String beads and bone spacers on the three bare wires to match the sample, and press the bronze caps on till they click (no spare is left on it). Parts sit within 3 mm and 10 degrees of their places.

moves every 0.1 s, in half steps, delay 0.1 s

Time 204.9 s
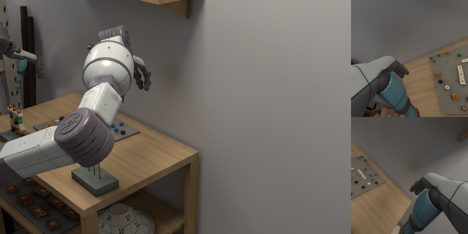C526 R464669644500600500549500587119t521486652i530630654m506630655e447644510 L340701752500600500451499413119t522514652i530370654m506370654e224698722

hold
B498500495
B494500482
B488500464
B482501448
B478501438
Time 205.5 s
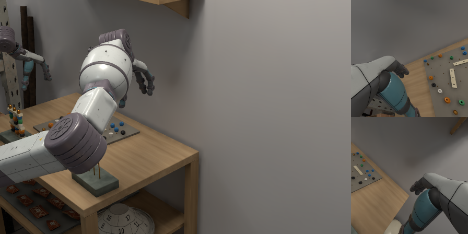C526 R470669619500600500558500581119t521486652i530630654m506630655e439644492 L359701741500600499441499419119t522514652i530370654m506370654e237698723

B476501432
B476502432
B478502438
B482501449
B488500464
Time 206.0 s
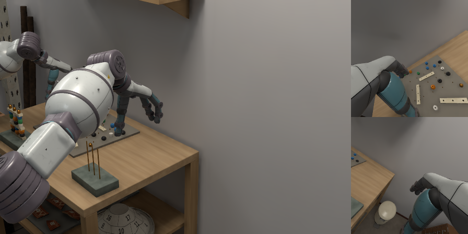C526 R472668572500600501574499568119t521486652i530630654m506630655e414645451 L389700714499600500426499433119t522514652i530370654m506370654e269698722

B494500481
hold
hold
hold
hold
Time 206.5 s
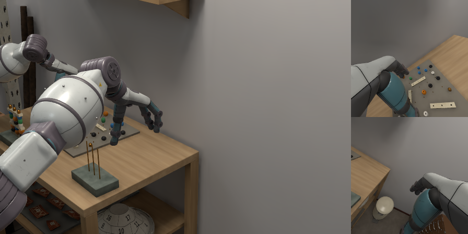C526 R472669566500600500576500565119t521486652i530630654m506630655e410644446 L393701710499600500424499435119t522514652i530370654m506370654e274698721

hold
hold
hold
hold
hold
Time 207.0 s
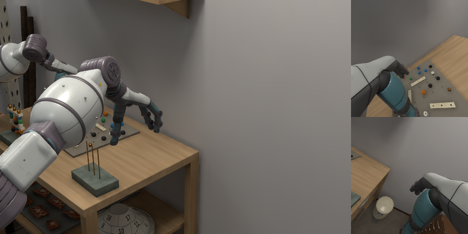C526 R472669565500600500576500565119t521486652i530630654m506630655e409644445 L393701710500600500424499435119t522514652i530370654m506370654e274698721

hold
R500498500 L500498500
R500490500e498492500 L500490500e509506498
R498478500e496478499 L498478500e516508496
R499466498e495464497 L499466498e518500492
R499456498e492452498 L498454500e517488490
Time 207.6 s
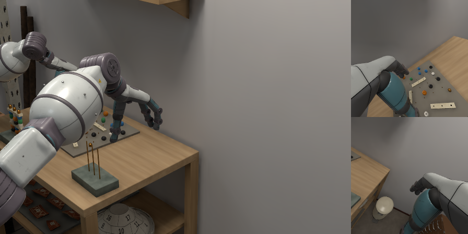C526 R472664565500600500576500565119t521486652i530630654m506630655e409640445 L393696710500600500424500435119t522514652i530370654m506370654e276699720

R499448498e492446500 L500446498e521480491
R498446500e491448502 L500446500502500500500e519476490
R500452500500500498500e494452500 L502452500e515476491
R502458500e494454499 L500458500e510474492
R500458500e494452500 L500458500e508470494
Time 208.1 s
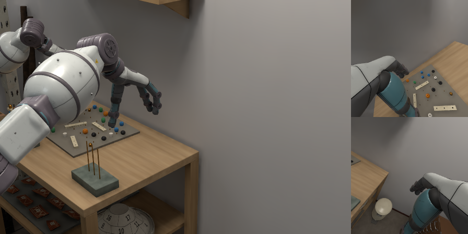C526 R472651565501600500576499565119t521486652i530630654m506630655e407627446 L393683709500600500424500435119t522514652i530370654m506370654e280693718

R500460500e496456501 L500460500e506472493
R500458500e496456501 L500458500e508472494
R500460500e496456499 L500458500e506472493
R500456500e496452501 L500454500e506468491
R500454500e494450500 L500454500e506466493
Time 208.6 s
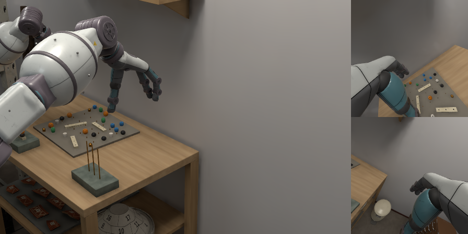C526 R472638565501600500576499565119t521486652i530630654m506630655e406614446 L393670709500600500424500435119t522514652i530370654m506370654e282684716

R500456500e494452500 L500458500e506468493
R500460500e496456499 L500462500e506472493
R500456500e496454499 L500456500e506470491
R500458500e494450500 L502458500e507470489
R500458500e494450500 L502458500e507470489
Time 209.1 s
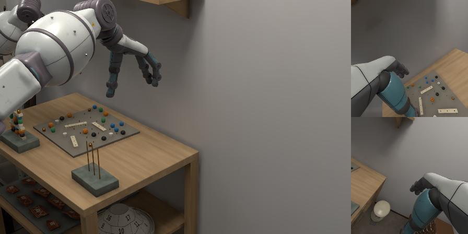C526 R472628565501600500576499565119t521486652i530630654m506630655e404602446 L393660709500600500424500435119t522514652i530370654m506370654e284676714

R502466500e496454501 L500468500e507476487
R503478503e498458500 L500478500e501482488
R503494503500500502500e502474500 L501494502e505498489
R501502502 L501502502e508508492
hold
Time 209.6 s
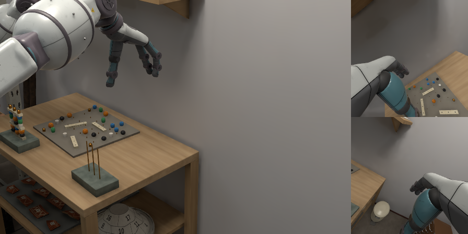C526 R472624565500600500576500565119t521486652i530630654m506630655e404593446 L393656710500600500424500435119t522514652i530370654m506370654e286674711

L502496499500500500500
hold
hold
L498498500m500501500
Li498500500m500518500
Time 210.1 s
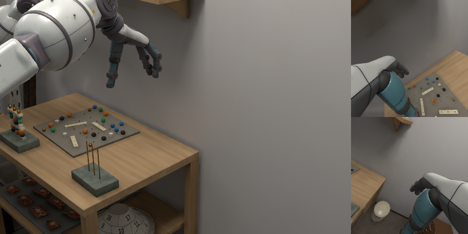C526 R472624565500600500576500565119t521486652i530630654m506630655e404593446 L393656709499600500424500435119t522514652i530370654m506371654e286674711

Li495500500m500549485
Li493500499m502566457
Li494500499m503553443
Lm503525456
hold
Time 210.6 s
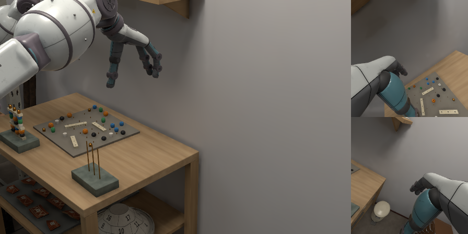C526 R472624565500600500576500565119t521486652i530630654m506630655e404593446 L393656709499600500424500435086t522514652i522371653m508445599e286674711

Lm500501494
hold
L500500500
L500504498500504502500
L503510497500510506500
L505518495500516508500e498494501
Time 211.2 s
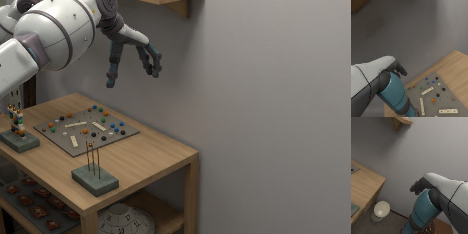C526 R472624565500600500576500565119t521486652i530630654m506630655e404593446 L393657709498600500422498438085t522514652i522371653m508446593e286674711

L506526491501522513500e495492503
L505536489500530516500e495492503
L507542489499536518500e495494503
L507546489499542518500e495492503
L505552487499546520500e491490504
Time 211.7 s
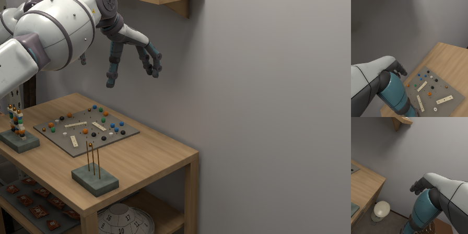C526 R472624565500600500576500565119t521486652i530630654m506630655e404593446 L394666707483599503408486463085t522514652i522371653m508446593e285672711

L503558486497550520500e491490504
L501560490494554517500e489490503
L498562491492556516500e489490503
L498562493490556514500e491488504
L497566495489558512500e491490504
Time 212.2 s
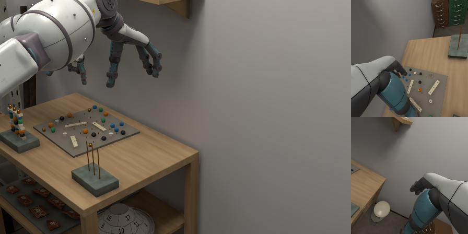C526 R472624565500600500576500565119t521486652i530630654m506630655e404593446 L394682704471595511405470511085t522514652i522371653m508446593e283669712

L497564497486556507500e488488505
L496560501485554502500e486488505
L495558503484552500500e489488503
R500498500 L495556505483548496500e487488503
L496554507484544492500e489492503
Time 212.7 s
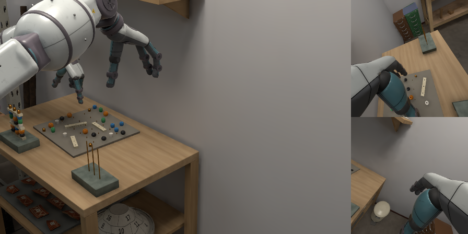C526 R472623565500600500576500565119t521486652i530630654m506630655e404593446 L393698704475596512423472558085t522514652i522371653m508446593e280666713

L495550511484540490500e489492503
L497544512485536488500e489490503
L497540514487530486500e489488503
L498538514489526487500e491492502
L498530514489522485500e493494502
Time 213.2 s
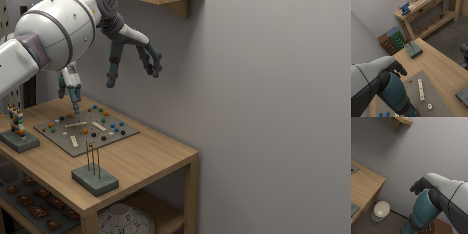C526 R472624565500600500576500565119t521486652i530630654m506630655e404593446 L393710707488599506443488581085t522514652i522371653m508446593e277663714

L499526512491518487500e491494502
L499522512493514488500e491494502
L501516511494510490500e496496501
L500512508496506493500e496496501
L499508506499504496500e496498501
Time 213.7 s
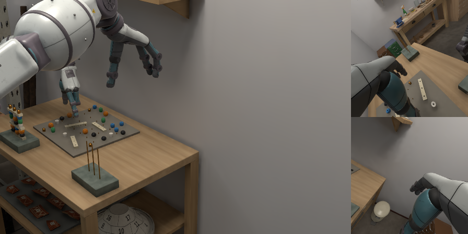C526 R472624565500600500576500565119t521486652i530630654m506630655e404593446 L393715709499600500452499588085t522514652i522371653m508446593e276662714

Le496496501
hold
hold
hold
L501502504t500499500i500508502
L499504510t500495501i500512502
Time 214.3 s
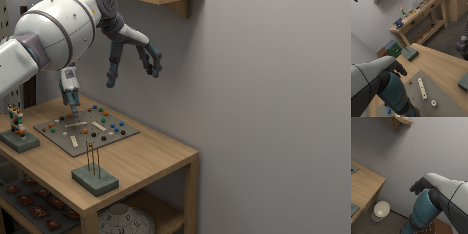C526 R472624565500600500576500565119t521486652i530630654m506630655e404594446 L393716710500600500453499588084t522513652i522372653m508446593e276662715

L499506512t500492501i500514501
L499506512t500490501i500512500
L501506513t500490500i500510500
L500504515t500490500i500510499
L499508518t500490500i500510493
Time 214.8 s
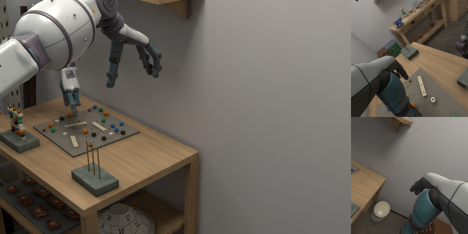C526 R472624565500600500576500565119t521486652i530630654m506630655e404594446 L393717713500600500453500588062t522501653i522391654m508446593e276663714

L498512524t499489500i501510488
L496514530t500490497i502509484
L496514530t501489491i503509488
L496514530t502489483i502509493
L497516528t502491483i501504498
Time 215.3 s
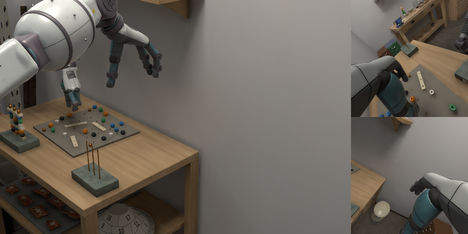C526 R472624565500600500576500565119t521486652i530630654m506630655e404594446 L393720720500600500453500588036t523483648i525409636m508446593e278664714

L499518529500500500500t501492489i500503499
L499520529t500492496i500503500
L499520529t499500502i500502499m500500499
L499520529t500496501i501507498m500500497e509498498
L497522528t501502499i500501500m500501500e511500499
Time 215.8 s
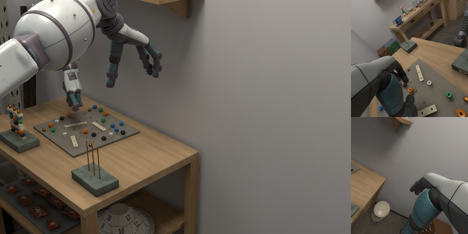C526 R472624565500600500576500565119t521486652i530630654m506630655e404594446 L392726728500600500453500588022t523473635i525415634m508445592e281666713

L497522528t501498498m500500501
L498524524i500499501
L499526518t500493498i501506498m500500498
L498528514t500499500i500499500m500499500
L498528514t500499500m500500501
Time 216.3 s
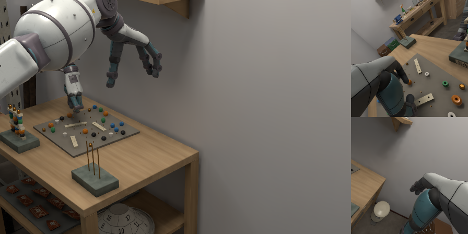C526 R472624565500600500576500565119t521486652i530630654m506630655e404594446 L392731733500600500453500588016t524469633i526419634m509446592e283669712

L498528514m500500501
L498528514
L500524508
L501516502
L500512500
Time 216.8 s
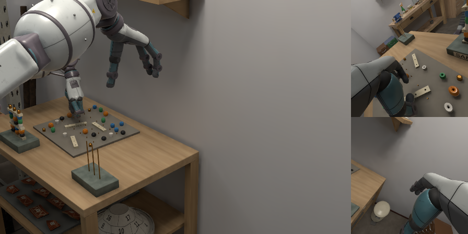C526 R472624565500600500576500565119t521486652i530630654m506630655e404594446 L391738736500600500453500588018t524469633i525415635m509446593e286672712

L500512500
L500514500
L500512500
hold
L500502500
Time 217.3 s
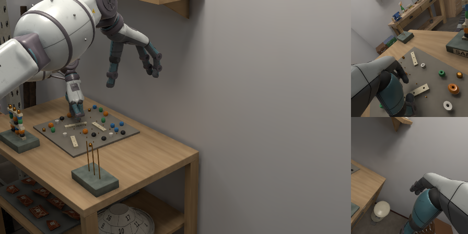C526 R472624565500600500576500565119t521486652i530630654m506630655e404594446 L391741736500600500453500588018t524469633i525415635m509446593e286673711

hold
hold
L502518499e507502498
L505534497500502500500e512508495
L505530497
hold
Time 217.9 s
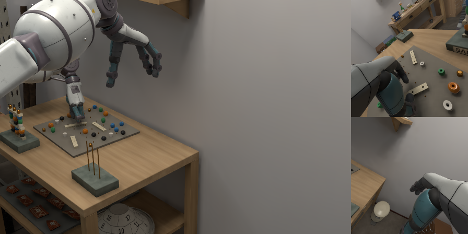C526 R472623565500600500576500565119t521486652i530630654m506630655e404593446 L392746736500600500454500589018t524469633i525415635m509446593e288675710

hold
hold
hold
hold
L500518502t500497500i500503500
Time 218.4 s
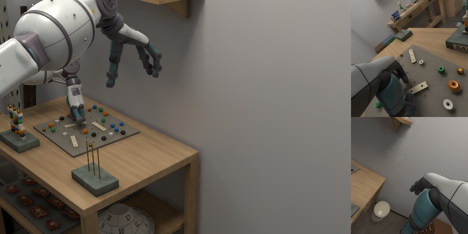C526 R472623565500600500576500565119t521486652i530630654m506630655e404593446 L392746736500600500454500589018t524469633i525415635m509446593e287675710

L500532502t500495500i501504500
L500530500i501504500
L502516500i501504500
Li500504500
Lt500499500i500504501
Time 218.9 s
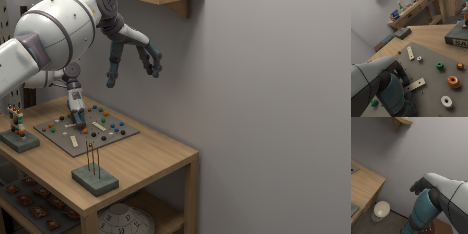C526 R472624565500600500576500565119t521486652i530630654m506630655e404593446 L392751736500600500454500589011t524464633i527420634m509446593e289677710

Lt500498500i500504501
Lt500497500i500504501
Lt500497500i501504501
Lt500496500i501504501
Lt500500499i500501500
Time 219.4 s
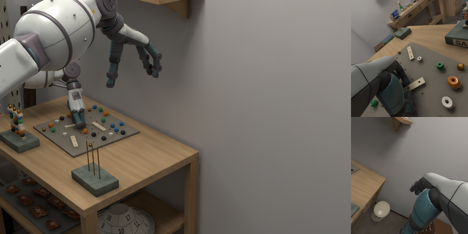C526 R472624565500600500576500565119t521486652i530630654m506630655e404593446 L392751736500600500454500589005t524462633i527426635m509446593e289677710

Lt500498498i500502498m500500498
L498494501t500495497i500504497m500501496
L500476500500498500500t501494498i501505498
L500452498500492498500t501493498i501506498m500500496
L502434492500486500500m500500496e470466513
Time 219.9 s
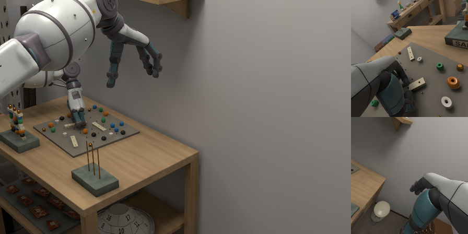C526 R472624565500600500576500565119t521486652i530630654m506630655e404593446 L392748736500600500453500588003t524460632i527427634m509447589e286676711

L506426477500476500500m500500496e454460517
L515428456500468500500i501507497m500500496
L518442439498462500500m500500496
L523452427499462498500
L527464420499462498500m500500497e457478507
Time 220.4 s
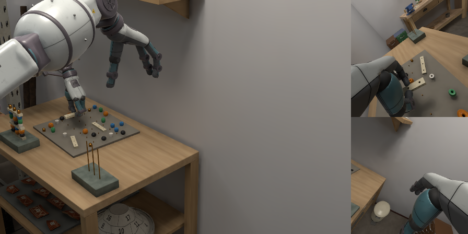C526 R472623565500600500576500565119t521486652i530630654m506630655e404594446 L395731726499600500432499573003t524460633i527427635m509446583e274667714

L528470416499462498500e467476506
L528472416499462498500m500499498e474472506
L528472416499462498500
L528470416499462498500m500498498
L528470416499462498500
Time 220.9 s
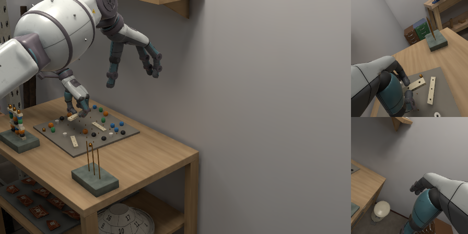C526 R472624565500600500576500565119t521486652i530630654m506630655e404594446 L403722703500600500409500542004t524460633i527427635m509445579e268660716

L528472416500462500500e508462500
L526472416500462500500e519460499
L528470414499462498500e528462497
L528472416498462500500
L528470416500462500500
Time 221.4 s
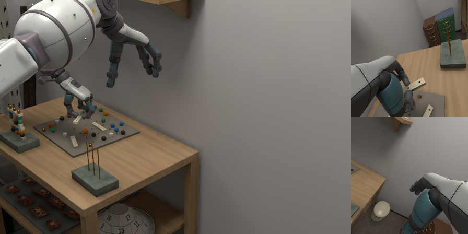C526 R472624565500600500576500565119t521486652i530630654m506630655e404593446 L409716683500600500401500512004t524460633i527427635m509444578e274651715

L527470418500462500500
L528470416500462498500
L528470416500462500500e568476484
L528476416500460500500e580476479
L530478417500460500500e588476473
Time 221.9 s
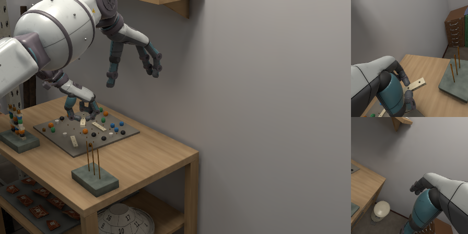C526 R472623565500600500576500565119t521486652i530630654m506630655e404593446 L416708661500600500402500478004t524460633i527427635m509444578e291645711

L528486414500462500500e593480466
L531486413500462500500e597482461
L529496412500462500500e603488452
L529500412500462500500e605492446
L528504416502464500500e602492442
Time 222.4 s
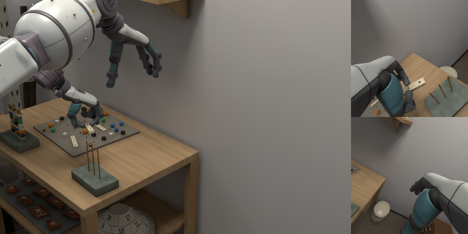C526 R472623565500600500576500565119t521486652i530630654m506630655e404593446 L424705639500600499416500446004t524460633i527427635m509444578e316641700

L526512424502468500500e594502441
L520516445500478500500e565502455
L510524470500488500500e538510473
L502516490
hold
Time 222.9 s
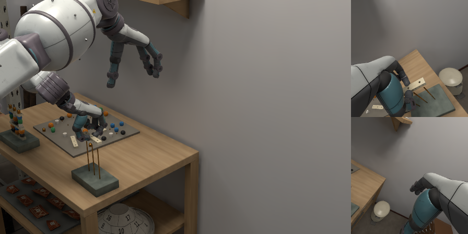C526 R472624565500600500576500565119t521486652i530630654m506630655e404593446 L429709624500600500429500429004t524460633i527427635m509444578e331643691

hold
hold
L498512500500502502500
L498522501500504502500
L500522502
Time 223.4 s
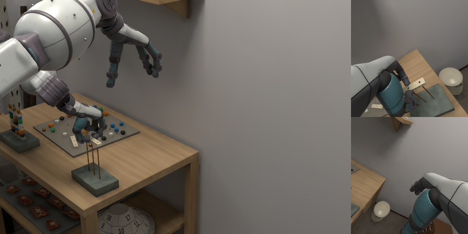C526 R472624565500600500576500565119t521486652i530630654m506630655e404593446 L428710624500600500429500430004t524460633i527427635m509444578e330644691

L500514502
L500512500
L500510500
L500506500
L500502500
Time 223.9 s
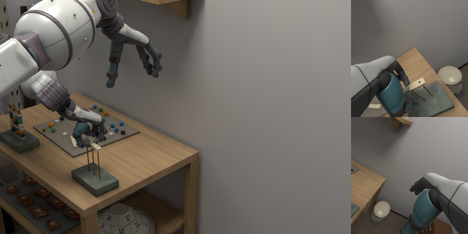C526 R472624565500600500576500565119t521486652i530630654m506630655e404593446 L428714624500600500428500431004t524460633i527427635m509444578e330646691

hold
hold
L500510500
L500524500
L500546500e502520500
L500564500e502528500
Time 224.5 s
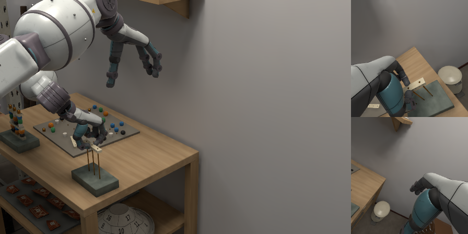C526 R472624565500600500576500565119t521486652i530630654m506630655e404593446 L428718624500600500428500431004t524460633i527427635m509444578e331649691

L500574500e505538497
L500574500e502542499
L500562500e503536497
L500542500500500498500e503524497
L500520500
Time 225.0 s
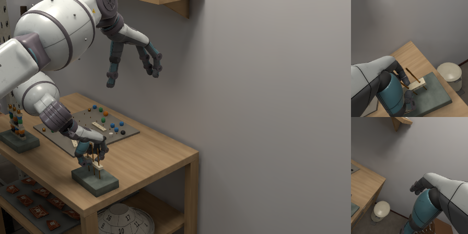C526 R472624565500600500576500565119t521486652i530630654m506630655e404593446 L428735624500600500428500431004t524460633i527427635m509444578e332658690

hold
Lt501495499
hold
Lt500496499i501506497
Lt500498499i500502499
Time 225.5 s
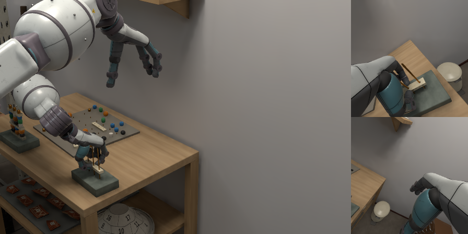C526 R472624565500600500576500565119t521486652i530630654m506630655e404593446 L428737624500600500428500431005t525461633i527427635m509444578e332658690

Lt500500499i500499500
hold
Lt500501500i500499500
Lt500501500i500499500
Lt500503500i499497500
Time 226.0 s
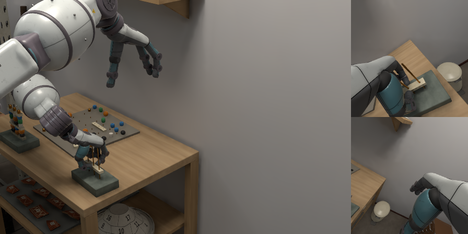C526 R472624565500600500576500565119t521486652i530630654m506630655e404593446 L428737624500600500428500431007t524462633i527425635m509444578e332658690

Lt500507500i499492500m500501504
Lt500510502i499489500m500502509
Lt500507501m500502509
Lt500502500m500501509
Lt500500499m500500506
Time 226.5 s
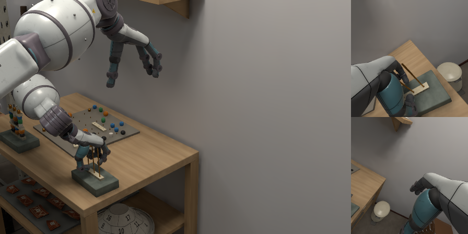C526 R472624565500600500576500565119t521486652i530630654m506630655e404593446 L428737624500600500428500431021t524471634i525414635m509446587e332658690

L500498500
L500484500m500499502
L500462500
L500432500e497460503
L500408500e495444505
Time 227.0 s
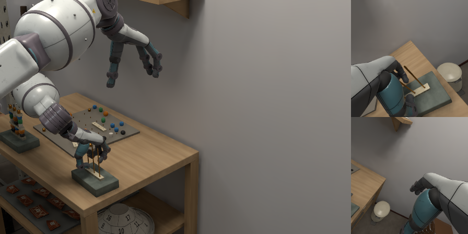C526 R472624565500600500576500565119t521486652i530630654m506630655e404594446 L428731624500600500428500431021t524471633i525413635m509446593e331654691

L500392500e493438502
L499390506500502502500e486440507
L500408533500508502500e468450519
L499436568500514500500e443468537
L499466599500518500500e423486548
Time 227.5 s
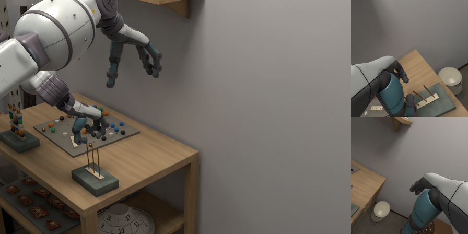C526 R472624565500600500576500565119t521486652i530630654m506630655e404594446 L428706628500600500425500433021t524471633i525413635m509445593e324641695

L498492611500520500500e417506551
L498516613500522500500e420518545
L498528611500520500500e424522540
L499540607498520500500e429528535
L499550601498520500500e437532529
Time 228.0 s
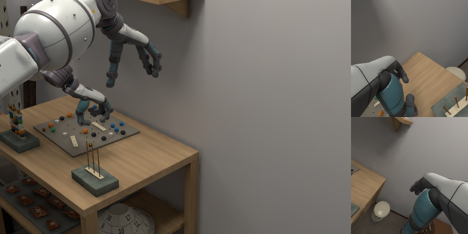C526 R472623565500600500576499565119t521486652i530630654m506630655e404593446 L428707657500600500414500448021t524471633i525413635m509445593e305644706

L497560598500520500500
L499554599500520498500
L497562598500520498500
L497560598500520498500e457532514
L498562597500520500500e466528510
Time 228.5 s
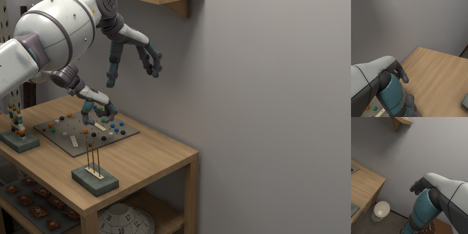C526 R472624565500600500576500565119t521486652i530630654m506630655e404594446 L428722683499600500406500465021t524471633i525413635m509445593e292654711

L499564591500520500500e476528506
L498574578500520498500e487536503
L500576564500518498500e492538500
L499570537500514500500e499536498
L500550515e500526498
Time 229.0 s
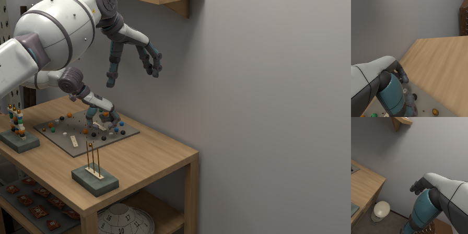C526 R472624565500600500576500565119t521486652i530630654m506630655e404593446 L427740703499600500402499482021t524471633i525413635m509445593e290662711

L500524502500502498500e498512500
L500508500
hold
hold
hold
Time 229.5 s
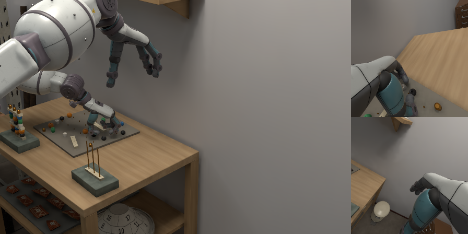C526 R472623565500600500576500565119t521486652i530630654m506630655e404593446 L427745704500600500401500484021t524471633i525413635m509445593e290664711

L500500500
L500508500t500497500i500504500
L498526500500502500500t500495500i500505500
L498534500i500505500
L498526500t500497500i501505500
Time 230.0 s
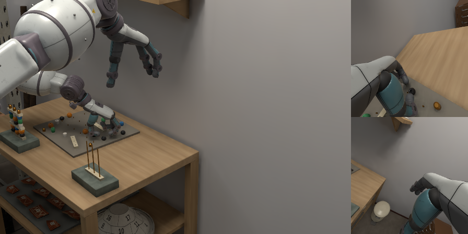C526 R472624565500600500576500565119t521486652i530630654m506630655e404593446 L427749704500600500401500485016t524468633i526417635m509445593e290666711

L500510500t500498500i501505500
L500504500t500498500i501505500
Lt500498500i501505500
Lt500497500i500505500
Lt500497500i500505500
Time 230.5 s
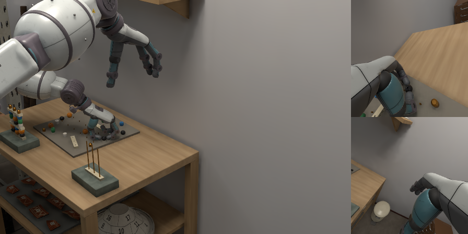C526 R472624565500600500576500565119t521486652i530630654m506630655e404593446 L427751704500600500401500485008t524464633i527425636m509445593e290667711

Lt500500499i500501499
L500494500t500498498i500502498m500500496
L500482500
L500460498500498500500t500496499i500504499m500500496
L499436496500494500500m500500496e495464505
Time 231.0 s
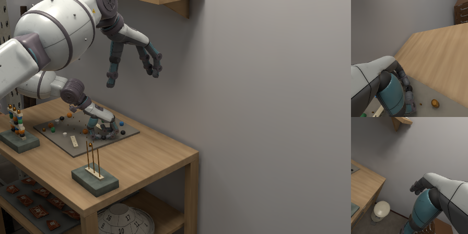C526 R472624565500600500576500565119t521486652i530630654m506630655e404593446 L427748704500600500401500485007t524463632i527426635m509445589e289666711

L499418481500490500500i501504499m500500496e495452505
L496410458500484500500m500500496e497452503
L497416433500480502500m500500496e504458501
L496426418500480502500e511462499
L497436408500480500500m500500497e520466495
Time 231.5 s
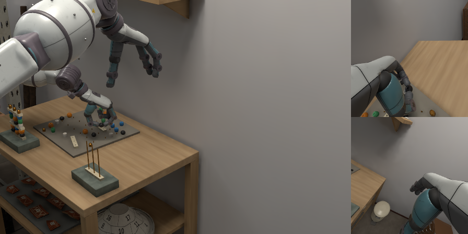C526 R472624565500600500576500565119t521486652i530630654m506630655e404593446 L426728694500600500404500472007t524463633i527427636m509445583e289654712

L495438406500480500500e522466493
L494440403500480502500e536466489
L494442403500480502500e541466486
L496446402500480502500e546466483
L495454398500480502500e555468477
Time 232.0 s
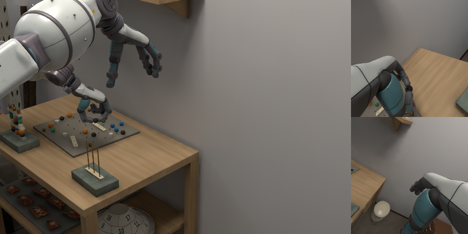C526 R472623565500600500576500565119t521486652i530630654m506630655e404593446 L425712669501600500411501455007t524463633i527427636m509445581e297646709

L494470393500480502500e565478473
L495482389502480500500e573480467
L495498389501480502500e575488466
L496500394500482502500e576490460
L493516414500484502500e565504465
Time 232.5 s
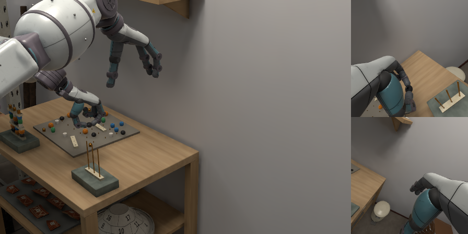C526 R472623565500600500576500565119t521486652i530630654m506630655e404593446 L423706641501600500421501439007t524463633i527427636m509445581e315642701

L497520446500490500500e546508473
L498524475
hold
L500502500
hold
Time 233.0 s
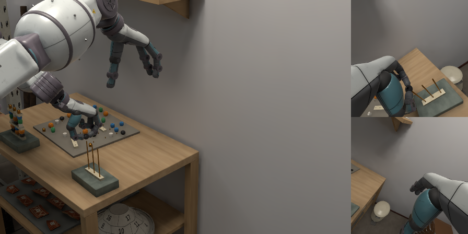C526 R472624565500600500576500565119t521486652i530630654m506630655e404593446 L423710631500600500424500434007t524463633i527427636m509445581e321643697

hold
L500508500
L500516502
L500520502
L501518502
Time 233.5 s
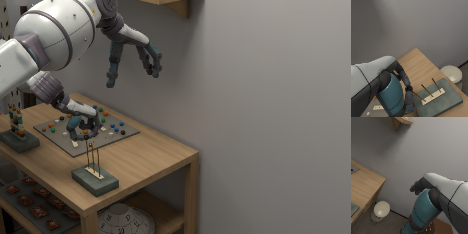C526 R472624565500600500576500565119t521486652i530630654m506630655e404594446 L422712631500600500424500435007t524463633i527427636m509445581e321645698

L502518500
L500522500t502496499
L500540500e505516497
L500560500e507526496
L500576500e507540496
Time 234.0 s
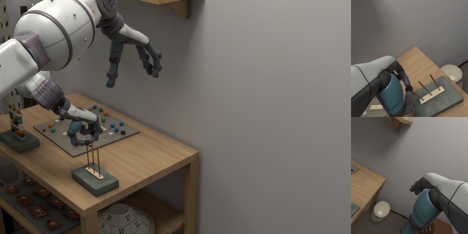C526 R472623565500600500576500565119t521486652i530630654m506630655e404593446 L423719631500600500424500435007t525463633i527427636m509445581e322649697

L500580502e505546497
L500568502e505540495
L500546500e503526497
L500522500
hold
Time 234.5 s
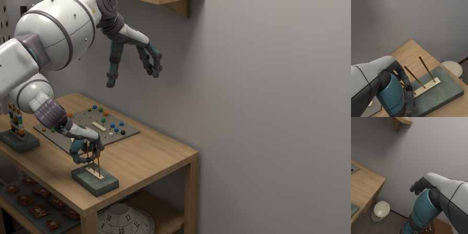C526 R472623565500600500576500565119t521486652i530630654m506630655e404593446 L423736631500600500424500435007t525463633i527427636m509445581e323658697

hold
hold
L500502500t500497499i500503499
Lt500499500i500501500
L500504500t500501500i500499500
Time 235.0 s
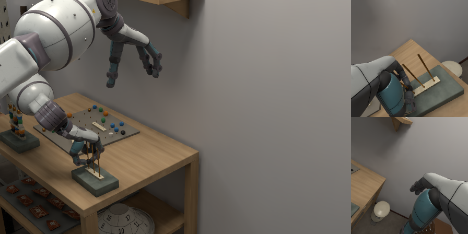C526 R472624565500600500576500565119t521486652i530630654m506630655e404593446 L423736631500600500424500435007t525463633i527426636m509445581e323658697

hold
Lt500501500i500499500
L500496500t500501500i500499500
L500480500t500503500i500497500
L500460500t500507500i499492499m500501504
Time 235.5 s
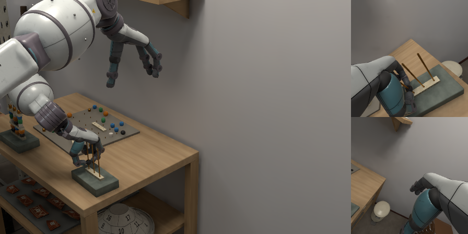C526 R472624565500600500576500565119t521486652i530630654m506630655e404593446 L423736631500600500424500435010t525465633i527424636m509445581e323658697

L500432500t500509501i498489499m500500507e500460500
L500410500t500506500i499490500m500500508e498444501
L500394500t500502500i499494500m500500507e493438502
L497394503500498500500t500499499m500500505e491444502
L492408531500492502500e477452510
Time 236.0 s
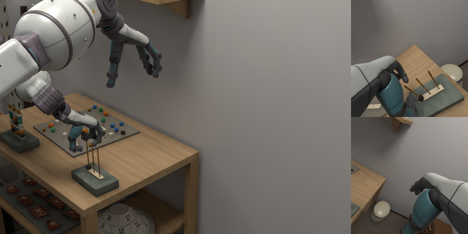C526 R472623565500600500576500565119t521486652i530630654m506630655e404593446 L423715632501600500424500435024t525473634i525412635m509446590e321645698

L486434562500486502500t500499500m500500502e460464521
L481464590500480500500e447482528
L477494604500478500500e440496532
L476514609500478502500e443508529
L476520608500478500500e444512527
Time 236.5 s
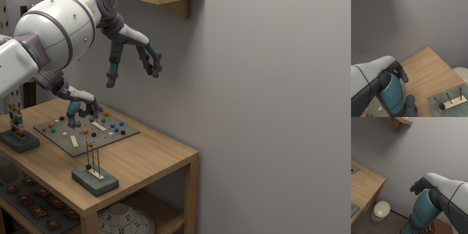C526 R472624565500600500576500565119t521486652i530630654m506630655e404594446 L418704651500600500435500424023t524472633i525412635m509446593e308641704

L477532604502478500500e448518524
L476542599502480500500e453524521
L479544598502480500500e461524517
L479550598500478500500e459526516
L479550598500478500500e464524513
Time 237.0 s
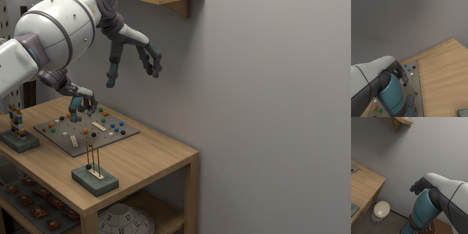C526 R472624565500600500576500565119t521486652i530630654m506630655e404594446 L412715680500600499453499412023t524472633i525412635m509446593e296647710

L479548596502478500500e466524512
L477552595502478500500e468528510
L479550596500478498500e471524509
L479552596500480498500e473524508
L479558590502480500500e480528505
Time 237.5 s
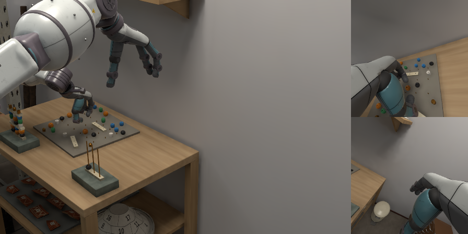C526 R472624565500600500576500565119t521486652i530630654m506630655e404594446 L407727703500600499469499405023t524472633i525412635m509446593e288653712

L482564578502480500500e491530502
L486572561502480500500e502534499
L493564535502486500500e505532497
L498544514502492499500e505522497
L500524502
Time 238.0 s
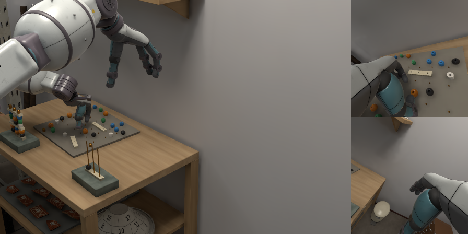C526 R472623565500600500576500565119t521486652i530630654m506630655e404593446 L404743719499600500484499401023t524472633i525412635m509446593e288661712

hold
L500500498
hold
hold
hold
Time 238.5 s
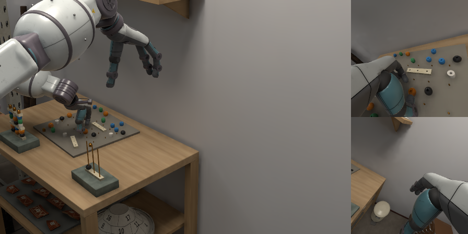C526 R472624565500600500576500565119t521486652i530630654m506630655e404593446 L403745719500600500485500401023t524472633i525412635m509446593e288661712

L498518500t500496500i501503500
L498534500500502500500t500495500i501505500
L498534500
L500518502t500497500i500505500
L500508500i500505500
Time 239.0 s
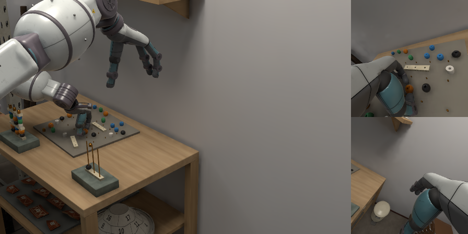C526 R472624565500600500576500565119t521486652i530630654m506630655e404593446 L403750719500600500484500401016t525468633i526416635m509446593e288665712

Li500505500
Lt500498499i501505500
Lt500497500i501505500
Lt500496500i501505500
L500498500t499500500i500501500
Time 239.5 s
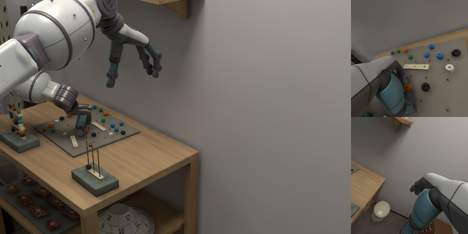C526 R472624565500600500576500565119t521486652i530630654m506630655e404593446 L403751719500600500484500401010t525465633i527423635m509446593e288665712

L500488500t500498499i500502499m500500498
L500474500t500498498i500502498m500501496e495482503
L500448498500504500500t500496498i500504498e493468504
L502428490500508500500m500500496e488462505
L508416467500512500500t500497499m500500496e491460504
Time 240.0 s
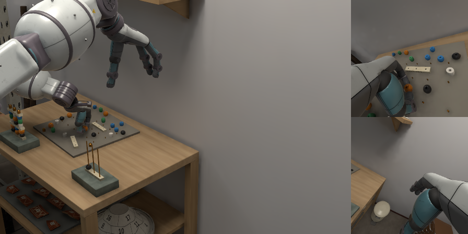C526 R472624565500600500576500565119t521486652i530630654m506630655e404593446 L403743719500600501482501402008t524464633i526424635m509447589e286659713

L515420440498518500500m500500496e502462500
L523432419500520500500m500500496e513468497
L526448408500520502500e524474494
L527458402500520502500m500499497e535480491
L529456402500520502500e538478489
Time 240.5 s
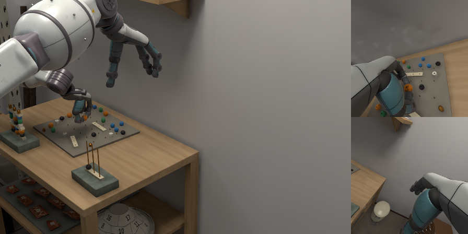C526 R472624565500600500576500565119t521486652i530630654m506630655e404593446 L408726700500600500466500406008t524464633i526424635m509446583e291651712

L528458400498520501500e543480486
L528458400498520500500e541478486
L525460401500520500500m500499499e543480484
L525460401500520500500e546478481
L527460402498520500500e549476478
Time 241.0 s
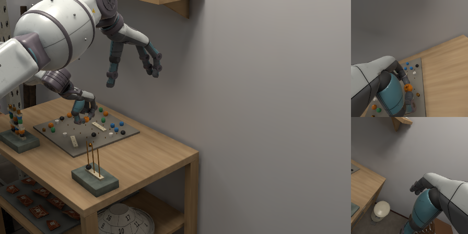C526 R472624565500600500576500565119t521486652i530630654m506630655e404594446 L415715674500600501450501413009t524464633i526424635m509445581e302646708

L530458400498520500500
L528468398500520502500
L529474396500520502500e559486470
L529484394498520500500e563488465
L529494396498518500500e561492464
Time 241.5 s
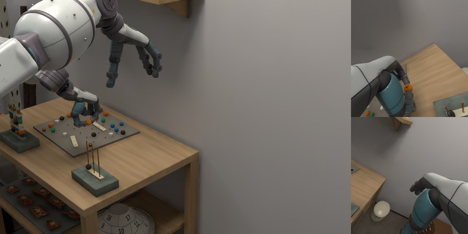C526 R472624565500600500576500565119t521486652i530630654m506630655e404593446 L422706648500600500435500424009t524464633i526424635m509445581e317641700

L526504399500518500500e561500462
L526510408500518500500e557506463
L517518432498512500500e542512472
L511522464498506500500
L503518486
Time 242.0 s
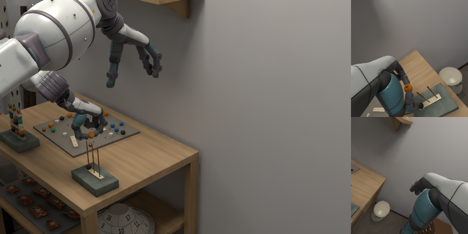C526 R472624565500600500576500565119t521486652i530630654m506630655e404593446 L428708625500600500425500433009t524464633i526424635m509445581e329643692

hold
hold
hold
L500508502
L499516504
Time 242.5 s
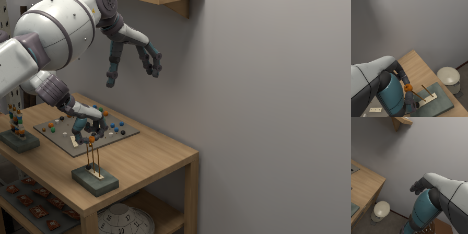C526 R472623565500600500576500565119t521486652i530630654m506630655e404593446 L428710624500600500425500434009t524464633i526424635m509445581e329644692

L499520504
L500518502
L500518502
L500522500
L500540500t501498500i501503499m500500501e502516499
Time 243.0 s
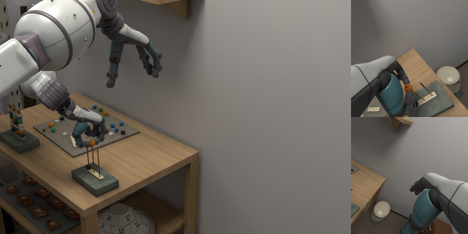C526 R472624565500600500576500565119t521486652i530630654m506630655e404593446 L428715625500600500425500434009t524464633i526424635m509445581e329647692

L500560500t501499500m500501502e505526497
L500574500m500501503e502538500
L500580500i500502499e505546497
L500566500m500500502e502538499
L500546500e500526500
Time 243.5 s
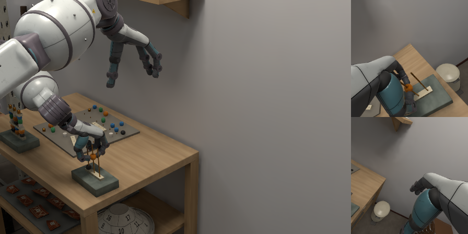C526 R472624565500600500576500565119t521486652i530630654m506630655e404593446 L428732625499600500425499434009t525464633i527424635m509446584e331656692

L500524500
hold
hold
hold
L500502500
Lt500499500i500501500
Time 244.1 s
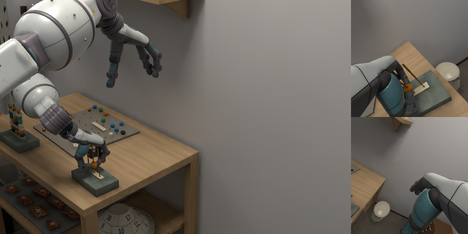C526 R472624565500600500576500565119t521486652i530630654m506630655e404593446 L428736625500600500425500434009t525464633i526424635m509445585e331658691

L500504500t500501500i500499500
hold
Lt500501500i500499500
L500496500t500501500i500499500
L500480500t500504500i499497500
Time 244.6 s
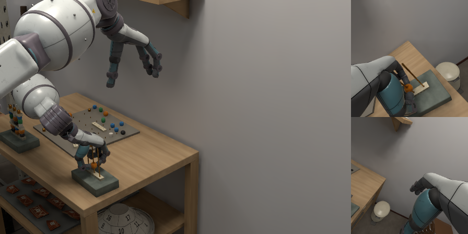C526 R472624565500600500576500565119t521486652i530630654m506630655e404593446 L428737625500600500425500434011t525466634i526422635m509445585e331658691

L500460500t500506500i499492500m500500502
L500432500i499492500m500500505e495460505
L500412500t499502500i499494500m500500506e498446501
L500396500m500500505e496438501
L497396503500502500500m500500503e488442505
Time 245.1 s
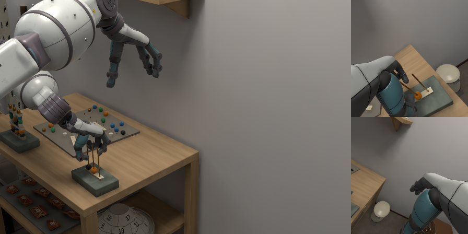C526 R472624565500600500576500565119t521486652i530630654m506630655e404594446 L428721625500600500425500434021t525471634i525414635m509446590e330648692

L496406530500508500500e466450520
L490432563500514500500m500500501e439466538
L486464594500520500500e420482547
L483492607500522500500
L482512609500522502500
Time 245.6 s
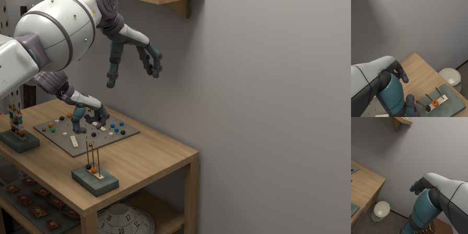C526 R472623565500600500576499565119t521486652i530630654m506630655e404593446 L426703639500600501418501443021t524471634i525413635m509446593e314640701

L483522607500520500500
L486530604498520500500e418526537
L484540601498520500500e422524531
L485546599500522500500e427528527
L485548599500522498500e432528522
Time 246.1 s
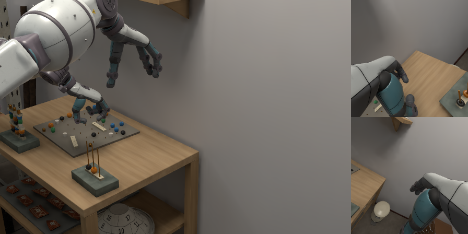C526 R472624565500600500576500565119t521486652i530630654m506630655e404594446 L422711666499600500409499460021t524471634i525413635m509446593e293647711

L485552599500520498500e440528518
L485552597500520500500e445528515
L485550597500520500500e454526511
L485550597500522500500e459526508
L484554595500522500500e467526506
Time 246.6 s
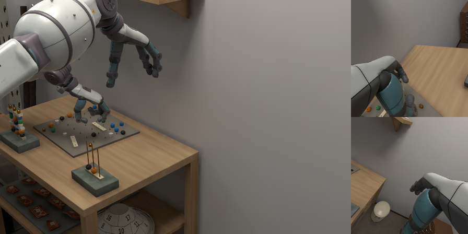C526 R472624565500600500576500565119t521486652i530630654m506630655e404594446 L418724692500600500402500478021t524471634i525413635m509446593e280654714

L485556591500520498500e476528504
L488568579500520500500e487536501
L492570564500518500500e494538499
L495564536500512500500e499534498
L497548514500508498500e502524499
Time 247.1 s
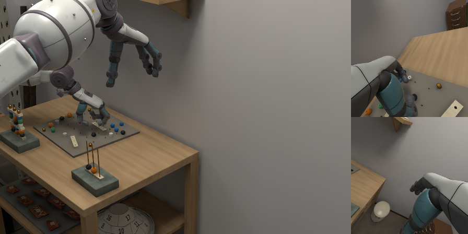C526 R472623565500600500576500565119t521486652i530630654m506630655e404594446 L415741712499600500400499496021t524471634i525413635m509446593e277663714

L501520502e502510499
hold
hold
hold
L500520500t500498500i500502500
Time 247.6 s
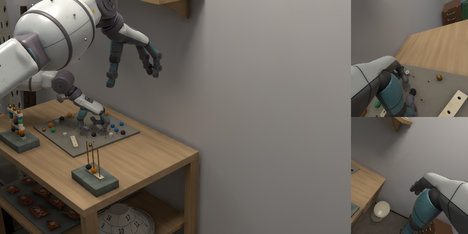C526 R472624565500600500576500565119t521486652i530630654m506630655e404593446 L415745713500600500400500498021t524471634i525413635m509446593e278664714

L500536500t500495500i501505500
L498536500i501505500
L500518500t500496500i501505500
L500508500i500505500
Lt500498500i500505500
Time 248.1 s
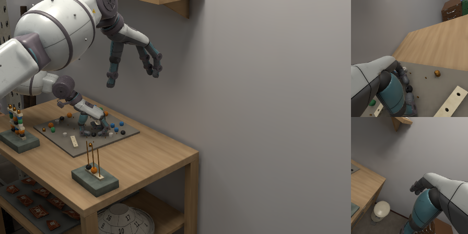C526 R472624565500600500576500565119t521486652i530630654m506630655e404593446 L415751713500600500400500498013t524466634i526419635m509446593e278667714

Lt500498500i500505500
Lt500497500i501505500
Lt500497499i501505500
L500498500t500501499i500501500
L498488500t500499499i500501499m500500499
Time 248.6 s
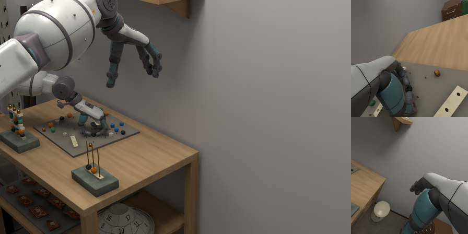C526 R472624565500600500576500565119t521486652i530630654m506630655e404593446 L415751713500600500400500498007t524463634i527426636m509446593e278667714

L500474500t500498498i500502498m500501496
L500448498500496500500t500496499i500503499e497470503
L502430490500492500500m500500496e495460505
L506416469500486500500i501503499m500500496e499454504
L511422441500482502500t501496500i501504499m500500496
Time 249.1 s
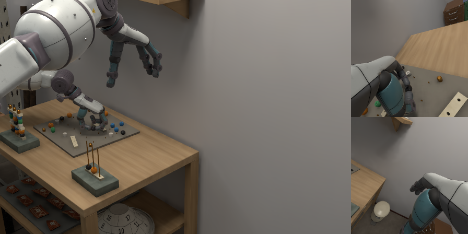C526 R472624565500600500576500565119t521486652i530630654m506630655e404594446 L416739711501600500400501494007t524463633i527426635m509446588e277660714

L519430420500480500500t501496499m500500496
L520448406500480500500
L521456402500480502500m500499497e537474493
L522456400500480502500e546470491
L522458400500480500500e551474488
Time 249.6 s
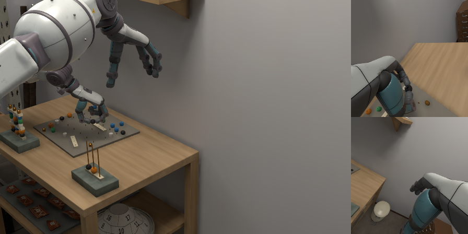C526 R472623565500600500576500565119t521486652i530630654m506630655e404593446 L420723689500600500403500476006t524463633i527426636m509445582e284652713

L520460398500482500500e555478485
L522456398500482500500e563476481
L522460400500480502500e570476477
L522460400500480502500e575474472
L522460398500480500500e579472467
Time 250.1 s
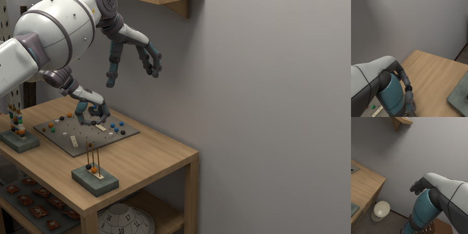C526 R472623565500600500576500565119t521486652i530630654m506630655e404593446 L425713663500600500409500459006t524463633i527426636m509445582e301646708

L521468396500480500500e582474461
L521474394500480500500
L521486394501480502500
L523494394501480502500e596490442
L525502397500482500500e590494441
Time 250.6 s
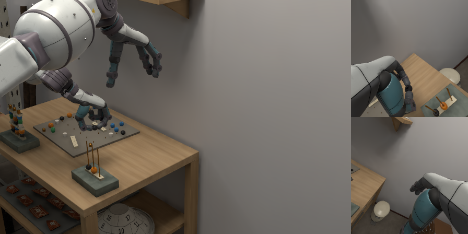C526 R472624565500600500576500565119t521486652i530630654m506630655e404593446 L430706635500600500418500443006t524463633i527426636m509445582e323642696

L520510406500484500500e581502440
L513518433500488500500e557508457
L508522463e534506472
L501518488500498500500e513506489
Le502504499
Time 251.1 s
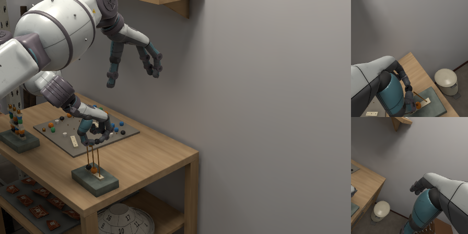C526 R472624565500600500576500565119t521486652i530630654m506630655e404593446 L434709617500600500424500434006t524463633i527426636m509445582e336643686

hold
hold
L502506499
L502514500
L502520500
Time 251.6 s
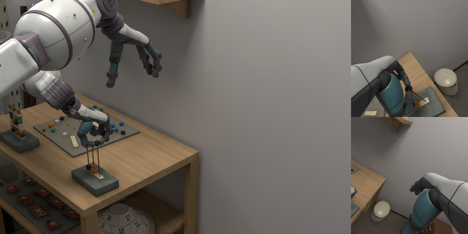C526 R472623565500600500576500565119t521486652i530630654m506630655e404593446 L434711617500600500424500434006t524463633i527426636m509445582e336644686

L501518502
L500518500
L500522500
L500540500
L500558500e505528497
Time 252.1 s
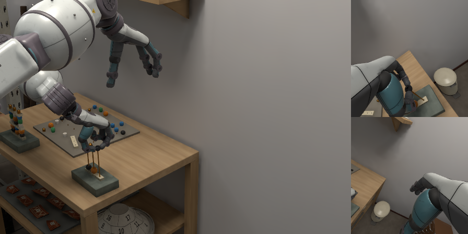C526 R472623565500600500576500565119t521486652i530630654m506630655e404593446 L435717618500600500424500434007t524463633i527426636m509445582e337648686

L500576502e505536497
L502580500e505540495
L500570502
L500544500
L500524500
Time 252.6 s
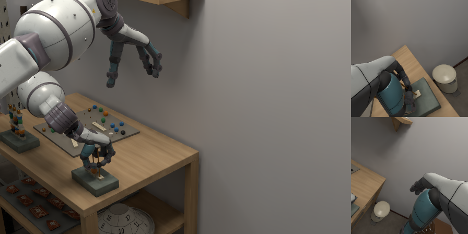C526 R472624565500600500576500565119t521486652i530630654m506630655e404593446 L435734618500600500424500435007t524463633i527427635m509445582e338657686

hold
hold
hold
L500502502t501498500i500502499
Lt500501500i500501500
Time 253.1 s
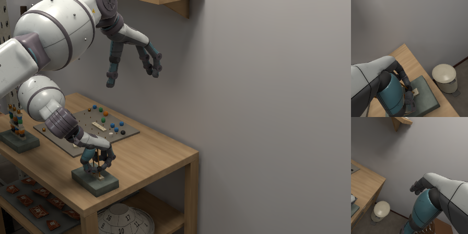C526 R472624565500600500576500565119t521486652i530630654m506630655e404593446 L435736618500600500424500434007t524463633i527427636m509445582e338658685

L500504500i500499500
hold
Lt500501500i500498500
L500494500
L500478500t500506501i499495500m500500501
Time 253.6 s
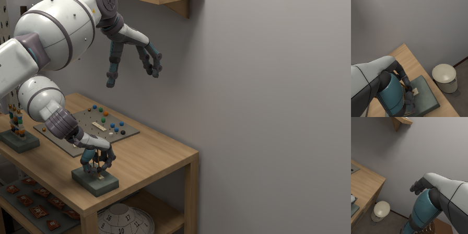C526 R472624565500600500576500565119t521486652i530630654m506630655e404593446 L435736618500600500424500434009t524465634i527425636m509445582e338658685

L500458500t500508500i499490500m500501505e500472502
L500430500t500509501i498488499m500500507e497454503
L500406500t500504499m500500507e498444501
L500390502t500500499m500500506e493438502
L498392508t500498499i500499500e488440505
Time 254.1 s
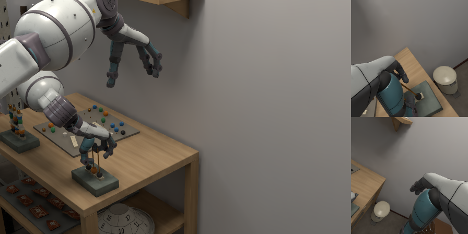C526 R472624565500600500576500565119t521486652i530630654m506630655e404593446 L435720618500600500425500434025t524474634i525412635m509446589e337647686

L496410540500502500500t500498500
L493442577500504500500m500500501
L490474605500506500500e431490550
L489494615500506502500e424498553
L488508617500506502500e425508549
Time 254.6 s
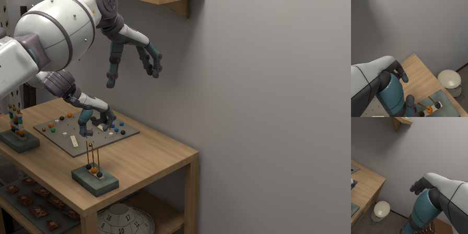C526 R472624565500600500576500565119t521486652i530630654m506630655e404594446 L433703634500600500422500437023t524472633i525412635m509446592e323640696

L489514613500506500500e429516544
L490522611500506498500e430518540
L490526611500504500500e433516534
L489528613500504500500e439518530
L488530611500506500500e439522528
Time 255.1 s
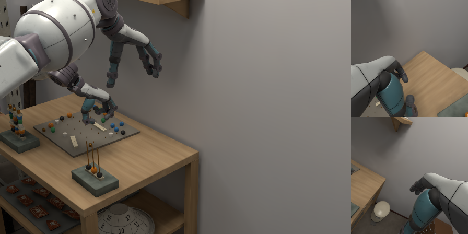C526 R472623565500600500576499565119t521486652i530630654m506630655e404593446 L431708664499600500419500441023t524472633i525412635m509446592e306644706

L488532611500506498500e440524526
L490526611500506498500e445518521
L490528611500506500500e457518516
L490530611500506500500e459520514
L488530611500504498500e460520512
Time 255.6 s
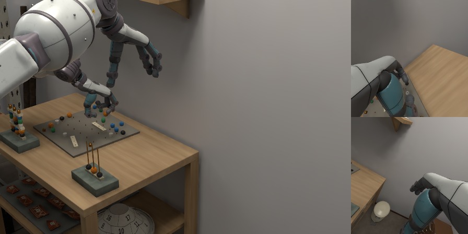C526 R472623565500600500576499565119t521486652i530630654m506630655e404594446 L428716693499600500416499446023t524472633i525412635m509446592e293650711

L488528611500504498500e466518510
L490526611500506498500e473516508
L489534609500506500500e480520505
L490530611500506500500e487520503
L490528611500506498500e491520502
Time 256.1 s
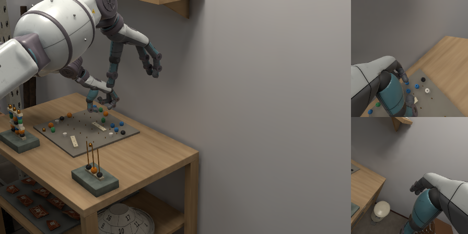C526 R472623565500600500576499565119t521486652i530630654m506630655e404593446 L425724722499600499413499450023t524472633i525412635m509446592e287654713

L490530611502504499500e498522500
L490530611502504499500e509524498
L490528611500506500500e514524495
L489536607500506500500e520530493
L492548597502504499500
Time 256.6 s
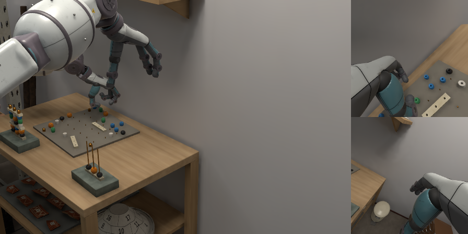C526 R472624565500600500576500565119t521486652i530630654m506630655e404594446 L423731751499600499411499455023t524472633i525412635m509446592e290661712

L494560579502504499500
L496560548
L499546520502502499500
L500524502
hold
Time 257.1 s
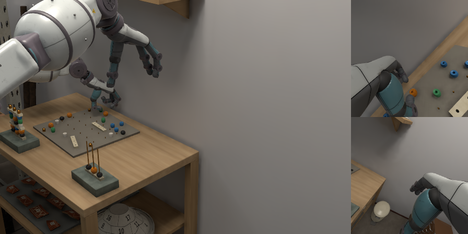C526 R472624565500600500576500565119t521486652i530630654m506630655e404594446 L421745766500600500409500458023t524472633i525412635m509446592e295670709

L500500498
hold
L500506500t500498500i500502500
L500520502t500495500i500505500
L498536501
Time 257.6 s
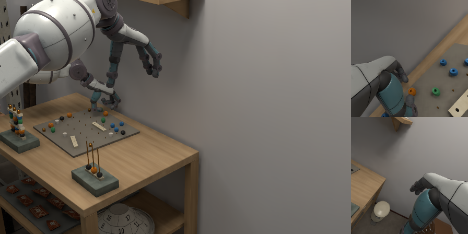C526 R472624565500600500576500565119t521486652i530630654m506630655e404593446 L421745766500600500409501457021t524471633i525413635m509446592e295670709

L498534500i500505500
L500518498500502500500t500498500i500505500
L502506499i500505500
Lt500498500i500505500e504494499
L500502500t500497500i500505501
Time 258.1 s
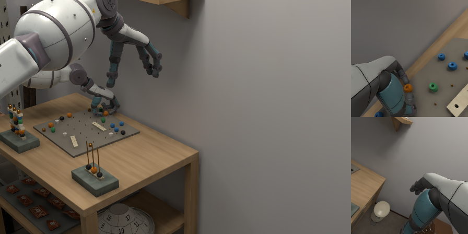C526 R472624565500600500576500565119t521486652i530630654m506630655e404593446 L421751766500600500409500458012t524466633i526421635m509446592e296673708

Lt500496500i500504501
Lt500496500i500505500
L500500500t500500499i500501499
L500490500t501498498i501503498m500500497
L500476500m500501496
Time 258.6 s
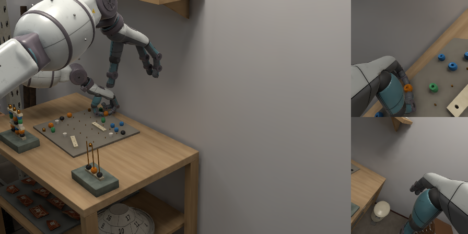C526 R472624565500600500576500565119t521486652i530630654m506630655e404593446 L421751766500600500409500458009t524464634i526424636m509446592e296672708

L500448498500498500500t501496499i501504499
L499428489t500497499m500500496
L499420463500496500500m500500496
L500426434500494500500m500500496e465446516
L503442410500494502500m500500496e464450513
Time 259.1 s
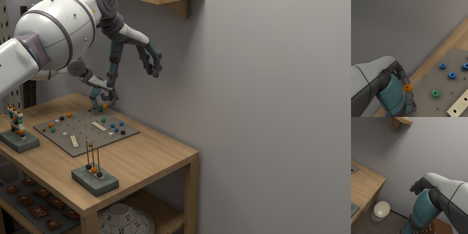C526 R472624565500600500576500565119t521486652i530630654m506630655e404593446 L421736760500600500410501456007t524464633i527425635m509446586e290663711

L501456399500494502500e468460510
L501472393498494501500e473474508
L505468394498494500500m500499498e483472504
L503472393498494501500e491478502
L503470393498494500500e496478501
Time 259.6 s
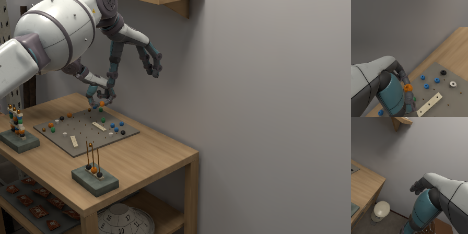C526 R472623565500600500576500565119t521486652i530630654m506630655e404593446 L422725734500600501413500451008t524463633i527425636m509446582e283654713

L501474393500494502500
L503470393500494502500
L503470391
L503472391498496500500e520480495
L503472393498494500500e527474492
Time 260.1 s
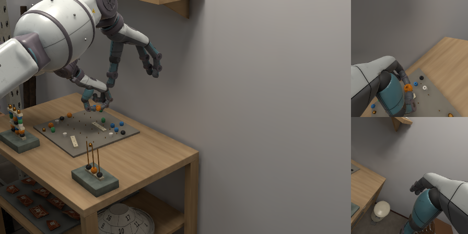C526 R472624565500600500576500565119t521486652i530630654m506630655e404593446 L422718706500600500416501446008t524463633i527425636m509445581e285650713

L502470395500494502500
L503470393500494502500
L503472393500494502500
L503474391500494502500e550480484
L503474393500494502500e550474482
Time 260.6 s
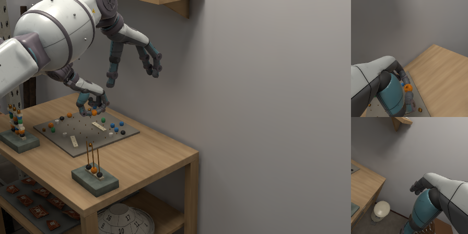C526 R472624565500600500576500565119t521486652i530630654m506630655e404593446 L422710678500600500419500441008t524463633i527425636m509445581e295645710

L503476391500494500500e555480479
L503480391500494500500e560482474
L501492391500494502500e565490471
L503494391500494502500e566490469
L503508393500494502500e571500465
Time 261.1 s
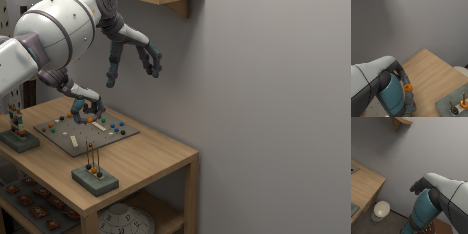C526 R472623565500600500576500565119t521486652i530630654m506630655e404593446 L422705650500600500423501437008t524463633i527425636m509445581e311641703

L502512403e565502465
L501520432500496500500e548506473
L499522463e529508483
L500516485
hold
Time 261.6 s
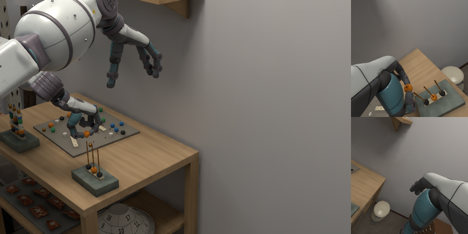C526 R472624565500600500576500565119t521486652i530630654m506630655e404593446 L423709631500600501425501434008t524463633i527425636m509445581e322642697

hold
hold
L500510502
L500518502
L500522502
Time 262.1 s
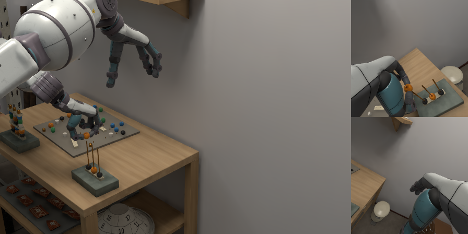C526 R472624565500600500576500565119t521486652i530630654m506630655e404593446 L423711631500600500425500434008t524463633i527425636m509445581e322644697

L500518502
L500518502
L500522500
L500540500e502518500
L500560500e504528499
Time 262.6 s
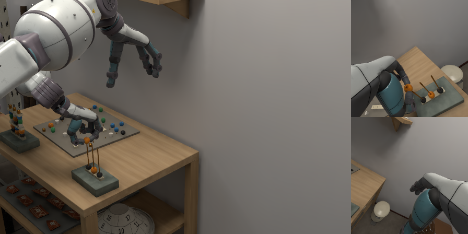C526 R472623565500600500576500565119t521486652i530630654m506630655e404593446 L423716631500600500425500434008t524463633i527425636m509445581e322647697

L500576502e504540499
L500580502e505544497
L500566500t500498500i500504498m500499500e502536499
L500546500500500500500
L500524500
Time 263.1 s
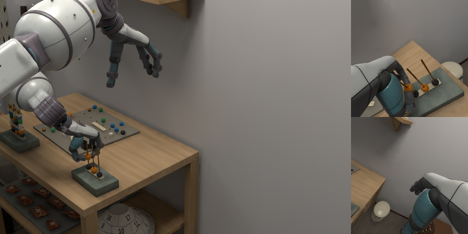C526 R472624565500600500576500565119t521486652i530630654m506630655e404593446 L423734631500600500425500434008t524464633i527425635m509445581e323657697

hold
hold
hold
L500502500t500498499i500502499
Lt500500499i500501500
L500504500t500501500i500499500
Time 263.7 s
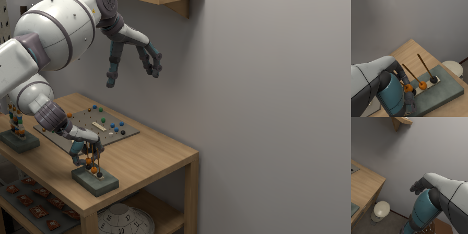C526 R472624565500600500576500565119t521486652i530630654m506630655e404593446 L423736631500600500425500434009t524464634i527425635m509445581e323658697

hold
Lt500501500i500499499
L500496500t500502500i500499500
L500480500t500506501i499494500m500500501
L500458500t500507500i499490500m500501506
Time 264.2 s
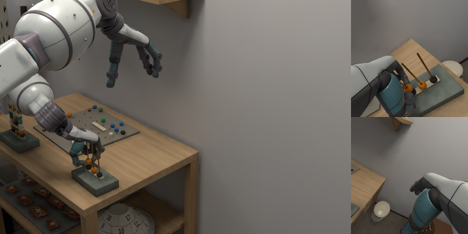C526 R472624565500600500576500565119t521486652i530630654m506630655e404593446 L423736631500600500425500434012t524467634i526423635m509445581e323657697

L500428500t500504500m500500507e495456505
L500406502t500500499m500500507e493442504
L500392502t500498499m500500506e494436500
L500392506e486440505
L505412536t500499500e472452513
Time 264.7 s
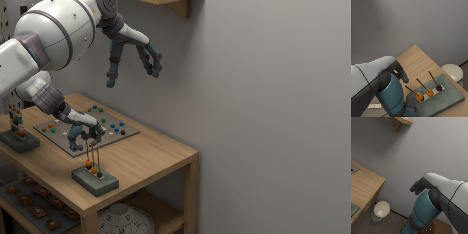C526 R472623565500600500576500565119t521486652i530630654m506630655e404593446 L423714632500600500425501434021t524471633i525414635m509445591e321644698

L511438571m500500501e460470521
L516468597e452486525
L517496610m500500501e450502526
L519514612e452516527
L517524610e459524522
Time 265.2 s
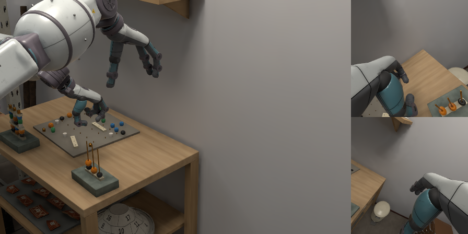C526 R472623565500600500576499565119t521486652i530630654m506630655e404593446 L426704653500600500425500434020t524470633i525414635m509445593e310641704

L516536605e464528520
L518538606e469522515
L515548603e472526513
L515548601e474530512
L517552602e483532508
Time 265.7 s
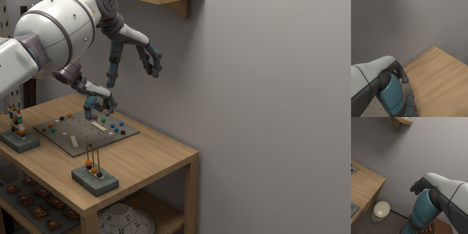C526 R472623565500600500576499565119t521486652i530630654m506630655e404593446 L431713681499600500425499434020t524470633i525414635m509445593e302647707

L517552603e486530507
L517550602e495528503
L518548600e498528501
L516552599e502530499
L514558597e505534497
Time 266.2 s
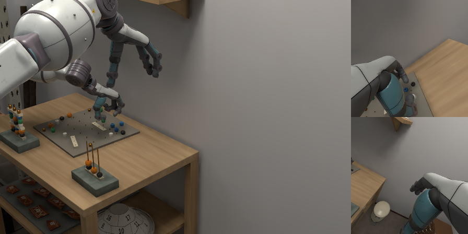C526 R472624565500600500576500565119t521486652i530630654m506630655e404594446 L435726707499600500425499434020t524470633i525414635m509445593e301655708

L515566585e510536494
L512576565e512542493
L508566539e512536493
L504548516e505526495
L502526500
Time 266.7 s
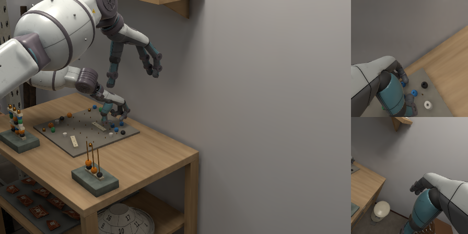C526 R472624565500600500576500565119t521486652i530630654m506630655e404593446 L438743725500600500425499434020t524470633i525414635m509445593e304663707

hold
hold
hold
L500522500500502500500t500498500i500502500
L500540500t500495500i500505500
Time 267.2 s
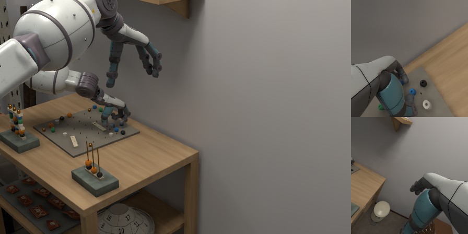C526 R472623565500600500576500565119t521486652i530630654m506630655e404593446 L438745725500600500425500434020t524470633i525414635m509445593e304665706

L498538500
L500518500i501505500
L500506500t500498500i501505500
Li501505500
Lt500498500i500504501
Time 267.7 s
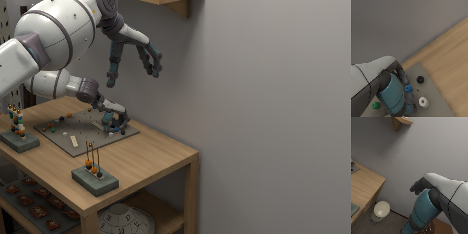C526 R472623565500600500576500565119t521486652i530630654m506630655e404593446 L438751725500600500424500435011t524465633i526422635m509445593e304668706

L500502500t500497500i500504501
Lt500497500i500504501
L500500500t500496500i501505500
L498490500t500500499i500501499
L498474500t500498498i500502498m500500497e497480503
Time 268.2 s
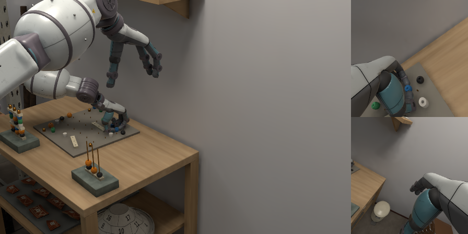C526 R472624565500600500576500565119t521486652i530630654m506630655e404594446 L438751725500600500424500435006t524462634i527426636m509445593e304668706

L500446498m500501496e495466505
L501424490t501496499i501504499e492460506
L497418464t500496499m500500496e490458508
L494422436m500500496e488458507
L491434413m500500496e493464504
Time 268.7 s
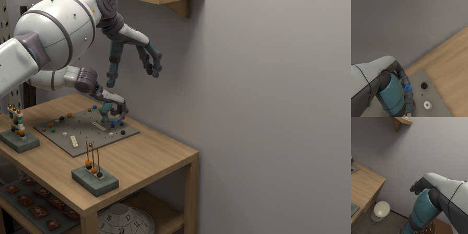C526 R472624565500600500576500565119t521486652i530630654m506630655e404593446 L437735720501600500424501435005t524462633i527427635m509446588e302658708

L492446401m500500496e498470501
L492456395e507474498
L492458395m500499497e514474495
L492458395e516474494
L490460394e521476491
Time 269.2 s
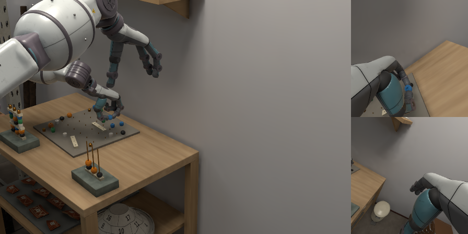C526 R472624565500600500576500565119t521486652i530630654m506630655e404594446 L435721694501600501424501435005t524462633i527427636m509445582e303651707

L492458395e526476488
L493456393e531474485
L493462393e533474484
L492462395e538476481
L491466392e543476476
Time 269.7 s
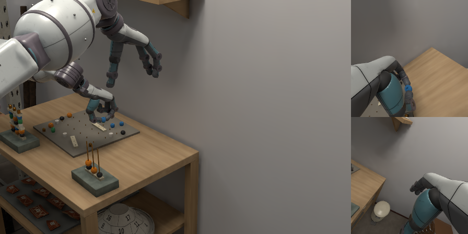C526 R472624565500600500576500565119t521486652i530630654m506630655e404593446 L432711666501600501424501435005t524462633i527427636m509445581e310644704

L491474390e546482475
L492482388e551484470
L490496388e556494467
L493500391e557494465
L492510401e555500464
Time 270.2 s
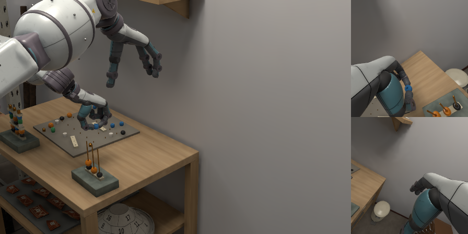C526 R472624565500600500576500565119t521486652i530630654m506630655e404594446 L430706638501600500424501435005t524462633i527427636m509445581e323641696

L495518431
L496524460
L498518485
hold
hold
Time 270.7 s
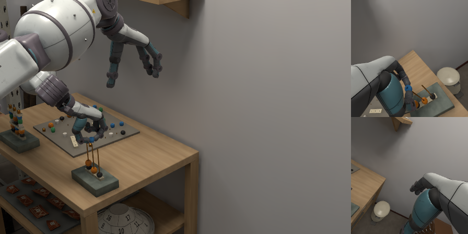C526 R472624565500600500576500565119t521486652i530630654m506630655e404594446 L428710624500600500424500435005t524462633i527427636m509445581e329643692

L500500500
Lt501497499i500504498m500500499
L500508500500498500500
L500514502
L500520502
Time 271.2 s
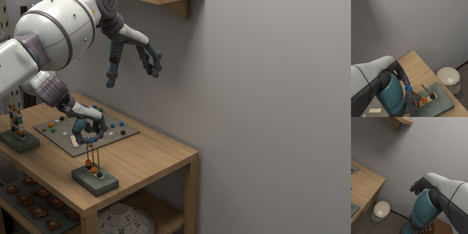C526 R472624565500600500576500565119t521486652i530630654m506630655e404594446 L428711624500600500425500434005t525462633i527427635m509445581e329644692

L500518500
L500518500
L500522500
L500540500e502516499
L500558500e505526497
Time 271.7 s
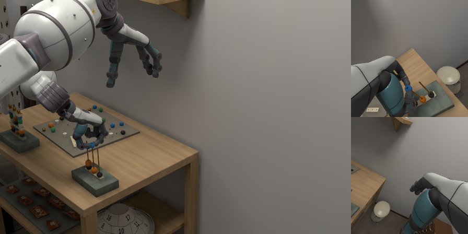C526 R472624565500600500576500565119t521486652i530630654m506630655e404593446 L428718624500600500425500434005t525462633i527427635m509445581e330648692

L500574500e505538497
L500582500e505546497
L500568500e502538499
L500546500
L500522500
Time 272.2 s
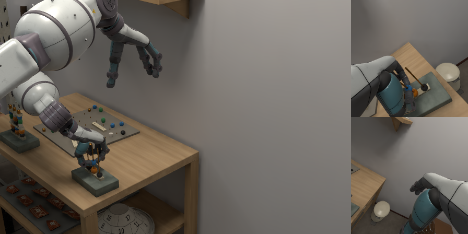C526 R472624565500600500576500565119t521486652i530630654m506630655e404593446 L428735624500600500425500434005t525462633i527427635m509445581e331657691

hold
L500500500
hold
Lt500497500i500503499
L500502500t500499500i500501500
Lt500501500i500499500
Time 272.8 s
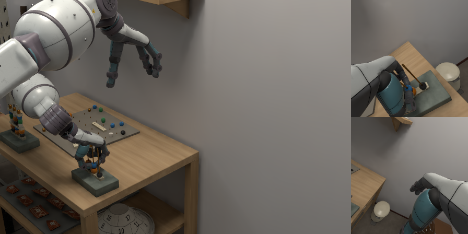C526 R472624565500600500576500565119t521486652i530630654m506630655e404593446 L429736624500600500425500434006t525462633i527427635m509445581e331658691

L500504500
Lt500501499i500499499
Lt500501500i500499500
L500496500t500503500i499497500
L500480500t500507501i499492500m500501504
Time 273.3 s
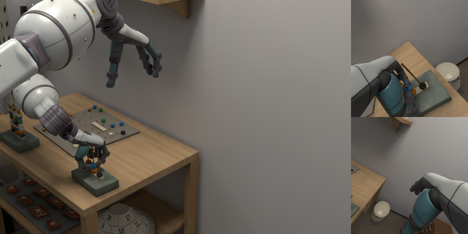C526 R472624565500600500576500565119t521486652i530630654m506630655e404593446 L429737624500600500425500434008t524464633i527425635m509445581e331658691

L500458500t500509501i499489499m500500507
L500428500t500507500i499490500m500500508e495456505
L500406500t500503499m500500507e492440506
L500392500t500499499m500500505e490436506
L497392505t500499500e486440507
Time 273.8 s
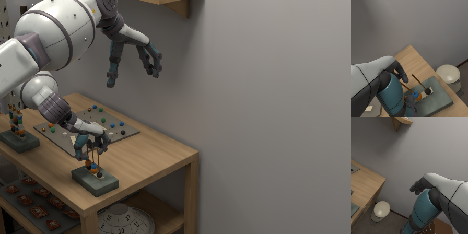C526 R472624565500600500576500565119t521486652i530630654m506630655e404593446 L429720625501600500425501434023t524473633i525412635m509446590e329647692

L487410536500494502500m500500502e471450515
L474438570500486502500e448466532
L465470594500482500500e439486538
L461492604500482500500e432498540
L460510607500482500500e427506541
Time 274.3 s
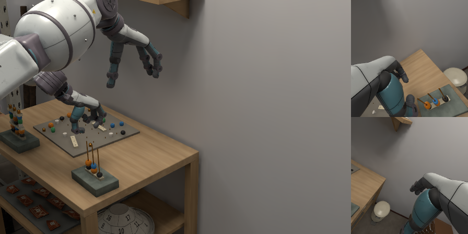C526 R472624565500600500576500565119t521486652i530630654m506630655e404594446 L423703639500600500431500427023t524472633i525412635m509446593e317640700

L460514607500482500500e426508539
L459522603500482502500e429516535
L461524604500484500500e433512528
L461528604502482500500
L463528604502482500500
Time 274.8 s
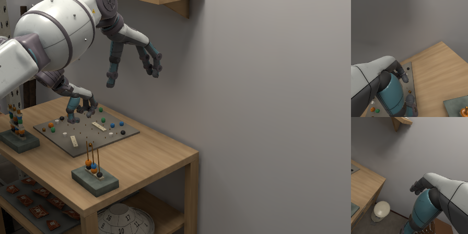C526 R472623565500600500576499565119t521486652i530630654m506630655e404593446 L413708667500600500443500418023t524472633i525412635m509446593e298643709

L461532602500482500500e441518520
L461530602500482500500e435514520
L461528604500482500500e438514517
L461528604502482500500e443514514
L461530602502484500500e448514511
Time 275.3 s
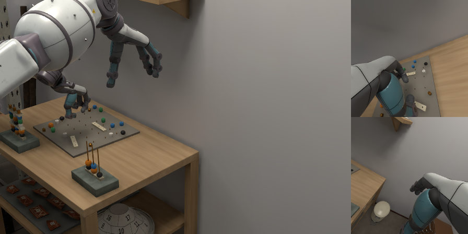C526 R472623565500600500576499565119t521486652i530630654m506630655e404593446 L403716694500600499458499409023t524472633i525412635m509446593e282647714

L461530602502482500500e450514510
L461530604500482500500e457514507
L461532604500482500500e459516506
L461530602500482500500e462514505
L461528602502482499500e466512504
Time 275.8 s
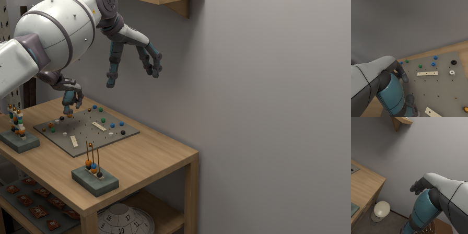C526 R472623565500600500576500565119t521486652i530630654m506630655e404593446 L393724721500600499473499404023t524472633i525412635m509446593e270651715

L461530602502482499500e470514503
L461530604502482500500e475514502
L461530602500484500500e481514501
L462536600500484500500e481516501
L467548589502482499500e494522500
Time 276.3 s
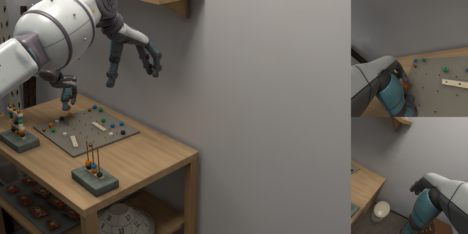C526 R472624565500600500576500565119t521486652i530630654m506630655e404594446 L382732748500600499488499401023t524472633i525412635m509446593e264655716

L473558572502484499500e504526499
L485558542502490500500e509524498
L496546517502494500500e509520498
L500526502e506512500
L500508500
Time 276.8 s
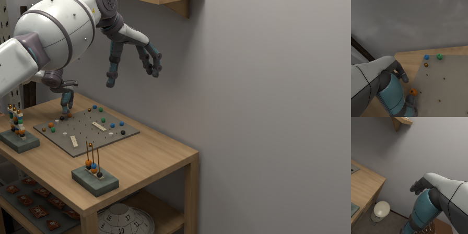C526 R472624565500600500576500565119t521486652i530630654m506630655e404594446 L378745761500600499498499400023t524472633i525412635m509446593e266660716

hold
hold
L499518498t500498500i500502500
L499536498t500495500i501505500
L498536500
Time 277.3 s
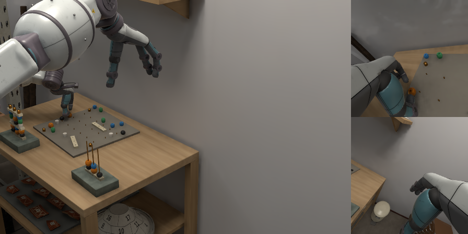C526 R472623565500600500576500565119t521486652i530630654m506630655e404594446 L377747761500600500498500400021t524471633i525413635m509446593e266662716

L500518500t500496500i501505500
L500506500i500505500
Li500505500
Lt499498500i500505500
Lt500497500i501505500
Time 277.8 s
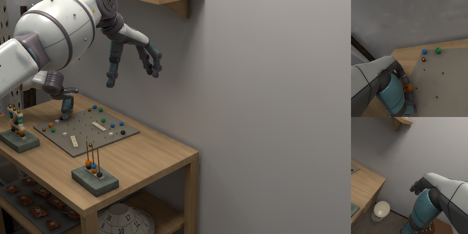C526 R472623565500600500576500565119t521486652i530630654m506630655e404593446 L377751761500600500498500400012t524466633i526421635m509446593e266663715

Lt500496500i501505500
L500498500t500501499i500500501
L500488498t500499498i500501499m500500498
L500472498500502500500t500498498i500502498m500501496
L503444497500504500500t500496499i500503498e491472502
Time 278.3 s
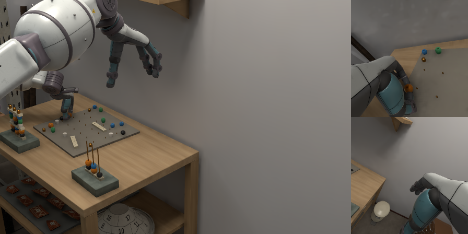C526 R472624565500600500576500565119t521486652i530630654m506630655e404594446 L377750761500600500498500400009t524465633i527424635m509446592e265662716

L505424489500508500500m500500496e485462502
L516418461500512500500i500503499m500500496e491462502
L527432428500514500500m500500496e498472501
L538448409500516500500i500504499m500500496e508478500
L542464401500518502500e521484499
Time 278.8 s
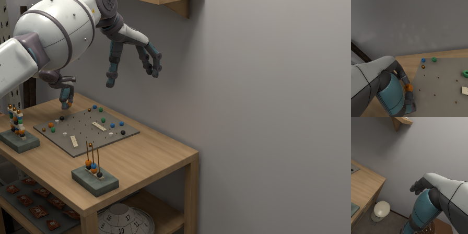C526 R472624565500600500576500565119t521486652i530630654m506630655e404593446 L381732751500600501489501401008t524463633i527424635m509446585e264654716

L545472398498518501500m500499497e525486498
L543476396498516500500e532488498
L541476395498516500500e534488496
L542476395500516502500e540490496
L543472397500516500500e543488494
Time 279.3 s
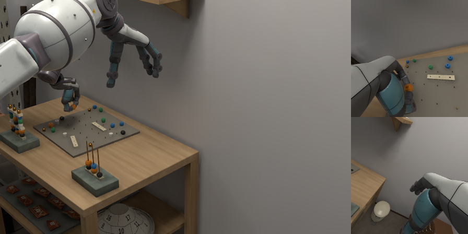C526 R472623565500600500576500565119t521486652i530630654m506630655e404593446 L392725723500600500474500404008t524463633i527425635m509445582e272651715

L542478395498518500500e545490493
L543472397498518500500e548486492
L542476395498516501500e559488488
L543476396500516502500e561488487
L543474397500518500500e560486484
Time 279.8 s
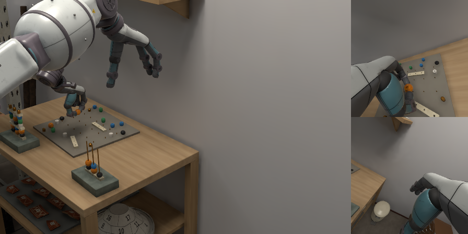C526 R472624565500600500576500565119t521486652i530630654m506630655e404593446 L403718696500600500460500409008t524463633i527425635m509445582e286648713

L543474397500518500500e560486482
L541474397498516500500e563484479
L542476395498516500500e568486476
L543474396500516500500e569486474
L543476396500518502500e572486469
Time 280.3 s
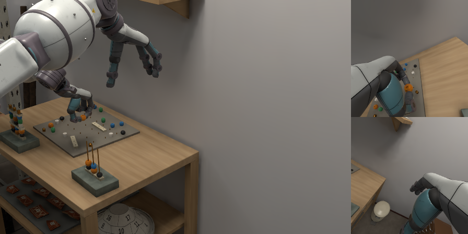C526 R472624565500600500576500565119t521486652i530630654m506630655e404594446 L414711669500600500446500416008t524463633i527425635m509445582e303644707

L543474396498518500500e568486468
L541480397498516500500e572490463
L541484397500516500500e572492461
L543486396500518500500e574492455
L542500393498518500500e575500451
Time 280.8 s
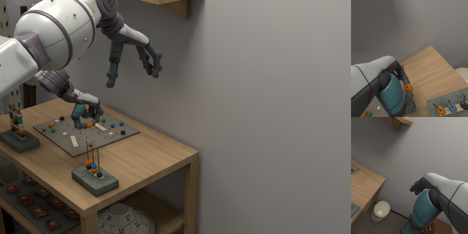C526 R472623565500600500576500565119t521486652i530630654m506630655e404593446 L425706641500600500434500425008t524463633i527425635m509445582e322641697

L543504396498516500500e573502449
L539512407500514500500e566508451
L528518433500510500500e546512464
L514524462499506498500e526516480
L505518487
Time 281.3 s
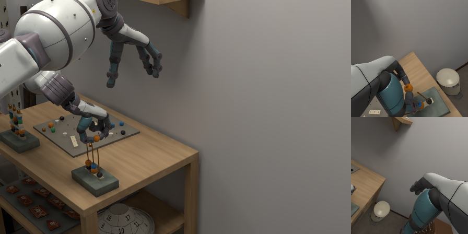C526 R472624565500600500576500565119t521486652i530630654m506630655e404593446 L434708618499600500425500434008t524463633i527425635m509445582e336643686

hold
hold
hold
L498508501
L497516503
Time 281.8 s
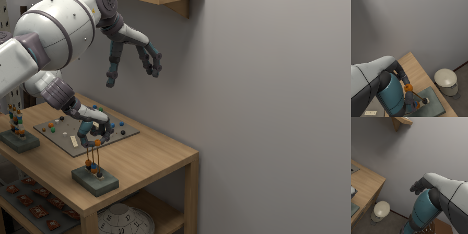C526 R472623565500600500576500565119t521486652i530630654m506630655e404594446 L434710618500600500425500434008t524463633i527425635m509445582e336644687

L497520503
L500518502
L500518500
L500522500
L500540500e502516499
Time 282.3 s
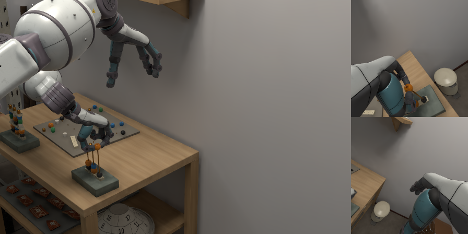C526 R472624565500600500576500565119t521486652i530630654m506630655e404594446 L434715618500600500425500434008t524463633i527425635m509445582e336647687

L500560500e505526497
L500576500e508538494
L500580500e505546495
L500566500e503538497
L498546500500500500500
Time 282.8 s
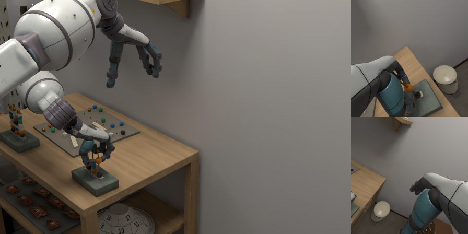C526 R472624565500600500576500565119t521486652i530630654m506630655e404593446 L434732618500600500425500434008t524463633i527425635m509445582e337656686

L500522502
L500506502
Lt500498500i501504498m500499499
L500500500
hold
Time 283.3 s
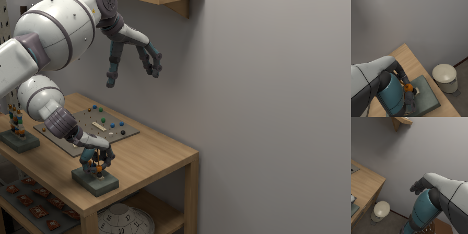C526 R472624565500600500576500565119t521486652i530630654m506630655e404593446 L434736618500600500425500434009t524464633i527425635m509445581e337658686

L500502500t500499500i500501500m500501500
Lt500500499i500499500m500501501
L500504500
Lt500501499i500499500
Lt500502500i500499500
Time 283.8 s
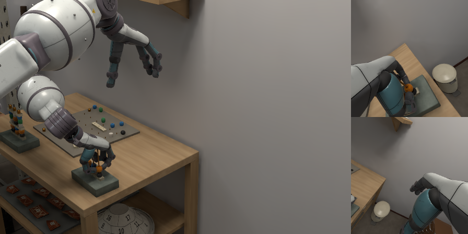C526 R472624565500600500576500565119t521486652i530630654m506630655e404593446 L434737618500600500425500434010t524465633i527423635m509445582e337658686

L500496500t500504500i499497500
L500480500t500507500i498491500m500500503
L500460500t500504500i499492500m500501507
L500434500t500501500m500500507e497458503
L498412500t500498501i500499500m500500507e498444501
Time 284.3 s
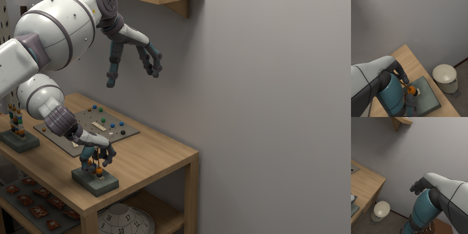C526 R472624565500600500576500565119t521486652i530630654m506630655e404593446 L434731618500600500425500434020t524471633i525415635m509446587e337654686

L500396500e493438504
L497394503t500499500m500500503e491442504
L487408526500504500500e467450523
L474430553500506500500e444460539
L461464581500508502500
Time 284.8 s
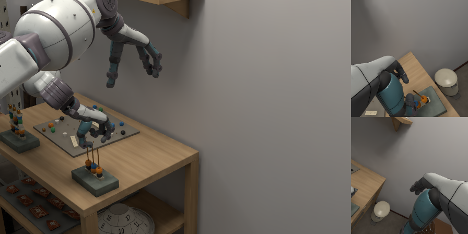C526 R472624565500600500576500565119t521486652i530630654m506630655e404593446 L432706621501600500424500435018t524469633i525415635m509446592e330640691

L455490596500510502500
L452512599500510502500e404514562
L454520598500510500500e406512552
L455530594500510500500e405516548
L456538592500508500500e407522542
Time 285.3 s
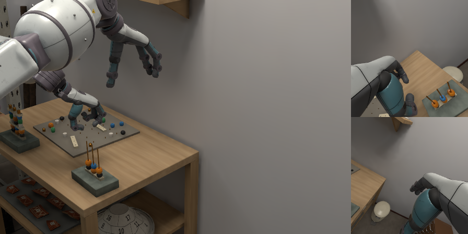C526 R472624565500600500576500565119t521486652i530630654m506630655e404593446 L421706646500600500418500442018t524469633i525415635m509446592e306642705

L454548589500508500500e410530537
L459548588500508500500e413528531
L459554588500510500500e412530527
L459550588500510500500e416526522
L457550588500508500500e417524518
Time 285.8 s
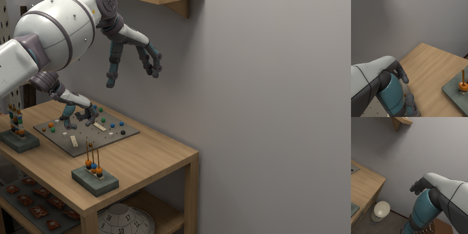C526 R472623565500600500576499565119t521486652i530630654m506630655e404593446 L409719672500600500413500450018t524469633i525415635m509446592e283649713

L457554586500508500500e420526514
L459550587500510500500e423522511
L460558583500510500500e432524507
L465568572500508500500e445528504
L473572555500508500500e465528501
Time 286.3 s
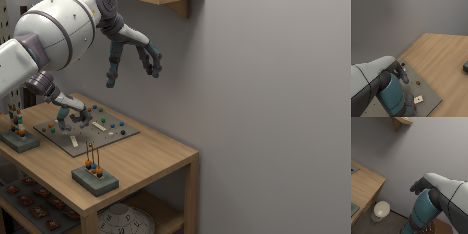C526 R472624565500600500576500565119t521486652i530630654m506630655e404594446 L399733692500600500410500457018t524469633i525415635m509446592e265656716

L486564531e479526501
L495546511500502498500e496520499
L500524502
hold
hold
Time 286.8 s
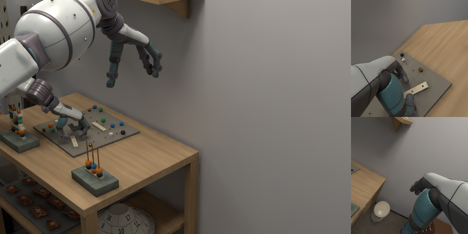C526 R472624565500600500576500565119t521486652i530630654m506630655e404593446 L396745698500600500409500460018t524469633i525415635m509446592e263660716

hold
L500520498500502500500t500499500i500502500
L500538498t500495500i500505500
L500538500
L501518502i501505500
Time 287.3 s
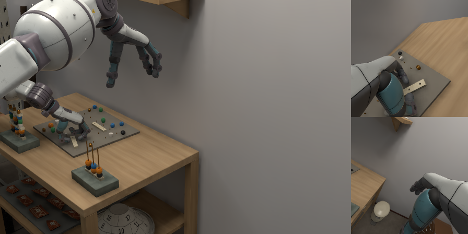C526 R472624565500600500576500565119t521486652i530630654m506630655e404593446 L396751697500600500408500460013t524466633i526419635m509446592e264663716

L500506500t500498500i501505500
Li501505500
Lt500498500i500504500
Lt500497500i500504501
Lt500497500i500504501
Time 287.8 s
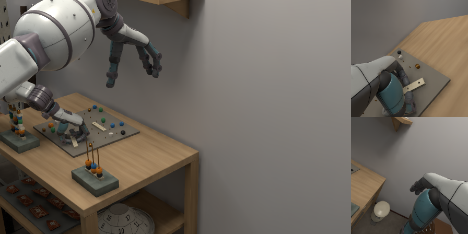C526 R472624565500600500576500565119t521486652i530630654m506630655e404593446 L396751697500600500408500460006t524462633i527426635m509446592e264664716

Lt500501500i500501501
Lt500498499i500501499
Lt501495498i501503498m500500496
L500492500t501493497i501505497
L500476500m500500496
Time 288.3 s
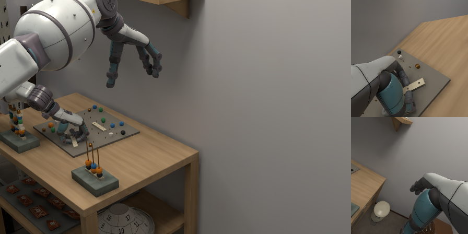C526 R472624565500600500576500565119t521486652i530630654m506630655e404593446 L396751697500600500408500460004t524461633i527427635m509446589e263664716

L500450498t501493498i501507498m500500496e498474501
L502432492500496500500m500500496e500464502
L512416476500492500500m500500496e512462501
L520416456500488502500i501507497m500500496e529466499
L529424435500488502500e546470497
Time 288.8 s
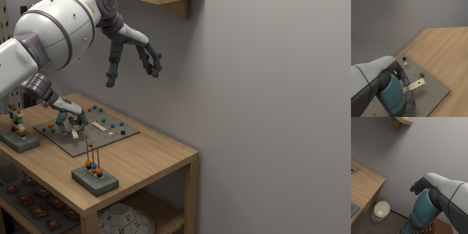C526 R472623565500600500576500565119t521486652i530630654m506630655e404593446 L398733693500600500410500456004t524460633i527427635m509446583e265656716

L536436423500488500500m500500496e561472495
L538446417500488500500e575476490
L538446415500488500500e575476488
L538446415500488502500m500499499e578474485
L538448415500488502500e586472479
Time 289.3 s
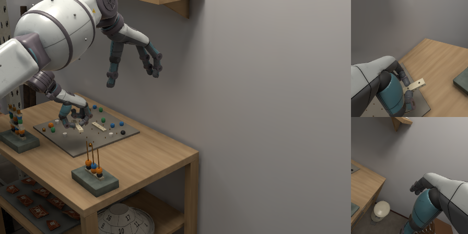C526 R472623565500600500576500565119t521486652i530630654m506630655e404593446 L408718671500600500416500446004t524460633i527427635m509445579e283649713

L539450413500488500500e587470475
L539454411500488500500e590470470
L540460409500488500500e596476463
L542470408500488500500e600484458
L543482404500488500500e601486452
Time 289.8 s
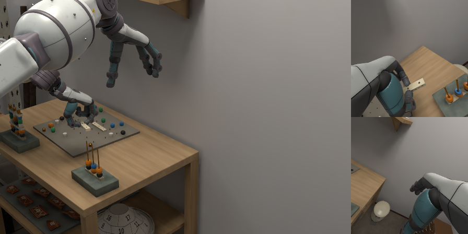C526 R472624565500600500576500565119t521486652i530630654m506630655e404593446 L418707648500600500423500437004t524460633i527427635m509445579e307643705

L543492404502488500500e600490447
L542502408502488500500e595496446
L538512417500490500500e587504444
L528518441500492500500
L514522469
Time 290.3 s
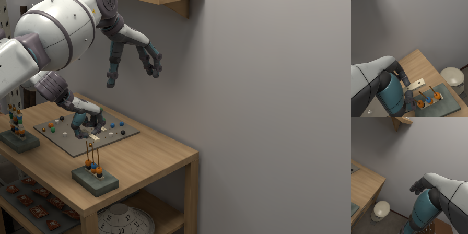C526 R472624565500600500576500565119t521486652i530630654m506630655e404593446 L428708626500600500429500429004t524460633i527427635m509445579e329642692

L503516488
L499506498
hold
hold
L502508500
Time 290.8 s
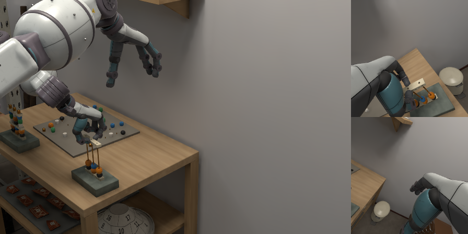C526 R472623565500600500576500565119t521486652i530630654m506630655e404593446 L428710624500600500429500429004t524460633i527427635m509445579e331644691

L501514502
L501516502
L500512502
L500512500
L500512500
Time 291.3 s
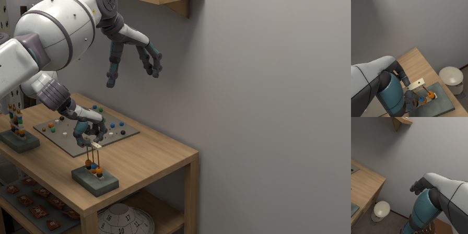C526 R472624565500600500576500565119t521486652i530630654m506630655e404593446 L428714625500600500429500429004t524460633i527427635m509445579e331646691

hold
hold
hold
L500508500
L500520500
L500538500e500516502
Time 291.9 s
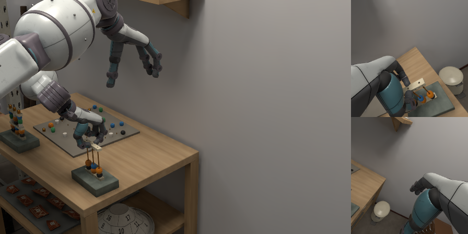C526 R472623565500600500576500565119t521486652i530630654m506630655e404593446 L428716624500600500429500429004t524461633i527427635m509445579e331648691

L500554502e502522499
L500564502e505530497
L500564500e505536497
L500552500e502530499
L500532502t500494498i501507496
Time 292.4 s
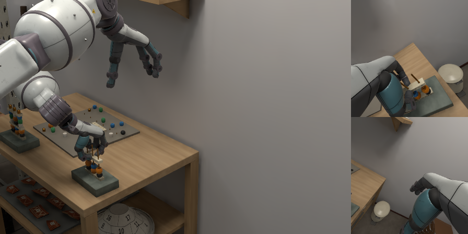C526 R472624565500600500576500565119t521486652i530630654m506630655e404594446 L428730624500600500429500429004t524461633i527427635m509445579e332655690

L500518502
hold
hold
hold
Lt500497499i501504498
Lt500499500i500501500
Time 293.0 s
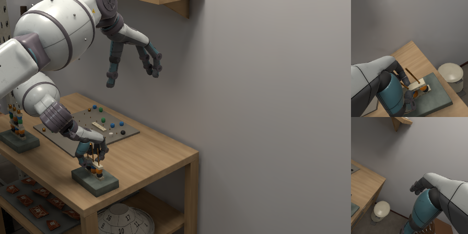C526 R472624565500600500576500565119t521486652i530630654m506630655e404593446 L428733625500600500429500429004t524461633i527428635m509445579e332656690

Lt500501500i500499500
hold
Lt500501500i500499500
Lt500501500i500499500
Lt500505501i499494500m500500501
Lt500509501i498489500m500501506
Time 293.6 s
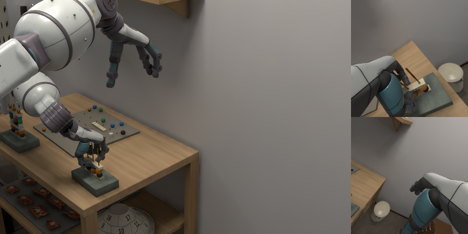C526 R472624565500600500576500565119t521486652i530630654m506630655e404593446 L428733625500600500429500429009t524464634i527425635m509445579e332657690

Lt500508500m500500507
Lt500503499i499494500m500500507
Lt500498499m499500507
Lm499501506
L500490500m500500505
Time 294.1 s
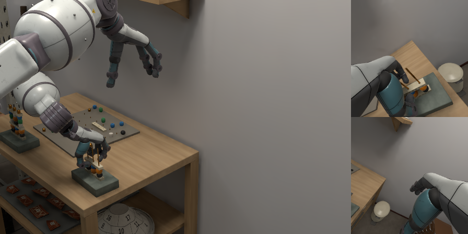C526 R472624565500600500576500565119t521486652i530630654m506630655e404593446 L428733625500600500429500429019t524469633i525415635m508446590e332657690

L500474500
L500446500m500500501e495468505
L500416500e495450503
L501394502e490440506
L500390508500498500500e488440505
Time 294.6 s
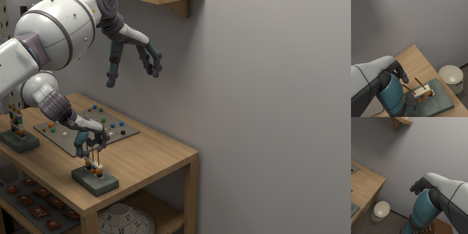C526 R472624565500600500576500565119t521486652i530630654m506630655e404593446 L429714625501600500429500429018t524469633i525414635m508446593e331647691

L501408535500494502500e481450510
L504442573500488502500e465470522
L504478604500482500500e458490528
L505500617500480500500e458502528
L505516617500482500500e458510528
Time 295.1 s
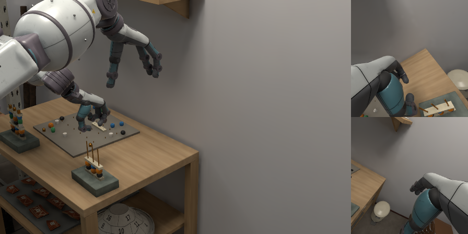C526 R472624565500600500576500565119t521486652i530630654m506630655e404594446 L429704644500600500438500421018t524469633i525414635m508446593e322641697

L506528613500482500500e462520525
L505538609500482500500e468522521
L504546604502482499500e475526516
L505552602502482499500e480530513
L503560602500482500500e485532511
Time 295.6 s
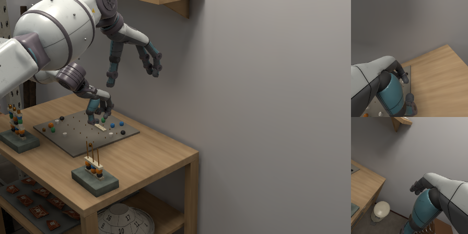C526 R472624565500600500576500565119t521486652i530630654m506630655e404594446 L431714673500600500452500412018t524469633i525414635m508446593e314647702

L505552602500482498500e485526509
L505554602502482499500e490530506
L505556602502480499500e493532504
L505558600500480498500e498532501
L503566592500482498500e502536499
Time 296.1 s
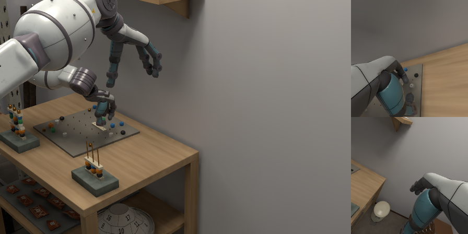C526 R472624565500600500576500565119t521486652i530630654m506630655e404594446 L432729699500600499468499405018t524469633i525414635m508446593e312655703

L503574577502484499500e510540494
L503574552502486500500e513540491
L502560525e510532492
L502538507502496499500e505520495
hold
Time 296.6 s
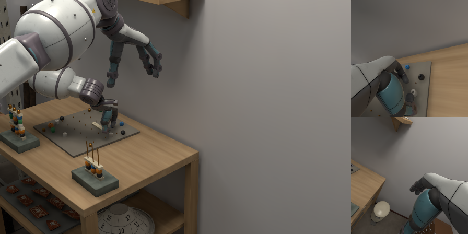C526 R472624565500600500576500565119t521486652i530630654m506630655e404593446 L433744712499600500477500403018t524469633i525414635m508446593e314663702

L500504498
hold
hold
L500520500t500497500i501504500
L500536500t500495500i501505500
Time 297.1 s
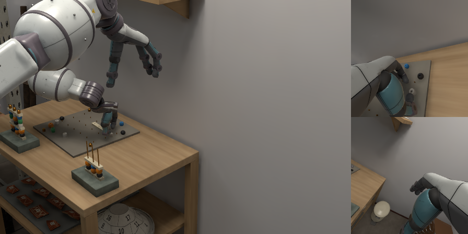C526 R472623565500600500576500565119t521486652i530630654m506630655e404593446 L433746712500600500477500403017t524468633i525415635m508446593e314664702

L499534498i501505500
L500518500i500505500
Li500505500
Lt500499500i501505500
Lt500498500i501505500
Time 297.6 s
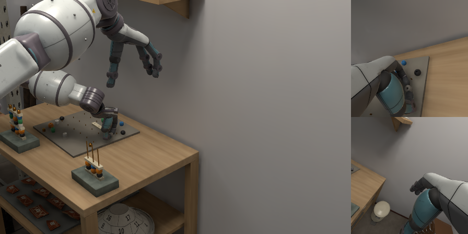C526 R472623565500600500576500565119t521486652i530630654m506630655e404593446 L433751712500600500477500403008t524463633i526424635m508446593e314667701

Lt500497500i501505500
Lt500496500i500505500
L500498500t500501500i499500500
L500490498t500499499i500502499m500500499
L500476498t500497498i500503498m500501496e497482503
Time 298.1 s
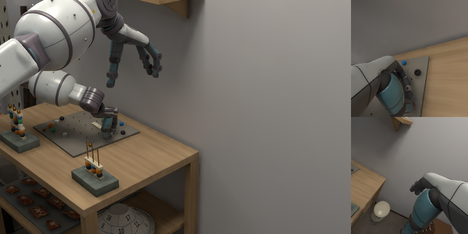C526 R472624565500600500576500565119t521486652i530630654m506630655e404593446 L433750712500600500477500403005t524462634i527427636m508446593e314667701

L500450498500504500500e490468508
L500430494500508500500t501496499i501504499m500500496e485462511
L497416472498514500500m500500496e482456512
L492418450498518501500m500500496e481456511
L491424430500520500500t500496499m500500496e483458510
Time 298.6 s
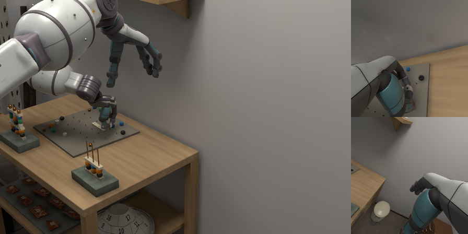C526 R472623565500600500576500565119t521486652i530630654m506630655e404593446 L432733706500600500469500405003t525461633i527428636m508446586e310657704

L491438415500520500500e490466506
L489448406500520502500i500504498m500499497e498470501
L489446406500520502500e496470501
L490448404498520501500e505472497
L489450406498520501500e505476497
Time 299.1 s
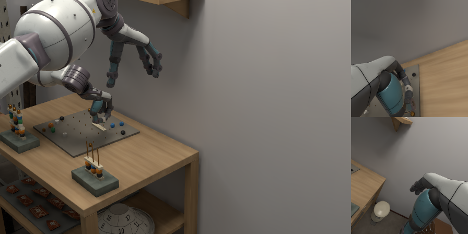C526 R472624565500600500576500565119t521486652i530630654m506630655e404593446 L429718683500600501452501412004t524461633i527428636m508445582e309648705

L488452404500520502500m500499499e510476494
L490454402500520500500e510470492
L489460400498520500500
L489470398498520501500
L488484396500520502500e529490485
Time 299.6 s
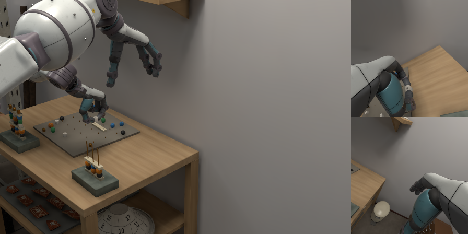C526 R472624565500600500576500565119t521486652i530630654m506630655e404593446 L426707657500600500437501423004t524461633i527428636m508444581e312643702

L490492394500520502500e531490483
L489502398500520502500e531496483
L489508408498518501500e532502481
L492520434498512500500e527508484
L497524464498506500500
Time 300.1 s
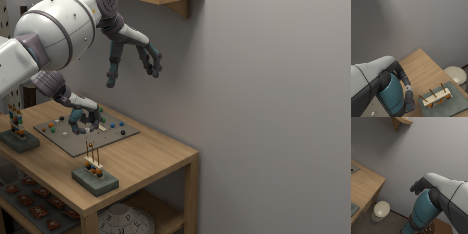C526 R472624565500600500576500565119t521486652i530630654m506630655e404593446 L423708633500600500425500434004t524461633i527428636m508444581e321642698

L497518487
L499506498
hold
hold
L500506502
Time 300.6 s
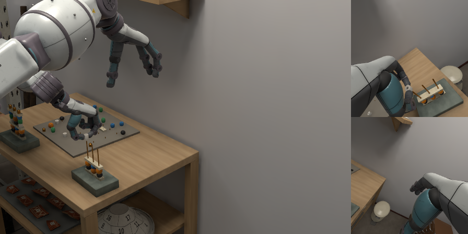C526 R472624565500600500576500565119t521486652i530630654m506630655e404593446 L422710631500600500425500434004t524461633i527428636m508444581e321643697

L501514502
L501518502
L500516502
L500514500
L500516500
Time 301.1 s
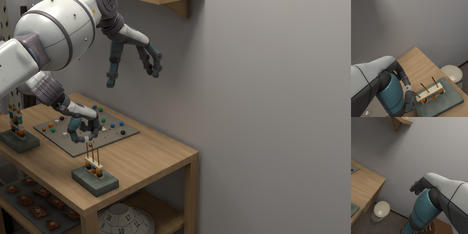C526 R472624565500600500576500565119t521486652i530630654m506630655e404593446 L423714632500600500425500434004t524461633i527428636m508444581e321646698

L500526500
L500538500e505516497
L500554500e507524496
L500560500e505530497
L500554502
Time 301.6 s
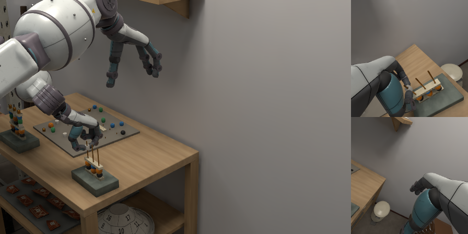C526 R472624565500600500576500565119t521486652i530630654m506630655e404593446 L422725631500600500425500434004t524461633i527428636m508444581e322651697

L500536502
L500518500
L500506500
hold
hold
L500502500t500498500i500502499
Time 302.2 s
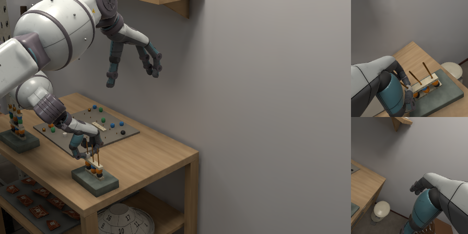C526 R472624565500600500576500565119t521486652i530630654m506630655e404593446 L423730631500600500425500434004t524461633i527428636m508444581e322654697

Lt500499500i500501500
L500504500t500501500i500499500
hold
Lt500501499i500499499
L500496500t500501500i500499500
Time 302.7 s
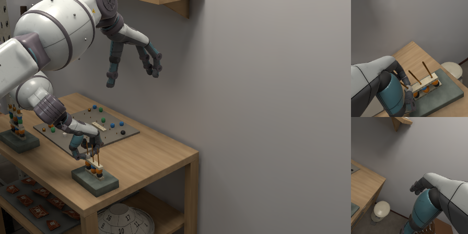C526 R472624565500600500576500565119t521486652i530630654m506630655e404593446 L423730631500600500425500434006t524462634i527427636m508444581e323655697

L500480500t500506501i499494500m500500501
L500458500t500508500i498489500m500501506
L500428500t500509500i498488500m500501508e495454503
L501406502t500505499i499492499m500501508e493440502
L504396516t500501500m500500506e486440505
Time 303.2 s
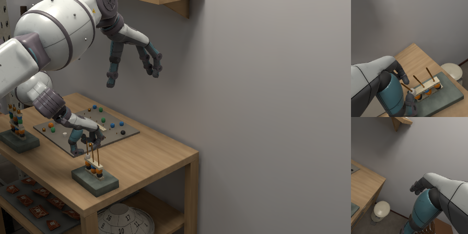C526 R472624565500600500576500565119t521486652i530630654m506630655e404593446 L423719632500600500425500434021t524471634i525415636m508446588e321647698

L509406535e480450507
L517440569m500500502e467470516
L526476598e459492522
L527506612e459508523
L529516613
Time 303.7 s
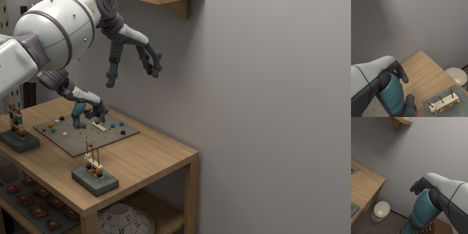C526 R472624565500600500576500565119t521486652i530630654m506630655e404594446 L427703647500600500425499434021t524471634i525413635m508446592e313641702

L528526608
L527540604e476526514
L528546600
L528550600502500499500
L526554600
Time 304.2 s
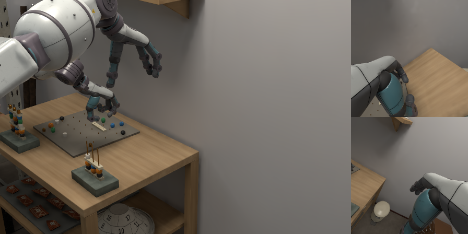C526 R472624565500600500576500565119t521486652i530630654m506630655e404593446 L434712675499600499425499434021t524471634i525413635m508446592e307648705

L526554598e493530504
L526554598e502526500
L526554598e504528499
L527556596e507534496
L526558593e514536493
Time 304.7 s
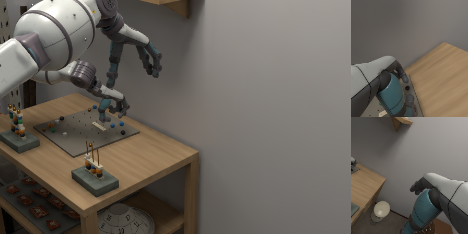C526 R472624565500600500576500565119t521486652i530630654m506630655e404594446 L441726701499600500425499434021t524471634i525413635m508446593e308655705

L523568580e517538490
L518578565e515544489
L513568538e513538491
L505552514e508528494
L502526500
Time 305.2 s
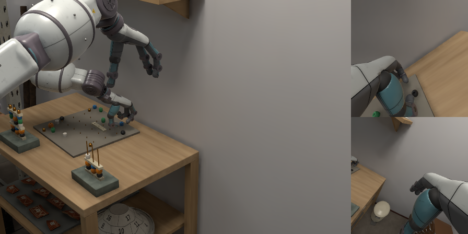C526 R472624565500600500576500565119t521486652i530630654m506630655e404593446 L446743718499600499424499434021t524471634i525413635m508446593e312665703

hold
hold
hold
L500520500t500498499i500501500
L500536500t500495500i500505501
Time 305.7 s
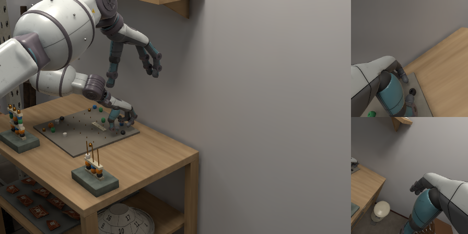C526 R472623565500600500576500565119t521486652i530630654m506630655e404593446 L446746718500600500425500434021t524471633i525413635m508446593e312666703

L500536498
L500518500t500496500i500505500
Li501506500
L498502500i501506500
Lt500498500i501505500
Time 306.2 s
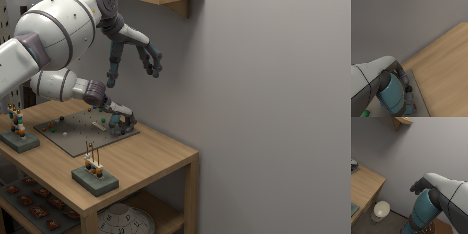C526 R472624565500600500576500565119t521486652i530630654m506630655e404593446 L446751718500600500425500434012t524465633i526421636m508446593e312669702

Lt500497500i500505500
Lt500497500i500505500
L500500500t500501500i500501500
L500490500t500499499i500502499m500500498
L500476500t501497498i501502498m500501496
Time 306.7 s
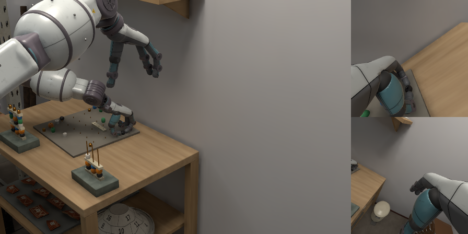C526 R472624565500600500576500565119t521486652i530630654m506630655e404593446 L446751718500600500425500434009t524465634i527425636m508446592e312668702

L500450498t501495498i501504498e499470506
L498430491m500500496e494458509
L495416470m500500496e489454510
L489420446m500500496e487458509
L487430422m500500496e488462507
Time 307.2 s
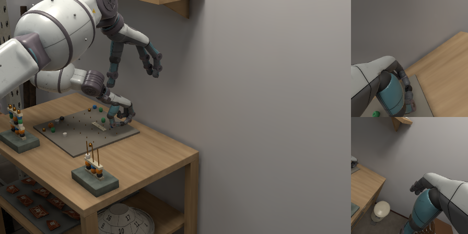C526 R472623565500600500576500565119t521486652i530630654m506630655e404593446 L445735714500600500425501434006t524463633i527426635m508446586e310659704

L484444409e493468504
L484454403m500499497e498472501
L484456401e507472498
L483458398e509474496
L483456398e514474493
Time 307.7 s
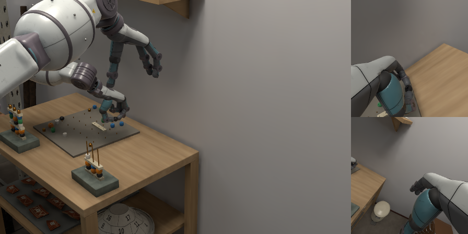C526 R472624565500600500576500565119t521486652i530630654m506630655e404593446 L441722690501600501425501434007t524463633i527426635m508445582e309651705

L483456398e512474493
L483458398e517474490
L482458400e524472486
L483462398e527472484
L483468397
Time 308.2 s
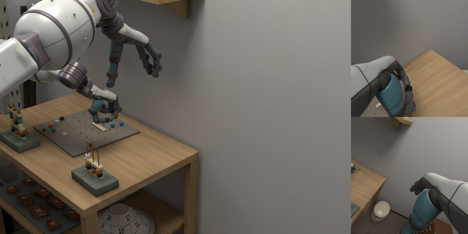C526 R472623565500600500576500565119t521486652i530630654m506630655e404593446 L436710664501600501425501434007t524463633i527426635m508445581e313644702

L482476394
L482486392e541488476
L482494394e547488471
L483504398e550494467
L485508407e545500470
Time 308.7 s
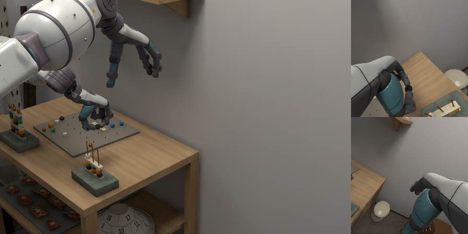C526 R472624565500600500576500565119t521486652i530630654m506630655e404593446 L431706637500600500425501434007t524463633i527426635m508445581e324642695

L488518433e535506476
L493524463
L497518487
hold
hold
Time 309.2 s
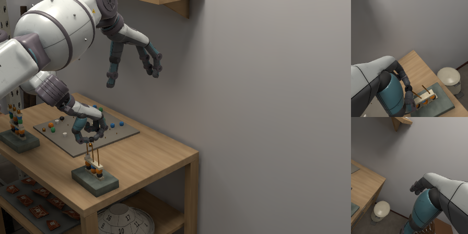C526 R472624565500600500576500565119t521486652i530630654m506630655e404593446 L428710624500600501425500434007t524463633i527426635m508445581e329643692

hold
L500506500
L501514502
L501518502
L500516502
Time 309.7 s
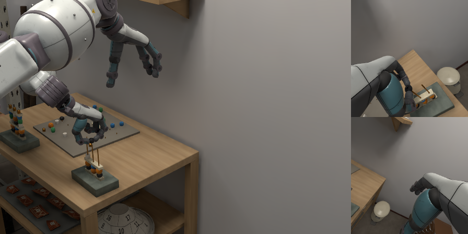C526 R472624565500600500576500565119t521486652i530630654m506630655e404593446 L429712625500600500425500434007t524463633i527426635m508445581e329645692

L500516500
L500516500
L500526500
L500538500e500516502
L500554500e505524497
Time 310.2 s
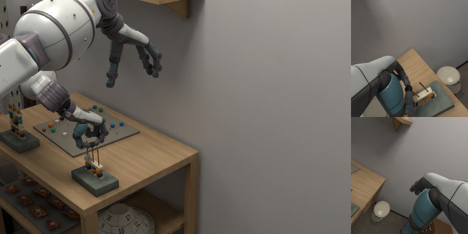C526 R472623565500600500576500565119t521486652i530630654m506630655e404593446 L428718625500600500425500434007t524463633i527426635m508445581e330648692

L502560500e505530497
L500554500e502530499
L500538502e500522500
L500518500
hold
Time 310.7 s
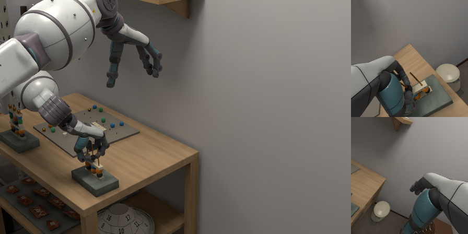C526 R472624565500600500576500565119t521486652i530630654m506630655e404593446 L429729625500600500425500434007t524463633i527426635m508445581e330654692

hold
hold
L500502502t500498500i500503499
Lt500499500i500501500
L500504500t500501500i500499500
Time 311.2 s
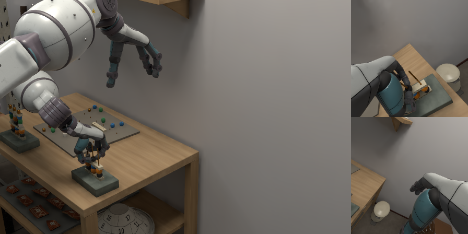C526 R472624565500600500576500565119t521486652i530630654m506630655e404593446 L429730625500600500425500434007t524463633i527426635m508445581e330654692

L500504500
Li500499500
L500496500t500501500i500499500
L500480500t500504500i500497500
L500460500t500508500i499491500m500500503
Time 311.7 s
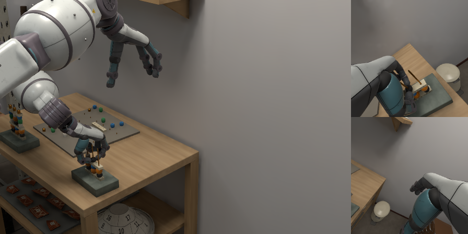C526 R472624565500600500576500565119t521486652i530630654m506630655e404593446 L428730625500600500425500434010t524465633i527424635m508445581e330654692

L500432500t500506500i499491500m500500507e495460503
L500410502t500501500i499494500m500500508e496446501
L495400511500502500500t500498500m500500507e483440508
L485406525m500500505e466448520
L471434557500506500500e442464535
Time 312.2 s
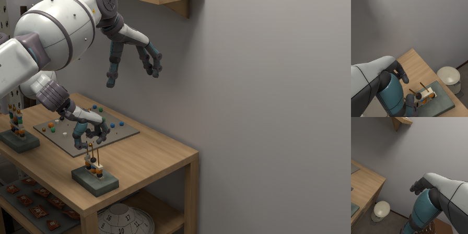C526 R472624565500600500576500565119t521486652i530630654m506630655e404593446 L428710626500600500424500435019t524470633i526415635m508446591e326642694

L458470582500508502500e417486551
L450496599498510501500e401500555
L447506600498508500500
L448512598500508500500
L449522594500510500500e399518540
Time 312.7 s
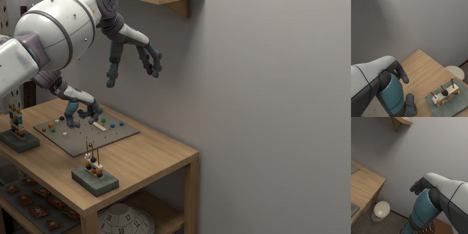C526 R472623565500600500576499565119t521486652i530630654m506630655e404593446 L417704648500600500420500440018t524469633i526415635m508446593e301642707

L453526595500510500500e400518534
L453528595500508500500e402518528
L451530595500508500500e401520524
L451530595500508500500e404518519
L451536595500510500500e405520515
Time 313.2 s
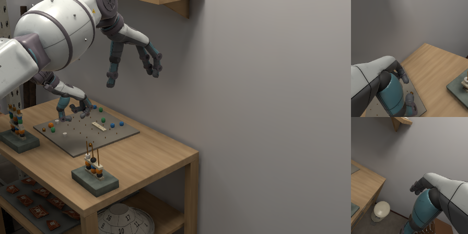C526 R472623565500600500576499565119t521486652i530630654m506630655e404594446 L404711673500600500415500448018t524469633i526415635m508446593e276647715

L453532593500510500500e411518510
L451530593500508500500e416516505
L451530593500508500500e421516502
L451532595500508500500e426514499
L451534595500508500500e433514497
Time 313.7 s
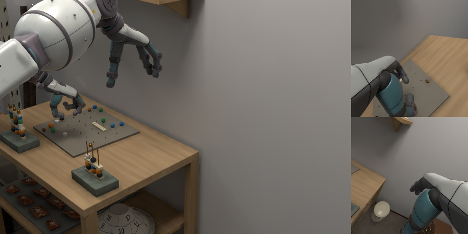C526 R472624565500600500576500565119t521486652i530630654m506630655e404594446 L391719698500600500411500455018t524469633i526415635m508446593e254651716

L453532595500510500500e435512496
L451532593500510500500e439512495
L451532593500508500500e444510494
L451532593500508500500e456510493
L453534595500508500500e458510493
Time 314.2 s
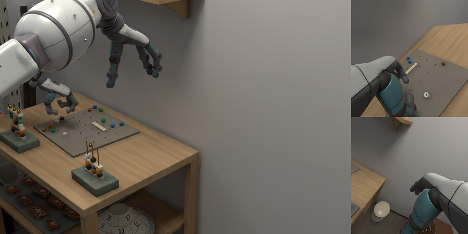C526 R472624565500600500576500565119t521486652i530630654m506630655e404593446 L379728723500600500407500462018t524469633i526415635m508446593e239654715

L454538591500508500500e469512494
L459554578500508500500e476518496
L469556564500508498500e488518497
L480562536500506500500e498520500
L494542517
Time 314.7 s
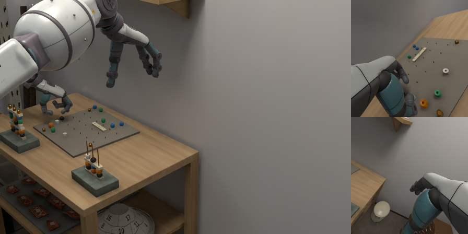C526 R472624565500600500576500565119t521486652i530630654m506630655e404594446 L368741743500600499405500470018t524469633i526415635m508446593e234658714

L498526501
hold
L500498498
hold
L500504500t500499500i500502500
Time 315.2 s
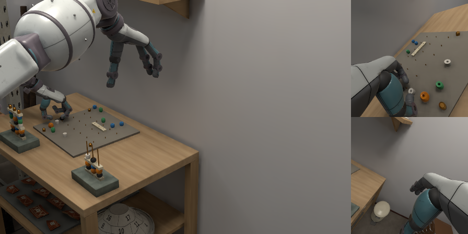C526 R472623565500600500576500565119t521486652i530630654m506630655e404594446 L368745744500600500405500470018t524469633i526415635m508446593e235659714

L501520502500502500500t500495500i500505500
L501534504
L501532502t500496500i501505500
L500518500t500498500i501505500
L500506500t500498500i501505500
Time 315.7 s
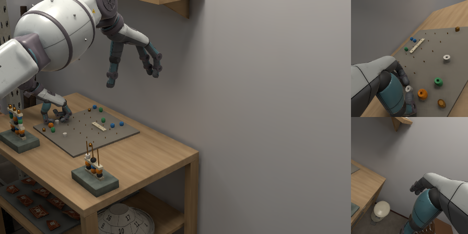C526 R472624565500600500576500565119t521486652i530630654m506630655e404594446 L368751744500600500404500471011t524464633i526421635m508446593e236661714

Lt500498500i500505500
Lt500497500i500505500
Lt500497500i500505500
Lt500501500i500501500
L500500500t500499499i500501499m500500499
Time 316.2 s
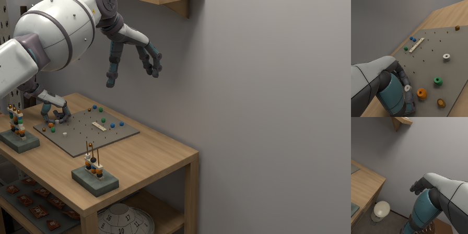C526 R472624565500600500576500565119t521486652i530630654m506630655e404594446 L368751744500600500404500471005t524462634i527428636m508446593e236661714

L500490500t500497498i500502498m500501496
L500472500t501495498i501504498
L501444496500498500500t500496499m500500496e490478499
L505422487500496500500m500500496e490466499
L520418462500494500500m500500496
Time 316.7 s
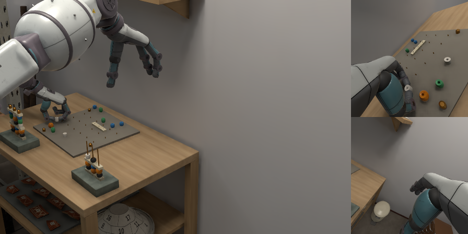C526 R472624565500600500576500565119t521486652i530630654m506630655e404594446 L368743744500600500405500470004t524461633i527428635m509446588e234657714

L536428433500492500500i500503499m500500496
L547448413500492502500m500500496
L554462404500490502500
L554470402500490500500m500499498e544488507
L555472400500492500500e552486507
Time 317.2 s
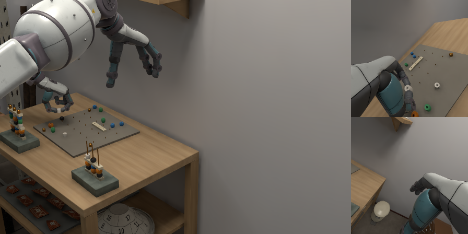C526 R472624565500600500576500565119t521486652i530630654m506630655e404594446 L379728724500600500407500463004t524461633i527428635m509446582e241653715

L552472402500492500500e563486506
L553472400500492500500e567490505
L553472400500492500500e569490503
L553472400500492500500e578488502
L555472400500490500500e587486498
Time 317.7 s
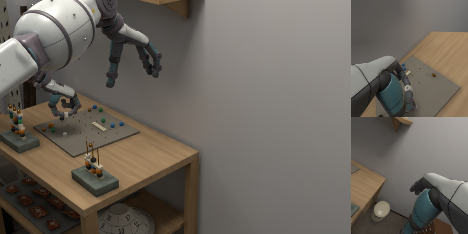C526 R472623565500600500576500565119t521486652i530630654m506630655e404593446 L394720696500600500411500455004t524461633i527428635m509445581e258650716

L553474400500490502500e592486495
L555470400500492500500e593484491
L552474402500492500500e594486487
L552470402500492500500e600484480
L553470400500490500500e604478475
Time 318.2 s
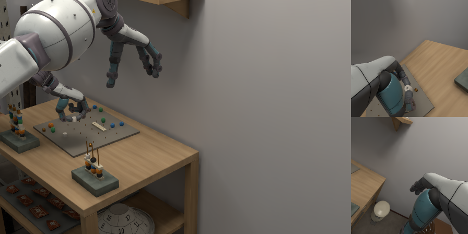C526 R472623565500600500576500565119t521486652i530630654m506630655e404593446 L406713672500600500414500448004t524461633i527428635m509445581e283646713

L553474400500490500500e607484470
L555474400500492500500e607482463
L553478400500492502500e606486459
L555478399500492500500e608482449
L553492398500490500500e607490445
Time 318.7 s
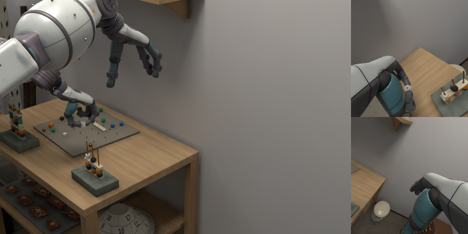C526 R472624565500600500576500565119t521486652i530630654m506630655e404593446 L420706646500600500419500441004t524461633i527428635m509445581e311642703

L555494399500490498500e605490438
L552506402500492500500e599502437
L548508409500494500500e589504436
L533520434500494500500
L520522464
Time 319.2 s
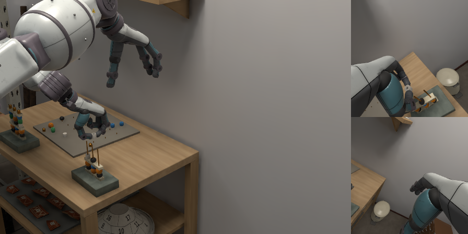C526 R472624565500600500576500565119t521486652i530630654m506630655e404593446 L433707620499600500424499435004t524461633i527428635m509445581e335642688

L507518487
hold
hold
hold
L498508500
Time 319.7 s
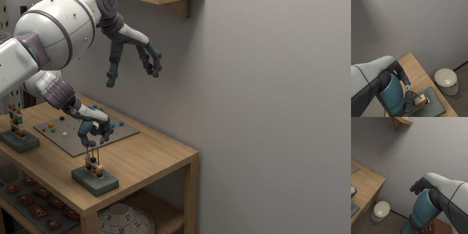C526 R472623565500600500576500565119t521486652i530630654m506630655e404593446 L434710618500600500425500434004t524461633i527428635m509445581e336644686

L500516500
L500520500
L500516500
L500516500
L500516500
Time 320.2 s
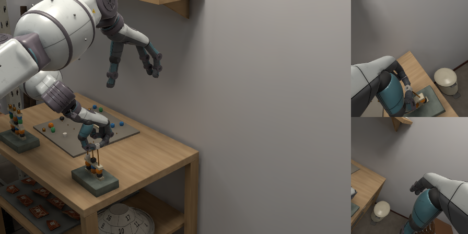C526 R472624565500600500576500565119t521486652i530630654m506630655e404593446 L434713618500600500425500434004t524461633i527428635m509445581e336646687

L500526500e502508499
L500536500e502514499
L500552500e505526497
L500562502e502534499
L500554502e502530499
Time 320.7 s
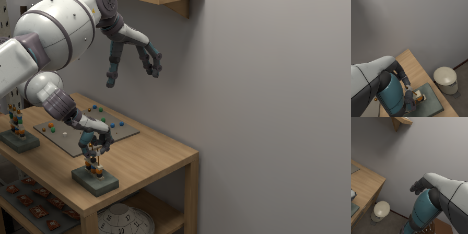C526 R472624565500600500576500565119t521486652i530630654m506630655e404593446 L434723618500600500425500434004t524461633i527428635m509445581e337652686

L500536500
L500518500
hold
hold
hold
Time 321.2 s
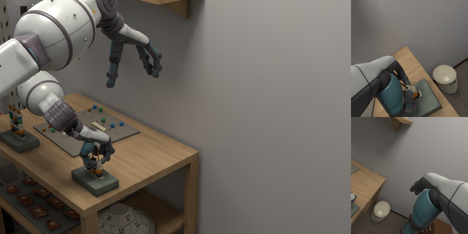C526 R472623565500600500576500565119t521486652i530630654m506630655e404593446 L434730618500600500425500434004t524461633i527428635m509445581e337655686

L500502500t501498499
L500504500t500499500i500501500
L500504500t500501500i500499500
L500502500
Lt500501500i500499500
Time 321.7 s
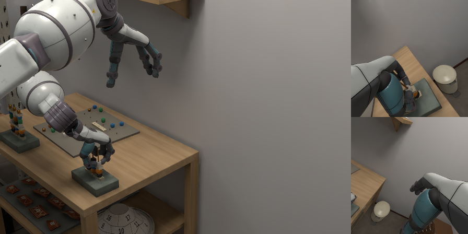C526 R472624565500600500576500565119t521486652i530630654m506630655e404593446 L434730618500600500425500434006t524462633i527427636m509445581e337655686

L500496500t500501500i500499500
L500480500t500503500i500497500
L500460500t500506500i499491500m500500503
L500432500t500509502i498489500m500500507e498458501
L498410501t500505500m500501509e496444501
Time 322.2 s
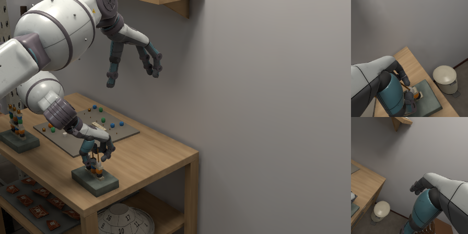C526 R472624565500600500576500565119t521486652i530630654m506630655e404594446 L434725618500600500425500434014t524467633i526421636m509445583e337651686

L497398512500498500500t500501500m500500507e488440505
L494406530500494500500t500498499m500500504e478448513
L492438564500490500500m500500502e462468527
L488470596500488502500m500500502e446486540
L486496612500488502500e441498543
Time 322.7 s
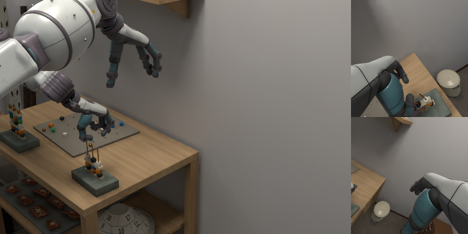C526 R472624565500600500576500565119t521486652i530630654m506630655e404593446 L433703630500600500429500430019t524469633i525415636m509446592e329640692

L485504614500488500500e440506542
L484514610500486500500e440510540
L485516608500486500500e446510534
L485520608502486500500e449512530
L485524608502486500500e449514528
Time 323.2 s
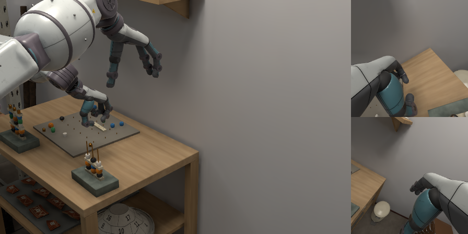C526 R472623565500600500576499565119t521486652i530630654m506630655e404594446 L429706656500600500437499423019t524469633i525415636m509446593e314642702

L485526608500488500500e450516526
L485526608500488498500e453516523
L483528607500486498500e458516520
L485526608502486500500e463518517
L485526608502488500500e467516514
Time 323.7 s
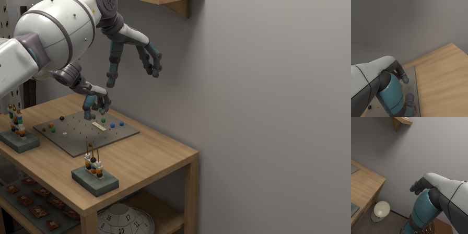C526 R472624565500600500576500565119t521486652i530630654m506630655e404594446 L425713684500600500447500415019t524469633i525415636m509446593e302647707

L485524606500488500500e468512512
L485526608500486498500e470514511
L485526608500486498500e473516510
L485528608502486499500e477516509
L485526608502486500500e482514506
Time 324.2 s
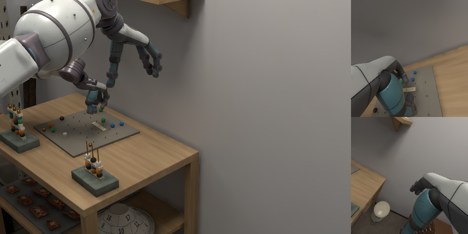C526 R472624565500600500576500565119t521486652i530630654m506630655e404593446 L421720712500600499457499410019t524469633i525415636m509446593e295650710

L485526608500486500500e486516505
L485524608500488498500e491514504
L483528605502488499500e495516503
L485526608502486499500e500516500
L485526606502486500500e505518497
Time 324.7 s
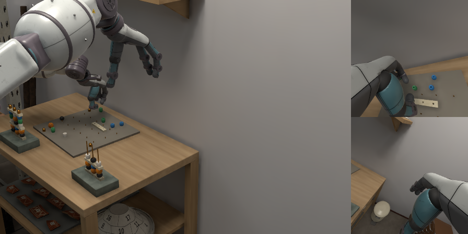C526 R472624565500600500576500565119t521486652i530630654m506630655e404594446 L417726741500600499468499405019t524469633i525415636m509446593e293655711

L487526606502488500500e512518495
L488528604502488499500e518518494
L486532604502486499500e523522491
L487546592502486499500e530530489
L491558574502488499500e533536486
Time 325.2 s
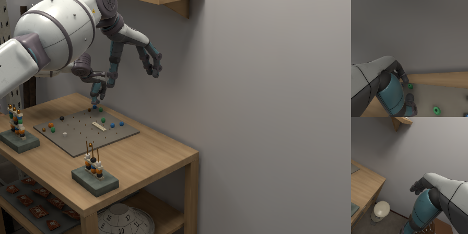C526 R472624565500600500576500565119t521486652i530630654m506630655e404593446 L414734769500600499480499402019t524469633i525414636m509446593e299660709

L495558544502492500500e526532486
L499546518
L502524500
L500508498
hold
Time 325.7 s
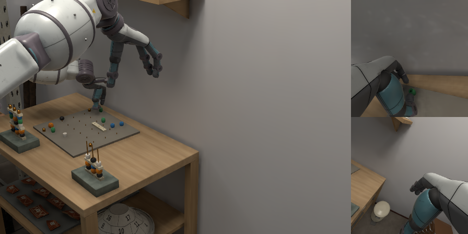C526 R472624565500600500576500565119t521486652i530630654m506630655e404593446 L413745777499600500484500401019t524469633i525414636m509446593e303666707

hold
L500520498t500499500i500502500
L500536500t500495500i501505500
L500536500i501506500
L502518500i501505500
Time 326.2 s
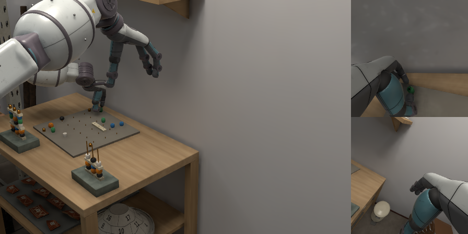C526 R472624565500600500576500565119t521486652i530630654m506630655e404593446 L412750777499600500484500401015t524467633i526418636m509446593e304668706

L500508498t500498500i500505500
Li500505500
Lt500498500i500505500
Lt500497500i501505500
Lt500497500i501505500
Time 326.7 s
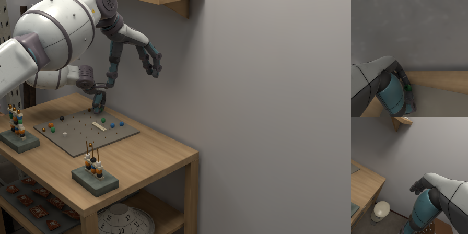C526 R472624565500600500576500565119t521486652i530630654m506630655e404593446 L413751776500600500484500401007t524463633i527426635m509446593e304669706

L500500500t500501500i500500501
L500490500t500499499i500501499m500500498
L500474500t501497498i500502498m500501496
L500448498500502500500e488468507
L501428488500506500500t500496499i500503499m500500496e480458513
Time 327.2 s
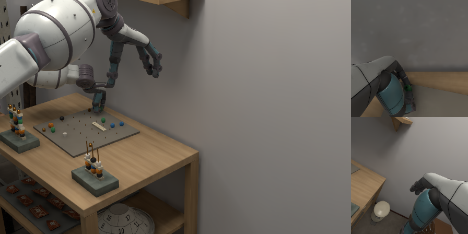C526 R472624565500600500576500565119t521486652i530630654m506630655e404593446 L413748776500600500484500401005t524462633i527427635m509446590e302666707

L501420463500508500500m500500496e467454516
L502430435498512500500m500500496e458460518
L508442413498514500500t501497499i501504499m500500496e459464514
L507462401498514500500e466474512
L509472393500514502500m500500497e475480508
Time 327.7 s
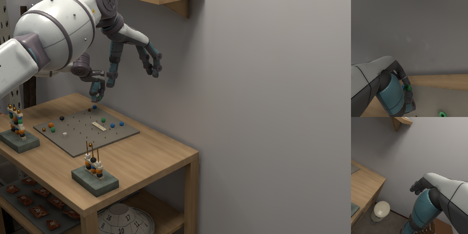C526 R472623565500600500576500565119t521486652i530630654m506630655e404593446 L414729759501600501474501404004t524461633i527428635m509446584e293656711

L510476391500514502500e482484506
L510474391498514501500m500499498e484484504
L507474392498514501500e487484503
L508474390498516501500e496484501
L510474391498516500500e500484500
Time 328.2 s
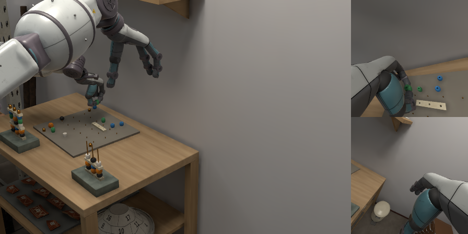C526 R472624565500600500576500565119t521486652i530630654m506630655e404593446 L415723734500600501463501407004t524461633i527428635m509445581e289652712

L509476393498514501500e502484499
L509478393498514501500e511486497
L511472391498514501500e514482495
L510474391498514501500e518486494
L510474391498514501500e525486492
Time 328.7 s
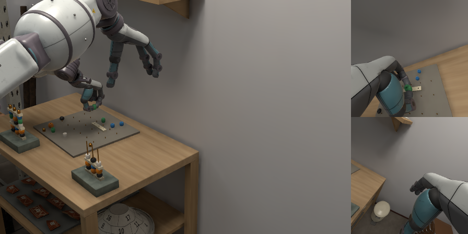C526 R472624565500600500576500565119t521486652i530630654m506630655e404593446 L417716706500600501451501413004t524461633i527428635m509445581e292648711

L507476392498514501500e525486492
L509474393500514500500e527484490
L509472393500514500500e532482488
L509474393500514502500e539486485
L509478393498514501500e541488484
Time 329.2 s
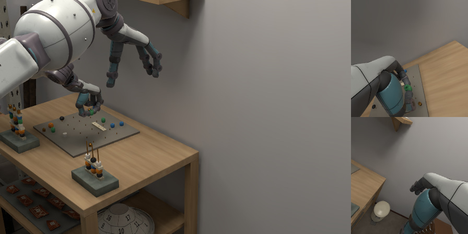C526 R472623565500600500576500565119t521486652i530630654m506630655e404593446 L419709678501600501440501420004t524461633i527428635m509445581e300644708

L507484392498514501500e544486480
L509482393500514500500
L510490391500516500500
L508500390500516502500e554500475
L508504397498514501500e555496471
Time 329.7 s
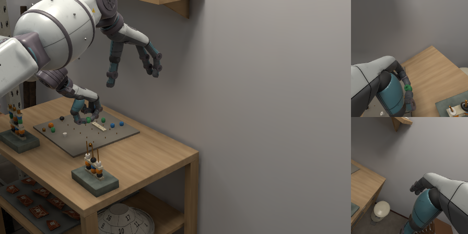C526 R472624565500600500576500565119t521486652i530630654m506630655e404593446 L421706649500600501430501429004t524461633i527428635m509445581e313642702

L508510405498512500500e551500472
L505518433500508500500
L502526461500504500500
L500518485
hold
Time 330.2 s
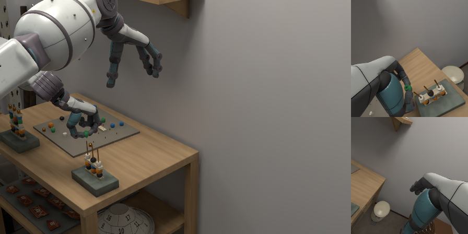C526 R472624565500600500576500565119t521486652i530630654m506630655e404593446 L422710631500600500425500434004t524461633i527428635m509445581e322643697

hold
hold
L501506502
L501514504
L501520504
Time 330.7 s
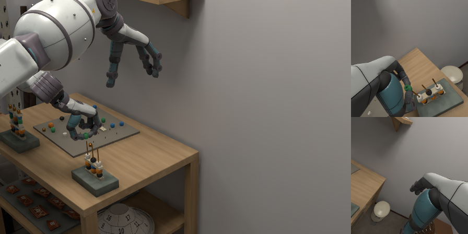C526 R472623565500600500576500565119t521486652i530630654m506630655e404593446 L422711631500600500425500434004t524461633i527428635m509445581e322644697

L501518502
L500518500
L500520498
L500536500e502514500
L500550500e502522500
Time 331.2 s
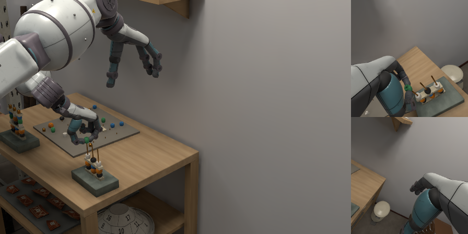C526 R472624565500600500576500565119t521486652i530630654m506630655e404593446 L423716631500600500425500434005t524462633i527428635m509445581e322648697

L500552502e500526502
L500540502e502522499
L500522500
L500508500
hold
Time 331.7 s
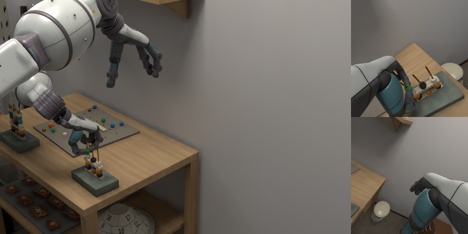C526 R472624565500600500576500565119t521486652i530630654m506630655e404593446 L423726631500600500425500434005t524462633i527428635m509445581e323652697

hold
L500502500t501498500i500502499
L500504500t500499500i500501500
L500504500t500501500i500499500
L500502500
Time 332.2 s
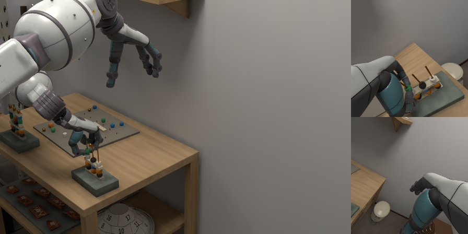C526 R472624565500600500576500565119t521486652i530630654m506630655e404593446 L423726632500600500425500434006t525463633i527428636m509445581e323652697

Li500499500
L500496500t500501500i500499500
L500480500t500503500i500497500
L500458500t500508501i499491499m500501503
L500430500t500509500i498488499m500500507e496458501
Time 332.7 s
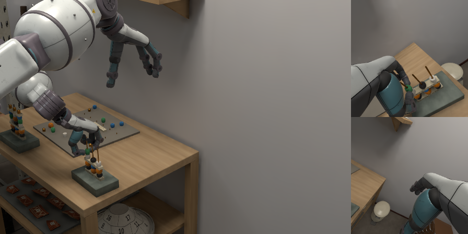C526 R472624565500600500576500565119t521486652i530630654m506630655e404593446 L423724632500600500425500434010t524465633i527425636m509445581e322651697

L497410505500502500500t500508501i498489500m500500508e489448503
L485408527500508500500t500503499m500500507e457448522
L468430552500516502500t500500499m500500505e426464539
L453460579500522502500t500498499e398482550
L444488595500524500500e381502554
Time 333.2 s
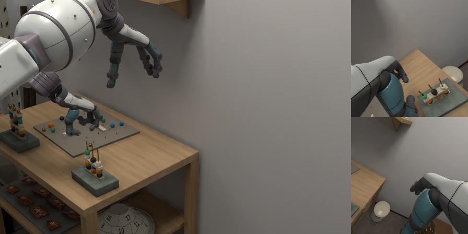C526 R472624565500600500576500565119t521486652i530630654m506630655e404594446 L419704639500600500420500440024t524473633i525412635m509446592e309640704

L441510600498524500500m500500501e374512548
L443516599498524500500e374520542
L444522595500524500500e378520533
L443534593500524502500e386526524
L447530594500524500500e386520518
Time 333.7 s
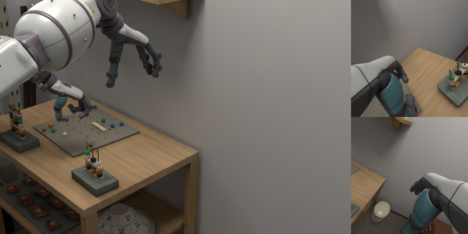C526 R472624565500600500576500565119t521486652i530630654m506630655e404593446 L404707664500600500409500459022t524472633i525412635m509446593e276644714

L445540593498524500500e389526513
L447538594498524500500e401522506
L447540594500524500500e409520501
L447536594500524500500e418516497
L445538593500524500500e425516495
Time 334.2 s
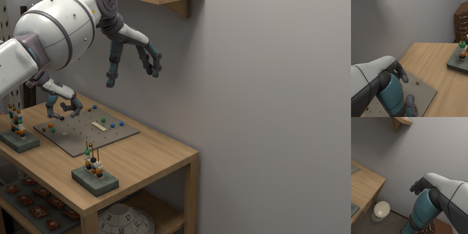C526 R472623565500600500576499565119t521486652i530630654m506630655e404593446 L390717689500600500402500481022t524472633i525412635m509446593e251650716

L445538591500524500500e429516494
L447538592500524500500e440516493
L447538594500524500500e448518493
L447536594500526500500e456516493
L446542591500526502500e469522494
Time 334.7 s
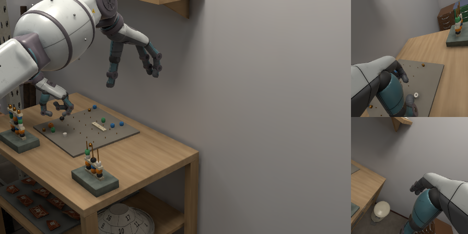C526 R472624565500600500576499565119t521486652i530630654m506630655e404594446 L376727713500600500400500502022t524472633i525412635m509446593e236655714

L450540590500524500500e479522495
L455556579500524500500e490524498
L463568565502522500500e500530498
L477562540502516500500e508528500
L492544516502508500500
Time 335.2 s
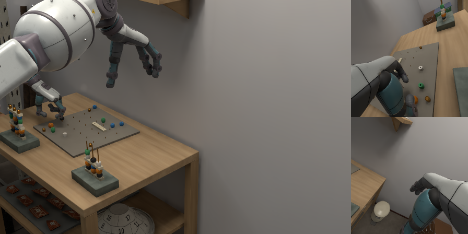C526 R472623565500600500576500565119t521486652i530630654m506630655e404593446 L364740733500600500403501523022t524472633i525412635m509446593e233661713

L498528501
hold
hold
hold
L502518500500502500500t500499501i500502500
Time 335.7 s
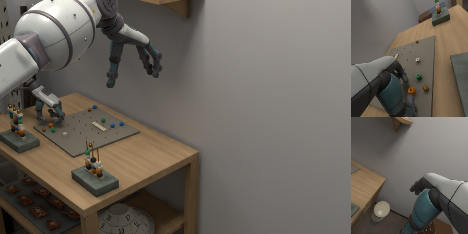C526 R472624565500600500576500565119t521486652i530630654m506630655e404593446 L364745734500600500403500525022t524472633i525412635m509446593e234662713

L504534501t500495500i501505500
L502534499t500495500
L500518500i501505500
L500506500i500505500
Lt500498500i500505500
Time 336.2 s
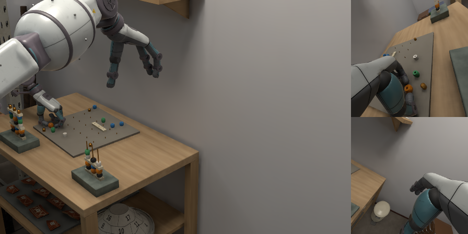C526 R472624565500600500576500565119t521486652i530630654m506630655e404593446 L364751734500600500404500526015t524467633i526418635m509446593e236665713

Lt499498500i500505500
Lt500497500i501505500
Lt500496500i501505500
L498498500t500501500i500501500
L498488500t500499499i500501499m500500499
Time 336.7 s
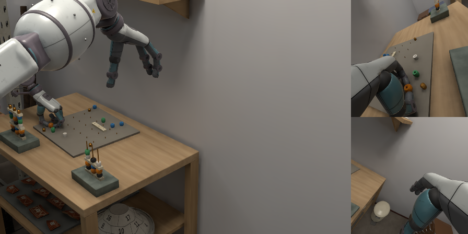C526 R472624565500600500576500565119t521486652i530630654m506630655e404593446 L364751734500600500404500526009t524464634i527425636m509446593e235665713

L500472500t500498498i500502498m500501496
L503446497500496500500
L507426489500490500500t500497499i500503499m500500496e487466501
L521420466500484500500m500500496e491460502
L534426439500480500500m500500496e500464502
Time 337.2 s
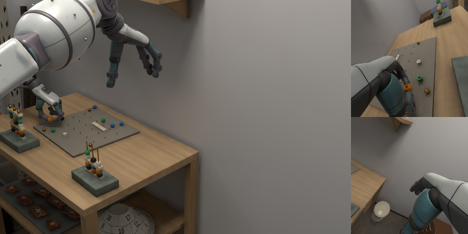C526 R472624565500600500576500565119t521486652i530630654m506630655e404594446 L365739733500600500402500521007t524463632i527425635m509446588e233659714

L548440419500478500500i500504499m500500496e512470503
L554456411500476500500i501504499m500500496e526474505
L557470405498478501500e535480507
L557470405498478500500m500499497e546482508
L555468405500476500500e552482507
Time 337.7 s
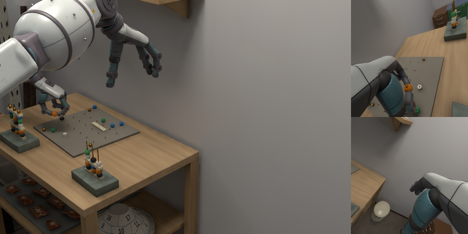C526 R472624565500600500576500565119t521486652i530630654m506630655e404593446 L378726711500600500400500502007t524463633i527425636m509446582e240653715

L555466405500476498500e556482506
L556468405500476498500e569484505
L555470405500478500500e580488504
L557468405500478500500e586486502
L559468408498476500500e594484497
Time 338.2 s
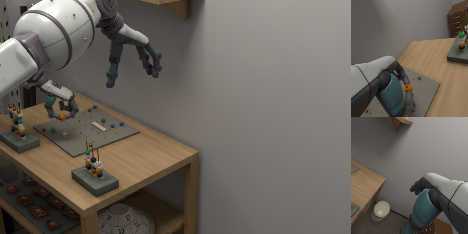C526 R472624565500600500576500565119t521486652i530630654m506630655e404593446 L392717686500600500402500481008t524463633i527425636m509445581e259648716

L557470405498476500500e601482493
L556468405500476500500e606482488
L556468405500478500500e612482481
L557470405500478500500e616478474
L557476405500478500500e620480467
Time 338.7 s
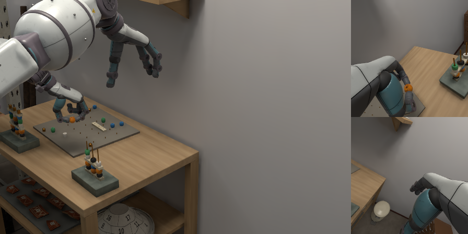C526 R472624565500600500576500565119t521486652i530630654m506630655e404593447 L407709661500600499408500460008t524463633i527425636m509445581e287644712

L558478403502476500500e622478459
L556490403502476500500e622486453
L558494403500478500500e622488443
L555506405500478500500e617498439
L554508413500480498500e605500438
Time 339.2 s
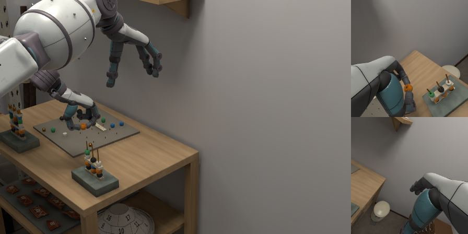C526 R472624565500600500576500565119t521486652i530630654m506630655e404593446 L422706636500600499419499442008t524463633i527425636m509445581e318640699

L537518437500486500500
L519524466500492500500
L507518489
hold
L500498502
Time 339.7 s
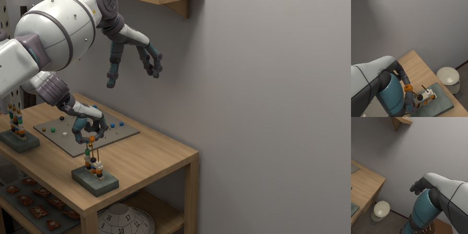C526 R472624565500600500576500565119t521486652i530630654m506630655e404593446 L429710624500600500425500434008t524463633i527425636m509445581e329642692

hold
L500500498
hold
L500506500
L500512502
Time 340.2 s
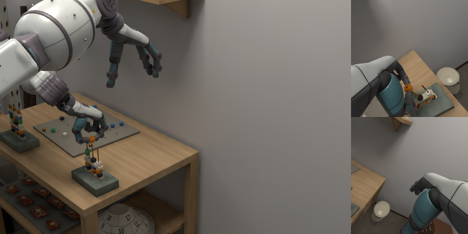C526 R472624565500600500576500565119t521486652i530630654m506630655e404593446 L429710624500600500424500434008t524463633i527425636m509445581e329643692

L500518502
L500518502
L500518500
L500518500
L500528500
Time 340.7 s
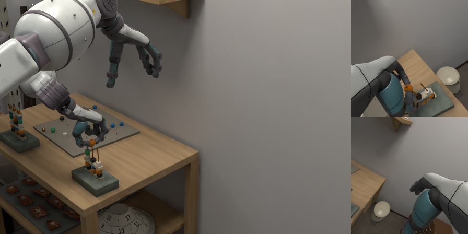C526 R472624565500600500576500565119t521486652i530630654m506630655e404593446 L429714625500600500424500434008t524463633i527425636m509445581e329646692

L500544500e505518497
L500554500e505522497
L500548500
L500532500t501498500i500504498
L500514500
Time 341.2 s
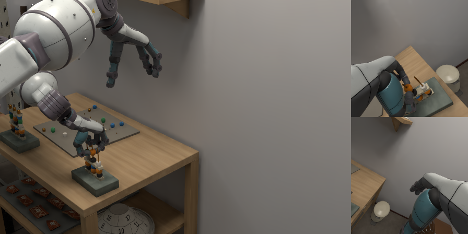C526 R472624565500600500576500565119t521486652i530630654m506630655e404593446 L429726625500600500424500434008t524463633i527425635m509445581e330651692

L500502500
hold
hold
L500502500t500499499i500502499
Lt499500500i500501500
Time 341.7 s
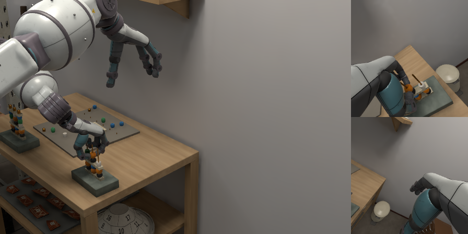C526 R472624565500600500576500565119t521486652i530630654m506630655e404593446 L429726625500600500424500434008t525464633i527425635m509445581e330651692

L500504500t500501500i500499500
hold
Lt500502500i500499500
L500494500i500499500
L500480500t500506501i499494500m500500501
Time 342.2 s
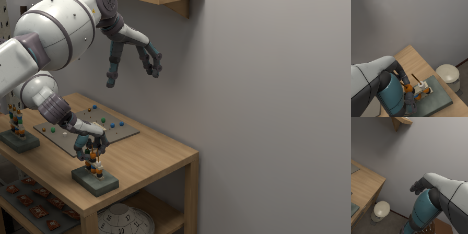C526 R472624565500600500576500565119t521486652i530630654m506630655e404593446 L428726625500600500424500434011t524466634i526424636m509445581e330652692

L500460500t500507500i499490499m500501506
L500432500t500504499m500500507e498456500
L497412503502498500500t500499499m500500508e493444502
L485408525502494500500m500500506e476446512
L469426550500488500500m500500505e457456524
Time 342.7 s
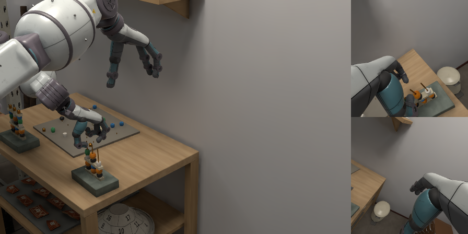C526 R472624565500600500576500565119t521486652i530630654m506630655e404594446 L427707628500600501426501432020t524470633i525414635m509446591e328642693

L454458575500484502500
L444488589500482502500
L440508596500480502500e420506547
L441516594500480500500e421506542
L441522592500480500500e420510539
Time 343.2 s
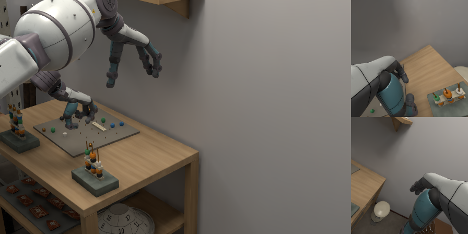C526 R472624565500600500576500565119t521486652i530630654m506630655e404594446 L414705649500600500437500422019t524470633i525414635m509446593e309640704

L442528590500480500500e423518534
L444532591500480502500e427516529
L444536589501482502500e428518525
L444540589502480500500e428522523
L444540589500480500500e427522520
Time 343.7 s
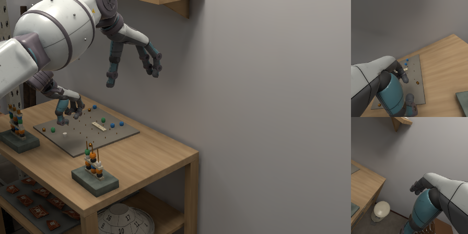C526 R472623565500600500576499565119t521486652i530630654m506630655e404593446 L399713672500600500452500412019t524470633i525414635m509446593e288644712

L442540588500480500500e430522517
L444536589500482500500e431518513
L444538589502482500500e431518511
L444536589502480500500e432516509
L442538588500480500500e434518506
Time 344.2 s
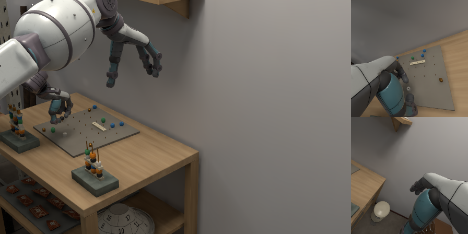C526 R472623565500600500576499565119t521486652i530630654m506630655e404593446 L384723696500600500468500405019t524470633i525414635m509446593e269650716

L444538589500480500500e437518504
L445540587500480500500e442518502
L445546585502482500500e446518501
L452556574502482500500e459522500
L462566560500482500500e480526499
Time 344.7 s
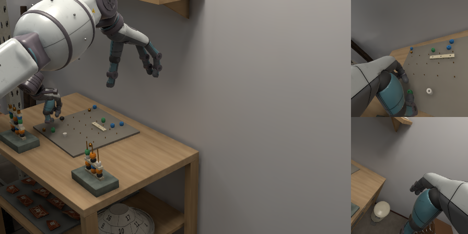C526 R472624565500600500576500565119t521486652i530630654m506630655e404593446 L370735718500600500485500401019t524470633i525414635m509446593e255655716

L480558536500488500500
L492546514502494500500
L500524502
hold
hold
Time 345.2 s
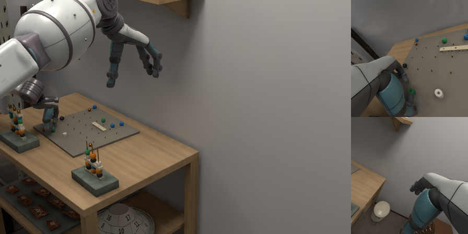C526 R472624565500600500576500565119t521486652i530630654m506630655e404593446 L367745723500600500491500400019t524470633i525414635m509446593e254659716

hold
L498518500t500499500i500501500
L498536500t500496500i500504500
L498534500
L500518500t500496500i501504501
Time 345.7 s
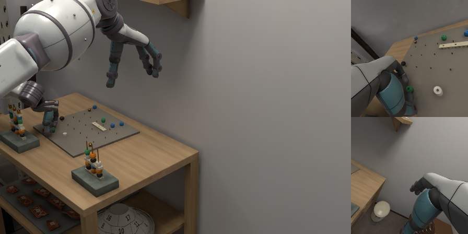C526 R472624565500600500576500565119t521486652i530630654m506630655e404593446 L367750723500600500491500400014t524466633i526417635m509446593e255661716

L500506500i501504501
L500502498i501505500
Lt499498500i500505500
Lt500498500i500505500
Lt500497500i500505500
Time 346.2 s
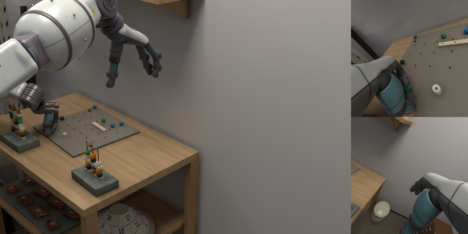C526 R472624565500600500576500565119t521486652i530630654m506630655e404593446 L367751723500600500491500400008t524463633i526424635m509446593e255662716

L500498500t500497500i500505500
L500488500t500501500i500501500e498488501
L500472500t500499499i500501499m500500499e496482501
L502446499500504500500t500498498i500502498m500501496e487476501
L504428491500508500500t500498499i500501499e485472500
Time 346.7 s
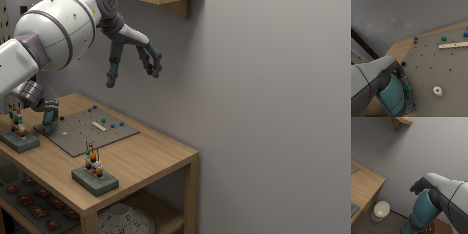C526 R472623565500600500576500565119t521486652i530630654m506630655e404593446 L367745723500600500490500401006t524462633i527426635m509446591e254659716

L519422468500512500500t500498500i500502500m500500496e504466501
L537426444500516500500m500500496
L553442423500518502500
L557458416500518502500t500497499i500503499m500500498e560482499
L560468410500518502500e566482499
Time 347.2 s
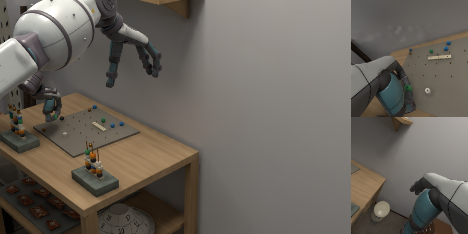C526 R472624565500600500576500565119t521486652i530630654m506630655e404593446 L376728708500600500476500403005t524462633i527427636m509446586e261652716

L558468410500518500500e569484495
L558468410498518500500e570486493
L558468410498518500500e573484490
L558468410500518500500e578486487
L560468410500518500500e578484485
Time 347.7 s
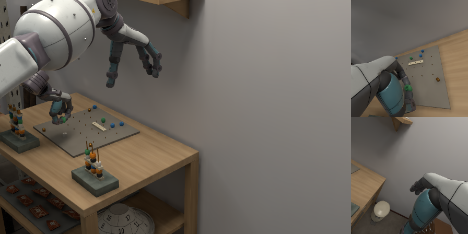C526 R472623565500600500576500565119t521486652i530630654m506630655e404593446 L392720684500600501461501408005t524462633i527427636m509446585e280648714

L560470410498518500500e577484481
L560466410498518500500e578480477
L558466410500518500500e579482475
L556472409500520500500e580488471
L560468410500520500500e576486470
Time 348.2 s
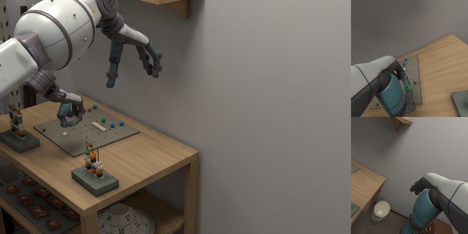C526 R472624565500600500576500565119t521486652i530630654m506630655e404593446 L407712660500600501446500416005t524462633i527427636m509446585e301643708

L560470410498518500500e577482464
L559476408498518500500e578488460
L559480408500518500500e577488458
L559488406500518500500e578494454
L561496406499518498500e577498450
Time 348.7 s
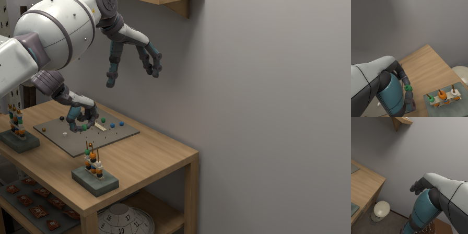C526 R472624565500600500576500565119t521486652i530630654m506630655e404593446 L424705633499600500432500427005t524462633i527427636m509446585e322640697

L560504410499518498500e573504449
L554510419500516498500e564508452
L538518442500512500500e546512464
L521524468t501497499i501503498
L507518489i501504498m500499499
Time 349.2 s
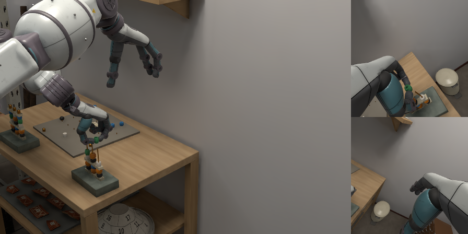C526 R472624565500600500576500565119t521486652i530630654m506630655e404593446 L434709618499600501425499434005t524462633i527427635m509446585e336642686

Li501503499
hold
hold
L500508502i500503499
L499516504
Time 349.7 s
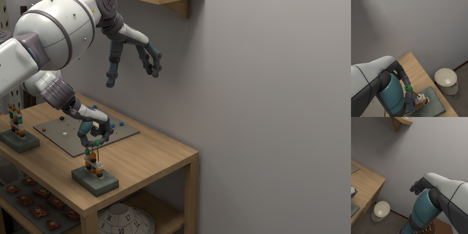C526 R472623565500600500576500565119t521486652i530630654m506630655e404593446 L434710618500600500425500434005t525462633i527427636m509445585e336643686

L499520504
L500518502
L500518500
L500522500
L500536500e500516502
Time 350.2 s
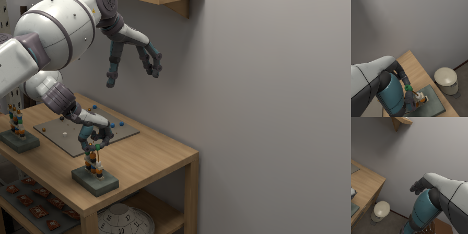C526 R472624565500600500576500565119t521486652i530630654m506630655e404593446 L434715618500600500425500434005t525462633i527427636m509445585e337646686

L500550500e502522500
L500550502e502524500
L500542502e500522502
L500522500
L500508500
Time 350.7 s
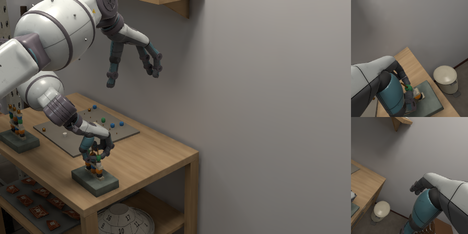C526 R472623565500600500576500565119t521486652i530630654m506630655e404593446 L434726618500600500425500434005t525462633i527427636m509445585e337651686

hold
hold
Lt500498500m500500501
L500502500t500499500i500501500m500500501
L500504500t500501500i500499500m500500499
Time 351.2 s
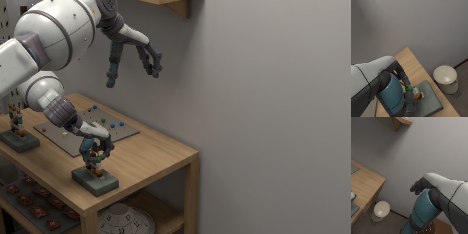C526 R472624565500600500576500565119t521486652i530630654m506630655e404593446 L434726618500600500425500434006t525462634i527427636m509445585e337651686

L500504500m500500499
Li500499500
L500494500t500501500i500499500
L500478500t500503500i499497500
L500458500t500507500i499492499m500500503
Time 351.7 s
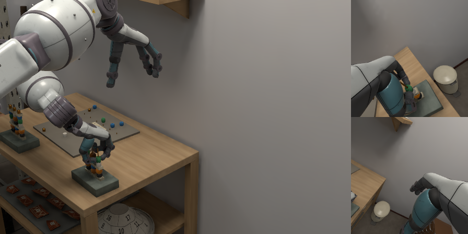C526 R472624565500600500576500565119t521486652i530630654m506630655e404593446 L434725618500600500425500434009t525464634i527425636m509445584e337651686

L500430500t500508500i499489499m500501505e493458504
L499410506500502500500t500505500m500501506e491446504
L494408530500504500500t499501500m500500505e467448523
L488430561500506500500t500498500e447462538
L484458593500506500500t500498500m500500502e432480549
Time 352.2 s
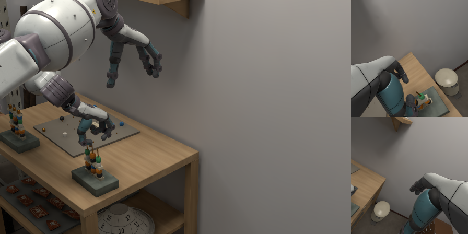C526 R472623565500600500576499565119t521486652i530630654m506630655e404593446 L433705624500600500423500436021t524471634i525414635m509446592e331640690

L480490609500508500500e422500554
L478508616498510500500e416512555
L479510614498510500500e415512550
L479516612500508500500e418518545
L480520610500508500500e424520538
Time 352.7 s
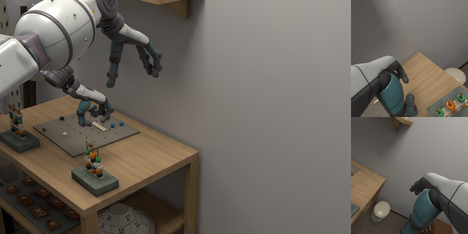C526 R472624565500600500576500565119t521486652i530630654m506630655e404594446 L428705653500600500418500442019t524470634i525414635m509446592e310642704

L480524610500508500500e427520533
L482524611500508500500e428516529
L480524610500510500500e434518524
L480526610500510500500e434520522
L480526610500508498500e442518518
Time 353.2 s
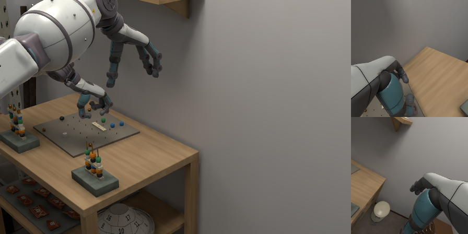C526 R472624565500600500576500565119t521486652i530630654m506630655e404594446 L423712685499600500413499450019t524470634i525414635m509446592e292646711

L480524610500508498500e447516515
L480524610500508500500e451516512
L480526609500508500500e456516509
L482524611500508498500e465516508
L480526610500508498500e469516507
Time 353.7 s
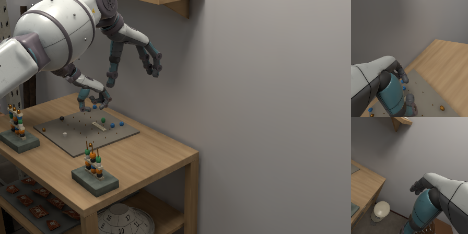C526 R472623565500600500576499565119t521486652i530630654m506630655e404593446 L418718711500600500410500456019t524470634i525414635m509446592e280650714

L480526610500508500500e472518505
L482522611500510500500e479518503
L480526610500508498500e485520502
L480524610500508498500e494520500
L480526609502508500500e502522499
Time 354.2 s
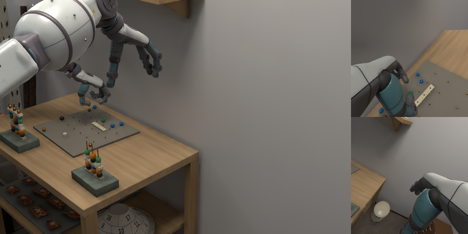C526 R472623565500600500576499565119t521486652i530630654m506630655e404594446 L413725743500600499406500465019t524470634i525414635m509446592e275655715

L482524611502508500500e511524497
L482526611502508500500e520530495
L482526611500510498500e527530492
L480528609500510498500
L480530609502508500500
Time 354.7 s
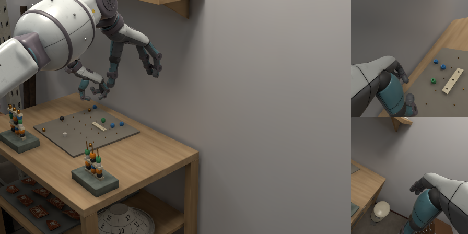C526 R472624565500600500576500565119t521486652i530630654m506630655e404593446 L408731769500600499404500472019t524470634i525414635m509446592e282663713

L483544597502508500500
L488556579502508500500
L494558548
L499546520504502501500
L499526504
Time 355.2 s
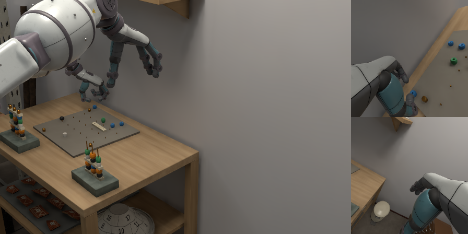C526 R473624565500600500576500565119t521486652i530630654m506630655e404593446 L406744786500600499403500477019t524470634i525414635m509446592e298673707

hold
hold
hold
hold
hold
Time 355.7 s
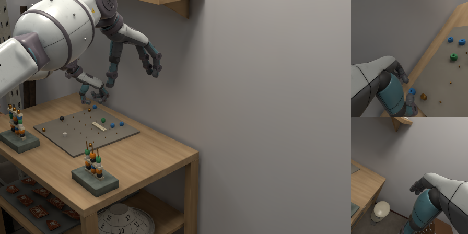C526 R472624565500600500576500565119t521486652i530630654m506630655e404593446 L405745786500600500403500477019t524470634i525414635m509446592e298673707

L502500500
hold
hold
hold
L500518500500502500500t500499500i500501500
L500534502t500496499i500505500
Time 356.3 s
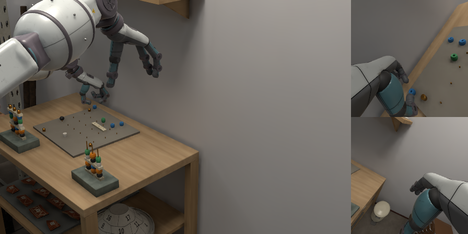C526 R472624565500600500576500565119t521486652i530630654m506630655e404593446 L405745786500600500403500477019t524470634i525414635m509446592e299674707

L500536500
L501520502t500496500i501505500
L500506502i501505500
Li501505500
Lt499498500i500504500
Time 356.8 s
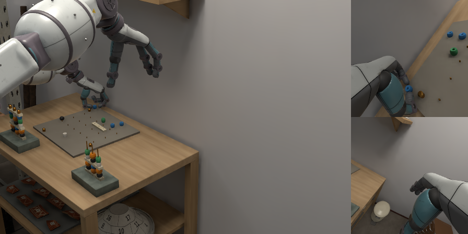C526 R472624565500600500576500565119t521486652i530630654m506630655e404593446 L405751786500600500402500478011t525465633i526421635m509446592e301677705

Lt499497500i500505500
Lt500497500
L500498500t500499500i500500501
L500488500t500499499i500501499
L500472500t501498498i501503498m500500496
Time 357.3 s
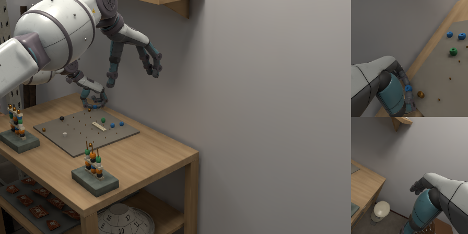C526 R472624565500600500576500565119t521486652i530630654m506630655e404593446 L405751786500600500402500478007t524463634i526425636m509446592e301676706

L499444496500498500500e468466519
L500422485500496500500t501496499i501504499m500500496e452452527
L505420458500494500500m500500496e430448530
L508430428498492500500m500500496e421452527
L510452404498490500500m500500496e420458523
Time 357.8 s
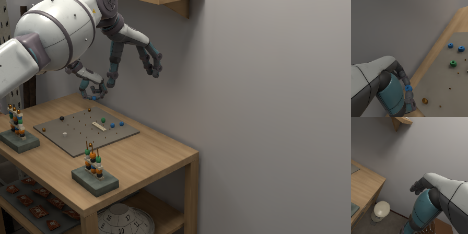C526 R472624565500600500576500565119t521486652i530630654m506630655e404594446 L406735781500600501403500475005t525462633i527426635m509446587e287665712

L511464391499490498500m500500496e431460517
L513476386498490500500
L514474388498490500500t499497499m500499497
L515478386498490501500
L515474386498492500500e483470504
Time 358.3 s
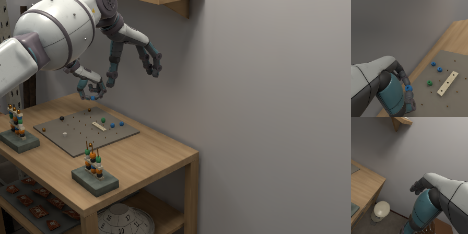C526 R472624565500600500576500565119t521486652i530630654m506630655e404593446 L409726752500600501406500465006t524462633i527426635m509445581e274656715

L515474386498492500500e491470502
L512474388498490500500e496476501
L514472388498490501500e504480499
L512476388500490502500e515482498
L514474388500490500500e519480497
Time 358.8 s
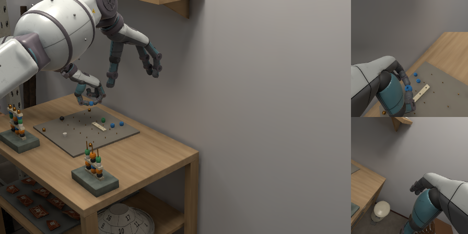C526 R472624565500600500576500565119t521486652i530630654m506630655e404593446 L412719723500600500410500457006t524462633i527426635m509445581e274650715

L514474388498490500500e528482495
L515476386498490501500e533482494
L515474386500492502500e541482492
L512476388500492502500e548484490
L514476388500490502500e555484487
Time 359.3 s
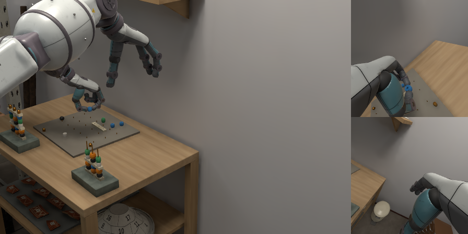C526 R472624565500600500576500565119t521486652i530630654m506630655e404593446 L416712690500600500414500449006t524462633i527426635m509445581e282646713

L514474388500490500500e562480483
L514476388500490500500e563478481
L515476386500490500500e570480477
L515482386498490501500e575482472
L513494384500492502500e580492469
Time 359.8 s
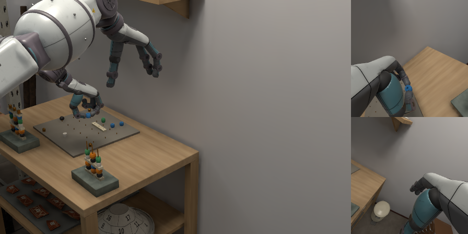C526 R472623565500600500576500565119t521486652i530630654m506630655e404593446 L419706664501600500419501441006t524462633i527426635m509445581e300641708

L515496386500492500500e584488462
L512506388500490502500
L514506396500490502500
L508518421500494502500
L506524454
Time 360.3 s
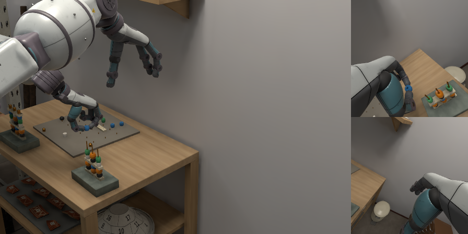C526 R472624565500600500576500565119t521486652i530630654m506630655e404593446 L422707635500600500424500435006t524462633i527426635m509445581e320641698

L502518484e515504491
hold
L500500502t501497499i500504498
hold
hold
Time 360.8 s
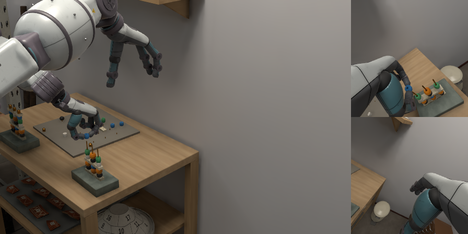C526 R472623565500600500576500565119t521486652i530630654m506630655e404593446 L423710631500600500424500435006t524462633i527426635m509445581e322641697

hold
L500506502
L498512501
L498516501
L500514500
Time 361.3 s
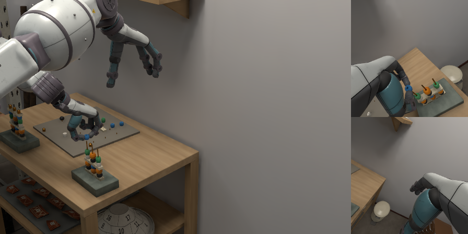C526 R472624565500600500576500565119t521486652i530630654m506630655e404593446 L423712631500600500424500435006t525462633i527427635m509445581e322643697

L500514500
L500516500
L500522500
L500528500
L500530500e502510500
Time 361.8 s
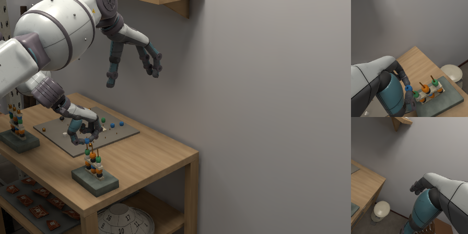C526 R472624565500600500576500565119t521486652i530630654m506630655e404593446 L423716631500600500424500435006t525462633i527427635m509445581e322646697

L500526500
L500514500
L500504500
hold
hold
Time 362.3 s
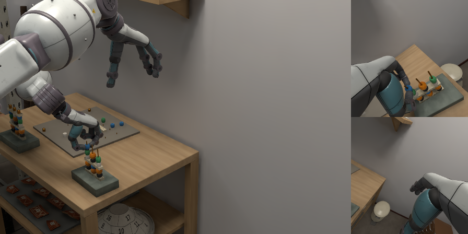C526 R472623565500600500576500565119t521486652i530630654m506630655e404593446 L423720631500600500424500435006t525462633i527427635m509445581e322647697

hold
hold
L500502500t500498499i500502499
Lt500499500i500501500
L500504500t500501500i500499500
Lt500501500
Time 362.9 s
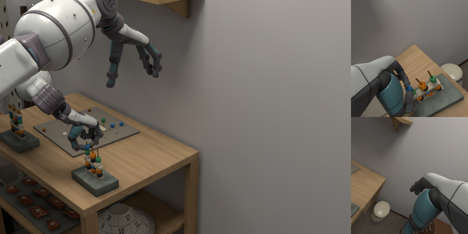C526 R472624565500600500576500565119t521486652i530630654m506630655e404593446 L423721631500600500424500435006t525462633i527426635m509445581e322647697

Lt500501500i500499500
L500496500t500502500i500499500
L500482500t500505500i499494500m500500501
L500462502t500508501i499490499m500501506
L499436504500498500500t500505500i499491500m500500507e494462500
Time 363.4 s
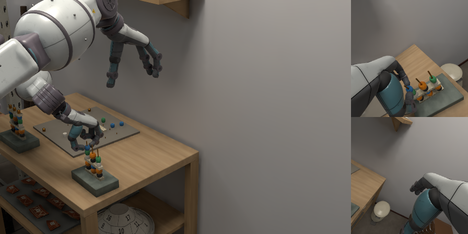C526 R472624565500600500576500565119t521486652i530630654m506630655e404593446 L423719631500600500424500435013t524467633i526422635m509445581e322646697

L495420513t500501500m500500508e484452504
L479428540500498500500m500500506e458460520
L463456571500498500500m500500505e428478537
L454484591500496500500t500499500e414494544
L452500597500496500500e413502540
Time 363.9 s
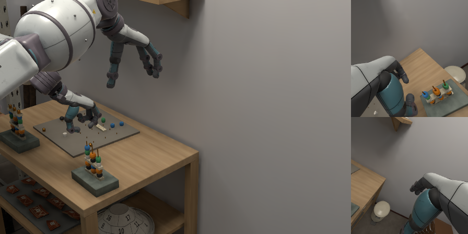C526 R472624565500600500576500565119t521486652i530630654m506630655e404594446 L418703642500600500426500433019t524469634i525415635m509446592e309638704

L453516595500496500500e411516539
L455524594500496500500e413516533
L454538589500496502500e418522529
L457538588500496500500e419522525
L455550587500494500500e427530520
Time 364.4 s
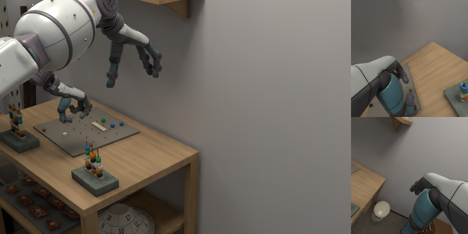C526 R472623565500600500576499565119t521486652i530630654m506630655e404593446 L406709666500600500428500431018t524469634i525415635m509445593e287643712

L457548588e423526517
L457548586500496500500e426524514
L457548586500496500500e429524511
L457552586500496500500e434528508
L459546587500496500500e434522506
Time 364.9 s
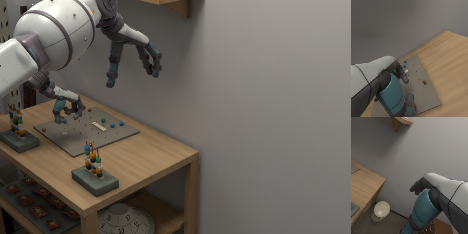C526 R472624565500600500576500565119t521486652i530630654m506630655e404594446 L394722689500600500431499428018t524469634i525415635m509445593e267649716

L458552584500496500500e439522503
L459556580502496500500e448522501
L466564570502494499500e459526500
L474572553
L486562531
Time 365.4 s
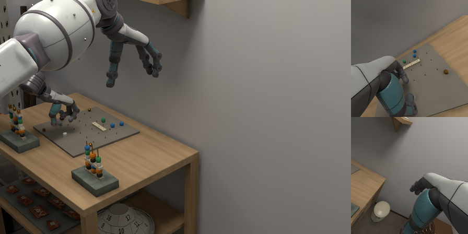C526 R472623565500600500576500565119t521486652i530630654m506630655e404593446 L384737709500600500434500425018t524469634i525415635m509445593e255656716

L495544513500498500500
L500522502
hold
hold
hold
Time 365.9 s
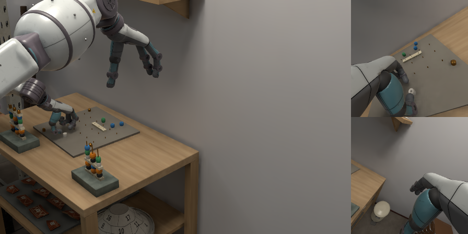C526 R472624565500600500576500565119t521486652i530630654m506630655e404593446 L383745712500600500435500424018t524469634i525415635m509445593e255659716

hold
hold
L500520502500502500500t500497500i500504500
L497536503t500495500i501505500e500512500
L498536501i501505500e502508500
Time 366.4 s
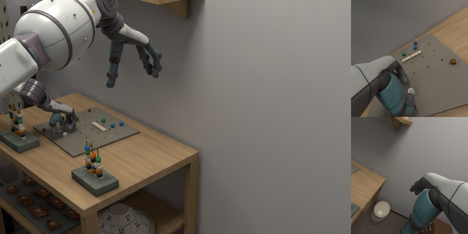C526 R472624565500600500576500565119t521486652i530630654m506630655e404593446 L383749713500600500434500425015t524467634i526418635m509445593e255661716

L500518502i501505500
L500506500i500505500
Lt499499500i500505500
Lt499498499i500505500
Lt500497499i501505500
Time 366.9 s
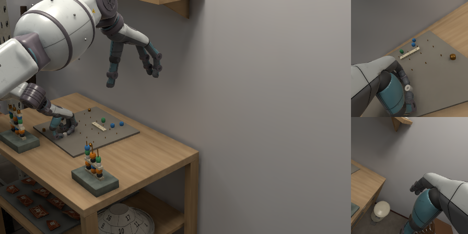C526 R472624565500600500576500565119t521486652i530630654m506630655e404593446 L383751713500600500434500425007t524463633i527425635m509445593e256661716

Lt500496500i500505500
L502498500t500501500i500501500
L500488500t500499499i500501499m500500499
L500474500t501497498i501502498m500501496
L500448498
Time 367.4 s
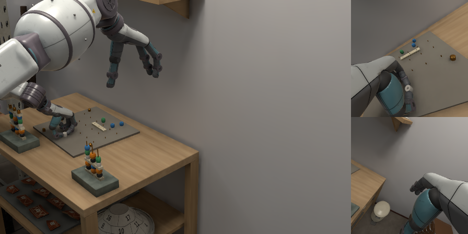C526 R472624565500600500576500565119t521486652i530630654m506630655e404593446 L383748713500600500434500425005t524462633i527428635m509446591e255660716

L504428491500502500500t501496499i501503499m500500496e496468501
L516416469i500503499m500500496e512460501
L529420445500504500500m500500496
L540434424500504502500i500504499m500500496
L547448413500504502500e565478498
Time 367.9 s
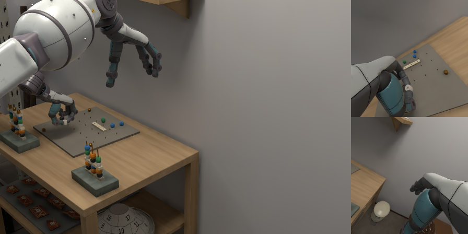C526 R472623565500600500576500565119t521486652i530630654m506630655e404593446 L388729703500600500432500427003t524461633i527428635m509446585e259653716

L551456408500504502500t500497499m500500497e573478496
L550456410500504500500e576478493
L549458407500504500500m500499498e574480492
L549458407500504500500e580478487
L549458407500504502500e583476484
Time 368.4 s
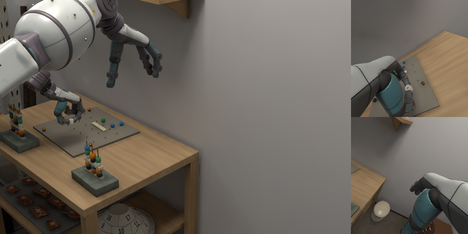C526 R472624565500600500576500565119t521486652i530630654m506630655e404593446 L401718678500600500430500429004t524461633i527428635m509445581e279647714

L549458407500504502500e584476480
L549460407500504500500e585478476
L549462407500504500500e584474472
L549466407500504500500e587478467
L551470406498504500500e589482461
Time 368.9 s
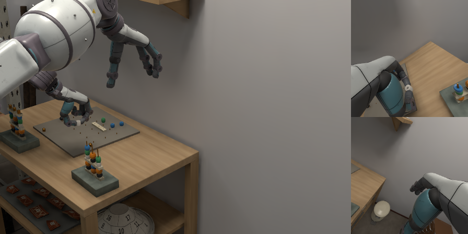C526 R472623565501600500576500565119t521486652i530630654m506630655e404593446 L413707654500600501427500432004t524461633i527428635m509445581e302640707

L550488401498504500500e589492459
L554490402500504500500e591492453
L551504406500504500500e590500449
L547508413e581504449
L532520438500502500500e557512463
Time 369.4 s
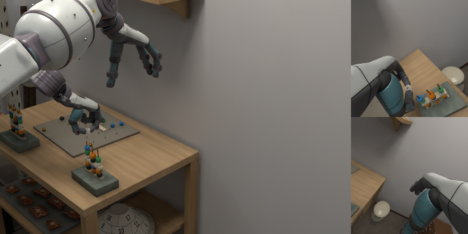C526 R472624565500600500576500565119t521486652i530630654m506630655e404593446 L426706629500600500425500434004t524461633i527428635m509445581e325639695

L517522465e532514479
L505516489
hold
hold
L500500500
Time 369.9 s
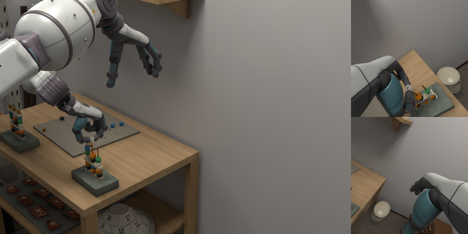C526 R472623565500600500576500565119t521486652i530630654m506630655e404594446 L428709625500600500425500434004t524461633i527428635m509445581e329641692

hold
hold
L500508502
L499516504
L499520504
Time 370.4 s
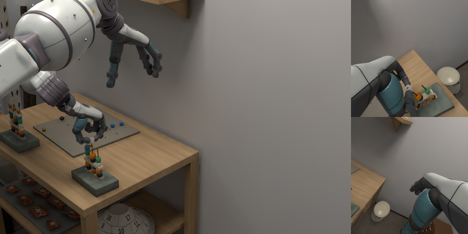C526 R472624565500600500576500565119t521486652i530630654m506630655e404594446 L429711625500600500425500434004t524461633i527428635m509445581e329642692

L500516502
L500516500
L500516498
L500522500
L500526500e502510499
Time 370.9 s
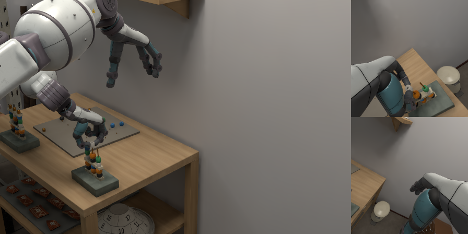C526 R472624565500600500576500565119t521486652i530630654m506630655e404594446 L429716625500600500425500434004t524461633i527428635m509445581e330645692

L500528500e502510499
L500524500e502510499
L500518500
hold
L500500500
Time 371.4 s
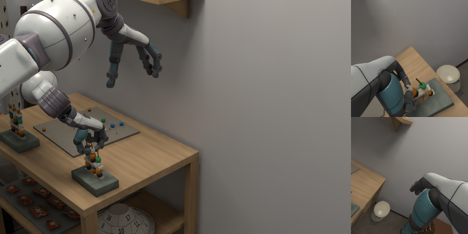C526 R472624565500600500576500565119t521486652i530630654m506630655e404593446 L429721625500600500425500434004t524461633i527429635m509445581e330648692

hold
hold
hold
L500502500t500498500i500502499
Lt500499500i500501500
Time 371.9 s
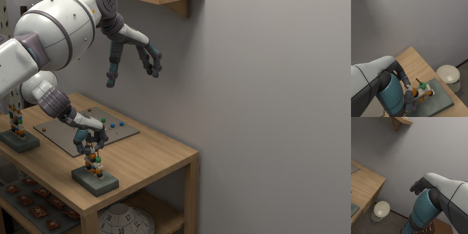C526 R472624565500600500576500565119t521486652i530630654m506630655e404593446 L428721625500600500425500434004t524461633i527428635m509445581e330648692

L500504500t500501500i500499500
hold
Lt500501499i500499499
L500496500t500501500i500499500
L500480500t500505500i499494500m500500501
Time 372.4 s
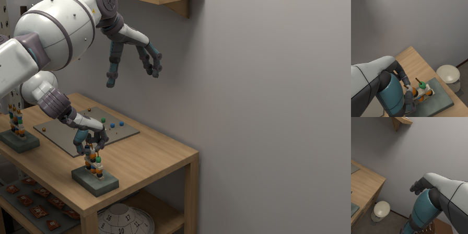C526 R472624565500600500576500565119t521486652i530630654m506630655e404593446 L428721625500600500425500434007t524463633i527427635m509445581e330648692

L500462500t500509502i498489500m500501506
L501436504t500509501i498488500m500501508e491462504
L501420513500498500500t500504500m500500507e486450505
L505426545500496500500t501500499i500497500m500500506
L507456578500492500500t500498499
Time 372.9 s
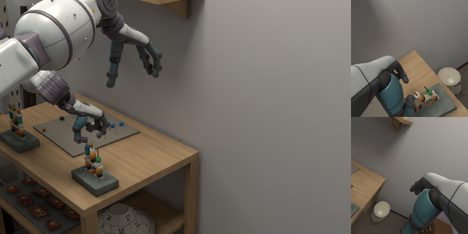C526 R472623565500600500576500565119t521486652i530630654m506630655e404593446 L429706628500600500426500433022t524472634i525414636m509446590e327639693

L511482602500490500500t500498500
L513500609500490500500e458504528
L513512609500490500500e461506525
L512518606500490500500e463512524
L512522604500488498500e468512519
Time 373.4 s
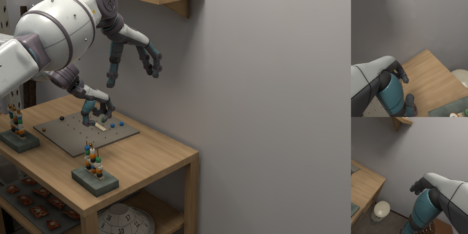C526 R472623565500600500576499565119t521486652i530630654m506630655e404593446 L432705656500600500432499427020t524470633i525414636m509446592e316640700

L511534602500488498500
L513534602502490499500m500500501
L511540602500490500500
L511538602500490500500e483520510
L511536602500490498500e485516509
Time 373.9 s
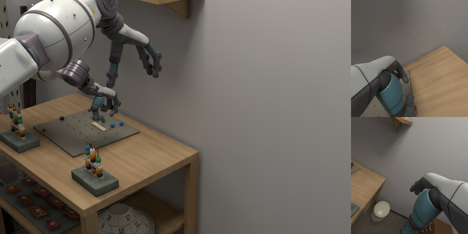C526 R472624565500600500576500565119t521486652i530630654m506630655e404593446 L435714683499600499439499421019t524470633i525414636m509446593e311646704

L511536600502490499500e490520506
L509538600502490499500e497524503
L511536600502490499500e498522501
L511538602500490498500e502524500
L511536600500490498500e507524498
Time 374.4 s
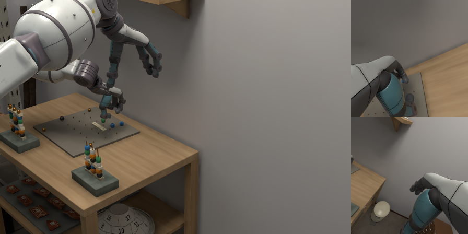C526 R472623565500600500576499565119t521486652i530630654m506630655e404593446 L438724709500600500447499415019t524470633i525414636m509446593e310652704

L511540600500488500500e514526493
L514538599502488499500e519526490
L513544594502490499500e519530489
L510556581502492499500e524534486
L508562566502492499500e525536484
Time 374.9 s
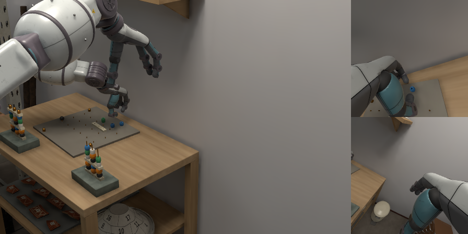C526 R472623565500600500576500565119t521486652i530630654m506630655e404593446 L441735734499600499455499411019t524470633i525414636m509446593e315659702

L505560536502494499500
L503544513502496499500
L502522500
hold
L500502498
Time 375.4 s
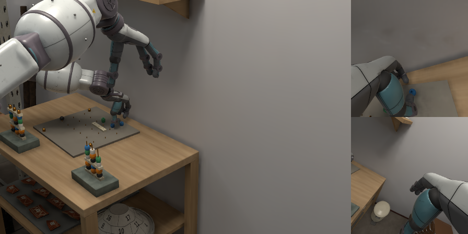C526 R472624565500600500576500565119t521486652i530630654m506630655e404593446 L442745739500600500458500409019t524470633i525414636m509446593e317665700

L500502498
hold
hold
L500516500t500497500i500504500
L499532498t500495500i500505500
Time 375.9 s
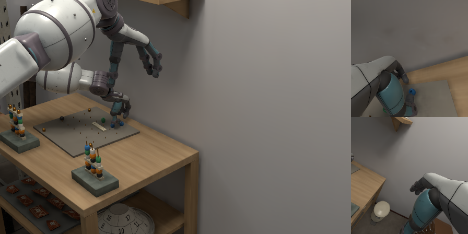C526 R472624565500600500576500565119t521486652i530630654m506630655e404593446 L442746739500600500457500409019t524469634i525415636m509446593e318665699

L499534498i500505500
L500518500i501505500
Li501505500
L500502500t500498500i501505500
Lt500498500i500505500
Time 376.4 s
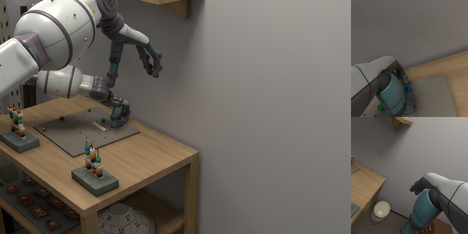C526 R472624565500600500576500565119t521486652i530630654m506630655e404593446 L442751739500600500457500410009t524464634i527423636m509446593e318668699

Lt500497500i500505500
Lt500497500i500505500
L500498500t500500499i500501499
L500488500t501498498i501502498m500500497
L500474500m500501496e497480505
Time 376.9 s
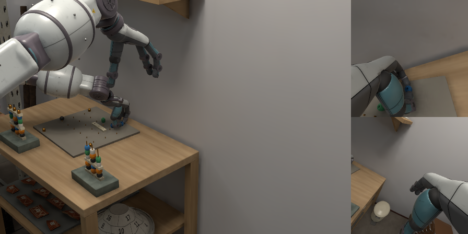C526 R472624565500600500576500565119t521486652i530630654m506630655e404593446 L442750739500600500457500409006t524463633i527427635m509446593e318668699

L499448498500502500500t501496499i501504499m500501496e491468510
L499428489500504500500m500500496e486460513
L499420465500506500500m500500496e480456513
L496426437498508500500t500496499m500500496e478458515
L495440414498510501500m500500496e481464511
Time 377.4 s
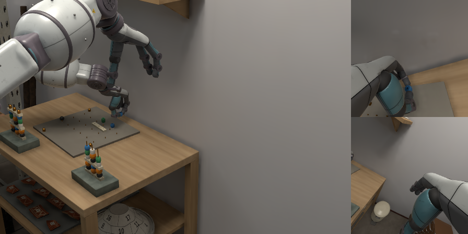C526 R472623565500600500576500565119t521486652i530630654m506630655e404593446 L441733732501600501454501411005t524462633i527427636m509446586e313658702

L494456401500510502500e483470508
L496466394500510502500m500499497e491476504
L494468393498510501500e495478503
L496468394498510501500e500480500
L494470393500510502500e505480497
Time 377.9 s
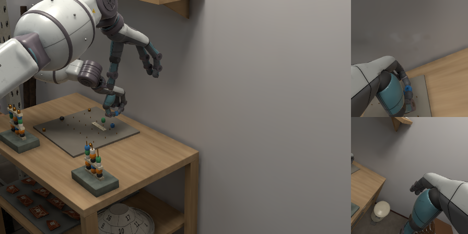C526 R472624565500600500576500565119t521486652i530630654m506630655e404594446 L440723706500600500446501416005t524462633i527427636m509445582e311651704

L495468391500510500500e510480494
L495468391498510501500e512480493
L496470394498510501500e517480490
L496470394500510502500e519480489
L494470393500510502500e524480486
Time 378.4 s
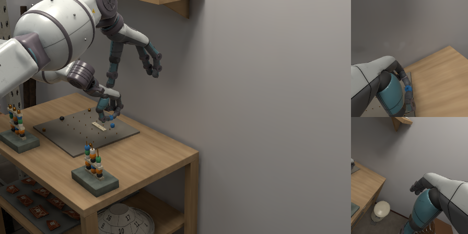C526 R472624565500600500576500565119t521486652i530630654m506630655e404593446 L438714675501600501438501422005t524462633i527427636m509445582e314646702

L494470393498512501500e527482484
L496468394498510501500e530480481
L494470393500510502500e532484479
L495476391500510500500e538482475
L494484393500510500500e538486475
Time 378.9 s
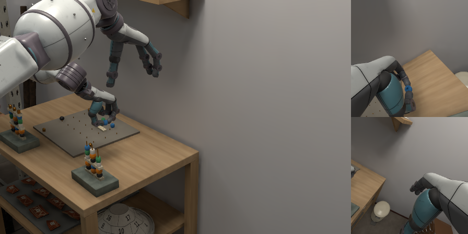C526 R472624565500600500576500565119t521486652i530630654m506630655e404593446 L436707650500600500432501427005t524462633i527427636m509445582e322641697

L495488391500510502500e543488470
L495498391500510502500e548496465
L496502396498510501500e546498464
L496510404498510500500
L495520431
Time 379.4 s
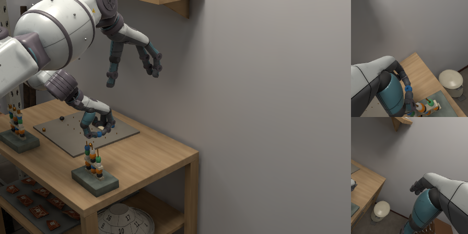C526 R472624565500600500576500565119t521486652i530630654m506630655e404593446 L435706623500600500425500433005t524462633i527427636m509445582e334640688

L497524462
L499516487
L500506498500502502500
hold
Lt502496499m500499499
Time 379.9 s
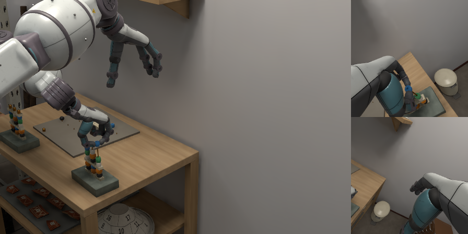C526 R472624565500600500576500565119t521486652i530630654m506630655e404593446 L435710618500600500424500435005t524462633i527427636m509445581e336642686

hold
hold
L500508500
L500514502
L500518502
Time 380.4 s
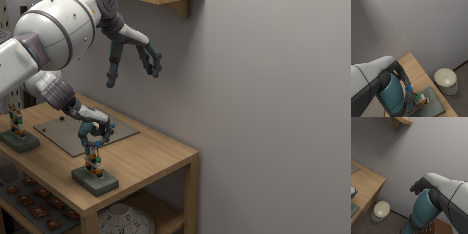C526 R472624565500600500576500565119t521486652i530630654m506630655e404593446 L435711618500600500424500435006t525462633i527427636m509444581e336643686

L500514502
L500514500
L500516500e502502499
L500522500e502504499
L500526500
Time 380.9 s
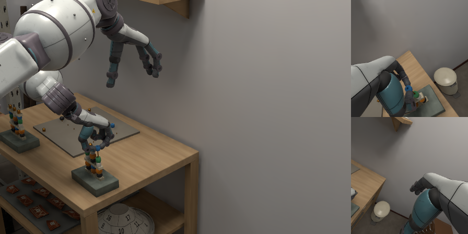C526 R472624565500600500576500565119t521486652i530630654m506630655e404593446 L434716618499600500424500435006t525462633i527427636m509444581e337645686

L500528500
L500526500
L500516500
hold
hold
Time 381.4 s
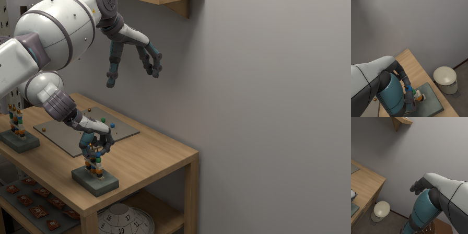C526 R472624565500600500576500565119t521486652i530630654m506630655e404593446 L435721618500600500424500435006t525462633i527427636m509444581e337648686

L500500500
Lt500497499
L500502500t500499500i500501500
L500504500t500501500i500499500
L500504500
Lt500501500i500499500
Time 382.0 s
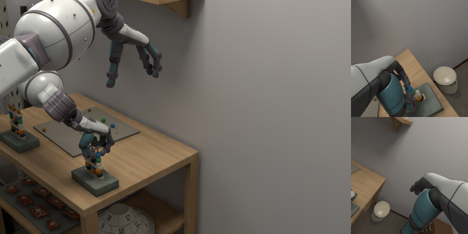C526 R472624565500600500576500565119t521486652i530630654m506630655e404593446 L435721618500600500424500435008t525463634i527426636m509444581e337648686

Lt500501500i500499500
L500496500t501503500i500497500
L500478500t500506499i499492499m500501504
L500458502t500507501i499490499m500501507e498472500
L498430508t499504500i498492500m500500507e491456504
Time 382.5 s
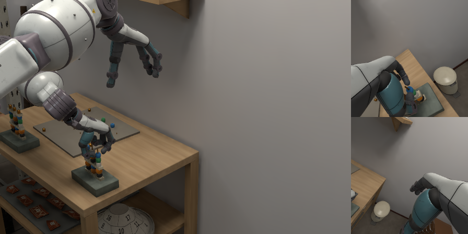C526 R472624565500600500576500565119t521486652i530630654m506630655e404593446 L435717618500600500424500435017t525469633i526419635m509446584e337646686

L497414520t499500500i499496500m500500507e481452512
L492430556500498500500m500500505e460466529
L487464592m500500504e441482543
L483492613t500499500e426498553
L484506618e427506549
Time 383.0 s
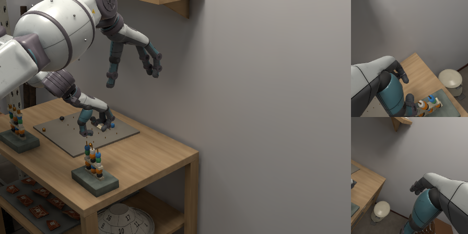C526 R472624565500600500576499565119t521486652i530630654m506630655e404594446 L432703634500600500425500434019t524469633i525415635m509445592e325639694

L483518615500498500500e428516547
L484524611e431520542
L483532607e435522537
L485534608e438520532
L484540610500498500500e441522528
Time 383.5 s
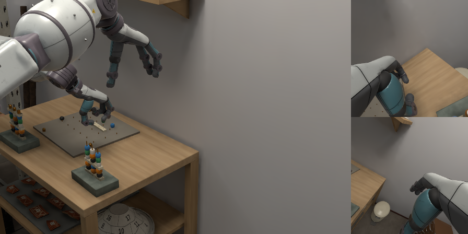C526 R472623565500600500576499565119t521486652i530630654m506630655e404593446 L428710664500600500425500433019t524469633i525415635m509445593e308643705

L484540610e442524526
L485540608e445522523
L485540608500498498500e449524520
L485538608e457522516
L483542607e455522515
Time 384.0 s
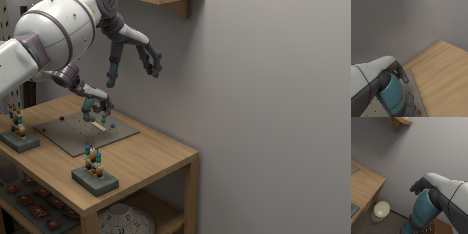C526 R472624565500600500576500565119t521486652i530630654m506630655e404594446 L424721692500600500426499432019t524469633i525415635m509445593e294649710

L485538608e464520511
L485540608500498500500e469522509
L485540608e471522507
L484546603e476524506
L486558594e483530504
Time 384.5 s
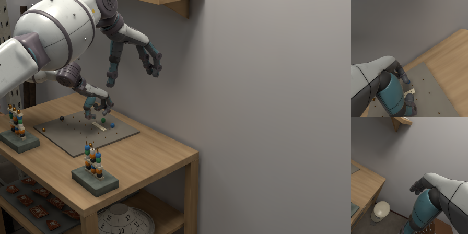C526 R472624565500600500576500565119t521486652i530630654m506630655e404593446 L420732720499600499427499432019t524469633i525415635m509445593e287655713

L491566576502498499500e494532500
L495562544e500530498
L498550516e500524498
L500526502
hold
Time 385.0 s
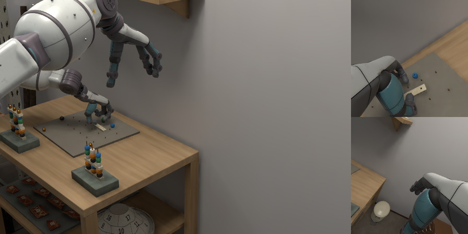C526 R472624565500600500576500565119t521486652i530630654m506630655e404593446 L419745731500600500427500431019t524469633i525415635m509445593e286662712

L500498498
hold
hold
hold
L500522500t500497500i500504500
L500540500500502500500t500495500i500505500
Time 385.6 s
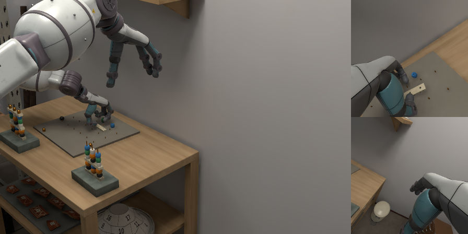C526 R472624565500600500576500565119t521486652i530630654m506630655e404593446 L419745731500600500427500431018t524469633i525415635m509445593e286662712

L500540500i500505500
L501520502i501505500
Li501505500
Lt500498500i500504501
Lt500498500i500504501
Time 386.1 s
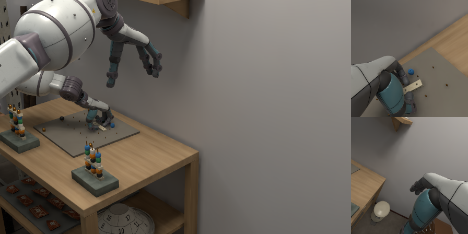C526 R472624565500600500576500565119t521486652i530630654m506630655e404593446 L419751731500600500427500432009t524464633i527423635m509445593e287665712

Lt500497500i500504501
Lt500496500i500505501
L498506500t500500499i500501500
Lt500498498i500502498m500500499
L498506500t501495497i501504497m500501496
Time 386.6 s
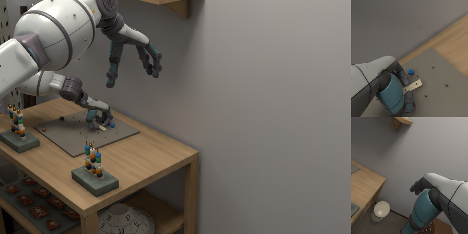C526 R472624565500600500576500565119t521486652i530630654m506630655e404593446 L419751731500600500427501432006t524462634i527426635m509445593e287665712

L498492500t501493498i501505498
L498476500t501494498m500500496e500482502
L500448498t501494498i501506498m500500496e497468503
L501428490t501494498i501507497m500500496e493462504
L503418466m500500496e493462504
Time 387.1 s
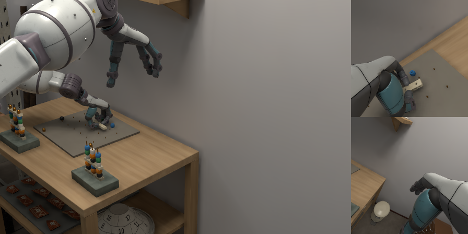C526 R472624565500600500576500565119t521486652i530630654m506630655e404593446 L419744731500600500427500432004t524460633i527427635m509446586e286660713

L505422439e500464502
L509434416500498500500m500500496e511468499
L512450404e517474496
L512462398m500500497e524480494
L512462398498500501500m500499498e531480491
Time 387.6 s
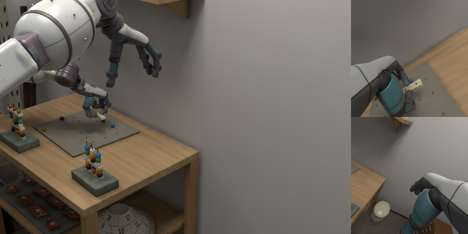C526 R472624565500600500576500565119t521486652i530630654m506630655e404594446 L421727712501600501428501431004t524460633i527427635m509446581e288653712

L512460398e534478490
L510464395e540480488
L512462396500498502500e543480486
L512462398e548478483
L512464396e548478481
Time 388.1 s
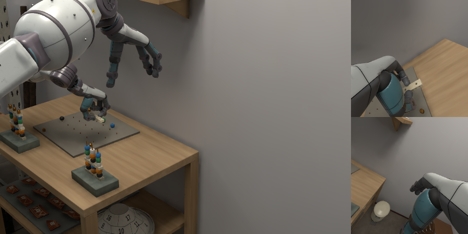C526 R472624565500600500576500565119t521486652i530630654m506630655e404593446 L423717685500600500428500430004t524460633i527427635m509445579e297647709

L510464397e549476479
L512462398500500500500e554478477
L510466395e556476473
L511472393
L513474394500498500500
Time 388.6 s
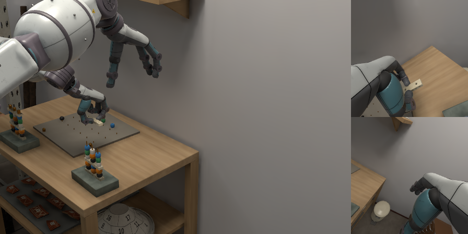C526 R472624565500600500576500565119t521486652i530630654m506630655e404593446 L426708658500600500428501430004t524460633i527427635m509445579e311641703

L511490391e570490460
L513494392e571490456
L512502396e570494454
L510510405e563502456
L507518434500500502500
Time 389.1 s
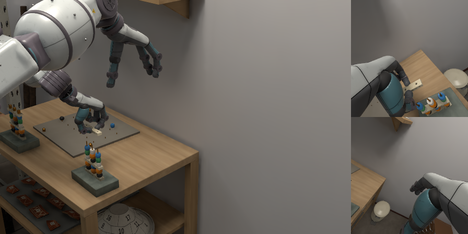C526 R472624565500600500576500565119t521486652i530630654m506630655e404593446 L429706630500600500429501429004t524460633i527427635m509445579e329640692

L504524462
L502518486
L500506498498500500500
hold
hold
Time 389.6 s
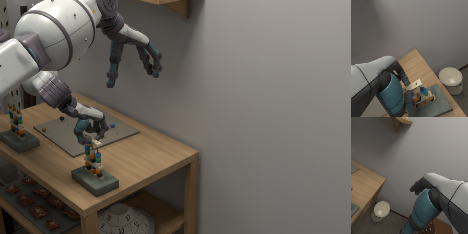C526 R472624565500600500576500565119t521486652i530630654m506630655e404593446 L430710623500600500429500429004t524460633i527427635m509445579e332642689

hold
hold
L500510500500502500500
L500520502500504500500
L500520502500504500500
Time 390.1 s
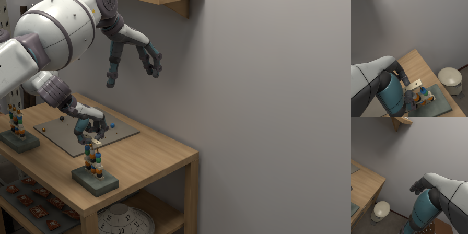C526 R472624565500600500576500565119t521486652i530630654m506630655e404593446 L430711623500600500429500430004t524460633i527427635m509445579e332643690

L501514502
L500512500
L500512500
hold
hold
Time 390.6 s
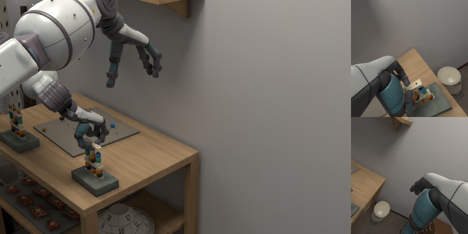C526 R472624565500600500576500565119t521486652i530630654m506630655e404593446 L430715623500600500428500431004t524460633i527427635m509445579e332645690

L500500500
hold
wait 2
L500506500
L500512500
L500516500e502502499
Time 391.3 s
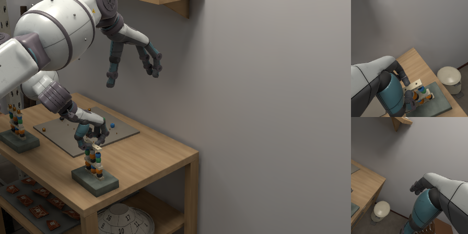C526 R472624565500600500576500565119t521486652i530630654m506630655e404593446 L430716623500600500428500431004t524460633i527427635m509445579e332646690

L500516500
L500510500
hold
hold
hold
hold
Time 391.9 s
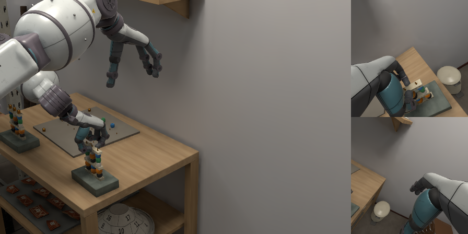C526 R472624565500600500576500565119t521486652i530630654m506630655e404594446 L430718623500600500428500431004t524460633i527427635m509445579e332646690

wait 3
Lt500497499i501504498
Lt500501500i500501500
Li500499500
hold
Lt500501500i500498500
hold
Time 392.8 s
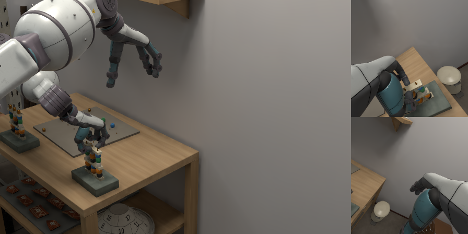C526 R472624565500600500576500565119t521486652i530630654m506630655e404594446 L430718623500600500428500431006t524462633i527426635m509445579e332646690

Lt500505500i499494500m500500501
Lt500506501i499492500m500501506
Lt500504500m500502509
Lt500501500m500501509
L498492500t500499500m499500507
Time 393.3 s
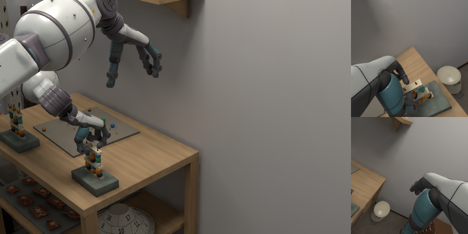C526 R472624565500600500576500565119t521486652i530630654m506630655e404594446 L430718623500600500428500431015t524468633i526417635m509447587e332646690

L498476500
L498452508m500499503
L497430520e481458510
L490432545e463458522
L484456577e443478537
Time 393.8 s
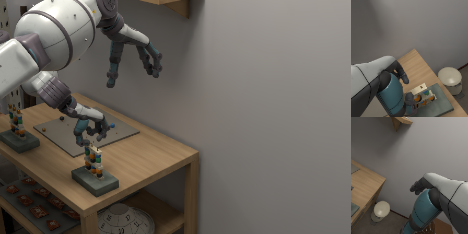C526 R472624565500600500576500565119t521486652i530630654m506630655e404593446 L429707626500600500428500431015t524467633i526417635m509446593e328639692

L478488600e428498548
L477502612500502500500e422504548
L477508612e423508544
L478514608e424510540
L479518604
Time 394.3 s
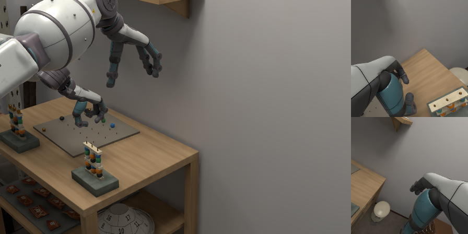C526 R472624565500600500576500565119t521486652i530630654m506630655e404593446 L424705652500600500427500432015t524467633i526417635m509445593e309640704

L479522604
L479526606e433520528
L478526608500502500500e431514526
L479526606e434514522
L477526606e442516518
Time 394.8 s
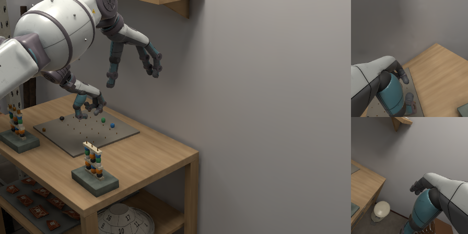C526 R472624565500600500576500565119t521486652i530630654m506630655e404593446 L419711680499600500426499432015t524467633i526417635m509445593e291645711

L479524604e447518515
L479526604e451518512
L479526604e454516511
L479526606500500498500e456514509
L477528606e459516508
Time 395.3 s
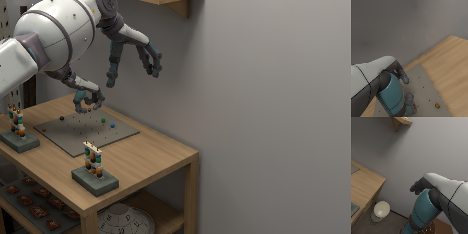C526 R472624565500600500576500565119t521486652i530630654m506630655e404594446 L413718710499600500426499433015t524467633i526417635m509445593e279649714

L479526606500502498500e466514506
L479526604e474514504
L479526604e481514503
L479526604e485514502
L477528606
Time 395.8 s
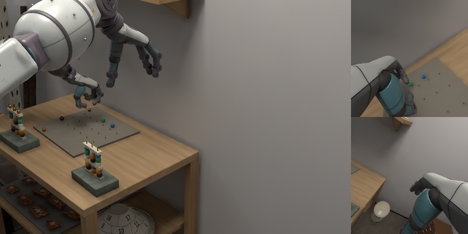C526 R472624565500600500576500565119t521486652i530630654m506630655e404593446 L408724735500600499425499433015t524467633i526417635m509445593e272653715

L479524606
L479526606502502500500
L479528604e506516500
L479528604e511514499
L481538596e516522496
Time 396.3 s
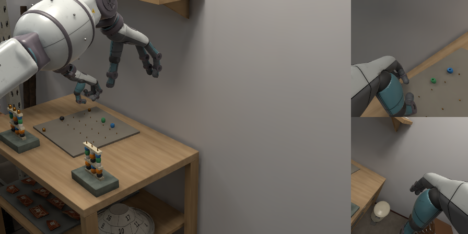C526 R472624565500600500576500565119t521486652i530630654m506630655e404594446 L402732763499600499425499434015t524467633i526417635m509445593e273657715

L485552583e520532495
L487560557e520534495
L493554529e515528498
L499530510e505514497
L500518498e502508499
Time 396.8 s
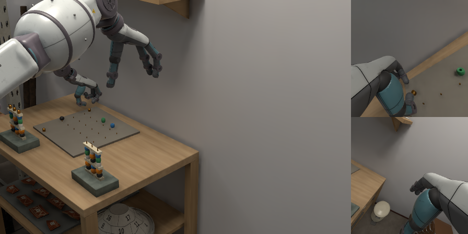C526 R472624565500600500576500565119t521486652i530630654m506630655e404594446 L399744779500600500425499434015t524467633i526417635m509445593e278664714

hold
hold
hold
L500520502500502500500t500497500i500503500
L498536501t500495500i500505500
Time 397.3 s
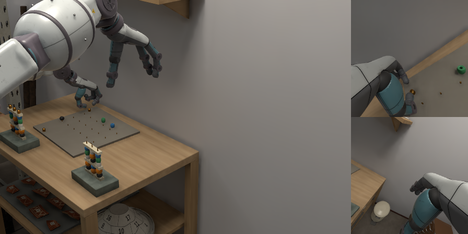C526 R472624565500600500576500565119t521486652i530630654m506630655e404593446 L399745778500600500425500434015t524467633i526417635m509445593e278665714

L498536501
L501518502i500505500
L502508500i500505500
L500502498t500499499i500505500
Lt500498500i500504501
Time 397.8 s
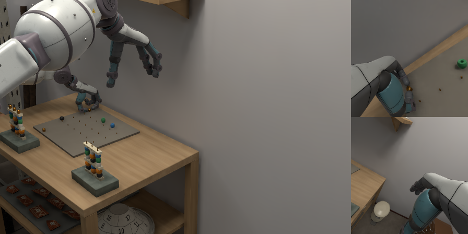C526 R472624565500600500576500565119t521486652i530630654m506630655e404593446 L399751779500600500424500435006t524462634i527425635m509445593e279668713

Lt500497500i500504501
Lt500496500i500505500
L500500500t500500499i500501500
L498490500t500498499i500502499m500500499
L500474500t501497498i501502498m500501496
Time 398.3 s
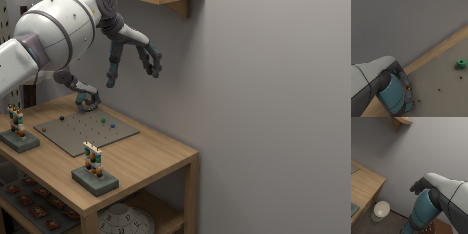C526 R472624565500600500576500565119t521486652i530630654m506630655e404593446 L399751779500600500424500435003t524460633i527429636m509445593e278667714

L500446498e491472504
L501428488t501496499i501504499m500500496e484460506
L506422460m500500496e476456506
L510430430m500500496e471462507
L517442409m500500496e474466504
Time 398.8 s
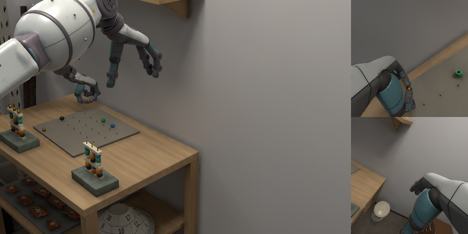C526 R472624565500600500576500565119t521486652i530630654m506630655e404593446 L400736773500600500424500435001t524459633i528429636m509446587e273658715

L516464399e477474502
L519472393i500503498m500500497e487478501
L518476391e494484500
L520472391m500499498e498482500
L518474391e506484500
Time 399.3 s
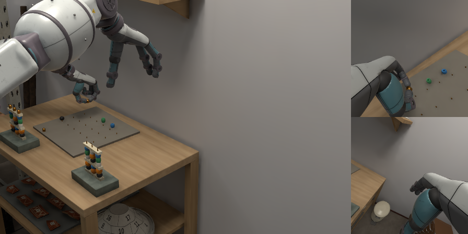C526 R472623565500600500576500565119t521486652i530630654m506630655e404593446 L404726747500600501424501435001t524459633i527429635m509446582e270653716

L518474391e513486499
L518474391e517486498
L518474391e521486497
L520472391e526484496
L520474391e530484495
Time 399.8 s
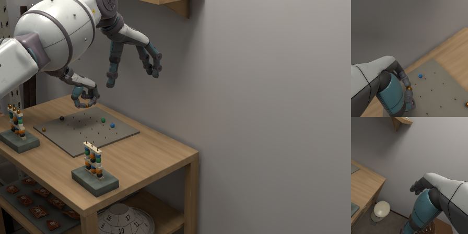C526 R472624565500600500576500565119t521486652i530630654m506630655e404593446 L409719718500600501424501435002t524459633i527429635m509445581e274649715

L517476393e534486494
L517474393e541484492
L517474393e548484490
L520474391e551482488
L517476393e555484485
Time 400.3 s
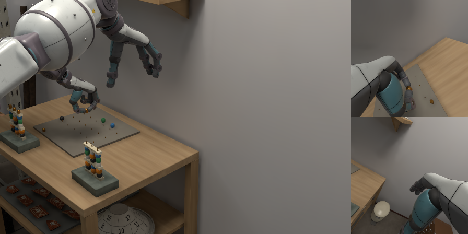C526 R472623565500600500576500565119t521486652i530630654m506630655e404593446 L413712690500600501424500435002t524459633i527429635m509445581e285645713

L519474393e560484482
L518476391e565484480
L518480391e568484476
L518484391e572482471
L518490389e577486466
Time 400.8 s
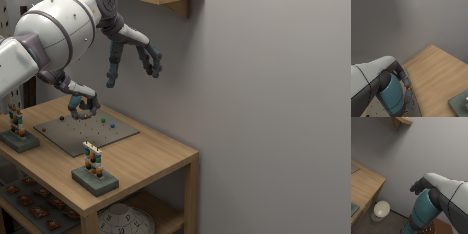C526 R472624565500600500576500565119t521486652i530630654m506630655e404593446 L418706661500600500424500435002t524459633i527429635m509445581e302641707

L518500389e580494463
L517508393e578502462
L519508404e569502464
L512518431e550510474
L506522462e532510481
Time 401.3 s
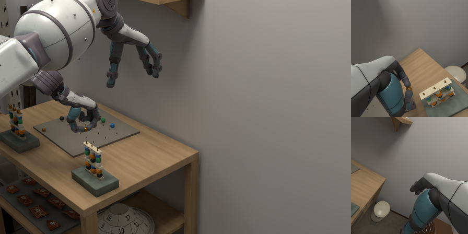C526 R472624565500600500576500565119t521486652i530630654m506630655e404593446 L422707634500600500424500435002t524459633i527429635m509445581e320641698

L502518486
L501506496498500500500
hold
hold
L499506504
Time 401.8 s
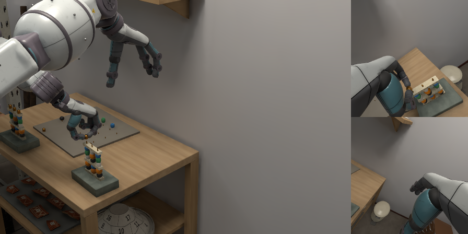C526 R472624565500600500576500565119t521486652i530630654m506630655e404593446 L422710631500600500424500434002t524459633i527429635m509445581e322642697

L500512506
L501516504
L500516502
L500514500
L500512500
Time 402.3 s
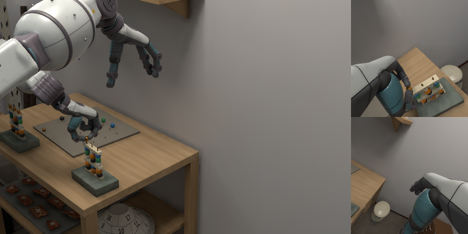C526 R472624565500600500576500565119t521486652i530630654m506630655e404593446 L422713632500600500424499435002t524459633i527429635m509445581e321644698

L500508500
hold
hold
hold
Lt500498500
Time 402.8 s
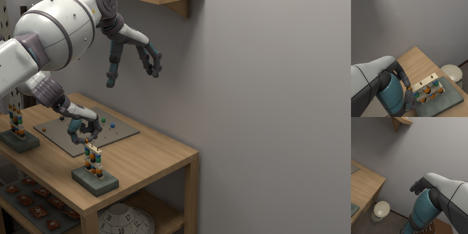C526 R472624565500600500576500565119t521486652i530630654m506630655e404593446 L422714632500600500424500435002t524459633i527429635m509445581e321645698

Li500502499m500500501
Lt500499500i500501500
Lt500500499i500499500m500500499
Lm500500499
Lt500501500i500499500
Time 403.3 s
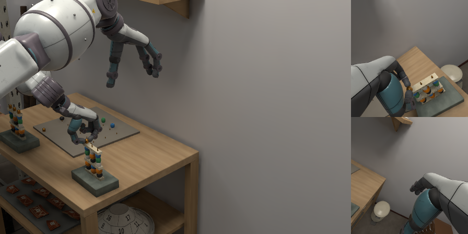C526 R472624565500600500576500565119t521486652i530630654m506630655e404593446 L422714632500600500424500435003t524461634i527429636m509445581e321645698

Lt500501500i500499500
Lt500503500i499497500
Lt500507500i499491500m500501504
Lm500500507
Lt500503500m500500508
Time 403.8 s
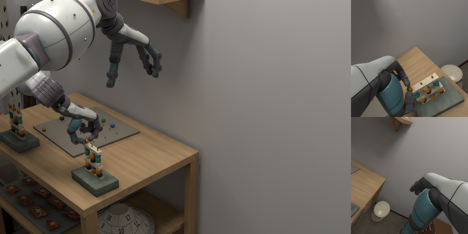C526 R472624565500600500576500565119t521486652i530630654m506630655e404593446 L422714632500600500424500434011t524465633i526422636m509446583e321645698

L500498500t500499500m500500507
L500490500t500498500
L500480500t500498500m500500503
L500474498e500482498
L500474498e498478500
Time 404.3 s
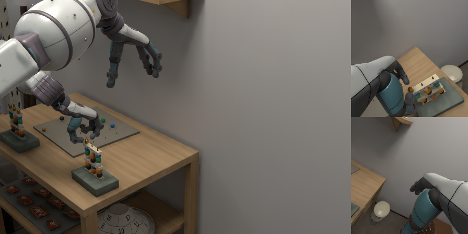C526 R472624565500600500576500565119t521486652i530630654m506630655e404593446 L423712632500600500424500434012t524465633i526419636m509446592e321643698

L500484498
hold
hold
hold
Lt500499500i500502500
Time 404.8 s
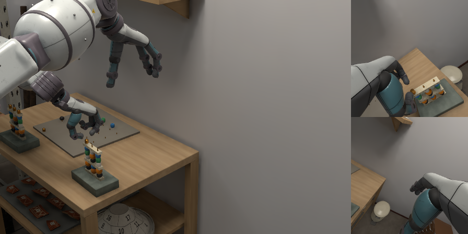C526 R472624565500600500576500565119t521486652i530630654m506630655e404593446 L423709632500600500424499434012t524465633i526419636m509446592e321641697

Lt500496500i500505500
Li500505500
Lt500496500i501505500
Li501505500
Lt500498500i501505500
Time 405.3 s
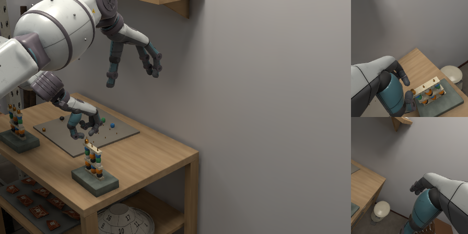C526 R472624565500600500576500565119t521486652i530630654m506630655e404593446 L423709632500600500424500435005t524461634i527425636m509446592e321641697

Lt500497500i500505500
Lt500496500i500505500
Lt500496500i500505500
Lt500496500i501504500
Lt500495500
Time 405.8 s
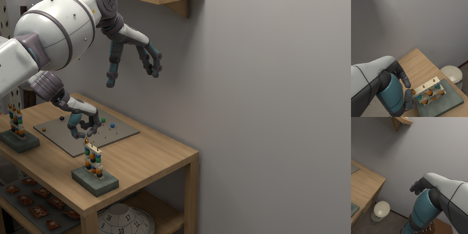C526 R472624565500600500576500565119t521486652i530630654m506630655e404593446 L423709632500600500424500435000t524456634i527433636m509446592e321641697

Lt500495500
Lt500495500
L500506500t500499499i500502499
L500514500t500498498i500504498m500500496
L500524500i500503498
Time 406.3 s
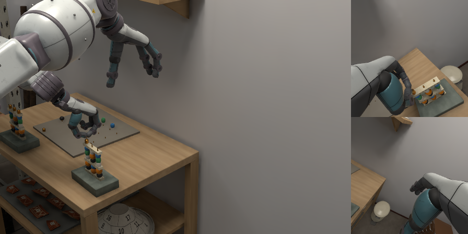C526 R472624565500600500576500565119t521486652i530630654m506630655e404593446 L423710632500600500424500435000t524452634i528434636m509446592e321642697

L500528500m500500496
L498530500m500500497
L498534500t501492497i501507497
L500534502t502486494i502513494m500500497
L500530502t503483493i503515493m500500496
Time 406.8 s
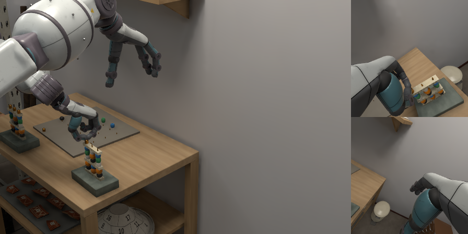C526 R471623565501600500576499565119t521486652i530630654m506630655e404593446 L423712631501600500424500434000t524451631i528436633m509445587e321644698

L500514502
L501496502t503484493m500500496e503488497
L501486502m500500496e500482498
L500480502i503514491
L498484500i503514492m500499498
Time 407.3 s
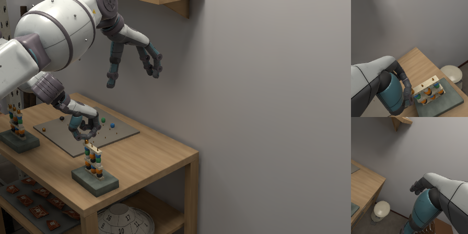C526 R473624565500600500576500565119t521486652i530630654m506630655e404594446 L423710632500600499424499434000t523450632i528437634m509445580e321642697

hold
Li503513492
Lt503487493i502511493
Lm500500501
L500500500t503488494i502509494m500500499
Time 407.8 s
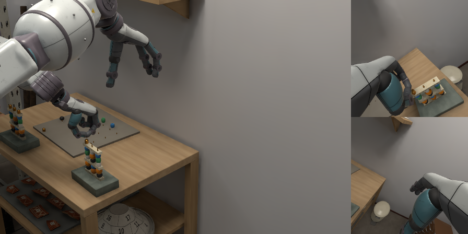C526 R472624565500600500576500565119t521486652i530630654m506630655e404593446 L423709632500600500424500435000t523450633i529437634m509444579e321641697

Lt502491494i501507495m500500501
Lt501501498i500496499m500501505
Lt501511500i499485501m500502510
Lt500516502i497481502m500500508
Lt500513502i497486502m499499508
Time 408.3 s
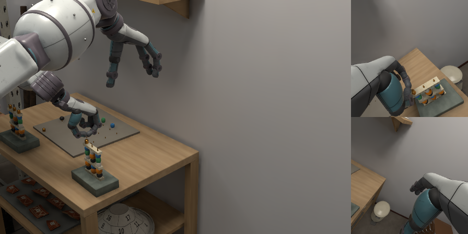C526 R472623565500600500576500565119t521486652i530630654m506630655e404593446 L423709632500600500424500435000t524456632i528428634m509446586e321641697

Lt500506501i498495501m499500505
hold
Lt500499500i500501500
L500506500
L500518502
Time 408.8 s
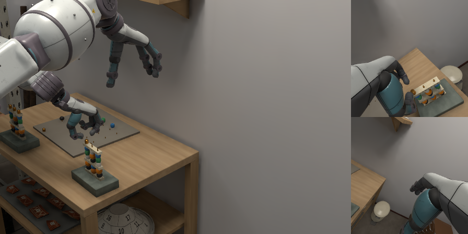C526 R472623565500600500576500565119t521486652i530630654m506630655e404593446 L423709632500600500424500435011t524464633i526419636m508446593e321642697

L500526502
L500526500t501499500i500501500
L498518500
hold
hold
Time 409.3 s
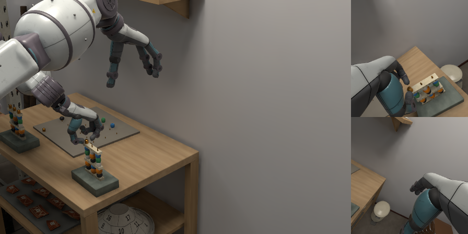C526 R472624565500600500576500565119t521486652i530630654m506630655e404593446 L422714632500600500424500435010t524463633i526420636m508446593e321645698

hold
Lt500498500i500504500
Lt500496500i500505500
Li501506500
Lt500497500i501506500
Lt500502500i501506500
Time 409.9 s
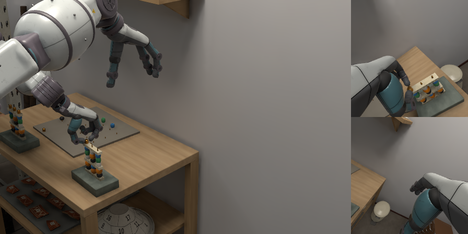C526 R472624565500600500576500565119t521486652i530630654m506630655e404593446 L422714632500600500424500435004t524460634i527426636m508446593e321645698

Li501506500
Li501506500
Lt500497499i500502498
Lm501500497
Lm501500496
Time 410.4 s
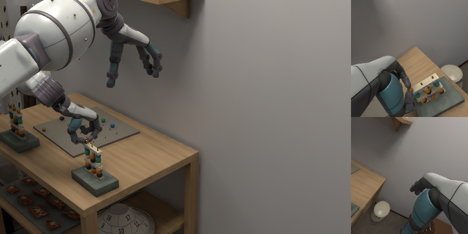C526 R472624565500600500576500565119t521486652i530630654m506630655e404593446 L422714632500600500424499434002t524461633i527430635m508446592e321645698

L500498498t500496499i500503499
L500494500m500500496
L500490500m500500496
L500486500
L500486498i501503499m500500498e500486498
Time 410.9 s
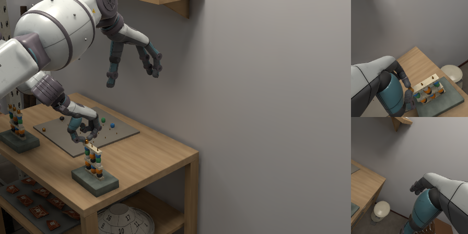C526 R472624565500600500576500565119t521486652i530630654m506630655e404593446 L422712632500600500424500434000t524459633i527432635m509446585e321644698

L500482498
L500478500t500498500
L500480500t500498500i500501500
L500484500t500499501i500500501m500500508
L500492500t500496501i500501501
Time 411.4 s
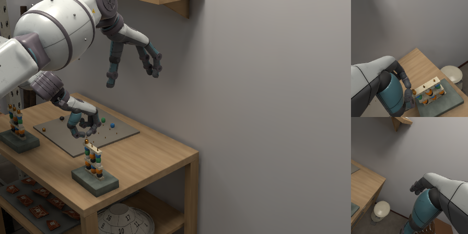C526 R472624565500600500576500565119t521486652i530630654m506630655e404593446 L422707632500600500424500434000t524456633i528434635m509446589e321641697

Lt500495501
Lt500495500
Lt500495500
Lt500499499i500502499
Lt500499499i500503499m500500497
L497490505500504500500t500501499i500500499m500500498
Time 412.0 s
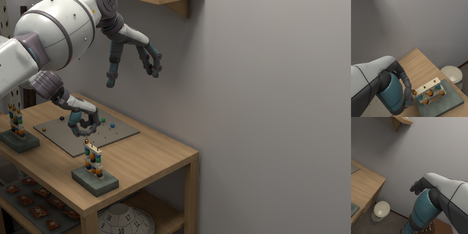C526 R472624565500600500576500565119t521486652i530630654m506630655e404593446 L422707632500600500424500434000t524452633i528435636m509446592e321641697

L490478516500508500500t500508501i499491500m499500500
L471476540500516500500t500513502i498484500m499500502
L452484566500524500500t500513500i498484500m500500502e402498551
L438496587498530500500e373504558
L432504596498532500500e362508553
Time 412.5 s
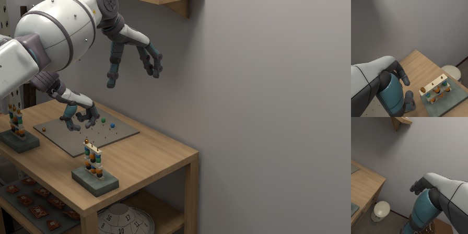C526 R473624565500600500576500565119t521486652i530630654m506630655e404594446 L416703641500600500416500446012t524464634i526419635m508446592e303640707

L432514596500534500500e360520547
L435522593500534500500e365524535
L438532589500532500500e367526528
L440534590498532500500e376524518
L438542589498532501500e383526511
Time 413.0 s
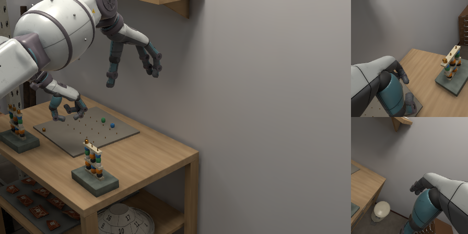C526 R472623565500600501576499565119t521486652i530630654m506630655e404593446 L397709668500600500403500476015t524466633i526417635m509446593e268645715

L438540589500532502500e389524506
L438538589500532500500e401520499
L438542587500534500500e410520495
L440540590500534500500e423518493
L440540590500532500500e434518491
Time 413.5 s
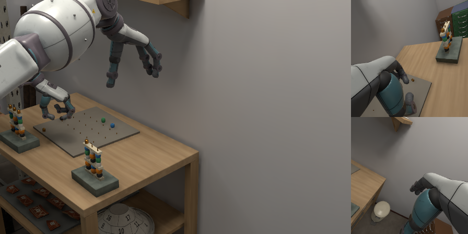C526 R472623565500600500576499565119t521486652i530630654m506630655e404593446 L383719689500600500400500503015t524466633i526417635m509446593e243651715

L438542589500532500500e440522491
L438540589500534500500e449522491
L438540587500534502500e463524492
L441542586500534502500e477524494
L447554579500532502500e488524497
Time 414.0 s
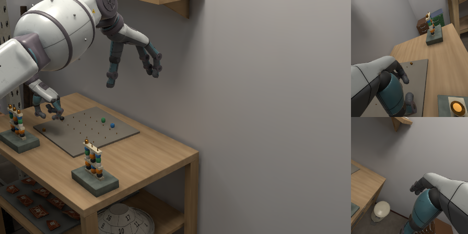C526 R472624565500600500576500565119t521486652i530630654m506630655e404593446 L366729712500600500405500532015t524466633i526417635m509446593e231657713

L453566569502530500500
L470568544502524500500
L488552522502516500500
L497532503
hold
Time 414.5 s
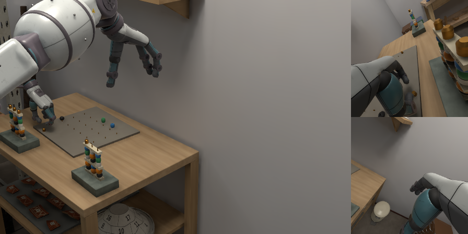C526 R472623565500600500576500565119t521486652i530630654m506630655e404594446 L358744725500600500414500551015t524466633i526417635m509446593e232663713

L500500500
L500500500500500500500
hold
Lt500499500i500501500
L500512502t500496500i500504500
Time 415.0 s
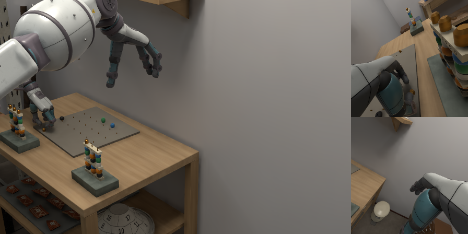C526 R472624565500600500576500565119t521486652i530630654m506630655e404594446 L358745725500600500414500551015t524466633i526417635m509446593e232663713

L501530502500502500500t500495500i500505500
L502534500i500505500
L502524500i501505500
L500510500i501505500
Lt500499500i501505500
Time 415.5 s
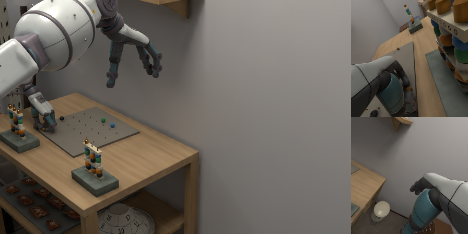C526 R472624565500600500576500565119t521486652i530630654m506630655e404594446 L358751725500600500415500552006t524461634i526424635m509446593e234666713

Lt500497500i500505500
Lt500496500i500505500
Lt500499500i500502500
Lt500499499i500501499m500500499
L500492500t501497498i501502498m500500496
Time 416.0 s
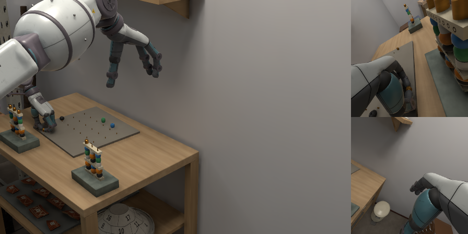C526 R472624565500600500576500565119t521486652i530630654m506630655e404594446 L358751725500600500415500552002t524460634i527429636m509446593e234666713

L500480500e498488500
L502456499500496500500t501496499i501504499m500500496e492476500
L503434495500490500500m500500496e486472498
L514424477500482500500m500500496e484472498
L532418457500476500500m500500496e490466499
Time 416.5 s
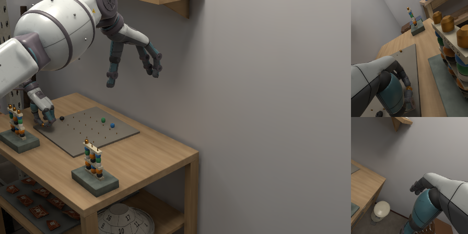C526 R472624565500600500576500565119t521486652i530630654m506630655e404593446 L359741724500600500412500548001t524459633i528429636m509446586e231660713

L547436431500472500500e505470503
L558450420500470500500m500500497e519476505
L561462415500470500500e527476507
L561466415498470500500e539476508
L560470412498470500500e549478509
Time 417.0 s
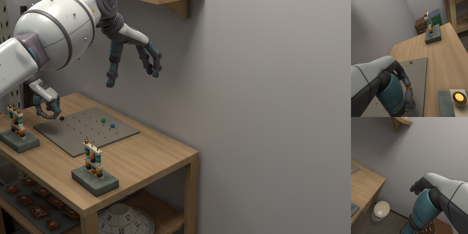C526 R472624565500600500576500565119t521486652i530630654m506630655e404594446 L372726706499600500403499524001t524459633i528429636m509446582e237653714

L564464413500470498500e556478508
L562468413500470498500e562480508
L560468412499470498500e575482505
L562468413498470500500
L562468413500470500500
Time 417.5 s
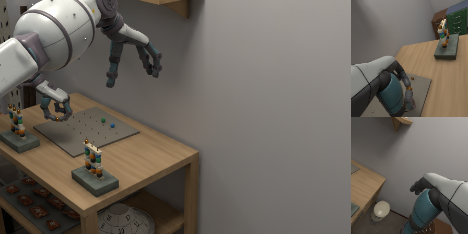C526 R472624565500600500576500565119t521486652i530630654m506630655e404593446 L388718683500600500400500497001t524459634i528429636m509446582e254648716

L562468413500470500500e600482497
L562466413500470498500e608478491
L562468413500470500500e613478486
L560470412500470500500e617478479
L562472413500468500500e623476470
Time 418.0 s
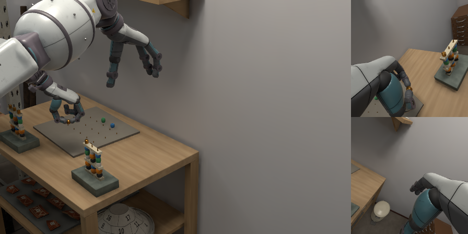C526 R472624565500600500576500565119t521486652i530630654m506630655e404593446 L404710660500600499405499470001t524459634i528429636m509446582e283643713

L564478411500470500500e628478461
L562490411502470500500e629490455
L564494411502470499500e630492445
L562502411500472500500e626496437
L561504417500472500500e616496433
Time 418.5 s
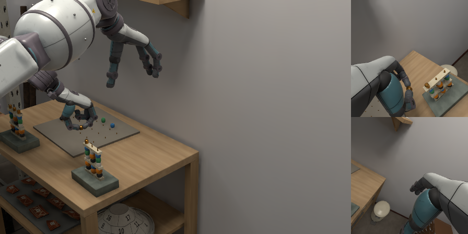C526 R472624565500600500576500565119t521486652i530630654m506630655e404593446 L420706637500600500417500445001t524459633i528429636m509446582e316640700

L544516435500480500500e586502446
L525524461502488499500e552510466
L510520486
hold
hold
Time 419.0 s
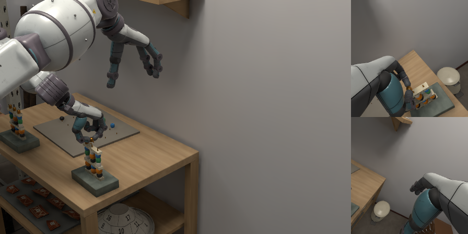C526 R472624565500600500576500565119t521486652i530630654m506630655e404593446 L428710624500600500425500434001t524459634i528429636m509446582e329641692

L500498500
L500500498
hold
hold
L500500500
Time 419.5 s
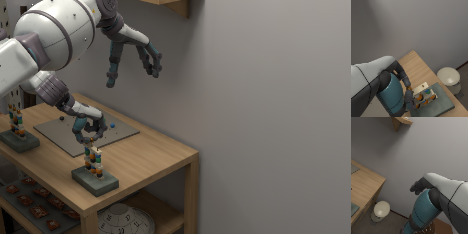C526 R472624565500600500576500565119t521486652i530630654m506630655e404593446 L428710624500600500424501435001t524459633i528429636m509446582e329641692

hold
hold
hold
L500508500
L500514502
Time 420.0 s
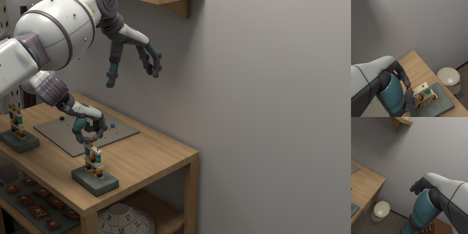C526 R472624565500600500576500565119t521486652i530630654m506630655e404593446 L428710624500600500424501435001t524459633i528429636m509446582e329642692

L499518504
L501516502
L500514500
L500512500
L500508500
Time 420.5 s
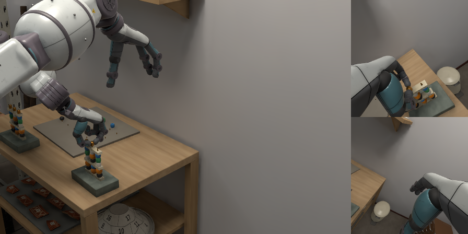C526 R472624565500600500576500565119t521486652i530630654m506630655e404593446 L428714625500600500424500435001t524459634i528429636m509446582e329644692

hold
hold
hold
hold
hold
L500500502t500498499i500502499m500499500
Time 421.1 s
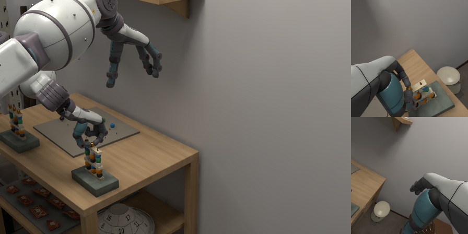C526 R472624565500600500576500565119t521486652i530630654m506630655e404593446 L428714625500600500424501435001t524459634i528429636m509446582e329644692

Lm500499501
Lm500500502
hold
Lm500500502
Lt500499499i500501499m500500501
Lt500499500i500501500m500500499
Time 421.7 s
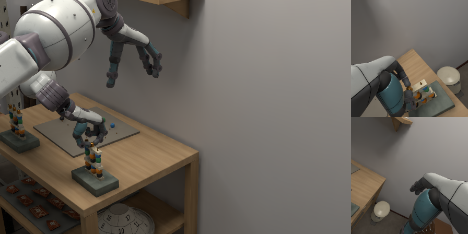C526 R472624565500600500576500565119t521486652i530630654m506630655e404593446 L428714625500600500424501435002t524460634i527429636m509445584e329644692

Lt500501500i500499500
hold
Lt500501500i500498500
Lt500501500
Lt500505500i499496500
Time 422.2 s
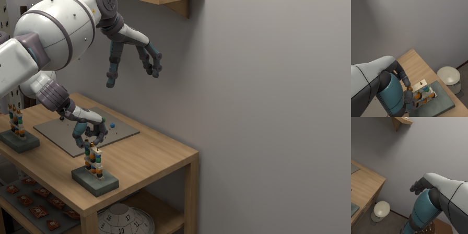C526 R472624565500600500576500565119t521486652i530630654m506630655e404593446 L428714625500600500424501435004t524461634i527428636m509445583e329644692

Lt500507500i499491499m500500504
Lt500505500i499492500m500500507
Lt500501500m500500507
L500496500t500498500m500500506
L500486500
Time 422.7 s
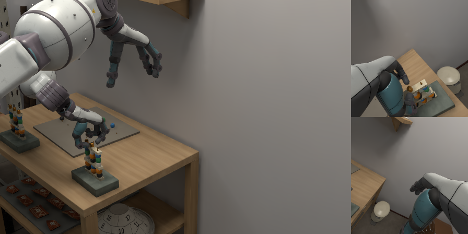C526 R472624565500600500576500565119t521486652i530630654m506630655e404593446 L428714625500600500424500435014t524467634i526419636m509446590e329644692

L500478500e498482500
L502474500
L500476498
L500486498
hold
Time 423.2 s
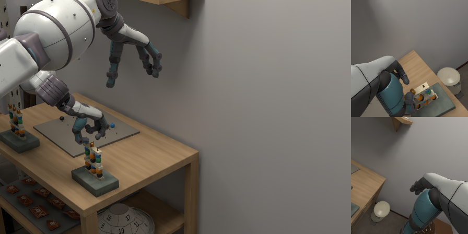C526 R472624565500600500576500565119t521486652i530630654m506630655e404593446 L428709625500600500424500435013t524465634i526419636m509446592e329641692

Lm500500501
hold
Lt500498500i500503500
Lt500495500i500505500
Li500505500
Li501505500
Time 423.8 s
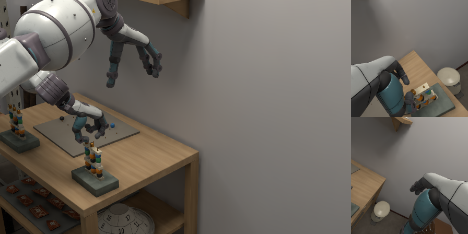C526 R472624565500600500576500565119t521486652i530630654m506630655e404593446 L429709625500600500424500435008t524462634i526422636m509446593e329641692

Li501505500
Lt500498500i501505500
Lt500497500i500505500
Lt500496500i500505500
Lt500495500i500505500
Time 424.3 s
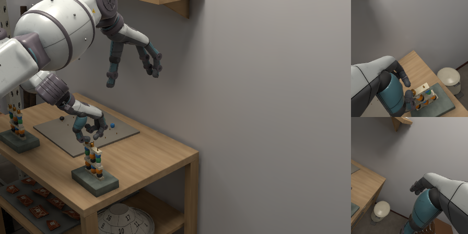C526 R472624565500600500576500565119t521486652i530630654m506630655e404593446 L429709625500600500424500435000t524458634i527430636m509446593e329641692

Lt500495500i501505500
Lt500495500
Lt500495499
L500502500t500495499
L500510500t500497498i500503498m500500499
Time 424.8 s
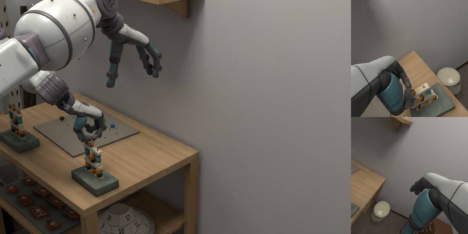C526 R472624565500600500576500565119t521486652i530630654m506630655e404593446 L429709625500600500424500435000t524452634i528435636m509446593e329641692

L500518500m500501496
L500526500
L500528500t501499499m500500496
L498532500t501497499m500500497
L500536500500500502500t502490496i502509496m500500497e502512500
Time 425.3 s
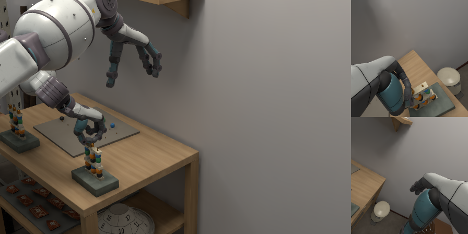C526 R472623565500600500576499565119t521486652i530630654m506630655e404593446 L429712625501600500424501435000t524452632i528436634m509446589e329644692

L500534500t503485493i503514493m500500496
L500526500t503483493i503515493m500500496
L502508500m500500496
L501492502i503514493m500500496
L500484502
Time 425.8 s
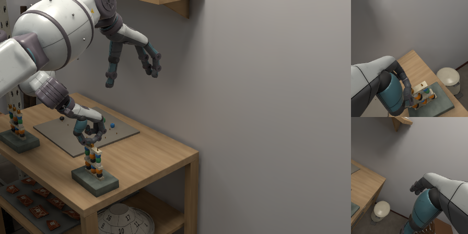C526 R472624565500600500576500565119t521486652i530630654m506630655e404593446 L429712625501600500424500435000t523451632i528437634m509446583e329643692

L500480500m500499497
L498486500t504486492i503512492m500498498
Li503512493m500499499
hold
Lm500500501
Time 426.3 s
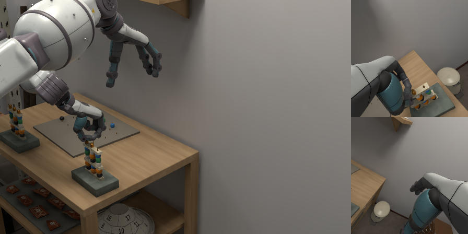C526 R472623565500600500576500565119t521486652i530630654m506630655e404593446 L428709625500600500424500435000t523450633i528437634m509445579e329642692

hold
Lt503488493i502510493m500499499
Lt503493495i502505496m500500501
Lt502504499i500493499m500501506
Lt500514502i498484501m500501509
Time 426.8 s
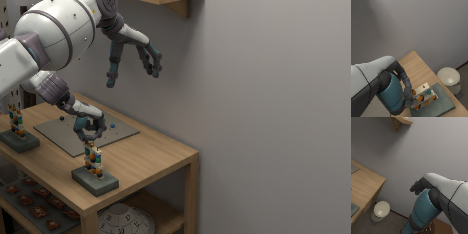C526 R472623565500600500576500565119t521486652i530630654m506630655e404593446 L429709625500600500424500435000t524450632i530437634m509444580e329641692

Lt500516503i498482502
Lt500511501i498488502m499500507
Li498496501m500500506
Lt500500499m500500504
hold
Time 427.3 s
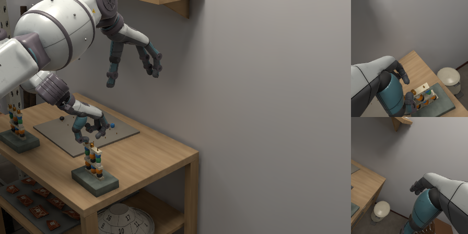C526 R472624565500600500576500565119t521486652i530630654m506630655e404593446 L429709625500600500424500435013t524465633i526419636m509445593e329641692

L500510500t500499500i500501500
L500522500e502506499
L500528502
L500522500t500499500i500501500
L498514500
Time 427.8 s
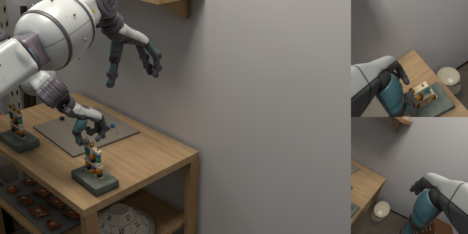C526 R472624565500600500576500565119t521486652i530630654m506630655e404593446 L429713625500600500424500434011t524464633i526419636m509445593e329643692

hold
L500502500
hold
hold
hold
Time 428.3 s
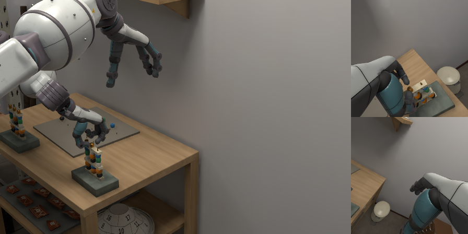C526 R472624565500600500576500565119t521486652i530630654m506630655e404593446 L428714625500600500424500435010t524464633i526420636m509445593e329644692

Lt500498500i500503500
Lt500496500i501505500
Li501505500
Lt500497500i501505500
Lt500502500i500505500
Li500505500
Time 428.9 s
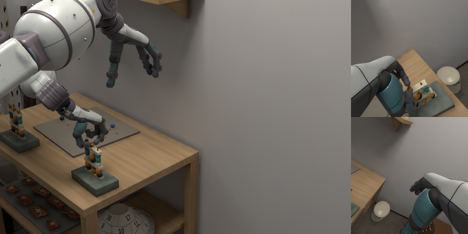C526 R472624565500600500576500565119t521486652i530630654m506630655e404593446 L428714625500600500424500435004t524461633i527427636m509445593e329644692

Li500505500
Li501505500
Lt500497500i500501499
Lt500496499i500501498m500500496
L498498500t500494499i500502498
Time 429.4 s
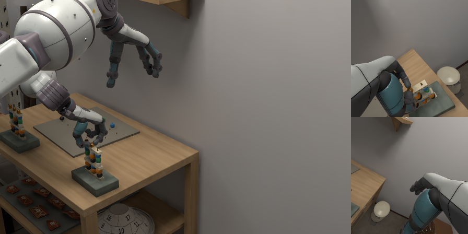C526 R472624565500600500576500565119t521486652i530630654m506630655e404593446 L429714625500600500424500434003t524462633i527431635m509445592e329644692

L500494500t500496499m500500496
L500490500m500500496
L500488500m500500496
L500486500
L500484500i500502500
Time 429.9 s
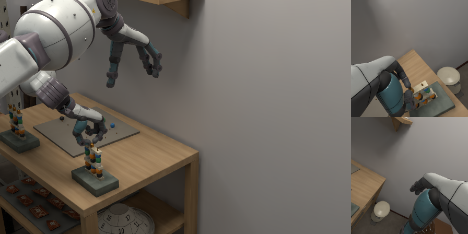C526 R472624565500600500576500565119t521486652i530630654m506630655e404593446 L428712625500600500424500435000t524459633i528432635m509445585e329643692

L500480500t500498500i500502500
L500480500
L500480500t500498501i500501501m500500508e498484500
Lt500495501i500501501
Lt500495500
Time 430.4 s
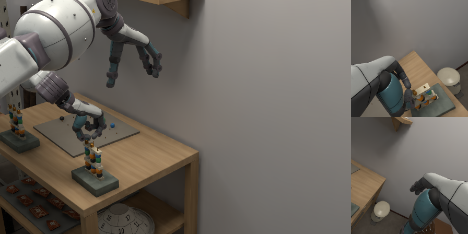C526 R472623565500600500576500565119t521486652i530630654m506630655e404593446 L428707625500600500424500435000t524455633i528434636m509446591e328640692

Lt500495500
Lt500495500
Lt500498499i500503499m500500499
L500498502i501503498m500500498
L498486510t501504499i500497499
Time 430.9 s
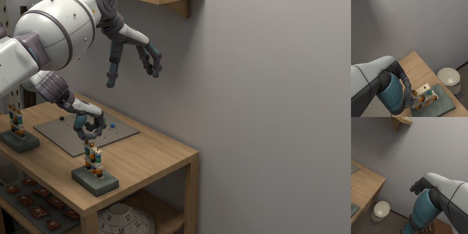C526 R472624565500600500576500565119t521486652i530630654m506630655e404593446 L428707625500600500424500435000t524452633i528435636m509445592e328640692

L494476525t500511502i498488500m500500501
L487478557t500514502i498484500
L480490584t500512501i498486500e438496540
L475502603e427498543
L474514607t500502499e423508544
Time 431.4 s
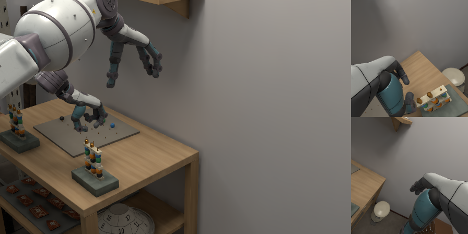C526 R472624565500600500576500565119t521486652i530630654m506630655e404593446 L425704641500600500424500435014t524466635i526417635m509445593e316638700

L477528604e425522541
L479542598t500500499e433532534
L480554592e439528528
L479564588
L480568584
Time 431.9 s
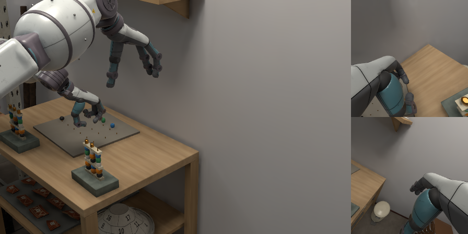C526 R472623565500600500576499565119t521486652i530630654m506630655e404593446 L420715667500600500424500435015t524467633i525417635m509445593e299645708

L480572584
L483572582e452534517
L482574576e460532512
L485580564e469536509
L489578549e483538504
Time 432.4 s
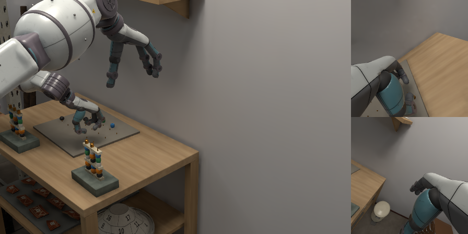C526 R472623565500600500576500565119t521486652i530630654m506630655e404593446 L415737688500600500424500435015t524467633i525417635m509445593e288655712

L493566527e491534502
L498546510e498524500
L500522500
hold
hold
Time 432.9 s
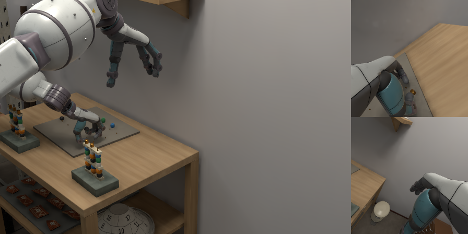C526 R472624565500600500576500565119t521486652i530630654m506630655e404593446 L414745690500600500424500435015t524467633i525417635m509445593e287660712

L500500500
L500504502t500498500i500502500
L500522502t500495500i501505500
L500536502
L500532500i501505500
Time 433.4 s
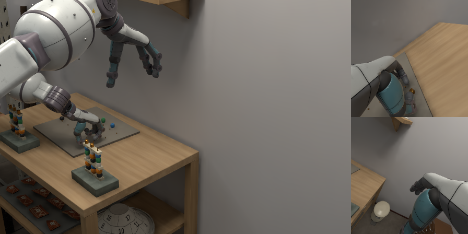C526 R472624565500600500576500565119t521486652i530630654m506630655e404593446 L414749691500600500424500435009t524463633i526421635m509445593e288663712

L501516502i500505500
L500506500t500499500i500505500
Lt500498500i500505500
L500502500t500497500i501505500
Lt500496500i501505500
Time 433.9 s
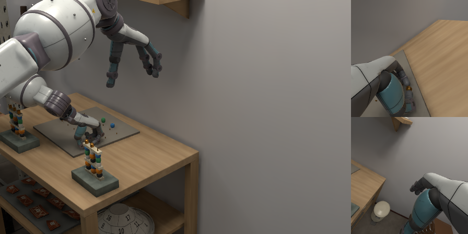C526 R472623565500600500576500565119t521486652i530630654m506630655e404593446 L414751691500600500424500435003t524460634i527428635m509445593e288664712

Lt500500499i500501500
L498500500t500498498i500501499m500500499
L498488500t500497498i500502498m500501496
L500470500e500478502
L503440497t501496499i501503499m500500496e497464503
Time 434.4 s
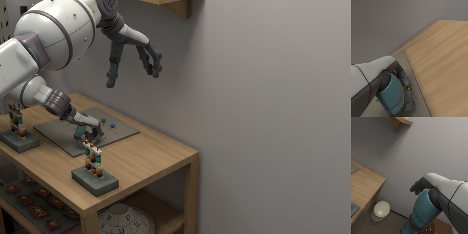C526 R472624565500600500576500565119t521486652i530630654m506630655e404593446 L414748691500600500424500434001t524459633i527429635m509446589e287663712

L503420486m500500496e497458503
L509412465m500500496e515456498
L517412442m500500496e529456493
L524422422e542462488
L527432412m500500497e554466483
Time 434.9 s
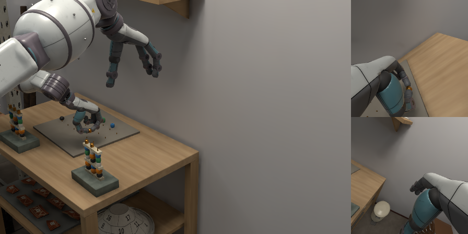C526 R472623565500600500576500565119t521486652i530630654m506630655e404593446 L417727680501600500424501434001t524459633i528429635m509446584e292652711

L526442406e561470479
L528442406m500499498e564468475
L527440404e567468472
L527444404e568468468
L530450400e571474465
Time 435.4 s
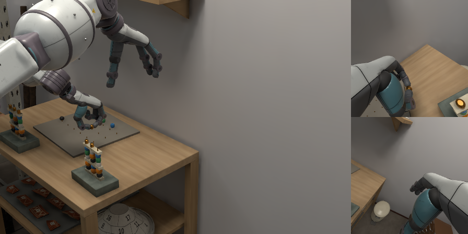C526 R472623565500600500576500565119t521486652i530630654m506630655e404593446 L425710653501600500424501434001t524459633i528429635m509445581e308644705

L531458396e577472456
L529478394e580486453
L533484395e582488447
L531502394e578500448
L529508404e572500446
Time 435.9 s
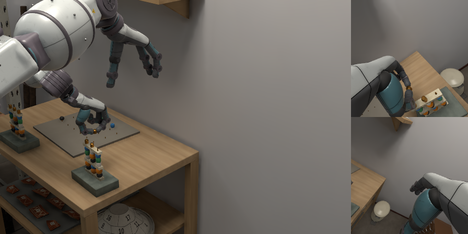C526 R472624565500600500576500565119t521486652i530630654m506630655e404593446 L432706628500600500425500434002t524459633i528429635m509445581e329640692

L517520432
L509524463
L503516488
hold
hold
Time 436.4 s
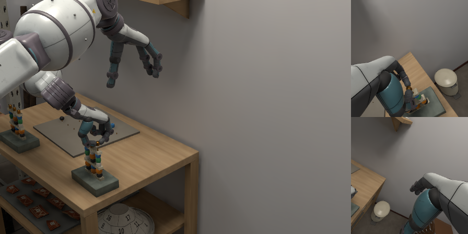C526 R472624565500600500576500565119t521486652i530630654m506630655e404593446 L435710618500600500425500434002t524459633i528429635m509445581e336642686

hold
L500508500
L500516500
L500518502
L500516502
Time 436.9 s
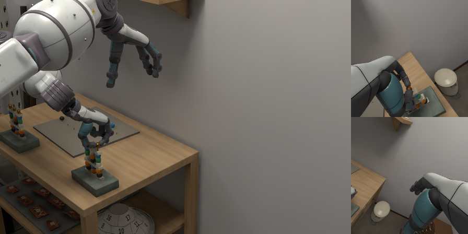C526 R472624565500600500576500565119t521486652i530630654m506630655e404593446 L434712618500600500424500435002t524459633i528429635m509445581e336643686

L498514501
L498512500
L500508500
hold
hold
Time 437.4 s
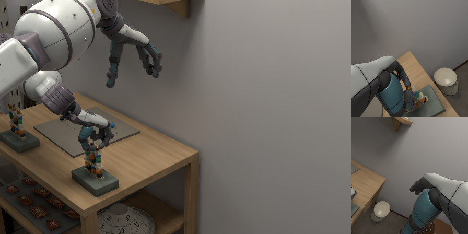C526 R472624565500600500576500565119t521486652i530630654m506630655e404593446 L434715618500600500424500435001t524459633i528429635m509445581e336645687

hold
Lt501499500i500502499
Lt499500500i500501500
Lt500501500i500499500
hold
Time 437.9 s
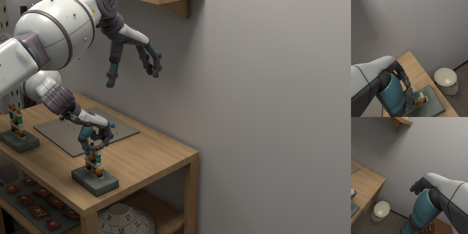C526 R472624565500600500576500565119t521486652i530630654m506630655e404593446 L434714618500600500424500435003t524460633i528429635m509445581e336645687

L500500500t500501500i500498500
Li500498500
Lt500505500i499495500m500500501
Lt500507500i499492500m500501506
Lt500505500i499493500m500500507
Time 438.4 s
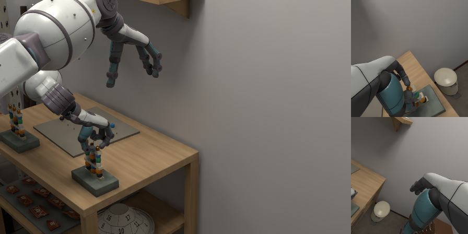C526 R472624565500600500576500565119t521486652i530630654m506630655e404593446 L434714618500600500424500435010t524465633i527423635m509445583e336645687

Lt500501500i499496500m500500507
L500494500t500498500m500500506
L500486500
L500476500
L500472500m500500501e501478496
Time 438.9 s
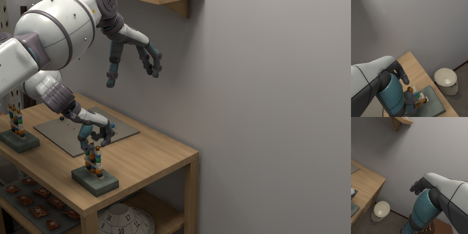C526 R472624565500600500576500565119t521486652i530630654m506630655e404593446 L434712618500600500424500435012t524465633i526419635m509446592e336644687

L500476498
hold
hold
hold
Lt500499500i500502500
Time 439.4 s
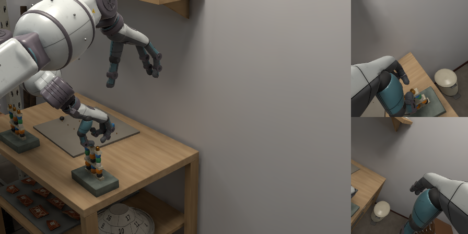C526 R472624565500600500576500565119t521486652i530630654m506630655e404593446 L434709618500600500424500435012t524465633i526419635m509446592e336641686

Lt500496500i500505500
Li501505500
Lt500496500i501505500
Li501505500
Lt500498500i500505500
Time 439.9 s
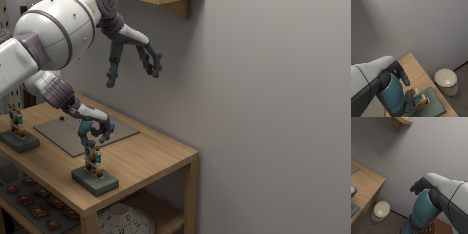C526 R472624565500600500576500565119t521486652i530630654m506630655e404593446 L434709618500600500424500435004t524460633i527426635m509446592e336641686

Lt500497500i500505500
Lt500497500i500505500
Lt500496500i501505500
Lt500496500i501505500
Lt500496500
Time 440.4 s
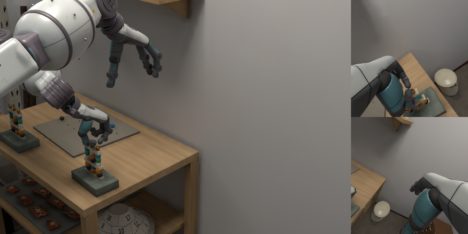C526 R472624565500600500576500565119t521486652i530630654m506630655e404593446 L434709618500600500424500435000t524456633i528434636m509446592e336641686

Lt500495500
Lt500495500
L500508500t500495500
L500516500t500499499i500502499
L500524500t500499498m500500497
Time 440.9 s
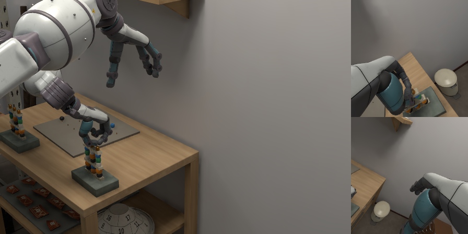C526 R472624565500600500576500565119t521486652i530630654m506630655e404593446 L434710618500600500424500435000t524451634i528434636m509446592e336642686

L500526500m500501496
L498532500t501495498i501505498
L498536500t502489495i502510495m500500496
Lt503483492i503515492m500500496
L500530500m500500496
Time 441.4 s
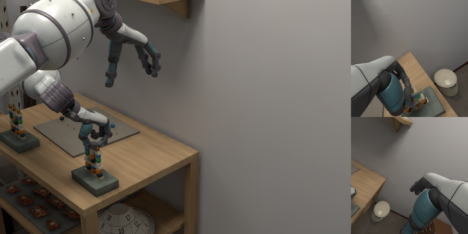C526 R471623565501600500576499565119t521486652i530630654m506630655e404593446 L434712618502600500425501434000t524451631i529436632m509446586e336645687

L501514502i502515493m500500496e502500499
L501498502m500500496e500486498
L500488502m500500496
L500482500m500499497
L498486500
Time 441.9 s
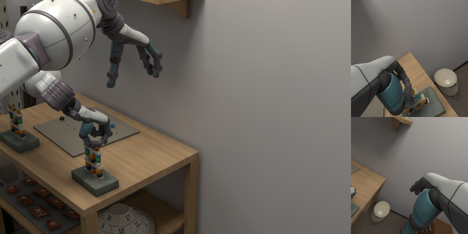C526 R473624565500600500576500565119t521486652i530630654m506630655e404593446 L434710618500600500424500435000t523451633i529437634m509446580e336642686

Lt503485492i502513492m500498499
L500498500
Li502512492
Lt503486492
Lt502492494i501506495m500501503
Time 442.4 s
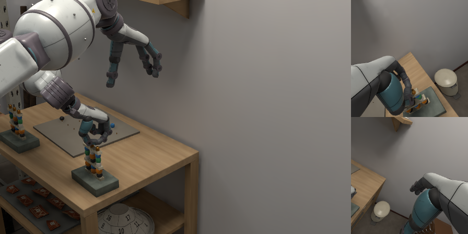C526 R472624565500600500576500565119t521486652i530630654m506630655e404593446 L434709618500600500424500435000t523450632i529437634m509444579e336642686

Lt501504499i499493499m500500507
Lt500514502i498483501m500503510
Lt500515503i498483502m499501510
Lt500511501i498489502
Lt500504500
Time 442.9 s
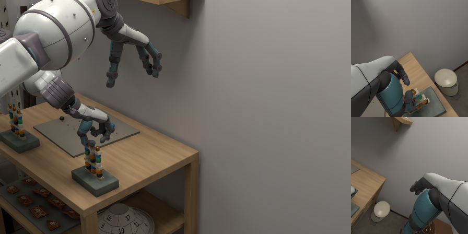C526 R472623565500600500576500565119t521486652i530630654m506630655e404593446 L434709618500600500424500435011t524464634i527420635m508446592e336642686

Lt500500499
L500502500m500500501
L500512500i500501500
L500522500
L500526500t501499500
L500522500
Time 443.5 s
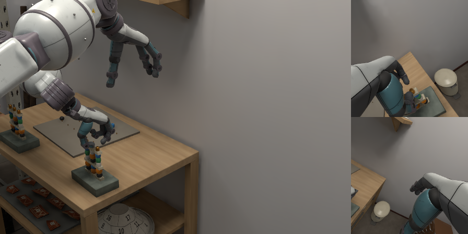C526 R472624565500600500576500565119t521486652i530630654m506630655e404593446 L434712618500600500424500435011t524464633i526420635m508446593e336644686

L500514502
hold
hold
hold
Lt500498500i500503500
Lt500496500i500505500
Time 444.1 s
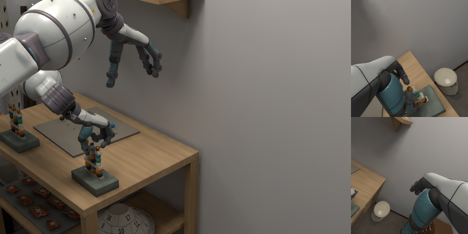C526 R472623565500600500576500565119t521486652i530630654m506630655e404593446 L434714618500600500424500435010t524463633i526420635m508446593e336645687

hold
Lt500497500i501505500
Lt500503500i501505500
L500500500i501505500
Li500505500
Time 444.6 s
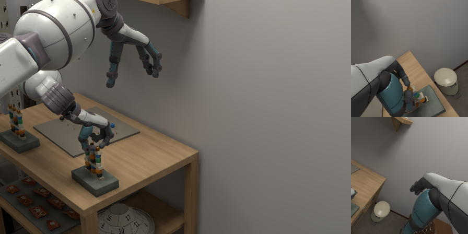C526 R472623565500600500576500565119t521486652i530630654m506630655e404593446 L434714618500600500424500435005t524462633i527427636m508446593e336645687

Lt500501500i500505500
Lt500498500i500501499m500500499
Lt500497499i500501498m500500497
Lt500495499i500502498m501501496
Lt500497499m501500496
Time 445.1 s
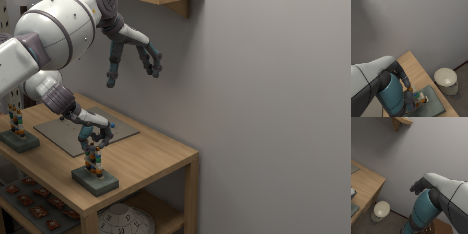C526 R472624565500600500576500565119t521486652i530630654m506630655e404593446 L434714618500600500424500434003t524462633i527430635m508446591e336645687

L500498498t500498500m500500496
L500494498
L500490500m500500498
L500486500
L500484500t500498499i500503499
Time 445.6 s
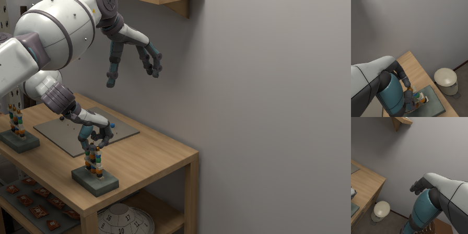C526 R472624565500600500576500565119t521486652i530630654m506630655e404593446 L434713618500600500424500435001t524460633i527431635m509446586e336644687

L500482500i500502500e500484498
L500480500t500498500i500502500m500499499
L498480500t500498500i500502500
L500482500t500497501i500501501m500500507
L500490500t500495501i500502501
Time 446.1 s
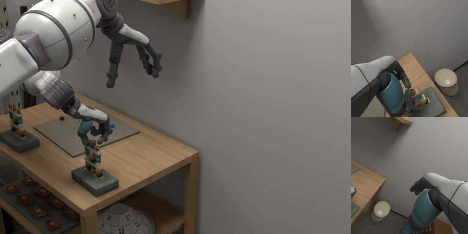C526 R472624565500600500576500565119t521486652i530630654m506630655e404593446 L434708618500600500424500435000t524457632i528434635m509445585e336641687

Lt500495501i500501501
Lt500495500
Lt500495500
Lt500499499i500501499
L500494500t500502500i500499500
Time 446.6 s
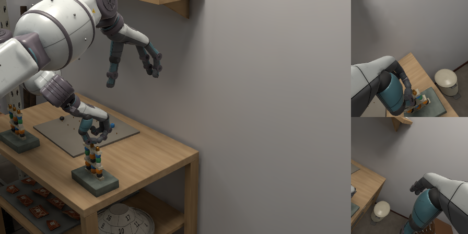C526 R472624565500600500576500565119t521486652i530630654m506630655e404593446 L434708618500600500424500435000t524451634i528434636m509446592e336641687

L500480500t498512505i498489505
L496458499t497521508i496476508
L490436498t497524508i495472507
L475420494t499519505i497479504e484452504
L453420490t500511502e475448510
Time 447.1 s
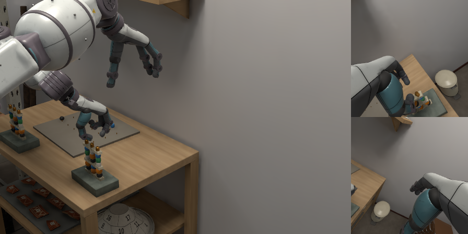C526 R472624565500600500576500565119t521486652i530630654m506630655e404593446 L432695617500600500424500434031t521477642i523406644m509446592e334635687

L437428488e469456515
L429442488e467462516
L433458487
L451466489t501501501
L471486493t501501500
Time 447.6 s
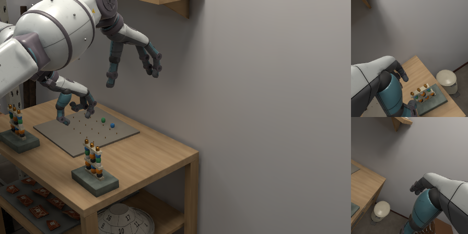C526 R472623565500600500576500565119t521486652i530630654m506630655e404593446 L416681614501600500424501435038t522482643i523402645m509446592e326626691

L488494497
hold
hold
hold
hold
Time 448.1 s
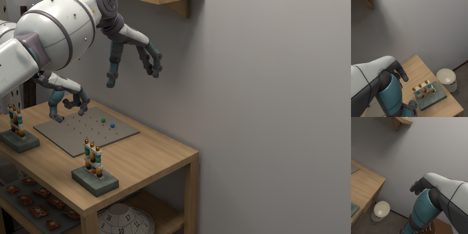C526 R472624565500600500576500565119t521486652i530630654m506630655e404593446 L414680614500600500424500435038t522482643i523402645m509446592e326625691

hold
hold
hold
hold
hold
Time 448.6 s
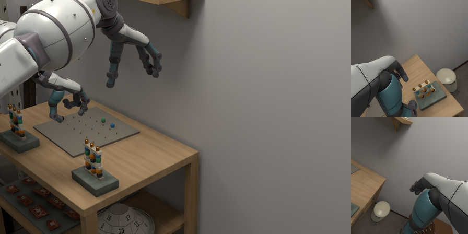C526 R472624565500600500576500565119t521486652i530630654m506630655e404593446 L414680614500600500424500435038t522482643i523402645m509446592e326625691

hold
hold
hold
hold
hold
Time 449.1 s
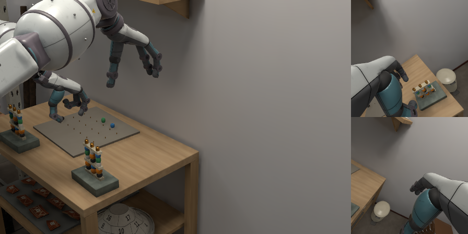C526 R472624565500600500576500565119t521486652i530630654m506630655e404593446 L414680614500600500424500435038t522482643i523402645m509446592e326625691

done
